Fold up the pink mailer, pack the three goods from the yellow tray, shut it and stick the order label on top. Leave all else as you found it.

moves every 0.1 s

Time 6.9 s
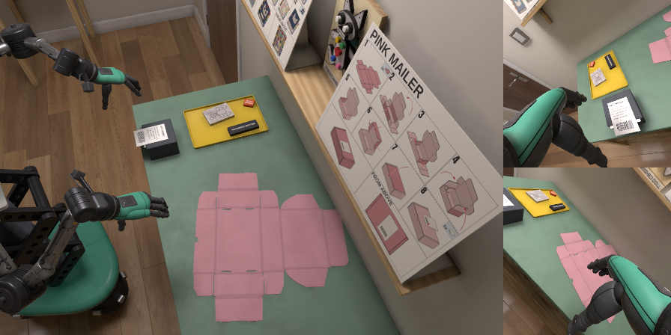C556 R427739369500600501583500555096t515488623i521606624m504606625r487607622l472604602e356747322 L394735474500600500416500445096t515512623i521394624m504394625r487393622l472396602e311709515

hold
R500497500 L500497500e500503498
R499490500e500492501 L499489499e501505494
R499481499e499484501 L499480499e500502490
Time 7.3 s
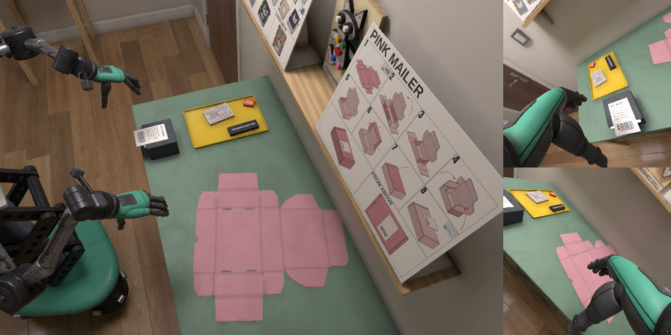C556 R427736369500600501583500555096t515488623i521606624m504606625r487607622l472604602e356746322 L394732474500600499416499446096t515512623i521394624m504394625r487393622l472396602e311710514

R499474499e500477501 L499474499e500497488
R499470499e501472499 L499470499e500492487
R499472500e500474499 L499473499e499491488
R500476501e499476499 L500476500e498489490
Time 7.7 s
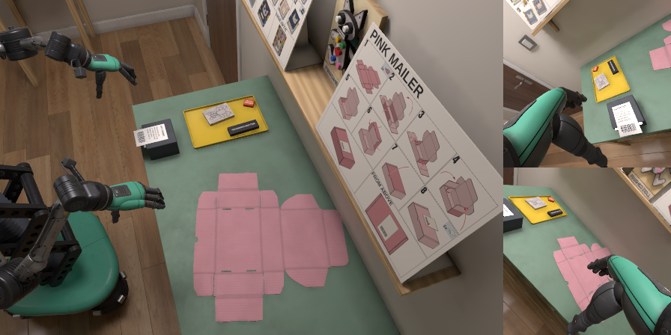C556 R426725369500600501583500555096t515488623i521606624m504606625r487607622l472604602e357735322 L394721474500600499416500446096t515512623i521394624m504394625r487393622l472396602e311708509

R501479501e498478500 L501480501e498489490
R501479500e498478500 L500480500e498490490
R500479500e497478500 L500480500e499491489
R500483500e496479500 L500483500e498493488
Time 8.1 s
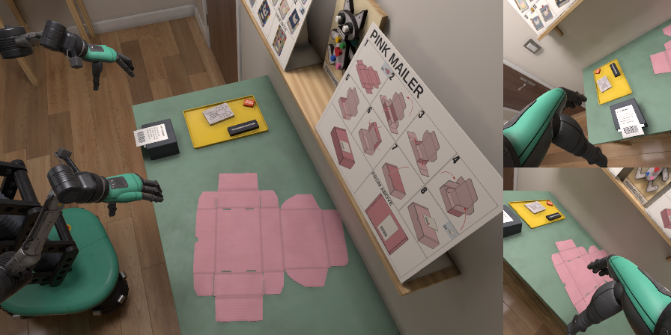C556 R426716369500600501583500555096t515488623i521606624m504606625r487607622l472604602e356726322 L394712474500600499416499445096t515512623i521394624m504394625r487393622l472396602e311703505

R500490500e495485500 L500491500e498499488
Le499505491
hold
hold
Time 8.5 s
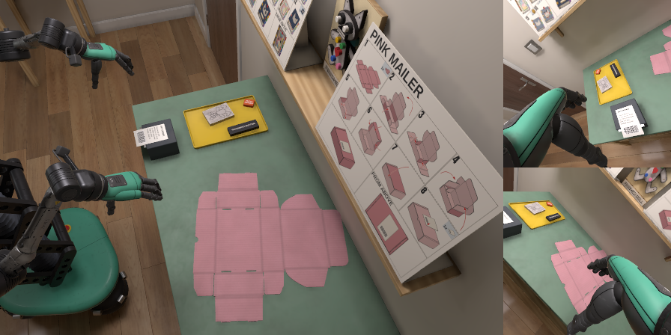C556 R426715369499600501583500555096t515488623i521606624m504606625r487607622l472604602e355722322 L394711474500600499416499445096t515512623i521394624m504394625r487393622l472396602e310704501

hold
hold
hold
B502496499
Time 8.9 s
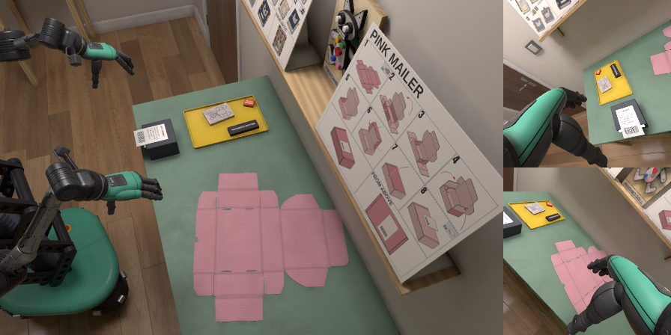C556 R426715369500600501583500555096t515488623i521606624m504606625r487607622l472604602e355722322 L394711474500600500416500445096t515512623i521394624m504394625r487393622l472396602e310704501

L500499500 B506489496
B512481493
B516473491
B521465489
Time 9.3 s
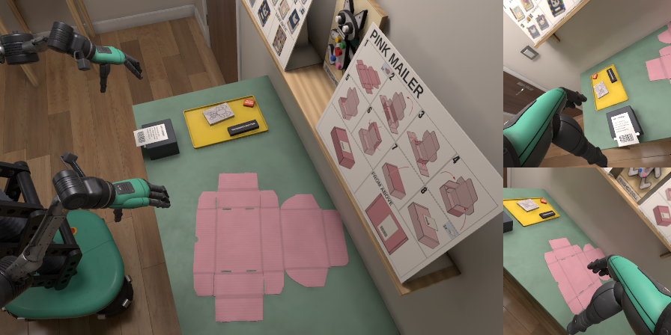C556 R434715362500600501584500554096t515488623i521606624m504606625r487607622l472604602e361722317 L404711468500600499415500447096t515512623i521394624m504394625r487393622l472396602e319704497

B524458486
B528452484
B531447482
B534442480
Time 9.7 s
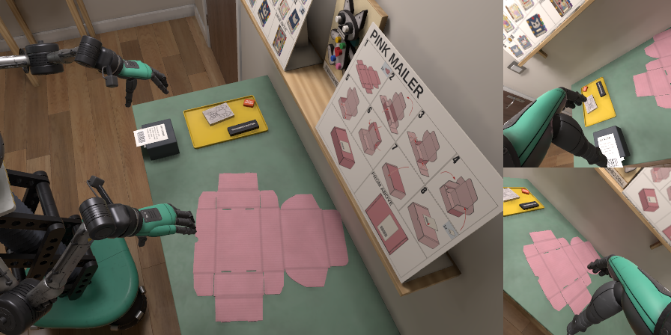C556 R452715345500600501587500550096t515488623i521606624m504606625r487607622l472604602e376722304 L426711452500600500413500451096t515512623i521394624m504394625r487393622l472396602e342704486

R502501499 B536439479
B537436479
B538434478
B538433478
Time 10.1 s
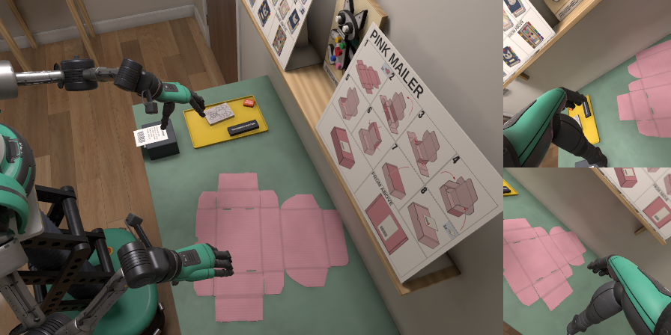C556 R475715321500600501590500544096t515488623i521606624m504606625r487607622l472604602e395722285 L456711429500600500410500456096t515512623i521394624m504394625r487393622l472396602e372704469

B538435478
B537437479
B535440480
B532444481
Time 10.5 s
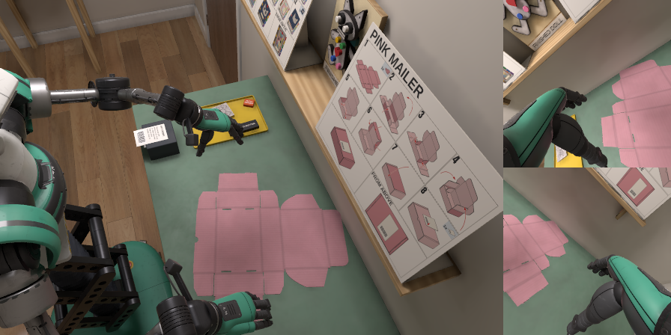C556 R495715296500600501592500539096t515488623i521606624m504606625r487607622l472604602e414722265 L483711406500600500408499462096t515512623i521394624m504394625r487393622l472396602e402704450

B529450483
B526456485
B523462487
B518469489
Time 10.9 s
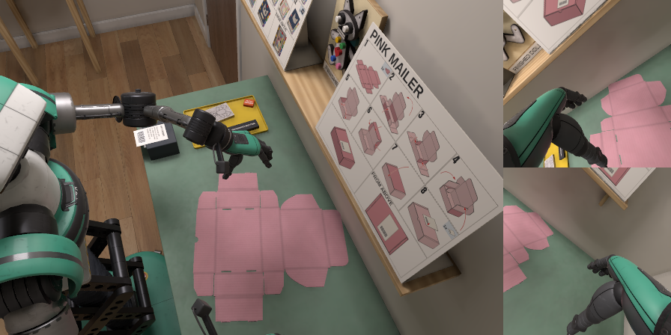C556 R508715278500600501594500535096t515488623i521606624m504606625r487607622l472604602e426722250 L500711388500600500406500466096t515512623i521394624m504394625r487393622l472396602e422704435

B514477492
B509486495
B504493498
hold
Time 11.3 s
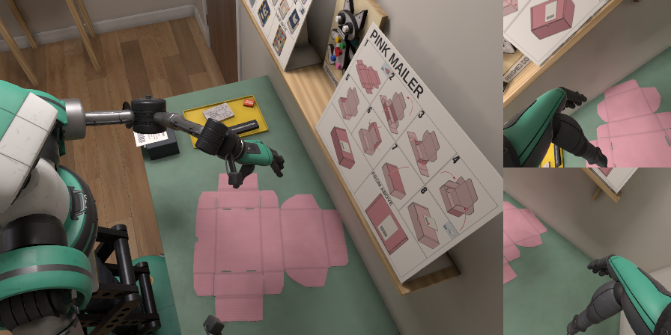C556 R512715273500600501594500534096t515488623i521606624m504606625r487607622l472604602e431722244 L505711383499600500406499467096t515512623i521394624m504394625r487393622l472396602e430704429

hold
hold
hold
hold
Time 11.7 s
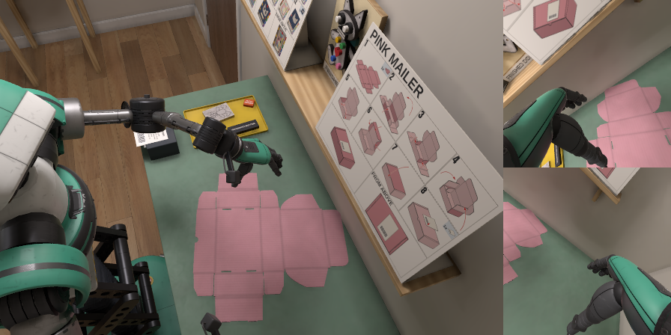C556 R512715273500600501594500534096t515488623i521606624m504606625r487607622l472604602e431722244 L505711383500600500406500467096t515512623i521394624m504394625r487393622l472396602e430704429

Lm500501500
Li498500500m500515500r500508501l500501501
Li496500500m500547485r500538496l502520507
Li495500500m501555465r502563471l505552498
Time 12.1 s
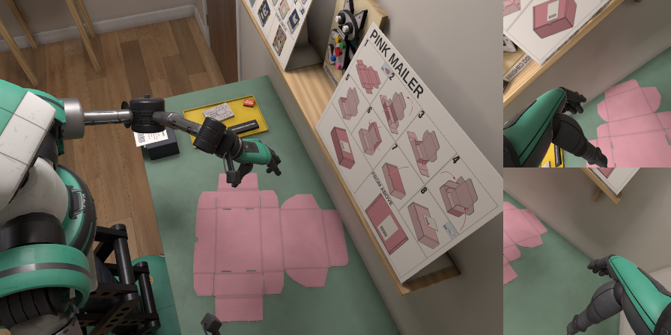C556 R511715273500600501594500534096t515488623i521606624m504606625r487607622l472604602e431722244 L505711384500600500406500467086t515512623i518395624m504428618r487420621l473409608e430704429

Lm502541453r502553450l507562471
Li498500500m502517465r502525452l505540452
Lr501504474l502513463
Ll500500483
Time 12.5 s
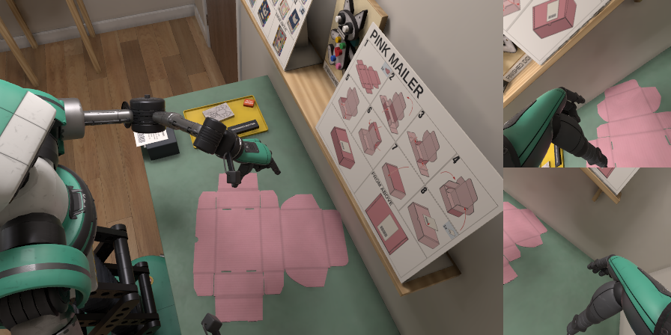C556 R512715273500600501594500534096t515488623i521606624m504606625r487607622l472604602e431722244 L505711383500600500406500467072t515512623i515395624m506456575r490460568l478462563e430704429

Lr500500498
Rm500499500 Lm500500499r500500498l500499497
Ri498500500m500485500r500492501l500499501
Ri496500500m500453485r500462496l502480507
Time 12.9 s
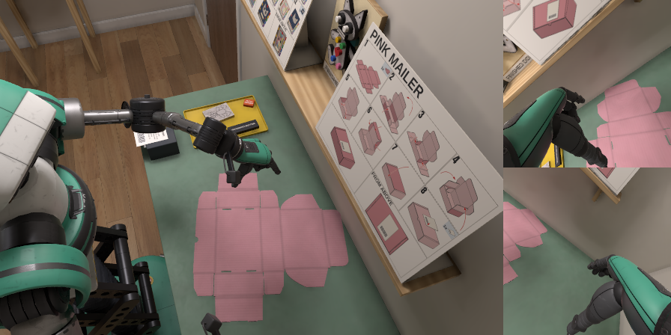C556 R512715273500600501594500534096t515488623i520606624m504596625r487601622l472603603e431722244 L505711383500600500406500467072t515512623i515394624m506456574r490460566l478461559e430704429

Ri495500500m501445465r502437471l505448498 Ll501500500
Rm502459453r502447450l507438471
Ri498500500m502483465r502475452l505460452
Rl502487464
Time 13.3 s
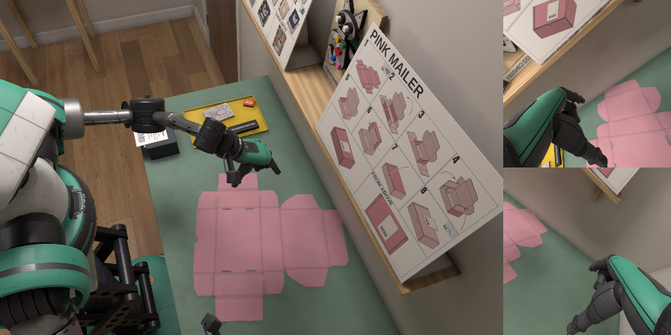C556 R512715273500600501594500534072t515488623i516605624m506544577r489540571l479538569e431722244 L505711383500600500406500467072t515512623i515394624m506456574r490460566l479461560e430704429

Rm501499495r501500492l500500483
Rr501500498
R500506505500499500500t500505501i500496501m500500499r500500498l501501497 L502506502500501499500t500495501i500505501e498500505
R501516514500498499500 L506519505499502498500t500489502i500510502e494501513
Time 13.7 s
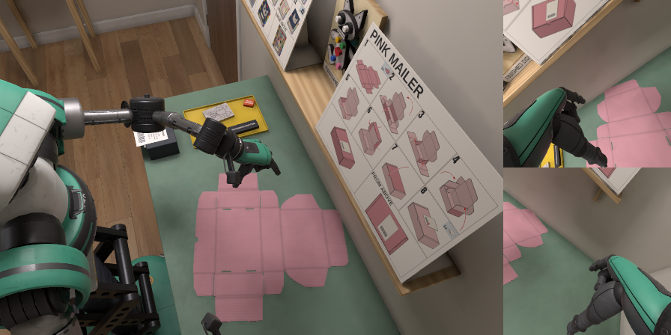C556 R512716274500600501594500535068t515491624i515603625m506544574r490540566l479539560e431723244 L505713384501600500405500467067t515509624i515398625m506456574r490460566l479461560e429704430

R503530527500496499500t500505501i500495501 L510535510499504497500t500489501i500512501e488510517
R504541537501495498500t500504501i500495501 L514549514498507496500t500489499i500513495
R503548544501494498500t500509502i500490502m500500498r500500498l500500498 L515558515498509494500t500490494i500508495
R502550547501493498500t500503501i500497501m499500500r501500500l500500499 L514562515497510493500t500495497i500504495
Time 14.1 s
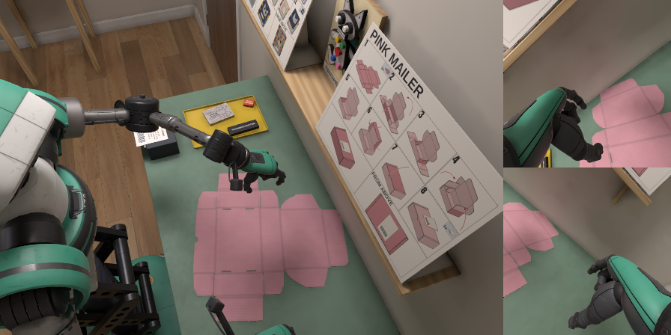C556 R513733290502600502591497541056t515498625i516594626m506544573r490540565l479539559e427729249 L511732389506600497403506477044t515494622i516413621m506456574r490460566l479461560e423711436

R500549548501491497500t500505501i500495501m500500499r500500499l500500499 L509562513497511491500t500497498i500501500
R498548548501490497500t500507501i500493501m500500497r500500497l500500497 L503563512496514490500t500496502i500506499m500500499r500500499l500500499
R496545550502488496500t500511501i500489501l501500497 L491560509496517488500t501499498i500500499m499500500r500499500l500501500
R494543552502487496500m500500497r500500497 L477553505495519486500t498500497m500500501r500500501l500500501
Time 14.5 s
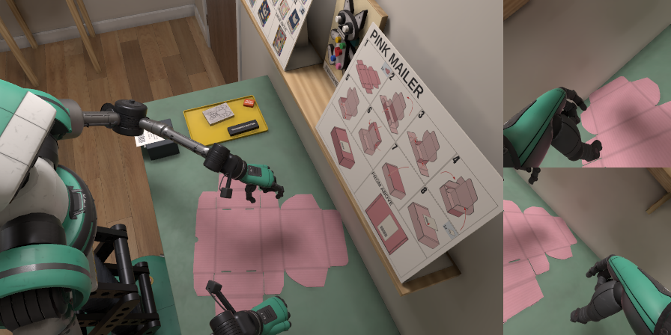C556 R512751309505600505584493554043t515507627i516586628m506544570r490540562l479539556e423736254 L511756393519598490402519496040t516492621i516416620m506456574r490460566l479461559e410722442

R491541553501484496500t500491498i500511498m500500504r500500502l500500502 L460541497495519486500m500500501r500500501l500500501
R489537554501481497500m500500504r500500502l500500502 L447526490496517489500t499501499
R488533555501478498500r500500502 L440515484498512493500t501501500
R489532556500477499500r500500502l500500502e513508521 L439510480500507497500
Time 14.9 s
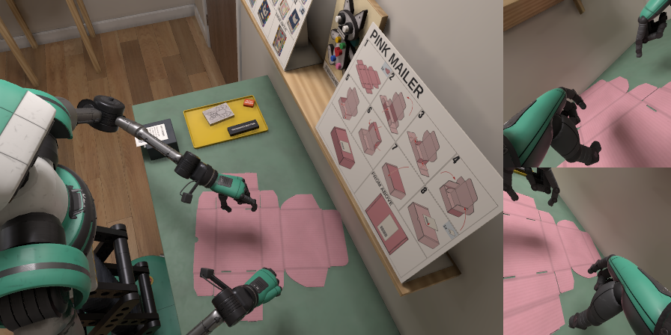C556 R507766332507599507566490574059t515497625i515598626m506544574r490540564l479539558e423740260 L491766388529594482406532515043t515493619i515413619m506456575r490460567l478461560e389728452

R490532556498477500500e518508526 L441514478502502502500
R492532557497477502500e523507531 L446521477504497506500
R493532557496478503500 L453531476506492510500
R493532558496480503500 L461539474508488512500
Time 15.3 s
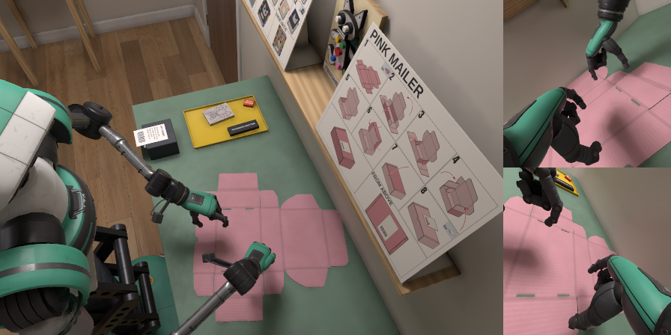C556 R503779354503600504540495591060t515496624i516598625m506544574r490540566l479539559e431743272 L470776379522597489403523511043t515493619i515413619m506456575r490460566l478461560e377734450

R492528553496483503500 L470539475509487513500e501525466
R492521544497486502500 L479533478508489511500e506521468
R494512529498491501500 L488521484505492508500e507514476
R497506513 L494511492
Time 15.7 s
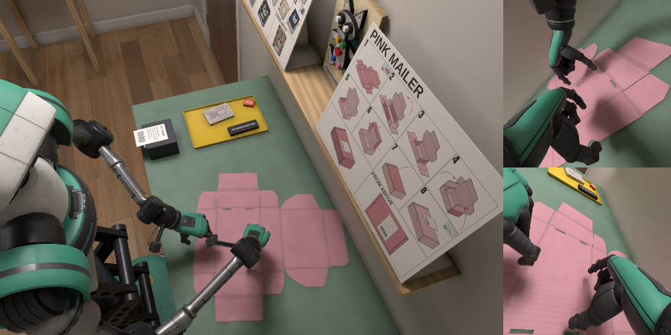C556 R500787370500600500524500597060t515496624i516598625m506544574r490540566l479539559e438743286 L462788372509600499400509499043t515493619i515413619m506456575r490460567l478461560e378742438

L499502498501499501500
L500500500
R500499500500500500500
hold
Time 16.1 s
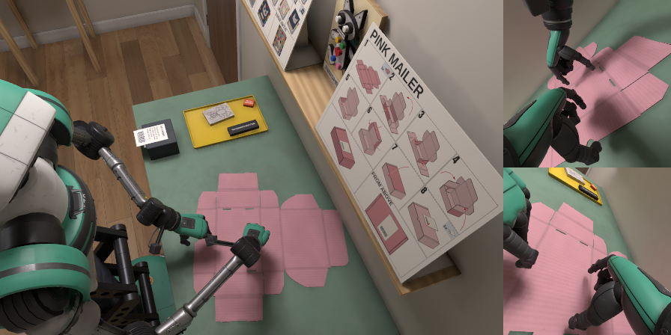C556 R500786370500600500524500597060t515496624i516598625m506544574r490540566l479539559e439743286 L462788372509600500400509499043t515493619i515413619m506456575r490460567l478461560e378743437

R500502501 L500501500
R499513502 L501509500
R499524504 L501518500
R499527503 L501518500
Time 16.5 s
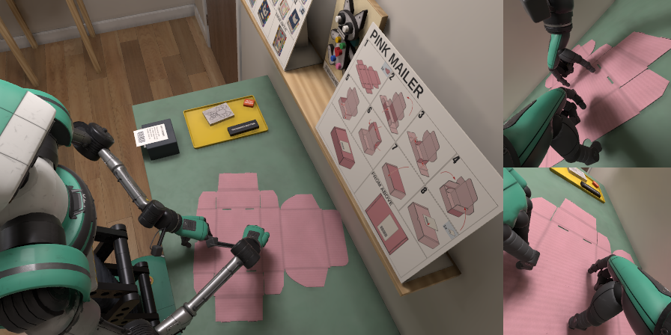C556 R500793371500600500524500597060t515496624i515598625m506544574r490540566l479539560e438744287 L462793372509600500400509499043t515493619i515413619m506456575r490460567l478461560e378743436

R500521502 L500513500
R499516498 L500506500
R499516498i499501500 L501504501
L502504501
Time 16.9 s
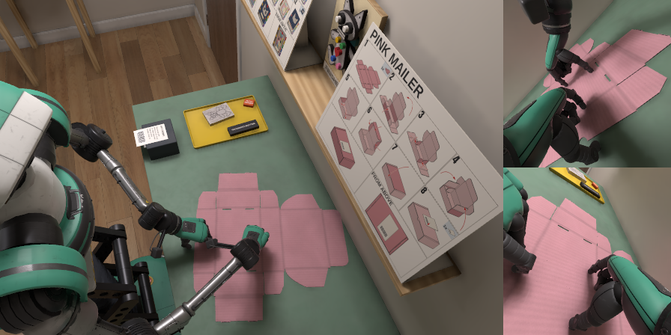C556 R500793372501600502524498597060t514495624i515596626m506544574r490540566l479539560e438744288 L462794371509600500400509499042t514492619i515413619m506456575r490460567l478461560e377744435

hold
Ri500502499
Ri500503499 L506503501
R499517497 L515502501t502502500
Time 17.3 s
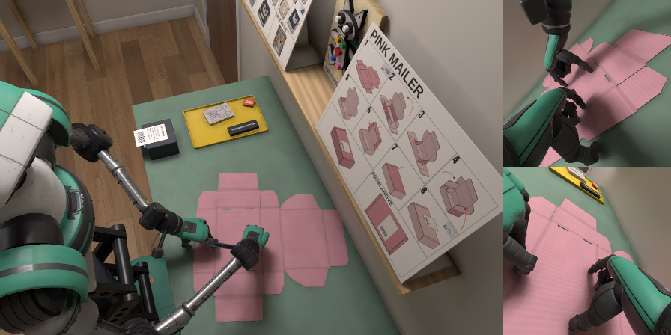C556 R500793372501600502524498597061t514495624i515597626m506544574r490540566l479539560e438744288 L463794371508600500400508499044t514494619i515413619m506456575r490460567l478461560e378744435

R499518497t501502500i500503499 L520502502
L519502502
Rt502502501i500504499 L513502501t501499500
Rt502503501
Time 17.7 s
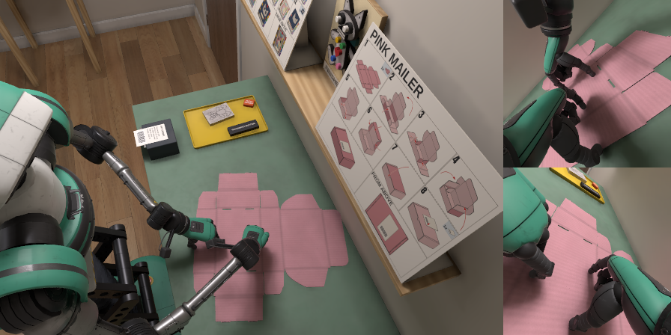C556 R500793372501600502524498597061t514495624i515597625m506544574r490540566l479539560e438744288 L467794371508600500400508499047t515497619i515413619m506456575r490460567l478461560e381744433

Lt500495500
hold
Lt500493500
Ri500504500 L505502502
Ri501504500 L505500502t501492499
R497518498t503503501 L505498502t500492499
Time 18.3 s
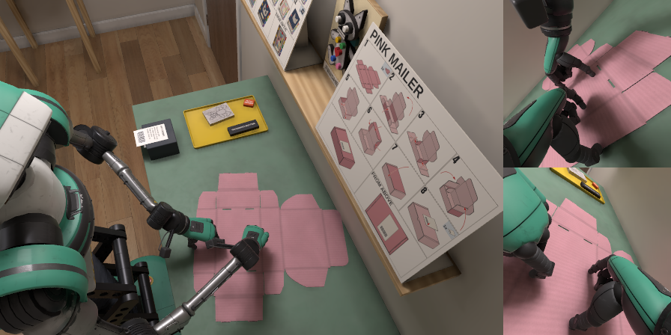C556 R500793372501600501524498597061t514495624i515599625m506544574r490540566l479539560e438744289 L467794371508600500400508499046t515496620i515413619m506456575r490460567l478461560e381744433

R496517497 L506496502t500492498
R495517497 L507493501t499492498
L508490501t499491498
Rt502505501i501496501 L509489501
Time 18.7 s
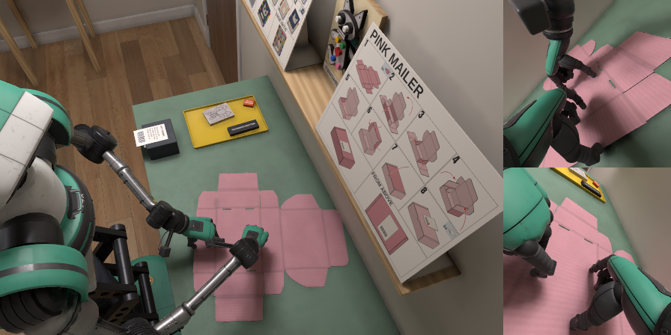C556 R499793372501600501525499597062t513495624i513601625m506544574r490540566l479539560e438744288 L467792371508600500400508499046t516496620i515413619m506456575r490460567l478461560e381744434

Rt503508501i502491502m500500498r500501498l500500498 L510489501t499490497e507497502
Rt503510502i502488503m500500497r500500497l501500497 L511488501t498489497
Rm500500497r500500497 L512487501
Ri502490502m500500497r500500497l501501497 L513487501t498488497
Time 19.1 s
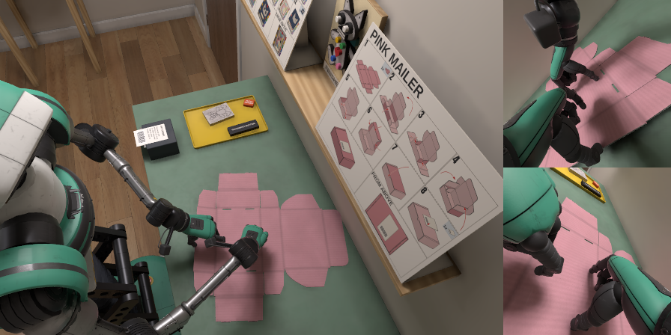C556 R499793372501600501525499597062t512495624i513600625m506544571r490540563l479539557e438744288 L468789371508600500400508499046t516496620i515413619m506456575r490460567l478461560e383743434

Rt503512501i502488502m500500497r500500497 L516486502
Rt504518502i503482503m500500497r500500497l500500498 L518485502t498487496
Ri503482503m500500497r500500497l500500498 L520485502
Rt504515502i503485503m500500497l500500498 L521488502t498486496
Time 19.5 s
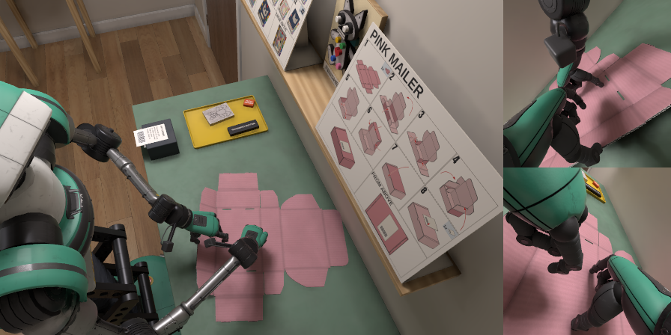C556 R499793372502600501525499597061t511496624i512600625m506544568r490540560l479540554e437744288 L471783371507600500400507499045t515495619i515413619m506456575r490460567l478461560e386742434

Rt504513502i503487503m500500497r500501498l500501498 L517494502
Rt504512502i503488503m500500497r500501498l500501498 L512500502t498487496
Rt504511502
Rt504512502i503488502m500501498r499501499l500501499
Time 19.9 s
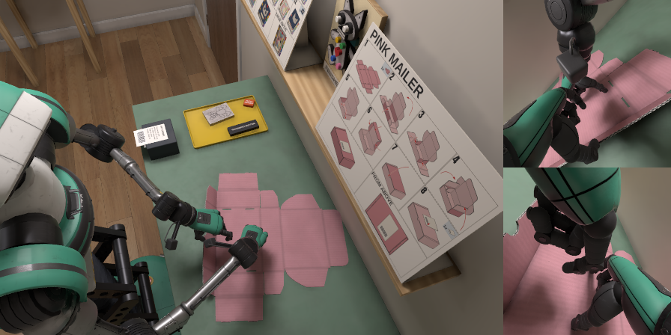C556 R499793372502600501525499597061t511496624i512599625m506544564r491541557l478541552e438744288 L474780371507600500400507499038t514488617i515413619m506456575r490460566l478461560e389742433

Rt504515502i503485503 Lt500494498
Rt504518502i503482503r499501499 Lt500497500
Rt504516502i503484503r500502499 L502505505500499498500t501501498i500503497
Ri503485503 L491499508500499495500t501500501i500504500m500500499r500500499l500500499
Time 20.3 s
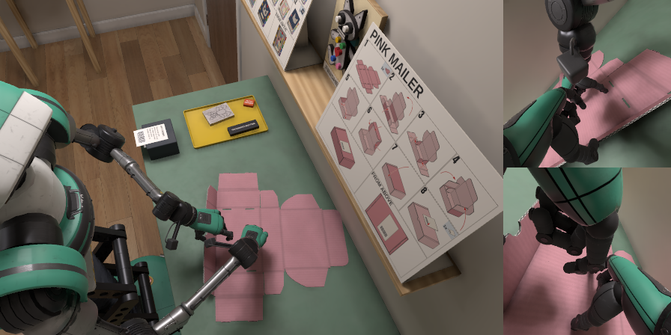C556 R499793372502600501525499597061t511496624i513599625m506545563r490542556l478542551e437744288 L474780371508600500400508498039t515489616i516414619m506456575r490460567l478461560e388742433

L479497515500500492500t500493500i500510499m500500497r500500497l501500498
Rt503516502i502485502 L468506525500501492500t501486498i501516497l501500497
Rt503517502i502484502 L467521534500500492500t500504498i499497498m500500501r500500501l500500501e454486534
Rt503518502 L474534538500500493500t501504493i500495493
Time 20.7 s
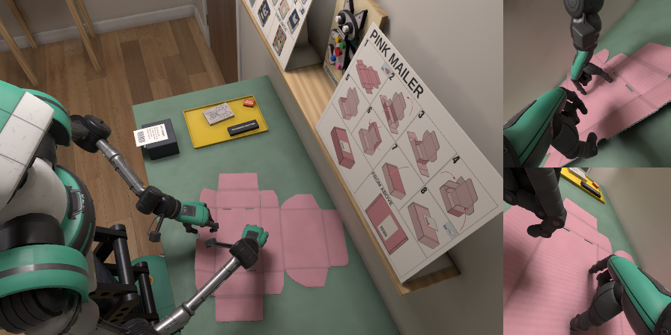C556 R499793372501600501525499597062t512495624i513599625m506545563r490543556l478542551e438744288 L463782380518598501402518498023t515480614i516426616m506457572r490460564l479461558e374739443

Rt503516502i502485503 L489536535500500494500t501505493i500494493
Rt503514502i502487503 L508529528t501499494i501501493
Rt503513502i502488502 L521515518t500499500i500501500l501500499
Rt503514502i502487502 L525501509t500494499i501507498m500500497r500500498l501499498
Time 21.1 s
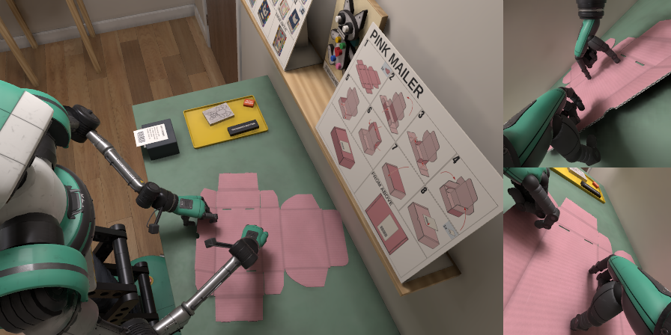C556 R499793372501600501525499597061t512495624i513599626m506545563r490543556l478542551e437744288 L463793391524597501403524498031t516484608i516421609m506456574r490460566l478461560e367736448

Rt503518502i502483502 L522492503t500498498i500503498m501500500r500500499l501500500
Rt503517502i502485502 L518487501t500497499i500503499m500500499l500500499
Rt503515502i502486502 L514487501t500494499i500504499m500500497r500500497l500500498
Rt503514502i502488503 L508492500500500499500t500490499i501507499
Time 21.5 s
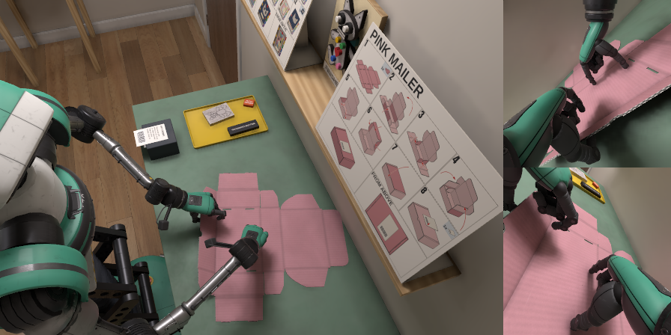C556 R499793372501600501525498597062t512495624i513599625m506545563r490543556l478542551e437744288 L470789392524597501403524498026t516483608i516426608m506456572r490460565l479461558e372736448

Rt503512502i502489503 L504496501i501506498m500500497r500500497l501500497
Rt503511502i502490502 L502499501500500499500t501489498i501507498m500500497r500500497l501499498
Rt503515502i502487502 L502499501500500499500t500493498i500503499m500500497l501499498
Rt504522502i503479502 L502499501500500499500t501490497i501505499m500500497r500500497l500500498
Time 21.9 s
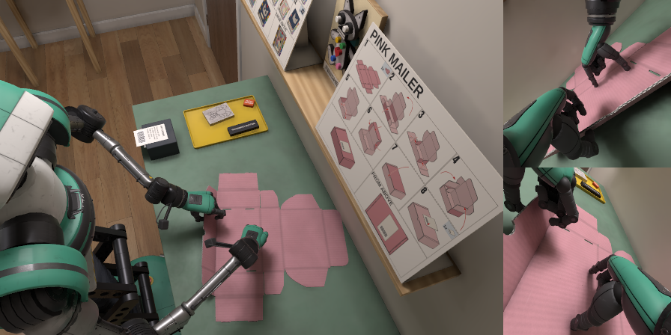C556 R499793372501600501525498597061t512495624i513598626m506545563r490543556l478542551e437744288 L470788392526597501403526498014t516474607i518435606m506456568r490460561l479460555e371736448

L502499501500500499500t501496499i500500501m500500497l500500498
Rt504520502i503482503 L502499501500500499500t501494498i500501500m500500497r500499497l500500498
Rt503517502i502484502 L501499501500500499500t500498499i500498501m500500497r500499497l500499498
Rt503515502i502487502 L501499501500500499500t502483492i502512494m500499498l500499498
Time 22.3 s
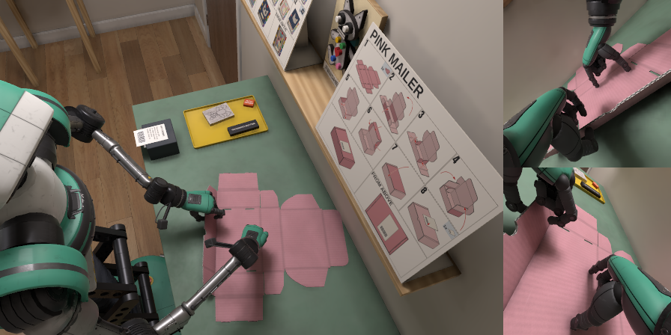C556 R499793372501600501525498597060t512496624i513598626m506545563r490543556l478542551e437744288 L470788392527596501404527498011t517472607i518436606m506456564r490459557l479460552e371736448

Rt503514502 L501498501t502486494i502510496m500499498r500499498l500499498
Rt503513502i502488502 L502498501499500499500t502486493i502510496m500499499l500499499
Rt503512502i502489502 L502498501499500499500t500494497i500500501m500499499r499499499l500499499
Ri502490502 L502498501500500499500t500493497i500501501r499498500
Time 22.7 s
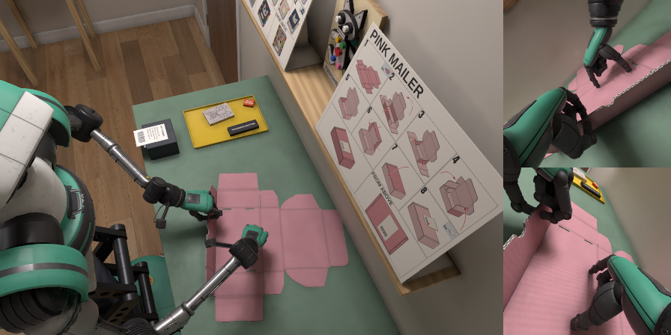C556 R499793373501600501525498597061t512496624i513598626m506545563r490543556l478542551e437744288 L469787393529596500404529498000t519462604i520446602m506455562r490458556l478458551e369736449

Rt503511502 L502498501500500499500t500493496i500501500
L502498501500500499500t501492495i501505498
L502499501500500499500t501487493i501510497
Rt503512501i502489502
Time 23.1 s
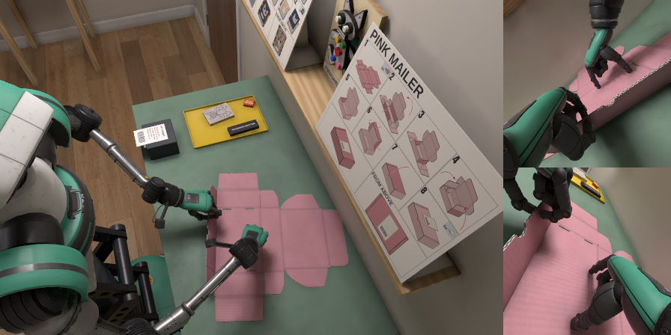C556 R499793372501600501525498597060t512496625i513598626m506545563r490543556l478542551e437744288 L469787393531595501405531499000t519461604i521447604m506454562r490457556l478458550e369735449

Rt503513501i502488502 Lt501485493i501510496m500500501l500500501
Lt501484491i500511494
Rt503512502i502490502 Lt501483490
Rt503509502i502491502
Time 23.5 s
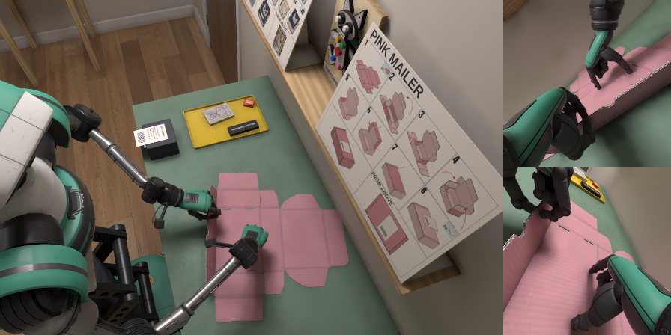C556 R499793372501600501525499597060t512496624i513598625m506545563r490543556l478542551e437744288 L469786393531595500405531499000t518461606i519447606m506455563r490457556l478458551e368735449

Rt503507501i502493501
Rm500500501r500499501l500500501
R497509496t503508501
R497498496t503506501m500500502r500499501
R495489497t504503501i502494501m500499502r500500502l501499501 L494503500i502512492e497498503
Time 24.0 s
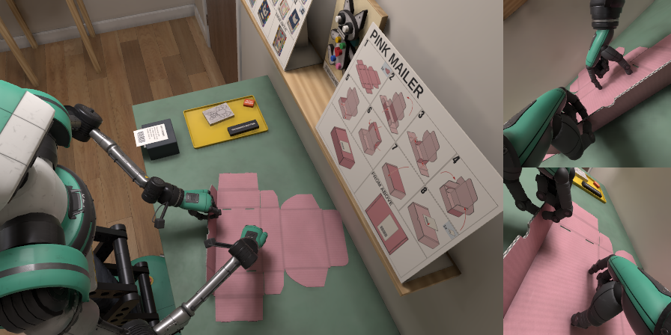C556 R498792371500600500524500597053t514501625i514594626m506545564r490542557l478542552e437744287 L469786393531595500405531499000t518461606i519447606m506455563r490457556l478458551e368735449

R493482497500499501500t502499500i501497501m500499503r500499503l501499502 L482506498500499500500e489498502
R487482495500497500500t500494499i500505499m500500506r500499505l500498504 L469508492500497500500e481501498
R482487491500495500500t500495499m500500506l500499504 L462509485500495501500e477505492
R485494492m500500506 L471506486500496501500e484506492
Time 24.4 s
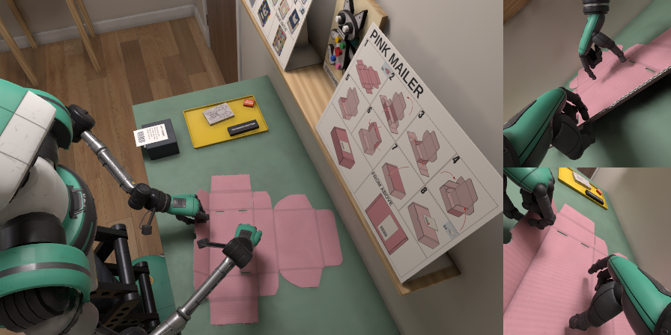C556 R493786369500600500520500598059t515496624i515597625m506544571r490541562l478540556e436744283 L458789389531595502405531494000t518462607i520447605m506454563r490457556l478458551e362736448

R493498496500498501500t500499500m500499504r500500502 L486503492
Rr500500502l500500502 L498502498
Rm500500501r500500502
Rr500500502
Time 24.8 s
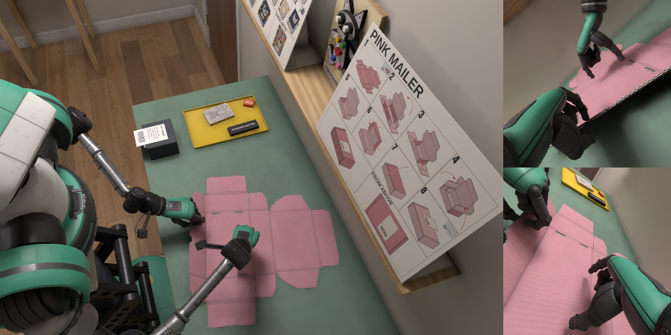C556 R492786368500600500519500598060t515496624i515598625m506543574r490541564l478540558e435744282 L456789388531595502405531493000t518462607i520447604m506454563r490457556l478458551e360737447

Rl501500501 L500501500t502482487i501511494
Rr500499501 L500500500500500500500
Rr500499501
Rl500499501 L500500500
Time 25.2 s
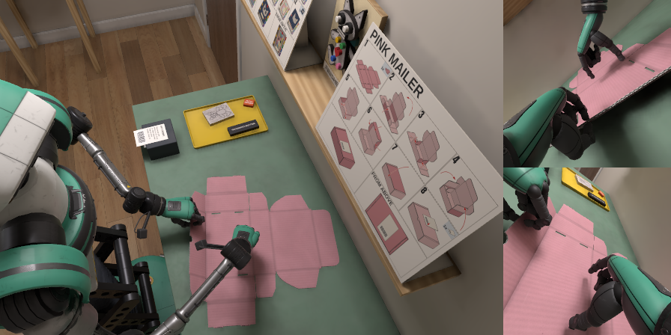C556 R492786368499600500519500598060t515496624i515598625m506544574r490540566l479540559e435744282 L456789388531595502405532493000t518462607i520447605m506454563r490457556l478458551e360737447

hold
hold
R494499494500497500500 L492501490500497501500
R489498488500494500500 L485501481500494501500
R490498486500493500500 L484501476500494501500
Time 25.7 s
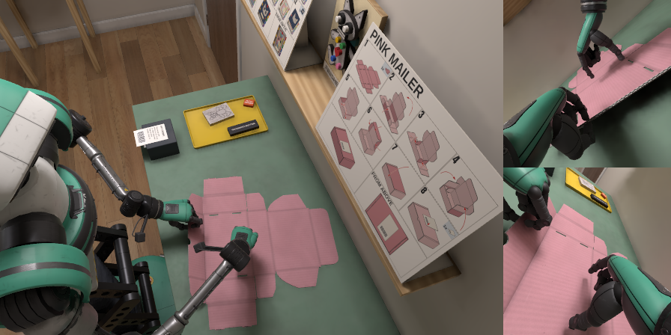C556 R490786366500600500515500599060t515496624i515598625m506544574r490540566l478539560e434744279 L453790385531595503405531490000t518462607i520446605m506454563r490457556l478458551e359739444

R495499488500495500500 L490500480500495500500
R498500493500497500500 L496500488500497500500
hold
hold
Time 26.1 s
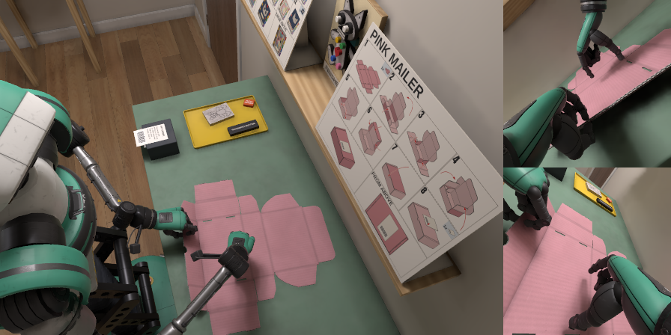C556 R489786363500600500510500599060t515496624i515598625m506544574r490540566l478539560e434743276 L451790379531595505406531485000t518462607i520447605m506454563r490457556l478458551e358742439

hold
hold
R501512503500498500500 Lt502490494i501506498
R501524505 Lt501500500i500501500
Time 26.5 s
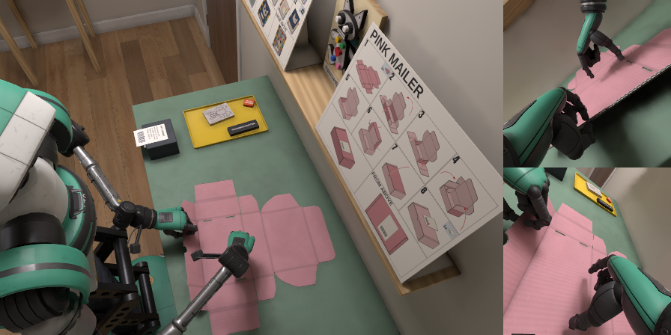C556 R489787363500600500510500600060t515496624i515598625m506544574r490540566l478539560e434743277 L451790379531595505406531485000t518462607i520446605m506454563r490457556l478458551e358742439

R501528504500498500500 Lt500501500i500499500
R500522501 Lt499501500
R500513500 Lt500501499i500497500
Lt500502499i500497500
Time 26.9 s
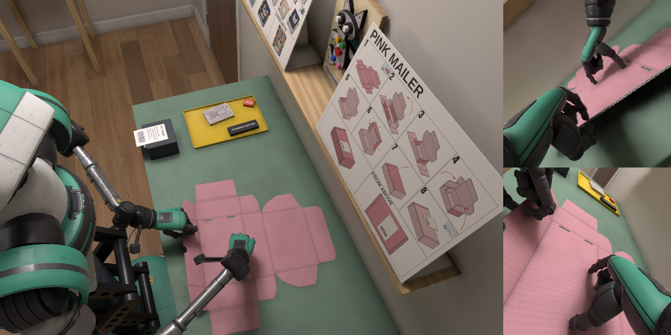C556 R489793365501600502508498600060t514495624i515597625m506544574r490540566l479539560e434744279 L450790379531595505406531485000t518465608i520445605m506454563r490457556l478458551e358742439

L502500500t500506499i499494501m500501504r500502503l501502502
Lt499507500i498494502m500502507r500501503l500501502
Rt501501500i501502500 Li498495502m500502507r500502506l500501504
Lt499503499i499497502m500500506l500501503
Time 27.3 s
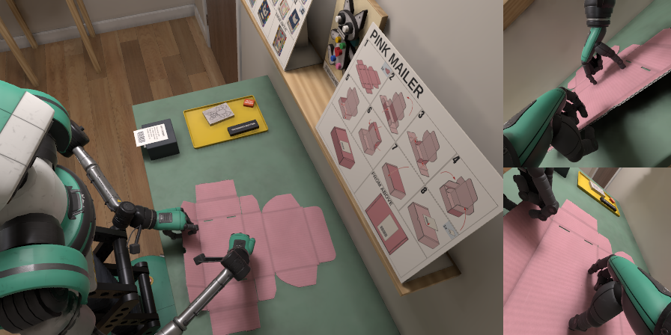C556 R490793365501600502508498600060t515495624i515596625m506544574r490540566l479539560e434744279 L451790379531595505406531485010t518472607i518438607m506457569r490458560l478459553e358742439

Rt501501501i500503500 Lt500500499m500500504l502502504
L503500501t500499499r500500502l501501503
Rt501501501 Lt500498499m500500502r500500502l501500504
Lt500498498r500500502l500500502
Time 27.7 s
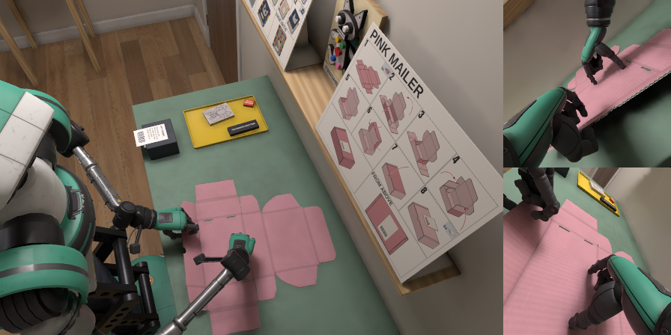C556 R490793365501600502508498600059t515495625i515596626m506544574r490540566l478539560e434744279 L451790379531595505406531485010t517472606i518437608m506457573r490459564l479461558e358742439

Ri500504499 Lr500500502l500500502
Rt501501500 Lt500498499
Ri500505499 Lt500498499r500501501
R499514498 L508497501496500502500t499501500i499497500
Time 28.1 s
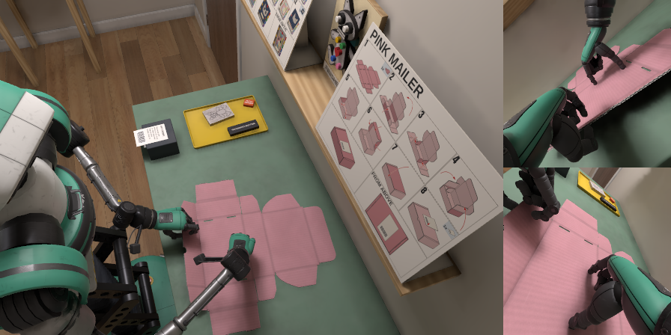C556 R490793365501600502508498600059t515496625i515597626m506544574r490540566l478539560e434744279 L451790379531595505406531485009t517470605i518437608m506456574r490459566l478461560e358742439

R499516498t501501500 L518490501488501505500
L525486501485502506500t499505502i499495500
R499516497t501502500 L525488502488502504500t500505501e517495510
L523492503492501502500t500507501i499495500e516496507
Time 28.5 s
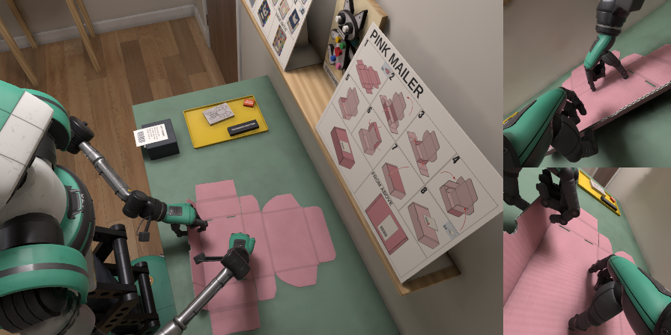C556 R490793365501600501508499600062t515495624i515600625m506544574r490540566l478539560e434744279 L458786379525596489404523483016t516476607i517432608m506456574r490460566l478461560e363741442

Ri500501499 L522494504494501502500
Rt501503500 L522495504496501502500t500505499i499496500
Ri500500499 L523499504498501503500i500497500
Rt501503501 L523501503499500503500t500504498i500496499
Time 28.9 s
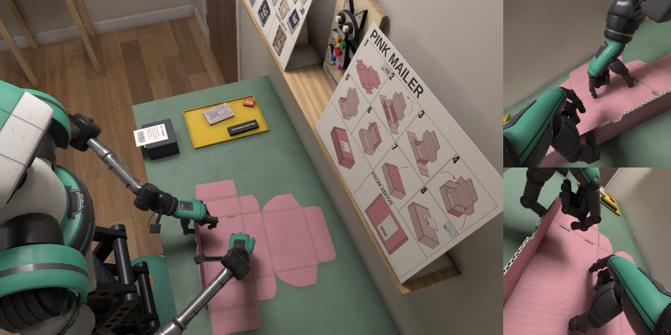C556 R490793365501600501508499600063t515494624i515600624m506544574r490540566l478539560e434744279 L465784380523596483404520483026t516483607i516427608m506456574r490460566l478461560e369740443

Ri500498500 L522502503499500503500
Rt502504501i501498501 L521503503t500504499i499496500
Ri501497501 L520504504500500502500
Ri501497502 L518505503500500503500t500505501i499496503
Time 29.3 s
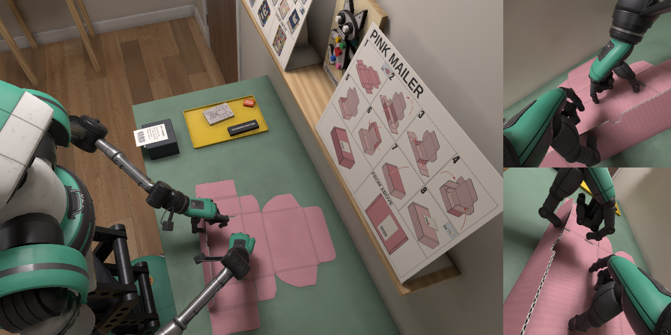C556 R490793365501600501508499600063t515494624i515600624m506544574r490540566l478539560e434744279 L472785381520596482403517483032t516486607i516423608m506456574r490460566l478461560e374741442

Rt501505501 L517505503500500503500t500504501
R498516497i500496502 L517506504t499504504i499495506
L516507504t499502504
Rt501505502i500496501 L513507503t499500504i500498503
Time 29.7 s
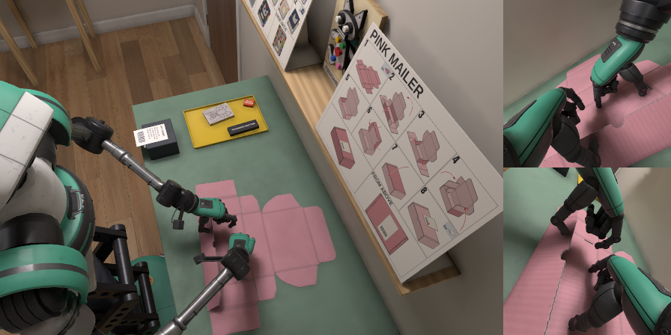C556 R490793365501600502508498600062t515494624i515599626m506544574r490540566l478539560e434744279 L477786382517597482403514483040t516492611i515417614m506456574r490460566l478461560e379741440

Rt502506502 L508505502
Ri501496500 Lt498498502
Rt502506501i501495500 Lt499497502
Lt498496502
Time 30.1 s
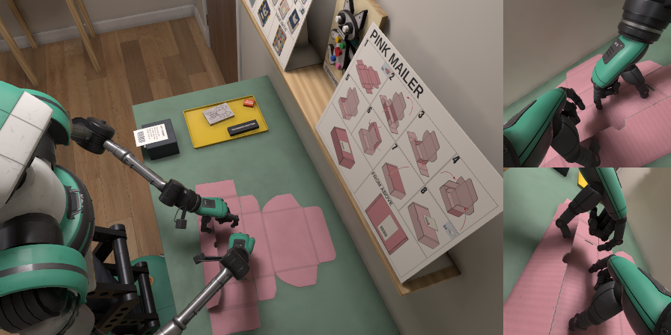C556 R489793365501600501508499600062t514494624i514600625m506544574r490540566l478539560e434744279 L478786383517597482402514483041t515493614i515417614m506456574r490460566l478461560e380740440

hold
Rt503507501i502494501 L503501500500500500500t499495500
Ri502493502 Lt499494500
Rt503508501 L503502501500500500500t499494499
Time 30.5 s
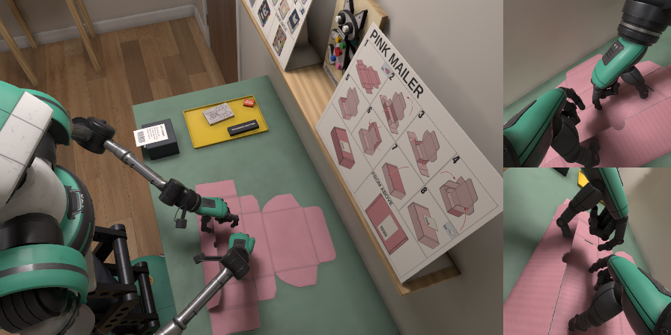C556 R490793365501600501508499600063t515494624i515600624m506544574r490540566l478539560e434744279 L478785382516597481402513483041t515492615i515417614m506456574r490460566l478461560e380740440

L503503501t499493499
Ri501492502 Lt499493498
hold
Rt502509502 L503501500500500500500t500493498
Ri501491502 L503501501
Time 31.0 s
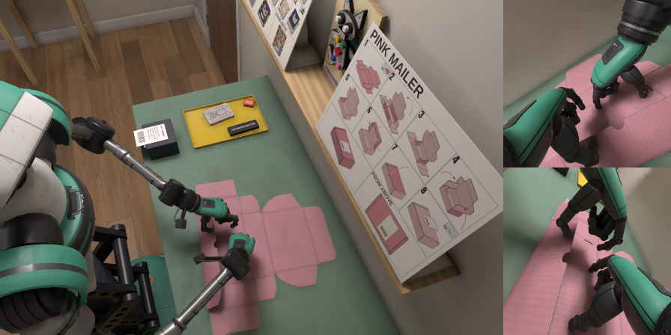C556 R490793365501600502508498600063t515494624i515600625m506544574r490540566l478539560e434744279 L478785382516597481402512483038t514490614i515417614m506456574r490460566l478461560e380740440

Lt500494498
Rt502510502i501490503 L503502501
hold
Ri501490502 L502501500500500500500t500496499
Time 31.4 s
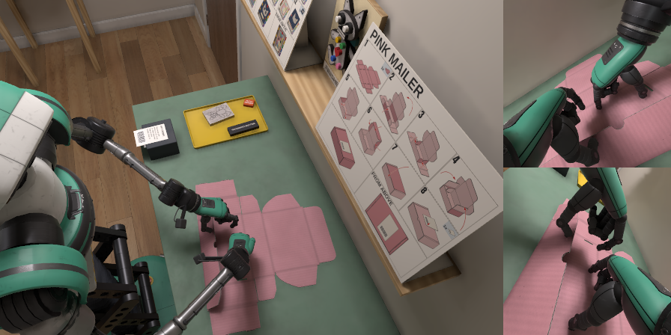C556 R490793365501600502508498600062t515494624i515599626m506544574r490540566l478539560e434744279 L478785382516597481402512483036t515488613i515417614m506456574r490460566l478461560e380740440

hold
Rt502511501i501490501 L503501501t500497500
hold
Ri501489502 Lt500498502i500499502
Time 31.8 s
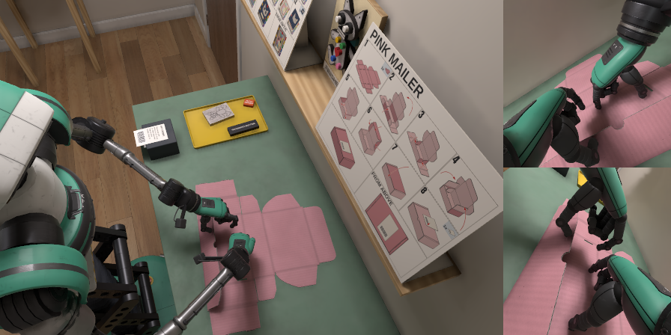C556 R490793365501600502508498600063t515494624i515599625m506544574r490540566l478539560e434744279 L478785382516597481402512483037t515488613i515417614m506456574r490460566l478461560e380740440

L504504502t500500506i500497506
R498517497t502512502 L505508503501499499500t500500506i500497505
R498518497i501488502 L505510502t500500505
Lt499499502
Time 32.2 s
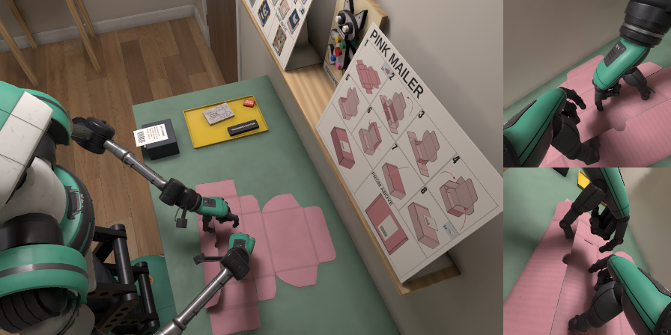C556 R490793365501600502508498600063t515494624i515599625m506544574r490540566l478539560e434744279 L479785383517597481402514482039t515489617i515414620m506456574r490460566l478461560e380740440

Rt503513503i502488502 L502511501t498499501
hold
R499518496t503514502i502488502 Lt499500501
Ri502487502 Lt499501501
hold
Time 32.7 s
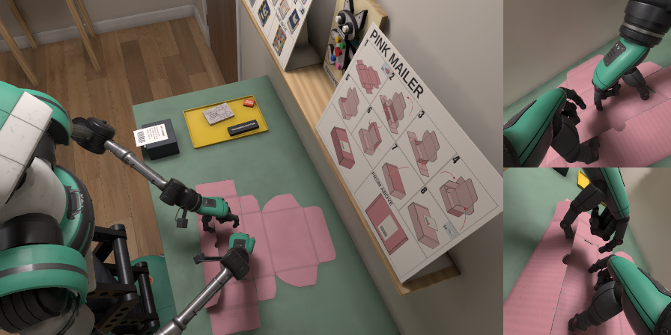C556 R490793365501600502508498600062t515494624i515599625m506544574r490540566l479539560e434744279 L479785383516597481402513482039t515489617i515414620m506456574r490460566l478461560e380740440

Lt499502501
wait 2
Ri502486502
Rt503514502 Lt499503502
Rt503515502
Ri501485502
Lt499503501
hold
Ri501484502
hold
Rt502516502 Lt498503501
Ri501484503
hold
Ri501483503 L500507501
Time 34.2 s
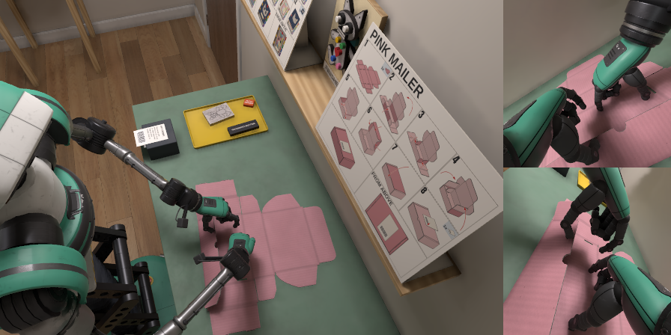C556 R490793365501600502508498600062t515494624i515599625m506544574r490540566l478539560e434744279 L479785383516597481402513482040t515490616i515414620m506456574r490460566l478461560e380740440

L496496501
L492484501
Rt502517503 L490472500t499502501
Ri501483502 L491472504501504499500t499500500
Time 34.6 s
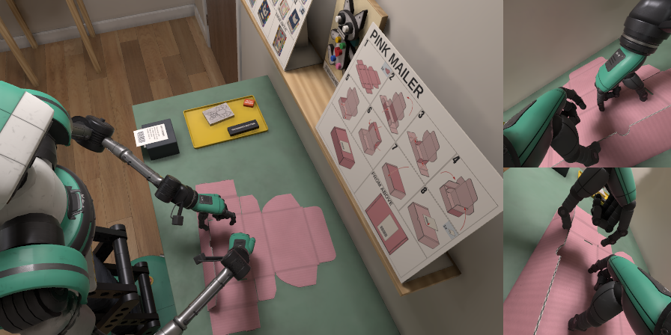C556 R490793365501600502508498600062t515494624i515599626m506544574r490540566l478539560e434744279 L476779383517597482403513482043t514493618i515414620m506456574r490460566l478461560e379740442

L494488517503518499500t500499500
L497504531504530499500t501499501
L499513539505536499500t501500501
Ri502482502 L499513539504536499500
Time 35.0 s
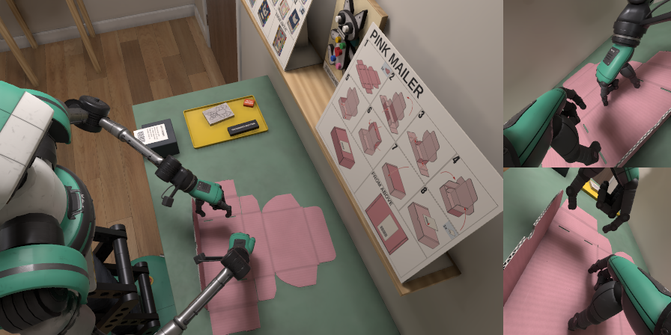C556 R490793366501600502508498600062t515494625i515598625m506544574r490540566l479539560e434744279 L473777392512598482403515517043t514493619i515414620m506456574r490460566l478461560e376728456

L500511536504533499500
L500509534503530499500
Rt501517502i501483501 L500510532504529499500
L500510533504529499500
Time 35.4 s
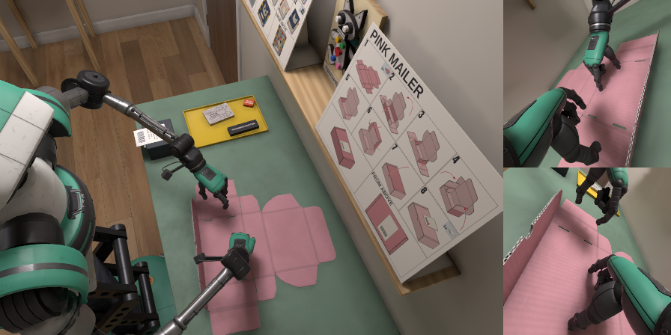C556 R490793366501600502508498600062t515494625i515598625m506544574r490540566l479539560e434744279 L472781405507599484419515557043t515493619i515414620m506456574r490460566l478461560e379714465

Rt501516502 L500511532504531499500
Ri501482502 L500511534504533499500
L499511535504536499500
L499511537504537498500
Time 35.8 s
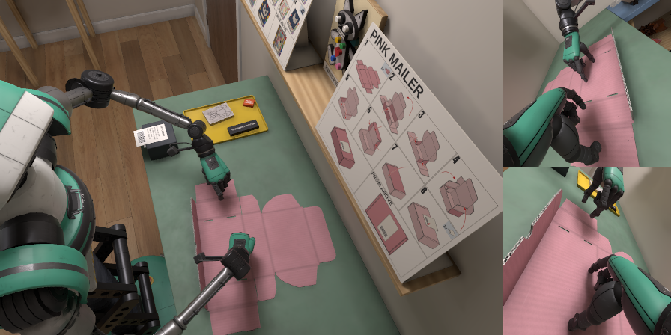C556 R490793366501600502508498600062t515494624i515598625m506544574r490540566l478539560e434744279 L470785419503599488452512587043t515493619i515414620m506456574r490460566l478461560e384714464

Ri501482503 L499513534504534498500
Rt501517502 L500518522503522500500
L501521509
L501520501501502501500
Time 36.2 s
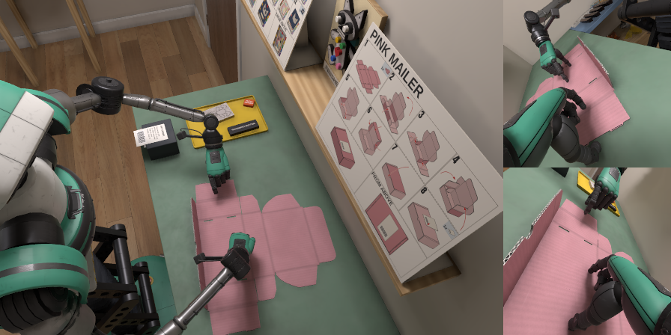C556 R490793366501600502508498600062t515494624i515598625m506544574r490540566l478539560e434744279 L470791428501600491482510598043t515493619i515414620m506456574r490460566l478461560e392717459

Ri501481502 L501515500
Le503499499
Rt501516501 L502503500
L502503500
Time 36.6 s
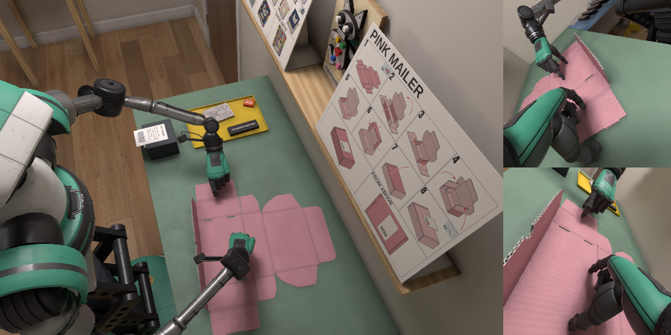C556 R490793366501600502508498600062t515494624i515598625m506544574r490540566l478539560e434744279 L469794428502600491482509598043t515493619i515414620m506456574r490460566l478461560e393717458

hold
Rt501517502
L504503494
Rt501518502 L507502485
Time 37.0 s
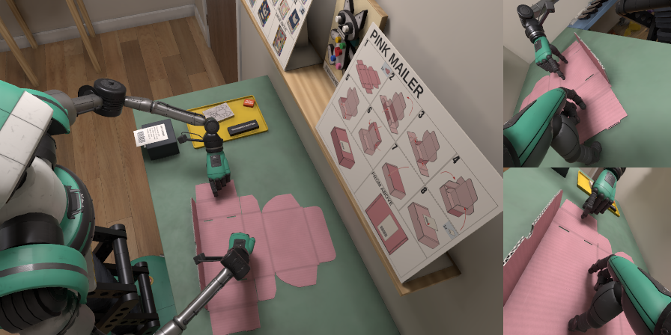C556 R490793366501600502508498600062t515493624i515598625m506544574r490540566l478539560e434744279 L470794427502600492482508598044t515494619i515414620m506456574r490460566l478461560e393717458

L508502480
L507502484
Rt501519503 L504502490
hold
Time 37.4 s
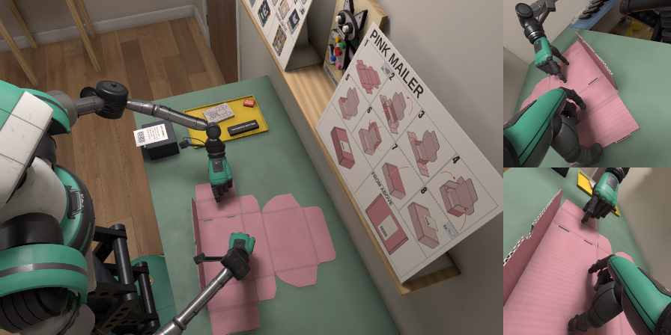C556 R490793366501600502508498600062t515493624i515598625m506544574r490540566l478539560e434744279 L472794422501600492482508598046t516496619i515414620m506456574r490460566l478461560e395718457

L502503496499500500500t499496500
Ri502481502
Lt499494499
Rt501519502 L501503497
R498518497 L501500498t499493499
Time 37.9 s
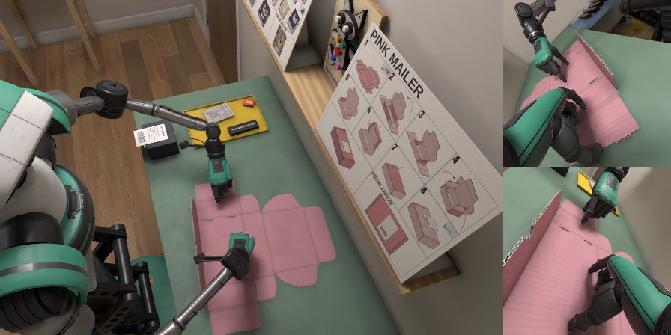C556 R490793366501600502508498600062t515494624i515598625m506544574r490540566l479539560e434744279 L472794422502600492482508598046t515496619i515414620m506456574r490460566l478461560e394718457

R498518498 L502497497t499493499
R498518499 L502493496t499493499
Rt501519502 L503489494t499493498
R497519497 L503485492t499492498
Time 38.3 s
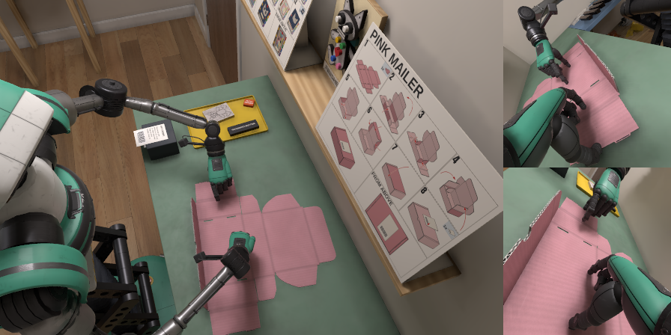C556 R490793367501600503508497600059t515495624i515595626m506544574r490540566l478539560e434744280 L472791422502600492482508598046t515496619i515414620m506456574r490460566l478461560e394717458

Ri501485502 L504483490
L504481486t499491498
R498519496t502517502i502487502 L505481482t499491498
R498519496i502488501 L506482478t498490498
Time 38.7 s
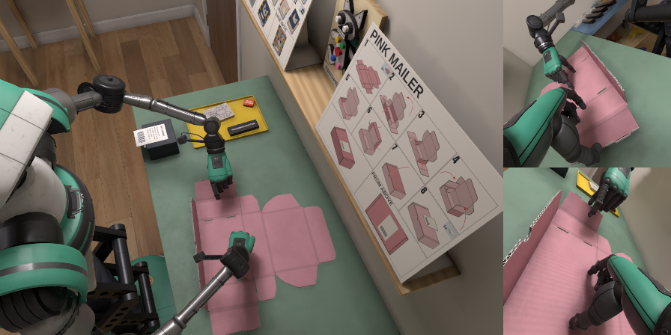C556 R490793367501600503508497600058t514496625i515594626m506544574r490540566l478539560e434744280 L472783419502600493482508598045t516495619i515414620m506456574r490460566l478461560e393715460

L506486477t498489497
Ri502489501 L504493482
Rt503516502i502490501 L503500489498500501500e502499500
Rt503515502 L502505496
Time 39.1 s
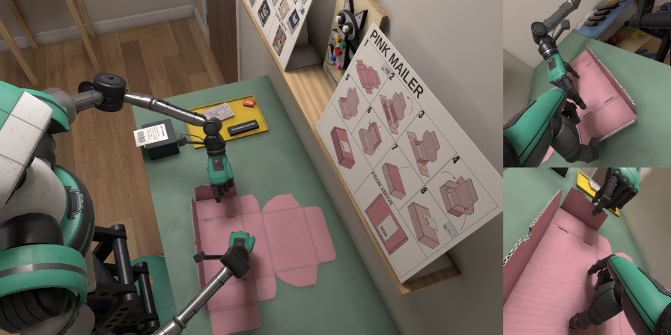C556 R490793367501600502508498600058t514497625i515595626m506544574r490540566l478539560e434744280 L473778413502600493481507598037t515487617i515414620m506456574r490460566l478461560e394713460

Ri502490501 Lt498498500
Ri502491502 Lt498500501
Rt503514502 Lt498502501
Rt503513501i502492501 Lt498501501
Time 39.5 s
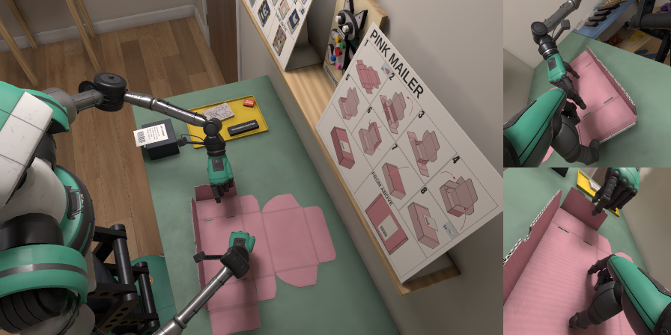C556 R490793366501600502508498600057t514497625i515595626m506544574r490540566l478539560e434744280 L473779413501600493481508598041t515491617i515414620m506456574r490460566l478461560e395713460

Ri502492501 Lt498500502
Rt503512501i502493501
Lt498498501
Rt503512501
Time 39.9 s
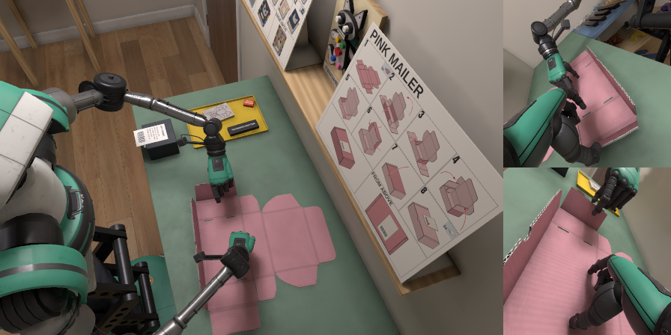C556 R490793366501600502508498600058t515497625i515596626m506544574r490540566l479539560e434744280 L473779414501600493481508598044t515494619i515414620m506456574r490460566l478461560e394713460

Ri502494501
Rt503511501
R497512497t503511502i502495502 L502500500
R497502497i502494501 L502492501t498495500
R505491486499497501500t501507500i500492500 L504493491500497499500
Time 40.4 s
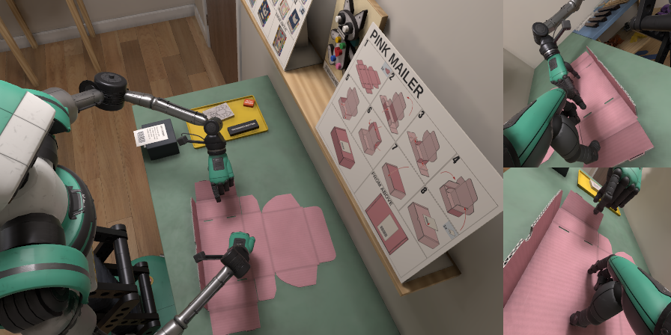C556 R489793366500600501508499600050t516503626i516594626m506544574r490540566l479539560e434744279 L474777414501600492481508598040t513490619i515414620m506456574r490460566l478461560e394713461

R518480467501493499500t501505498i500490495 L505502474502491497500t501501500
R520478448502490498500t499501496i499497496 L504512459504486497500t502503500
R509488436502489499500t499512499i500489500m500500498r500500498l500501498 L505514453505485496500
R497500431502489500500t499499499i499500498m500500501r500501500l501500500 L506514453505485496500
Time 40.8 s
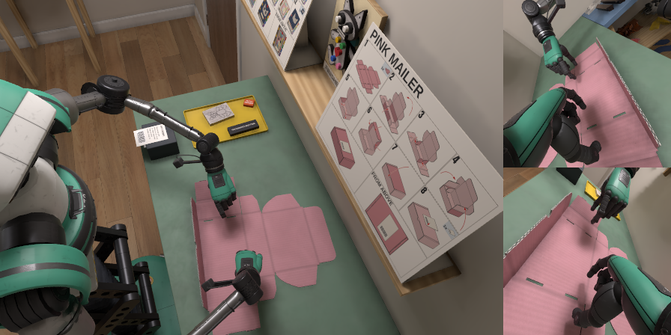C556 R495787345502600503494497600037t515511623i515583624m506544573r490540565l478539559e436739268 L476781399506600499464503593042t515492619i515414620m506456574r490460566l478461560e395715459

R491506430503490501500t500501498i500500499m500500501 L506515454504485495500e513508488
R489505431503492502500t501507500i501493498m500500499r500500499l500500499 L507516455504484495500
R489500432503492503500t500496499i500502498m500501500r500499500l500501500e482483468 L507515455505485495500
R493503448502494503500t500499500i500501500m500500501l500501500 L505517464504488496500
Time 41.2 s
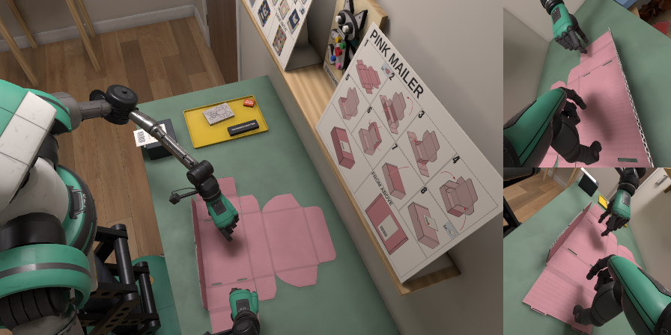C556 R492788318500600508483492598037t516511622i515582621m506544574r490540565l479539559e428732252 L480787381510599507446500584043t515493619i515414620m506456574r490460566l478461560e401719453

R496514473t500505500i500496499m500500499r500500499l500500499 L502521481
R498519493t500497498i500503499m500499500r500500501l500499500 L500524496
R499515501t500499500i500501499 L500522501
R500509501t500503501i500496500m500500498r500501499l500500499 L499516502
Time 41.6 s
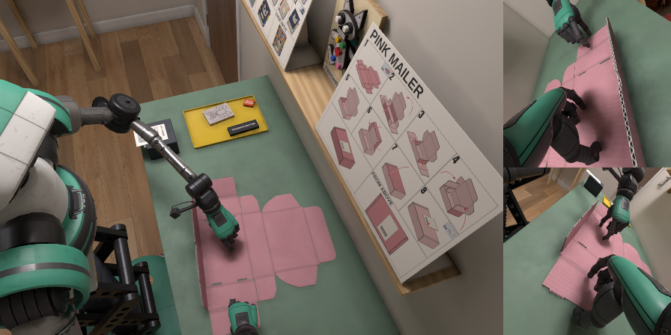C556 R491794315499600508482491598039t516509622i515583620m506543574r490540566l479539559e427732252 L480794378512599508443500582043t515493619i515415619m506456574r490460566l478461560e402723448

Rt500513500i501487498m500500497r500500497l501500497
Rt500512500i501490499m500500497 L499511502
Rt501509499m500500497r500500497l501501497 Li500499501
Rt501503500i500501500m500500497r500500497l501501498
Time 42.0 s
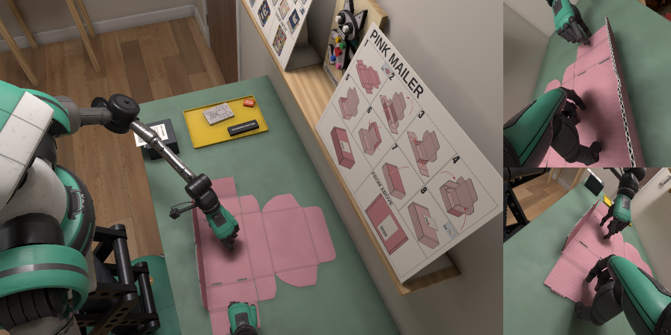C556 R491794314499600508482492598024t516519622i516572619m506543570r491540562l479540555e427732252 L480794378512599508443500582043t515493619i515415619m506456574r490460566l478461560e402724448

R500502503t500501500i500503500m500500497r500500497l500500498 L499512502
R499502510m500500497r500500497l500500498 L499514502i501498501
R498501516i500501500m500500497l500500498 L499516502i501497501
R499502516t500501500m500500497r499501498l500501498
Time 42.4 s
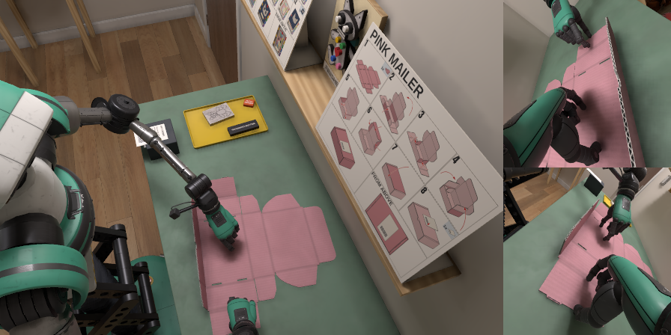C556 R490793317499600507482493598032t516512623i516574619m506543566r491540559l479540553e427733253 L480794378512599508443500582043t515494619i515415619m506456574r490460566l478461560e402724448

R499503513501500501500t500506499i500499500m500501497r499501498
R499503510l500501499 Li501496501
Rt500512499r500501499l500501499
R500503506m500501499r500501499 Li501495502
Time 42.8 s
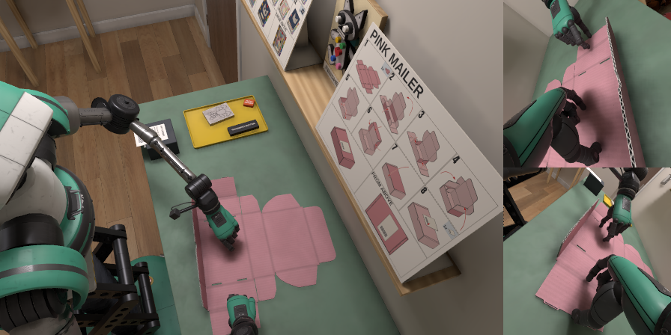C556 R490793319499600507482493598037t516507624i516574619m506544563r490541557l478541551e428733253 L480794378512599508443500582043t515494619i515415619m506456574r490460566l478461560e402724448

Rr500501499l500501499 Lt501498500
Rr500501499 Li501494502
R500501503r500501499
R501499501r500502499 L499517503i501493501
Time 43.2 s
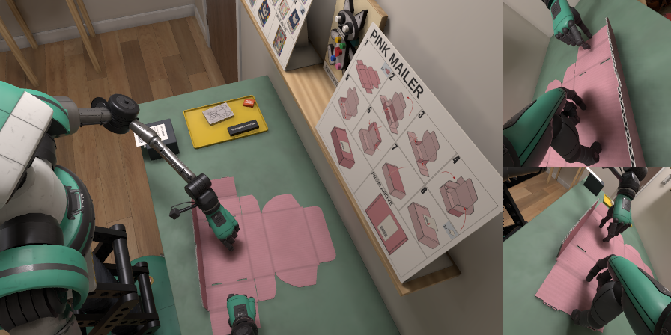C556 R490793319499600507482493598038t515507623i516574619m506545563r490542556l478542551e428733253 L480794378513599507443501582043t515494619i515415620m506456574r490460566l478461560e402724448

R501495501 L499518502t501498500
R501491503
R500487506 Lt500497500i500492501
R500485509t501512499
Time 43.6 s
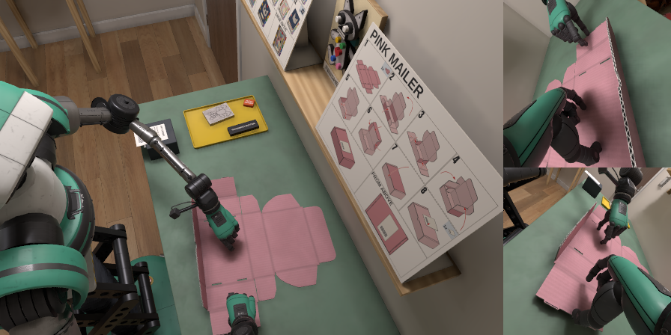C556 R490789319499600508482492598037t515507623i516574619m506545563r490543556l478542551e428732252 L480794378513599508443501582043t515494619i515415620m506456574r490460566l478461560e402724448

R500483512 L498518501
R499481515t501513499 Li500491501
R499481519t500510499i499503500
R498483523t500506499i499507501m500499502r500499502l500499502 Li501490501
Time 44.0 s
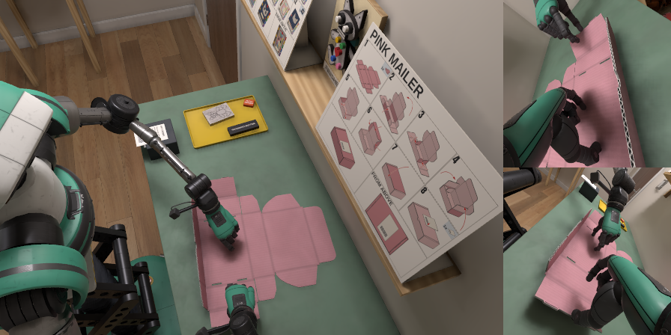C556 R489781324499600507482493598039t516506623i516575619m506545563r490543556l478542551e429731252 L480794378513599508443501582043t515494619i515415619m506456574r490460566l478461560e402724448

R498489520m500499503r500499503l501499503 Lt501496500
Rm500499504r500499503
Ri500501500r500499502l501499502 Li501490501
Rt500507500i500498500
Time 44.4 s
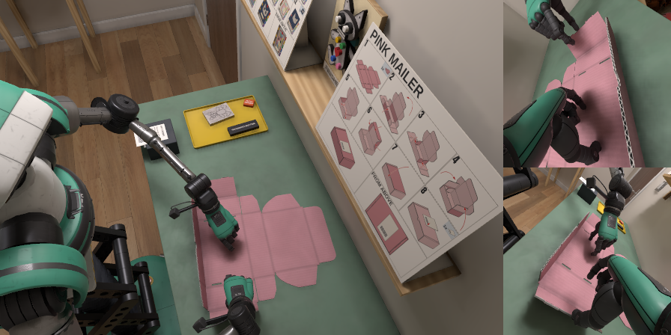C556 R488779327499600507482493598041t515506623i515580620m506544567r490542559l479540554e430732253 L480794378513599508443501582042t515493619i515414619m506456574r490460566l478461560e402724448

Rt500509500i500497500
Rt501511499i501496499m500500499r500500499l500501499 Li501490501
Rt501513499i501497499
R502502502t501514499i501497499m500501498r499501498l500501498 Lt501498500
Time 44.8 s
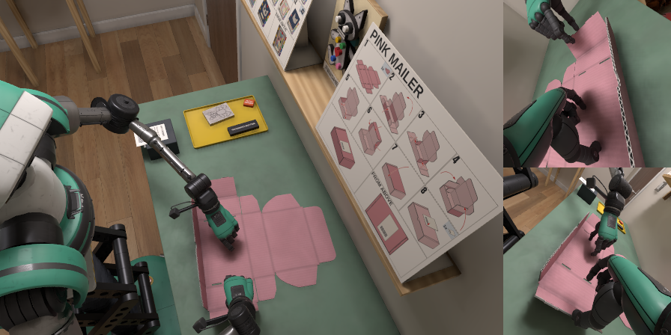C556 R488778327499600507482493598038t515507623i516576619m506544566r490542559l479541553e430732253 L480794378513599508443501582042t515492619i515414619m506456574r490460566l478461560e402724448

R502497501i500498500m500501498
R505491500i500499500m500501498r500501498
R524501507t501507500m500500498l500500499
R547516515t500501500i500501500
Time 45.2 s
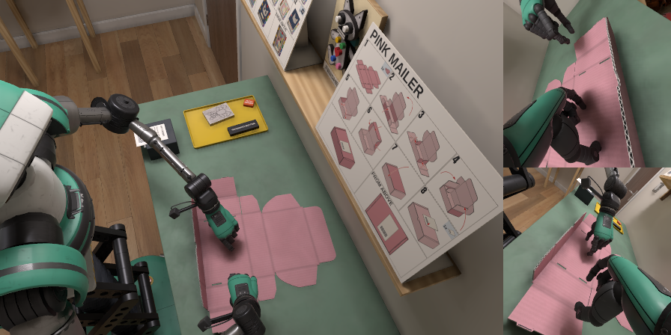C556 R493778329499600508482492598026t516518622i516575619m506545563r490543557l478541551e432732254 L480794378513599508443501582042t515492619i515414619m506456574r490460566l478461560e402724448

R560528522t500499500 Li501489501
R561529523
R542528516t500501500i500499500r499500499l500501500
R519526507
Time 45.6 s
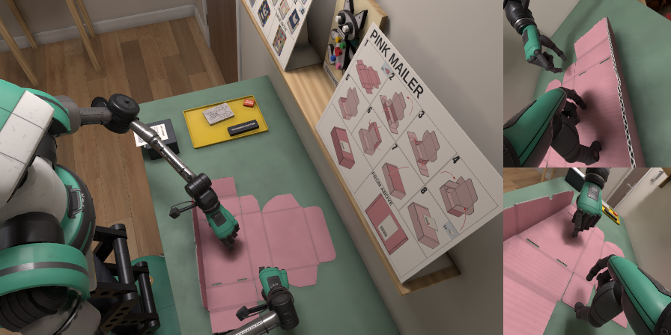C556 R512789337498600508481491598027t516518622i516575619m506545563r490543556l478542551e448733273 L480794378512599507443501582042t516493619i516414620m506456574r490460566l478461560e402724448

R504522500500501499500 Li500489501
R502516499
R502509498
Lt500499500
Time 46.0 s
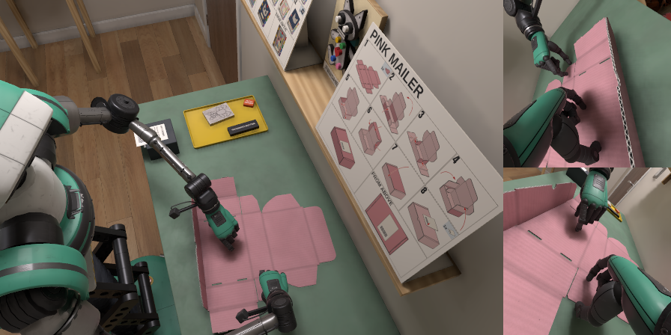C556 R512793337499600509482491598026t516519622i516574619m506545563r489543556l478542551e448734276 L480794378513599508443501582042t515492619i515414620m506456574r490460566l478461560e402724448

R503502500
hold
Lt500499501i500488501
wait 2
R504502500
R505503499
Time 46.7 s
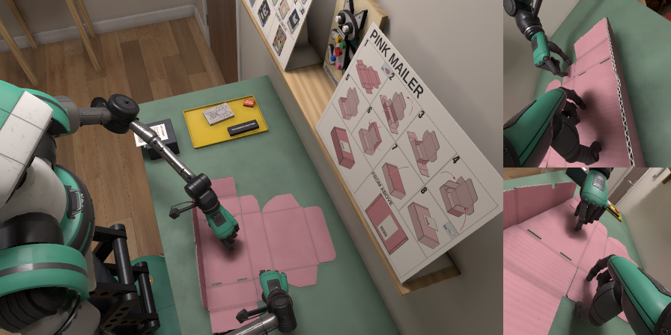C556 R513794337499600509482491598026t516519622i516574619m506545563r489543556l478542551e448734276 L480794378513599508443501582043t515493619i515414620m506456574r490460566l478461560e402724448

Lt501499500
hold
hold
R502503507
R501503514
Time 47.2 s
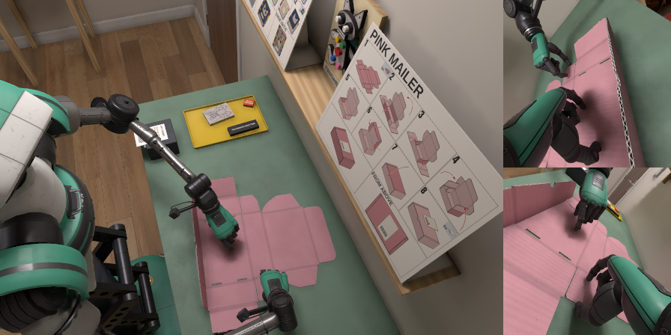C556 R513794338499600508482491598027t516518622i516574619m506545563r489543556l478542551e448734276 L480794378513599507443501582043t515493619i515414620m506456574r490460566l478461560e402724448

R500503516 Li501488500
R499504513
Rt500507499
Ri500499500
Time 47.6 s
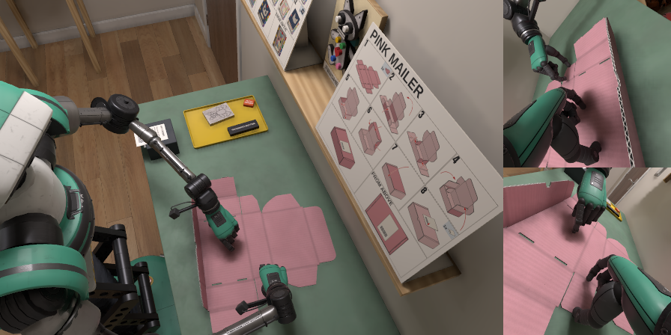C556 R512793341500600507483493598035t516510623i516574619m506545563r489543556l478542551e448734278 L480794378513599508443501582043t515493619i515413620m506456574r490460566l478461560e402724448

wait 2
R501502502
R501498499 Lt502498500
R502494500 Li502489501
R502490502
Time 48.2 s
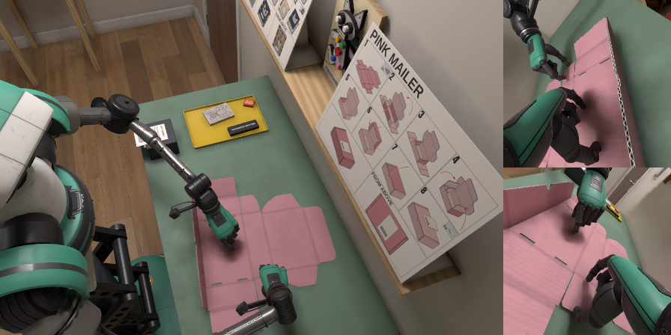C556 R512792341499600508482492598033t515511623i516573619m506545563r489543556l478542551e448734277 L480794378513599508443501582043t515493619i515413620m506456574r490460566l478461560e402724448

R501487506
R500484509 Lt501498500
R500482512
R500481516i500501500
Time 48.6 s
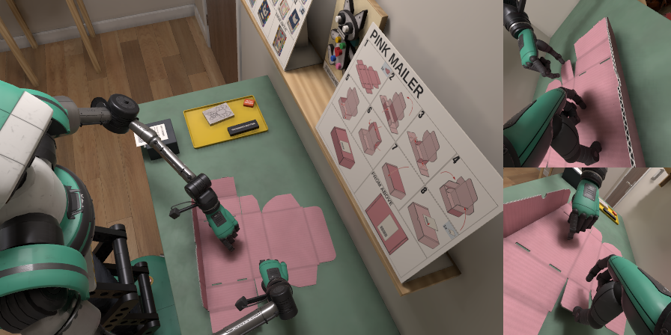C556 R512785343499600508482492598033t516511623i516573619m506545563r489543556l478542551e449734276 L480794378513599507443501582043t515493619i515413620m506456574r490460566l478461560e402724448

R499482521t500502500i499506501m500500501r500500501l501499500 Li501489500
R498485523m500500502r500499502l501499502
R499492517m500499503r500499503
Ri500502500m500499503l501499502
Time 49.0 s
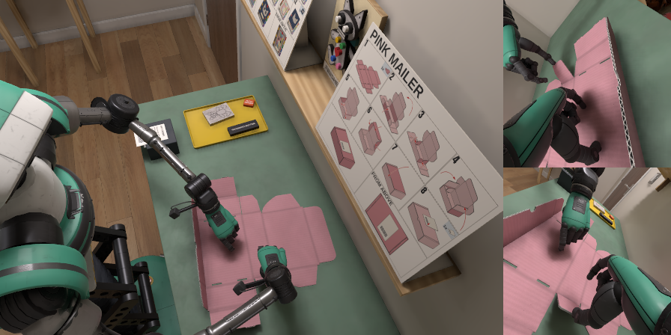C556 R511778350499600508482492598038t516509623i515579620m506544565r490542558l478541553e450733278 L480794378513599508443501582043t515493618i515412620m506456574r490460566l478461560e402724448

Ri500500499m500499503r500500502l501499502 Li500490501
Rt499506499i500499499m500500501 Li500491501
Rt500507500i501498500r501500500l501500500
R505502495502500501500t500508499i500497500r500500499l500500499
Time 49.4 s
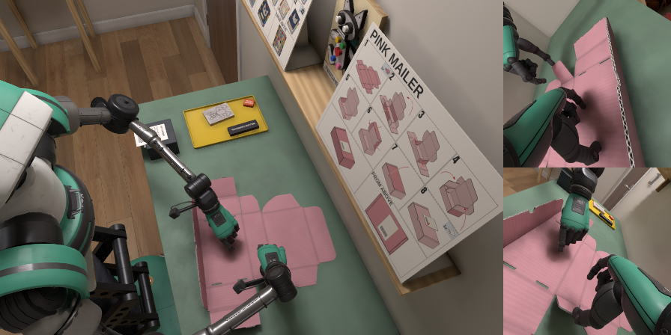C556 R511778350499600508482492598037t516509623i516578619m506544567r490542560l479540554e450733278 L480794378513599508443501582043t515493619i515413620m506456574r490460566l478461560e402724448

R509500484505500502500t500509499i500497500l500500499
R512505472507500502500t500509499i500496499 Lt501498500
R511514465508500502500t500505500 Li501491501
R508526467508500502500t499488500i499509497m500500507r500499507l500499506 Li501492501
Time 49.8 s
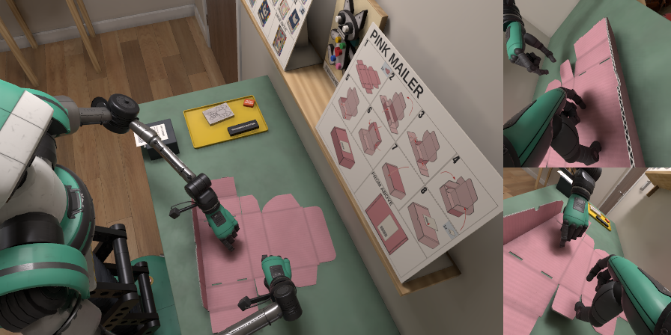C556 R514780341498599516482484597025t516519622i516574619m506544567r490542559l478540553e449733275 L480794378513599507443501582043t515493618i515413620m506456574r490460566l478461560e402724448

R506535475508500502500t499491494i499507492
R503536491506500501500t500499485
R501527509i501498493m500500502
R500513521t500503492i501497496
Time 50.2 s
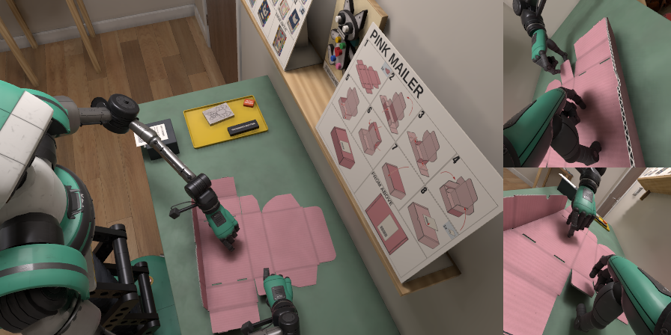C556 R514792337496597524483475595032t516515610i515580611m506544574r490541566l478539559e448734278 L480794378513599507443501582043t515493619i515413620m506456574r490460566l478461560e402724448

R499500522t499500500i500498500 Lt501497500
R499492519t500506499i500494498m500500498r500500498l501500499
R500488515t500501500i500500499m500500499r500499500l501500500
R501490511t501505498i501496498m500500499r500500499l501500499
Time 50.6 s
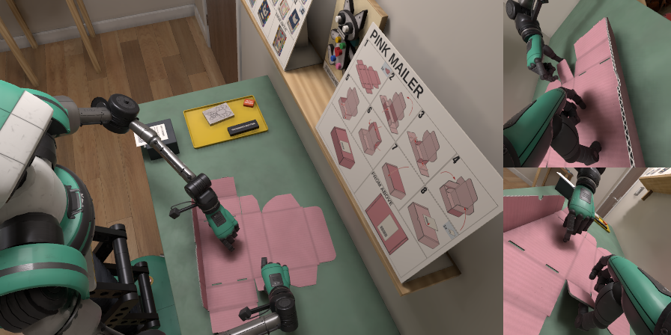C556 R513789345496597524483476596026t515518608i516575608m506544573r490540565l479539559e448735280 L480794378513599507443501582043t515493619i515413620m506456574r490460566l478461560e402724448

R502494506t501509498i501492498m500500497r500500497l500500498 Li500493501
R503498502499500501500t501511498i501490498l500500497
Rt501513497i502489497m500500497r500500497
R504500500498500500500t501505499i501496499m500500497r500500497l501501498 Li501493501
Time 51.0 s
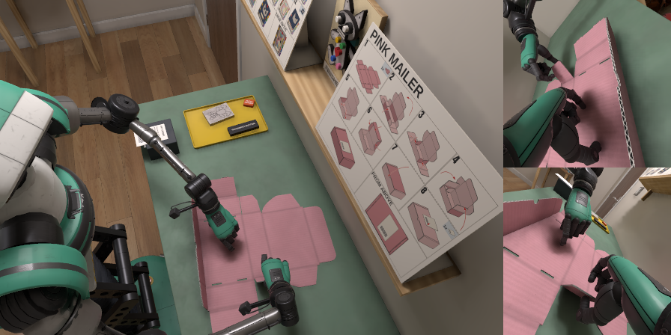C556 R513787346496597523483477596012t516528606i518566606m506544570r490540562l479539556e449735280 L480794378513599507443501582043t515493619i515413620m506456574r490460566l478461560e402724448

R503500500t500505499i500497499m500500497l501501498
R504499501t500499500i499502501m500500497r500500497l501501498
R503499501499500500500t500500499i500501501m500500497r500501497l500500498
Rt500499500i500502501m500500497l500500498
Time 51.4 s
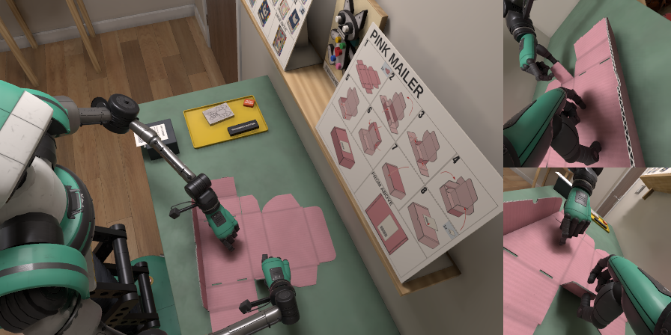C556 R513786347497598521483479596010t517530606i518565606m506544566r490541559l479540554e449735280 L480794378513599507443501582043t515493619i515413620m506456574r490460566l478461560e402724448

R503500500498500500500t500503499i500498499m500500497r500501498l500500498
R504500500t500501500i499500500m500500497r500501498l500501498
R504499500t500503499i500498499m500501498 Lt501496500i501494501
R504500501499500500500t500499500i500501500r500501498l500501499
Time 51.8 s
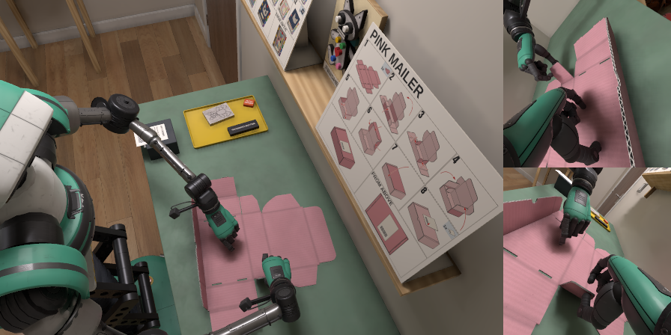C556 R514786347497598519483480596009t517530606i518564605m506544563r490542556l478541551e449734280 L480794378513599507443501582043t515493619i515413620m506456574r490460566l478461560e402724448

R503500501t500502499i500499499r499501499l500501499
R503500501498500500500t500499500i500502501m500501499r499501499
R503500500t500503499i500499500m500501500r500501500
R504500500i500498499r500501500 Lt501497500i501495502
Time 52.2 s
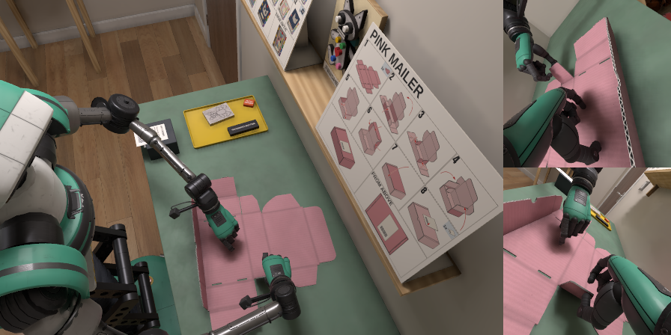C556 R514785347498598517482482597010t517530606i518565606m506545562r490543555l478542550e450734280 L480794378513599508443501582043t515493619i515413620m506456574r490460566l478461560e402724448

Rt502514494i502485494
R503501500t502515493
Rt502513494i502489497 L499518501
Rt501510496i501493499
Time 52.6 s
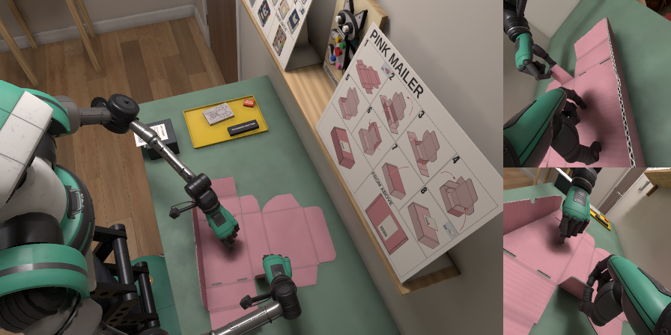C556 R514785347498598517482482597000t518539603i519555603m506546562r490543555l478542550e450734280 L480794378513599507443501582043t515493619i515413620m506456574r490460566l478461560e402724448

Rt501510495i501492498
Rt502512494i502490496
R502503500499500500500t502513493i502489495 Li501495501
R499501502494500498500t502514492i502488494 L499516501
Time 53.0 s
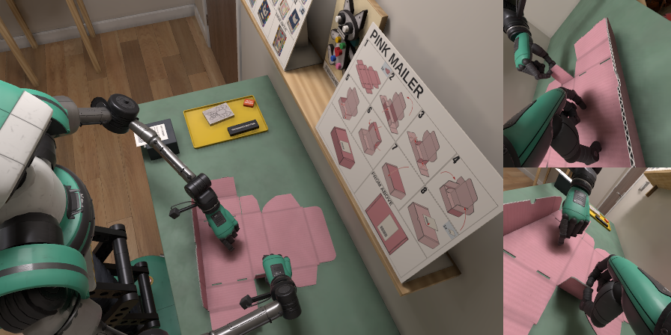C556 R514784347498598517482483597000t518539605i519554605m506546562r490543555l478542550e450734280 L480794378513599507443501582043t515493619i515413620m506456574r490460566l478461560e402724448

R495499505489500495500 L499515501i501495500
R489497505488500492500t502515491i502487493
R483496503490500490500
R477497500495500490500 Lt500497500
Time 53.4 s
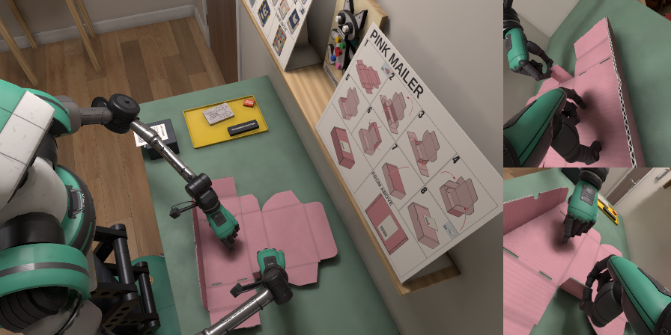C556 R511782348509600504482498598000t517539605i520554606m506546562r490543555l478542550e447734275 L480794378512599508443501582043t516493619i515413620m506456574r490460566l478461560e402724448

R473500498499500491500 L499514500
R472504497 Li500496501
R472509497500500501500 Lt499498500
R474514497499499506500
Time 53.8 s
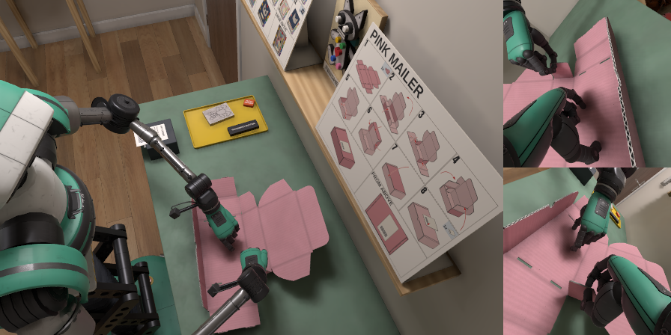C556 R501781347517598503483499598000t516540605i520554606m506546562r490543555l478542550e439736267 L480794378512599508443500582043t515492619i515413620m506456574r490460566l478461560e402724448

R477518498498499510500 Li500496501
R481520498497500512500
R485521498497499513500 Li501497501
R491519498498494512500
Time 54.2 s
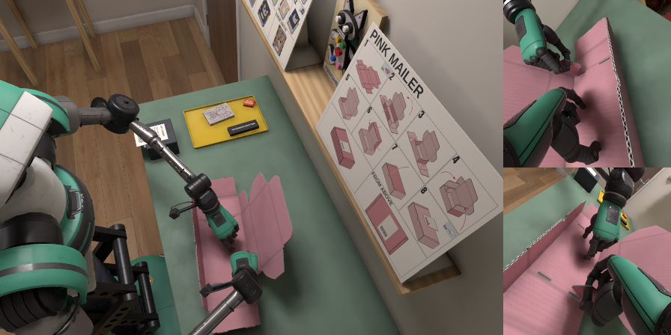C556 R492785346503600501482500598000t518540605i520554606m506546562r490543555l478542550e437737267 L480794378512599508443501582043t514492619i514413620m506456574r490460566l478461560e402724448

R496515499499489509500i502486491
R499513500499491506500 Lt499498499
R501513500 Li501497501
Rt501515492i503486489
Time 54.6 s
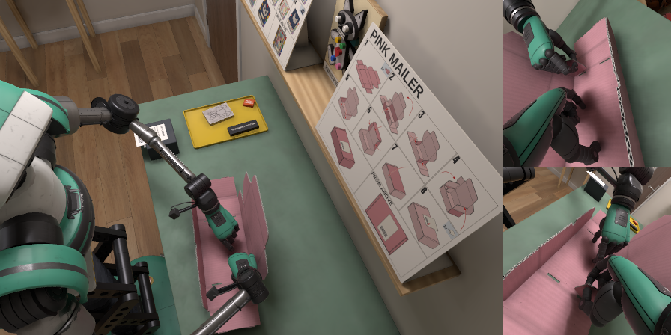C556 R490788346496600500472499596000t519539605i520555607m506546561r490543555l478542550e440737270 L480794378513599507443501582043t514492618i514413620m506456574r490460566l478461560e402724448

Ri502486491m500499502 Lt500499500i502497501
Li502498501
hold
hold
R500511498 L500496501t501499500
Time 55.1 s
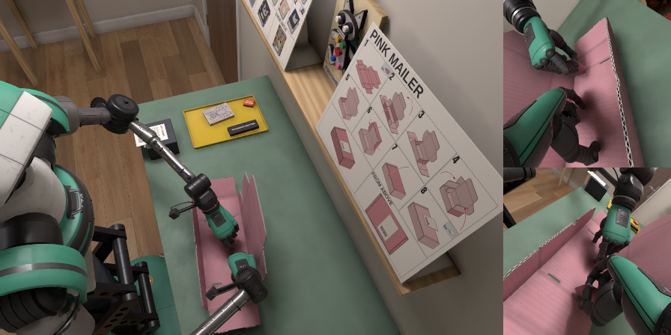C556 R489788346496600500472499596000t519539605i519554607m507546561r490543555l478542550e440737270 L480794378513599507443501582043t514492618i515413620m506456574r490460566l478461560e402724448

R497513497 L500482501t501500501
L502480500i501500501
L502489500i499502500
Lt500501500i499503499
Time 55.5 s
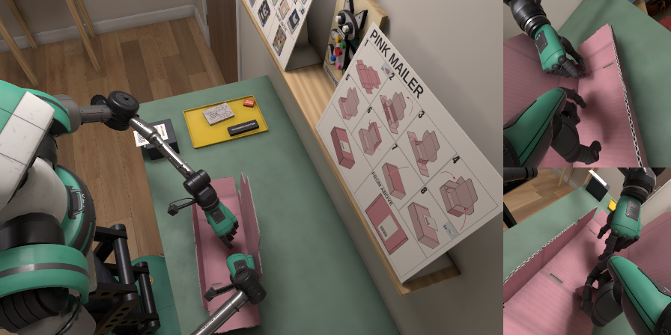C556 R488789346497600500472499596000t518539606i519554608m507546560r490543555l478542550e439737268 L480789378512599508443500582044t515492619i516411621m506456574r490460566l478461560e402722450

hold
hold
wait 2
L502502500
hold
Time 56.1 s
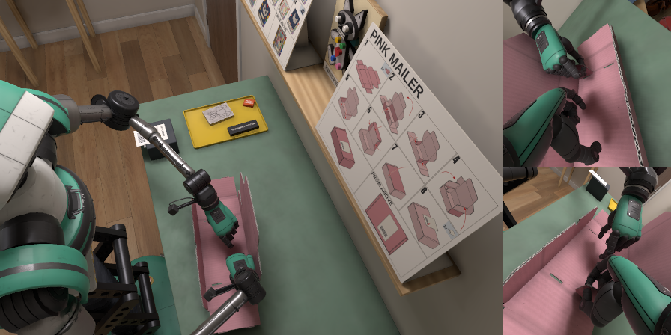C556 R488789346497600500472499596000t518539606i519554608m507546560r490543555l478542550e439737268 L480789378512599508443500582043t515493619i515414620m506456574r490460566l478461560e402722449

hold
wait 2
L501501500t501502501i500497502
Lt502506504i499491505
Lt500514505i500488505
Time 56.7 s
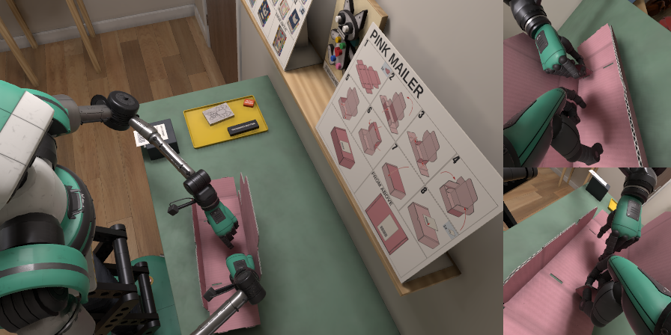C556 R488789346497600500472499596000t518539606i519554608m507546560r490543555l478542550e439737268 L480789378512599508443500582051t516498622i514406624m506456574r490460566l478461560e402722449

Lt499515503i501486502
Lt501510500
Lt500505499i501495499
hold
Li500499500
hold
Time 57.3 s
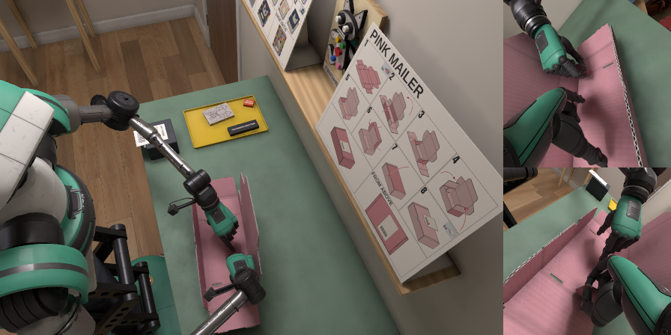C556 R488789346497600500472499596000t518539606i519554608m507546560r490543555l478542550e439737268 L480789378512599508443500582072t515512623i516394624m506456574r490460566l478461560e402722449

R501510498 L502500502498499499500t499492501i499504501
R501512498 L504496510492496496500t499491501i499509501
R501514498 L504491518485491491500t500492501i500512501
L503485527477486487500t500495500i500506500
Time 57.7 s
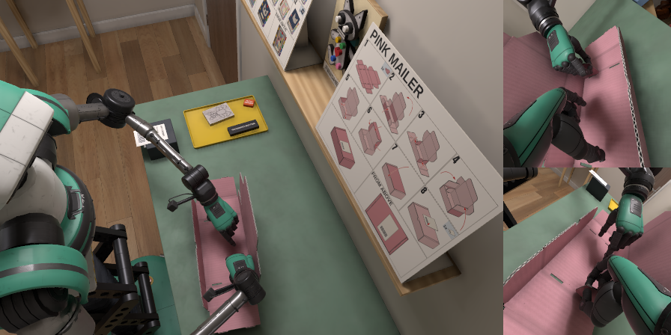C556 R488789346497600500472499596000t518539606i519553608m507546560r490543555l478542550e438737268 L480787381518598499439512578058t515503624i515405626m506456574r490460566l478461560e396722453

L498481530472483484500t500495500i500504500
R501510499 L494477531469481483500t500494501i500505501l501500499
L487474528469480484500t500499500i500500499l501500500
L483471527469479486500t500496500i500503500
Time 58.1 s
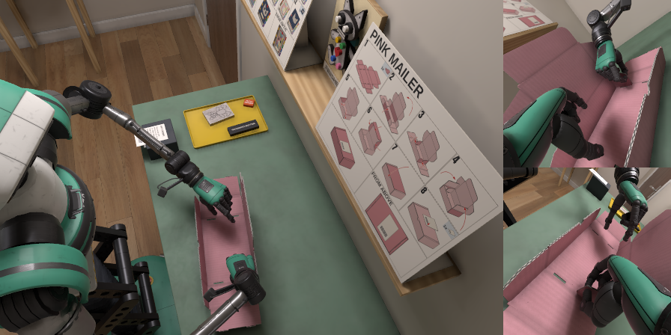C556 R489790346497600500472500596000t517538606i519553608m507546560r490543555l478542550e439737269 L479777392543585470430552549049t515498625i515410626m506456574r490460566l479461560e375722461

L481471525471479490500t500489500i500509500m500500497r500499498l500500498
L485476524476480497500t500501500i500499500m500500501r500499500l499500500
L490480521480482503500m500500501r500500501l500500501
L496483518483485507500r500500501l500500501
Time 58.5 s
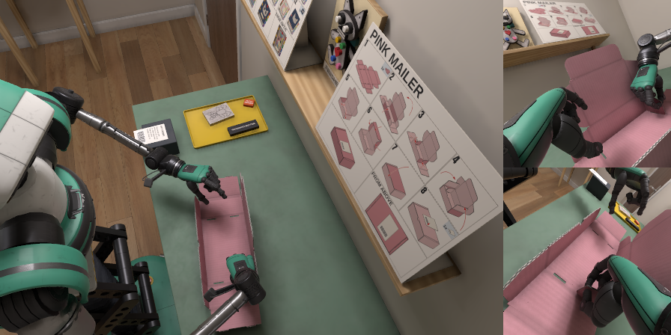C556 R489790346497600500472500596000t517538606i519553607m507546560r490543555l478542550e439737269 L472766401558569458426567508047t515496625i515410626m506456574r490460566l478461559e354727456

L502492519488488513500
L508502521493491518500
L510509523495492522500
L518515524496494526500
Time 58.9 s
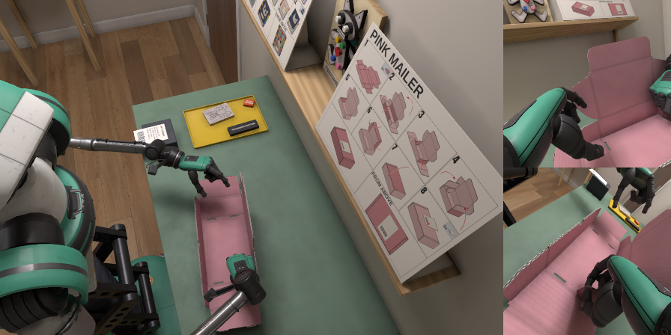C556 R489790346497600500472499596000t517538606i519553608m507546560r490543555l478542550e439737269 L473765409549575456414550490051t515498625i515408625m506456574r490460566l478461560e346742434

L526525527497495531500
L533534530498496533500
L533540528499497532500
L523533508500498523500
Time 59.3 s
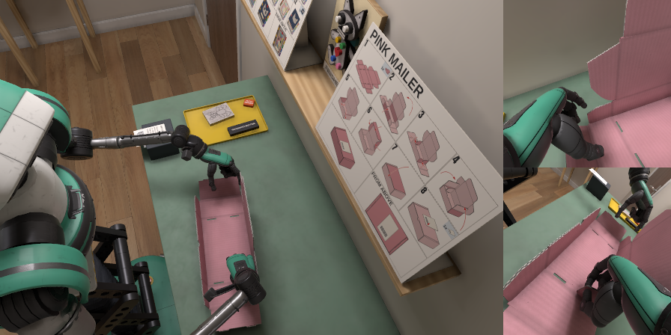C556 R489790346497600500472500596000t517538606i519553607m507546560r490543555l478542550e439737269 L483778420516587453402509483051t515498625i515408625m506456574r490460566l478461560e368745435

L509522482
L488512471501500501500
L471507476502500496500
L465504478503500494500
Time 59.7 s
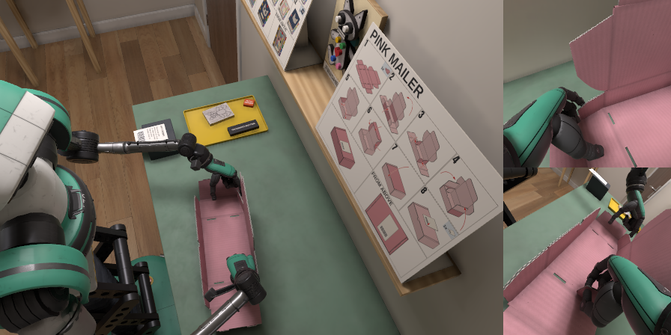C556 R489790346497600500472500596000t517538606i519553607m507546560r490543555l478542550e439737269 L480784413510588454402502482052t515498625i515407625m506456574r490460566l478461560e367746432

L469503471503500493500
L481503462504500493500
L493503456505500492500i500503501
L507502456507500491500
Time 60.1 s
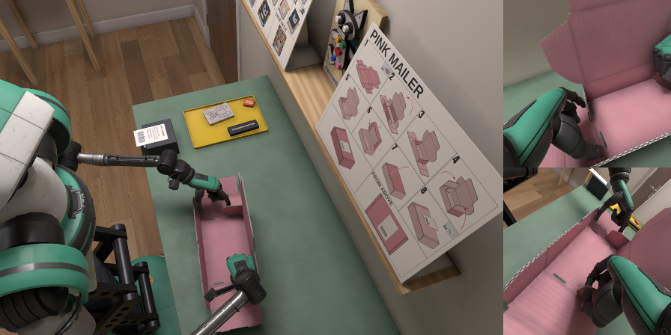C556 R489790346497600500472500596000t517538606i519553607m507546560r490543555l478542550e439737269 L471786399519589460402513482052t515498625i514406625m506456574r490460566l478461560e355748424

L518502460508499491500i501504501
L527502471508499491500i502502500
L531503481508499492500e521506484
L524503491506499494500e517503496
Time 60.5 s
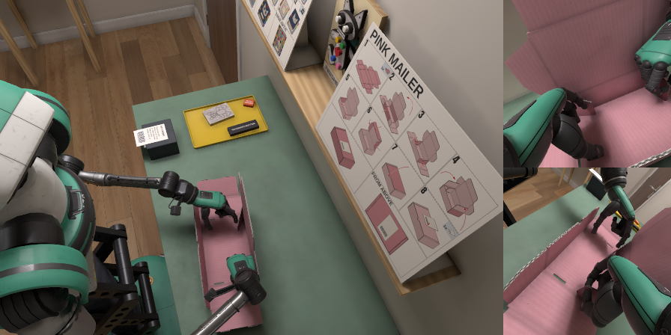C556 R489790346497600500472500596000t517538606i519553607m507546560r490543555l478542550e439737269 L480787388530590470405526483050t515498625i515411626m506456574r490460566l478461560e360752412

L512501497i500498500e509501500
hold
Li500497500
Li500496499
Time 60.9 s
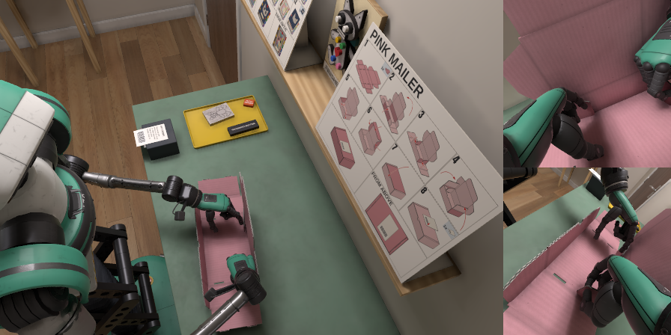C556 R489790346497600500472499596000t517538606i519553607m507546560r490543555l478542550e439737269 L483787387533590472406529483050t515498625i516411626m506456574r490460566l478461560e362752412

L501501502i500498499
L492497512t500497500i499503500
L480491525498501499500i499504500
L471488533497501499500t500497500
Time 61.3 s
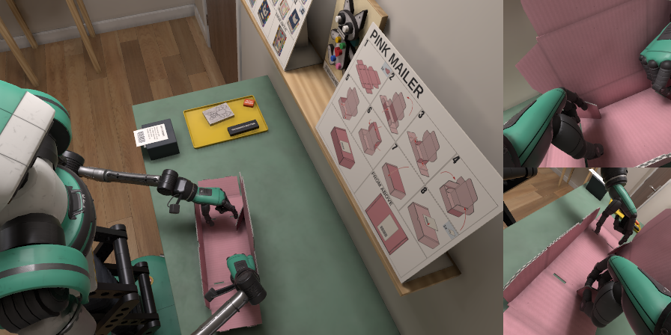C556 R489790346497600500472499596000t517538606i519553607m507546560r490543555l478542550e439737269 L478784393534590471406530483046t515496625i515414626m506456574r490460566l478461560e358751416

L469488536497501499500t500497500
L473491546500500500500t500497500
L477496558505498500500t500500499
L473499553507498500500t500497500i501505500m500500499l501500499
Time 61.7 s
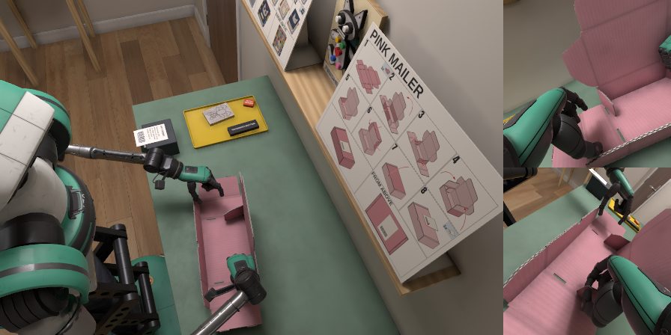C556 R489790346497600500472499596000t517538606i519553607m507546560r490543555l478542550e439737269 L466781412535590474407531483043t515494624i515415625m506456574r490460566l478461560e345743432

L463501537506498498500t500491500i501511500m500500497r500500497l501500497
L460502508504499497500t500498500i500499500m499500500r500500501l501500500
L467502484502499496500t500501500m500500501r500500501l500500501
L495502475
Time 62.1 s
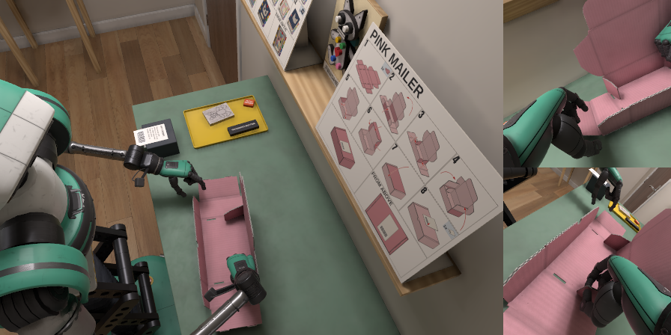C556 R489790346497600500472500596000t517538606i519553607m507546560r490543555l478542550e439737269 L452781414540589479408537483040t515491624i515416626m506456574r490460566l479461559e330735432

L526502479498500500500
L548500485495502504500
L552498488491503509500
L546497481490503513500
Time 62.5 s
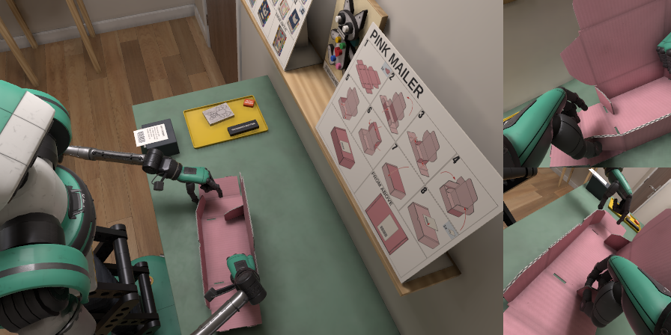C556 R489790346497600500472500596000t517538606i519553607m507546560r490543555l478542550e439737269 L469781408532590471406528483043t514493624i515415625m506456574r490460566l479461560e344743431

L537499470489502515500
L524502460491501517500
L511506457494500520500
L497508461498500523500t503498500
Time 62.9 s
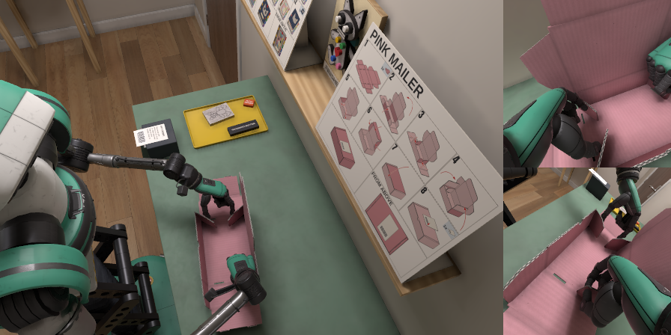C556 R489790346497600500472499596000t517538606i519553607m507546560r490543555l478542550e439737269 L476783392509591460402502482041t513491624i515415625m506456574r490460566l479461560e364749426

L487509468500500524500t503498500i500501500
L488494480501501517500t501494500i500507500
L494477493t500489500i500512500
L494469516501500502500t500489500i500512500
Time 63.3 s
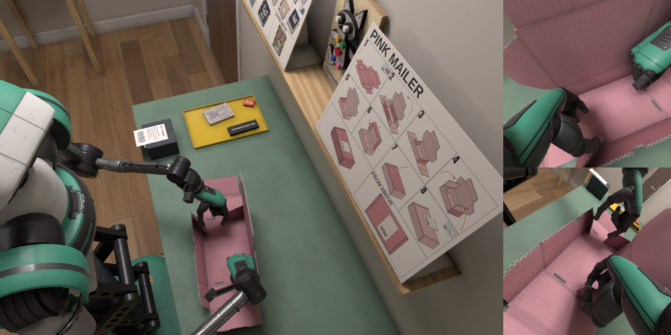C556 R489790346497600500472500596000t517538606i519553607m507546560r490543555l478542550e439737269 L471778386491591460403483483028t515483624i515424626m506456574r490460566l479461560e372750422

L487474537502499500500t500492499i501508499m500500499r500500499l500500499
L482483551503500500500t501481496i502519496m500500497r500500497l500500497
L480490555503500499500t500502500i500501500m500500501r500500501l501500500
L481498556502501499500t500502501i500499501m500500501r500500501
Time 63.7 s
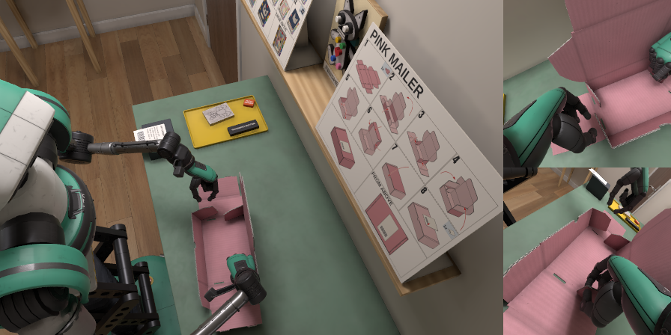C556 R489790346497600500472500596000t517538606i519553607m507546560r490543555l478542550e439737269 L463771405493593464403485481013t515473623i516434624m506456573r490460565l479461558e364746432

L482504556501501498500t500508502i499491502m500500502l500500502
L485511556500501497500t500502501
L488518555499502496500
L493528549497503494500
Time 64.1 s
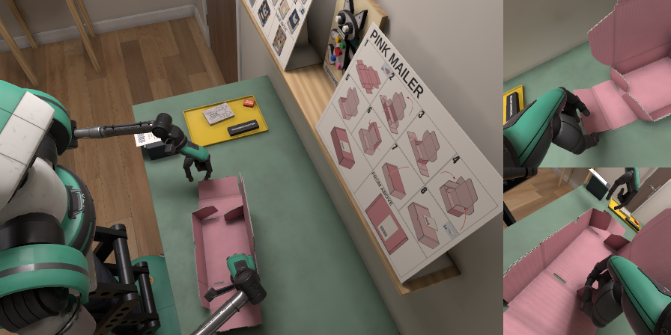C556 R489790346497600500472500596000t517538606i519553607m507546560r490543555l478542550e439737269 L457776427496593464402490484020t515478625i515429626m506456574r490460566l478461560e352740440

L499537540494504492500
L505539522493504492500
L508534505494504493500
L507521495496502496500
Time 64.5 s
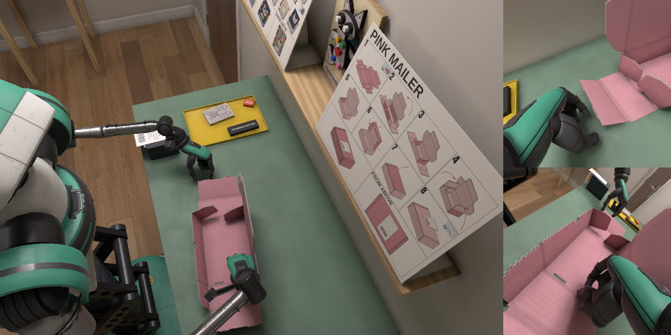C556 R489790346497600500472500596000t517538606i519553607m507546560r490543555l478542550e439737269 L459790434504589455400499490020t515478625i515428626m506456574r490460566l478461560e351740440

L504509496
hold
L501500499500500500500
hold
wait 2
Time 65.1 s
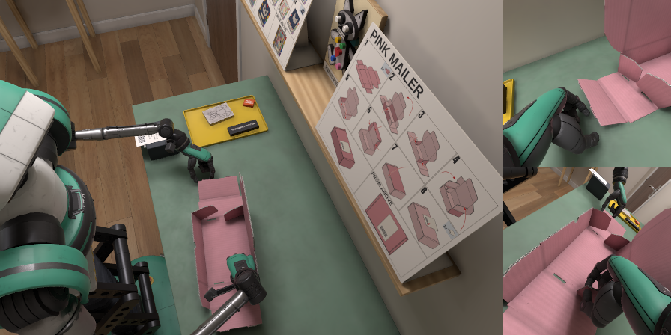C556 R489790346497600500472500596000t517538606i519553607m507546560r490543555l478542550e439737269 L459791434504589455400500490020t515478625i515428626m506456574r490460566l478461560e351741439

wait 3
R499511498 L507503491497503500500
L513505481495506500500
L513504474495507499500
L509501473496506496500t500502500i500499500
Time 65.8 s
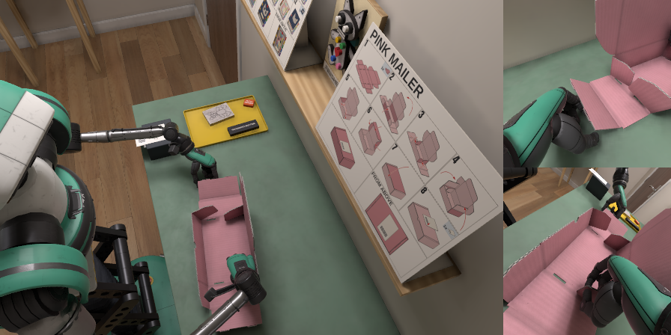C556 R489790346497600500472500596000t517538606i519553607m507546560r490543555l478542550e439737269 L462792428502587450400500496020t515478625i515428626m506456574r490460566l478461560e356742438

L504497474495506484500
L501494478495505472500i500498500e480510473
R498511498 L499492482495498468500i500498500e473512460
L499490483494490471500t500501500
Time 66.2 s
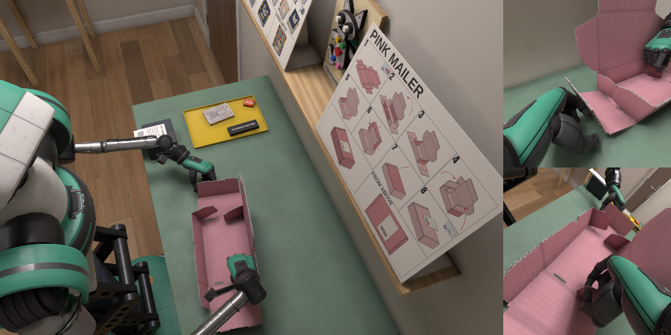C556 R489790346497600500472500596000t517538606i519553607m507546560r490543555l478542550e439737269 L464789419525579445405531500022t515479625i515428625m506456574r490460566l478461560e349746428

L500489481494485482500i500497500
L502488480494483493500
L503487479495484502500i501498500
L504487478497488506500i501498500
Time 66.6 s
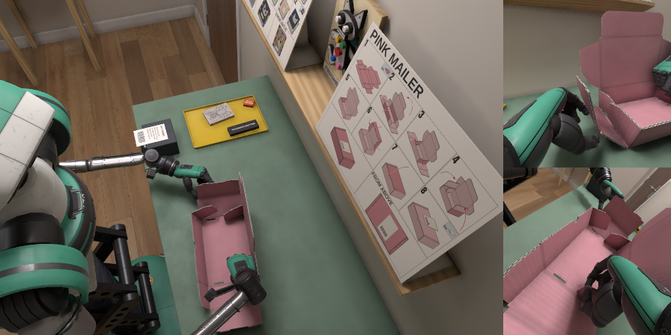C556 R489790346497600500472499596000t517538606i519553607m507546560r490543555l478542550e439737269 L464784412548570448413543478024t515480625i514426625m506456574r490460566l478461560e341747414

L504488477498494508500
L503489478499499509500t500503500i501496501
L500493483
L497496490501502503500t501504500i501497500
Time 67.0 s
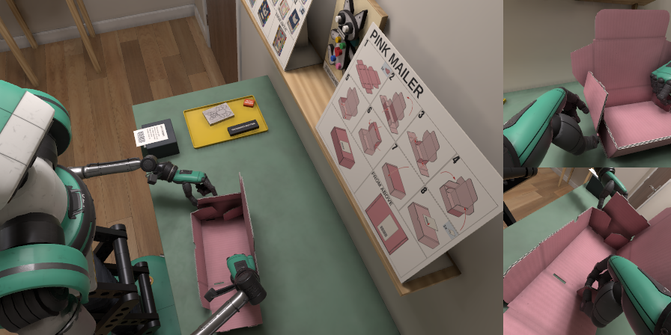C556 R489790346497600500472499596000t517538606i519553607m507546560r490543555l478542550e439737269 L465780404544574449410534473026t514481624i515422626m506456574r490460566l478461560e340748408

L495499495501502501500t502506500i500496500
L495499496502502500500t502506500i500497500
L495499496501502500500t503509500i500496500
L494499495501502500500t502508499i500497499
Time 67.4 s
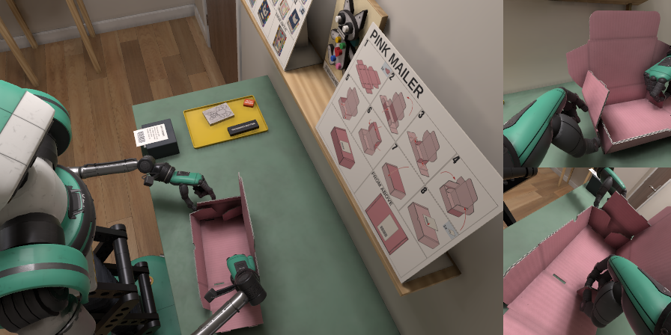C556 R489790346497600500472499596000t517538606i519553607m507546559r490543555l478542550e439737269 L462780402542575449409534476036t515487624i515417626m506456574r490460566l478461560e338747408

L494499496501502500500t500505500i500496499
L494498495502501499500t499503500i501496499
L494497491504496497500i501496500e486494491
L494495486505491494500t500498500i502502501e482492481
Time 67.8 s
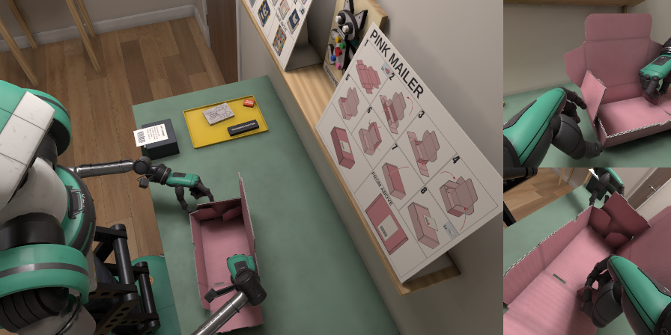C556 R489790346497600500472499596000t517538606i519552607m507546559r490543555l478542550e439737269 L460779400543576452410536476045t515493624i514410624m506456574r490460566l478461560e335746407

L498495486505491493500t500493500i501509501m500500499r500500499l501500499e486494482
L502497490504494494500t500487499i501516500m500500497r500500497l501500497e493497488
L506499492503496495500t501482499i502521499e499500493
L506499492502497496500t502488499i502515499m500500497r500500497l500500497e500500495
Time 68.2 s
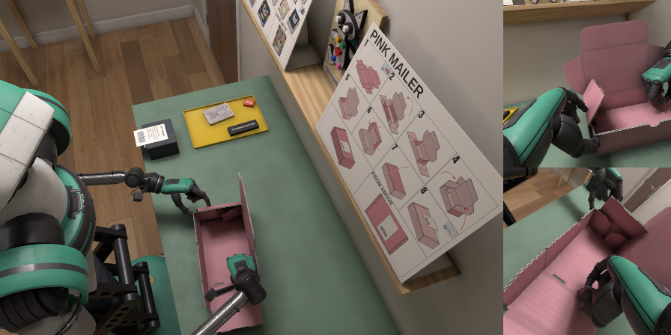C556 R489790346497600500472500596000t517538606i520552607m507546560r490543555l478542550e439737269 L460777396555574461416546470028t515482624i515421625m506456572r490460563l479461557e331744401

L506501494502500498500t501489499i501513499m500500497r500500497e502501502
L505502495502502499500t501496500i501506500m500500497r500499498l500499498e504502509
R498509498 L506503495503504500500t500497500e505502512
R498507498 L506503496503505501500i501504500
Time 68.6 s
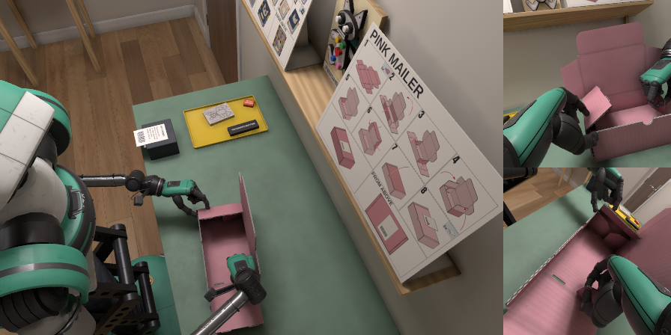C556 R489790346497600499472500596000t517538606i519552607m507546560r490543555l478542550e439737269 L461777395556574463417549472019t515476624i515429625m507456568r490459561l479460555e331744403

R498506499 L507504497503507504500t500499500i500503500m500500501r500500501l500500501
R498504499 L506506497503509507500t500501500i500499500m500500504r500500502l500501503
L506507498503511510500t500503500i500498500m500500506r500502503
L505509498502512511500t500500501i501500500r500501504l500501504
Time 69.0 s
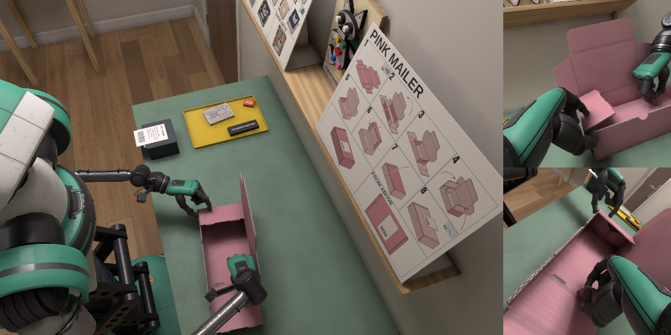C556 R489790345496600499472500596000t516538607i519552607m507546560r490543555l478542550e439737269 L462777394547579461412544483021t515479624i515428625m507457572r490460563l478461557e335746409

R498504500t503517489 L506511497503512515500t501494500i501506500m500500501r500500502l501500502
L506511498503512518500t501492499i501508499m500500499r500499500l501500500
L504508500504512515500t500495499i500506499
L501505504505512509500t499500500i499500500m500500501r500500501l500500501
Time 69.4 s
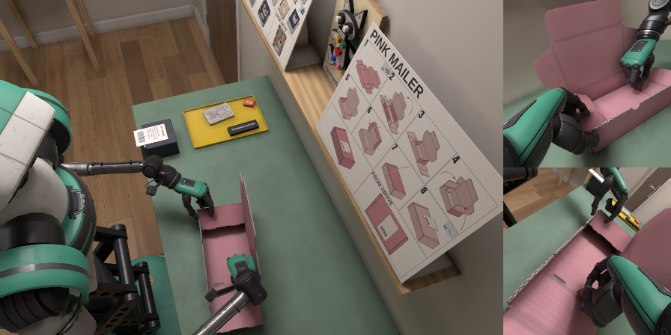C556 R489790345496600499472500596000t516538607i519552607m507546560r490543555l478542550e439737269 L463780393524588458403526500018t516477624i516431625m507457573r490460564l479461558e345748416

L500503505505513505500t499506500i499493501l500500501
L499503505505513505500t499505500i499494501
R498502500 L499504505505513504500t500508500i499490500
R499501500 L499503506505514504500t500502500i499495500
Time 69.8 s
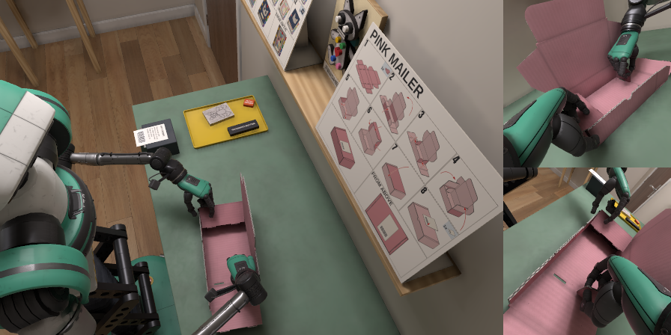C556 R489790345496600499472500596000t517538607i520552607m507546560r490543555l478542550e439737269 L462780394511591461404520518027t515482624i516424625m507457574r490460566l479461559e351747425

R499500500 L500503506506516502500t500506500i499491500
L501501507507518500500t500502500i499495500
L501502508507520499500t500507500i499491499
L502501508507520499500t500504500i499495499e521495515
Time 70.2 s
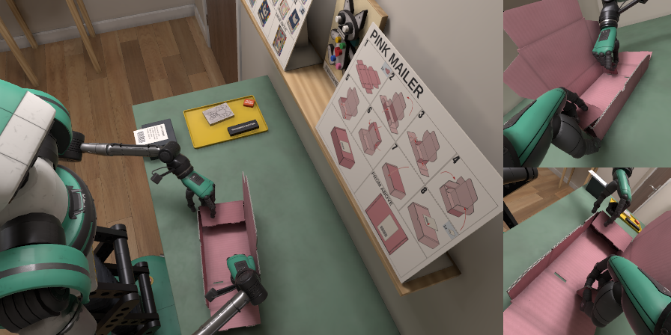C556 R489789345495600499472500596000t517538607i520552607m506546561r490543555l478542550e439737269 L462781396502594467411517543037t515487624i515414625m507457574r490460566l479461559e358745434

L502501508507520499500t500507500i499493499
L502501507506520499500t500502500i499498500
L504501506505520497500i499501501
L506502503504521495500t500497500i500505501
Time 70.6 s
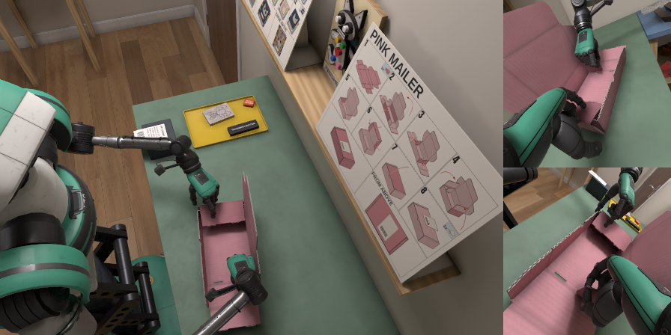C556 R489789345495600499472499596000t517538607i520552607m506546561r490543555l478542550e439737269 L463781399497597476427514567045t515492624i514408625m507457574r490460566l479461559e366743439

L508503502504521494500t500496500i501507501
L508503501504520494500t500496500i501502500
L506503500503515495500t500496500i501500500
L504503499502509497500i500505500
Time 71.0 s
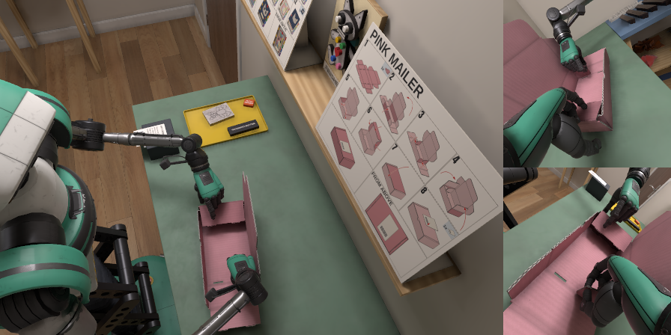C556 R489789345495600499472499596000t517538607i520552607m506546561r490543555l478542550e439737269 L466782400500598481449516584039t515488624i515411625m507457574r490460566l479461559e374741440

L503503498502505498500t500495500i500509501m500500498r500500499l500500499
L502503499502503499500t500495500i500510501m500500497r500500498l500500498
L502503500502503499500i500508500r500500497l500500498
L502504500503503499500m500500498r500499498l500500498
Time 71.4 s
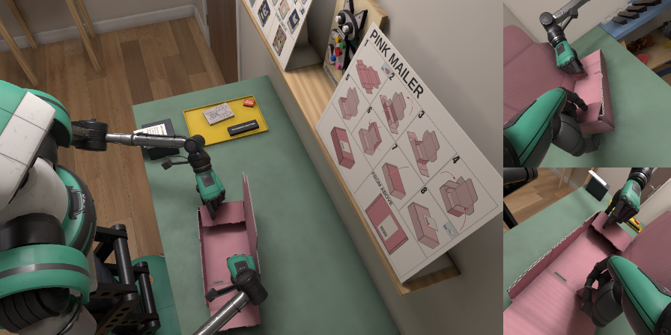C556 R489789345495600499472499596000t517538607i520552607m506546561r490543555l478542550e439737269 L467782399501598483455516588032t515483624i515415626m507457572r490460564l479461558e376741440

L502505500503503499500
L502505500502502501500
L502506501502502502500r500500499
L502506501m500500499l501499499
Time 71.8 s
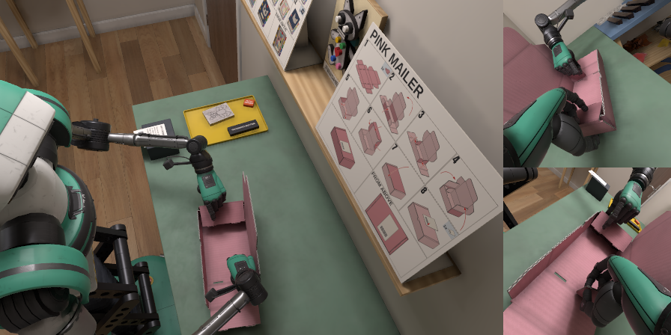C556 R489789345495600499472499596000t517538607i520552607m506546561r490543555l478542550e439737269 L468783399501599484459515590030t515482624i515417625m507456570r490459563l478461557e378741440

L502505500503501501500
L502504500503501501500
L503504500502502502500
L503503501501503503500
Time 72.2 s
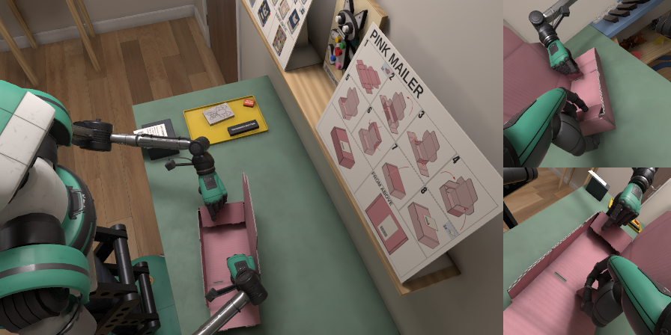C556 R489789345495600499472499596000t517538607i520552607m506546561r490543555l478542550e439737269 L468784398499599487461512591029t515482624i515419625m507456570r490459562l479460556e381741439

L503502501501504503500t500494499i500508500
L503501501501504503500
L503502501501504504500t500494499i500508499
L502502501500504505500t500495499i500508499
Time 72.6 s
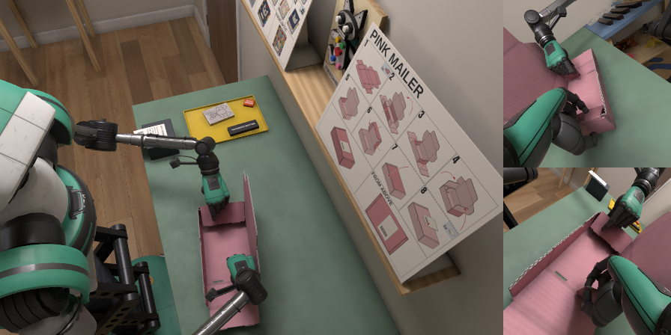C556 R489789345495600499472499596000t517538607i520552607m506546561r490543555l478542550e439737269 L469784398494599488466510594022t515476623i515423625m507457569r490459562l479460556e385740439

Lt500497500m500500501
Ll500500501
Lt500499500
hold
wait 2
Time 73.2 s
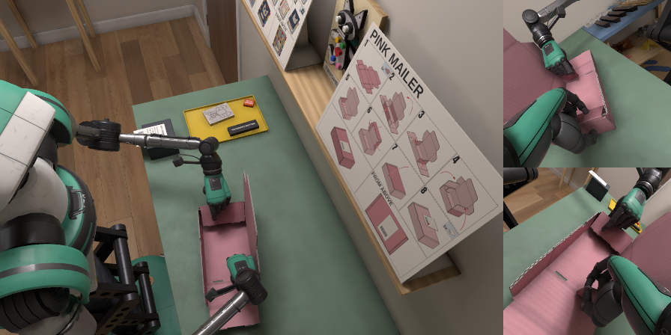C556 R488789345495600499472499596000t517538607i520552607m506546561r490543555l478542550e439737269 L469784398492599487468509594017t515473623i515424625m507457569r490459562l479460557e387739439

L501501501500501503500
L502502502499504503500l500500499
L501503502492506493500t500498500i501508499
L499505502485507483500
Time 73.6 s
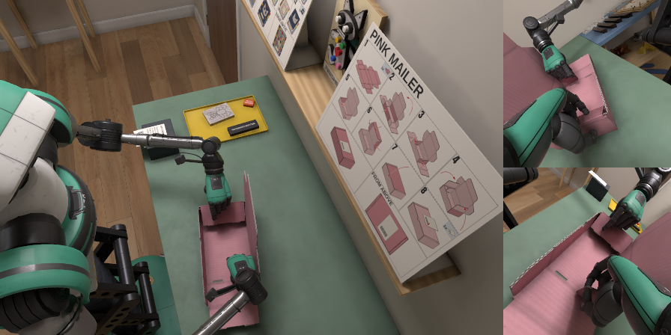C556 R488789345495600499472499596000t517538607i520552607m506546561r490543555l478542550e439737269 L470784398496598481475517595015t515472623i515427625m507456569r490459562l479460556e389739438

L498505501487505485500t500498500
Lt500497500
L499504500
R500503500 Li500505500l500500501
Lt500496499i500506500
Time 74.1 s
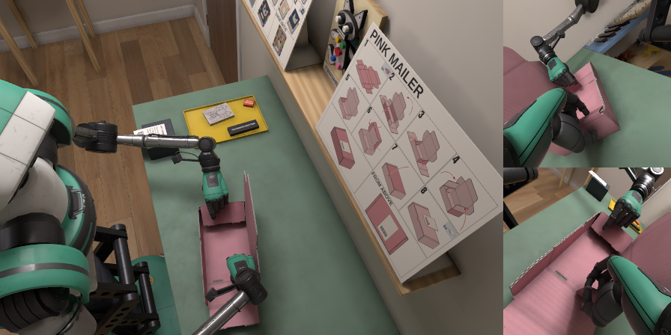C556 R488789345495600499472499596000t517538607i520552607m506546561r490543555l478542550e439737269 L470784398505596473480527594015t515472624i515428625m507456569r490459562l478460556e385741438

L499504500501499501500
L500505498512499502500t500494499i501506499
L500506496524500504500
L500506495532500505500
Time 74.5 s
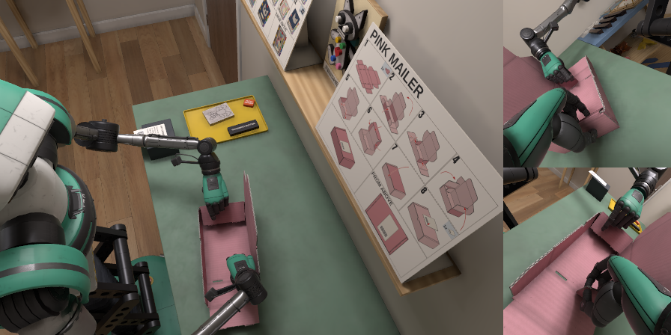C556 R488789345495600499472500596000t517538607i520552607m506546561r490543555l478542550e439737269 L470785398502599488480512597012t515470623i515430625m507456567r490459562l478460557e386739439

L500506495534500506500t500495499i500505499
L501506495534499506500t501495499i501506499
L501505495531499505500t501494499i501507499l501500499
L501505498521500503500t501493498m500500499
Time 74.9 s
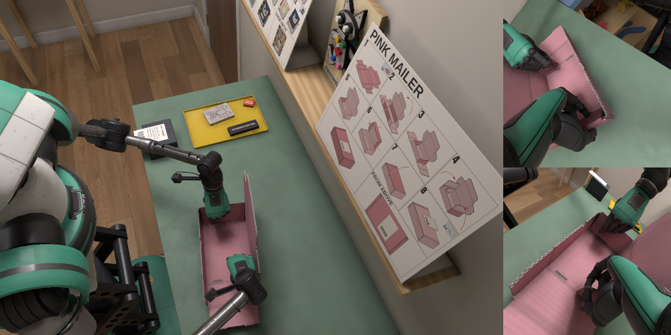C556 R488789345495600499472499596000t517538607i520552607m506546561r490543555l478542550e439737269 L470786397494594533480467592009t515469624i516433624m507457570r490459562l479460557e396737437

L500505500509500501500t501491497i501506499r499500499
L500504501t501489497i501506499l500500499
L500504501498500500500t501488497i501507499r500499499
L499502502488500498500i501508498m500499499r500499499l500500499
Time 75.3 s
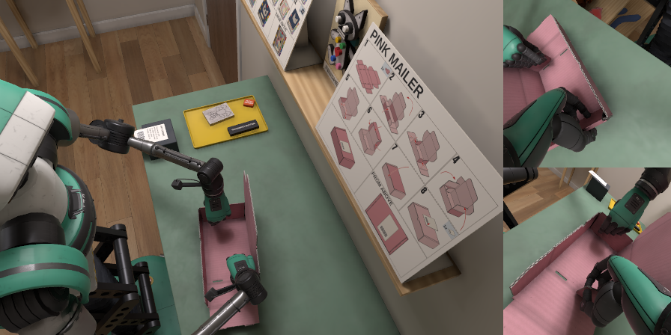C556 R488789345495600499472500596000t517538607i520552607m506546561r490543555l478542550e439737269 L470787397493592539481461590008t516469623i516435624m507457569r490459561l479460555e398736436

L499501504476500496500t501487496i501509498
L499500505468499495500t502484495i501510497m500500499r500500499l500500499
L499500505466499495500t502483495i501512497m500500499
L499500505466499495500t502482494i501513496r500500499
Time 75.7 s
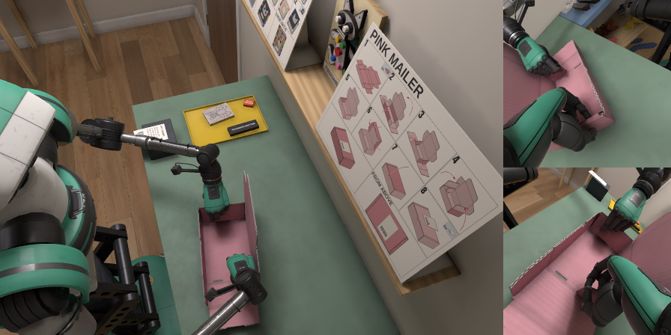C556 R488789345495600499472499596000t517538607i520552607m506546561r490543555l478542550e439737269 L470786397500600503480497598008t515469624i516438624m507454569r490459560l478460554e389738439

L499501506468499496500t503478492i501511497m500501498r500499499l501499499e483510494
L499503506478499497500t504475491m500501499
Li502510497m500501499r500499499
Lt505471490i502511496l500500499
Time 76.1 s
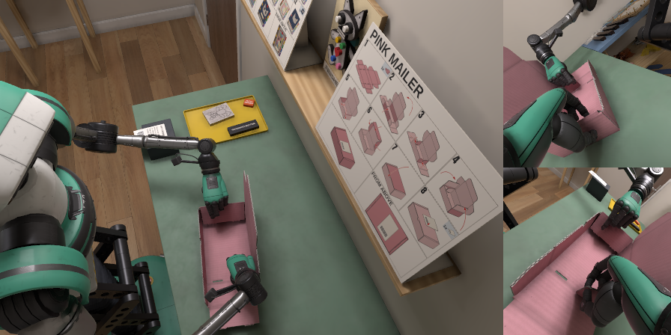C556 R488789345495600499472499596000t517538607i520552607m506546561r490543555l478542550e439737269 L470785397505597475481525595012t514472624i516439624m506450571r490458559l479459554e385741438

Lt505470489i502512496m500502498r500500499
Lt505470488i502513495l500500499
L500505502499499501500t505469488i502514495r499500499
L501505500509499503500t505470488i502515494r499499499
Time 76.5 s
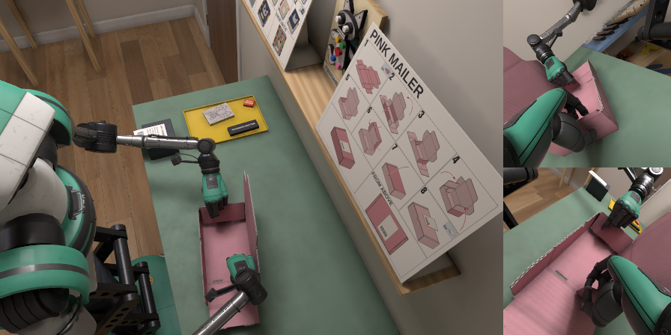C556 R488789345495600499472499596000t517538607i520552607m506546561r490543555l478542550e439737269 L470785398505597476481525595011t514470624i516440624m506448571r490458558l478459552e384741438

L501505498521499504500i503516494r500499499l500499499
L501504497529499505500t506468486i503516493m500503498r500499499
L501504496531499506500r500500499
L502503495532499506500m500501499r500500499l500500499
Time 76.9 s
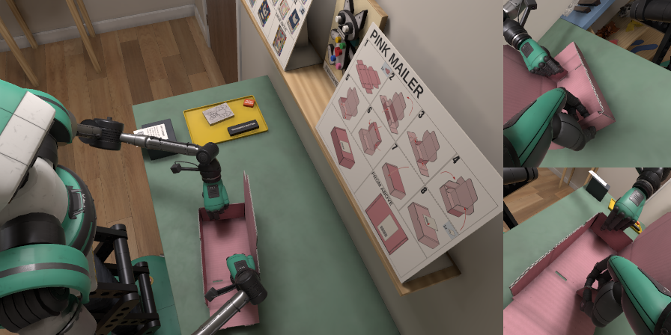C556 R488789346495600499472499596000t517538607i520552607m506546561r490543555l478542550e439737269 L470787398498599511480488597004t515465623i516442623m506451569r490457557l478458552e390738439

L501503494531500505500m500501498
L501503495521500503500i502514495
L501503496
L501502498502499500500t504475489i502513496m500501498
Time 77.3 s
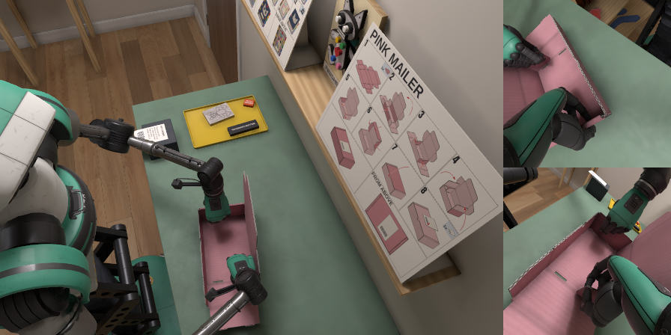C556 R489789345495600499472499596000t517538607i520552607m506546561r490543555l478542550e439737269 L470787398493592539481460590001t516464622i516443622m506452567r490457556l478458551e398736436

L501502499499500500500
L500501500489500498500
L500500502477499496500t504474488i502512496m500501499
L500499503470499495500
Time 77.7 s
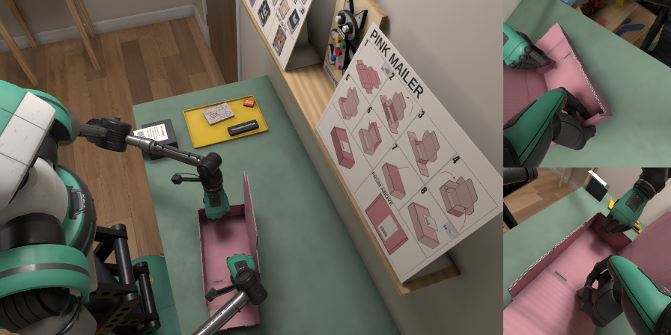C556 R489789345495600499472499596000t517538607i520552607m507546561r490543555l478542550e439737269 L470787398495597525480474595000t516464622i517444622m506453566r490457556l478458551e394737438

L500499504467499495500
L499500505466499495500t504474488
L499501505467499495500t505472487i502509496
L500503504477499497500t505470485
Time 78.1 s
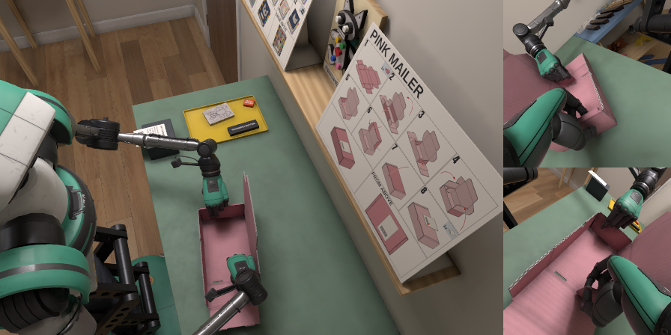C556 R489789345495600499472499596000t517538607i520552607m506546561r490543555l478542550e439737269 L470786398503598483480518596003t516466623i517445623m506451565r490457556l478458551e385739440

L500504502488499499500
Li501510495
L500504499t504472486
hold
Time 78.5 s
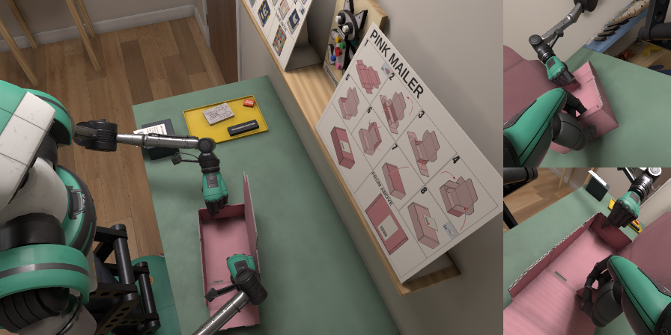C556 R489789345495600499472499596000t517538607i520552607m506546561r490543555l478542550e439737269 L470786398505596474480527594002t517465623i517445623m506451565r490457556l478458551e384740439

Rt504517488i502489491
Lt504475489i501508497
L500507499t504478491i501506498
L500511499t504479491i501504498
L500514499t503480492i500503499
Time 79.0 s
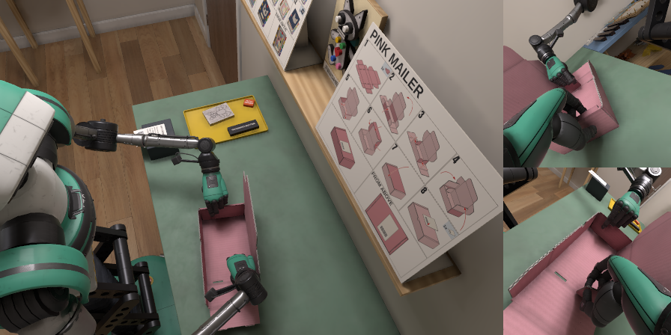C556 R489789345496600499472500596000t517538606i519552607m506546561r490543555l478542550e439737269 L470786398506596474481527594003t517466623i517444623m506451565r490457556l478458551e385740439

L500517499t501483494i502508496
L499518499t500484494
Li501506497
Lt500484495
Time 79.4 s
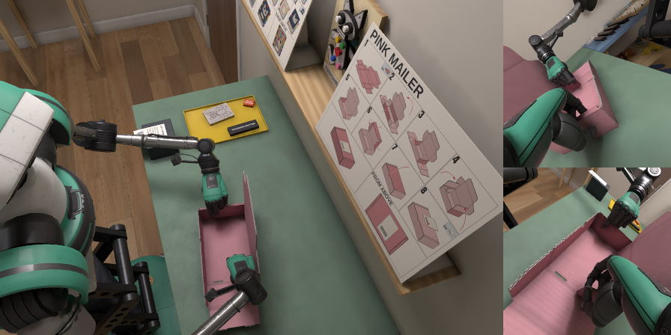C556 R488789345496600499472500596000t517538606i519552607m506546561r490543555l478542550e439737269 L470786398506596474481527594003t517466623i517446622m506451565r490457556l478458551e384740439

hold
Li501504498
Lt501484495
hold
L500510499t500492498i500502499m500501500
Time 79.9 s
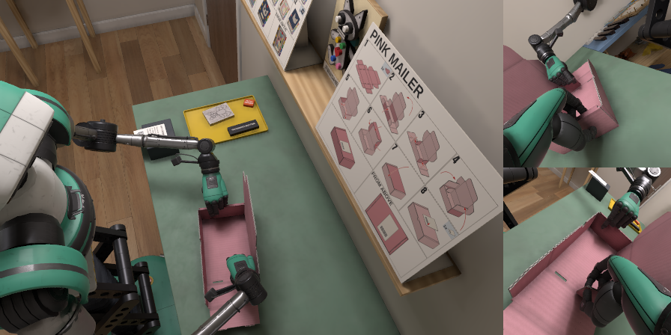C556 R488789345496600499472500596000t517538606i519552607m506546561r490543555l478542550e439737269 L470786398506596474481527594003t516467623i518446621m506451565r490457556l478458551e384740439

L500500499t499500500i499500500m500500501
L500491499t500501500i500499500
L500485499t500502500i500499500
L501476500t501500500
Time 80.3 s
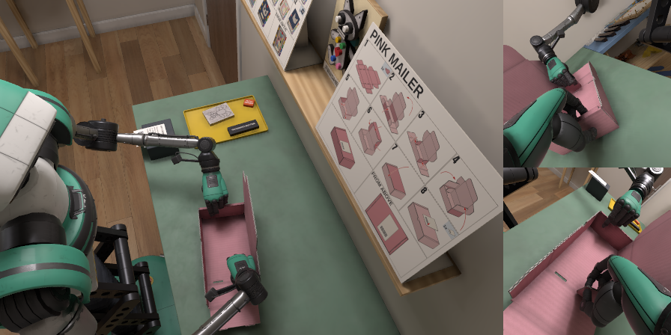C556 R489789345495600499472499596000t517538606i519553607m507546560r490543555l478542550e439737268 L470783398504596473480527594007t516469623i517444622m506451566r490457556l478458551e384740439

L501468500t501501500i500498500
L505467491502494502500t500505500i499495501m500501500r500500501l500500501
L512477476506484506500t500505500
L517497463509475509500t499505500i499495502m500501501r500501504l500500502
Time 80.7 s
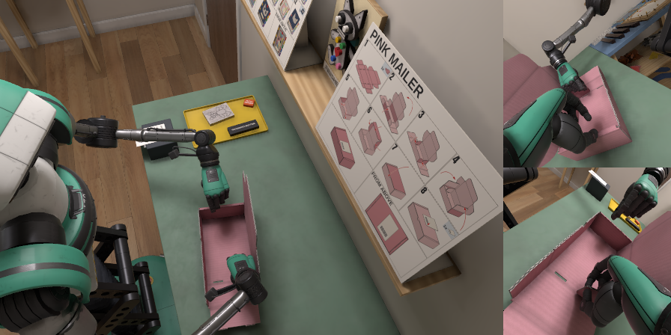C556 R489789346495600499472500596000t517538606i519553607m507546561r490543555l478542550e439737269 L472772394503597477470523593012t516473623i517440623m506452566r490457557l478458552e385739441

L519518457509471511500i499493502m500502503l501502504
Rt502509495i501494496m500500501 L521534456509470511500t499502501i499493502m500504506r500500504l501501503e511514467
Rt500499500i500499500 L524540457509470511500i499494501m500502504r500499504l501502505
R499502500i500501500 L520537466507477508500r500500502
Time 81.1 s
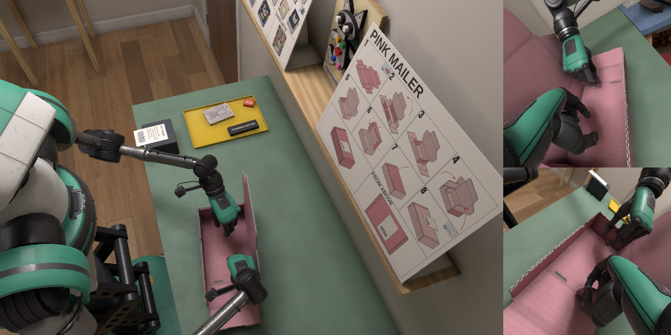C556 R489789346495600499472500596000t517538606i519553607m507547561r490543555l478542550e439737269 L480783378494599488434504575017t515476624i516433625m506455571r490458562l478460556e391743429

Rt500498500i500502500 L512530482504487503500i500498500m500500502r500500502
Rt500498500i500503500 L503525496m500501501l500500502
Rt500497500i499504500 L499522501m500501501r500501502
Rt501492499i499509500m500498504r500498504l500498504 L499517501i499499501m500501501
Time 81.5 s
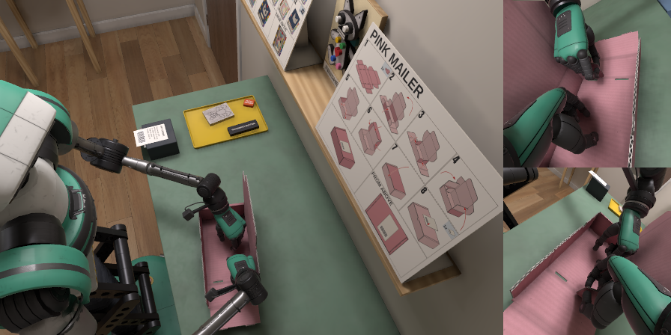C556 R488789345495600499472499596001t516535607i519556607m507546561r490543555l478542550e439737269 L483793374492599491425500567019t515477624i516431625m506455573r490458564l478461559e392745423

Rt500488499i498511500m500497509l500499503
Rt501489499i499509500m500499510r500498507l501498506 Lm500501501r500501501
Rt501493500m500499510l501499502 Li500499500
Rt501500500m500500505l500500502 Lt500497500r500501501
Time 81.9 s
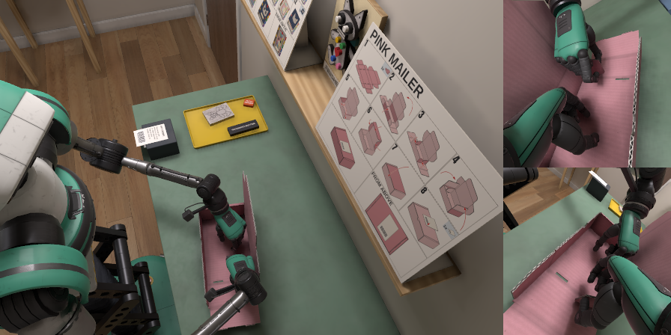C556 R488790345495600499472499596018t517522606i518567607m507544572r490541562l478540556e439737269 L483793373492599491425500567019t515478624i515431625m506457574r490459565l478461559e392745423

Rr500500504l500500502 L498511501
Rt500503499r500500505 Lt499496500
R501500500t500502500r500500505 Li499498500
R500500500r500500502l501500502 Lt499496500
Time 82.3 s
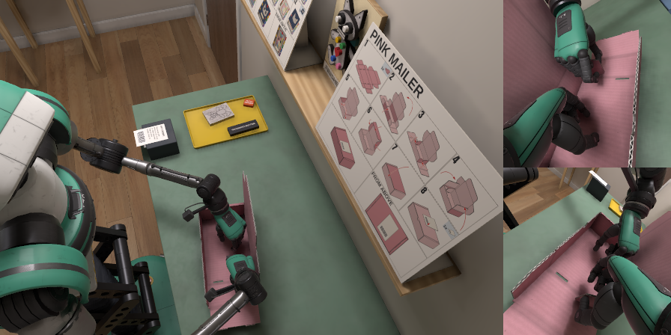C556 R488790345495600499472499596016t518524605i518567607m507544574r490541567l478540558e439737269 L483793373492599491425500566019t515478624i515431625m506457574r490460566l478461559e393745423

Rt499502501r500500499
Lt499495500
hold
hold
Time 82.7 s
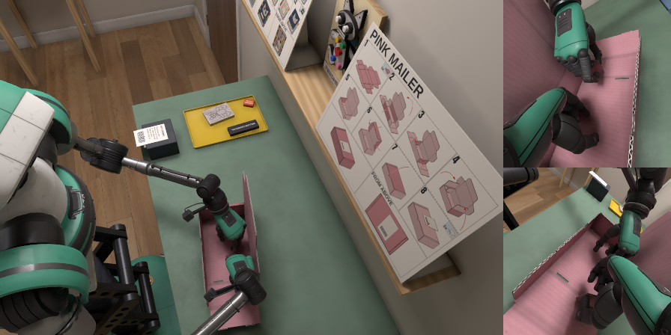C556 R488790345495600499472499596015t517526607i518567607m507544574r490541567l479540559e439737269 L483793373492599492425500566019t515477625i515430625m506457574r490460566l478461559e393745423

R500489501t500497501i499503501 L499512501
R498476500t500496501 L499513501t499495499
R495464500 L499514501
R493462499t500499499
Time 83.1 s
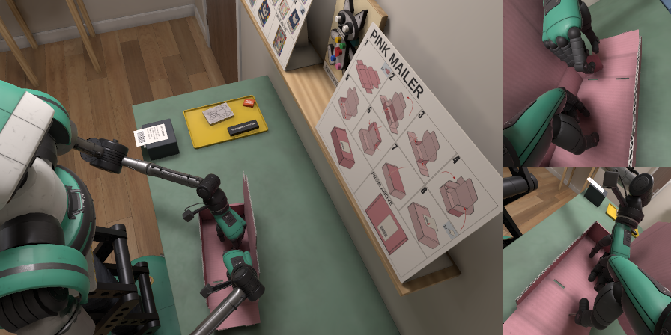C556 R486779345495600499472499596020t517522607i517570608m507544574r490540567l479540559e439736266 L483793373492599491425500566019t515478624i515430625m506457574r490460566l478461559e393745423

R496474499t500501499
R499490500 Lt499495499i500502500
R502500500 Lt500491499i501506499m500500498r500500498l501500498
Lt500487498i501510498m500500497r500500497
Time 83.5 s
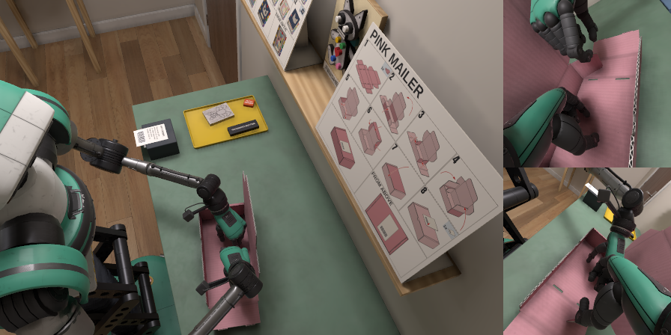C556 R485774345495600499472499596019t517523606i517570608m507544574r490540567l479540559e440735264 L483793373492599491425500566018t516478624i515433625m506457573r490460565l479461558e393745423

Lt500486498i501511498m500500497r500500497l501500497
Lt499499500i499495501m500500502r500500502l500500502
Li499491502m500500502r500500502l500500502
R503501500 L499513499t498500501m500500502
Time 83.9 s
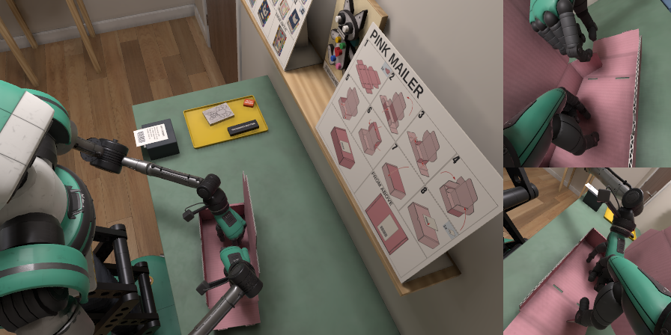C556 R485774345495600499472499596019t517523606i517570608m507544574r490540567l479540559e440735264 L483793374492599492425499566017t516478624i516435624m506457573r490460565l479461559e393745423

Li499494501m500500501r500500501
Lt498498501i499493501
Lt498497500i499494501
hold
Lt498496500
Rt501500501i500501502 Li499495501
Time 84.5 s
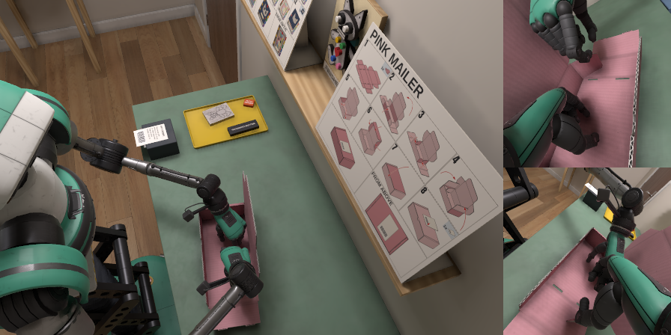C556 R485774345495600499472499596019t517523606i517570608m507544574r490540567l479540559e440735265 L483793373492599492425500566019t515478625i515431625m506457574r490460566l479461559e393745423

Rt501495509i498508510
Rt502482516i498521516 Lt498496500
Rt499471515i499528513 Lt498495500
Rt500472507i501522505
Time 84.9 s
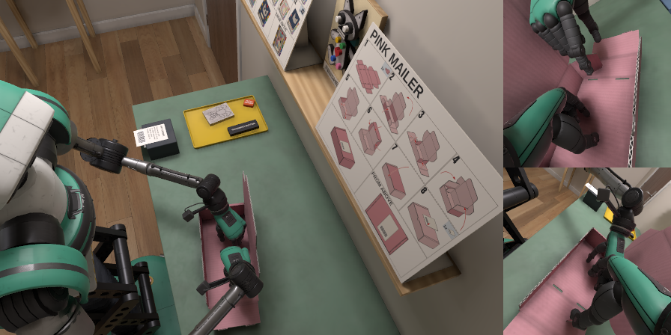C556 R485774345495600499472499596055t517500624i515597625m507544574r490540567l479540559e440735265 L483793373492599491425500566019t515478625i515430625m506457574r490460566l479461559e393745423

Rt498482501i501510500
Rt498493499i500506498 Lt498495499
Rt498497499
Ri500502499
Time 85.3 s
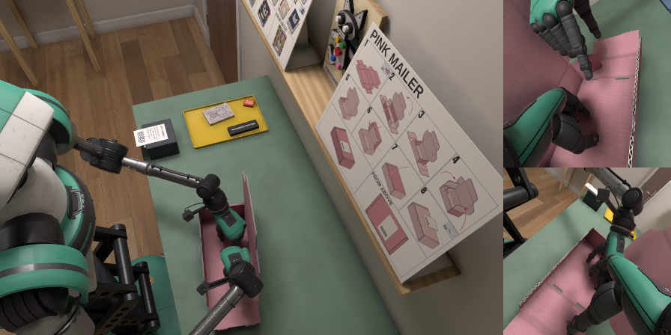C556 R485774345495600499472499596070t516488623i515603625m507544574r490540567l479540559e440735265 L483793373492599491425500566019t515478625i515430625m506457574r490460566l479461559e393745423

Lt498494499
R503500498501503500500t500509502i500496501
R503498492503510500500t500511502i500491501
R503497486505518500500i500492500
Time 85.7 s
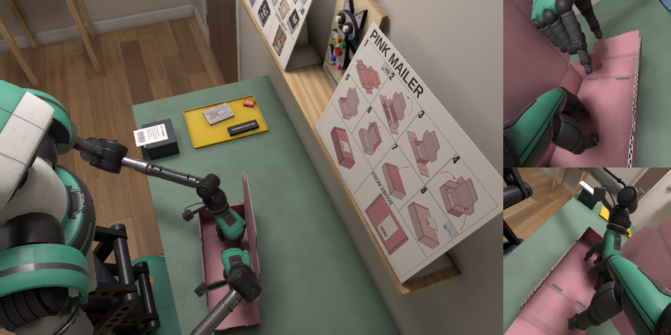C556 R485774343495600502480497598057t516496625i515593627m507544574r490540567l479540559e438735263 L483793373492599491425500566019t515478624i515430625m506457574r490460566l479461559e392745423

R504496480507527501500t500505500 L499514501500501501500t498493499
R505496477509534502500t500503500 Lt497493499
R506498477510537503500t500503500i500501499
R506501480510537504500t500505500i500497500r500500499 Lt497492499i500495500
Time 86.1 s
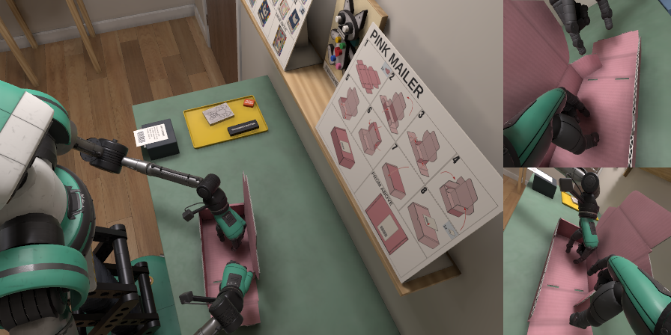C556 R487772335496599517527485595052t516501625i515592626m507544574r490540567l479540559e424734252 L483793373492599491425500567019t515478624i515430625m506457574r490460566l479461559e393745423

R508504482509537506500t500499500i499500500
R509507483508537508500t499500500i500501500
R512509485508537510500e465513511
R514511486508536512500e470517519 Li500497501
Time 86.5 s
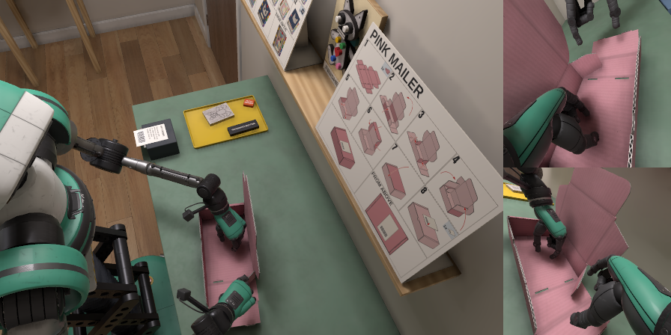C556 R490774328496595531572482567051t515501625i515592626m507544574r490540566l479540559e408736250 L483793374492599492425499567019t516477624i515429625m506457574r490460566l479461559e393745423

R517513489508535514500e478519525
R521514491508535515500e488520530 Lt496492499i499498501
R528515494508534516500e498521535
R527516500507530515500
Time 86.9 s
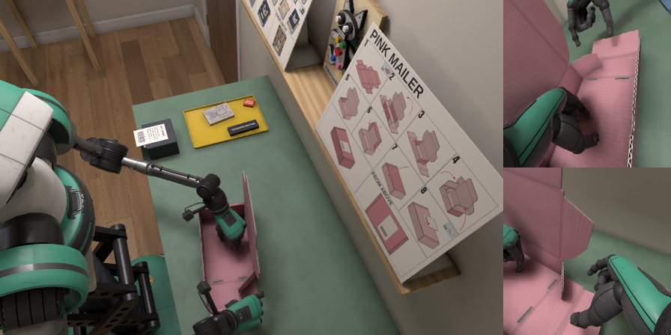C556 R499779325493590544597495525051t515501625i515592626m507544574r490540566l479540559e402744261 L483793373492599491425500567019t515477625i515429625m506457574r490460566l479461559e393745423

R514516516504518509500
R495515527 Li500498501
R476511523500500498500
R464507514500499496500
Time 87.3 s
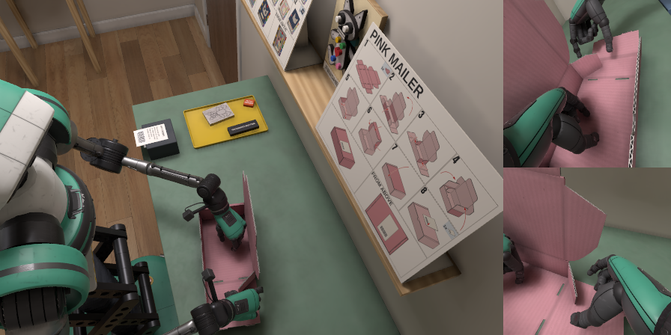C556 R494783333495588547599498515051t515501625i515592626m507544574r490540566l479540559e399748270 L483793373492599491425500567019t515478625i515430626m506457574r490460566l479461559e393744423

R460506514499500494500 Lt496490498
R465504523498500493500
R475504534497500492500e473498513
R487504542497500490500i500499500e489502513
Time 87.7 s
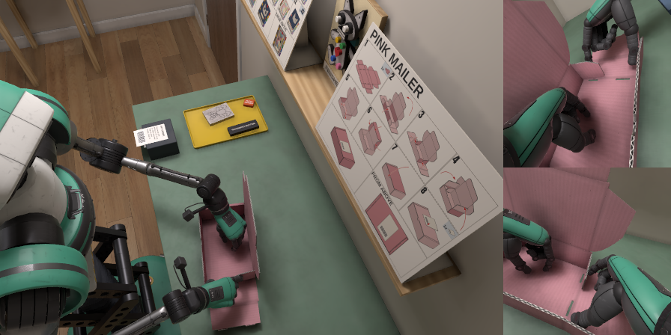C556 R482784342505590544598487514051t514502625i515593625m507544574r490540566l479540559e383746274 L484793373493599490426501567010t512469623i516432625m506457574r490460566l479461559e393745423

R499504544496500489500t501499500i500499500e503506516 Lt500498499
R509504541495501490500t501502500i500495500e512509519 Lt501500500i499495501
R520503532494501489500t501508500i501490501m500500497r500500497l500500498e521510516 Lt501502501i499494501
R522502517495501490500t501516500i501485500e521506506 Lt502504501
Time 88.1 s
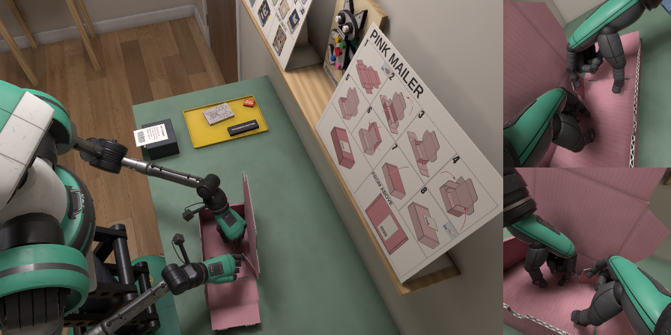C556 R486786357519590538595473514041t515507625i515584626m507544572r490540564l479540558e387749280 L484793373494599490426502567009t512468623i516432625m506457574r490460566l479461559e392745423

R511496490498500494500t501526497i502476497m500500497r500500497l500500497e508498484 L497513501t502506502i498494501
R497490469502500497500t500498499i500504499m499500500r500500499l501500500e494488465 Lt503508502i498493501
R488487458504499499500i499514500m500500503r500500502l500500502e486481456 Lt503509502
R489488455i499518501r500500502l500499503e486477455 Lt504511502i498492501
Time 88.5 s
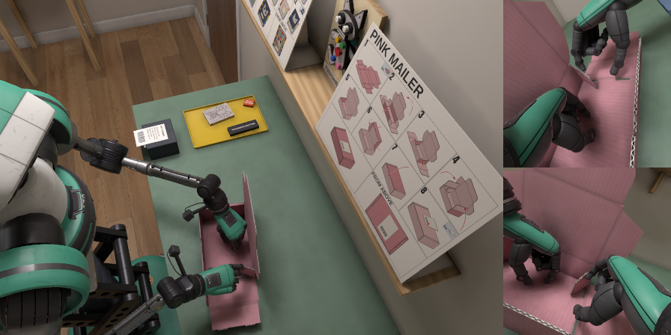C556 R485781345523589540594469514037t515511624i515584625m506544573r490540564l479540558e387746270 L484793373493599490426502567010t513469623i515432625m506457574r490460566l479461559e392745423

R495491445498501500500i500505500r500500502l500500502e489473455 Lt504512502
R496496439494502499500m500500501r500500502l500500501 Lt504513502i498491501
R484499446493502497500 Lt504513502
R470502464495501495500 Lt505514502i498490501
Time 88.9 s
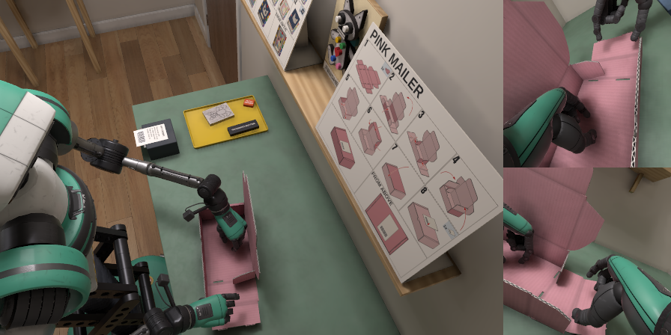C556 R480780323527590534593467514042t515508624i515586625m507544574r490540566l478539560e380734253 L484793373493599490426501567012t514472623i515433625m506457574r490460566l479461559e393745423

R462503491498501495500 Lt505514502
R470503513500500496500 Lt505515502i498489501
R499502526501500499500 Li498489501
R529501528502499503500 Lt504515502
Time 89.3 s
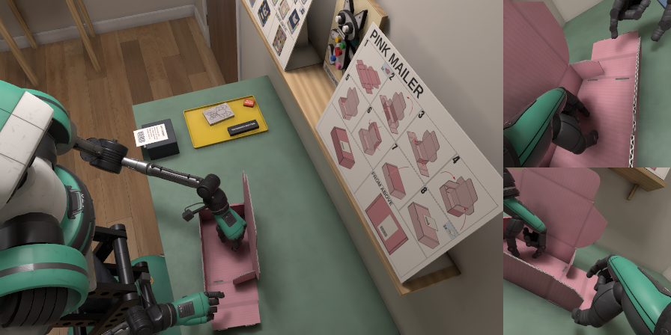C556 R474780327531589534592463514042t515508624i515586625m506544574r490540566l478539560e366731259 L484793373493599491426501567016t516474623i515430625m506457574r490460566l479461559e393745423

R546501526504499508500 Li498490501
R545503526506498513500 Lt502515502
R535503533506498516500
R522504540504499518500t500501501 Li499493501
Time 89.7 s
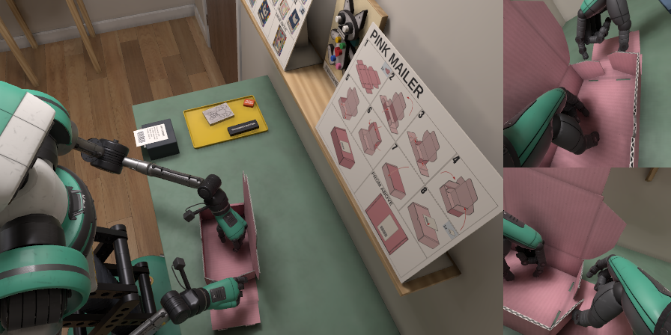C556 R488782340513590541597479515043t514507624i515586625m506544574r490540566l478539560e391742260 L484793373493599491426501567019t517477624i514428625m506457574r490460566l479461559e393745423

R506505543501500520500 Lt501513502
R493506541498500522500t501502501
R482507533495500523500t502500500 Lt500513502i499495501
R479501524494500521500t502505500i501493500m500500499r500500499 Li500496501
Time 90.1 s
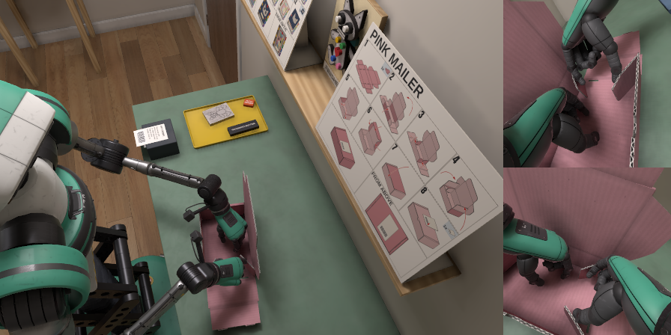C556 R483784354485592537598510515041t514509625i515585625m506544574r490540566l478539560e404749272 L484793373493599491426501567020t517477625i514426626m506457574r490460566l479461559e393745423

R486485512495500513500t502515499i501482499m500500497r500500497l501500498 Li500497501
R497471497499499503500t502527496i502471495e510498497 Lt499513501i500498501
R508471470504498495500t502531492i503469491m500500497r500500497l501500497 Li500499500
R514480447507496489500t502526492i503476492m500500497r500500497
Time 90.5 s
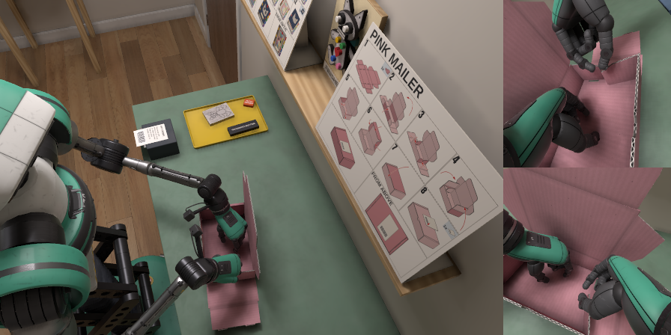C556 R482775349483591538598512517000t517539620i518552619m507544571r490540563l479539557e407748272 L484793373493599491426501567020t517477625i515427626m506457574r490460566l479461559e393745423

R512489434509494487500t499488503i498515505m500500502r500500502l500500502 Lt498512501i500500499
R507495449507495489500m500500502r500500502l500500502
R503499475504498494500 Lt498512501i501501500
Rm500500502r500500502l500500501 Li500502500
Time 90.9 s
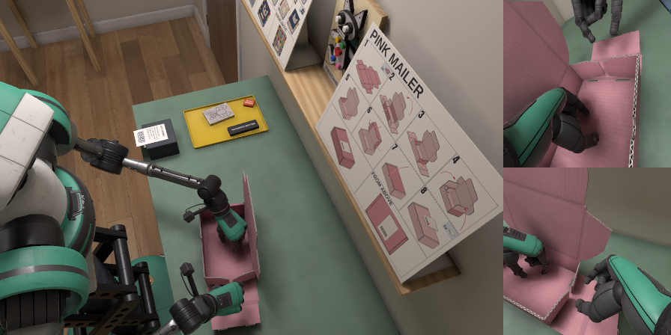C556 R485772333492589545598498522019t515523624i515570626m507544572r490540565l479539559e398739255 L484793373492599491426500567020t515477625i515427626m506457574r490460566l479461559e393744423

R501501501
Li500503500
Lt498511500i500503500
L501500500500500500500
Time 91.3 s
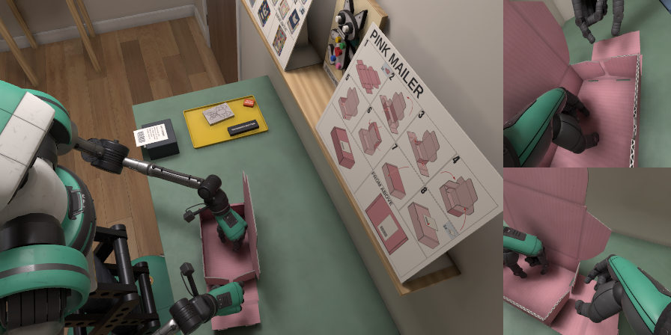C556 R485773333492589544598498522020t515522624i515571626m507543574r490540566l479539559e398739255 L484793373493599491426500567021t515478625i515428626m506457574r490460566l479461559e393744423

R501500501 Li501504500
Lt499503500
Lt501492500i500501500
Lt501490500
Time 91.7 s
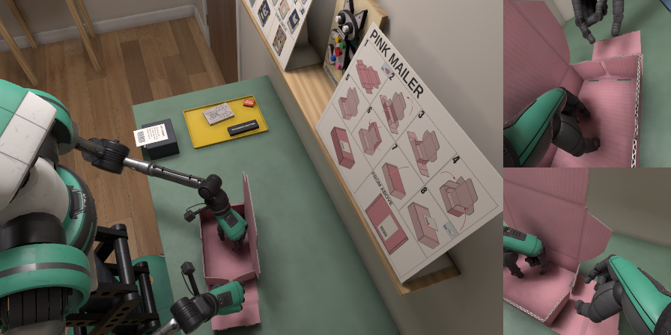C556 R485772333492589544598498522020t515522624i515571626m507543574r490540566l479539559e398739255 L484793373492599491426500567024t514483625i515431626m506457574r490460566l479461559e393745423

R499500497 L498503501t501490499
R499500491501499498500 L495510503t501493499
R498502477503498495500 L493513504t501494499
R496505456506496492500 L494514503500500501500i500500499
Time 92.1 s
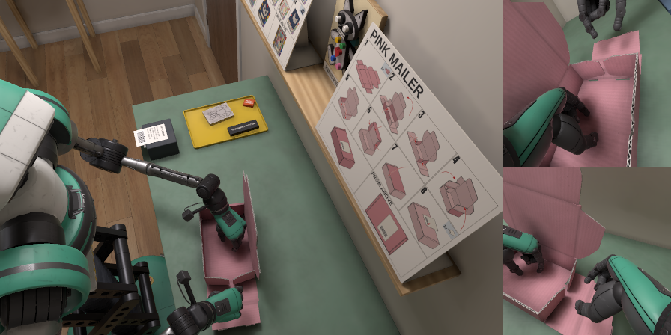C556 R484773327495588546597493523020t515522624i515571626m507543574r490540566l479539559e395736251 L484793373494599491426502567019t515476624i515428626m506457574r490460566l479461559e392745423

R495509439507495490500 Lt501496500
R496511433507496491500e480449461 Li500504499
R499516442503499497500e486469480
R501526464497502506500 Li500504500
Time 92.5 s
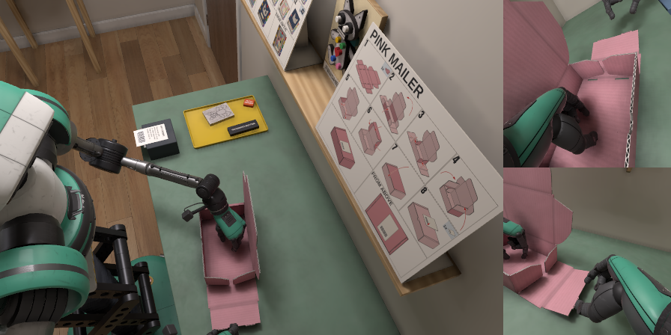C556 R483778303501586552595483526020t515522624i515571626m507543574r490540566l479539559e387719237 L483793373493599491425501567018t514475624i515428625m506457574r490460566l479461559e392745423

R501533489493504513500 Lt502498501i500504500
R500534509492504512500
R499527517494503508500 Lt502499501i500505500
R499514513 Lt502499500
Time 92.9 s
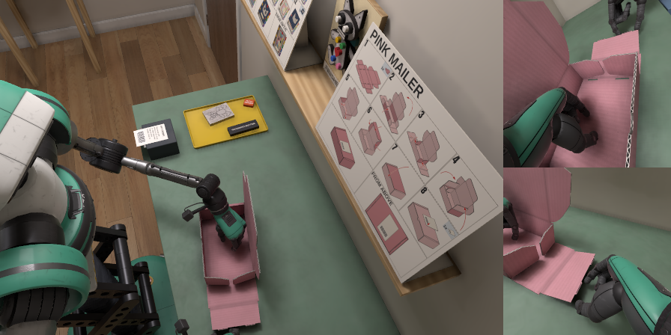C556 R482790306490589544597499523020t515522624i515571626m507543574r490540566l479539559e392724240 L483793373493599491426501567017t514475624i515430626m507457574r490460566l479461559e392745423

hold
Lt502499500
R501501500
R501501501 Lt503499500
R501503508502498501500 Li501502499
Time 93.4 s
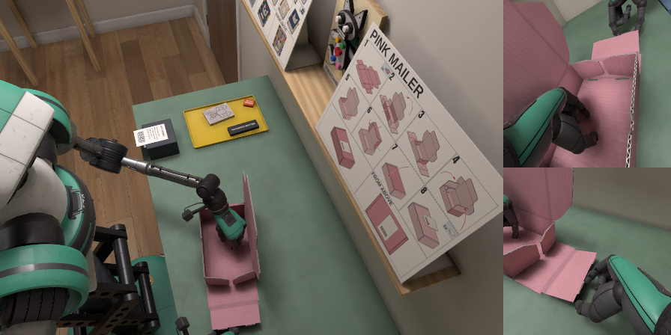C556 R482790306490589544597499523020t515522624i515571626m507543574r490540566l479539559e392725241 L483793373493599491426501567017t514476624i515431626m507457574r490460566l479461559e392745423

R501505518505496502500
R500505526506494501500
R498502529505494499500t500499500i500502500 Lt503500501
R497499524505494493500
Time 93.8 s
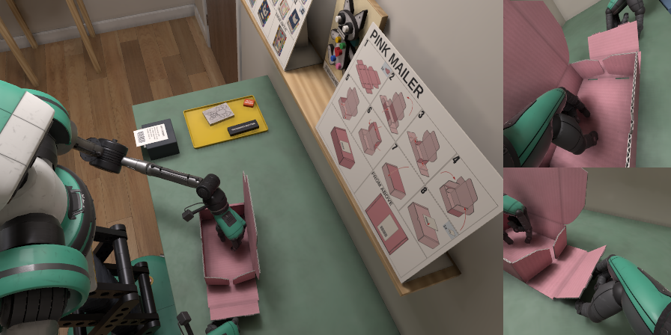C556 R481792315486586549596498529021t515522624i515572626m507543574r490540566l479539559e396727242 L483793374493599491426500567016t515475624i516431625m506457574r490460566l479461559e392745423

R497497517507495487500 Lt503501501
R496497511509495483500 Li499500500
R496496509510498481500t500499500i500502499e489497499
R495495510510504481500e463517525 Lt503502502
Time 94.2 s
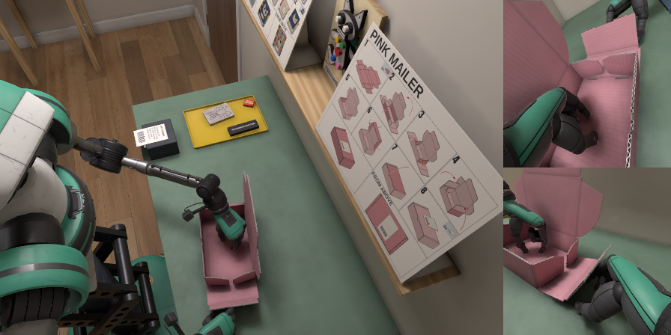C556 R480790321501581559591475533023t515521624i515574625m507543574r490540566l479539559e394725241 L483793374493599492426500567016t515475624i515432625m506457574r490460566l479461559e392745423

R494493513511509481500t500499500e440533555 Li499499501
R494489518510513486500
R495488520508515493500t500501500i501500501 Li500499500
R497489518506509497500t500502500 Li500499500
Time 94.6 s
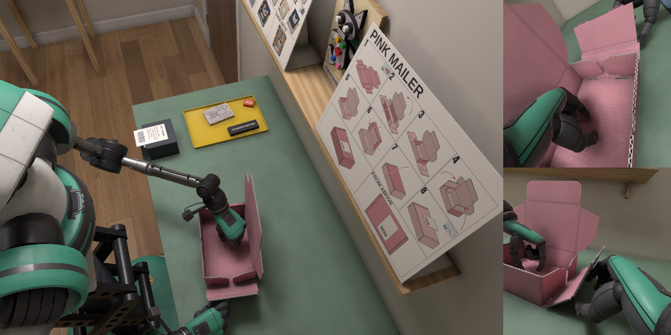C556 R478785326526571566588455513024t515520624i514576625m507543574r490540566l479539559e374735259 L483793374493599492426500567016t515475625i515431625m507457574r490460566l479461559e393744423

R499493513504499497500t501510498i502491499m500500499r500500498l500500499 Lt503503501
R500495510504492497500t501518496i502482496m500500497r500500497l500500497
R500495509503490497500t502523494i503476494l501500497 Lt503504500
R501495508502486496500t502519494i503481494m500500497r500500497
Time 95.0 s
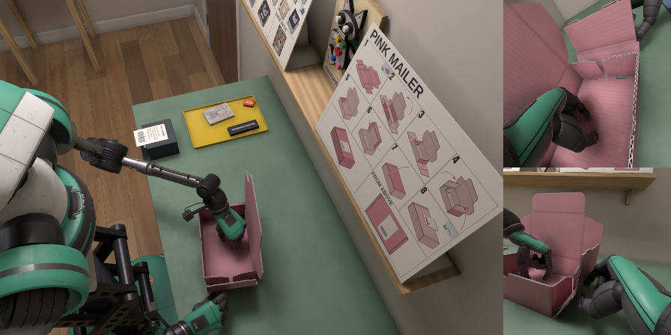C556 R478783330526566571586450515000t516537621i516560622m507543571r490540564l479539557e372737265 L483793374493599492426500567016t515475625i515431625m506457574r490460566l479461559e393744423

R501496507501480496500t501510497i502490497m500500497r500500497l501501498 Lt502504500
R502496506501477496500t498483505i498514505m500500502r500500502l500500502
R503496506500477497500t498483505i497513505m500499504r499501504 Lt502504501
R504495505500477495500t498486504m499500505l500500503 Li500498500
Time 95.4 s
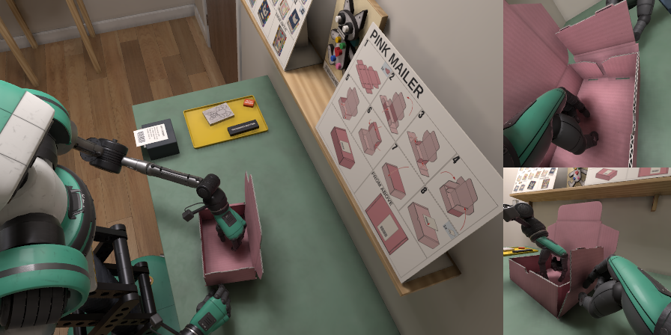C556 R477781333508564577575445538006t516532623i516562624m507543572r490540564l479539558e382740261 L484793374493599491426501567017t515476624i515431625m506457574r490460566l479461559e392745423

R504493504500476494500t499496501i498506502r500500502l500500502
R505492504500477493500i499504501
R505491504500477493500 Li500498501
R505492505500476492500
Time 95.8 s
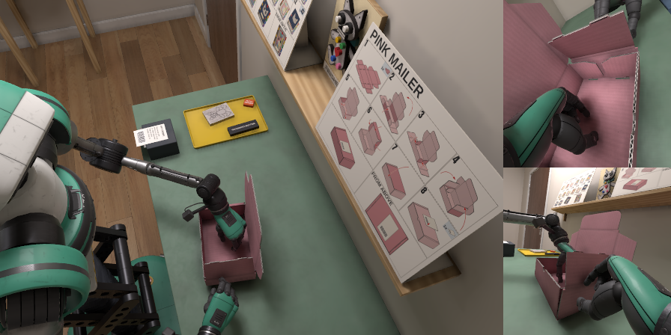C556 R477778335490564576553439558013t515527624i515567626m506543575r490540566l479539560e397741258 L484793374493599491426501567017t515476624i515431625m506457574r490460566l479461559e392745423

R505493506501475490500i500502500
R506493507501474490500 Lt502505502
R506493508501475489500t501499500e546499506 Li500497501
R505497509499482486500
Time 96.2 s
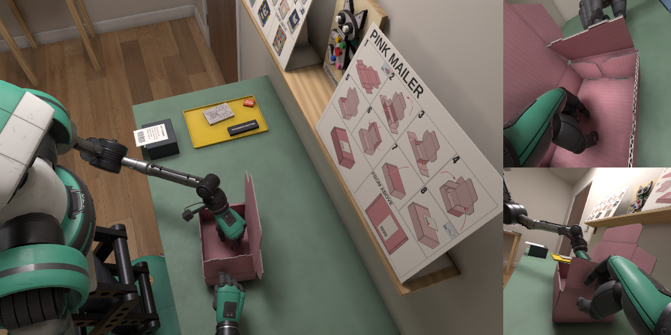C556 R478775337473566571520432571013t515527624i515567625m506543575r490540566l479539560e414742260 L484793374493599491425501567017t515475624i515431625m506457574r490460566l479461559e392745423

R501503510498491482500t500499500i499503500
R499506511497498479500
R498507512496500478500 Li499497500
R500508512488498483500i500502501
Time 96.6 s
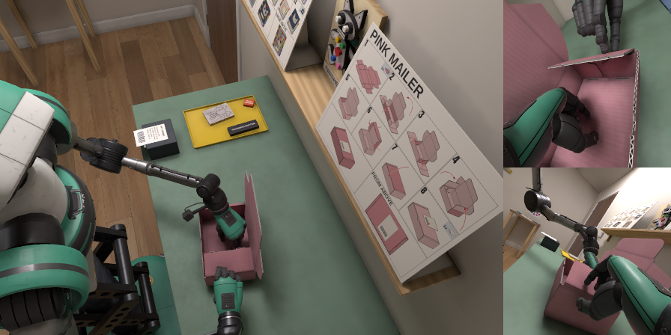C556 R478776341488573567496432574014t515527624i515568625m506543575r490540566l479539560e415742260 L484793374493599492426500567017t515475625i515431626m506457574r490460566l479461559e392745423

R501510512478496490500t500501500i500501501 Li499497500
R502512510472497495500t500503500i500498500m500500499 Lt502506501
R501512508472499497500t501507499i501491498m500500497r500500498l500500498
R501512504478502498500r500500497 Lt502507501
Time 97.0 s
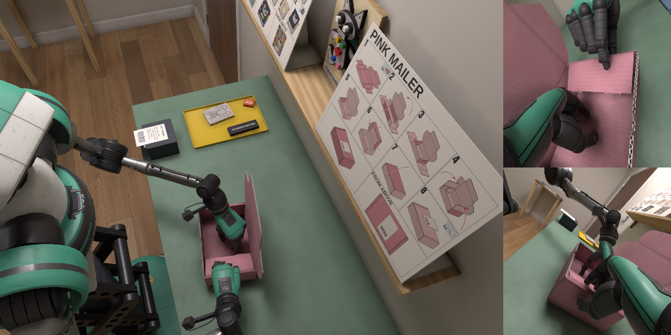C556 R478781344494592539486460591011t515529624i515567625m506544574r490540566l479539559e421738256 L483793373493599492426500567017t515475624i515430625m506457574r490460566l479461559e392745423

R502511502487504499500m500500497l500500498
R502509499494504500500r500501498
R501507498t500503499l500500499
R501506497t500504499i501495499m500500499r500501499
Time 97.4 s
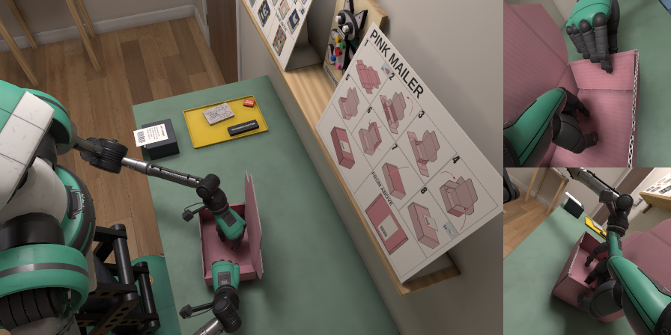C556 R478783344497596528489472595007t516532623i515565625m506544571r490541563l478539557e423737256 L483793373493599491426501567017t515476624i515430625m506457574r490460566l479461559e392745423

R501506498t500504499i501493498r500500499l500500499
Rt500506499i501490498m500500498r500500499 Lt503508501
R501504499499500501500i501489497r500500498l501501499
R501503500489500500500t500507498i501489497l501501499
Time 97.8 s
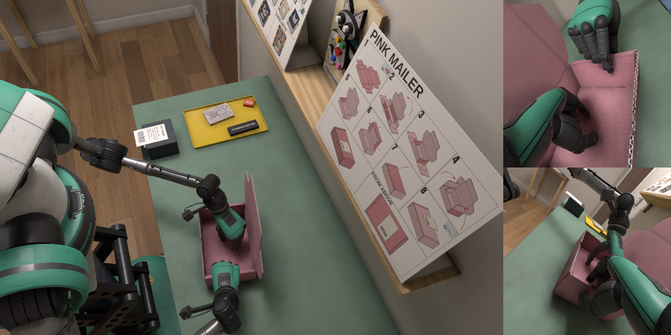C556 R478784344497596527489472595003t516535623i516563624m506544569r490541562l478540556e422737255 L483793373493599491426501567018t515476624i515430625m506457574r490460566l479461559e392745423

R501504503477500498500t501508498i502488497m500500499l500501499
R501505504469500496500t501509497i502486496m500500499l500500499
R501506503466500496500t501510497i502485496r499501499l500500499 Li500498501
R501507502465501496500t501512496i502485495m500500499
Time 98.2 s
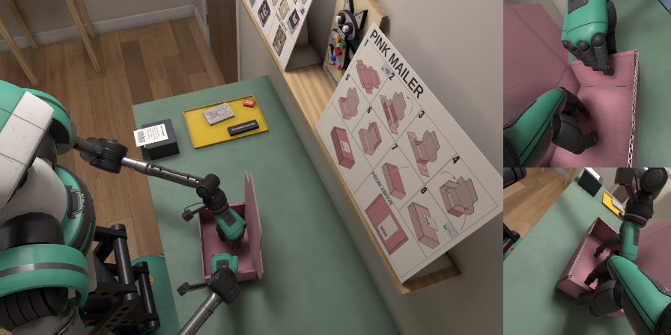C556 R478785345502600492488508599004t515535623i515562624m506544568r490541560l479540555e433735259 L483793373493599491426501567017t515476624i515430625m506457574r490460566l479461559e392745423

R502509501466501496500t502514495i503484495m500500498r500501499l500500499
R502510498475501497500t502517494r500500499
R502510495t502521492l500500499 Li500499500
R502511492i502483494r500500499 Lt502509502
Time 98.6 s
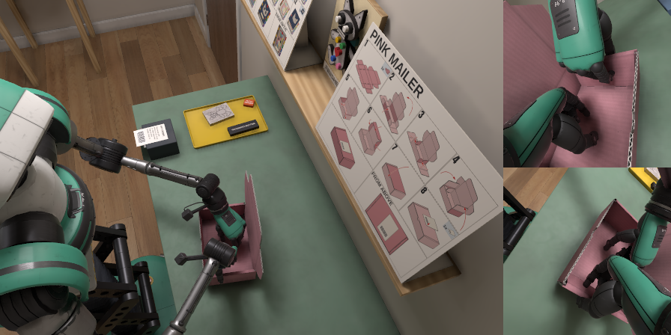C556 R478785346507593463490538592008t516529625i516561623m506544566r490542559l478540554e440736269 L483793374494599490426502567017t515475624i515429626m506457574r490460566l479461559e392745423

Rt502524491i503482494m500501499l501501499
R502510490506501503500t502525491i503481494r500501499 Lt502510502
R503509488518500504500t502526490i503480493m500501499r500501499
R502508487527500505500t502527490i503479492m500500499r500501499l500500499 Li499500500
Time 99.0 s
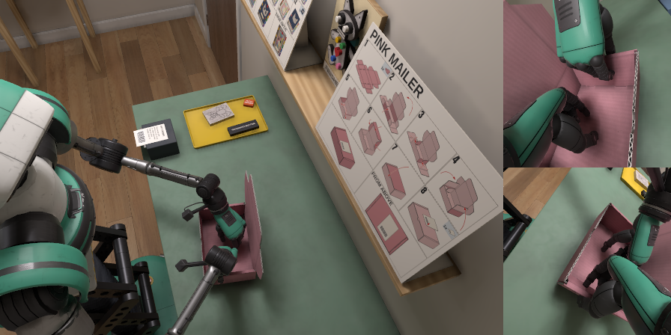C556 R478785345505597476489525596006t516532624i516561624m506545565r490542558l479541553e437736264 L483793374493599491426501567017t515475624i515429626m506457574r490460566l479461559e392745423

R502507488530500505500t502526490i504477491m500500499r500500499
R502506490531500506500e469500479 Lt502510501i499500500
R502506492531500505500t503524490i505473489m500500499r500500499l500500499e470505489 Lt503510501
R502506494523501504500t503521491i505471487
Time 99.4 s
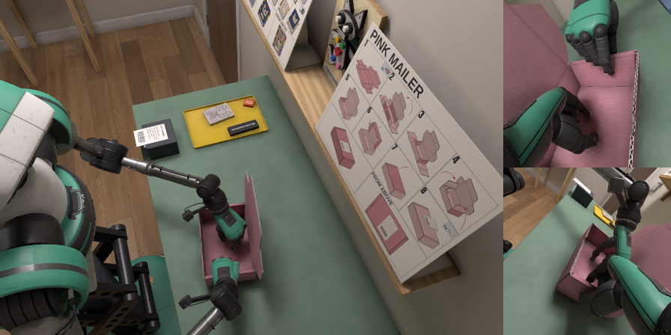C556 R478785344497598518488482598001t515538622i515564625m506545564r490542557l478541552e426735255 L484793373493599491426501567018t515477624i515431625m506457574r490460566l479461559e393745423

Li500499500
Rt503518493i505469486m500500499r499501499l500501499
hold
hold
R501507500t502516494i504472488
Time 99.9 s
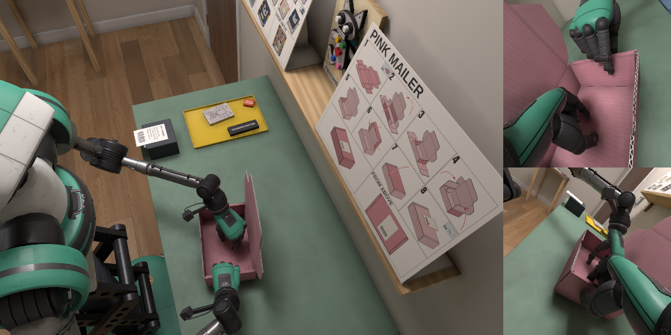C556 R479785343496596527489473596000t515539621i516565626m506545563r489543556l478542551e424736254 L484793373493599491426501567018t515477624i515430625m507457574r490460566l479461559e392745423

R501511500t502513495i504474489 Lt503508501
R500514500t502511496i503475490
R500516500t502513495i503477491 Lt503508502
R501515500t502513495i504478492 Li500499501
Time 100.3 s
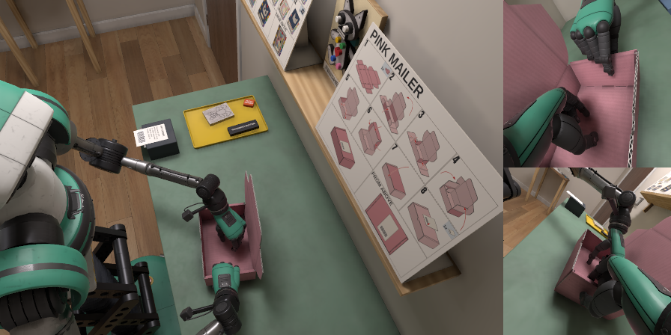C556 R478786344497596528489472595002t515538621i515565625m506545563r489543556l478542551e424736255 L483793373494599491426501567018t515476624i515430625m506457574r490460566l479461559e392745423

Rt502513496i503479493
R500514499499500501500i502480493
Rt501512496
Rt502512496 Li500499500
hold
Lt503509501
R501511499t503520492i505473489
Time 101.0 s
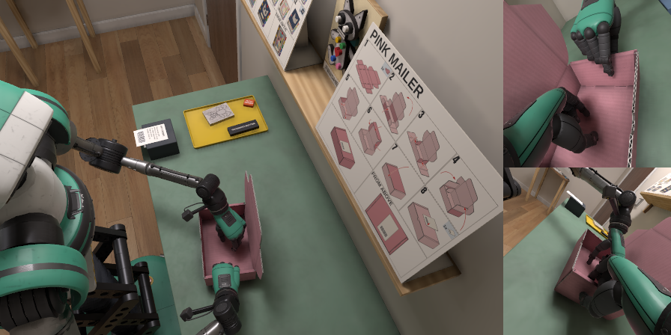C556 R479786344497596528489471595003t515537622i515565625m506545562r489543556l478542551e423736255 L483793373493599491426501567017t515475624i515430626m506457574r490460566l479461559e392745423

R501505499t503521491i505472488
R501502501492500500500t503522491i505471488
R500502503480500499500
R500502504471501497500
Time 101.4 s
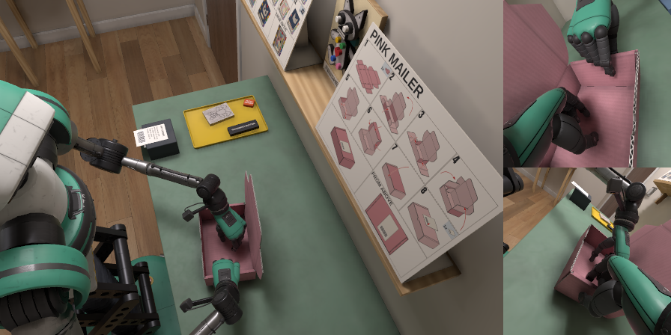C556 R479786344498599512488488599003t516536623i518563625m506545563r489543556l478542551e427735255 L484793373493599491426501567018t515476624i515431625m506457574r490460566l479461559e392745423

R499503503467501496500 Lt502508501
R500504503465501496500t502525489i502474489
R500505501465500496500 Li500499499
R500506499471501497500t503528487
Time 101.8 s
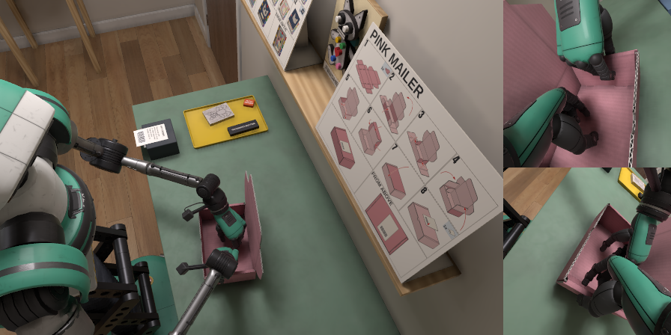C556 R479785346506595470489531595006t517532624i520563624m506545563r489543556l478542551e439735264 L483793374493599491426501567018t515476624i515430625m506457574r490460566l479461559e392745423

R499509496483500499500t502528487i500476490
hold
Rt502529488i500473489 Lt501509502i500501501
R501509491502500502500
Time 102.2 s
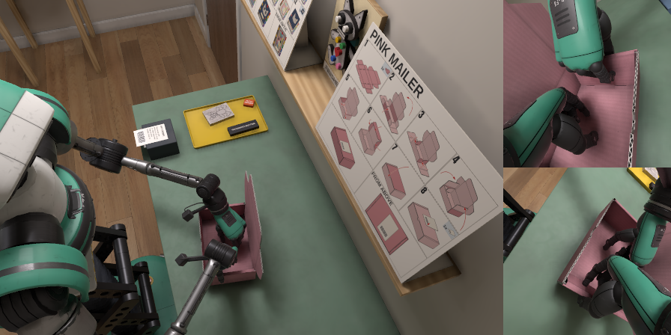C556 R478785346506593464490536593007t514531624i518562624m506545563r489543556l478542551e441735268 L483793374493599491426501567017t515475624i515430625m506457574r490460566l479461559e392745423

R501508489514500503500 Lt501509502
R502507489525500504500
R501506489530499504500e470497470
R501505490531499505500 Li499500500
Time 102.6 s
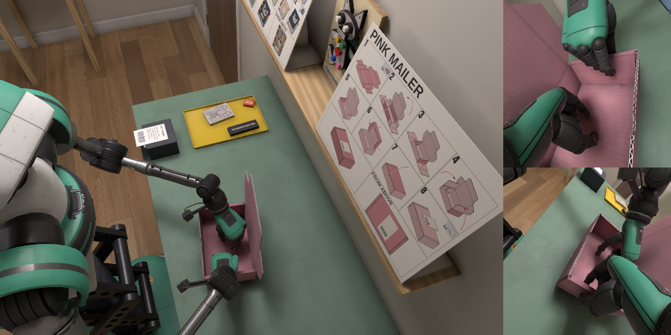C556 R478785344501600499488501599002t514537622i517562625m506545563r489543556l478542551e433734258 L484793373493599491426501567017t515476624i515431625m506457574r490460566l479461559e392745423

R501505492532500505500t504523490i504473488 Lt500508501i499499500
R501505494526501504500t504520492i504472487
R501504497514501502500 Lt501508502
Lt501507502
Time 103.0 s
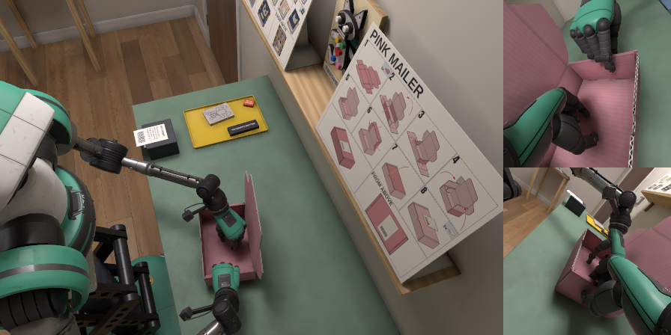C556 R478785343497596527489473596000t514541621i516559624m506545563r489543556l478542551e425734253 L483793373493599491426501567017t514476624i515431625m507457574r490460566l479461559e392745423

Rt504518493i505474487 Li500498501
R501502501
hold
R501503501t503517493i504476489
R501507501501500501500t503514494i504478490 Li500498500
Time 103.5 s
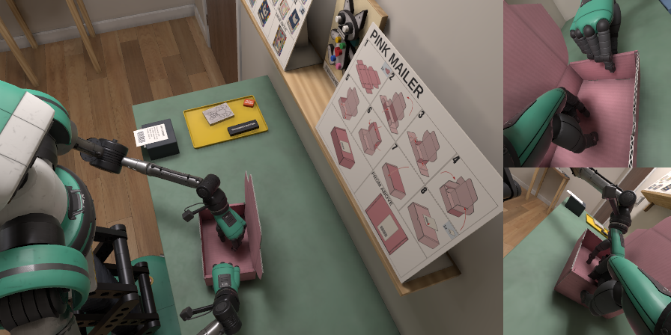C556 R479785343497596527489473596000t514541621i516559624m506545563r489543556l478542551e425734253 L484793373493599491426501567017t515476625i515431626m507457574r490460566l479461559e392745423

R500512501502500501500t502512495i503480491
R500516501503500501500t502511496i503481492
R500520501503500502500t503513495i503483493 Lt501508501
R500520500t503513496i503484494
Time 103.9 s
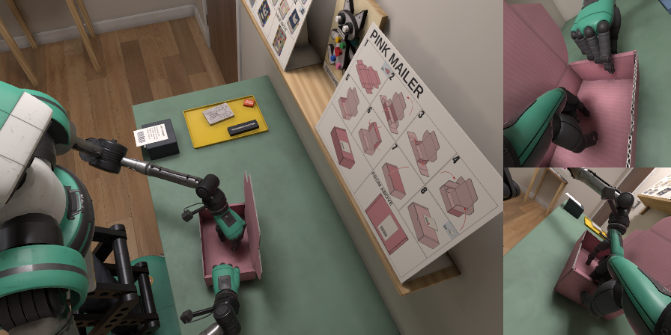C556 R479786343497595531489468594000t514539621i516558624m506546562r489543556l478542551e424735254 L483793373493599492426501567017t514475624i515429626m506457574r490460566l479461559e392745423

R500519500
Rt503513496i503485494
Lt501509501
hold
Li500501500
hold
R500513500498500503500t501507498i500492497m500500501 Lt502509501
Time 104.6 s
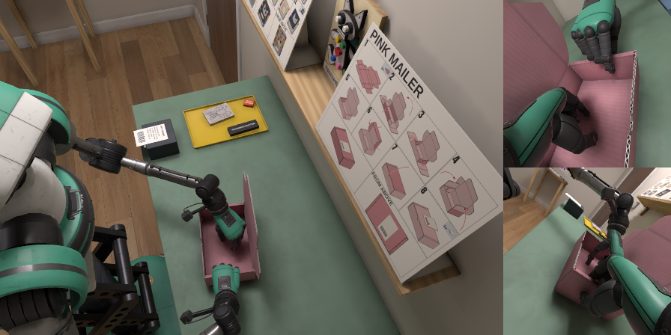C556 R479786343498595532488468594000t514539622i517558624m506546562r489543556l478542551e423736254 L483793373494599491426501567018t514476624i515430625m506457574r490460566l479461559e392745423

R500500500496500502500t500501500i500499500 L498516502
R501490501496500502500t500499500i500501500 L498517502
R501483502t501498500i501501500
R501476501t501500499i501499499
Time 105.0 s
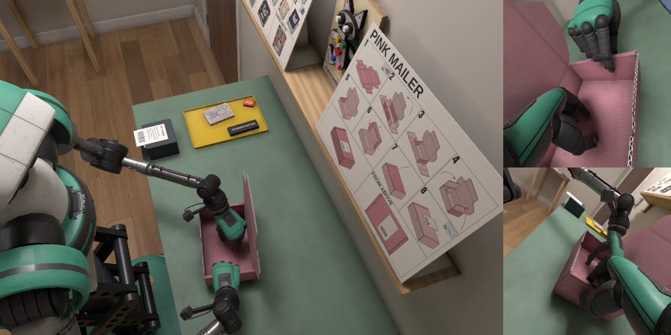C556 R479783343497596528489472595002t514536622i517560624m506546563r489543556l478542551e425734253 L484793373493599491426501567019t515478624i516432625m506457574r490460566l479461559e393745423

R501469501t500501500i500500499 Lt501506501
R506469496502506505500t500496500i500503500 Lt501505501i499498500
R514479486505517513500m500500501r500499501l500500501
R521491476509526520500t500493501i499504501m500499505r500498503l501498503 Li499498500
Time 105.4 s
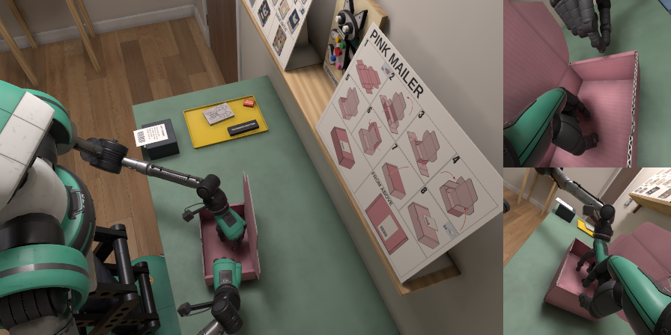C556 R480772341492595531500469595005t514534622i517562624m506546563r489543556l478542551e425731249 L484793373493599491426501567019t515477624i515431625m506457574r490460566l479461559e393745423

R525495473511529523500t500494501i498504501m500499506r501497505l501498505 Lt501504502
R527495474511530523500t500495502i498504501m500500506r500499506l500499503 Lt502504502
R528495477510530523500m500500502r500500504l501498503
R527494480509531523500t501498501m500498504r500501503l501498503 Lt502504502
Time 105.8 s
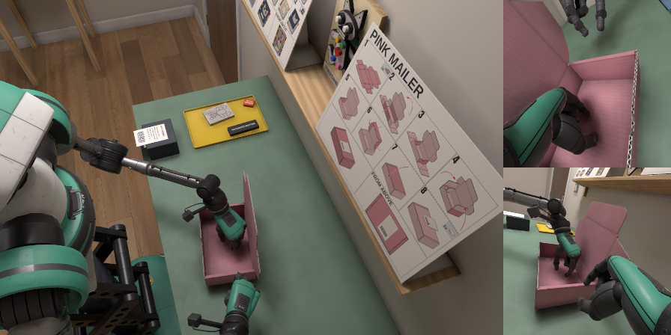C556 R490769331480584550548464580014t514527624i515567625m506545569r490541562l478540555e419731247 L484793373493599492426500567018t515476624i515430625m506457574r490460566l479461559e393745423

R527493483509531523500m500499504r500500502 L496517502
R527492486509531522500m500499504r500500502
R526492491509531522500l500500501 Li500499501
R525492496509531523500r500499501
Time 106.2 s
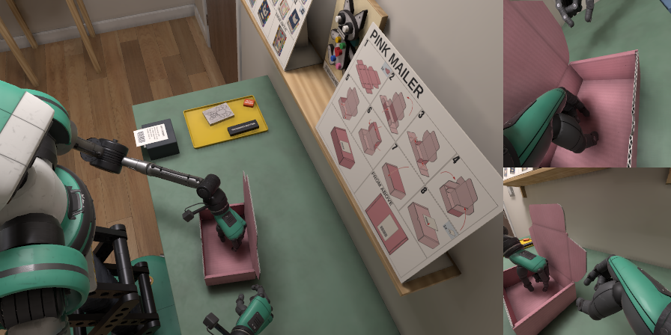C556 R500765326480570568585478547014t515526624i515567625m506543574r490541565l479538558e416730245 L484793373493599492425500567018t515476625i515430625m506457574r490460566l479461559e393745423

R526494502509531523500r500499501l500501501 Lt501505501
R521497514507525519500 Lt500504501
R512499532504514510500l500501501
R498500535
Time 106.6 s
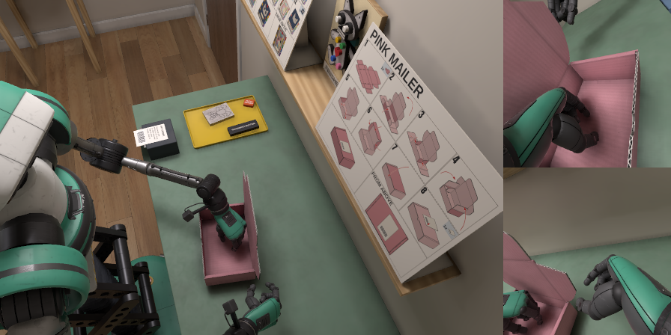C556 R508763332488559580599499516014t515526624i515567625m506543574r490540566l479539559e419728244 L484793373493599492425500567018t515476625i515430626m506457574r490460566l479461559e393745423

R484500518501501501500
R474502500502500501500
R470503494503500501500
R470505499503500501500 Lt499505501
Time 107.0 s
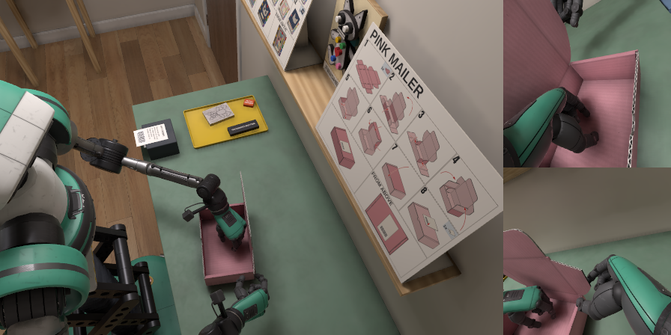C556 R499763335488556582599500515015t515526624i515568625m506543574r490540566l478539560e414727242 L484793373493599491425501567018t515476625i515430626m506457574r490460566l479461559e393745423

R473506506503499501500 Lt499505500
R477506512503499501500 Li500499499
R481505517504499501500i500495500
R485505521504500501500 Li500499500l500501501
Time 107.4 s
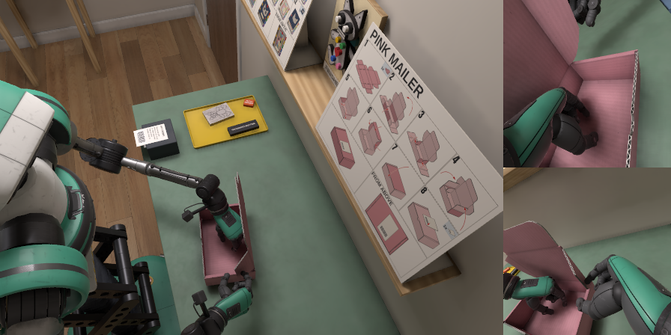C556 R489764338488553584599500514015t515526624i515570626m506543574r490540566l478539560e406727241 L483793373494599491425501566018t515476624i515430625m506457574r490460566l479461559e392745423

R489504525503500501500i501495499
R496502528503500501500i501495499
R503499529503499501500i501495499 Lt500503502
R508498525503499501500
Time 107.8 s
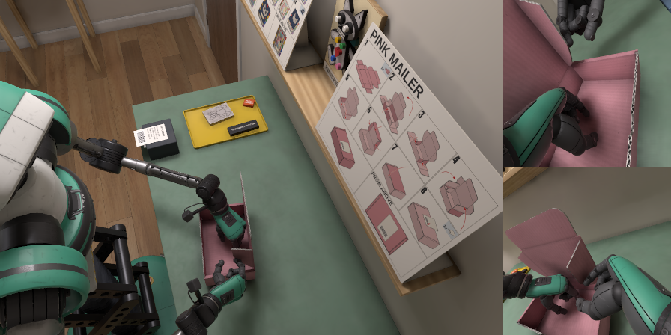C556 R486764348487549587599500515013t515526624i515565625m506543574r490540566l478539560e405734248 L484793373493599491425501567018t515477624i515430625m506457574r490460566l479461560e392745423

R506499514i500499500
R504500505i500501500
R502501501i500503500
Li500500501l500499499
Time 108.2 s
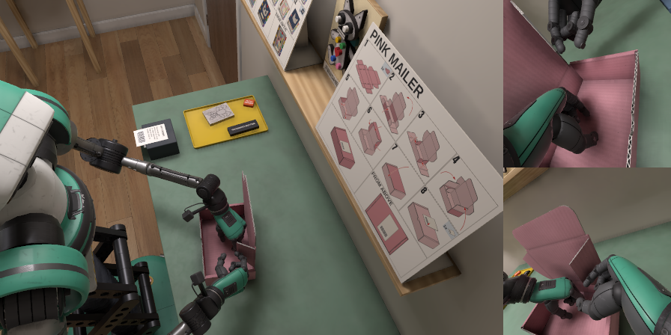C556 R487763352487547587599500515012t515526624i516564625m506543574r490540566l478539560e407736250 L483793373493599492425500567018t515476624i515429625m506457574r490460566l479462560e393745423

Ri499504501
Ri499504501
Ri499504501
Ri499504501
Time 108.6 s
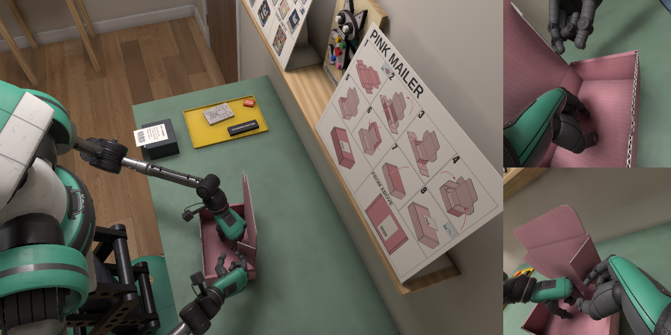C556 R487763352487547587599500515013t515526624i515565625m506543574r490540566l478539560e407736250 L484793373493599491425501567018t515476625i515430626m506457574r490460566l479461559e392745423

R494501496 L496511502
R477501487 L496497502
R466500488497498498500t500497500i500506500 L491482509498499502500t500499500i500504499
R468498501491493493500 L481467525494495501500t501492498i501510498m500500499r500499499l500500499
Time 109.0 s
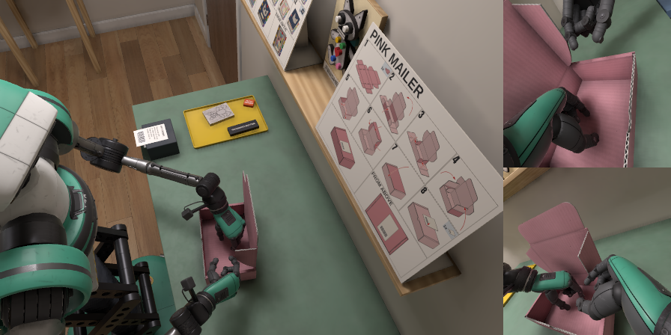C556 R480764348487549586599500515016t515526624i515570626m506544574r490540566l478539560e400732245 L482791374492599491425500566019t515478625i515430626m506457574r490460566l479461559e391745425

R478498515486488488500t500498500i500502500 L471460541491492502500t500496499i500503499m500500501r499500500l500501500
R487505523484486487500i500498500 L468461549490490503500t500499500i500499500m500500501l500500501
R494512525483486488500 L470462552489489503500
R499516524483486489500 L474464553487488504500
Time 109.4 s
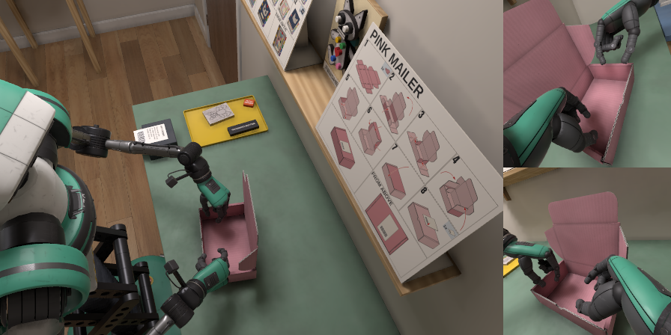C556 R473766355483567572594488533018t515524624i515571626m506543574r490540566l478539560e403734248 L470775392492597477417506556014t515474624i515433625m507457575r490460566l478461560e375743437

R502516522483485489500 L478467556486486504500
R503514520484484489500 L482470558484484505500r501500500e467489517
R505512519484484490500 L490474560481482506500
R506511517483484491500 L501481559479480507500
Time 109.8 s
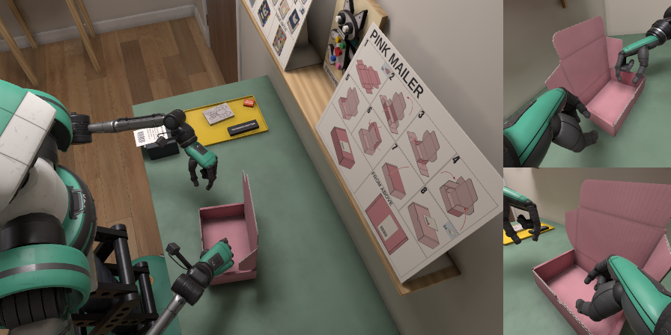C556 R474773363481584551582484556018t515524624i515570626m506543574r490540566l478539560e415738254 L462762413495589455407512535014t515474625i515433625m507457575r490460566l478461560e362739445

R509511515483483491500 L517489552477478508500
R511512513483483491500 L533499538477477508500
R513515512483483492500 L548506519478479508500
R516519510484484493500 L557511500482482508500
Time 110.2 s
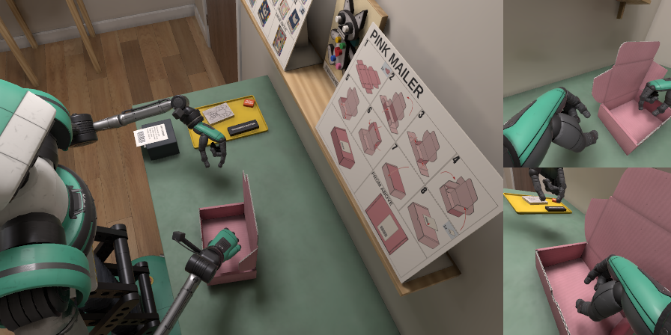C556 R477778368484596525564491576018t515524624i515570626m506543574r490540566l478539560e429739263 L474759428504570429400508502014t515474625i515433625m507457575r490460566l478461560e368740443

R517521509486485494500 L557512487486486506500
R515520506489489495500 L547511482491490504500
R510518504493493496500 L532508485495493502500
R504519502 L515503492
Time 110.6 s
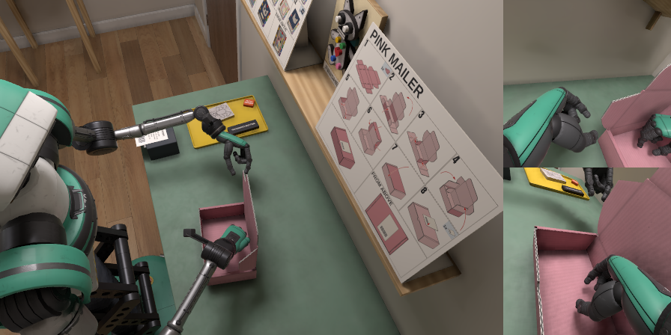C556 R483787370489599507550500587018t515524624i515570626m506543574r490540566l478539560e438739271 L493763423511559420401500487014t515474625i515433625m507457575r490460566l478461560e383741437

R500521501499499499500 L504500497
R499521500
R499517499 L500500499500500500500
R499512498
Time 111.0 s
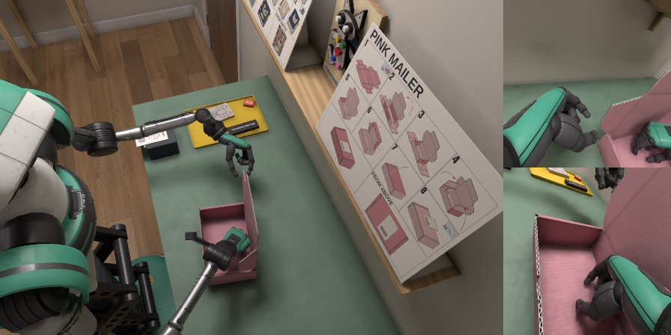C556 R484793371490599507549499587017t515523624i515568625m506543574r490540566l478539560e437740272 L494763423512559420401500485014t515474625i515433625m507457575r490460566l478461560e384741437

hold
hold
Ri499502500
Ri499503500
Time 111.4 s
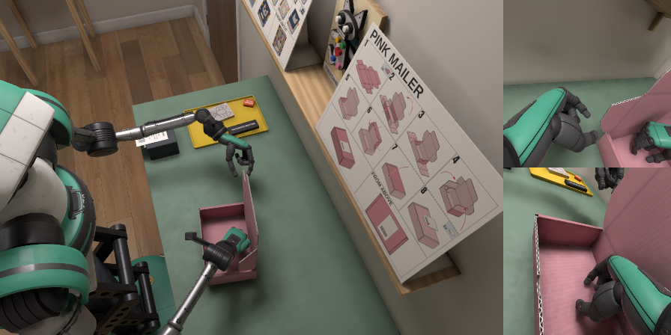C556 R484793371490599507549499587017t515524624i515569625m506543574r490540566l478539560e437740273 L494763423512559420401500485014t515474625i515433625m507457575r490460566l478461560e384741437

L501501501
hold
Ri499503501 L502501501
Ri500503501
Rt500504500i500497500m500500499r500500499l501500499
Rt501508499i501494499m500500497r500500497l501500497
L502500499
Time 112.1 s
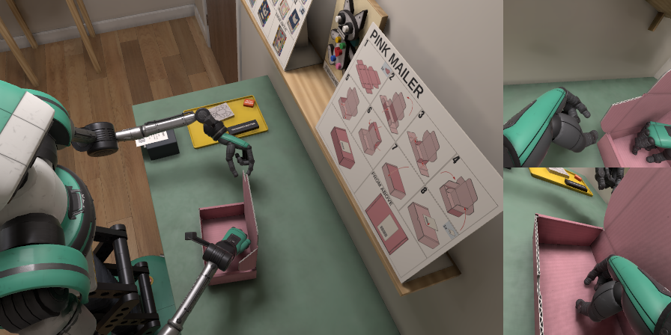C556 R484793371490599507549499587017t515524624i515568625m507544573r490540565l479539558e437740273 L494763423512559420401500485014t515474625i515433625m507457575r490460566l478461560e384741437

R499513498t500506499i500495499m500500497r500500497l500500497 L504500485500499500500
R499514498t500504500i500499500m500500497r500500497l500500498 L505499470
Rt500503500i499502501m500500497r500501498l500501498 L495500473499499500500
R499514498t500502500m500500499 L483501490498499500500
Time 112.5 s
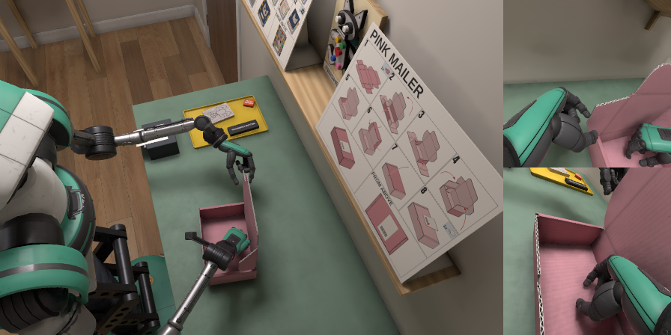C556 R484793371490599506549500587014t515525624i516564624m507544569r490540561l479540555e437740273 L494763414513558420401500485014t515474625i515433625m507457575r490460566l478461560e382743434

Ri499503501m500500501r500501501l500500501 L475504499497499500500
Rt500501500 L474504498496500500500
Ri499505501m500500502r500500502l500499502 L476505491496501500500
Ri500505501m500500502r500500502 L480505487496501500500i500504500
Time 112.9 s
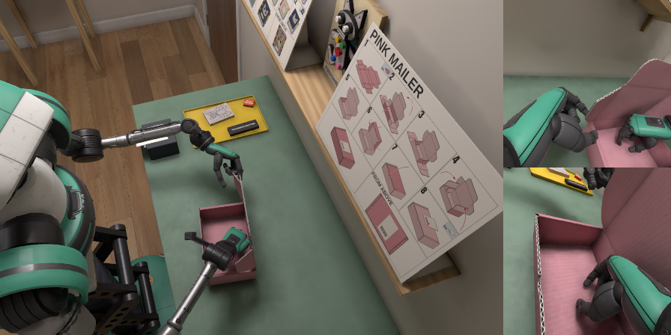C556 R484793371491599506549499587014t514524624i515564624m507543570r490541562l479540556e437740273 L484764412514555418401500484016t515474625i515429626m507457575r490460566l478461560e371746433

Rm500500502l500500502 L484505482497500500500
Rm500500502 L488505478497500500500i500506500
Rt500500501r500500501 L494504474496501500500i500506499
L500503473496501500500i500507499
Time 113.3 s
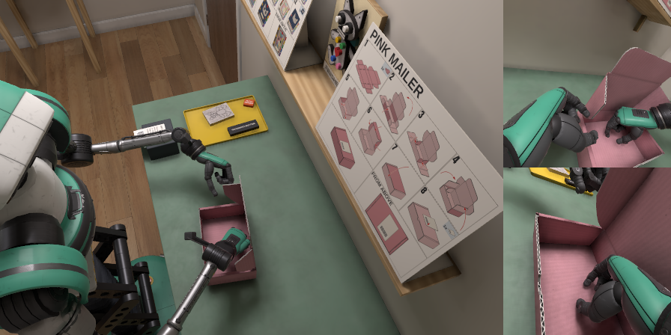C556 R484793371491599506550499587014t515524623i516564624m507543572r490541564l478540558e437740273 L478765404514551415401500483015t515474625i514431626m507457575r490460566l478461560e365747429

L508500473496501500500i501506499
Rm499500501r500500501 L513499475497500500500i501504499
L512498483498500500500
hold
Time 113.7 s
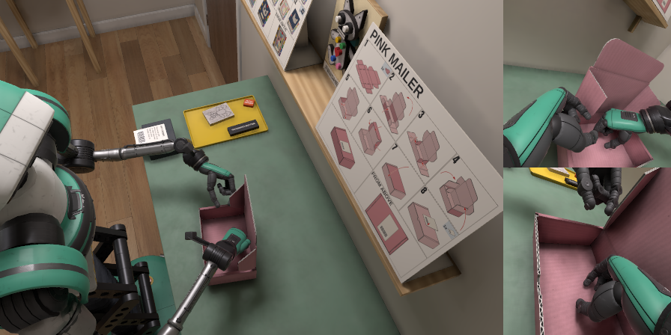C556 R484793371490599506549500587014t515524624i516564624m506543573r490541565l478540558e437740273 L481764395514548413401500484012t515474625i516437625m507457575r490460566l478461560e367749425

Li500498500
L502501501i499497501
Li499496501
Ri499505501l501499501 Li499496501
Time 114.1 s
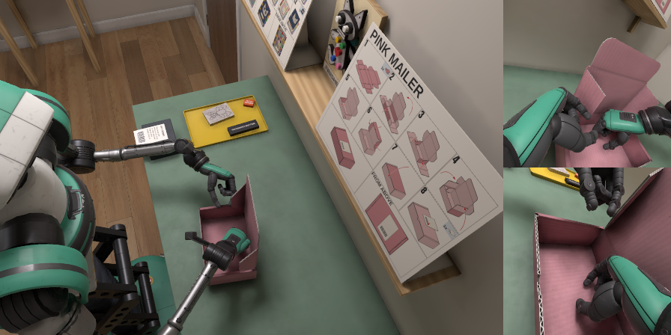C556 R484793371490599506549500587014t515524624i516564624m506543573r490541565l478540558e437740273 L481764394514548413401500484012t515474625i515436625m507457575r490460566l478461560e367749425

R499513498 L500501501i499495501
R499501499 L484502504
R498486498 L466501509t500501500i500494501
R492466490501502504500 L464498513502501499500t500503500i500494500
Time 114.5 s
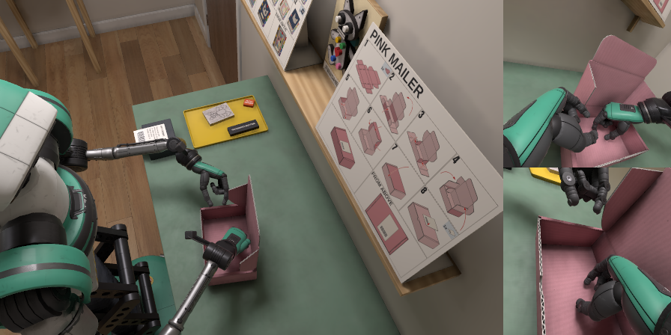C556 R483790370489599505549501587016t515524624i515569625m506543573r490540565l479539559e437740272 L473765397514548413401500484015t515474625i515431626m507457575r490460566l478461560e360749426

R484449480502505508500t500499500m500500501r500500501 L473494515505503496500i500496500
R479444472502507511500 L481494515507505495500i500500499
R486461479501506509500 L489497511505504497500
R495483491
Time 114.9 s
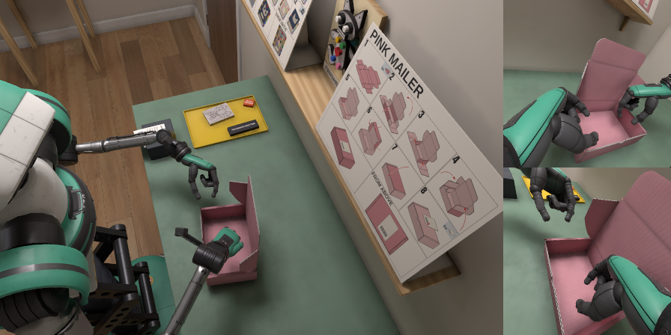C556 R477772361478597509556505583017t515524624i515569625m506543574r490540566l479539559e437735262 L466763401513554417401506489018t515476625i515430625m507457575r490460566l478461560e353746430

hold
hold
hold
R499498499 L499499500
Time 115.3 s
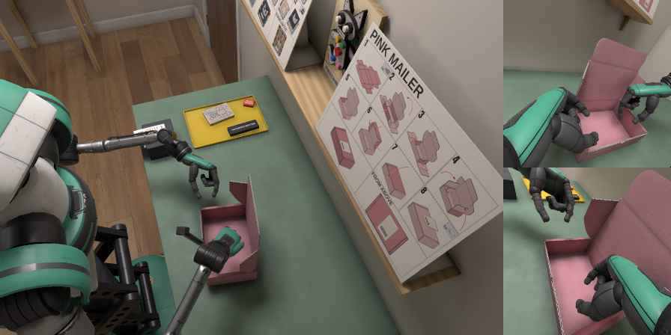C556 R477772362478597508556506583017t515524624i515569625m506543574r490540566l479539559e437735262 L466763402512554416401506489018t515476625i515430625m507457575r490460566l478461560e353746430

R496489494500501502500 L497498502502501499500
R494478488501503505500 L494497505504502498500
R492463477502507508500 L491497510506503497500
R492454467503510511500 L489497514508504496500
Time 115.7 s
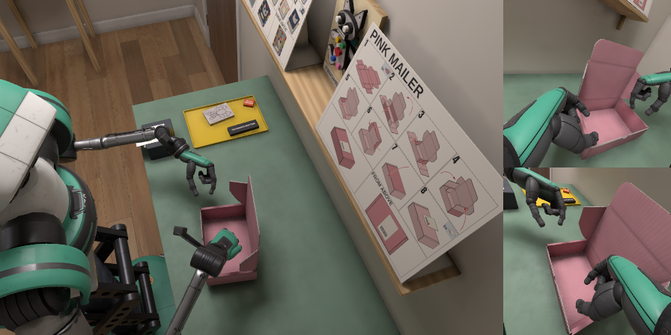C556 R474761355471595512560509579018t515524624i515569625m506543574r490540566l479539559e437732257 L464762405512558420401509492018t515476625i515430625m507457575r490460566l478461560e351745432

R496453457506512512500 L489497517510505495500
R503461450509514512500 L490498518510505495500
R511478449511515507500 L491498517509505495500
R516495452513514502500e454485471 L493498516508505496500
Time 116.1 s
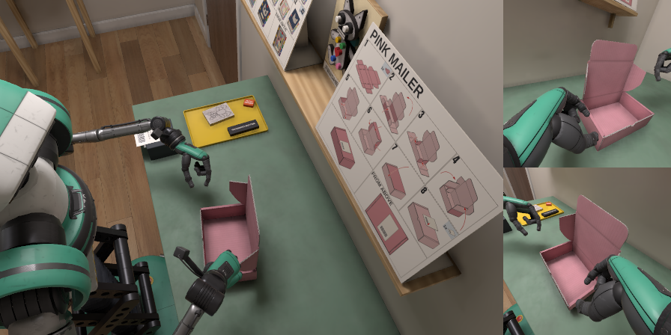C556 R476748337464588530574508567018t515524624i515569625m506543574r490540566l479539559e429719240 L460762412511568427401517501018t515476625i515430625m507457575r490460566l478461560e349742436

R519511456516515497500e441508488 L493498517508505496500
R521525457519517493500e431524504 L493498519508504496500
R518532463518517490500e435527515 L493498519508504496500
R512531473515515490500 L495498516506504497500
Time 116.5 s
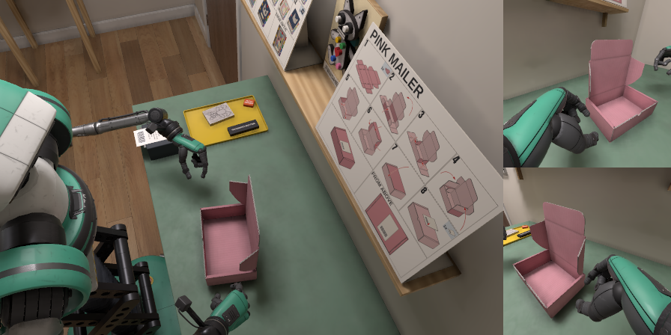C556 R485756322481580557586485549018t515524624i515569625m506543574r490540566l479539559e404725240 L457761419511575435403521509018t515476625i515430625m507457575r490460566l478461560e347740439

R506522485510510492500 L497500511504503498500
R503512494505505496500 L499500505502501499500
R501504498
hold
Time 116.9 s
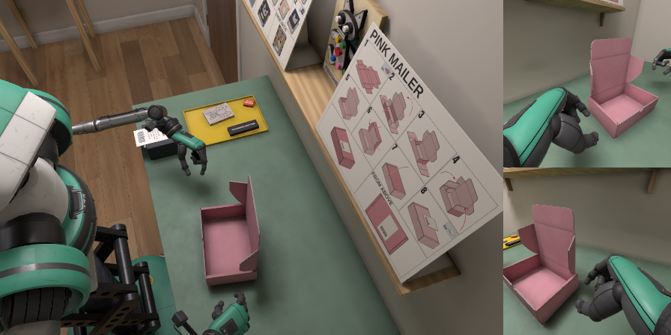C556 R487761320490577563588478541018t515524624i515569625m506543574r490540566l479539559e395730244 L456761421511577437403522511018t515476625i515430625m507457575r490460566l478461560e347739440

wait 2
L500500500
R499499500 L500500500
R498498500 L499500500
hold
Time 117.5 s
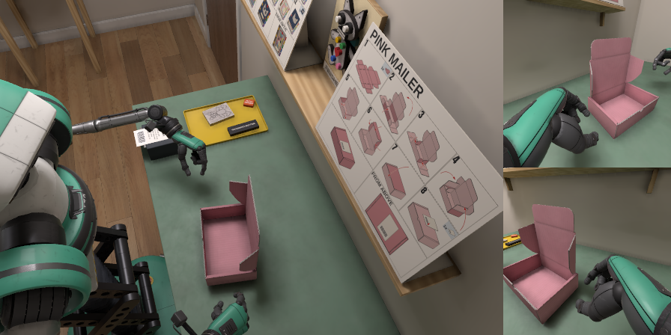C556 R486760320490577563588478541018t515524624i515569625m506543574r490540566l479539559e394729244 L456761421511577437403522511018t515476625i515430625m507457575r490460566l478461560e347739440

hold
hold
hold
R502500501 B499501499
R504500501 L501500500500499500500 B498502497
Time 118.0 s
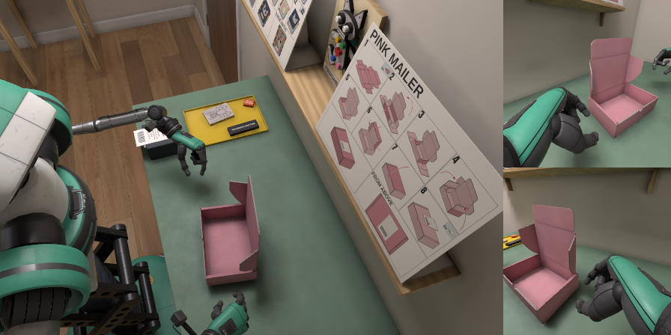C556 R486760320490577563588478541018t515524624i515569625m506543574r490540566l479539559e394729244 L456761421510577437403522511018t515476625i515430625m507457575r490460566l478461560e346739440

R505500501500499500500 B498504495
R506499501 L501499499500498500500 B497505493
R508500502500498500500 L502500500 B496507491
R510500503500498500500 L502500500500498500500 B494508490
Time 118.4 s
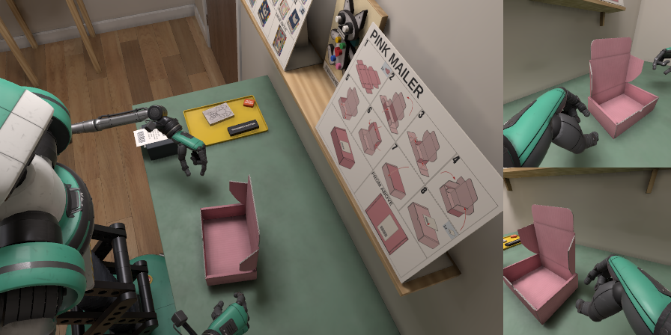C556 R486761320489577563588478541018t515524624i515569625m506543574r490540566l479539559e394730245 L456761421510577437403522511018t515476625i515430625m507457575r490460566l478461560e346739442

R511500502500497500500 L502499500500497500500 B494510488
R513499503500497500500 L503499500500497500500 B493511487
R515499503500497500500 L503500500500497500500 B492512485
R517499504500497500500 L504501500500497500500 B491512484
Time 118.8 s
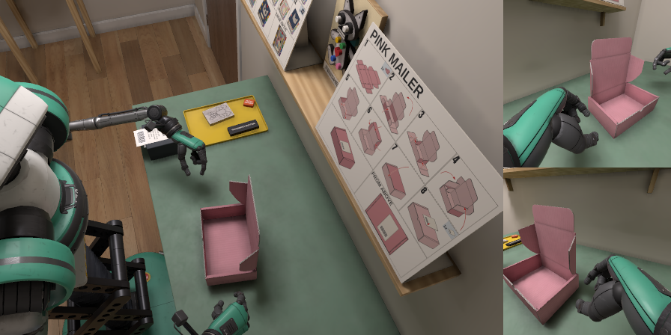C556 R487761320489576563588478542018t515524624i515569625m506543574r490540566l479539559e394731248 L456761421511577437403522510018t515476625i515430625m507457575r490460566l478461560e345739446

R517499503500497500500 L504500500500497500500 B491513483
R517499503500497499500 L504499500500496500500 B491514482
R518500503500497500500 L504500500500496500500 B491515481
R518500504500497500500 L504500500500496500500 B491515481
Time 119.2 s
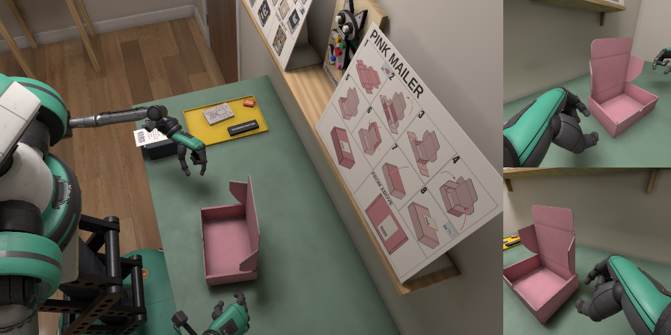C556 R487760320489576564588478542018t515524624i515569625m506543574r490540566l479539559e392732252 L456761421510577437403522510018t515476625i515430625m507457575r490460566l478461560e345740450

R518499504499497500500 L505499500500496500500 B490515481
R518499503499496500500 L505499500500496500500 B490515481
R518499502500496500500 L504499499500496500500 B490515481
R518500503500497499500 L503500499500496500500 B491514482
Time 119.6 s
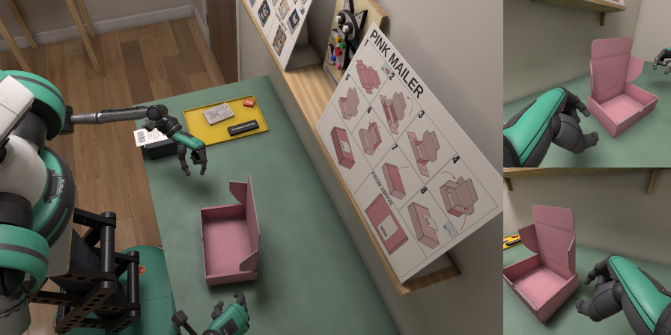C556 R487760320489577563588478542018t515524624i515569625m506543574r490540566l479539559e391732258 L456761421511577436403522510018t515476625i515430625m507457575r490460566l478461560e345740456

R518500504500497500500 L504500500500497500500 B491514483
R516500503500497500500 L504500500500497500500 B492513484
R515500503500497500500 L504500500500497500500 B492512485
R513499503 L503500500500497500500 B493511486
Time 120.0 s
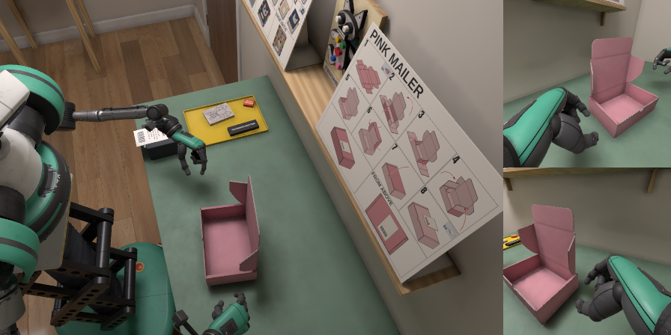C556 R487760321489577563588478542018t515524624i515569625m506543574r490540566l479539559e390733264 L456761422510576436403522510018t515476625i515430625m507457575r490460566l478461560e345741460

R512499502500498500500 L503500499500497500500 B493510487
R511500501500498500500 L503500499 B494509488
R510500501500498500500 L502500499500498500500 B495508490
R508500501 B496507492
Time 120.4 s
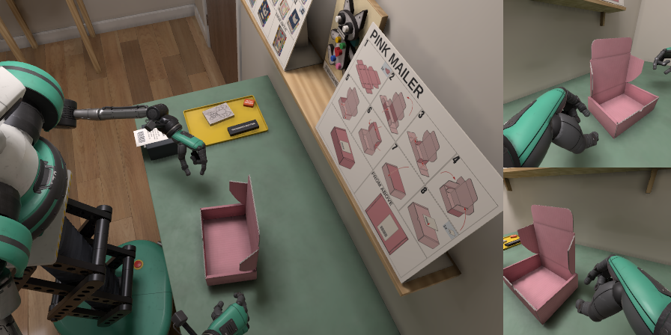C556 R487760320489577563588478541018t515524624i515569625m506543574r490540566l479539559e389733269 L456761421510576436403522510018t515476625i515430625m507457575r490460566l478461560e345741463

R506500502500499500500 L501500500 B497505494
R503500501 L501499500500499500500 B498503496
hold
R499500497 L500500498 B499500499
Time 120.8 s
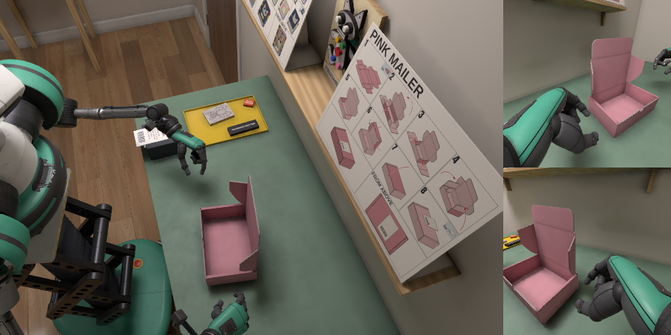C556 R487760321489577563588478541018t515524624i515569625m506543574r490540566l479539559e388733271 L456761422510576436403522510018t515476625i515430625m507457575r490460566l478461560e345742465

R500500498 L499500499 B499501498
R502500501500499500500 L498500501 B499501495
R504499506500498500500 L498499504500499499500 B499502492
R506499508500498500500 L499500505500498500500 B499502490
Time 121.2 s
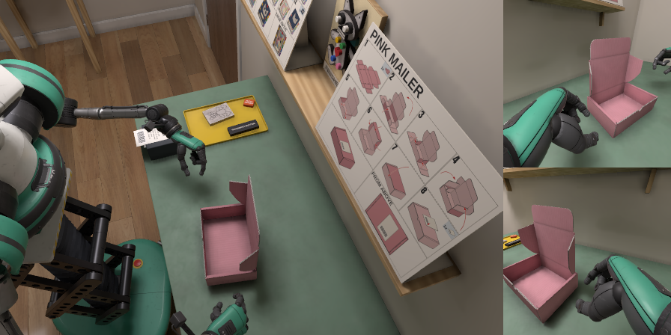C556 R486760320489577563588478541018t515524624i515569625m506543574r490540566l479539559e388733271 L456761421510576436403522511018t515476625i515430625m507457575r490460566l478461560e345741465

R507500508500498500500 L498500505500497500500 B498504488
R508500509500497500500 L497500507500497500500 B498504486
R509500510500497500500 L497500508500496500500 B497505484
R510499513500496500500 L497500509500496500500 B497505482
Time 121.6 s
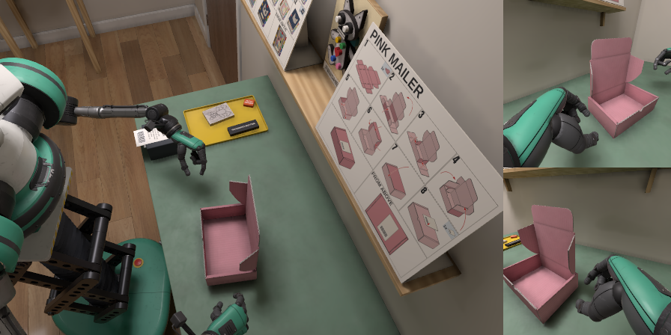C556 R486760320489576564588478541018t515524624i515569625m506543574r490540566l479539559e388733274 L456761421511576436403522510018t515476625i515430625m507457575r490460566l478461560e345741467

R511500513500496500500 L497500509500496500500 B496505480
R512500514500496500500 L496499509500496500500 B496505478
R513500514500496500500 L496500509500496500500 B496506477
R513499516500496499500 L496500510500495500500 B496507476
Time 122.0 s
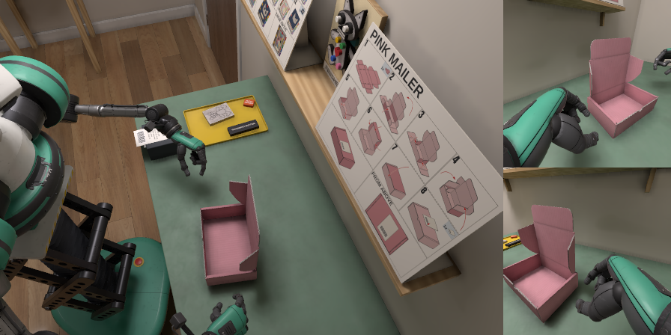C556 R486760320489576564588478541018t515524624i515569625m506543574r490540566l479539559e388732278 L456761421511576436403522511018t515476625i515430625m507457575r490460566l478461560e345740469

R514499517499495500500 L496500512500495500500 B496507475
R514500517499495500500 L496500512500495500500 B496507475
R515499516500495500500 L495500511500495500500 B496507474
R514500516500495500500 L496500511500495500500 B495507474
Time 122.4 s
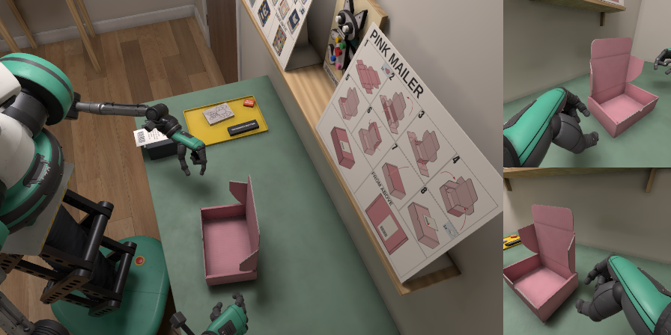C556 R486760320489577563588478541018t515524624i515569625m506543574r490540566l479539559e388730284 L456761421511576436403522510018t515476625i515430625m507457575r490460566l478461560e346740472

R514500516500495500500 L496499511500495500500 B495507474
R514500516500496500500 L496500511500495500500 B496507475
R514499517500496500500 L495500511500495500500 B496507476
R514499516500496499500 L496500510500495500500 B496507476
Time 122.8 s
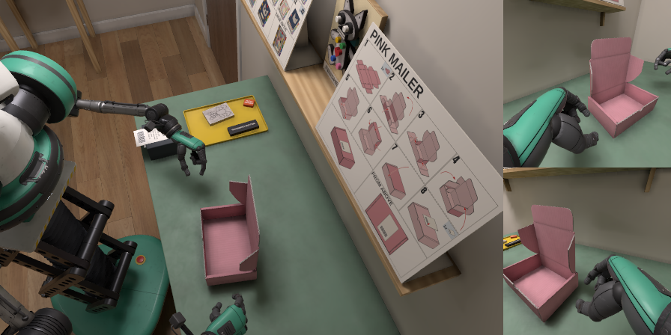C556 R486760320489576564589478541018t515524624i515569625m506543574r490540566l479539559e389727289 L456761421511576436403522510018t515476625i515430625m507457575r490460566l478461560e346739475

R513500514500496499500 L497500510500496500500 B496506477
R511500513500496500500 L496500509501496500500 B497506479
R511500513500496500500 L497500508501496500500 B497505481
R510499511499496500500 L497500507500497500500e491501495 B497505482
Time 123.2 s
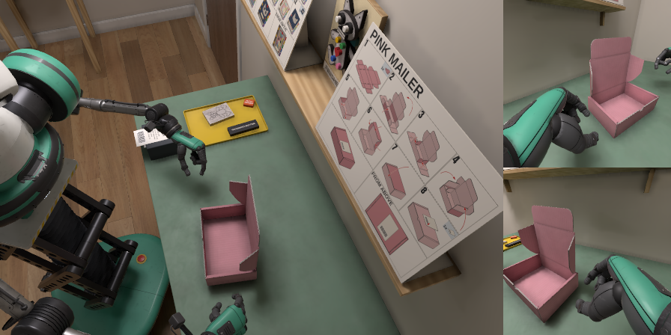C556 R486760320490576564588478541018t515524624i515569625m506543574r490540566l479539559e390723294 L456761421511577437403522511018t515476625i515430625m507457575r490460566l478461560e347738477

R509500510499497500500 L498500507499497500500e492501496 B497504483
R508500509500498500500 L498499506500497500500e493500497 B497504486
R507500507500498500500 L497500505 B498503488
R505499506500498500500 L498500504500498500500 B498503491
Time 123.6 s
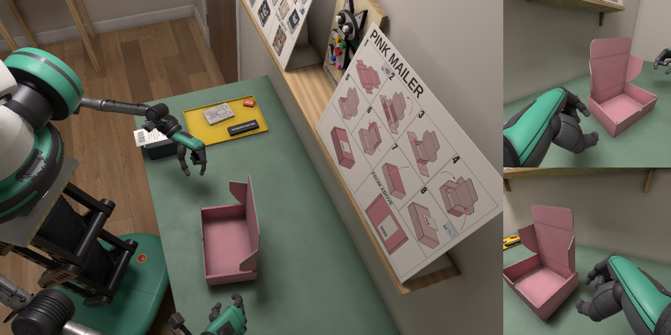C556 R486760319490577563589478541018t515524624i515569625m506543574r490540566l479539559e391720297 L456761421510577437403522511018t515476625i515430625m507457575r490460566l478461560e347738477

R504499504 L499500503 B499502493
R503500503500499500500 B499501495
hold
L500500500
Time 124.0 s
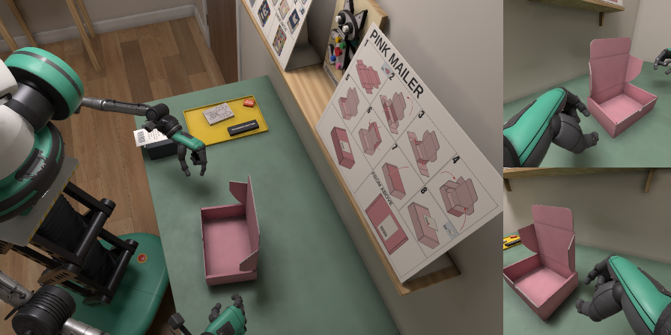C556 R486760319490577563589478541018t515524624i515569625m506543574r490540566l479539559e392718299 L456761420510577436403522511018t515476625i515430625m507457575r490460566l478461560e347738478

hold
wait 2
R500499500 L500499500
Re498505498 Le500503501
R500499500e497512496 L500498500e501507501
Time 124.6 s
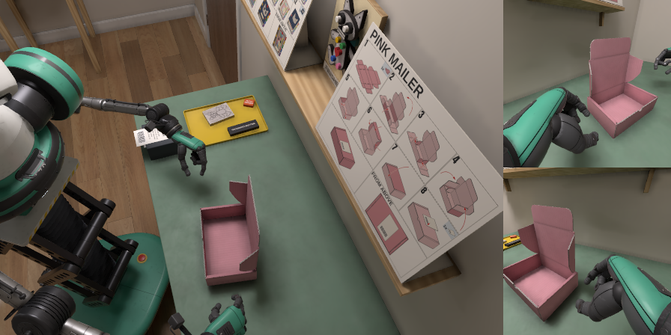C556 R486760319490577563589478541018t515524624i515569625m506543574r490540566l479539559e391718298 L456761421510576436403522511018t515476625i515430625m507457575r490460566l478461560e347738478

R500499500e496519494 Le502512502
Re496522493 Le502515502
Re496524492 Le503517503
Re497524492 Le504518503
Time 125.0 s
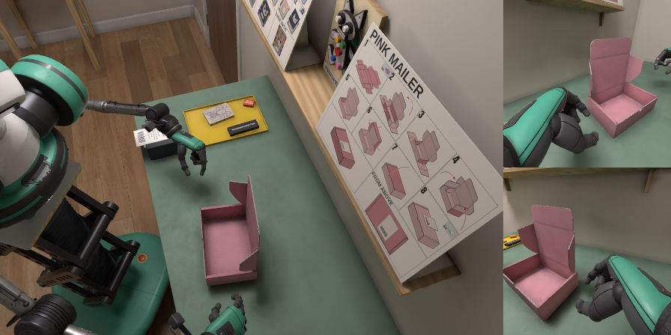C556 R486760319490577563589478541018t515524624i515569625m506543574r490540566l479539559e390726296 L456761421510577437403522511018t515476625i515430625m507457575r490460566l478461560e348743479

R500499500e498524492 Le504518503
Re499522492 L501499500e505518503
Re499520493 Le505516503
R501499501e500516495 Le504514503
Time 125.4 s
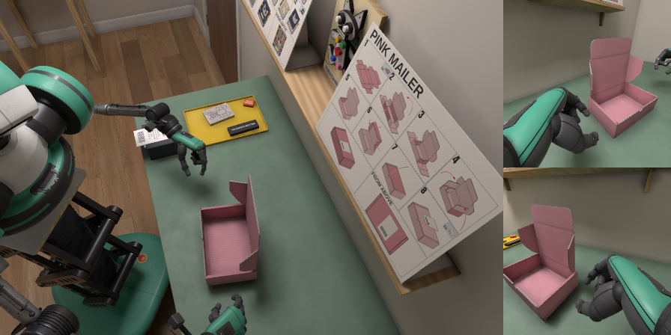C556 R486760319490577563589478541018t515524624i515569625m506543574r490540566l479539559e389735293 L456761420510577437403522511018t515476625i515430625m507457575r490460566l478461560e350751480

R501500500e501512496 L500500501e503510502
Re500507498 Le501506501
hold
hold
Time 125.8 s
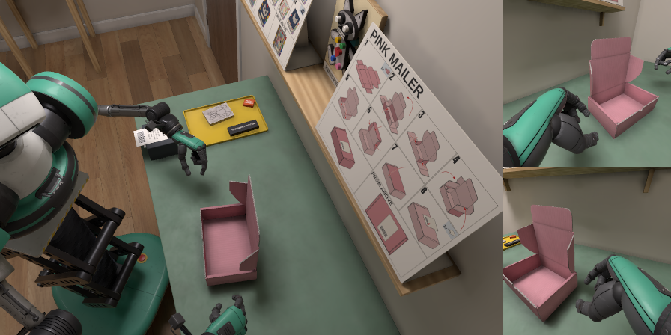C556 R486760319490577563589478541018t515524624i515569625m506543574r490540566l479539559e389739292 L456761421510577437403522512018t515476625i515430625m507457575r490460566l478461560e351753480

hold
hold
L508507511500498501500t500502500i500498501
L517515524501496503500t500507500i500493501
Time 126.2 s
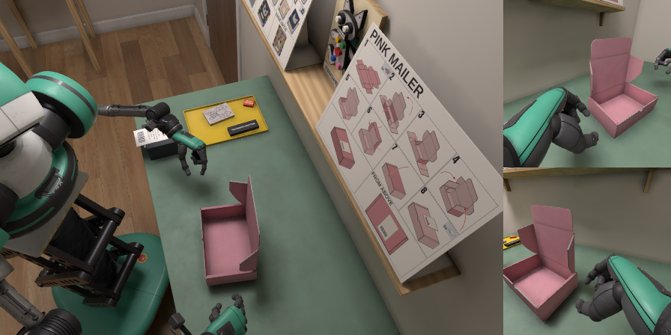C556 R486760319490577563589478541018t515524624i515569625m506543574r490540566l479539559e389739292 L457762422510577437403522511019t515477625i515429625m507457575r490460566l478461560e351753480

L526523539502493505500t500507500i500493500
L531527550503490506500
L534526557503487507500
L532523560504486508500
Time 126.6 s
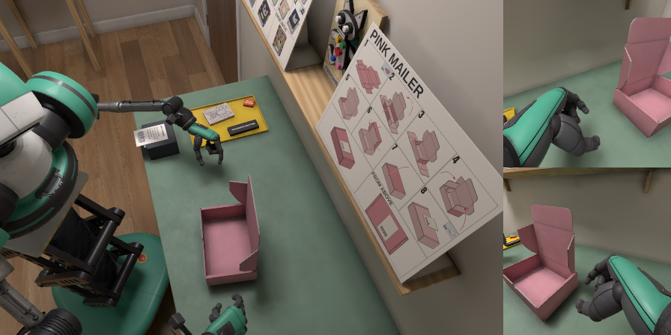C556 R486760319490577563589478541018t515524624i515569625m506543574r490540566l479539559e389739292 L469771441512579440401514499029t515483625i515423625m507457575r490460566l478461560e357753483

L528516562505483510500
L523509564506480512500
L516500564507476513500
L510493562509474514500
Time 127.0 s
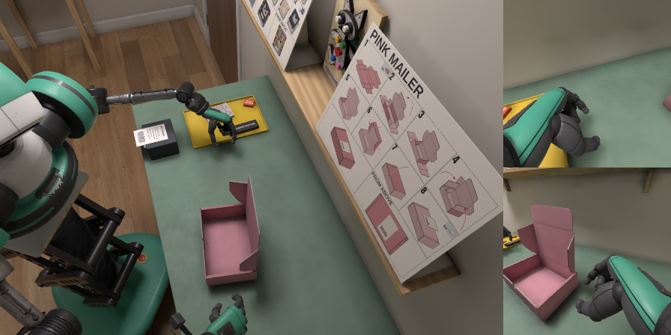C556 R486760319490577563589478541018t515524624i515569625m506543574r490540566l479539559e389739292 L478776466513585449404499474029t515484625i515422625m507457575r490460566l478461560e364751487

L505488559510472514500
L503486558511471513500
L504490557512470513500
L507494557513470513500e525480516
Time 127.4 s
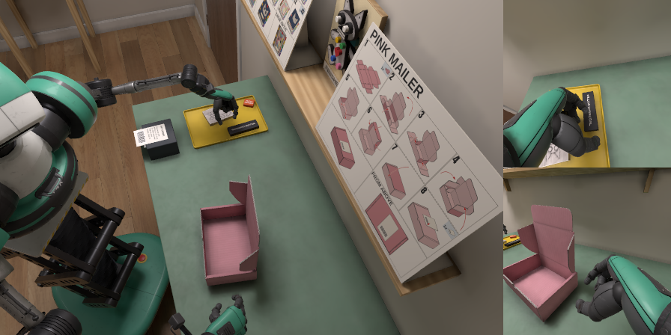C556 R486760319490577563589478541018t515524624i515569625m506543574r490540566l479539559e389739292 L480772490514593466422488438029t515484625i515422625m507457575r490460566l478461560e371745492

L511499557513470512500e531477515
L514504558513471511500e535475513
L517506558514472511500
L518506556514473510500
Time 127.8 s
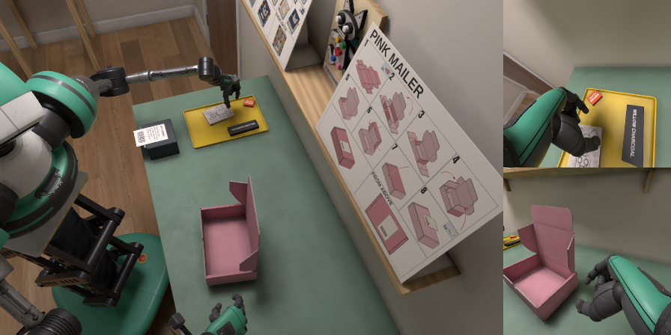C556 R486760319490577563589478541018t515524624i515569625m506543574r490540566l479539559e389738292 L485773514508599485454490411029t515484625i515422625m507457575r490460566l478461560e384736498

L515503549513477508500
L511500538510483506500
L505498521506490504500
L502498508
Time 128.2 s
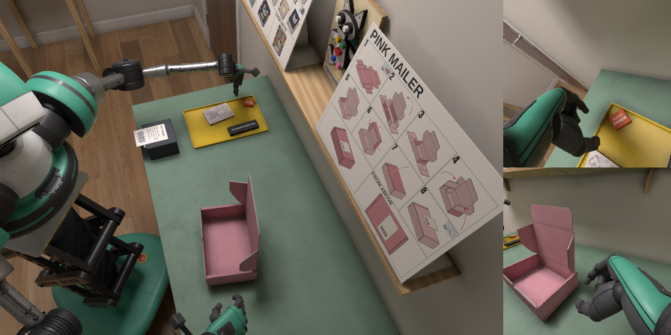C556 R486761319490577563589478541018t515524624i515569625m506543574r490540566l479539559e389738292 L489774530500600499479499402029t515484625i515422625m507457575r490460566l478461560e398729497

hold
hold
hold
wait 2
L500500499
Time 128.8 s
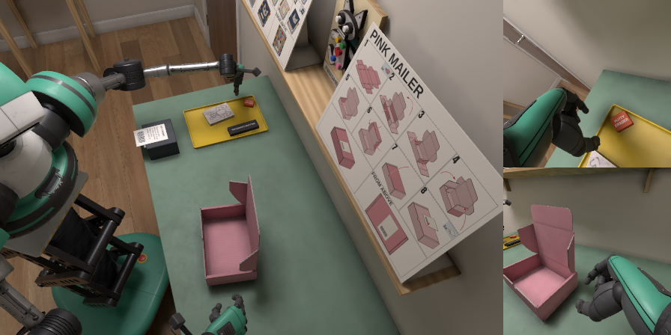C556 R486760319490577563589478541018t515524624i515569625m506543574r490540566l479539559e389738292 L489774531500600499479499402029t515484625i515422625m507457575r490460566l478461560e398729497

hold
hold
hold
L509512498t500501500i500499500
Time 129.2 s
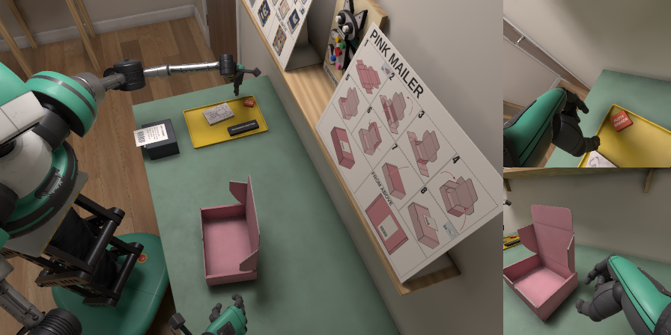C556 R486760319490577563589478541018t515524624i515569625m506543574r490540566l479539559e389738292 L489774530500600500479500402029t515484625i515422625m507457575r490460566l478461560e398729497

L519524495500501500500
L526532493
L526531493501501499500
L517529495
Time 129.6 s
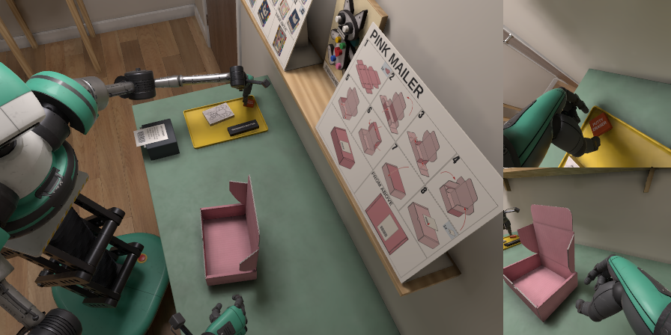C556 R486761319490577563589478541018t515524624i515569625m506543574r490540566l479539559e389738292 L499787528500600499478499402030t515484625i515422625m507457575r490460566l478461560e408733489

L506525497
L500519499
L499513500
L500508500
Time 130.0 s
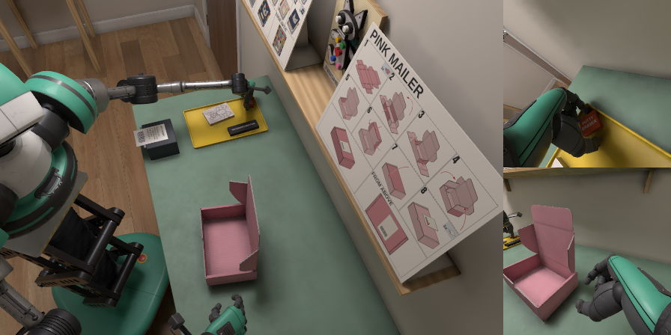C556 R486760319490577563588478541018t515524624i515569625m506543574r490540566l479539559e389738292 L499792528501600500479500402031t514485624i515422625m507457575r490460566l478461560e410736486

L500509499t501500500
L500510499t501494500i500505500
Lt501489500i500511500
L499510500t501488500i500512500
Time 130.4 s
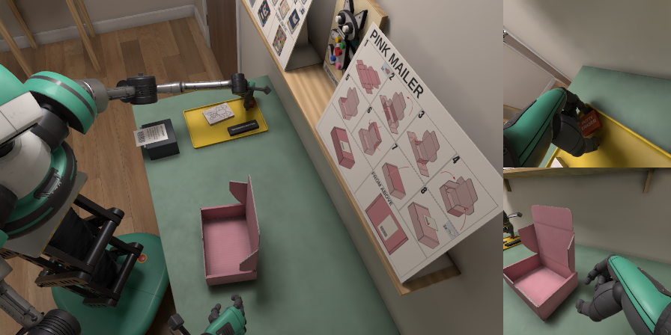C556 R486760319490577563588478541018t515524624i515569625m506543574r490540566l479539559e389738292 L499792528501600500478500402027t513483625i514426625m507457575r490460566l478461560e410736486

Lt502488500i501512500
Lt502487500i501506500
Lt501493499i500506500
Lt501491499i500502500
Lt502489498i501508498m500500499r500500499l500500499
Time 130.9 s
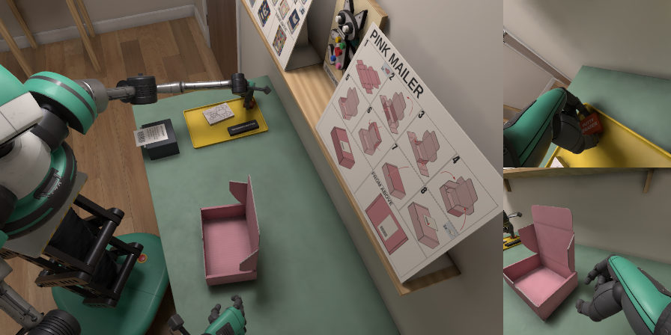C556 R486760319490577564588478541018t515524624i515569625m506543574r490540566l479539559e389738292 L500792528501600499478500402019t513479625i515433626m507457575r490460566l478461560e410736486

Lt502482496i502514496m500500497r500500497l500500497
Lt503475493i503520493l501500497
Lm500500497r500500497
Lm500500497r500500497l501499498
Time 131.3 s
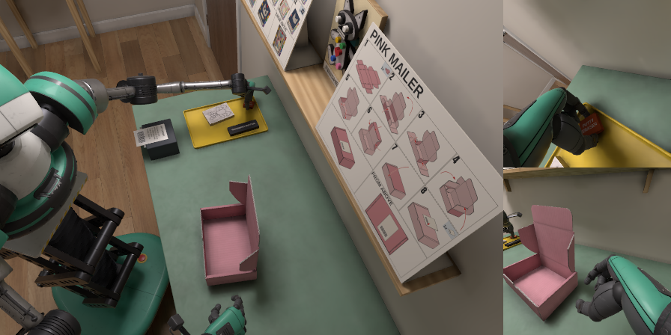C556 R486760319490577564588478541018t515524624i515569625m506543574r490540566l479539559e389738292 L499792527501600499478499402018t514479625i515435625m507457571r491460563l479460557e410736486

R501500502 Lm500500497l501500498
Lm500500497r500500497l500500498
Lm500500497r500500497l500500498
L499508502
L499500502m500500497r499499497l500499498
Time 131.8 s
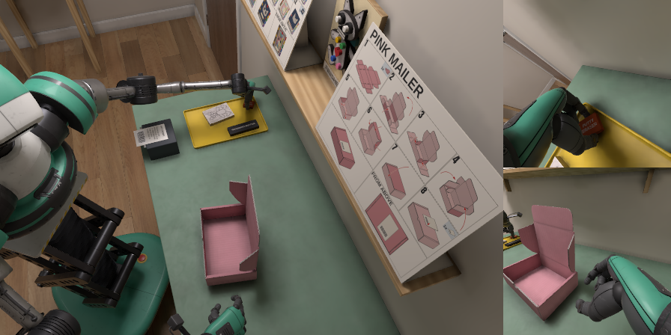C556 R486760319490577564588478541018t515524624i515569625m506543574r490540566l479539559e389739292 L499792527501600499478499402018t514479624i515436625m507457567r491460559l479460554e410736486

L499490502
L500476502
L498466497499502500500m500499498r500499499l500499498e494488513
L490469481495511499500
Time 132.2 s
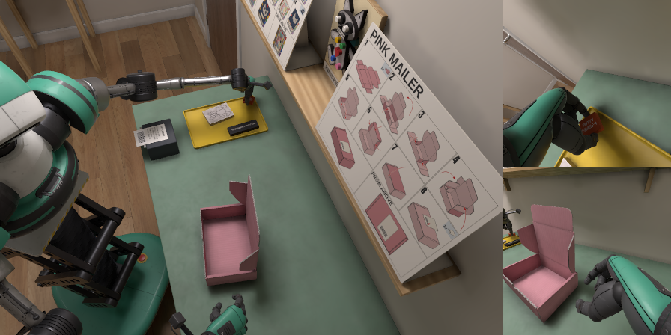C556 R486760320490577563589478541018t515524624i515569625m506543574r490540566l479539559e389739292 L499785528500600499478499403017t514478624i515435625m507456564r490459557l478459552e408733489

L482477463490521498500
L476484448487526498500t502477494m500499499r500498499
L474486442487526498500
L473489437488524498500
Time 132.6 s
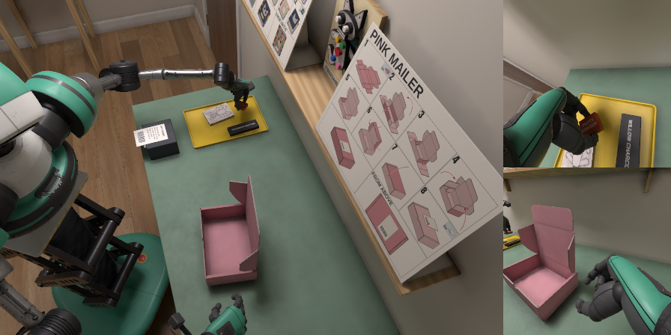C556 R486760319490577563588478541018t515524624i515569625m506543574r490540566l479539559e389739292 L491777509501599485448488415018t514478624i515435625m507455563r490457556l478458551e392732498

L473491435490522499500
L474492434491521499500
L475493433492520499500
L476494431493518499500
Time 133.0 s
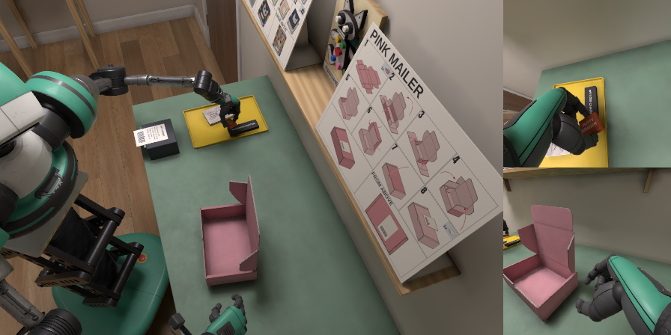C556 R486760319490577563589478541018t515524624i515569625m506543574r490540566l479539559e389739292 L481774482498597475426481435018t514478624i515435625m507455563r490457556l478458551e381737498

L477494430495517499500
L478494429496516498500
L480493428497515498500e506503498
L482493427498513498500e516500498
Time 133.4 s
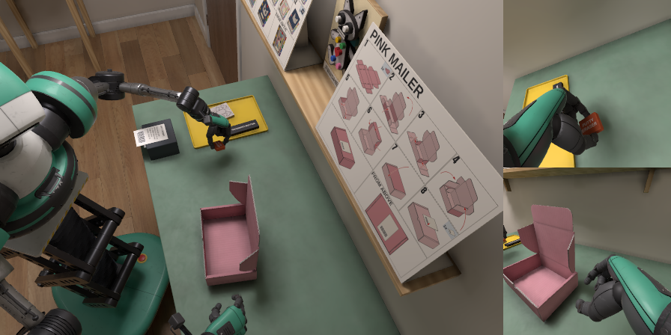C556 R486760319490577563588478541018t515524624i515569625m506543574r490540566l479539559e389739292 L472771453494596471413481454018t514478624i515435625m507455563r490457556l478458551e380740496

L485494426499512499500
L488494425501512498500
L490494424502511498500
L493494424503510497500
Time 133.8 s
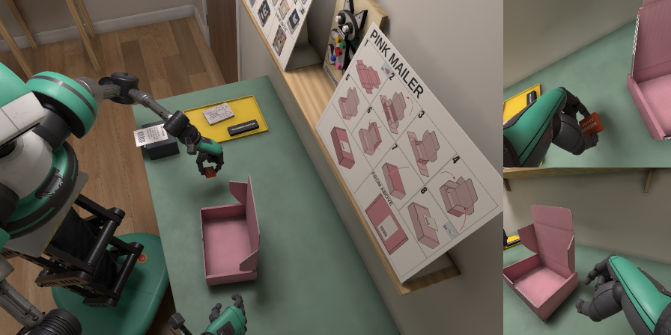C556 R486760319490577563589478541018t515524624i515569625m506543574r490540566l479539559e389739292 L467770424492596474407483468018t514478624i515435625m507455563r490457556l478458551e393742491

L497494423504509497500
L502495422505509497500
L506497423506508496500
L510499424507507496500
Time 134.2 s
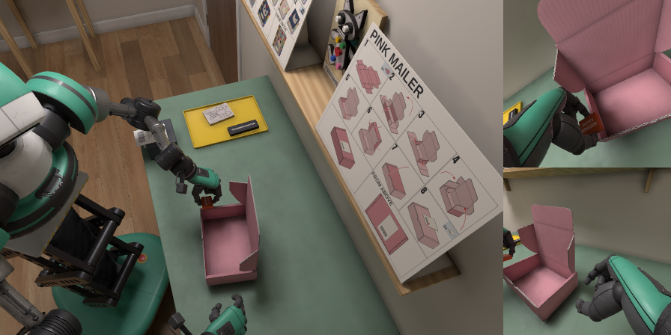C556 R486760319490577563589478541018t515524624i515569625m506543574r490540566l479539559e389739292 L468768394493598482403489478018t514478624i515435625m507455563r490457556l478458551e412751468

L515501426508506496500
L521504428509505495500
L525507431509504495500
L524507443507504496500
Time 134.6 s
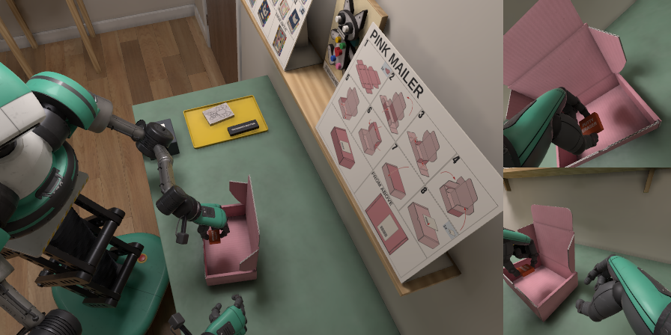C556 R486760319490577563589478541018t515524624i515569625m506543574r490540566l479539559e389739292 L477770366497600495401497484018t514478624i515435625m507455563r490457556l478458551e424749439

L521507457505503497500
L513505477
L506503492
L502501501499500499500
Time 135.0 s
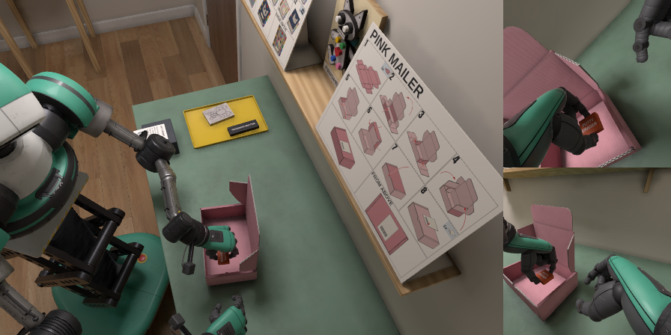C556 R486761319490577563589478541018t515524624i515569625m506543574r490540566l479539559e389739292 L482772354499600500401500487018t514478624i515435625m507455563r490457556l478458551e427746427

hold
hold
hold
L504506501
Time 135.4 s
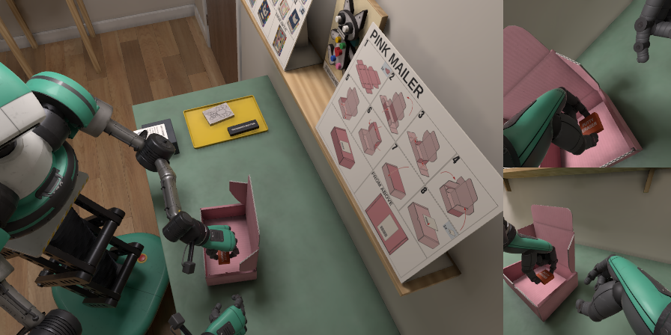C556 R486760319490577563589478541018t515524624i515569625m506543574r490540566l479539559e389739292 L483772354500600500401500487018t514478624i515435625m507455563r490457556l478458551e427746428

L508514502e500499503
L509523503500499500500e499502503
L507529503e496505503
L503534501500499500500e493508501
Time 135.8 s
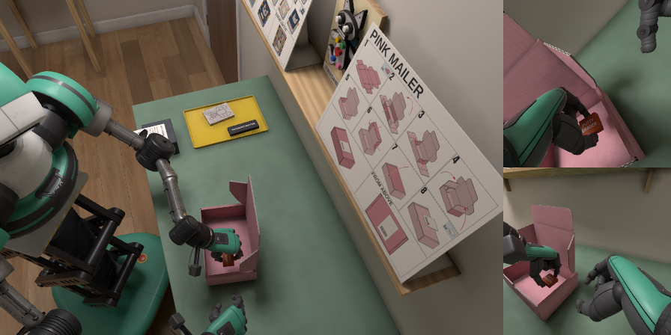C556 R486761319490577563589478541018t515524624i515569625m506543574r490540566l479539559e389739292 L486780355500600500401500486018t514478624i515435625m507455563r490457556l478458551e426747428

L501532500
L499525500
L499517501
L500508500
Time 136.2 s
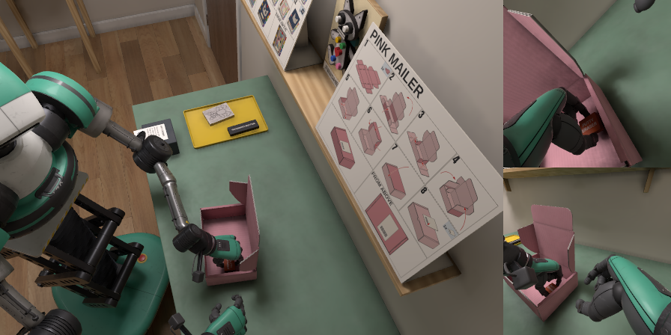C556 R486760319490577563589478541018t515524624i515569625m506543574r490540566l479539559e389739292 L486791355500600500401500485018t514478624i515435625m507455563r490457556l478458551e424749428

L500504500t501483496i503515496
Lt500494499i501505499
Lt500501500i500499500
L500500500
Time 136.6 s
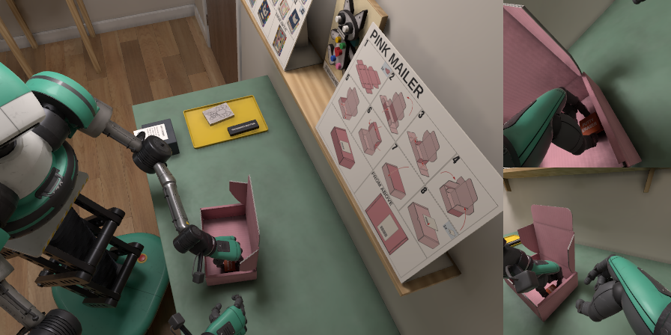C556 R486760319490577563589478541018t515524624i515569625m506543574r490540566l479539559e389739292 L486792355500600500401500485020t513479624i515433625m507455563r490457556l478458551e423749428

Lt501502500i500499500
Lt501502500i500498500
Lt501505500i500493500m500501502r500501501l500501501
Lt501506500i500491500m500501505r500501502
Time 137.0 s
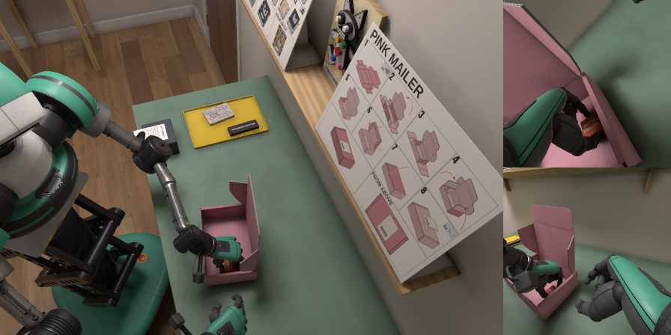C556 R486760319490577563589478541018t515524624i515569625m506543574r490540566l479539559e389739292 L486792355500600500401500485024t514482624i515430625m507455563r490457556l478458551e423749428

Lt501503500m500501506r500502506l501502505
Lt500501500i500496500m499500506r500501504
Lm499500506l501502504
Lm500500505r500502503l500501503
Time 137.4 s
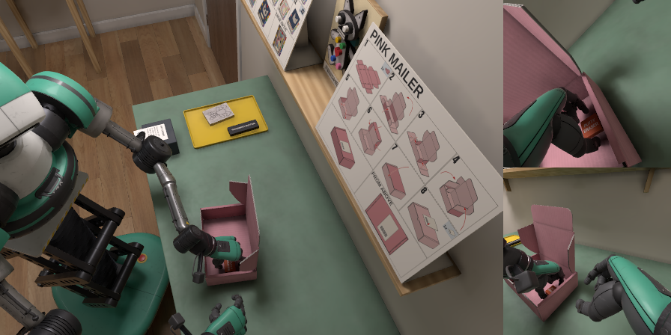C556 R486760319490577563589478541018t515524624i515569625m506543574r490540566l479539559e389739292 L486792355500600500401500485031t515485624i515422625m506456571r490459561l479461556e423749428

Lr500502503
Lr500501503l500500502
hold
Lr500499501l500500501
Lr500499501l500500501
Lr500499501
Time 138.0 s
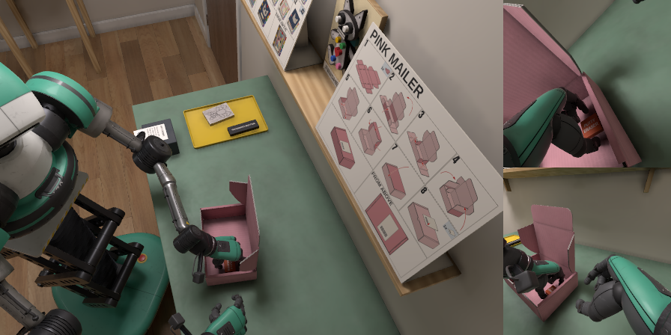C556 R486760319490577563589478541018t515524624i515569625m506543574r490540566l479539559e389739292 L486792355500600500401500485031t515485624i515422625m507456574r490460565l478461559e423749428

hold
hold
L499499501
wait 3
L500492500
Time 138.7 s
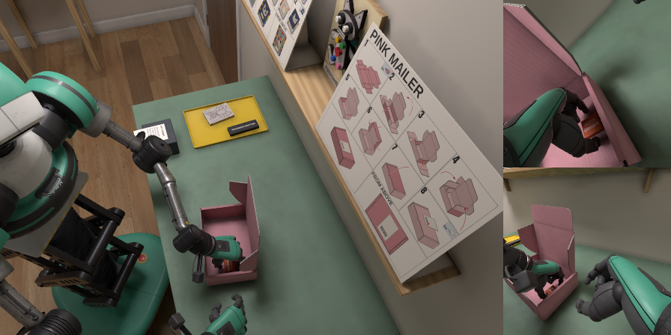C556 R486760319490577563589478541018t515524624i515569625m506543574r490540566l479539559e389739292 L486792355500600500401500485031t515485624i515422625m507456574r490460565l478461559e423749429

L500483500
L500469500
L498462504499501500500t500502500i500497500
L490460521496508501500t500508500i500491500e505498533
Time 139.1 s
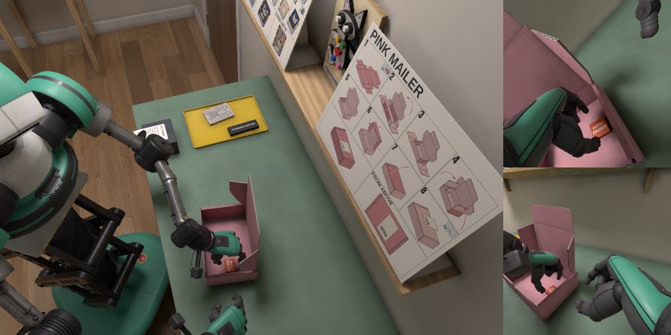C556 R486760319490577563589478541018t515524624i515569625m506543574r490540566l479539559e389739292 L486781356500600499401500486031t515485624i515422625m507456574r490460566l478461559e425748429

L480465541492517502500t500513500i500486500
L473470554489523502500t500517500i500484500
L470473556488525502500t500513500i500488500
L469477556488526503500
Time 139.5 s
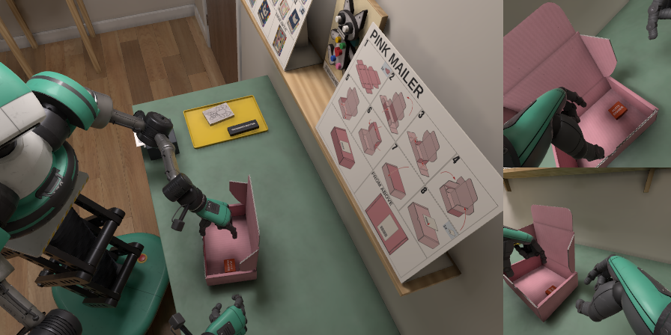C556 R486760320490577563589478541018t515524624i515569625m506543574r490540566l479539559e389739292 L476769373498599486401499513058t515503625i515403625m507456574r490460566l478461559e421749457

L469481557489527503500i500498500
L470486559489527502500
L472490558489526502500
L480493546492519501500
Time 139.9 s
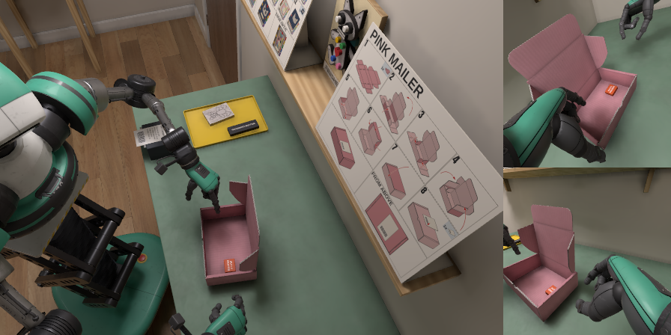C556 R486760319490577563589478541018t515524624i515569625m506543574r490540566l479539559e389739292 L463762395489596475412502548061t515505625i515401625m507456574r490460566l478461559e404735491

L488496533495513501500
L493499525497509501500e485454526
L494499524497508501500e486457520
L493499522497508501500e484473514
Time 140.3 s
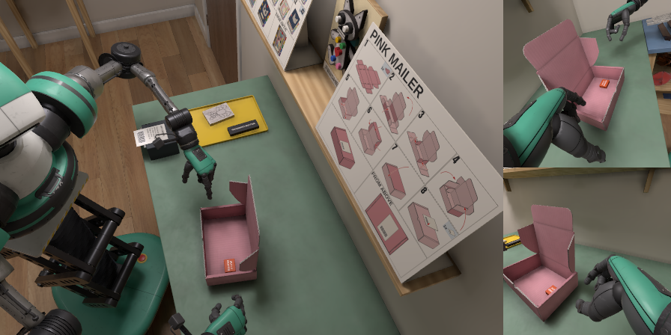C556 R486760319490577563589478541018t515524624i515569625m506543574r490540566l479539559e389739292 L459761407484595472421505561061t515505625i515401625m507456574r490460566l478461559e396716503

L492500527497509500500e474505507
L492501543497512500500e459535501
L492503561498515499500
L494504569499515499500
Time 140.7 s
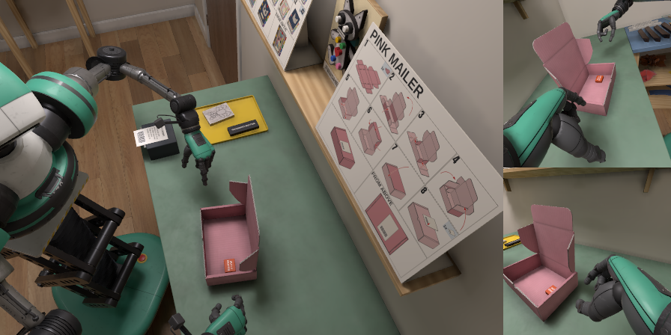C556 R486761319490577563589478541018t515524624i515569625m506543574r490540566l479539559e389739292 L456761422481594471432509572061t515505625i515401625m507456574r490460566l478461559e381725504

L497505571500514498500
L502506571501512498500
L506507571503510497500
L510507570505508497500e503496502
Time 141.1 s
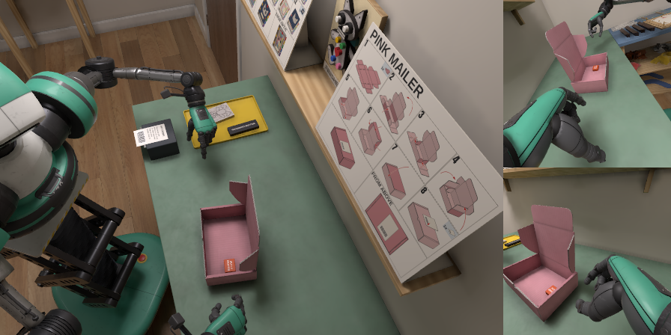C556 R486760319490577563589478541018t515524624i515569625m506543574r490540566l479539559e389739292 L456763451481595474445511582061t515505625i515401625m507456574r490460566l478461559e373732502

L513507570505506496500e508491504
L516507569506504496500
L517508568507503495500
L519509567508502495500
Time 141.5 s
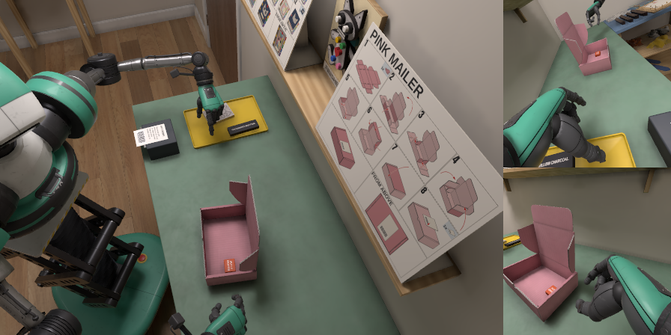C556 R486760319490577563589478541018t515524624i515569625m506543574r490540566l479539559e389739292 L462766479486597482450509586061t515505625i515401625m507456574r490460566l478461559e377728503

L521510567509502494500e522482504
L523510566510501493500e526479504
L523511563510500493500e527478502
L520512552509500494500e526481500
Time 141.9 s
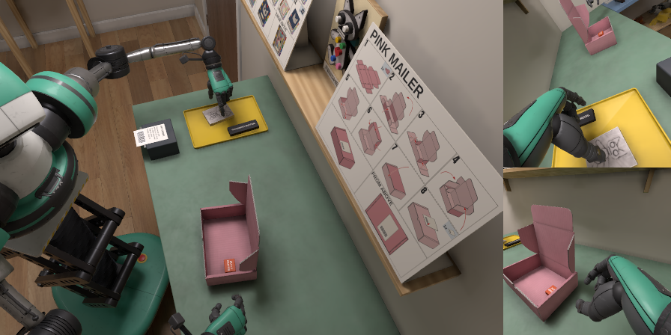C556 R486760319490577563589478541018t515524624i515569625m506543574r490540566l479539559e389739292 L471770505495600493452504588061t515505625i515401625m507456574r490460566l478461559e386721505

L516509539508500495500e522484499
L509505522
hold
hold
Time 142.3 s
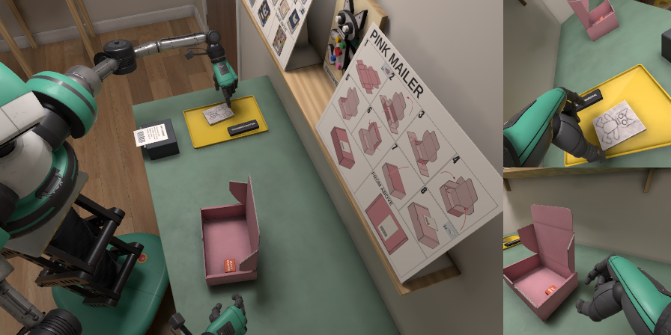C556 R486760319490577563589478541018t515524624i515569625m506543574r490540566l479539559e389739292 L475772516500600499452501588061t515505625i515401625m507456574r490460566l478461559e392717504

hold
hold
Lt500501500i501499500m499500506r500500502
Lt500503500i503496500m498495524r500503513l501501506
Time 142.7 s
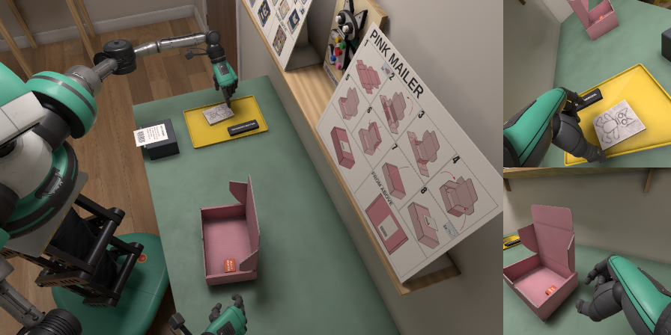C556 R486760319490577563589478541018t515524624i515569625m506543574r490540566l479539559e389739292 L475772516500600500452500588062t515506625i516400625m506457578r491460567l478462560e392717504

Lt500506499i505494499m498472544r497487542l501497529
Lt501506499i503495499m500449544r496458553l497472547
L500500500i501500500m501444526r495434538l491443538
Lm498468506r499447513l492443514
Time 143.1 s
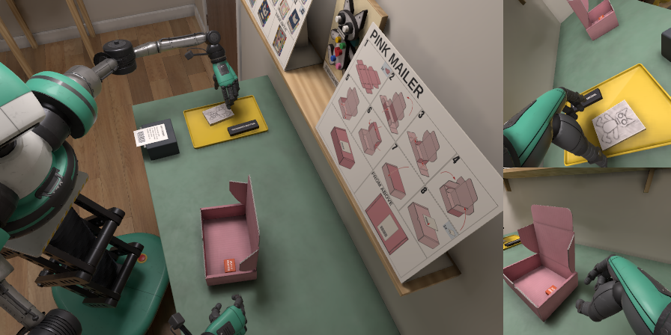C556 R486760319490577563589478541018t515524624i515569625m506543574r490540566l479539559e389739292 L475772516500600500452500588096t516512623i520395625m505404626r486410624l473421611e392717504

Lm499483499r501473500l498462495
Lr502491498l501486494
Ll501494497
L499500500t499494501i500501500m500502500r500501500
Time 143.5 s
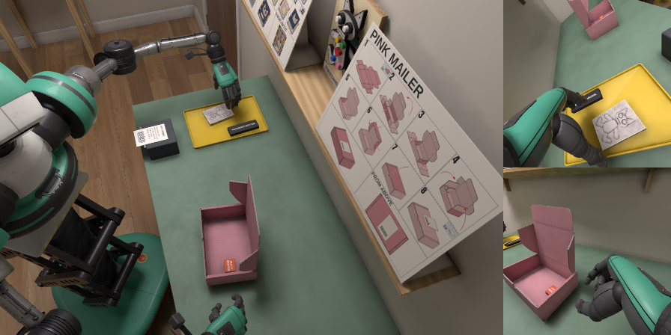C556 R486760319490577563589478541018t515524624i515569625m506543574r490540566l479539559e389739292 L475772516500600500452500588096t516512623i521397625m504394625r488394621l472397603e392717504

L495510496t499493501i500504500m500505500r500505500l500501501
L490522492500501500500i500503500
L486531489m500505500r500505500
L485531489500502499500i500497498l500503501
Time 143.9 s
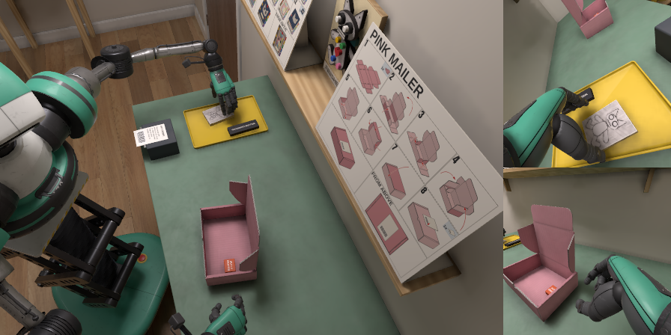C556 R486760319490577563589478541018t515524624i515569625m506543574r490540566l479539559e389739292 L471781513500600500453500588088t515505624i521405627m504400625r488400622l472399604e389721504

L489530492i500496498l500502501
L495527496500501500500t500498501i500492498
L500521497t500500501i500497498l500501501
L502513496l500501500
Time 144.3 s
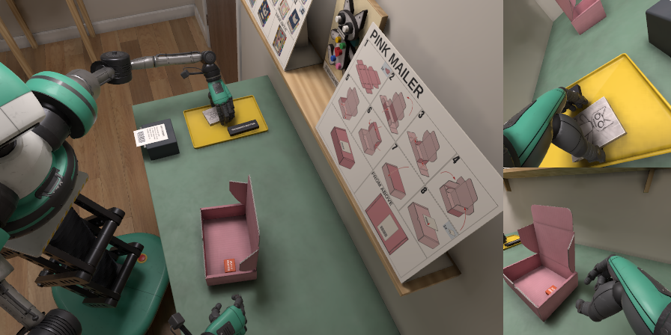C556 R486760319490577563589478541018t515524624i515569625m506543574r490540566l479539559e389739292 L469791511500600500454500589089t515505625i521402626m504401625r487401622l472401605e387726502

L502507496i500501499
L501505497
L500505499t501499499
hold
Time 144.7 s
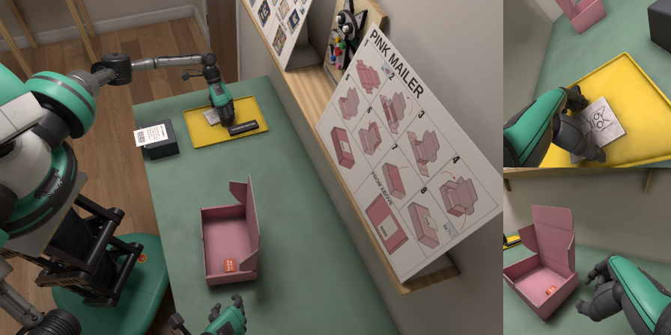C556 R486760319490577563588478541018t515524624i515569625m506543574r490540566l479539559e389739292 L470792510501600499454501589087t515505625i521402625m504403625r487401622l473405607e388727502

Lm499497500
Lt500497500i500505500m499505501r500504500l499505502
Lt500492500i500511500m499511501r500510500l499506502
Lt500486500i500512500m500512501r500512500l500506502
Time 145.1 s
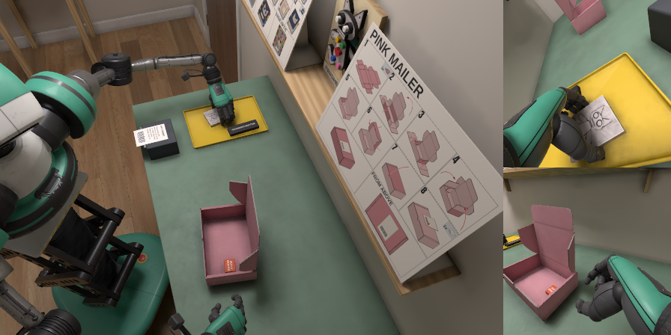C556 R486760319490577563589478541018t515524624i515569625m506543574r490540566l479539559e389739292 L470792510501600499454502589077t515500624i521410625m504407625r488408622l473412610e388727502

Lt500492501i500502501m500504501r500506500l500499500
Lt500486501i500505501m500504500r500503500l499498499
Lt500479500i500510500m500504500
Li500511500m500505500
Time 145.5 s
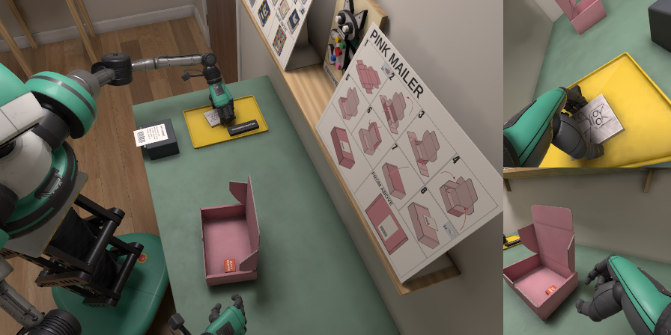C556 R486760319490577563589478541018t515524624i515569625m506543574r490540566l479539559e389739292 L470792510501600499454501589072t515496625i521410626m504409625r487410622l473415610e388727502

Lt500479499i500511500m500506500r500503500l500498499
Li500512500m500507500l500498499
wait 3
Le500508496
L499505500e500516492
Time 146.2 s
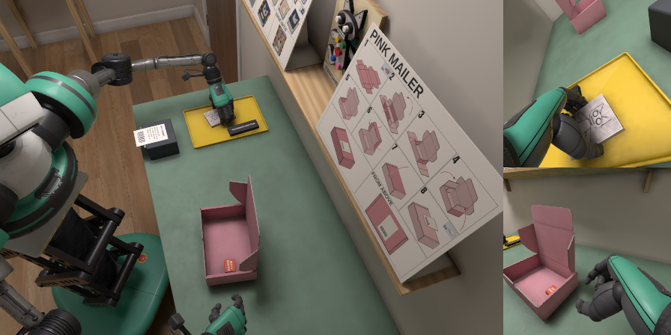C556 R486760319490577563589478541018t515524624i515569625m506543574r490540566l479539559e389739292 L470792510501600499454501589071t515496625i521410626m504410625r487410622l474416611e388728501

Le501520490
L499501500e501519490
L499492500e500512494
L500481500
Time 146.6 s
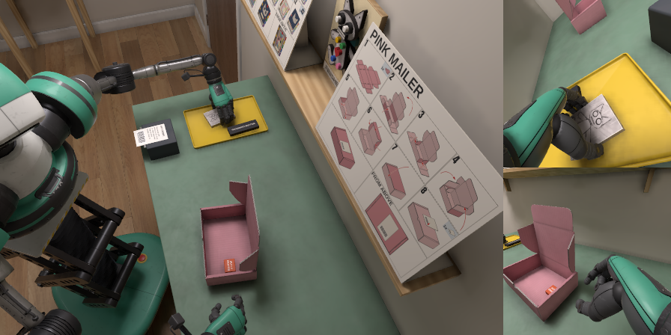C556 R486761319490577563589478541018t515524624i515569625m506543574r490540566l479539559e389739292 L470791510500600500454500589071t515496625i521410626m504410625r487411622l474416611e388735498

L500469501
L497465491499500501500
L493469465498499502500
L488478442497498503500
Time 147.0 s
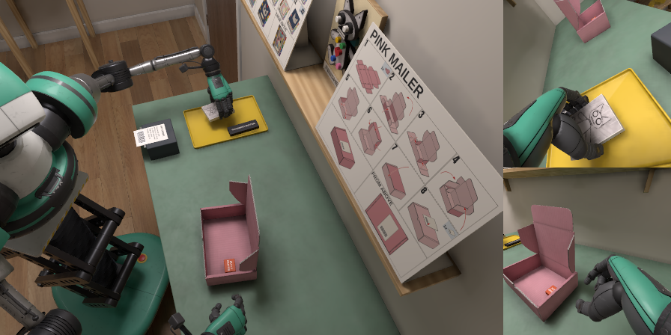C556 R486760319490577563589478541018t515524624i515569625m506543574r490540566l479539559e389739292 L469779505499600499454501589071t515496625i521410626m504410625r487411622l474416611e384734499

L487484431496498504500
L489487428495497504500
L491490427495497504500
L492492426496496503500e492510494
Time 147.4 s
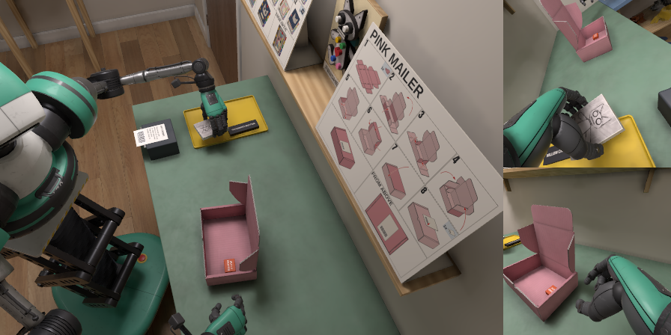C556 R486760319490577563589478541018t515524624i515569625m506543574r490540566l479539559e389739292 L464774476494600494451502587071t515496625i521410626m504410625r487411622l474416611e376740496

L493493426496495503500e496507495
L494493426497493503500
L495493426497492502500
L495493425497490501500
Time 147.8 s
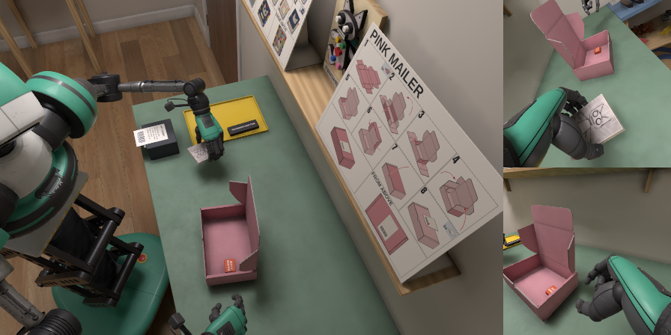C556 R486760319490577563588478541018t515524624i515569625m506543574r490540566l479539559e389739292 L462771447491599490443503582071t515496625i521410626m504410625r487411622l474416611e376743495

L496493425498488501500
L497492425499486501500
L499491426500483500500
L500491426501480500500e537517474
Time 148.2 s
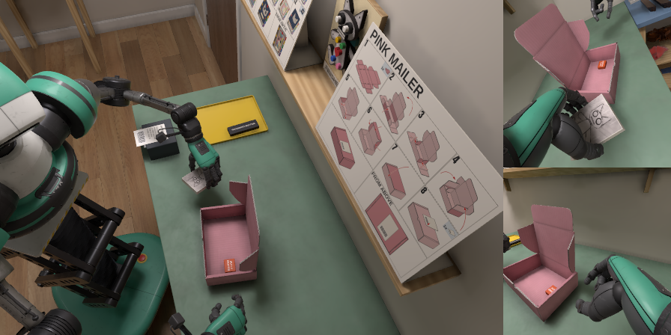C556 R486760319490577563589478541018t515524624i515569625m506543574r490540566l479539559e389739292 L461769417491599488429502570071t515496625i521410626m504410625r487411622l474416611e386745491

L503491428502476499500e542526457
L507492432504472499500e544530442
L513494438505468498500
L520498446506465498500
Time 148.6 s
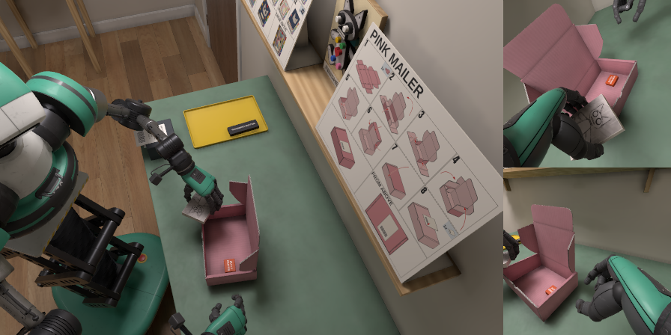C556 R486760319490577563589478541018t515524624i515569625m506543574r490540566l479539559e389739292 L464767391495599490408499539071t515496625i521410626m504410625r487410622l474416611e403755471

L528504457507464498500
L532510468507466498500
L532514480506472498500
L525513490505481498500
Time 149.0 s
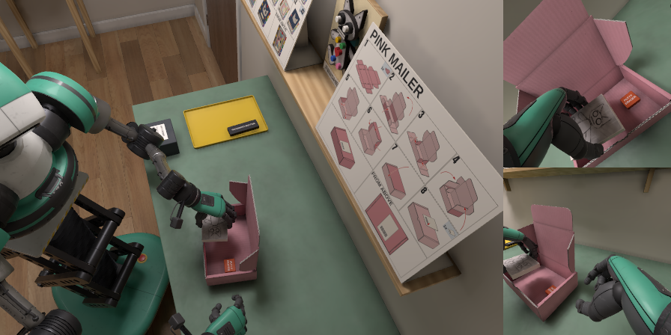C556 R486761319490577563589478541018t515524624i515569625m506543574r490540566l479539559e389739292 L476770378499600497400499494071t515496625i521410626m504410625r487411622l474416610e414757446

L514507497503490499500
hold
hold
L500500500
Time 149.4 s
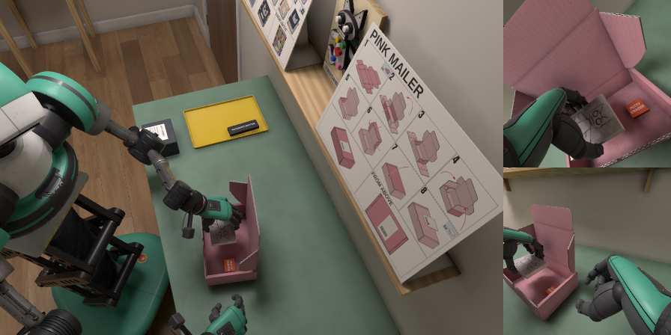C556 R486760319490577563589478541018t515524624i515569625m506543574r490540566l479539559e389739292 L479772377500600500401500485071t515496625i521410626m504410625r487411622l474415610e415757442

hold
L502505501
L505512501
L506521502500501500500
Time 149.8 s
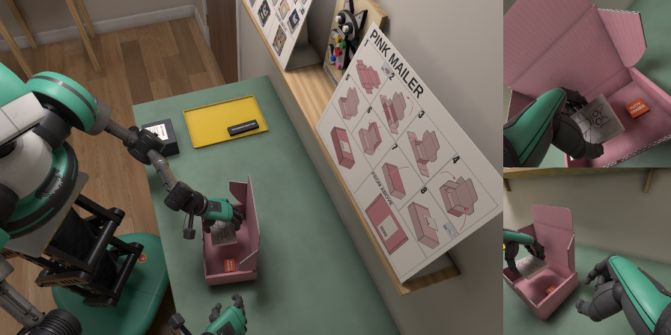C556 R486760319490577563589478541018t515524624i515569625m506543574r490540566l479539559e389739292 L480774377500600500401500485071t515496625i521410626m504410625r487411622l473415610e415757442

L505528501
L502532501
L500532500
L499527500e494503505
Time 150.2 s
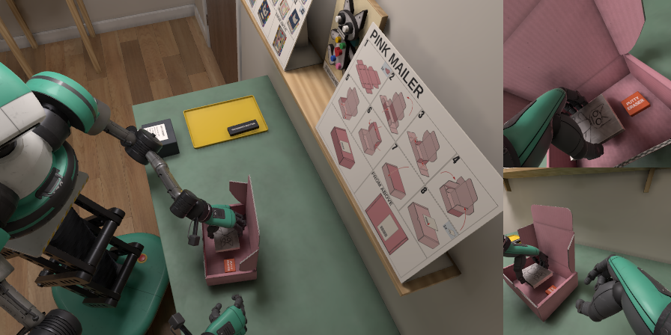C556 R486760319490577563589478541018t515524624i515569625m506543574r490540566l479539559e389739292 L482786378500600500401500486071t515496625i521410626m504410625r487411622l473415610e412759443

L500518500
L500510500
L500505500t501482499i499510500m500504500r501503500l499499499
Lt500493500i500504500m500502500r500501500l500499500
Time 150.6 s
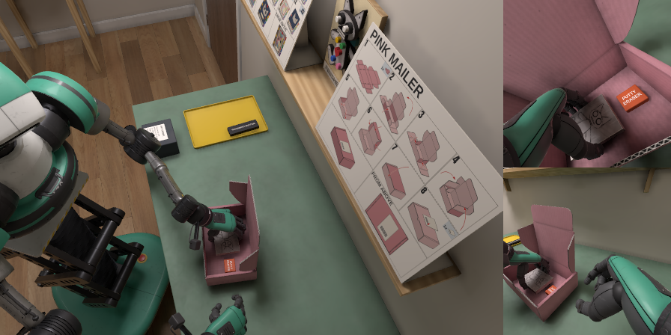C556 R486760319490577563589478541018t515524624i515569625m506543574r490540566l479539559e389739292 L482792378500600500401500486071t515496625i521410626m504410625r487411622l473415610e411760444

Lt500501500i500499500m500499500r500499500l500499500
Ll500498499
Lt500501500i500498500m500498500r500498500l500497499
Lt500501500i500498500m500497500r500497500l500497499
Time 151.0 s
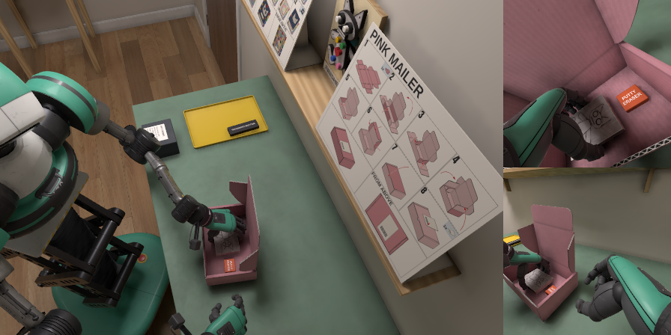C556 R486760319490577563589478541018t515524624i515569625m506543574r490540566l479539559e389739292 L482792378500600500401500486075t515499624i521409625m504409625r487409622l473414610e411760444

Lt500504500i500495500m500495500r500495500l500497499
Lt500507500i500493500m500493500r500492500l499491497
Ll499491497
Ll499492497
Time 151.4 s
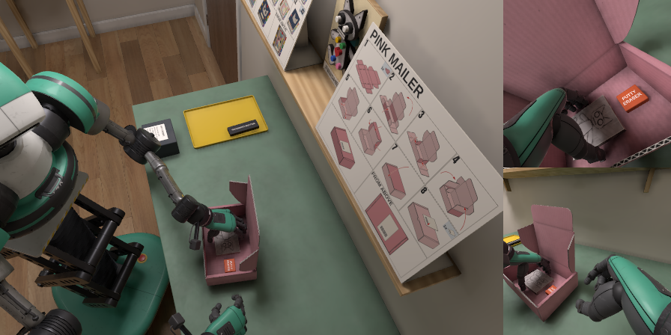C556 R486760319490577563589478541018t515524624i515569625m506543574r490540566l479539559e389739292 L482792378500600500401500486089t515505624i521401625m504402625r487401622l472405607e411760444

Ll500496498
hold
hold
L499492500
L499483500
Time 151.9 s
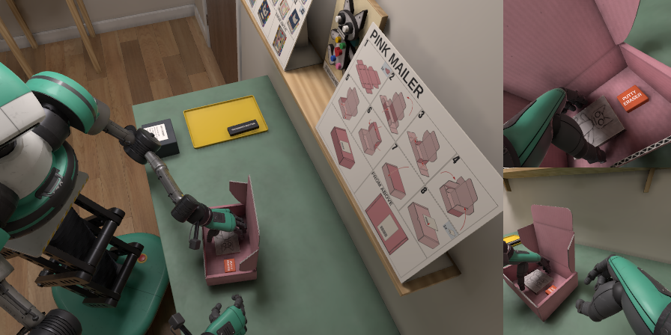C556 R486760319490577563589478541018t515524624i515569625m506543574r490540566l479539559e389739292 L482790378500600500401500486090t515506624i521401625m504401625r487400622l473403606e411760444

L500469500l499497499
L500460500500499500500t500497500i500503500m500503500r500503500l499503502
L498446496498494497500t500491500i500508500m500509500r500508500l500509503
L493440496496488494500t500488500i500511500m500512500r500512500
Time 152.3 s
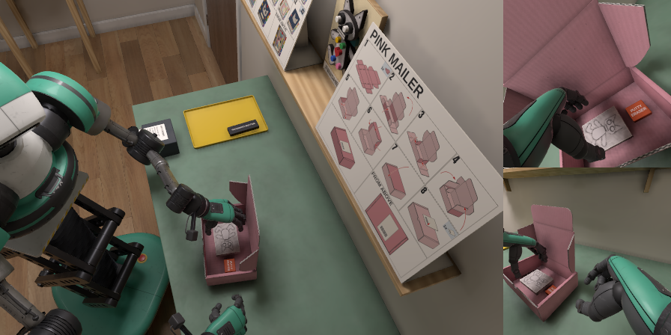C556 R486760319490577563589478541018t515524624i515569625m506543574r490540566l479539559e389739292 L481773377503600498402502481078t516500624i521407626m504407625r487406622l472409608e414758442

L482446511495482492500t499488500i500511500m500512500r500512500l500508502e505497496
L473461531495479492500t499489500i500511500m500510500r500511500l500507501
L470481549495477493500t500495500i500502500m500501500r500505500l500503500e469520510
L473497558496476496500t500501500i500501500m500501500r500501500e447531500
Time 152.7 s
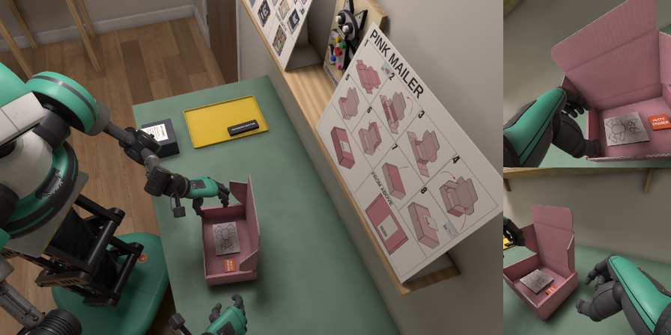C556 R486760319490577563589478541018t515524624i515569625m506543574r490540566l479539559e389739292 L472759390515599493412510453057t515489624i521417626m504416625r487418622l473416609e411760443

L479510564498475499500t500501500i500501500r500501500l500501500e442528502
L485515566499475500500t500492500i500506500m500504500e453517512
L492518566499476500500t500498500i500502500m500502500e462511515
L498520566499476501500t500496500i500502500m500502500e467509508
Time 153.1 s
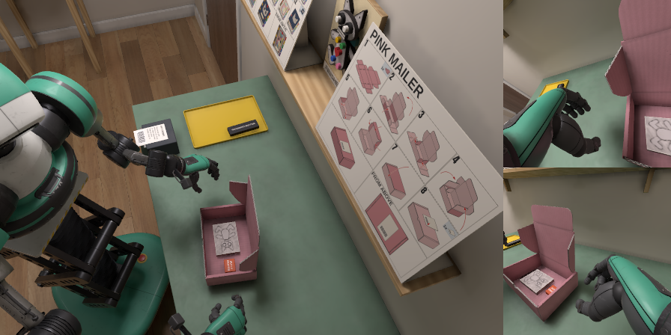C556 R486761319490577563589478541018t515524624i515569625m506543574r490540566l479539559e389739292 L466765415518598495432508427052t515486625i521420626m504419625r487418622l473417609e391768446

L503520566500475503500t500501500i500499500e476506503
L507519565500474504500t500501500e488502504
L511518565500474504500e500499505
L515516564500473504500e508498504
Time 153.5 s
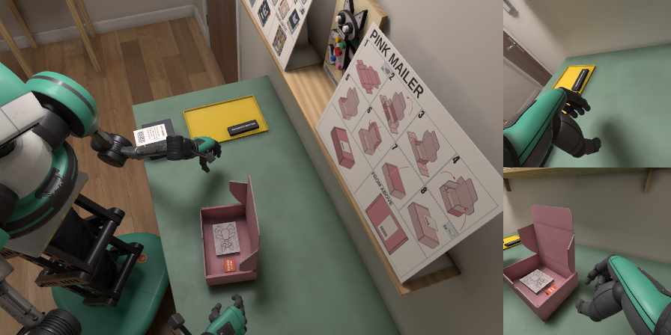C556 R486760319490577563589478541018t515524624i515569625m506543574r490540566l479539559e389739292 L469772441514599498461504408052t515487625i521419626m504419625r487418622l473417609e385770447

L518513564500473504500
L521510563500473505500e526494496
L523506562499473505500e534491490
L525502561499472505500e542486489
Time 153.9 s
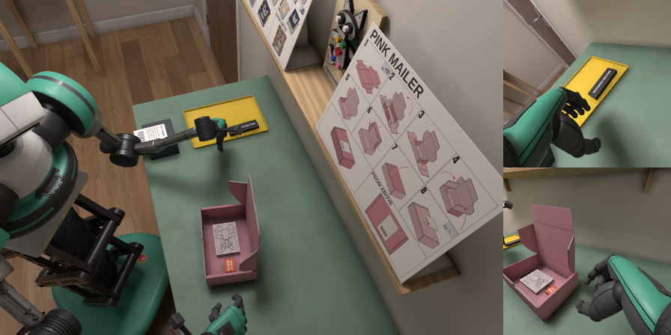C556 R486760319490577563589478541018t515524624i515569625m506543574r490540566l479539559e389739292 L477775466507600500497500400053t515487625i521419626m504419625r487419622l473417609e395767446

L527498560500472505500e549479492
L527494558500473505500e552472499
L523492549500477504500e547471501
L518491537500482502500e537473499
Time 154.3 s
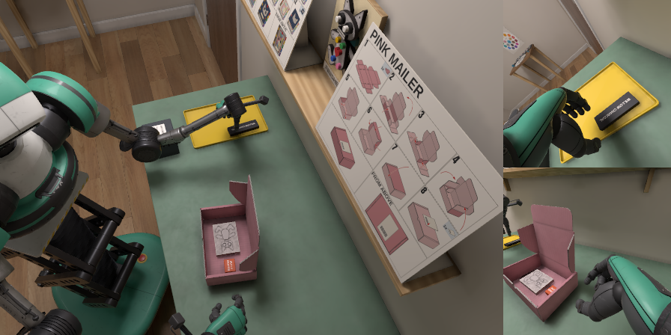C556 R486761319490577563589478541018t515524624i515569625m506543574r490540566l479539559e389739292 L486773487500600499532499405053t515487625i521419626m504419625r487419622l473417609e414757444

L510494520501490501500e521483497
L504496508e508493498
hold
hold
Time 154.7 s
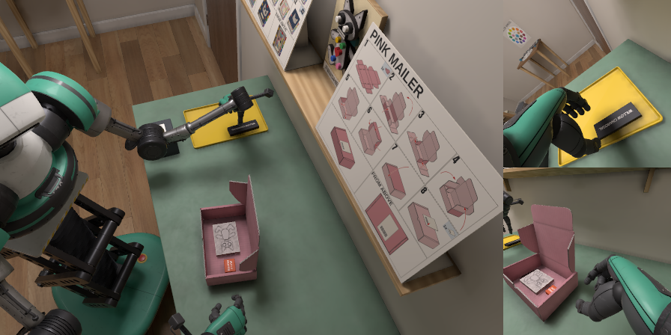C556 R486761319490577563589478541018t515524624i515569625m506543574r490540566l479539559e389739292 L487772491500600500537500407053t515487625i521419626m504419625r487419622l473417609e420753444

hold
hold
L506513506t500498500i500503500m500503500r500503500l500502500e504497494
L512525511500501500500t500495500m500501500e507495494
L516532513t500498500i500502500m500502500r500502500l500501500
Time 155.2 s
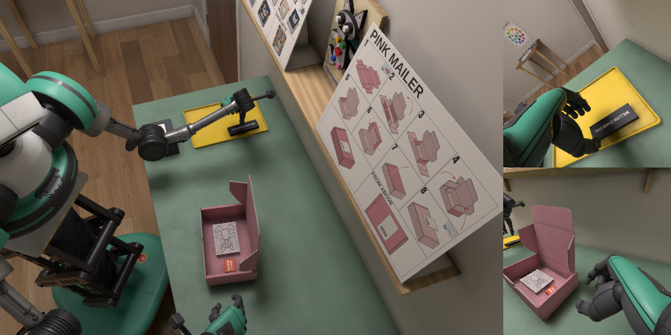C556 R486760319490577563589478541018t515524624i515569625m506543574r490540566l479539559e389739292 L490777493500600500537500407049t515485625i521421626m504421625r487421622l473419609e421752442

L515532513500501500500t500495500i500503500m500502500l500501500
L510530509t500501500i500500499m500501500
L503526504i500499500
L499519503i500499500
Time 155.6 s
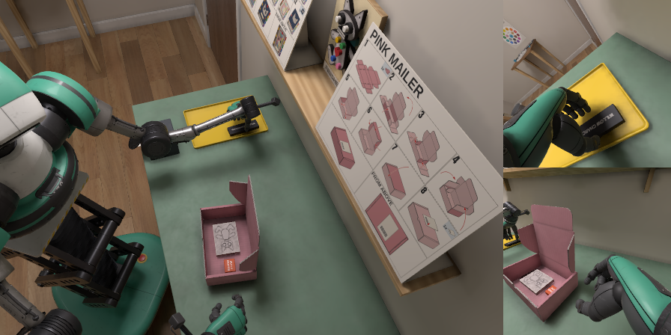C556 R486760319490577563589478541018t515524624i515569625m506543574r490540566l479539559e389739292 L494789497499600500536500407046t515484625i521422625m504422625r487421622l473419609e423750444

L498512504
L499508504
L499505503
L499503501
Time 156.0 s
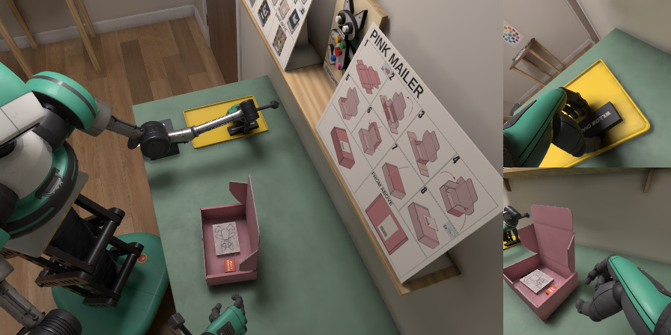C556 R486760319490577563589478541018t515524624i515569625m506543574r490540566l479539559e389739292 L493793498500600500536500407048t515485625i521422625m504422625r487421622l473420609e422751445

hold
hold
Lt500497500i500503500m500503500r500503500l500502500
Lt500491500i500508500m500508500r500509500l500507500
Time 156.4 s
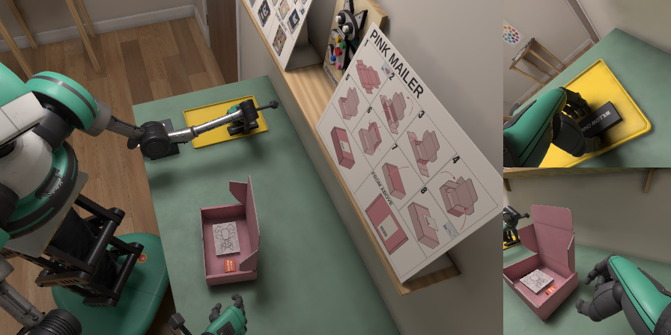C556 R486760319490577563589478541018t515524624i515569625m506543574r490540566l479539559e389739292 L493793498500600500536500407045t515484625i521424625m504424625r487423622l473421609e422751445

Lt500487500i500512500m500512500r500512500l500511500
Lt500488500i500511500m500511500r500511500l500511500
Lt500496499i500501500m500499500r500504500l500504500
Lt501488496i500503498m500499498
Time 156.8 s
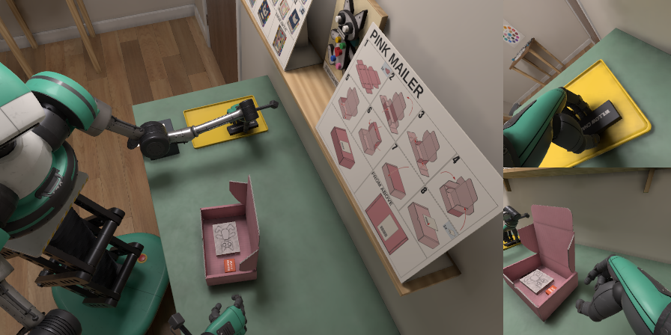C556 R486760319490577563589478541018t515524624i515569625m506543574r490540566l479539559e389739292 L493793498500600500536500407035t515480625i521430626m504430626r487432622l472431610e422751445

Lt501479494i500507497m500501498
Li500509498m500504499r500503499
Lt500481496i500512498m500506499l500502500
Lr501504499
hold
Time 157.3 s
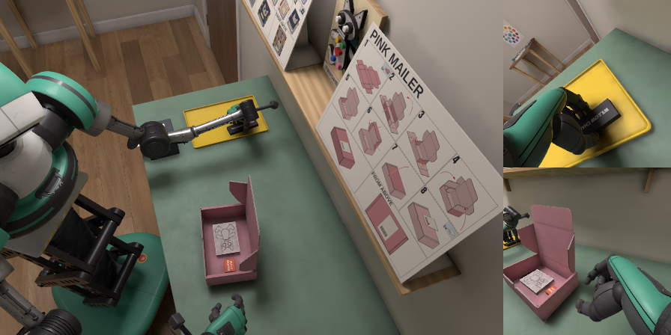C556 R486760319490577563589478541018t515524624i515569625m506543574r490540566l479539559e389739292 L493793498500600500536500407033t516477624i521430626m504430625r488431622l472432610e422751445

Lt500481495
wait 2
L500491500
L500480500
L501469501
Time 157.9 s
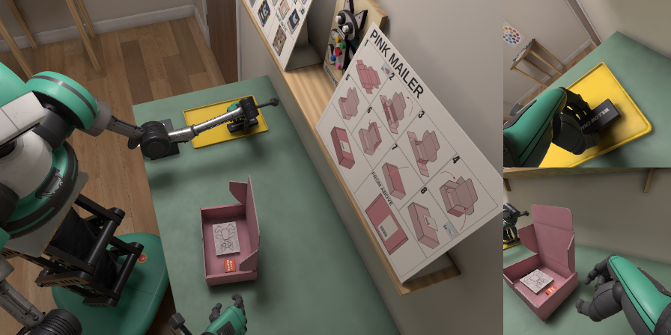C556 R486760319490577563589478541018t515524624i515569625m506543574r490540566l479539559e389739292 L493788498500600500536500407033t516477624i521430626m504430625r488431622l472432610e422751444

L499466499501502500500
L495473490504513498500
L489484478508525496500
L481491463509531496500
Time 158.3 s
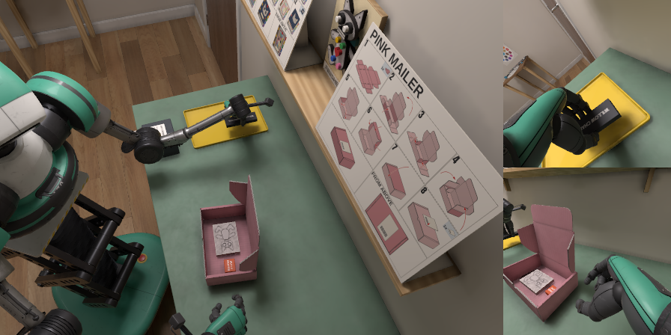C556 R486761319490577563589478541018t515524624i515569625m506543574r490540566l479539559e389739292 L491778493504600507515506401032t516477624i521430626m504430625r488431622l472432610e416756442

L475491451509530496500
L473491444507528496500
L473491441506525497500e448521497
L474491439505524498500e455514507
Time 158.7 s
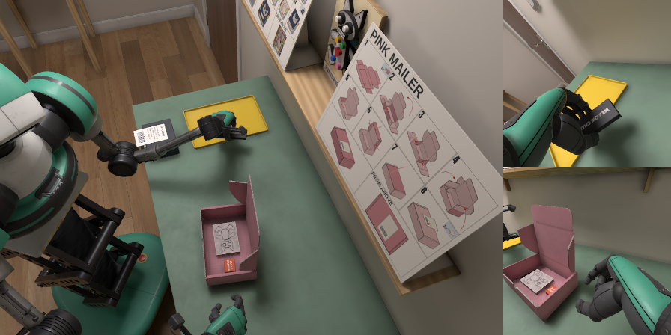C556 R486760319490577563588478541018t515524624i515569625m506543574r490540566l479539559e389739292 L481774471513598515478517404032t516477624i521430626m504430625r488431622l472432610e394768437

L475492438504522500500e461510505
L476492437503522500500e468506497
L478491436502521501500e474504494
L479491435501521501500e481503493
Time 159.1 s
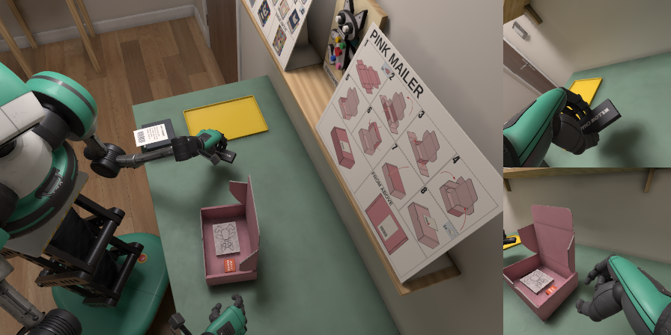C556 R486760319490577563588478541018t515524624i515569625m506543574r490540566l479539559e389739292 L473771445517597515451522416032t516477624i521430626m504430625r488431622l472432610e381771437

L482491435501520502500t499481495i499511497e488501491
L485492434500520503500e494501489
L488491434500521503500
L491492434499522504500
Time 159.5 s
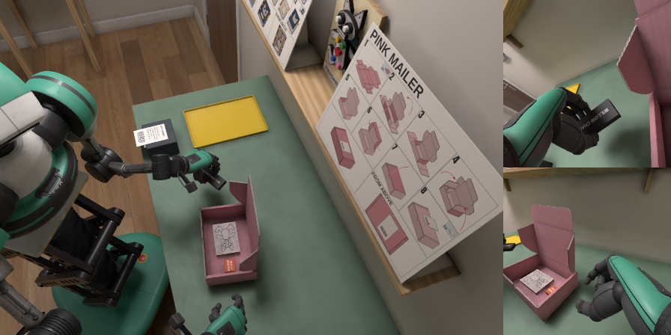C556 R486760319490577563589478541018t515524624i515569625m506543574r490540566l479539559e389739292 L467767419518598511428521433032t515477624i521430625m504430625r488431622l472432610e378771433

L496493433499522505500e520497490
L503496434499523507500e528495490
L509500437498524508500e534493490
L518505440497525509500e535491488
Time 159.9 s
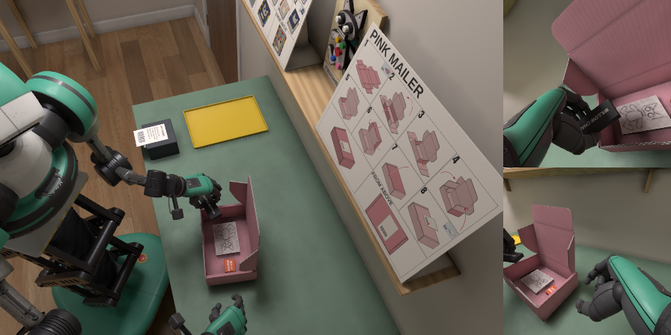C556 R486760319490577563589478541018t515524624i515569625m506543574r490540566l479539559e389739292 L469767393511599505410512459032t515477624i521430625m504430625r488431622l472433610e387769429

L524510446497525510500e534489488
L527513459497522509500e532488495
L524514472497517506500e529489505
L516510487498509503500e520493509
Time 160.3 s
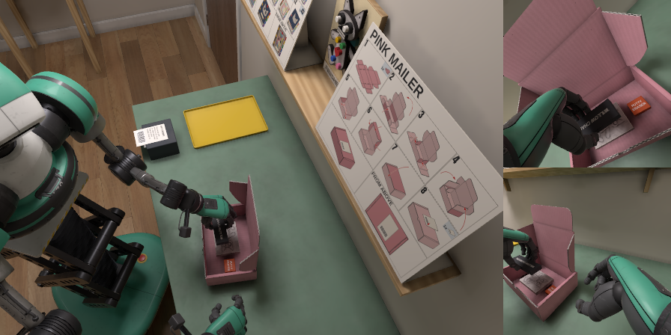C556 R486761319490577563589478541018t515524624i515569625m506543574r490540566l479539559e389739292 L478772378500600501401500485032t515477624i521430625m504430625r488431622l472433610e400765427

hold
hold
hold
hold
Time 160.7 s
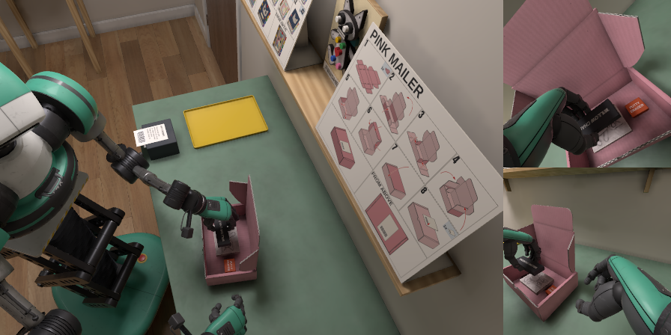C556 R486760319490577563589478541018t515524624i515569625m506543574r490540566l479539559e389739292 L479772378500600500401500486032t515477624i521430625m504430625r488431622l472433610e402764428

L505511501e505499511
L509523501e511497521
L508531502e511496526
L503531501e508496524
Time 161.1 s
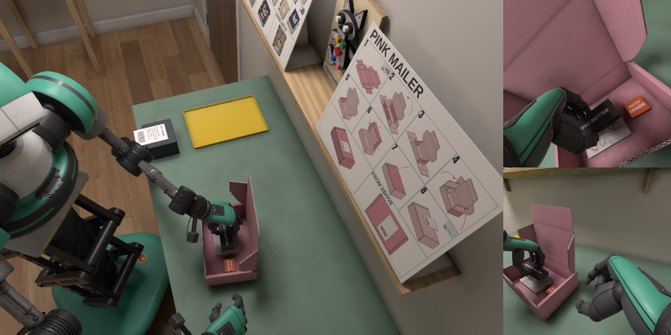C556 R486760319490577563589478541018t515524624i515569625m506543574r490540566l479539559e389739292 L482781378500600500401500486032t515477624i521430625m504430625r488431622l472433610e406763434

L500526501e503498517
L499517500
L499509500
L500504500t499486497i500508498m501504499r500503499
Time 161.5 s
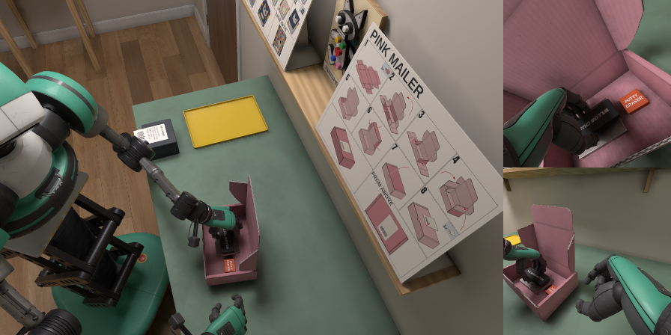C556 R486760319490577563589478541018t515524624i515569625m506543574r490540566l479539559e389739292 L482788378500600500401500486032t515477624i521430625m504430625r488431622l472433610e406763439

Lt499495499i500503499m500501499r500501500
Lt500501500i500499500m500499500r500499500l500499500
Lt500501500r500498500l500498500
Lt500501500i500498500m500498500r500498500l500497500
Lt500502500i500498500m500497500r500497500l500497500
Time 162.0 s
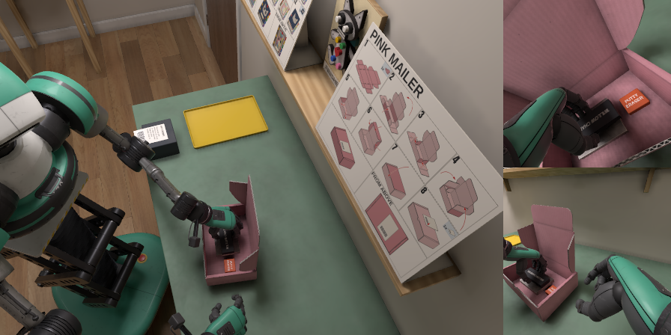C556 R486760319490577563589478541018t515524624i515569625m506543574r490540566l479539559e389739292 L482788378500600500401500486037t515480625i521428625m504428625r488429622l472431610e406763439

Lt500505500i500494500m500494500r500493500l500493500
Lt500507500i500493500m500493500r500491500l500489500
Lt500505500l500490500
Lm500497500
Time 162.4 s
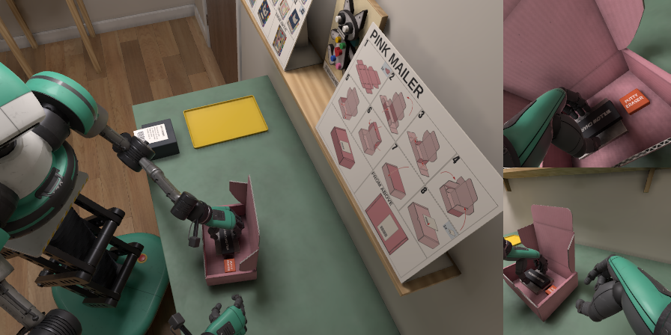C556 R486760319490577563589478541018t515524624i515569625m506543574r490540566l479539559e389739292 L482788378500600500401500486050t515486625i521421625m504421625r488420622l472420610e406763439

Lr500499499
hold
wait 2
L500492500
L500483500
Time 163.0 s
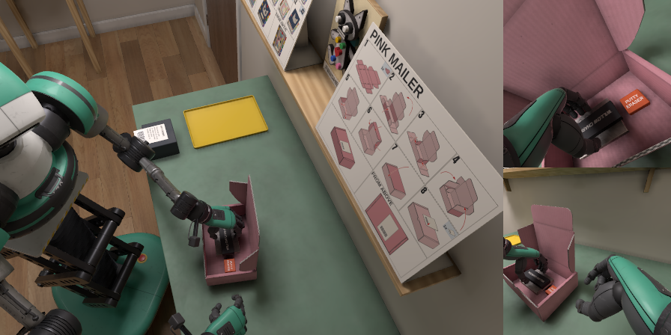C556 R486760319490577563589478541018t515524624i515569625m506543574r490540566l479539559e389739292 L482786378500600500401500486051t515487624i521420625m504420625r487419621l472418610e406763439

L500469500
L498464501499502500500t500497500i500503500m500503500r500503500l500501500
L491471504490510499500t500494500i500505500m500508500r500508500l500507500
L482486508481518498500m500505500r500505500l500509500
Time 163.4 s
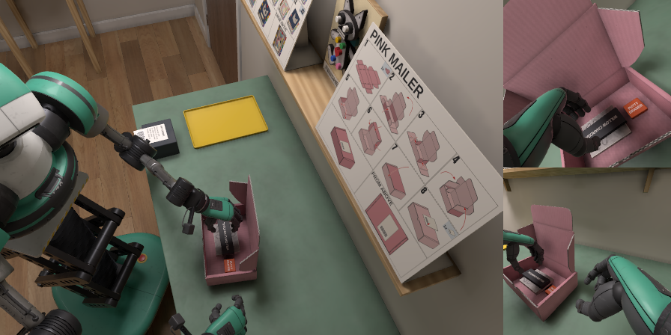C556 R486761319490577563589478541018t515524624i515569625m506543574r490540566l479539559e389739292 L480775378501600491400500494044t515483625i521424625m504425625r488425621l472422610e407762439

L476492513476523497500t500495500i500505500m500505500r500505500l500503500
L475490515474524497500t500496500i500505500m500504500r500504500l500503500
L475486519474523497500t500496500
L476482525474520496500t500498500i500501500m500501500
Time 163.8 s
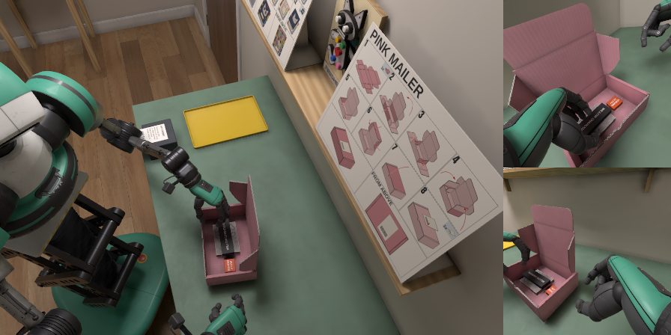C556 R486760319490577563589478541018t515524624i515569625m506543574r490540566l479539559e389739292 L469769383498591458404509525034t515478625i521429625m504430625r488429621l472427610e392765459

L481478536476515496500t500492498i500504499m500502499
L487476547479509496500t500498500i500501500m500501500
L497479556485501497500t500493499i500504500m500502500
L505485560491495499500t500502501i500499501m500499501
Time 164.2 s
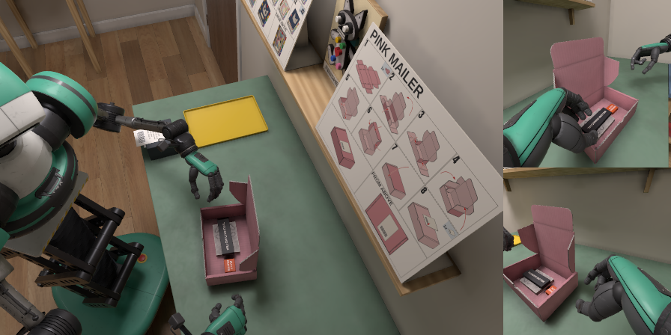C556 R486760319490577563589478541018t515524624i515569625m506543574r490540566l479539559e389739292 L465760401499578438407522530026t515473624i521432625m504431625r488429621l472427610e376760476

L511494560495490500500i500499500
L514501558498488501500e479496506
L514507549500489501500t500502500
L512508537500491501500
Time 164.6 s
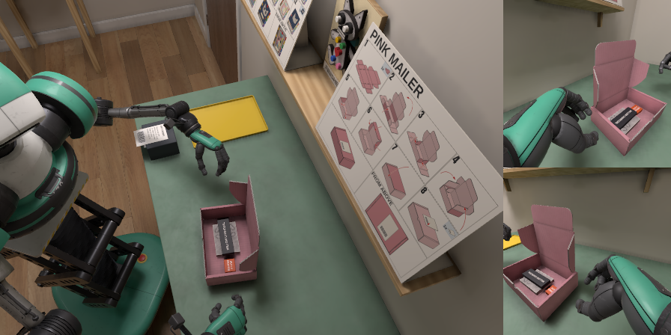C556 R486760319490577563589478541018t515524624i515569625m506543574r490540566l479539559e389739292 L470760422507576436404523516031t515476624i521430625m504430626r488429621l472427610e367758479

L507506521
hold
L501500501
hold
hold
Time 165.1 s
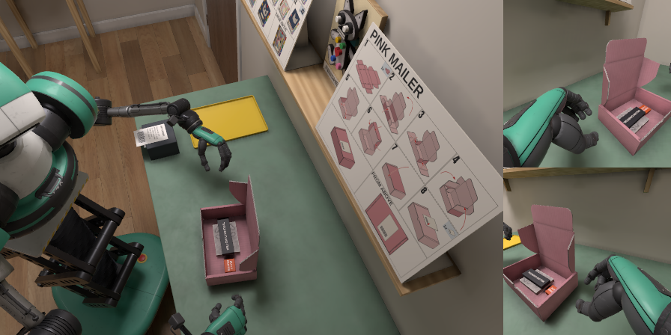C556 R486760319490577563589478541018t515524624i515569625m506543574r490540566l479539559e389739292 L472761425509576436403522513031t515476624i521430625m504430626r488429621l472427610e366757480

hold
R500500500 L500500500
R500501500 L500501500
Re500493503 Le497495498
Re500487504 Le496490497
Re500481506 L499500500e495486496
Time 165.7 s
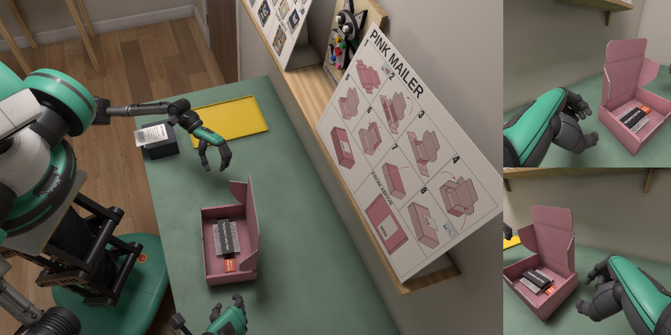C556 R486760319490577563588478541018t515524624i515569625m506543574r490540566l479539559e389736292 L472761425509576436403522513031t515476624i521430625m504430626r488429621l472427610e366756479

Re501481507 Le494485496
R499501500e501478508 Le494483496
Re502476508 Le495481496
Re503475508 L500500499e495482496
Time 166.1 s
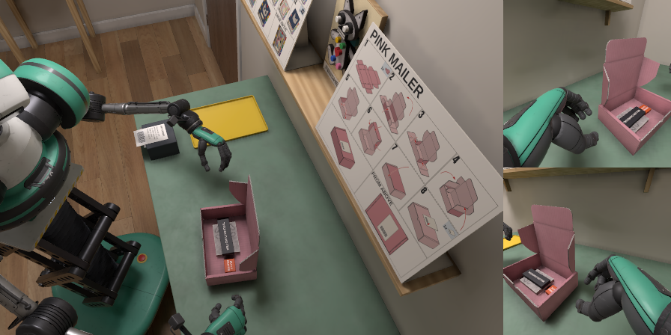C556 R486761319490577564589478541018t515524624i515569625m506543574r490540566l479539559e390728295 L472761426509576436403522513031t515476624i521430625m504430626r488429621l472427610e364749477

R500500500e504476508 Le496483496
R500499500e504478507 Le496486496
Re504482505 Le497488497
Re503488504 L499499500
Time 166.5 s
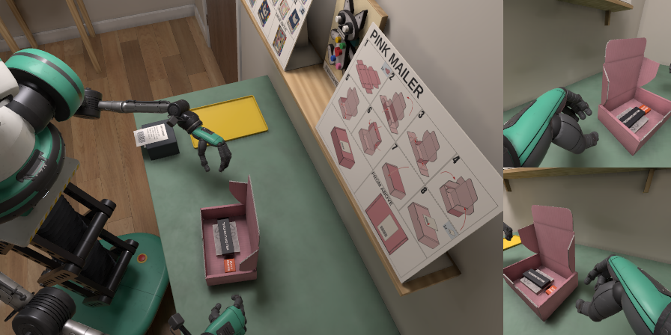C556 R486760319490577564589478541018t515524624i515569625m506543574r490540566l479539559e391719298 L472761425509576436403522513031t515476624i521430625m504430626r488429621l472427610e362743476

R500500500
L500499500
hold
hold
hold
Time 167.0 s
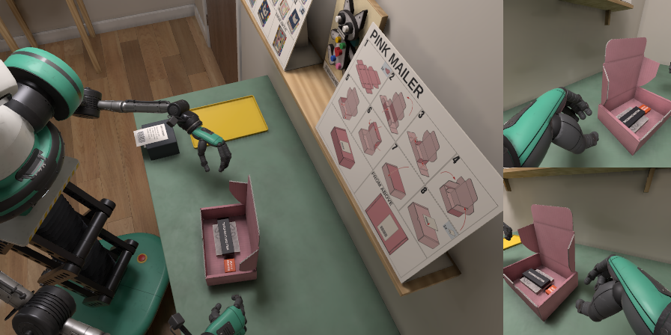C556 R486761319490577563589478541018t515524624i515569625m506543574r490540566l479539559e392718299 L472761425509576436403522513031t515476624i521430625m504430626r488429621l472427610e362742476

R499499500 L500499500
R498499498 L500499499 B500500501
R497499496500501500500 L501499497500501500500 B500500504
R497499495 L501499495 B501499506
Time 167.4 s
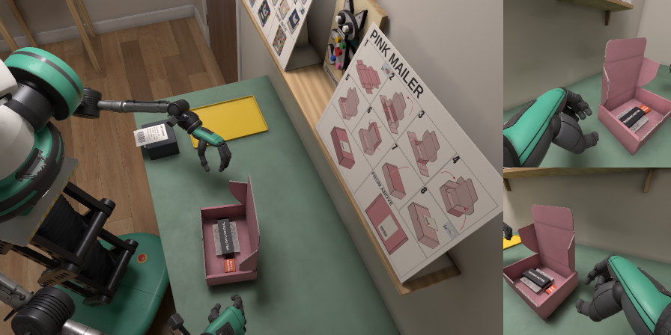C556 R486760319490577563589478541018t515524624i515569625m506543574r490540566l479539559e391718298 L472761426509576436403522513031t515476624i521430625m504430626r488429621l472427610e362742476

R495500493500502500500 L502500493500502500500 B501499509
R494499491500502500500 L502500491500502500500 B501499511
R492500489500503500500 L503500490500503500500 B501499513
R491499489500503500500 L503499490500503500500 B502498515
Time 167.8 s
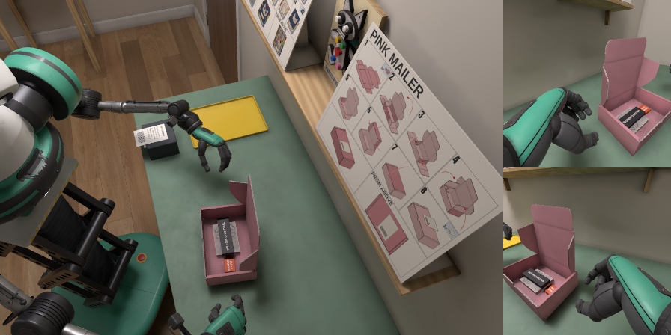C556 R486760319490577563589478541018t515524624i515569625m506543574r490540566l479539559e390721296 L472761425509576436403522513031t515476624i521430625m504430626r488429621l472427610e362743475

R490500486500503500500 L503499488500503500500 B502498517
R490499484500503500500 L504499486501504500500 B502498519
R489500483500504500500 L504499485500504500500 B502498520
R488499483500505500500 L504500484500504500500 B502497522
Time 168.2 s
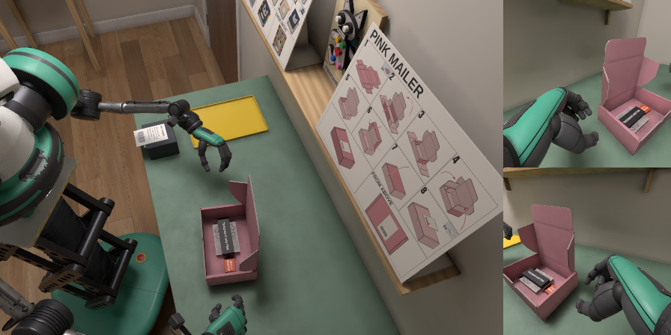C556 R486761319490577563589478541018t515524624i515569625m506543574r490540566l479539559e389725293 L472761425509576436403522513031t515476624i521430625m504430626r488429621l472427610e363743475

R486500482500505500500 L504500483500504500500 B502497523
R486499481501504500500 L505499482500505500500 B502497524
R485500480501504500500 L505499482500505500500 B502498524
R486499479500505500500 L505499482500505500500 B502498525
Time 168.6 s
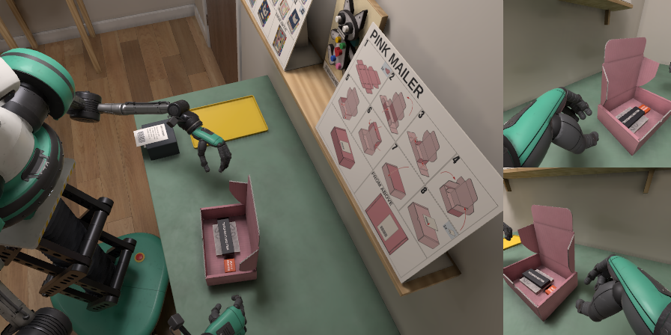C556 R486761319490577563589478541018t515524624i515569625m506543574r490540566l479539559e388728290 L472761425509577436403522513031t515476624i521430625m504430626r488429621l472427610e362744473

R485500480500505500500 L505499482500505500500 B503498526
R485499480500505500500 L505499481500505500500 B503497526
R485500479500505500500 L505499481500505499500 B503497526
R486500479500505500500 L505500481500505499500 B502497526
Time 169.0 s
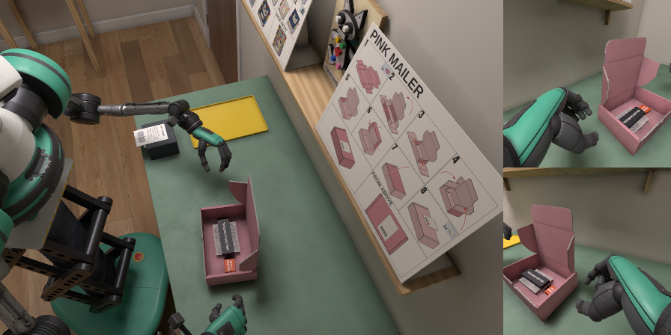C556 R486760319490577563589478541018t515524624i515569625m506543574r490540566l479539559e387730286 L472761425509577436403522513031t515476624i521430625m504430626r488429621l472427610e362744471

R486500481500504500500 L504500481500505500500 B502497525
R486499482500504500500 L505499483500505500500 B502497524
R486499482500505500500e481499487 L505499484500504500500 B503498523
R488500482500504500500 L504500484500504500500 B503498522
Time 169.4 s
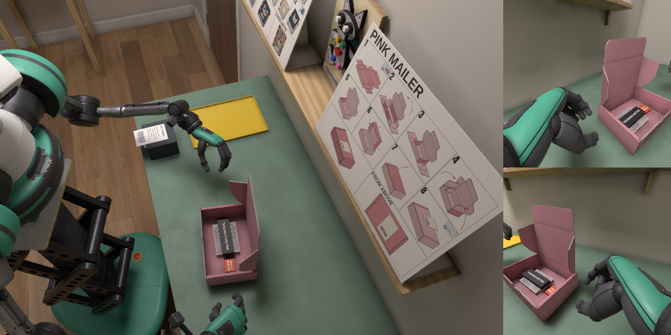C556 R486760320490577563589478541018t515524624i515569625m506543574r490540566l479539559e387731283 L472761426509577436403522512031t515476624i521430625m504430626r488429621l472427610e362745469

R489500483500504501500 L504499485500504500500 B502498520
R489500485501503501500 L503500486500504500500 B501498519
R490500486500503500500 L503498488500503500500 B501498517
R491499489500503499500 L502500490500503500500 B502498516
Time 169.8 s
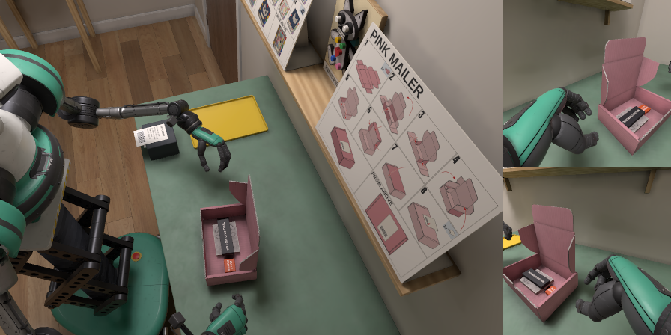C556 R486760319490577563588478541018t515524624i515569625m506543574r490540566l479539559e387731280 L471761426509576436403522512031t515476624i521430625m504430626r488429621l472427610e362745468

R493500490500503500500 L503499491500503500500 B502498513
R494500491 L503500492 B501499511
R496500493500501500500 L502500493500501500500 B501499509
R496499495500501500500 L501499496500501499500 B501499507
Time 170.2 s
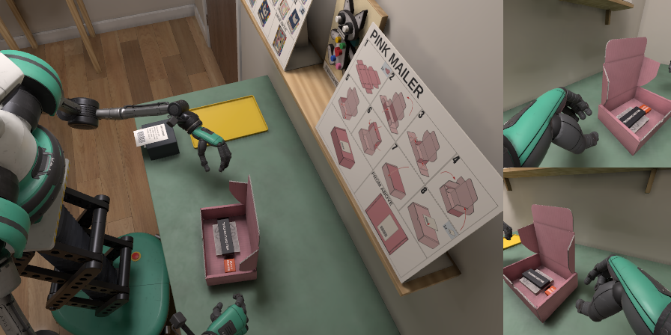C556 R486760320490577563588478542018t515524624i515569625m506543574r490540566l479539559e388731279 L471761426509577436403522512031t515476624i521430625m504430626r488429621l472427610e361745467

R497499498500501500500 L500499498 B500499504
R498500497 L501500498500501500500
R497500497500501500500 L500500497 B501500502
R495499496 L500499497500501500500 B502498504
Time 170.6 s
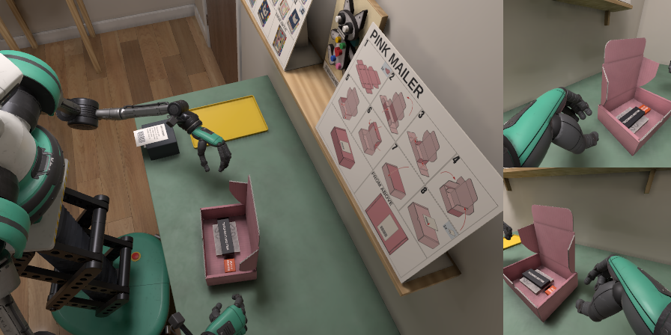C556 R486760319490577563589478541018t515524624i515569625m506543574r490540566l479539559e387731278 L471761426509577436403522512031t515476624i521430625m504430626r488429621l472427610e362745466

R493500496500502500500 L500500497500502500500 B503496508
R490500495500502500500 L499500495500503500500 B504494511
R486500493500503500500 L498500493500503500500 B506493515
R484500493500503500500 L497499493500503500500 B507491517
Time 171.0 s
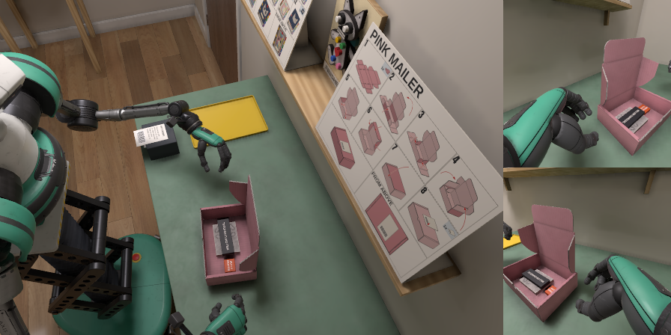C556 R485760319490577563589478541018t515524624i515569625m506543574r490540566l479539559e387731275 L471761425509577436403522513031t515476624i521430625m504430626r488429621l472427610e362745465

R482500492500504500500 L498500494500504500500 B508490520
R481500491501504500500 L498499493500504500500 B509489522
R480500491501504500500 L497500492500505500500 B510488523
R479500491500504500500 L496499491500505500500 B510488524
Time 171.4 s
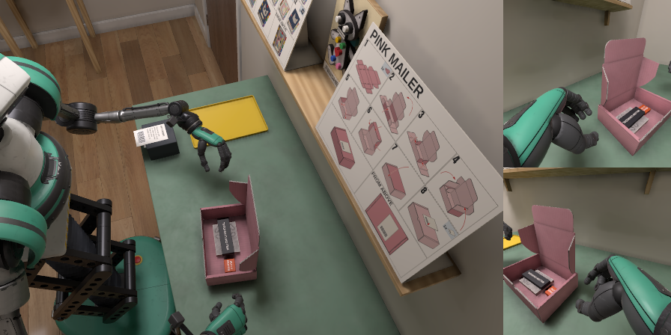C556 R486760319490577563589477541018t515524624i515569625m506543574r490540566l479539559e387731270 L471761425509576436403522513031t515476624i521430625m504430626r488429621l472427610e362745461

R479500490500505500500 L497500492500505500500 B510488524
R478500491500504501500 L497500492500505500500 B510488524
R478500492500504501500 L497500493500504500500 B510488523
R480500492500504500500 L497500492500504500500 B509489523
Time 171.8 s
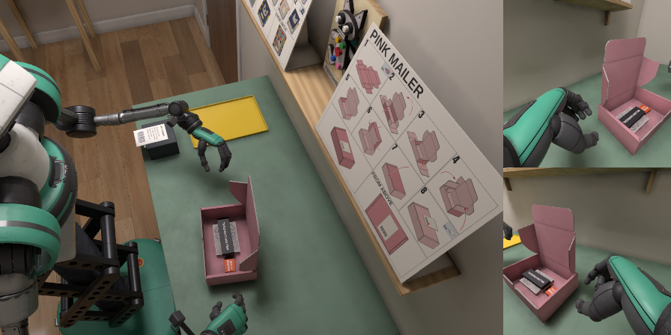C556 R486760320490577563589478541018t515524624i515569625m506543574r490540566l479539559e388731265 L472761426509577436403522512031t515476624i521430625m504430626r488429621l472427610e362744457

R482500492500504500500 L497499493500504500500 B508490521
R484500493500503500500 L497499494500504500500 B507490519
R486500494500502500500 L498499495500503500500 B507492516
R488500495501502500500 L498500496500502500500 B506493513
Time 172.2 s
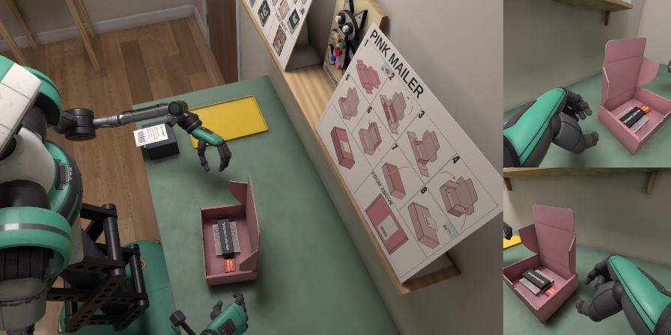C556 R486760320490577563588478541018t515524624i515569625m506543574r490540566l479539559e389730263 L471761426509577437403522512031t515476624i521430625m504430626r488429621l472427610e362744454

R492500496 L499500497500502500500 B504495509
R495499498500501500500 B502497506
R496500499 L499499499
hold
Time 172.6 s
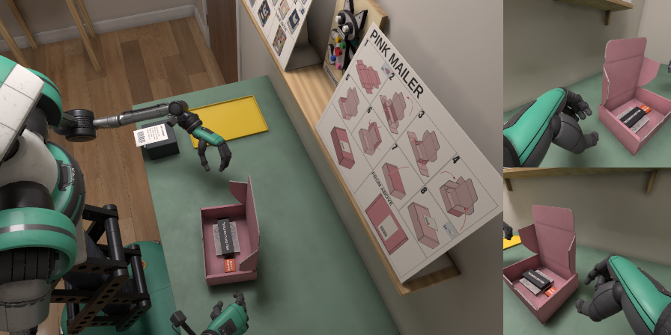C556 R486761320490577563588478541018t515524624i515569625m506543574r490540566l479539559e389730263 L471761426509577437403522512031t515476624i521430625m504430626r488429621l472427610e362744453

hold
R501499500
hold
hold
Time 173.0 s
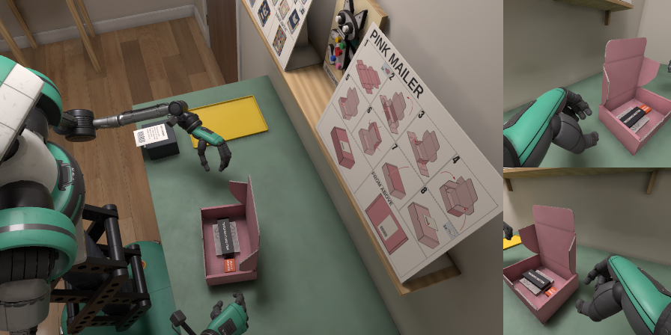C556 R486760320490577563588478541018t515524624i515569625m506543574r490540566l479539559e389730263 L471761426509577437403522512031t515476624i521430625m504430626r488429621l472427610e362744453

hold
hold
R501486505498501501500t500502500i500499500 L499500495504505497500t500502500i500498500m500499500r500499500l500499500
R504470510495502503500t500506499i500495499r500500499 L497500488510511495500
R507453517492502505500t500502500i499499500r499500500 L495500481515518492500t500501500m500499500
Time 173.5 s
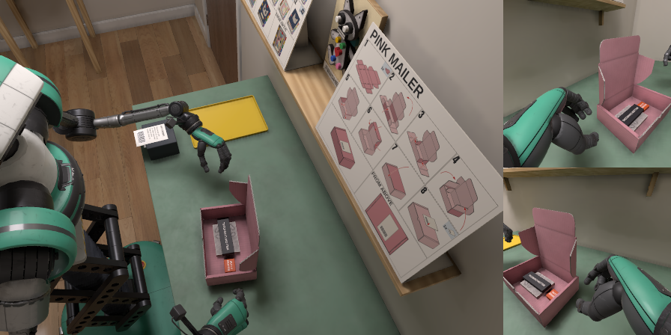C556 R486755322489578561589480541015t515526624i515568625m506543574r490540566l479539559e390728260 L471761424508580441405524520034t515478624i521429625m504429626r487429621l472427610e363744454

R510444523490503507500t500503500i500498500 L493500478519523489500
R512441531488504507500t501509498i501491498m500500498r500500498l500501499 L492500477520525488500
R513445534487505507500t500501500i500498500m500501500r501500500l500500501 L492501478519525488500
R511459529489504505500t501507498i501493498m500500499r500500499l500500499 L494502483515519491500
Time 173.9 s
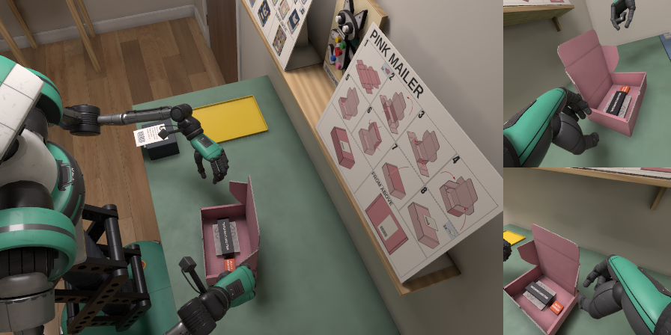C556 R490734332484586548592496539005t515532623i516562624m506543573r490540565l479539559e409713252 L468762416505592462422527556034t515478624i521428625m504429626r487428621l472426610e367742457

R508474521493503502500t499496501i499504501m500500502r500500501l500500501 L496502488510513494500
R506484517495502501500 L498501492507509496500
R506486516495502501500 L498501492506508496500
R507486514495503501500t500498501e523470502 L497502492506508496500
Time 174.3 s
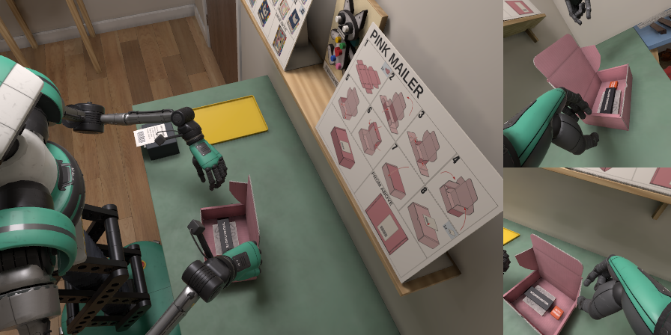C556 R493726340482590540593502536010t515529624i515565625m506543574r490540566l479539560e422696250 L467763412507596473434524571034t515478624i521428625m504429626r487428621l472426610e370741457

R507486514495504500500e522497510 L497502492506509496500
R508487522493503499500e531530526 L498503489508512495500
R511487531490503497500e541544542 L498505486510514494500
R513486539488504496500e547537551 L498506484511516493500
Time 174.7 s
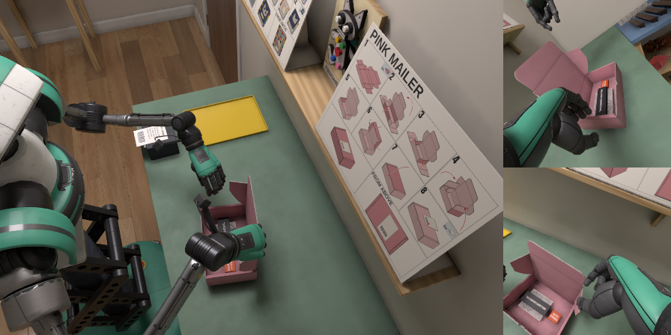C556 R496721348485594531595504532011t515528625i515566625m506543575r490540566l479539560e433703259 L466765408510598483447520583034t515478624i521428625m504429626r487428621l472426610e373740457

R515490545485505492500 L499509482513520492500
R516496553482505486500 L500512479516523490500
R516499550482505483500 L500512479515523490500
R513502541485504484500 L501510483512519492500
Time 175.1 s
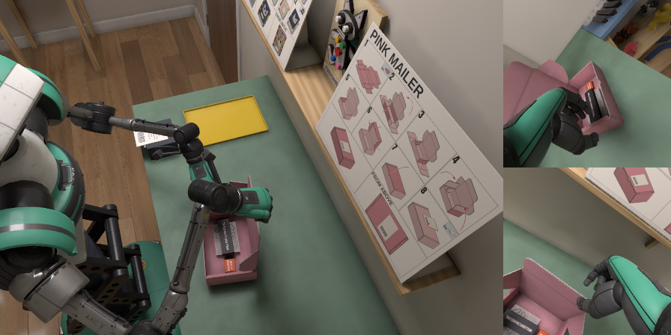C556 R503719367502600510597495525011t515528625i515566625m506543575r490540566l479539560e451709283 L467769401519598499475506597034t515478624i521428625m504429626r487428621l472426610e379739456

R508503524491502489500 L501506489508512495500
hold
hold
R500500499
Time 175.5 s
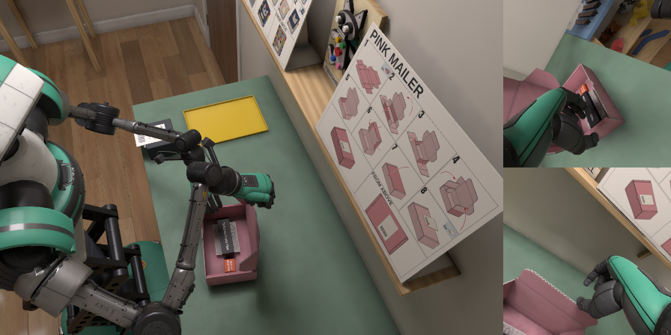C556 R505719372512599502596488524011t515528625i515566625m506543575r490540566l479539560e454709290 L467771398524597504486500599034t515478624i521428625m504429626r487428621l472426610e382738455

hold
R498500501500500499500 L501504501t500497500i500503500m500503500r500503500l500503500
R491500500500500495500 L504517500t500495499i500502500m500502499
R487504499501500493500t500503500i500497501 L506528500t500499500i501500500m500501500
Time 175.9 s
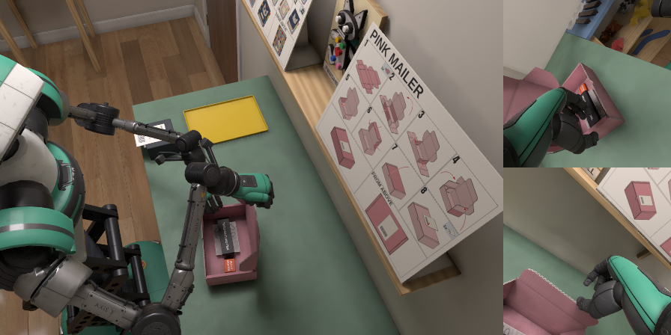C556 R504719373515599502596485524011t515528625i515566625m506543575r490540566l479539560e454710289 L468774398524597504486500599030t515475624i521430625m504431625r488431621l472428610e382738455

R490515499501500494500t500506499i500497500m500500499 L506529500t500496500i500504500m500504500r500504500l500504500
R495524500t500502500i500499500m500501500 L504521500t500496500i500503500m500502500r500505500l500505500
R499525500t500503500i500496500 L502511500t500501500i499500500m500501500r500501500l500501500
R500519500t501507498i501491498m500500499r500500499l500500499 L501504500500500499500t500497500i500503500m500505500r500504500l500505500
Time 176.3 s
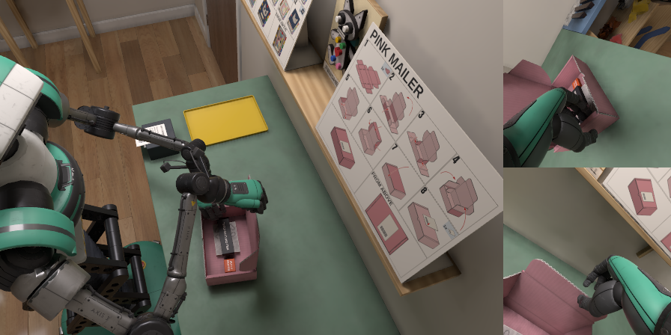C556 R502727372520598503595480524007t515532624i515563626m506544574r490540566l479539560e450713286 L470783398523597504486500599024t515472624i521433625m504433625r488435621l472433610e382739452

R500511500t500501500i500498500m500499500r499500500l501500500 Lt500497500i500505500r500504500l500506500
R499504500t500503500i501497500r500500501 Lm500505500
Rt500506498i501493498m500500499r500500499l500500499 Lt500496500i500505500m500505500r500505500l501507499
R500500500t500499500i499500500m500501500r501500500l500500499 Lt500497500i500505500m500505500r500504500l501507499
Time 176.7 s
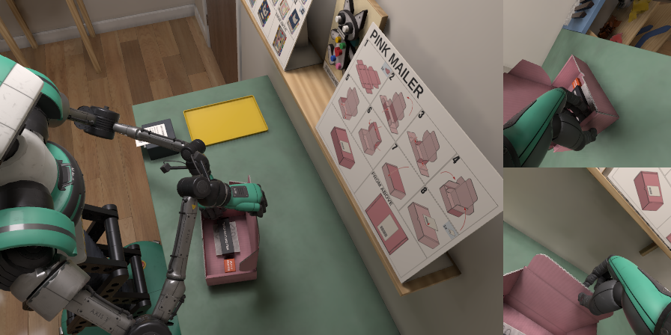C556 R501730372520598503595480524000t515537624i516556625m506543574r490540566l479539559e449714285 L470783398524597504486500599016t515469624i521438625m504439625r488439621l472439609e382740452

Rt500501500i500499500r500500501l500500501 Lt500497500i500505500m500505500r500505500
Rt501509497i502492497m500500499r500500499l500500499 Lt500496500i500505500m500506500r500505500l500505500
Rt502521492i504479491m500500497r500500497l500500497 Lt500496500i500505500m500503500r500505500
Rt503527487i505474486l501500497 Lt499500500i500505500m500500499r501500500
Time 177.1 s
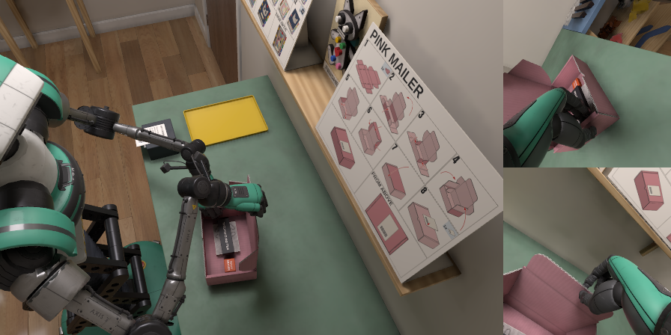C556 R502730372520598503595480524000t516540623i517553624m506544572r490540564l479539558e449714285 L470783398524597503486500599008t515466625i521444626m504444626r487445622l472447609e382740452

Rt503525488i505476487m500500497r500500497l501501497 Lt500498500m500502499r500501500l500501500
Rm500500497r500500497 Lt501486495i500507497m501506498r500502499l500502500
Rm500500497l500500498 Lt503474490i499512494m501509497r500503499
Rm500500497r500500497l500500498 Lt504468485i499515492m501510495r501505498
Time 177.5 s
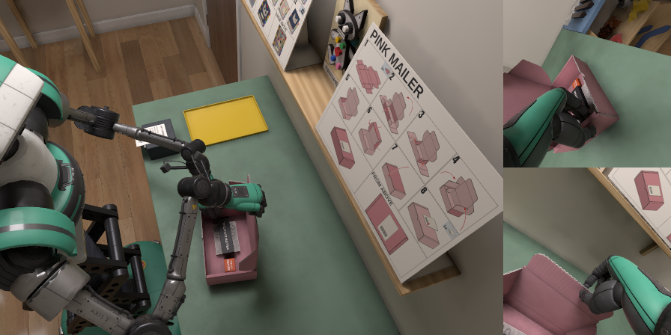C556 R502730372520598503595480524000t516541623i517553624m506544569r491540561l479540555e449714285 L470783398524597504486500599005t515465624i521445625m504445626r487445622l472449609e382740452

Lt504470486
Ri505476487m500500497r499501497l500501498 Li499516493
hold
Rm500500497l500501498
R500499499m500500497r500501499
hold
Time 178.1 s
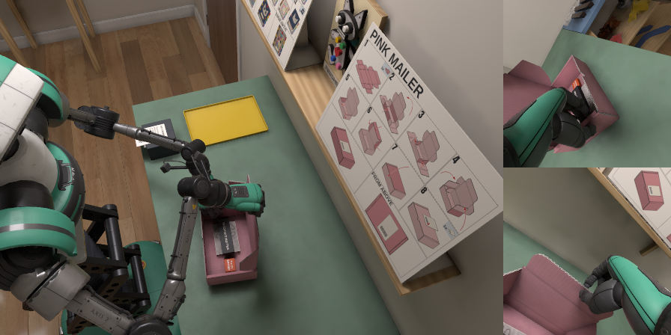C556 R502730372520598503595480524000t516541623i517553624m506544564r490541557l478541551e449714285 L470783398524597503486500599004t516464624i523445625m505445625r488445622l472449609e382740452

hold
R503500499501500487500m500501500r500501499l500501500
R506501500502500473500
R505503500504500464500
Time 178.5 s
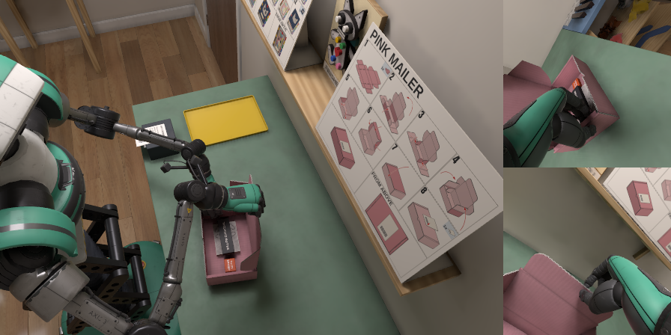C556 R504730372535593505591464523000t516541622i517553624m506545563r490542556l478542551e447715282 L470783398524597503486500599004t516464624i523445625m505445625r488445622l472449609e382740452

R502505500504499461500e480511482
R496506499504499462500e480512485
R490508499504499465500t501522490r500501500e481513491
R486509498503499472500
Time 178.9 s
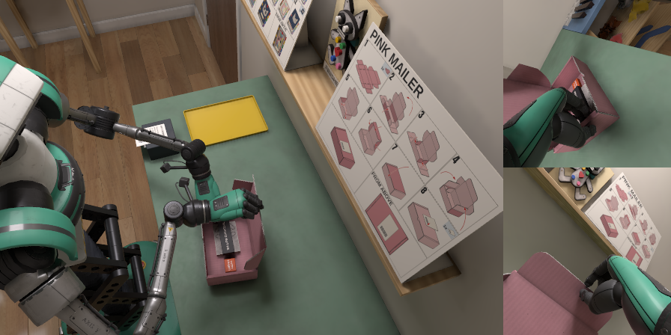C556 R504731372575565510563424519000t516542622i516556625m507545563r490543556l478542551e439720277 L470783398524597503486500599004t516464624i523445625m505445625r488445622l472449609e382740452

R484511498502499478500
R482514498501499485500
R481516497501500491500t501515494i504478490
R480520496t501504498i502492497
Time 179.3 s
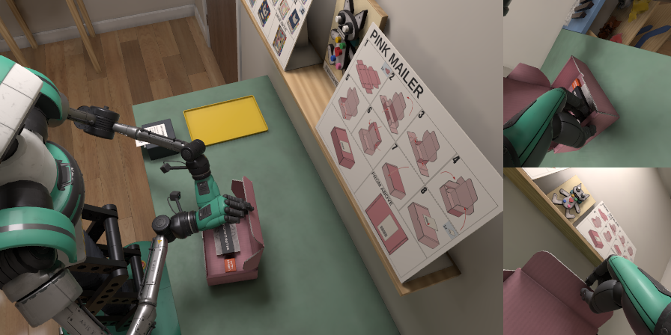C556 R497734371588546513544412517000t516545621i516556625m507545563r490543556l478542551e434724275 L470783398524597503486500599004t516464624i523445625m505445625r488445622l472449609e382739452

R480523496t500497501i501500500
R482525497499500501500t500494501i500500499
R485524497499500502500t500495501i499498499
R487524498499500503500t500497500i499498499
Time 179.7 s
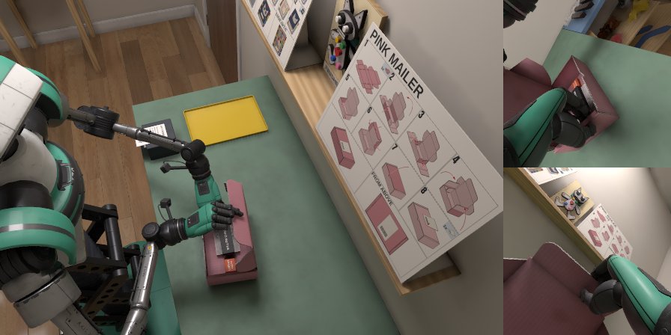C556 R489740370588545513543411517000t516541621i516563626m507546563r490543556l478542551e431727274 L470783398524597503486500599004t516464624i523445625m505445625r488445622l472449609e382739452

R489525498499500504500t500496501i500498499
R493525498499500504500t500489502i501499498m500500502r500498503l501498502
R496523498499501505500t500492502i502492497m500497506r500498504l500499503 Lt502478491i497513494m500508496r500504498
R500520499499501505500t500490502i502493498m500499507r500497504l501498506e501502502 Lt501492498i499504499m500503499r500501499
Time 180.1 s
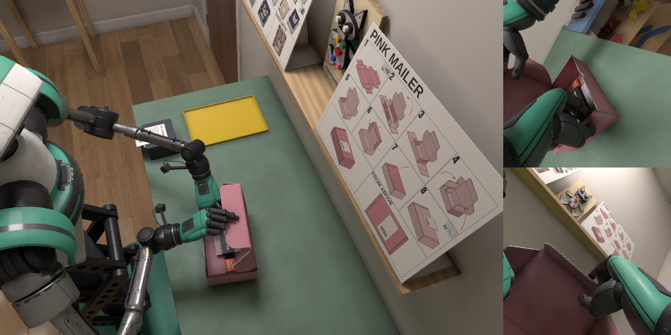C556 R485748369587548513546413517012t516533623i514575626m507545565r490541559l478541553e428728274 L470783398524597503486500599004t516464624i523445625m505445625r488445622l472449609e382739452

R500516498t500493501i502490498m500500506r500499505l500499504 Lt500501500i501500500m500499500r500499500l500499500
R494506495499500503500i501490498m500500506r500500504l500500503 Lt500501500i501499500m500499500r500499500l500498500
R485495491i501488497r500501503l500500502 L501499501t500501500i501498500m500498500r500498500l500497500
R477487484i501488497r500500502 L500494501t500502500i500498500m500498500r500497500l500497500
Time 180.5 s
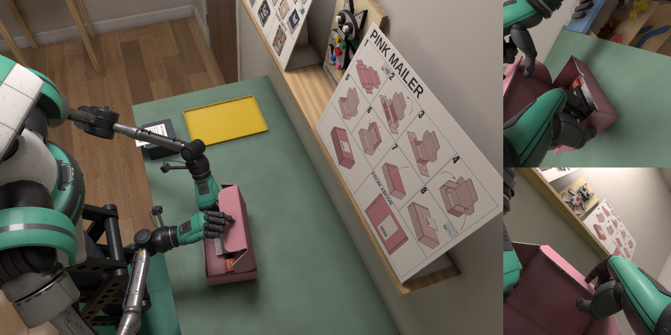C556 R482749368586550513548414518016t516526624i515570625m507543573r490541564l478540558e428727273 L470783398524597503486500599008t516466624i524443626m505443626r488443622l472447609e382740452

R472484478i501490498r500500502 L500487500t500505499i500494499m500493499r500492500l500494500
R474485470l500499501 L500477500t500510500i499487499m500492498r500491500l500484500
R479487468i500496500 L500472500t499507500i498490499m500490499r500491500
R489493477i500502501 L500479500i498495500m500494500l500490500
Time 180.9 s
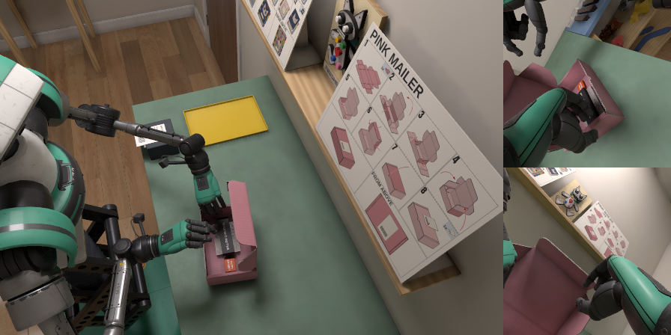C556 R472743357585551513549414518011t515526624i516561623m507543574r490541566l478539559e424719263 L470775398524597503486500599026t516474624i523432625m505434624r488434622l472433609e383738454

R496497490i499506502 Ll500496500
Ri499506502
hold
hold
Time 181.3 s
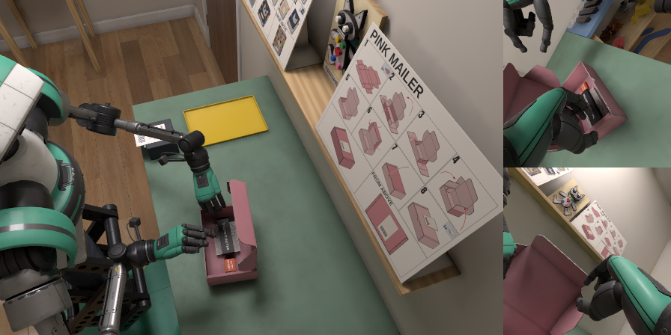C556 R471742355585551512549415518015t515526624i515568625m507543574r490541566l478539559e423717261 L470773398524597504486500599028t515475624i521431625m505431625r488431622l472429609e383738454

hold
hold
R500501500
hold
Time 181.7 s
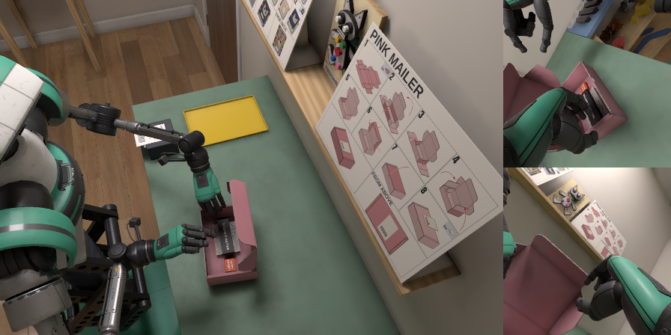C556 R471742354585551512549415518015t515526624i515568626m507543574r490541566l478539559e423717261 L470773398524597504486500599029t515475624i521431625m505431625r488431622l472429609e383738454

R500501500
hold
hold
hold
R509504491499500502500t500496500i500504500 L494493505498497502500t500503500i500497500m499497500r500497500l500497500
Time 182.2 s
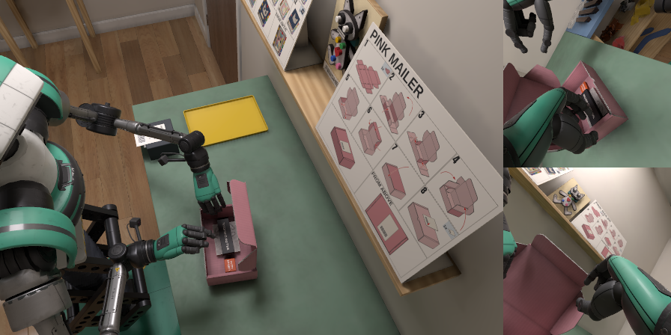C556 R472743354585551512549415518015t515526624i515568626m507543574r490541566l478539559e423717261 L470773398524597503486500599029t515475624i521431625m505431625r488431622l472429609e383738454

R520508480498500504500 L489486510495493505500
R533510468496500507500i500503500 L485479517491488508500l500497500
R541509461495499510500 L486476521488484510500
R546503457494499513500 L492476524487482512500
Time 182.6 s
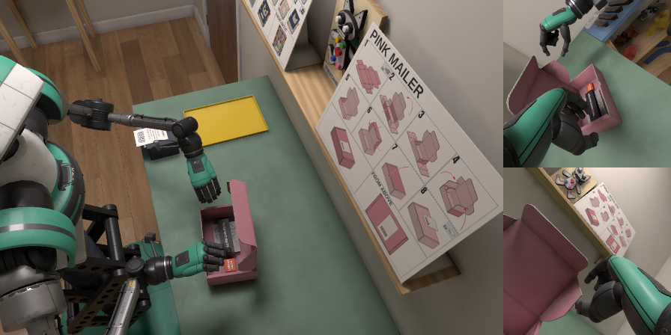C556 R485748342579561510558422523020t515522624i515571626m507543574r490541566l478539559e424705254 L464764405514599494468510594034t515478624i521429625m504428625r488428622l472426609e377738459

R547495457493498516500 L500478523486481514500
R546483461494497520500 L510483522486481515500
R542475467496495524500 L516487520486481514500
R530474479500494524500 L519490515488483512500
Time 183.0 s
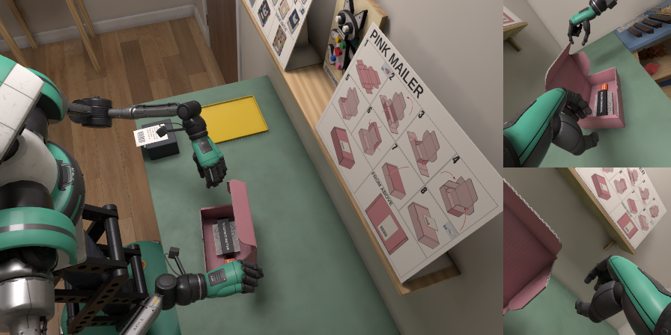C556 R503742327558581508575443533020t515522624i515572626m507543574r490541566l478539559e421681248 L467758413499597476442519579034t515478624i521429625m504428625r488428622l472426609e377737460

R519478490504493523500 L518493511491486511500
R513482497506492522500 L517495509492488510500
R511488501508492519500 L517496507493489509500
R507496503509493516500 L516497505493490508500
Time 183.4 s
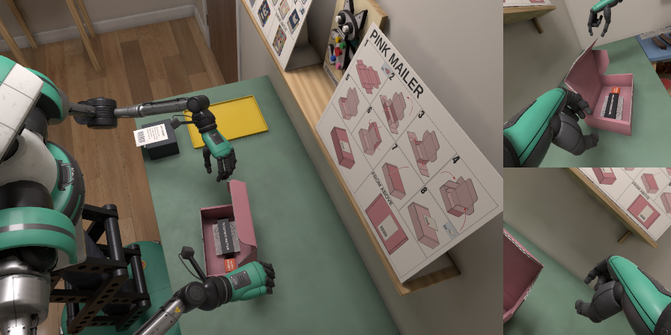C556 R507737327532593520585463538020t515522624i515572626m507543574r490541566l478539559e418671247 L474755416490593463427519566034t515478624i521428625m504428625r488428622l472426609e381736458

R504502505509494515500 L516497504493491507500
R504503505509494515500e507506502 L515497504494491507500
R504505506510494515500 L516497502494491507500
R504509506511494515500 L518497501494490508500
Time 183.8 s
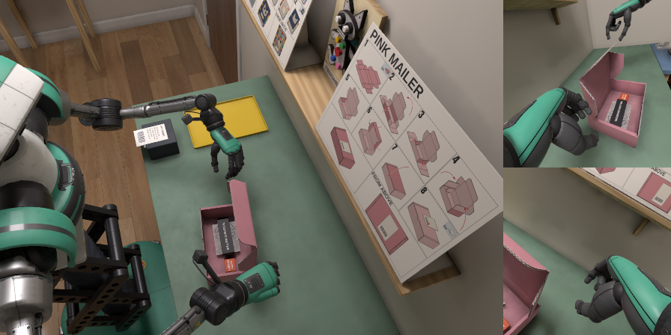C556 R508738330510594533588476541020t515522624i515572626m507543574r490541566l478539559e421674248 L480754417486587453418516554034t515478624i521429625m504428625r488428622l472426609e386735457

R503512507512494515500 L519497500493490508500
R502515508513493516500 L520497499492489509500
R501522511516491520500 L525497495491486511500
R500527514519489523500 L529496492490485513500
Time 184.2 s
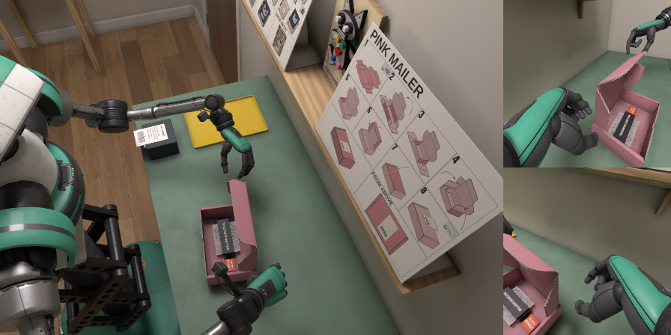C556 R508745334483585550587489547020t515522624i515572626m507543574r490541566l478539559e425690251 L489753415484579440408509538034t515478624i521428625m504428625r488428622l472426609e392733453

R499526515518490521500 L527496490491487511500
R499518511513493515500 L519497491493490508500
R498509506506496508500 L509498495496494504500
hold
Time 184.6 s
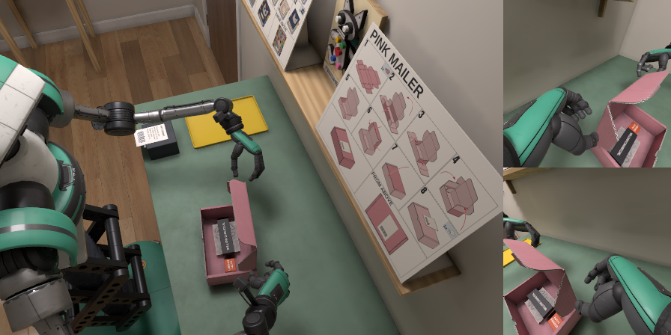C556 R507751338463571560584498554020t515522624i515572626m507543574r490541566l478539559e430707258 L496752412483571432404502526034t515478624i521428625m504428625r488428622l472426609e398731449

hold
hold
R491501518500500499500 L496500483501499499500
R483501535500499498500 L492500468501498498500
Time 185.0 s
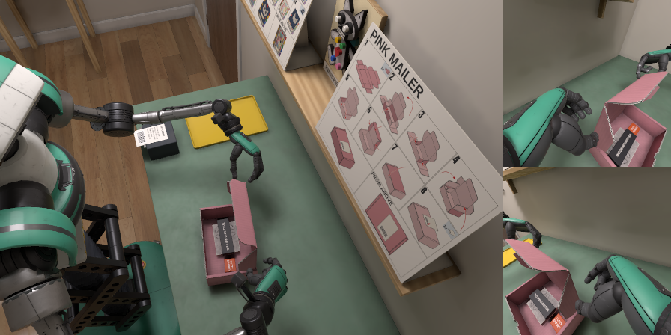C556 R504751342464572560584497555020t515522624i515572626m507543574r490541566l478539559e430707258 L495751408485572432403503525034t515478624i521428625m504428625r488428622l472426609e397732449

R480501535500499496500 L489500467501499496500
R485500521501499493500 L490500479500500494500
R484503511502500489500 L488502486501500490500
R481504507502500486500 L484505488502500485500
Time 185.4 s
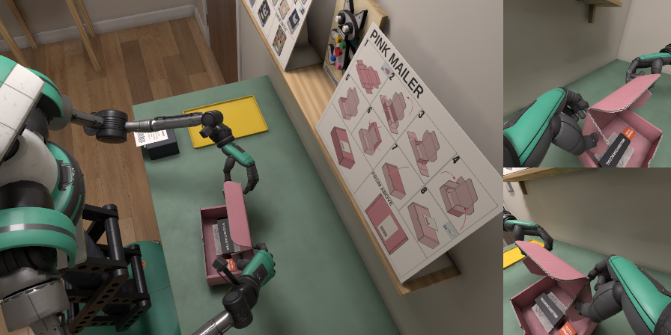C556 R498752350472574561582487555021t515522624i515572626m507543574r490541566l478539559e427707257 L491752400493574433404513525035t514478624i521428625m504428625r488428622l472426609e392738447

R476507503503499482500 L478507490503500481500t501500501
R474510501504499478500 L474510493503500479500
R473515500504499477500t501501501e464517492 L474513495503500477500t502500501e454519493
R475517499504499477500 L475516496503500477500t502499500
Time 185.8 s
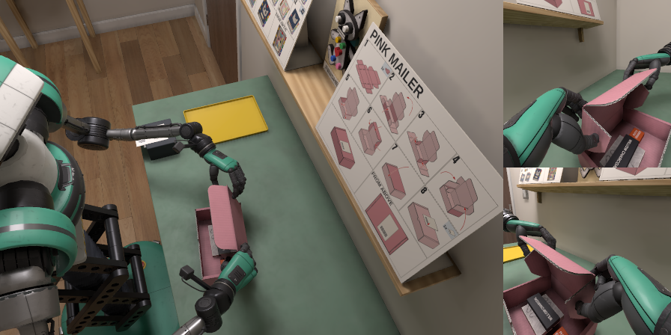C556 R489756350494576564574460554022t515521625i515573626m507543574r490541566l478539559e417706252 L482756398516576437412540526036t515479625i521427625m504428625r488428622l472426609e375745445

R478519497504499478500 L478518496503500478500
R480520496503500479500t501502500i500498500 L481520496503501479500i499502501
R483520497501499481500 L484519497504502481500t501498500i499503501
R487518499500496483500i500497499 L487518498505504483500
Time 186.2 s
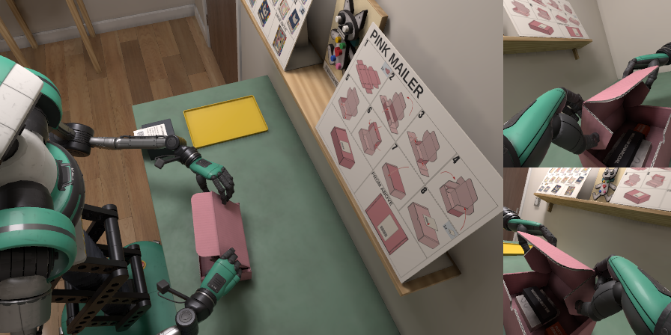C556 R482762349515573567559439553022t515522625i515574626m507543574r490541566l478539559e396724257 L476763396536573441427561530036t516478625i521427626m504428625r488428622l472426609e361749442

R492515499496492485500t500502499i500496499 L492514499509507486500i500504499
R495511498491489487500 L496511500512510490500t500498499
R499505498487487490500t500502499i500496500 L499505501515513495500
R502501498486487494500e526480484 L500501502516513499500
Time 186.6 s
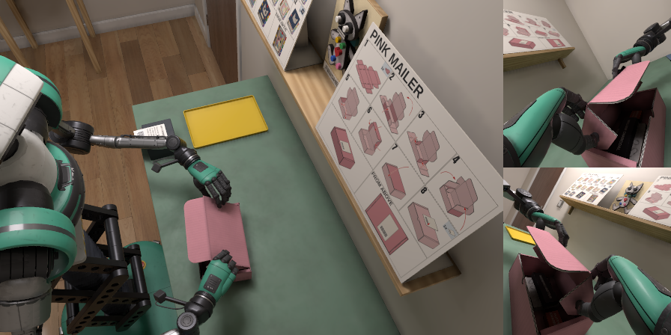C556 R481766348518578560539438568021t515522624i515572625m507543574r490541566l478539559e393729261 L474766396537578449440562551035t515478624i521428626m504428625r488428622l472426609e360749444

R502499498490491498500i501496500 L501499503511509500500
hold
R499500500499500500500i501497499 Lt499500500
L499500500t499501500
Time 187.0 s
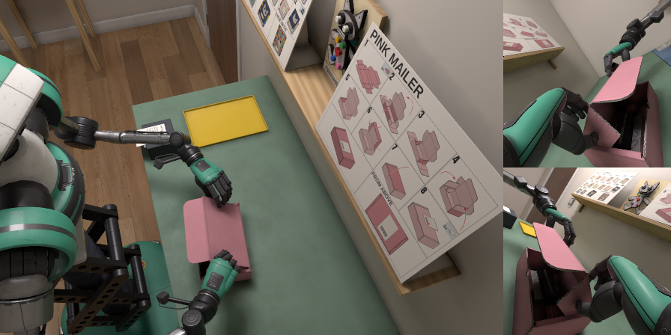C556 R481766347516581556535442574020t515522624i515571625m507543574r490541566l478539559e399724257 L474766397534581452443558558033t515477624i521429625m504428625r488428622l472426609e364747447

hold
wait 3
R500499501 Li501502499
Ri500498500
R500500501
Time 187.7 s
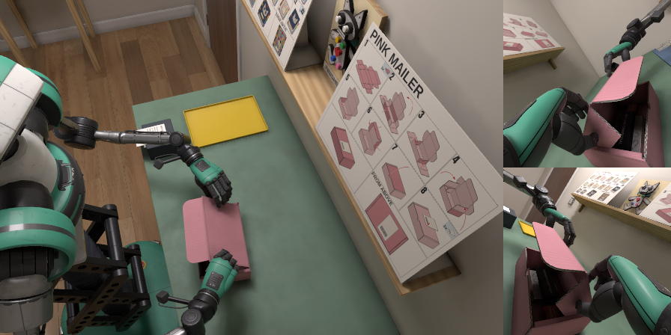C556 R481766347516581556535442574019t515523624i515570625m507543574r490541566l478539559e399724257 L474766397534581452443558558034t515478624i522430625m504428625r488428622l472426609e364747447

Rt501500500
Li500501500
hold
Ri500499500 L501497502
Rt500501501 L503491506
L506479510503497505500t500505501i499495501m500496501r500495500l500495500
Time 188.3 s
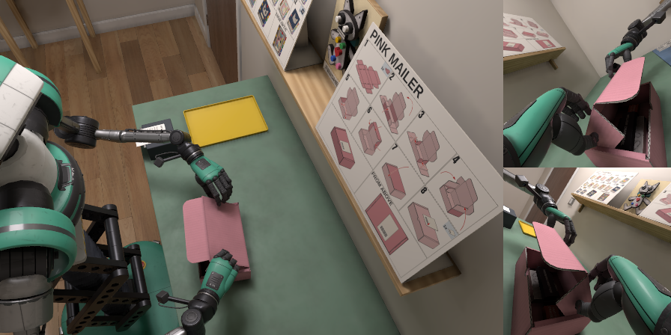C556 R481766347516581556535442574020t515522625i515571625m507543574r490541566l478539559e399724257 L474764398534581452442558558034t515478624i522430625m504428625r488428622l472426609e364747448

L509464510508490513500e517490515
Ri499499500 L508457500511484519500t500504500i500495500e525491509
L502459482513479521500l500499500e532495495
Rt500500499 L495470465512477520500
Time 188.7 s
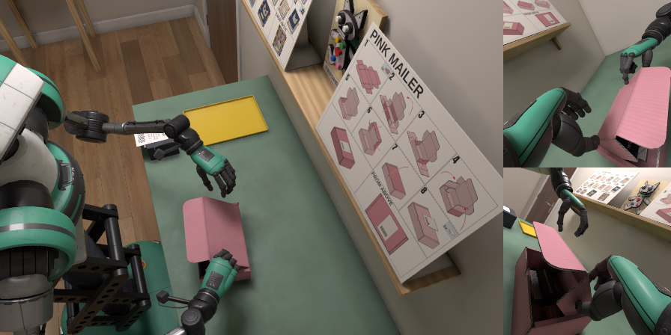C556 R481766348516581556535442574020t515522625i514571625m507543574r490541566l478539559e399724257 L476749396519594472419531549043t515482624i521424625m504424626r488423622l472421609e373743451

Ri500499500 L490479454512475517500
L484492449511475513500e532498471
Rt501500500i501499500 L480502447510474509500e531493479
L478516451510474506500e528491482
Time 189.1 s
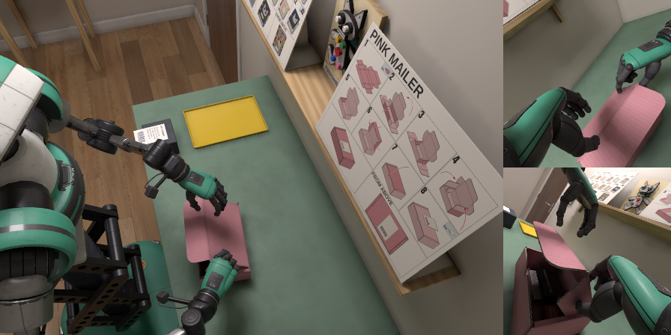C556 R481766347516581556535442574020t515522624i515572625m507543574r490541566l478539559e399724257 L469748377509599490403511520043t515483624i521424625m504424626r488423622l472421609e386743441

L478526456509473504500e519498470
R502497499 L484528468507479502500
R506491496 L492522483504489501500
R519485495499501501500 L499514496
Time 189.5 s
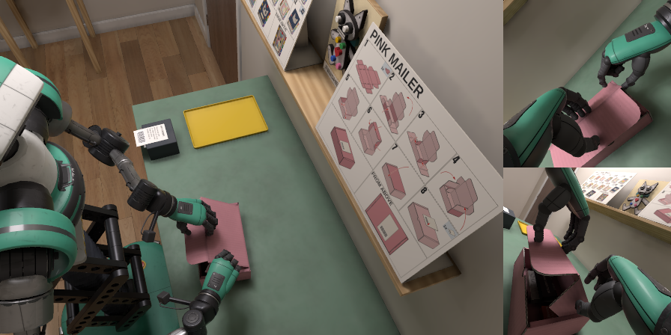C556 R483764346516581556535442574020t515522624i515571625m507543574r490541566l478539559e400723257 L464757367507600501400507496044t515483624i521424625m504424626r488423622l472421609e391743431

R535484499497502504500i500501500 L501508501
R546490512497504507500 Lm501500499
R547500529498504509500
R542511543500504510500 Lt500499500
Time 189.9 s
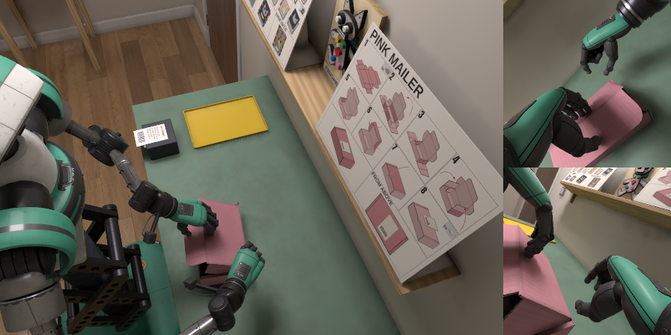C556 R499762354509585552544449574020t515522624i515572625m507543574r490541566l478539559e416722260 L464759367507600500400507497045t515484624i521424625m504424625r488423622l472421609e390743431

R536518551501503511500
R525525553502503512500 Li499500500
R512532552503504514500 L500500500t500498500i499500500
R498534545503504513500 Li499500501
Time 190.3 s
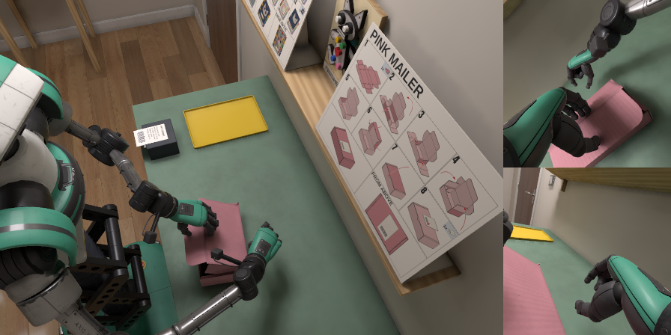C556 R507773374496584555555456571020t515522624i515572625m507543574r490541566l478539559e430730279 L464759367507600500400507497045t515483624i521424625m505424625r488423622l472421609e390743431

R487530533502503510500
R486521520501501506500 Lt500498500
R491510508501501503500
R497503503 Lt500498500i501500500
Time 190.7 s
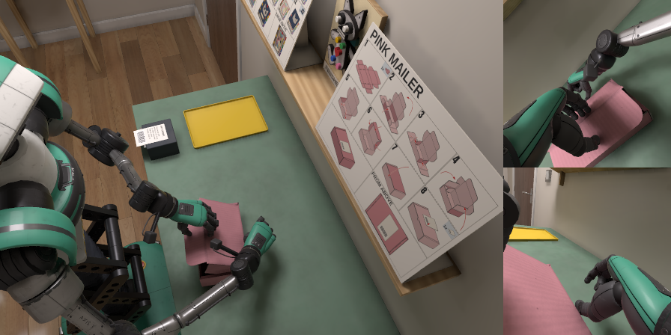C556 R503779382490582556560460569020t515522624i515572625m507543574r490541566l478539559e431735286 L464759367507600500400507497044t515482624i520423626m505424625r488423622l472421609e390743431

hold
hold
L499504501500500489500i500501499
L498508501500500479500
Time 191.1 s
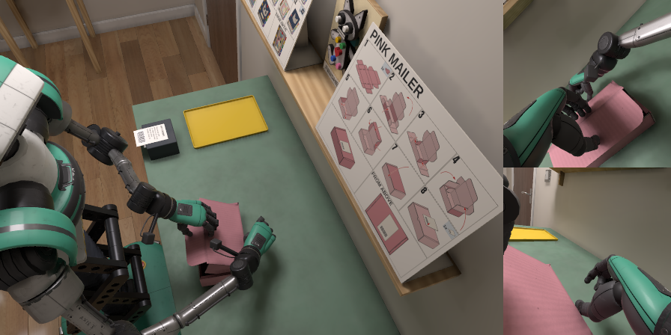C556 R503780382490582557560459569020t515522624i515572625m507543574r490541566l478539559e430735286 L465759367516599501401516497043t515482624i521424625m505424625r488423622l472421609e389743432

L499511501500501478500
L504510501500501484500
L509511501
L512511502t501499500
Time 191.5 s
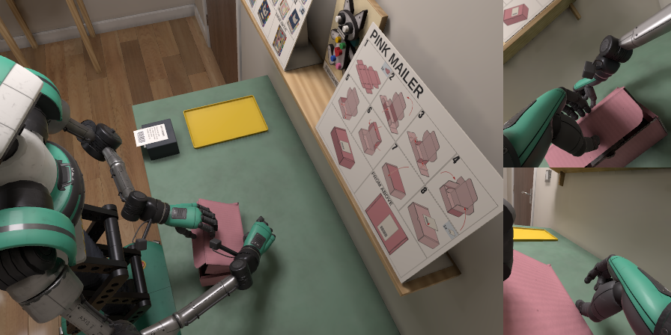C556 R503780382490582557560459569020t515523624i515572625m507543574r490541566l478539559e430735286 L467763367533594501406533497044t515483624i521424625m505424625r488423622l472421609e383745437

L508513501500500497500
R500500500t500499500 L501515501500500494500
L494517500500500492500t500497500
L493516500500500493500e489502507
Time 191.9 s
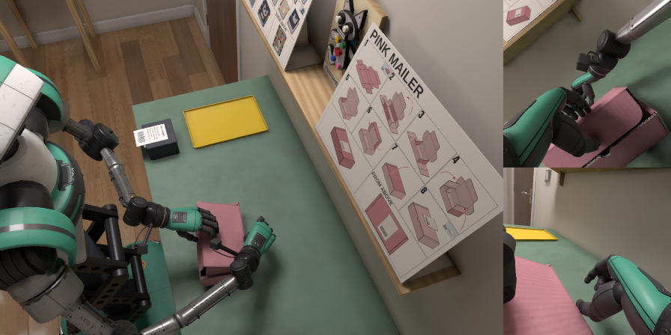C556 R503779382490582556560459569019t514523624i515572625m507543574r490541566l478539559e431735286 L467769367540592501408540497045t515484625i521424625m505424625r488423622l472421609e381746438

Rt501498500 L491510502500500503500e496500505
L491502505500500514500t500496500e503498501
Rt501497501 L493501505500500514500i500501500m499500500r500502500l500502500e504499499
Lt499493499i500502500m499502500r500504500l500504500
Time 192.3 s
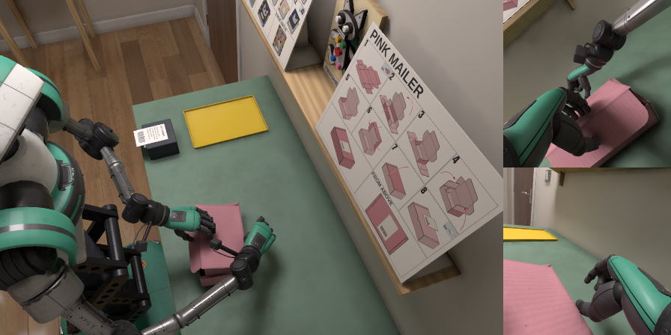C556 R503780382490582557560459569020t515522625i515572625m507543574r490541566l478539559e430735286 L463770369528596501404528497046t516483625i521423625m504422625r488424622l472422609e381746439

Lt499492499i500503500
Li500504500m500503500r500503500l500503500
Lm500504499
Rt501498500 L500501500500500505500l500502500
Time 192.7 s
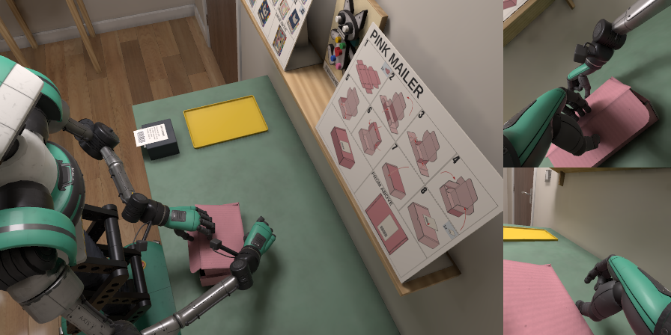C556 R503780382490582556560459569021t514522625i515572625m507543574r490541566l478539559e430735286 L463770369527596501404527497042t516481624i521424625m504423625r488428622l472426609e381746439

L500503500500500515500t499496500m500502500r500501500
L501505500500500520500t499498500
Rt502499499 L500507500500500519500r500502500l500502500
L499508500500500515500t500502500i500501500r500496500l500495500
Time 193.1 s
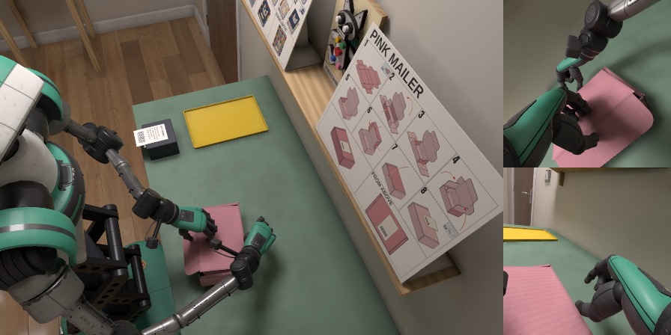C556 R503780382490582557560459569021t516521624i515572625m507543574r490541566l478539559e430735286 L462772369503600500400503497038t515478624i521425625m504425625r488429622l472427609e385745435

L499508500500500511500t500505500i500499500m500499500r500494500
L499507500500500508500r500495500
Li500499500
Rt500500501 L500501500
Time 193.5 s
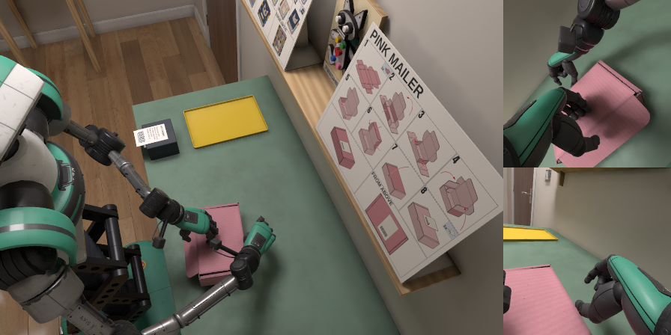C556 R503780382490582557560459569021t516521624i515572625m507543574r490541566l478539559e430735286 L462774368494600500400494497044t515483624i521424625m504424625r488424622l472422609e387745432

hold
L500501500
Rt499500500 L500502499500500501500
Rt499501500 L500504499
L500505499
L499504500500500501500
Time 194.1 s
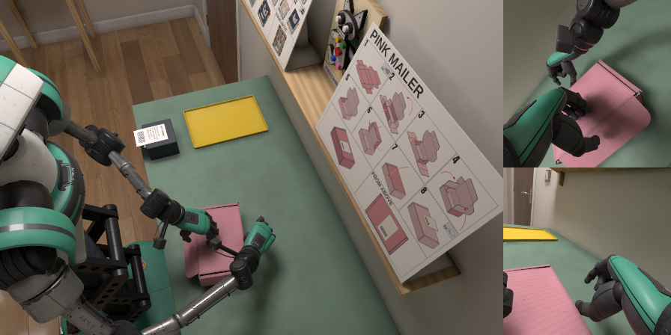C556 R503780382490582557560459569020t515522625i515572625m507543574r490541566l478539559e430735286 L462775368494600500400494497043t515483624i521424625m504424625r488424622l472422609e387745432

L499504500
hold
hold
L488496494501500486500t500501500i500498501m500499501r500499500l500498500
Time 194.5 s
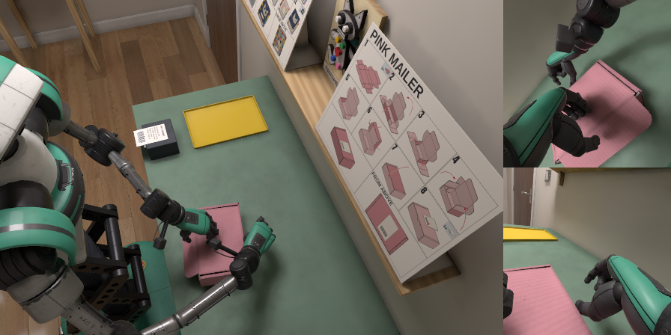C556 R502780382490582557560459569020t515522625i515572625m507543574r490541566l478539559e430735286 L462775368494600499400494497044t515483624i521424625m504424625r488424622l472422609e387745432

L478488489501500475500t500503500i500496501m501497501r500497500l500497500
L481478490500501481500t500505500i500493500m500495500r500495500l500495500
L495473496499501496500t500502500i500498500m500498500r500498500l500498500
L508470500500500509500t500505500i500496499m500494499r500495500l501496500
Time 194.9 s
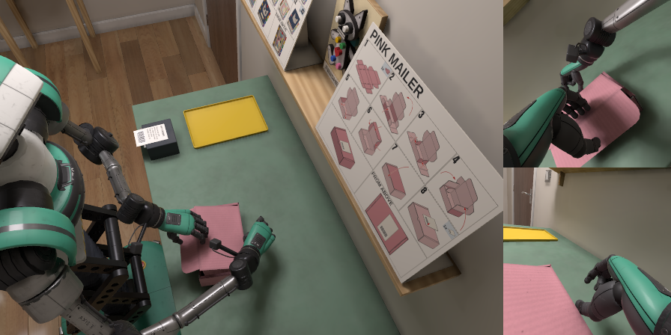C556 R502779382490582557560459569020t515522625i515572625m507543574r490541566l478539559e430735286 L457768365515599500401515498052t515486624i521418626m504419626r488420622l472418609e381747434

L514469501500500516500t500503500i500499500m500497500r500497500
R501500499 L518469501500500520500t500505500i500496500m500495500r500495500e537485476
L518473502500500522500m500498500l500498500e540479480
L512482501500500515500l500498500e529483488
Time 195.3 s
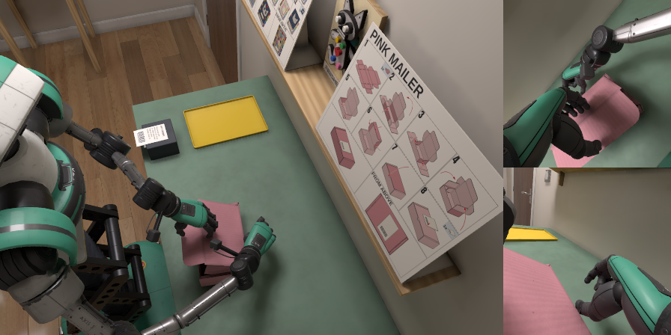C556 R503779381490582557560459569020t515522625i515572625m507543574r490541566l478539559e430735285 L462757366490599500401490497061t514491624i521415626m504415625r488415622l473414609e395741426

Ll500498500
L500499500500500501500
hold
hold
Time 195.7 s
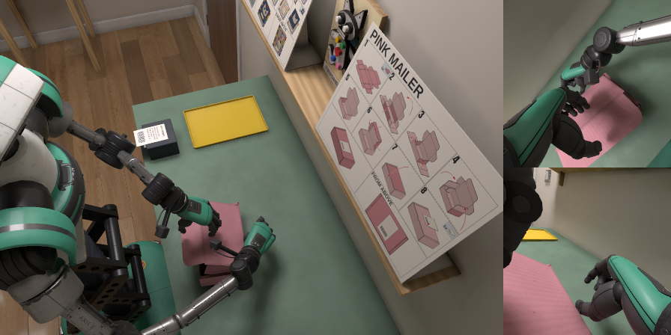C556 R503779382490582557560459569020t515522625i515572625m507543574r490541566l478539559e430735285 L463755366484599499401484498062t514492624i521415626m504414625r488414622l473412609e398739425

L496507500500500490500
L492514499500500481500
L491515499500500478500m500501500
L495511500500500480500t501499500i500501500m500502500r500501500l500501500
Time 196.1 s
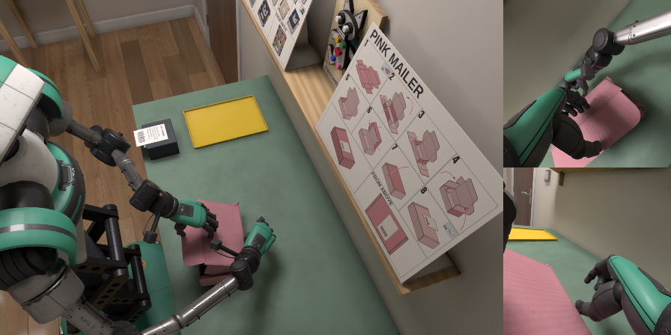C556 R503779381490582557560459569020t515522625i515572625m507543574r490541566l478539559e430735285 L462759366504600500400504497062t514492624i521415626m504414625r488414622l473412609e391743431

L500507501500500484500t501495500i500502500m500501500
L503505501500501487500t501490500i500504500m500502500r500503500l500502500
L506504501500500489500t501483498i500508499m500504499
L507505501500500491500t501483498i500509499m500505499r500503500l500503500
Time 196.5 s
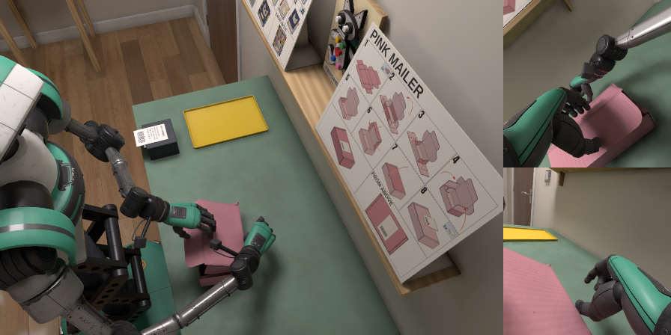C556 R503779381490582557560459569020t515522625i515572625m507543574r490541566l478539559e430735285 L464761366523597501403523498050t516484624i521419625m504417625r488417622l473414609e386744436

L507504502500500493500t499504500i500499500m500502500
L506503502500500495500t499511501i500496501
Rt501499500 L504503501500500497500t498512501
L502502500t499508500i500499500
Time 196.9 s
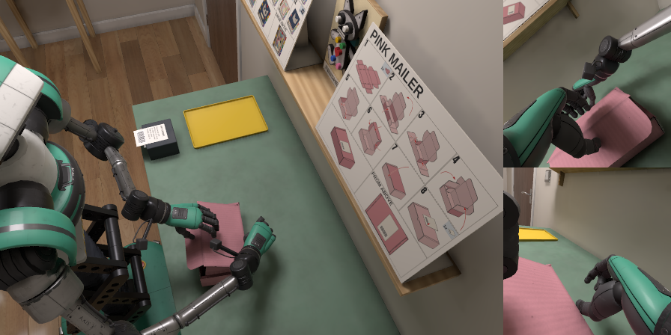C556 R503779381490582557560459569020t515523625i515572625m507543574r490541566l478539559e430735285 L466762367530595501405530498054t515488624i521419626m504419625r488418622l473417609e385744437

hold
Lt500502500
Rt501498500
Lt500499500
L500501500t500498500
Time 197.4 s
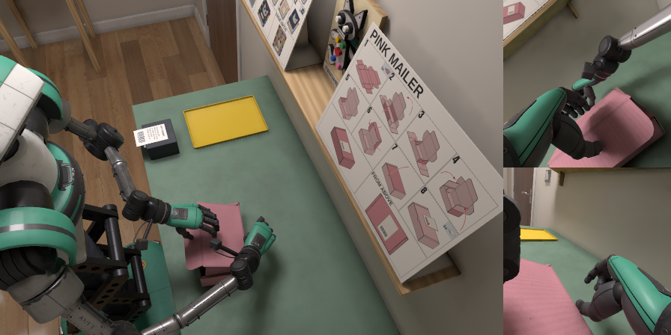C556 R503779381490582557560459569020t515523624i515572625m507543574r490541566l478539559e430735285 L466762367531595501405531498058t515492624i521419625m504419625r488418622l473417609e385744437

L501503500t500497500
L502505501t500496500
L503504501t500495500
Rt501498500 L504502501t500494500
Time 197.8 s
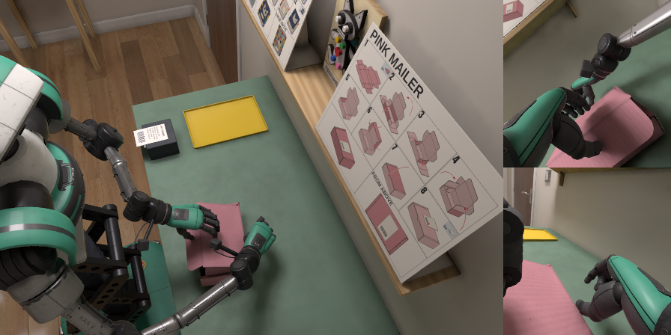C556 R503779381490582557560459569020t515523624i515572625m507543574r490541566l478539559e430735286 L467764367530595501405530498057t515491624i521419625m504419625r488418622l473417609e385744437

L505500500t500494500
L504499500t500493500
Rt501497500 Lt500492500
Lt500491500
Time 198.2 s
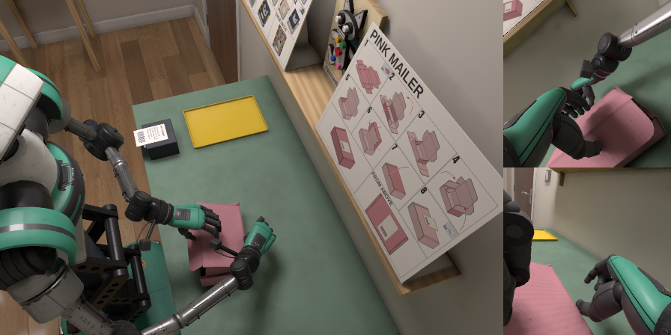C556 R503779382490582557560459569019t515523624i515572625m507543574r490541566l478539559e430735286 L468764367530595501405530498057t515491624i521419625m504419625r488418622l473417609e385744437

Lt500490500
hold
Lt500490500
Rt502496501
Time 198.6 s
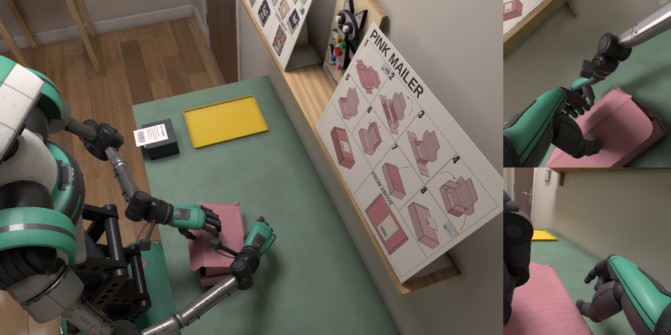C556 R503779382490582557560459569019t514523624i515572625m507543574r490541566l478539559e430735286 L468764367530595501405530498055t515489625i521419625m504419625r488418622l473417609e385744437

hold
Rt503496501 Lt500491499
hold
L502500501
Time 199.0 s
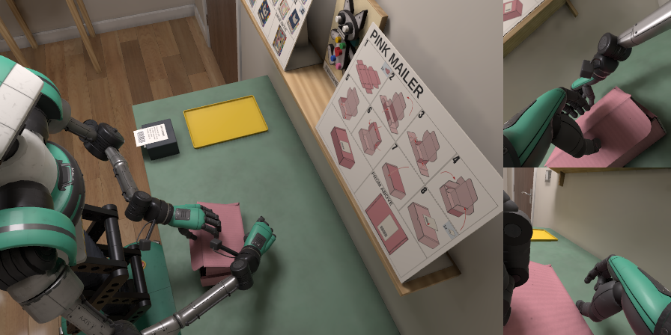C556 R503779382490582557560459569020t514522625i515572625m507543574r490541566l478539559e431735286 L468764367530595501405530498053t515487624i521419625m504419625r488418622l473417609e385744437

L504500501
L506500501
L507498501
L508495502
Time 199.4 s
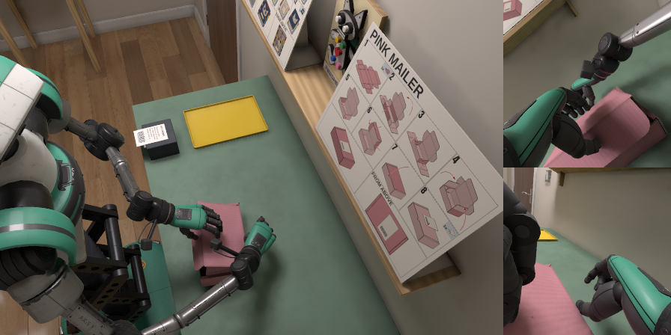C556 R503779381490582557560459569020t514522625i515572625m507543574r490541566l478539559e431735286 L469763367530595500405530498053t515487624i521419625m504419625r488418622l473417609e386744437

Rt504496500 L509493502
L509493502
L509493502
L508495502e507496501
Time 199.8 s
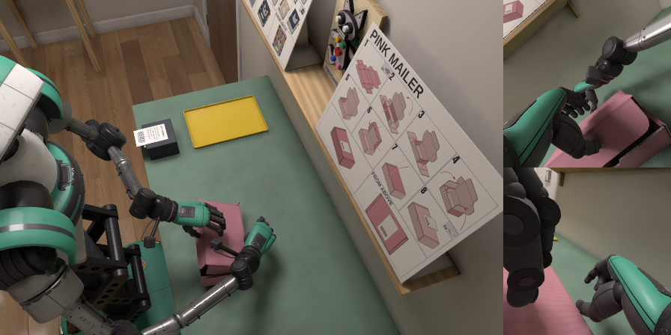C556 R503779381490582557560459569020t514523624i515572625m507543574r490541566l478539559e431735286 L471761367530595500405530498054t515488624i521419625m504419625r488418622l473417609e388743436

L506497501
L504500501
Lt500490500
hold
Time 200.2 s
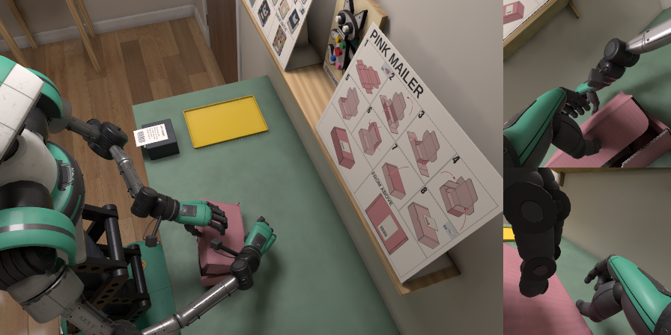C556 R503779381490582557559459569020t514523624i515572625m507543574r490541566l478539559e431735286 L472760368530595500405530498054t515488624i521419625m504419625r488418622l473417609e389742436

hold
Rt505495500 L500505500
L497510500
L495515500t500490499
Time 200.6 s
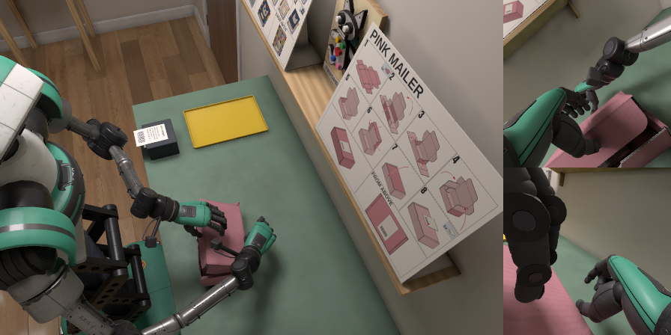C556 R503779382491582557559459569020t515523624i515572625m507543574r490541566l478539559e431735286 L472761367530595500405530498053t515487625i521419625m504419625r488418622l473417609e388743437

Rt505494501 L495517500
L495518500
L496518500
L497516500
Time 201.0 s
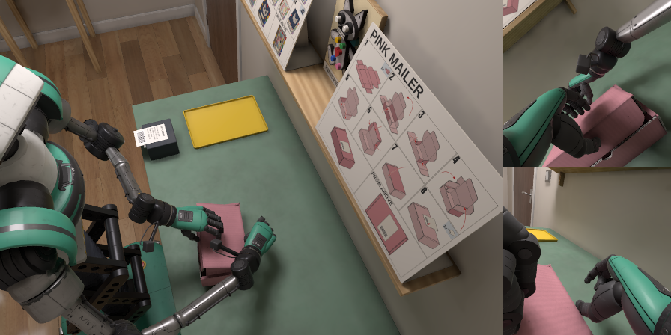C556 R503779382491582557559459569020t515522624i515572625m507543574r490541566l478539559e431735286 L469768367530595500405530498052t515486624i521419625m504419625r488418622l473417609e385744437

L497514500
L499509500t499493499
hold
Lt499494500
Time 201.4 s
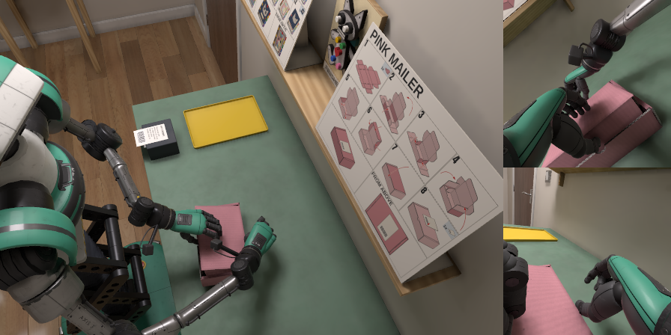C556 R503779382490582557559459569021t515522624i515572625m507543574r490541566l478539559e431735286 L468771367530595500405530498052t515486624i521419625m504419625r488418622l473417609e383745437

hold
hold
L501500501500500500500t500494500
Rt504495501 L498499501500500507500
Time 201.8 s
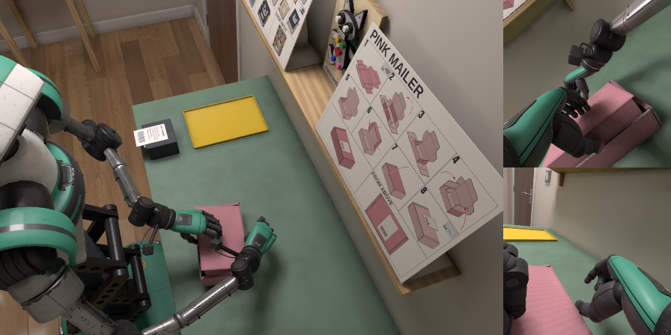C556 R503779381490582557559459569021t515522624i515572625m507543574r490541566l478539559e431735286 L468772367529596500404529498052t515486625i521419625m504419625r488418622l473417609e383745437

L495498501500499514500
L491497500500499517500e511497493
Rt502499500 L488499500500500516500t500497499
L489502501500501513500t500502500
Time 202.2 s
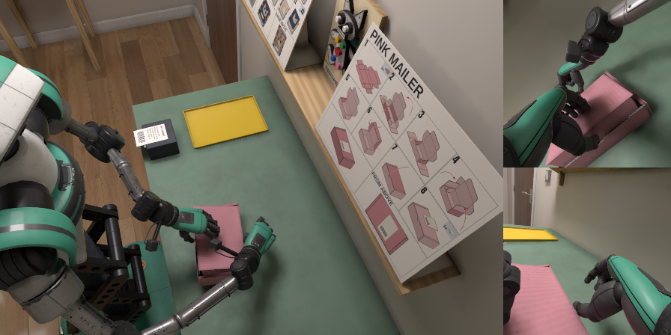C556 R503780381490582557560459569025t519518625i515572625m507543574r490541566l478539559e430735285 L463771367508600500400508497048t515481624i521419625m504418625r488418622l473417609e387744435

Rt499502500 L491506502500500511500t500505500
Rt497503500 L495507503500500510500t500505500i500501500
Rt497503499 L498507502500500509500t500504500m500502500
L500505501500500506500
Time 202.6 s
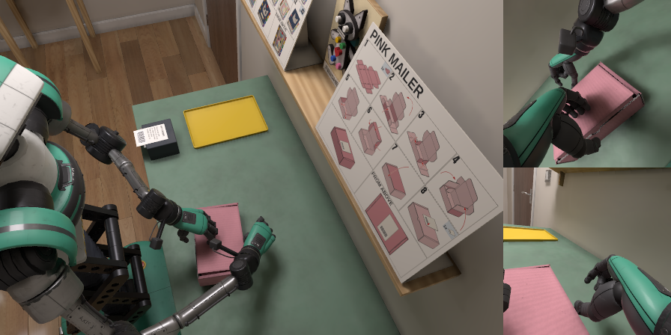C556 R503779381490582557560459569021t516521625i515572625m507543574r490541566l478539559e430735285 L461774368495600500400495497053t515486624i521418625m504419625r488418622l473417609e388744433

L500505501500500504500
Rt499501500 L500505501
L500505501
L499504501i499502500
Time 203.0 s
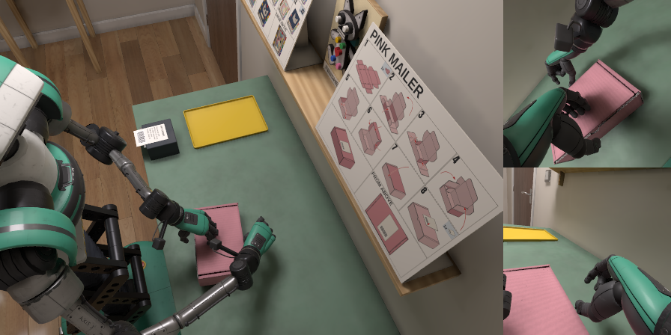C556 R503779381490582557560459569020t515522624i515572625m507543574r490541566l478539559e430735285 L461775368493600499400493497053t515487624i521419625m504420625r488418622l473417609e388744433

hold
Lm500499500
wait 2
R500493501 L500494500
R501487500t500503500i500497500 L499486504501499499500t500497500i500504500m500503500r500503500l500502500
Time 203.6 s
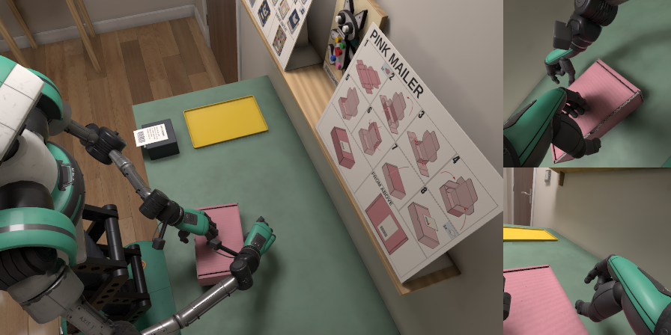C556 R503779382490582557560459569020t515522624i515572625m507543574r490541566l478539559e430734285 L461775368493600499400493497053t515487624i521420625m504419625r488418622l473417609e388744433

R504484497497498499500t500508500i500492500 L498479523502498493500t500492500i500508500m500508500r500508500l500508500
R506487493493496498500t500503499i500497499 L494480546503497487500t500490500i500505500m500511500r500510500l500510500
R507487490491495498500t501513497i502487497m500500498r500500498l501500499 L485488560503497483500t500496500i500505500m500505500r500505500l500504500e463496556
R504488489490494498500t500503500i500496500m499500500r500500501l501500500 L475497561504497482500t500497500i500504500m500504500r500504500l500504500e450492560
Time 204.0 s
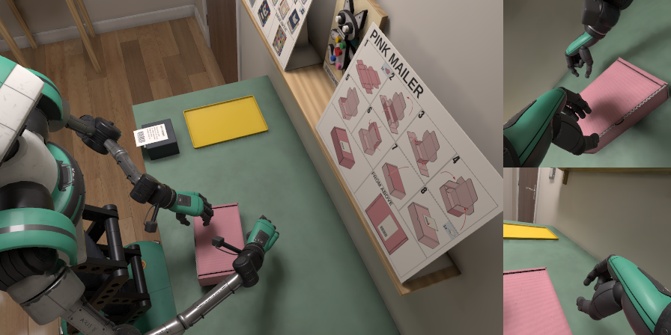C556 R505774379490586550556463574010t515529623i516564624m507543574r490541565l478539559e434730283 L459768383508600503401508494036t515479624i521426625m504428625r488427622l473426609e380744446

R501488488491494498500i499499501r500500501 L466508557504496482500i500502500m500501500e440487557
R498489487491495498500t499499502i499501502m500500501l500500501 L459515551504496482500t501489498i500506499m500504499e435481550
R495491485492495498500t500505499i500494498r500500499 L454520546504496483500t501500500i500501500m500500501e434474544
R494491485492495497500t502518494i503481493m500500497r500500497l500500498 L450522542504497484500t501493499i500505499m500502500e438468536
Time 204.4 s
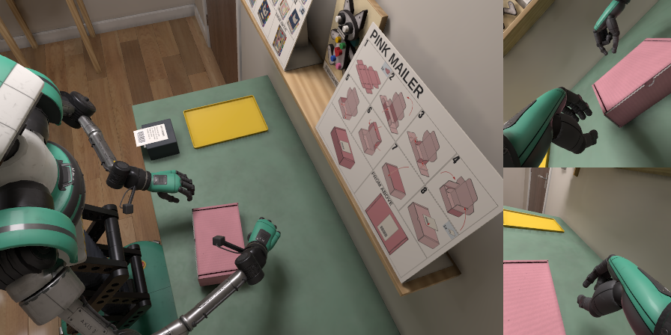C556 R504770373490592538549471582004t515533624i516561625m506543574r490541566l479539560e437725279 L444772404532594510406533490027t516473623i521432625m504431625r488429622l473428609e355736466

R493492485492494498500t499500500i500501500m500500501r499500500l500501500 L447523539503497486500t499503501i500498500m500499500e445464530
R492493486492494498500t499495502i499507503m500500501r500500501l500500501 L445523537502497487500e454463524
R491493486492495498500l500500501 L444520535502497487500t499504501m500499500e463463520
R490494486492495497500 L443516535502497488500
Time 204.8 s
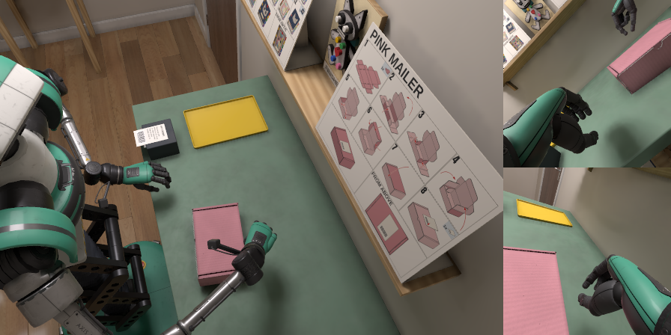C556 R501767367491596527541479589003t515534624i516560626m506543574r490540566l479539560e437721274 L424781419548586516414550488030t515475624i521430625m504430625r488429622l473428609e336722477

R490494486492494497500 L442510535501496489500t500501500
R490495486493494497500 L443504537500496490500
R489495486493494498500 L445495539500496491500
R488496487493494498500 L449486542500496492500
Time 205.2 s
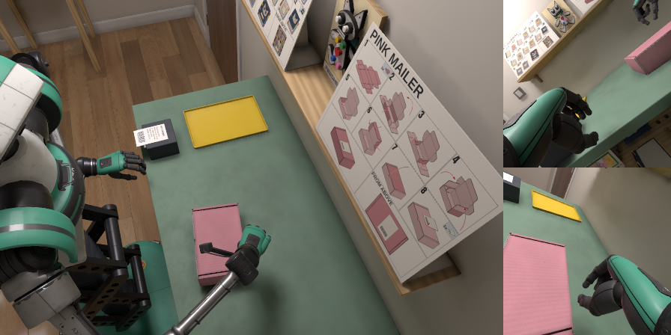C556 R497765361494598516533487593004t515533625i516561626m506543574r490540566l479539559e436716269 L401782434559578519423562484031t515476624i521430625m504430625r488429622l473428609e328707482

R488496487492494497500 L456477544500496493500
R489497487493494497500 L463470546499496494500
R488496486493494497500 L472463547499496495500
R488496487494494497500 L479460547499496496500
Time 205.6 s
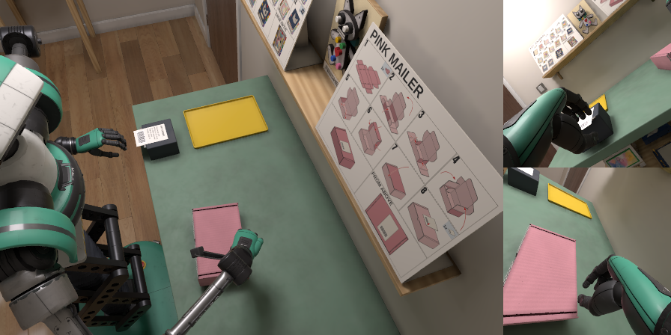C556 R492764355497600506525495597004t515533625i516561626m506543574r490540566l479539559e435712265 L386770452565573521430568480032t515476624i521430625m504430625r488429622l473428609e330686488

R490496488494495497500 L487464541499497497500
R493498491496496499500 L492473532499498497500
R496499495498498500500 L497485518
L499494507
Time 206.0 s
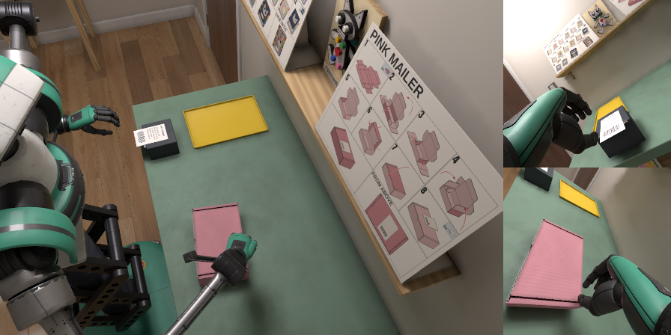C556 R490763351500600500520500598004t515533625i516561626m506543574r490540566l479539559e434709262 L382759465567571522433570477032t515476624i521430625m504430625r488429622l473428609e335670490

hold
hold
hold
L502507500501500498500
L505514501502500496500
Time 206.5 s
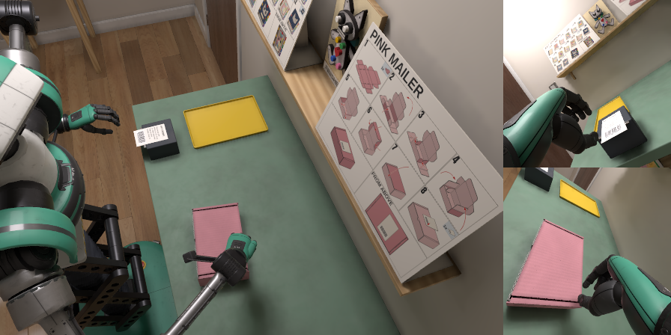C556 R489763351500600500520500598004t515533625i516561626m506543574r490540566l479539559e434709262 L383759465567570523434571477032t515476624i521430625m504430625r488429622l473428609e335671490

L507523501502500493500
L509528501503500492500
L510531500503501491500
L511530501503501492500
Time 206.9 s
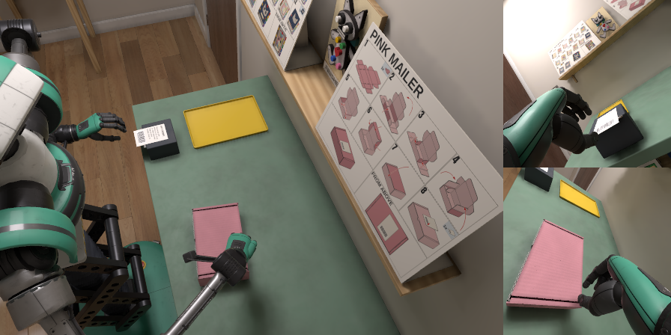C556 R489763351500600500520500598004t515533625i516561626m506543574r490540566l479539559e434709262 L386769466575561525442579481032t515476624i521430625m504430625r488429622l473428609e330687488

L516524504502500495500
L522517506501500498500
L524510507
L521505507
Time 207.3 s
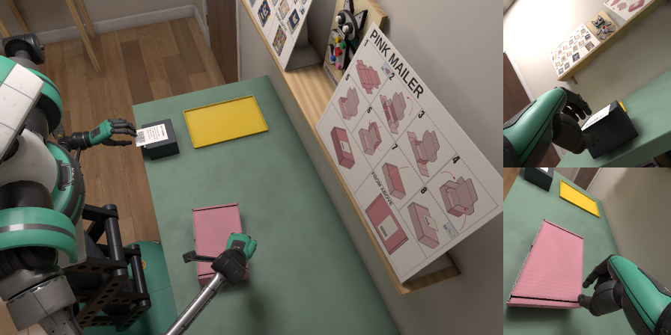C556 R489763351500600500520500598004t515533625i516561626m506543574r490540566l479539559e434709262 L394777468578557526446582482032t515476624i521430625m504430625r488429622l473428609e329696486

L513501505
hold
R499499500
Lt500497500i500501500m500502500r500504500l500502500
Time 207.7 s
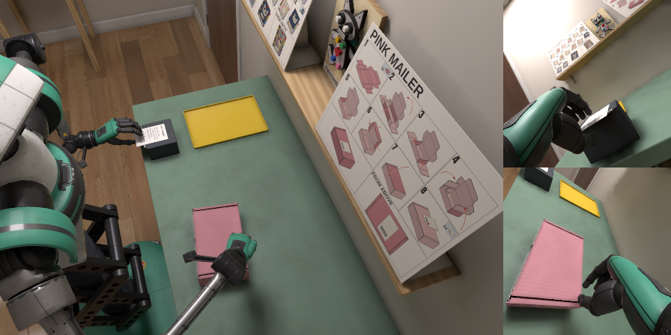C556 R489763351500600500520500598004t515533625i516561626m506543574r490540566l479539559e434709262 L398777469578557526446582482032t515476624i521430625m504430625r488429622l473428609e330696486

Lt500495500i500504500m500505500r500506500l500505500
Lt500495500r500506500
Lt500495500i500504500m500505500r500506500l500505500
Lt500495500i500504500m500505500r500506500l500505500
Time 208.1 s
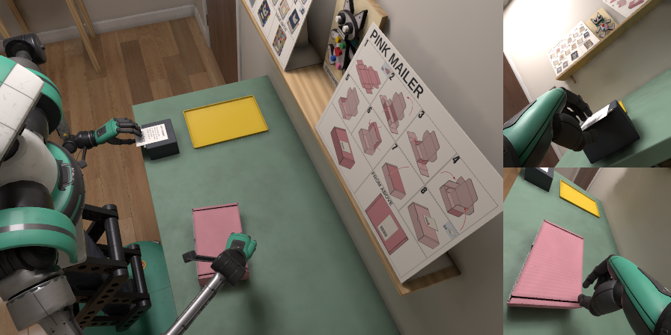C556 R489763351500600500520500598004t515533625i516561626m506543574r490540566l479539559e434709262 L398777469578557526445582482022t515471624i521434625m504435625r488436622l473433609e330696486

Lt500496500m500505500r500506500l500505500
Lt500496500i500504500m500505500r500506500l500506500
Lt500495500i500504500m500505500r500506500l500506500
Li500504500m500505500r500506499l500506500
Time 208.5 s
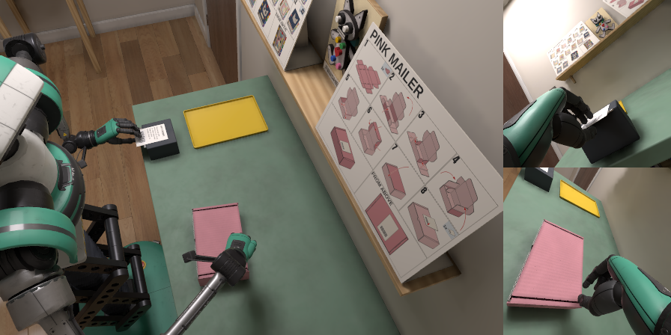C556 R489763351500600500520500598004t515533625i516561626m506543574r490540566l479539559e434709262 L398777469578557526445582482011t515466625i521439625m504441625r488444622l473440610e330696486

Lt500495500i500504500m500505500r500505499l500506500
Lt500495500i500504500m500505500l500505500
Lt500495500i500504500m500503500r500501500
Lt500498499i500504500m500500499
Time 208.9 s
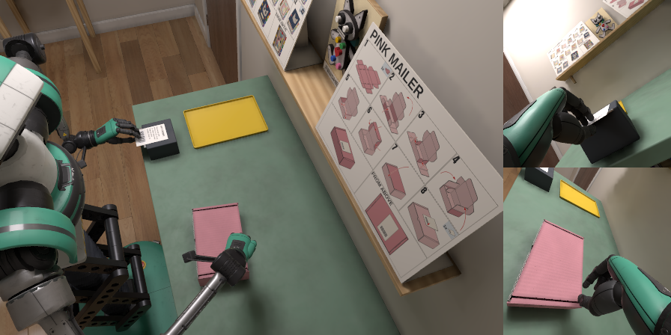C556 R489763351500600500520500598004t515533625i516561626m506543574r490540566l479539559e434709262 L397777469578557526446582482004t515463625i521444625m504445626r487448622l472447610e330696486

Li500504500
Li500505500
Lt500492498i500500499m500503499l500501500
Lt501489498i500500499
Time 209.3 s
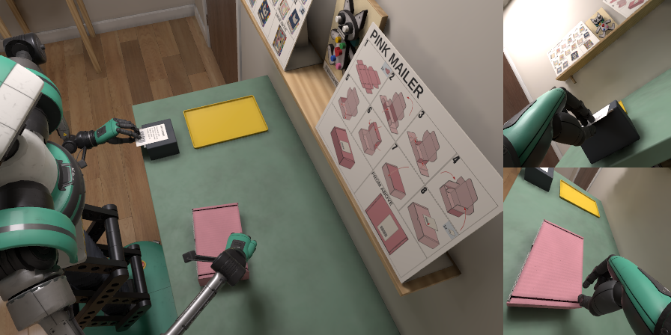C556 R489763351500600500520500598004t515533625i516561626m506543574r490540566l479539559e434709262 L397777469578557526446582482003t515463625i521446626m504445625r487448622l472447610e330696486

hold
Lt501492498i500503499m500503499r500502499
Lm500504499
L501501500t501494498
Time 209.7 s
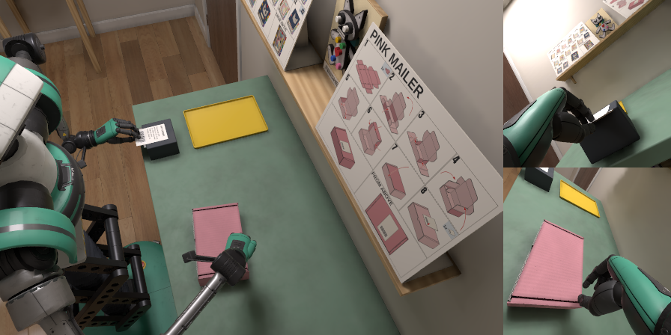C556 R489763351500600500520500598004t515533625i516561626m506543574r490540566l479539559e434709262 L397777469578557526446582483001t515460625i521445625m504444626r487447622l472448610e330696486

hold
L501498500
L502492501
L504485501
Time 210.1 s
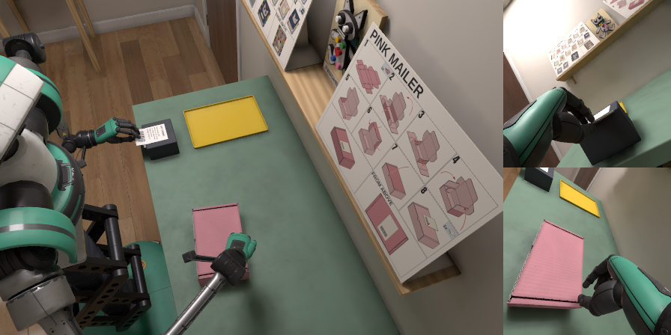C556 R489763351500600500520500598004t515533625i516561626m506543574r490540566l479539559e434709262 L398776469578557526446582482000t515460624i521446625m504446626r487448621l472448610e330695487

L505477502m501503498
L505470502r500501500
L506465502t500496499
L508463499m500502499
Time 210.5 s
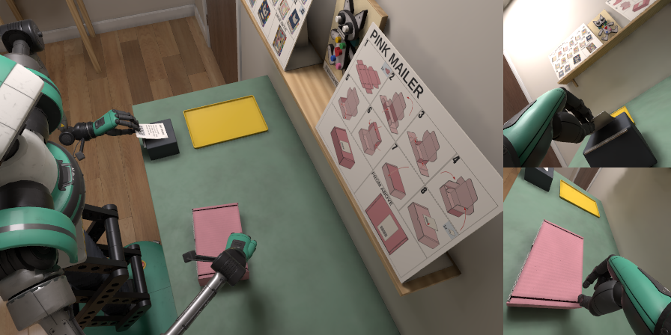C556 R489763351500600500520500598004t515533625i516561626m506543574r490540566l479539559e434709262 L400765470577558526445582482000t515459624i521446625m505447625r487449621l472448610e332685489

L510462493500501499500
L515469482
L521483470500502498500
L525495462
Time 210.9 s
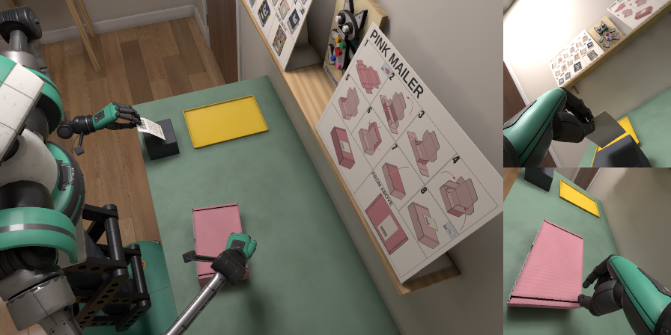C556 R489763351500600500520500598004t515533625i516561626m506543574r490540566l479539559e434709262 L406753463578557525445582483000t515459624i521446625m504447625r487449621l472448610e333677490

L527501459500502498500
L527502459500502499500
L527502458500502499500
L526502458500502499500
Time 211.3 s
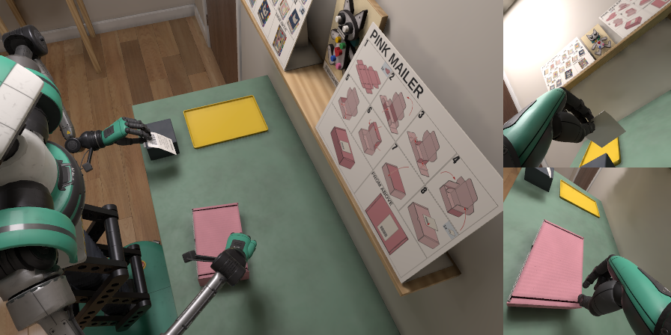C556 R489763351500600500520500598004t515533625i516561626m506543574r490540566l479539559e434709262 L417754447580556523447583484000t515459624i521446625m504447625r487449621l472448610e331694487

L526502458500502499500e504547487
L527502459500503499500
L527502458500503499500
L526502458500502499500
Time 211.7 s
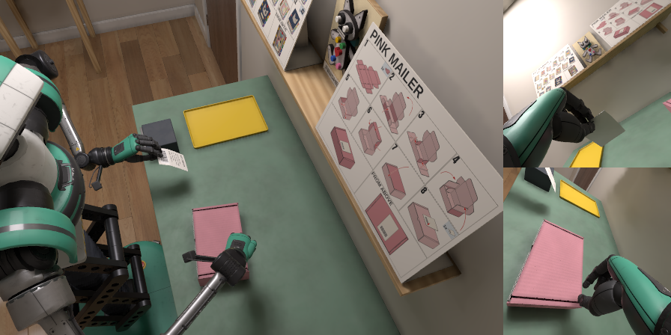C556 R489763351500600500520500598004t515533625i516561626m506543574r490540566l479539559e434709262 L428755430581554521447584486000t515459624i521446625m504447625r487449621l472448610e334713481

L526502458500502499500
L526502459500503499500
L526502459
L526502458500502499500
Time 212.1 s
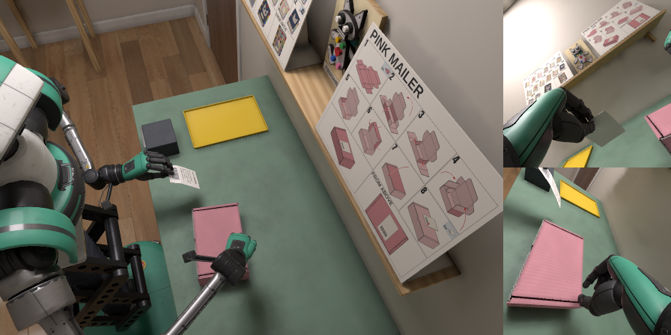C556 R489763351500600500520500598004t515533625i516561626m506543574r490540566l479539559e434709262 L439755414582553519448585487000t515459624i521446625m504447625r487449621l472448610e339730470

L527502458500502499500
L527502458501503499500e525529468
L526502459e526524468
L526502459500502499500
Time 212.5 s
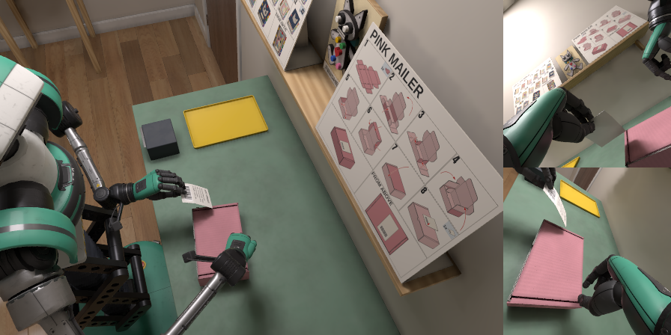C556 R489763351500600500520500598004t515533625i516561626m506543574r490540566l479539559e434709262 L450756397584552518449586490000t515459624i521446625m504447625r487449621l472448610e349743456

L526502459499502499500
L526502458500503499500
R500500500 L526502459
L523501463500502499500
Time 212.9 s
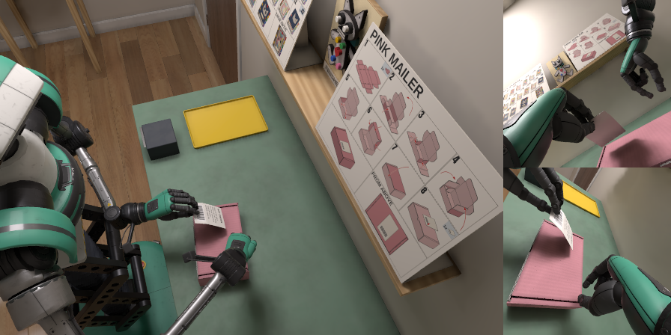C556 R489763351500600500520500598004t515533625i516561626m506543574r490540566l479539559e434709262 L461757381585551516450586491000t515459624i521446625m504447625r487449621l472448610e359749441

L519501470
L512501480500502500500
L505500491
hold
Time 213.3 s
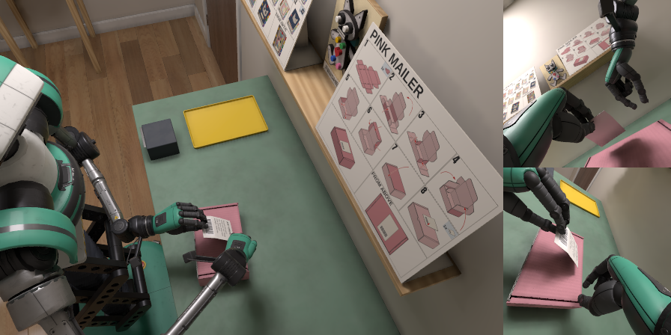C556 R489763351500600500520500598004t515533625i516561626m506543574r490540566l479539559e434709262 L467758372585550515451587492000t515459624i521446625m504447625r487449621l472448610e364751433

hold
hold
L500500500
hold
L505502499
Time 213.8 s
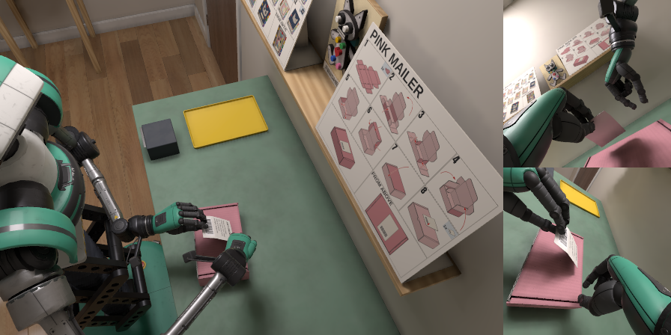C556 R489763351500600500520500598004t515533625i516561626m506543574r490540566l479539559e434709262 L466758372585550514450586492000t515459624i521446625m504447625r487449621l472448610e364751433

L513504499
L515507499
L510510499e510499498
R500502505 L501513499
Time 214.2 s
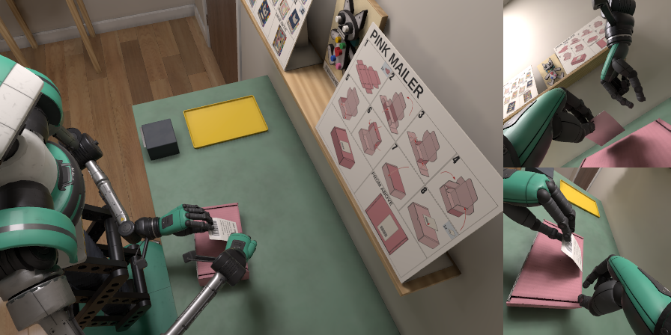C556 R489763351500600500520500598004t515533625i516561626m506543574r490540566l479539559e434709262 L471760372585550514450586492000t515459624i521446625m504447625r487449621l472448610e368751432

R499505515 L494515499
R497509528 L490517498
R496512539500499500500 L489517499
R497514545 L490519499
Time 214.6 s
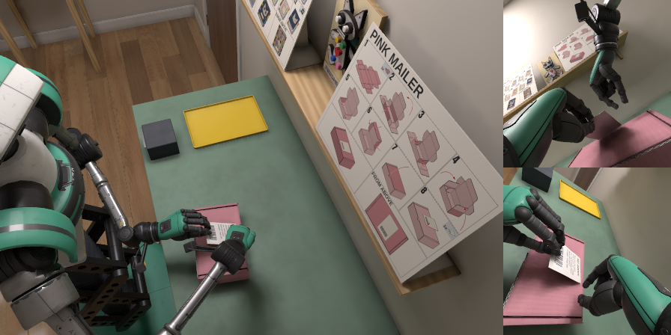C556 R488766361500600500519500598004t515533625i516561626m506543574r490540566l479539559e437715269 L468767371585550514450586492000t515459624i521446625m504447625r487449621l472448610e367751432

R497515547 L492520499
R497516537500499499500 L494517499
R498518519 L497509499
R499517504
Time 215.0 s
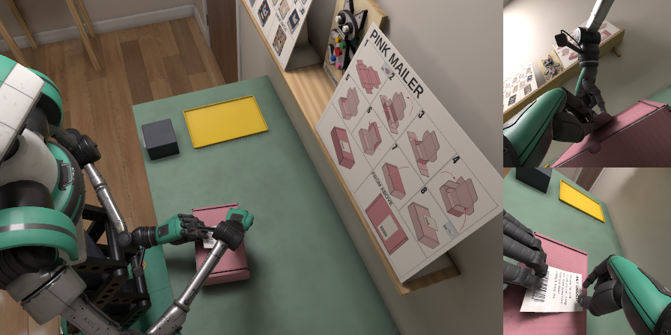C556 R487772375500600500518500598004t515533625i516561626m506543574r490540566l479539559e440722280 L466773371585550514451586491000t515459624i521446625m504447625r487449621l472448610e366751431

R499514499
R499508499
R500504500
L500500501
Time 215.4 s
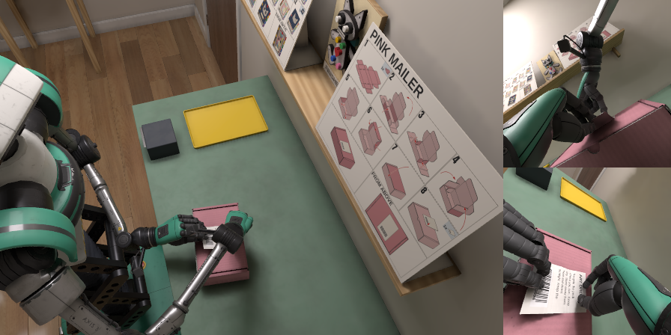C556 R487776375500600501518499598004t515533625i516560626m506543574r490540566l479539559e439723280 L465773370585550514450586492000t515459624i521446625m504447625r487449621l472448610e366751431

hold
Ri499502500
R500502499
R498498499 L501500500
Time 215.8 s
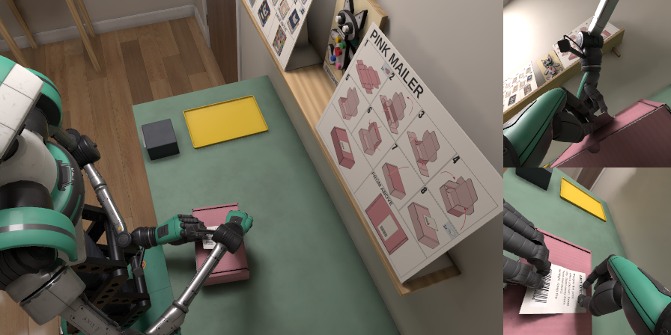C556 R487776375500600501518499598004t515533625i516560625m506543574r490540566l479539559e439723280 L465773371585550514450586492000t515459624i521446625m504447625r487449621l472448610e366751431

R494494498 L502500500
R484491497 L503500501
R476493496
R478502497
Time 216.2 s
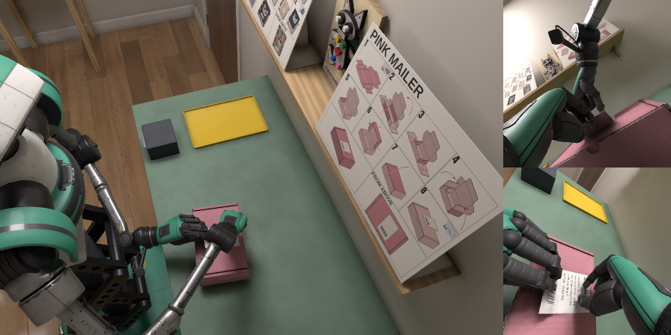C556 R481773374500600500518499598005t515533625i515561625m506543574r490540566l479539559e438722277 L466774371585550514450586492000t515459624i521446625m504447625r487449621l472448610e366751431

R487510498i500499500
R494513499i500499500
R498510500i500499500 L501499500
R499508500i500501500
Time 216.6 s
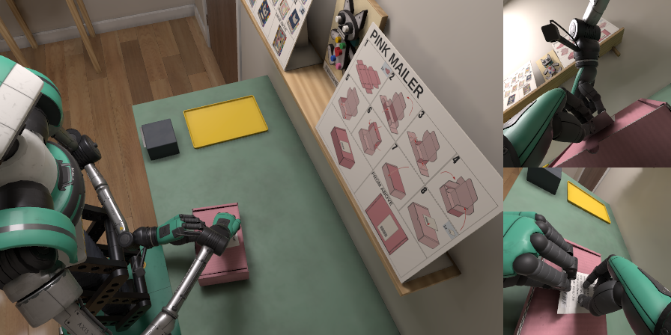C556 R478776373501600501518499598004t514533624i516560625m506543574r490540566l479539559e436723275 L466774371585550514450586492000t515460625i521446625m504447625r487449621l472448610e366751431

Ri500501500
Rt501500500
Lt501494498i500503499m500503499l500501500
hold
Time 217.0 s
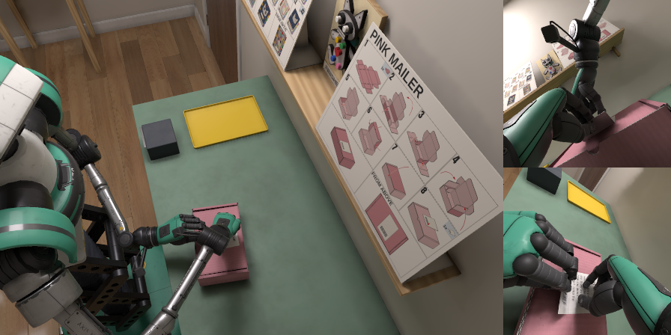C556 R478776374501600500518499598004t514533624i516560625m506543574r490540566l479539559e436723275 L466774371585550514450586492000t515460625i521446625m504447625r487449622l472448610e366751430

L500499500t501497499i500501499m500501499
R499508499 L501497500t500499500i500499500m500499500l500499500
Ri499502501 L501496500t500501500i500498500m500498500r500499500l500498500
L500495500i500498500m500498500r500498500l500497500
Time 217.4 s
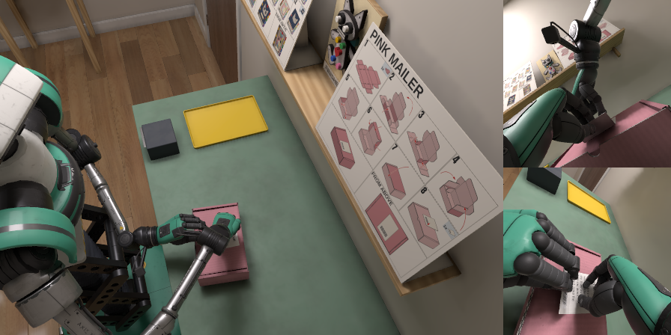C556 R478776374501600501518499598004t514533624i516560625m506543574r490540566l479539559e436723275 L467773371585550514450586492001t515463625i521446625m504447625r487449621l472448609e366751431

Rt502500500 L497497500m500499500l500499500
L494498499t500498499i500498500m500498500r500498500l500498500
L490498498t500504498i500493500m500493500r500492500l500491500
Ri500504500 L486498498i500494501
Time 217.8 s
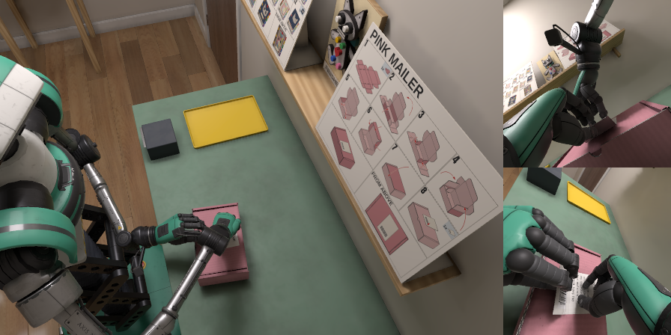C556 R478776374500600501518499598005t515532624i516559625m506543574r490540566l479539559e436723275 L465772371585550515450586492012t515470626i521443624m504443624r487445621l472444610e365751431

Ri499504500 L482498497t500500497m500495501r500492500l500494500
R500508499499500500500 L479499496l500496500
R501508499t495501500 L481498496t500494497
Rt495505499i500497500m500500499r500500499 Lt500493498
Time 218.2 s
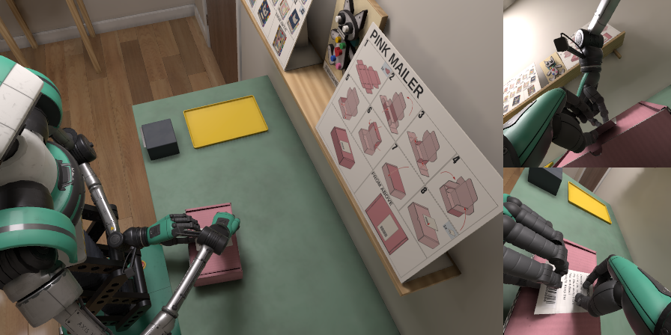C556 R477776374500600501518500598004t520532624i516559624m506543574r490540566l479539559e436723276 L459772370585550515451587492021t515474624i521438625m504438625r487437621l472436610e362752432

Rt496510497i501493498m500500497r500500497l501500497 Lt500492498
Rt498513496i502490497 Lt500492498
Rt499509497i501493498m500500497r500500497 Lt500493498
Rt499503499i500499500m500500497r500500497l501500497 Lt500493499
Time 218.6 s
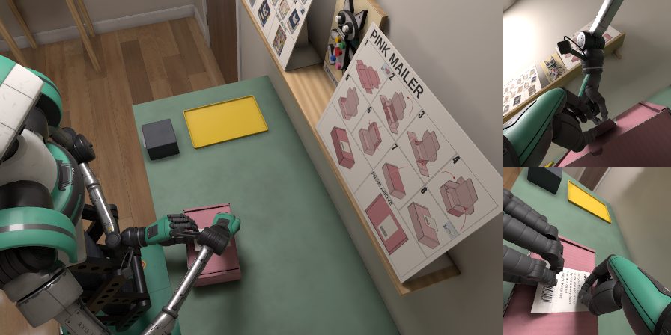C556 R478777374500600500518500598000t518540622i517552622m506543571r490540563l479539557e436723275 L458772370585550515451587492016t515470624i521438625m504438625r487437621l472436610e361752432

R500507499t498501500i499501500m500500497 L496499499
R500508499t498499501i499503501m500500497r500500497 L494499499
Rt498497501i499505502m500500497l500501498 L494500498
Rt498496502i499505502r499501499l499501499 L495501499t500501501
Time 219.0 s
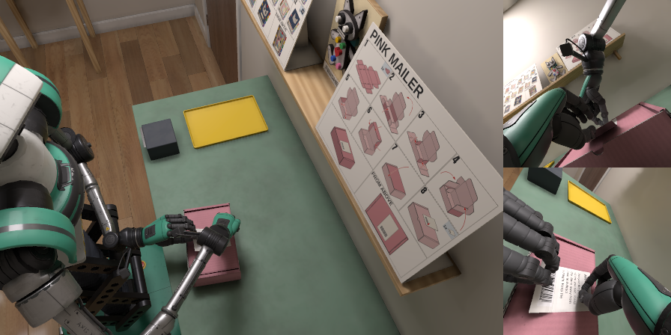C556 R478777374500600501518499598000t517540622i517552623m507544567r491540560l479539554e436723275 L456771369585550514451587492011t515464623i521438625m504438625r487437621l472436610e360752432

R501509499t498495502i499506502m500500501r499501501l499501501 L498501500t500504501
Rm500500502l500500502 Lt500504501
Rt498494502i499506502m500500503r500500503l501500502
Ri499507502m500500503l501499502
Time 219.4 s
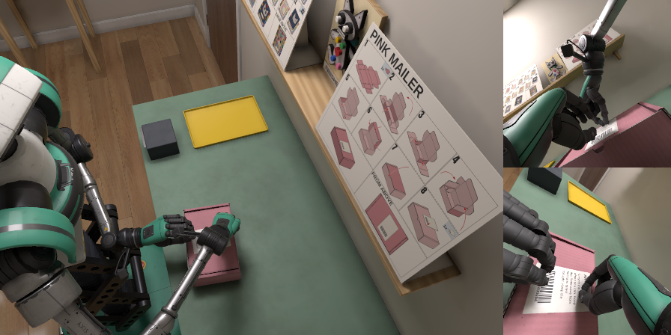C556 R478777374500600501518499598000t517540622i517553623m507544569r490541561l479540555e436723276 L455772369585550514451587492015t515468624i521438625m504438625r487437621l472436610e360752432

Rr500500502l500499502
Rm500500502r500500502
Rl500500502
Rm500500501 L503501501
Ri499506502
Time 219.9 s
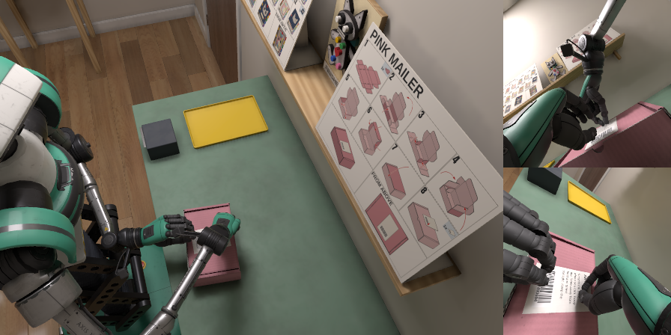C556 R478777374500600501518499598000t517540622i517554623m507543572r490541564l478539558e436723276 L456772369585550514450586492015t515468624i521438625m504438625r487437621l472436610e360752432

Rl501500500
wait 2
R499505501 L494497499
R496502502499501500500 L485492501500501500500t500503500i500497500m500497500r500498500l500497500
R484502501 L474484514500505503500t500508500i500492500m500492500r500493500l500492500
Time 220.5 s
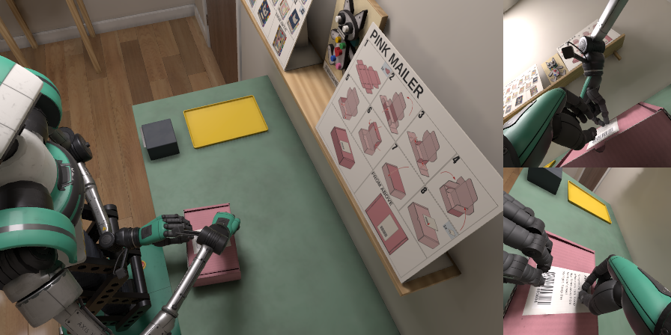C556 R477776374500600500518500598000t516538623i517555623m507544572r490541564l479539558e436723276 L453771369585550514450586492016t515469624i521438625m504438625r487437621l472435610e358752433

R471503497e491495487 L472478530500510507500
R462504495e488494483 L488479546500513510500e484474568
R461504495 L511483554499513511500e497467567
R466505495 L530489557499511513500e506465560
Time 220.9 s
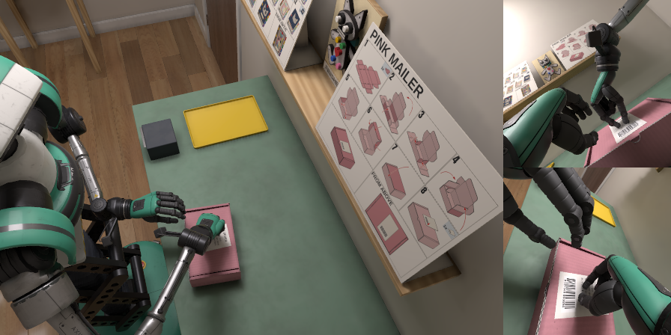C556 R465776373501600500519500598002t515535624i516559624m507544572r490541564l479539558e432721270 L448763384580560501440580500030t515476624i521430625m504430625r487430621l472428610e352743457

R474504495t500499500m500500501r500500501 L537491555498510515500e510463551
R485505496 L539493553498509516500e514461545
R493505498 L538493553497508517500e518457540
R498502499t502498501 L539492553497507518500e522455535
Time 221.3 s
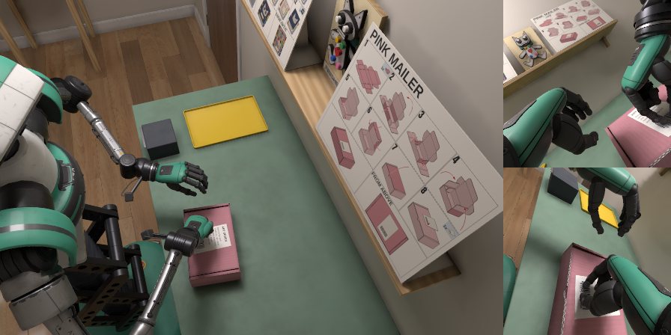C556 R458777371501600500519499598000t513536623i516560625m507544573r490541565l479539558e430720267 L462761405564576489424565507031t515476624i521430625m504430625r487430621l472428610e357727476

R498499499i500499500 L539490551497506518500e524454530
R500498499t502496501i500502501 L533490542497505515500
Rt501496500i500503500m500500501l500500501 L525490531498503511500
R502499500t500490500i499510500r500499501 L514494517499502507500
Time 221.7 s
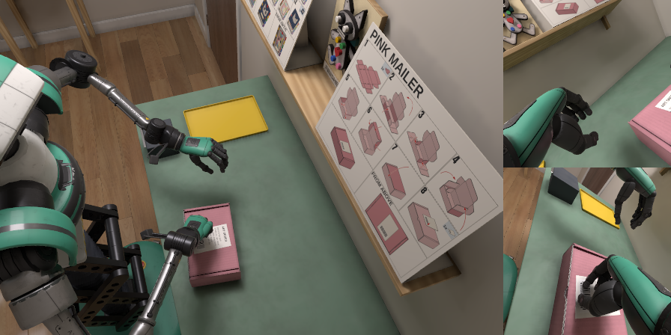C556 R458776371500600500519500598004t515533624i516560625m507544573r490541565l479539558e430720267 L474757422547586481414549511031t515476624i521430625m504430625r487430621l472428610e365711485

R501501500t500486500i499516500l500500501
R501502500t500486500i499514500
R500504500i500510500 L499501500
Ri500508500
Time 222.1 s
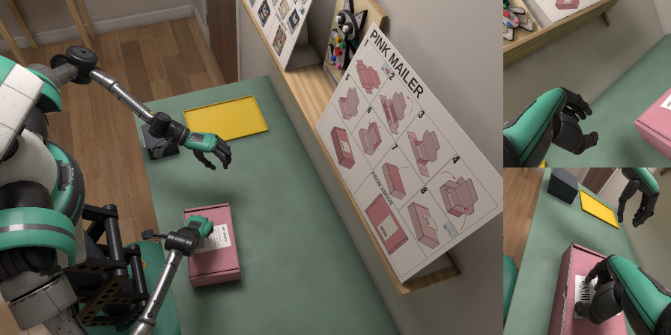C556 R458777371500600500519500598025t515518624i515573624m507544574r490540566l479539559e430720267 L476756424544588481412547512031t515476624i521430625m504430625r487430621l472428610e367709486

Ri500508501
Ri499509501
Ri499509502
hold
Ri499509501
hold
Ri500509501 L500500500
Ri500509501
hold
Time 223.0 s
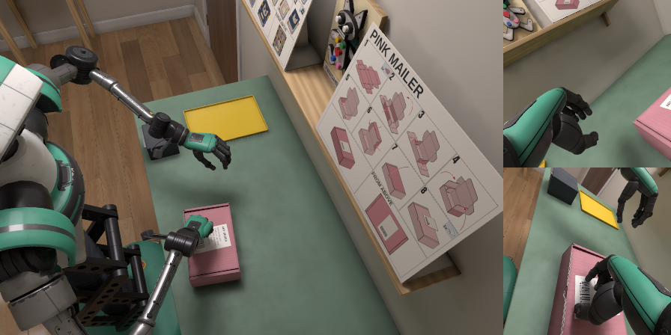C556 R458776371501600501519499598029t515516624i515577626m507544574r490540566l479539559e430720267 L475756423544588481412547511031t515476624i521430625m504430625r487430621l472428610e366709486

hold
R503503501i499509500
R507501501
R514501502
R520500503i500502500 L500500501
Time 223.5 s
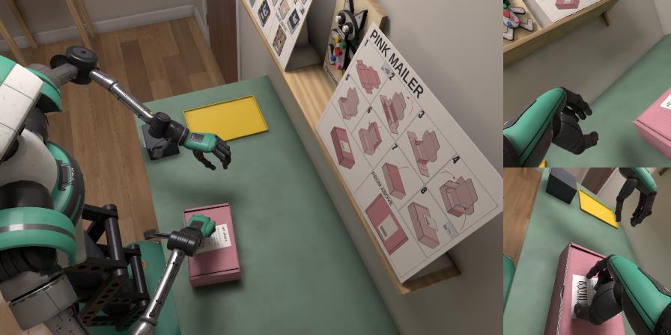C556 R461776372500600500519500598033t515516624i515584626m507544574r490540566l479539559e431721268 L475756424544588481412547511031t515476624i521430625m504430625r487430621l472428610e366709486

R525501503i500499500
R527501503i500498499
R527502503i500497499
R526502503i499496500
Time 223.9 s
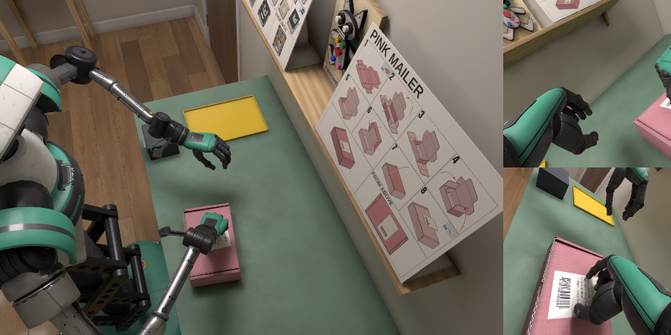C556 R470776374500600500519499598032t515516624i515583625m507544574r490540566l479539559e434722273 L475756424544588481412547511031t515476624i521430625m504430625r487430621l472428610e366709486

R524502502i499496500
R520502501i499496500
R514502501
R508502500
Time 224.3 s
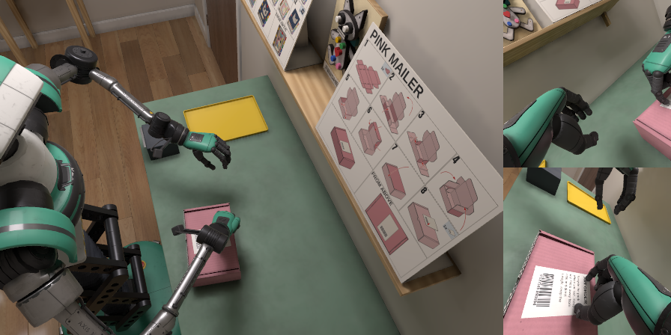C556 R478776375500600500518499598029t515516624i515577625m507544574r490540566l479539559e437723276 L475756424544588481412547511031t515476624i521430625m504430625r487430621l472428610e366709486

Ri499500501
hold
hold
R500493499
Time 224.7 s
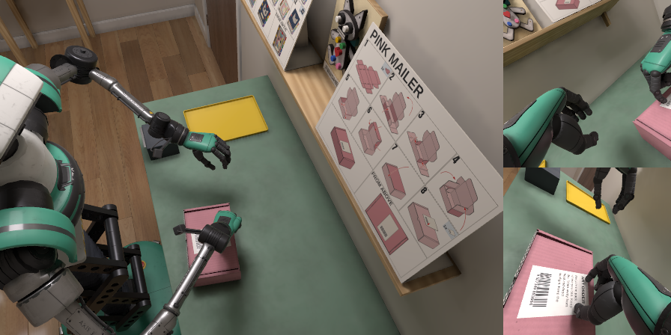C556 R479776375500600500519500598028t515516624i515576626m507544574r490540566l479539559e437723276 L475756424544588481412547511031t515476624i521430625m504430625r487430621l472428610e366709486

R501484495500501501500t500499500i500502500
R505477477503507501500
R509477456505513502500
R510477443506517502500
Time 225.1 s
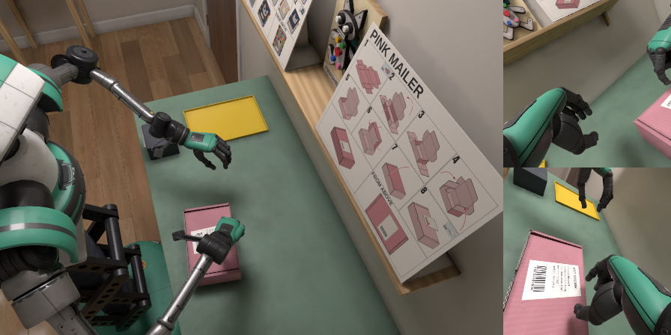C556 R481767364499600505530496595030t515516624i515578626m507544574r490540566l479539559e434717268 L476756424544588481412547511031t515476624i521430625m504430625r487430621l472428610e366709486

R510477441506518502500
R510477441506518503500
R511478443506517503500
R510481452506514502500
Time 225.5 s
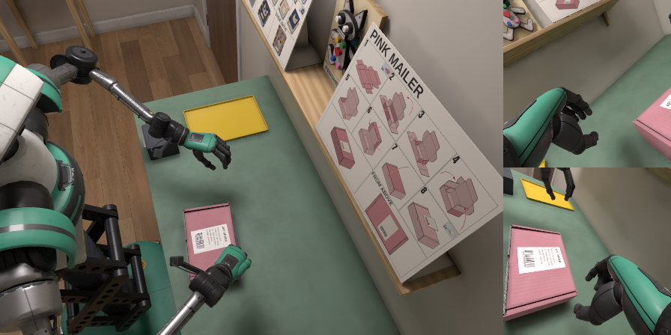C556 R486759341497599514553490584030t515516624i515578626m507544574r490540566l479539559e425694252 L475756424544588481412547511031t515476624i521430625m504430625r487430621l472428610e366709486

R507486464504511501500
R504492480502506501500
hold
R500500499
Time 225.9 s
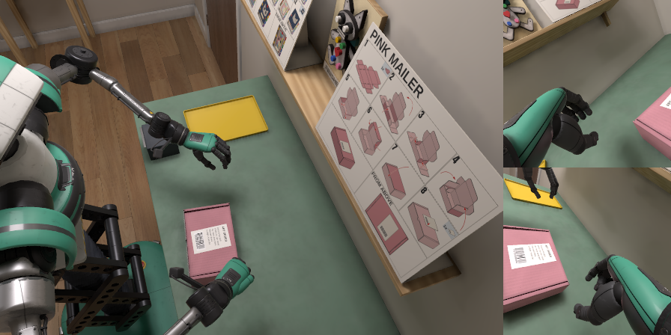C556 R488756334497599517559488580030t515516624i515578626m507544574r490540566l479539559e423680249 L475756424544588481412547511031t515476624i521430625m504430625r487430621l472428610e366709486

hold
hold
hold
hold
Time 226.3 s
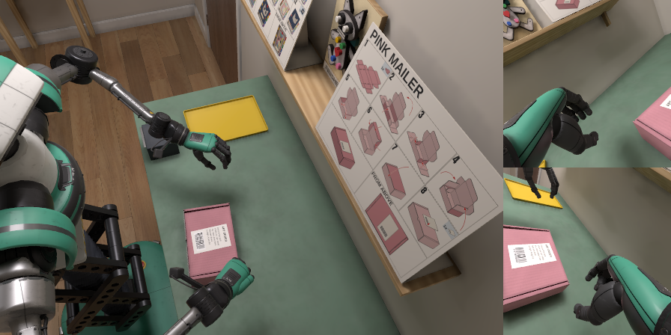C556 R487756334497599517559488580030t515516624i515578626m507544574r490540566l479539559e423680249 L475756424544588481412547511031t515476624i521430625m504430625r487430621l472428610e366709486

hold
hold
hold
hold
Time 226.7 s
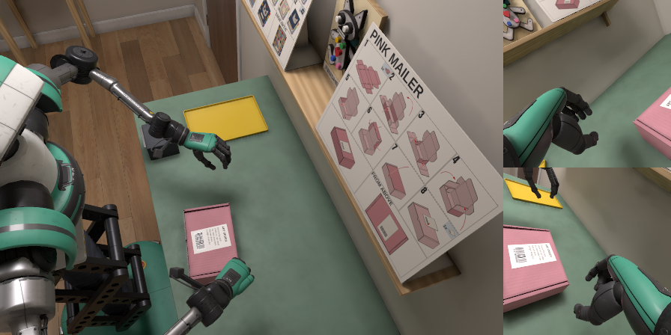C556 R487756334497599517559488580030t515516624i515578626m507544574r490540566l479539559e423680249 L475756424544588481412547511031t515476624i521430625m504430625r487430621l472428610e366709486

done
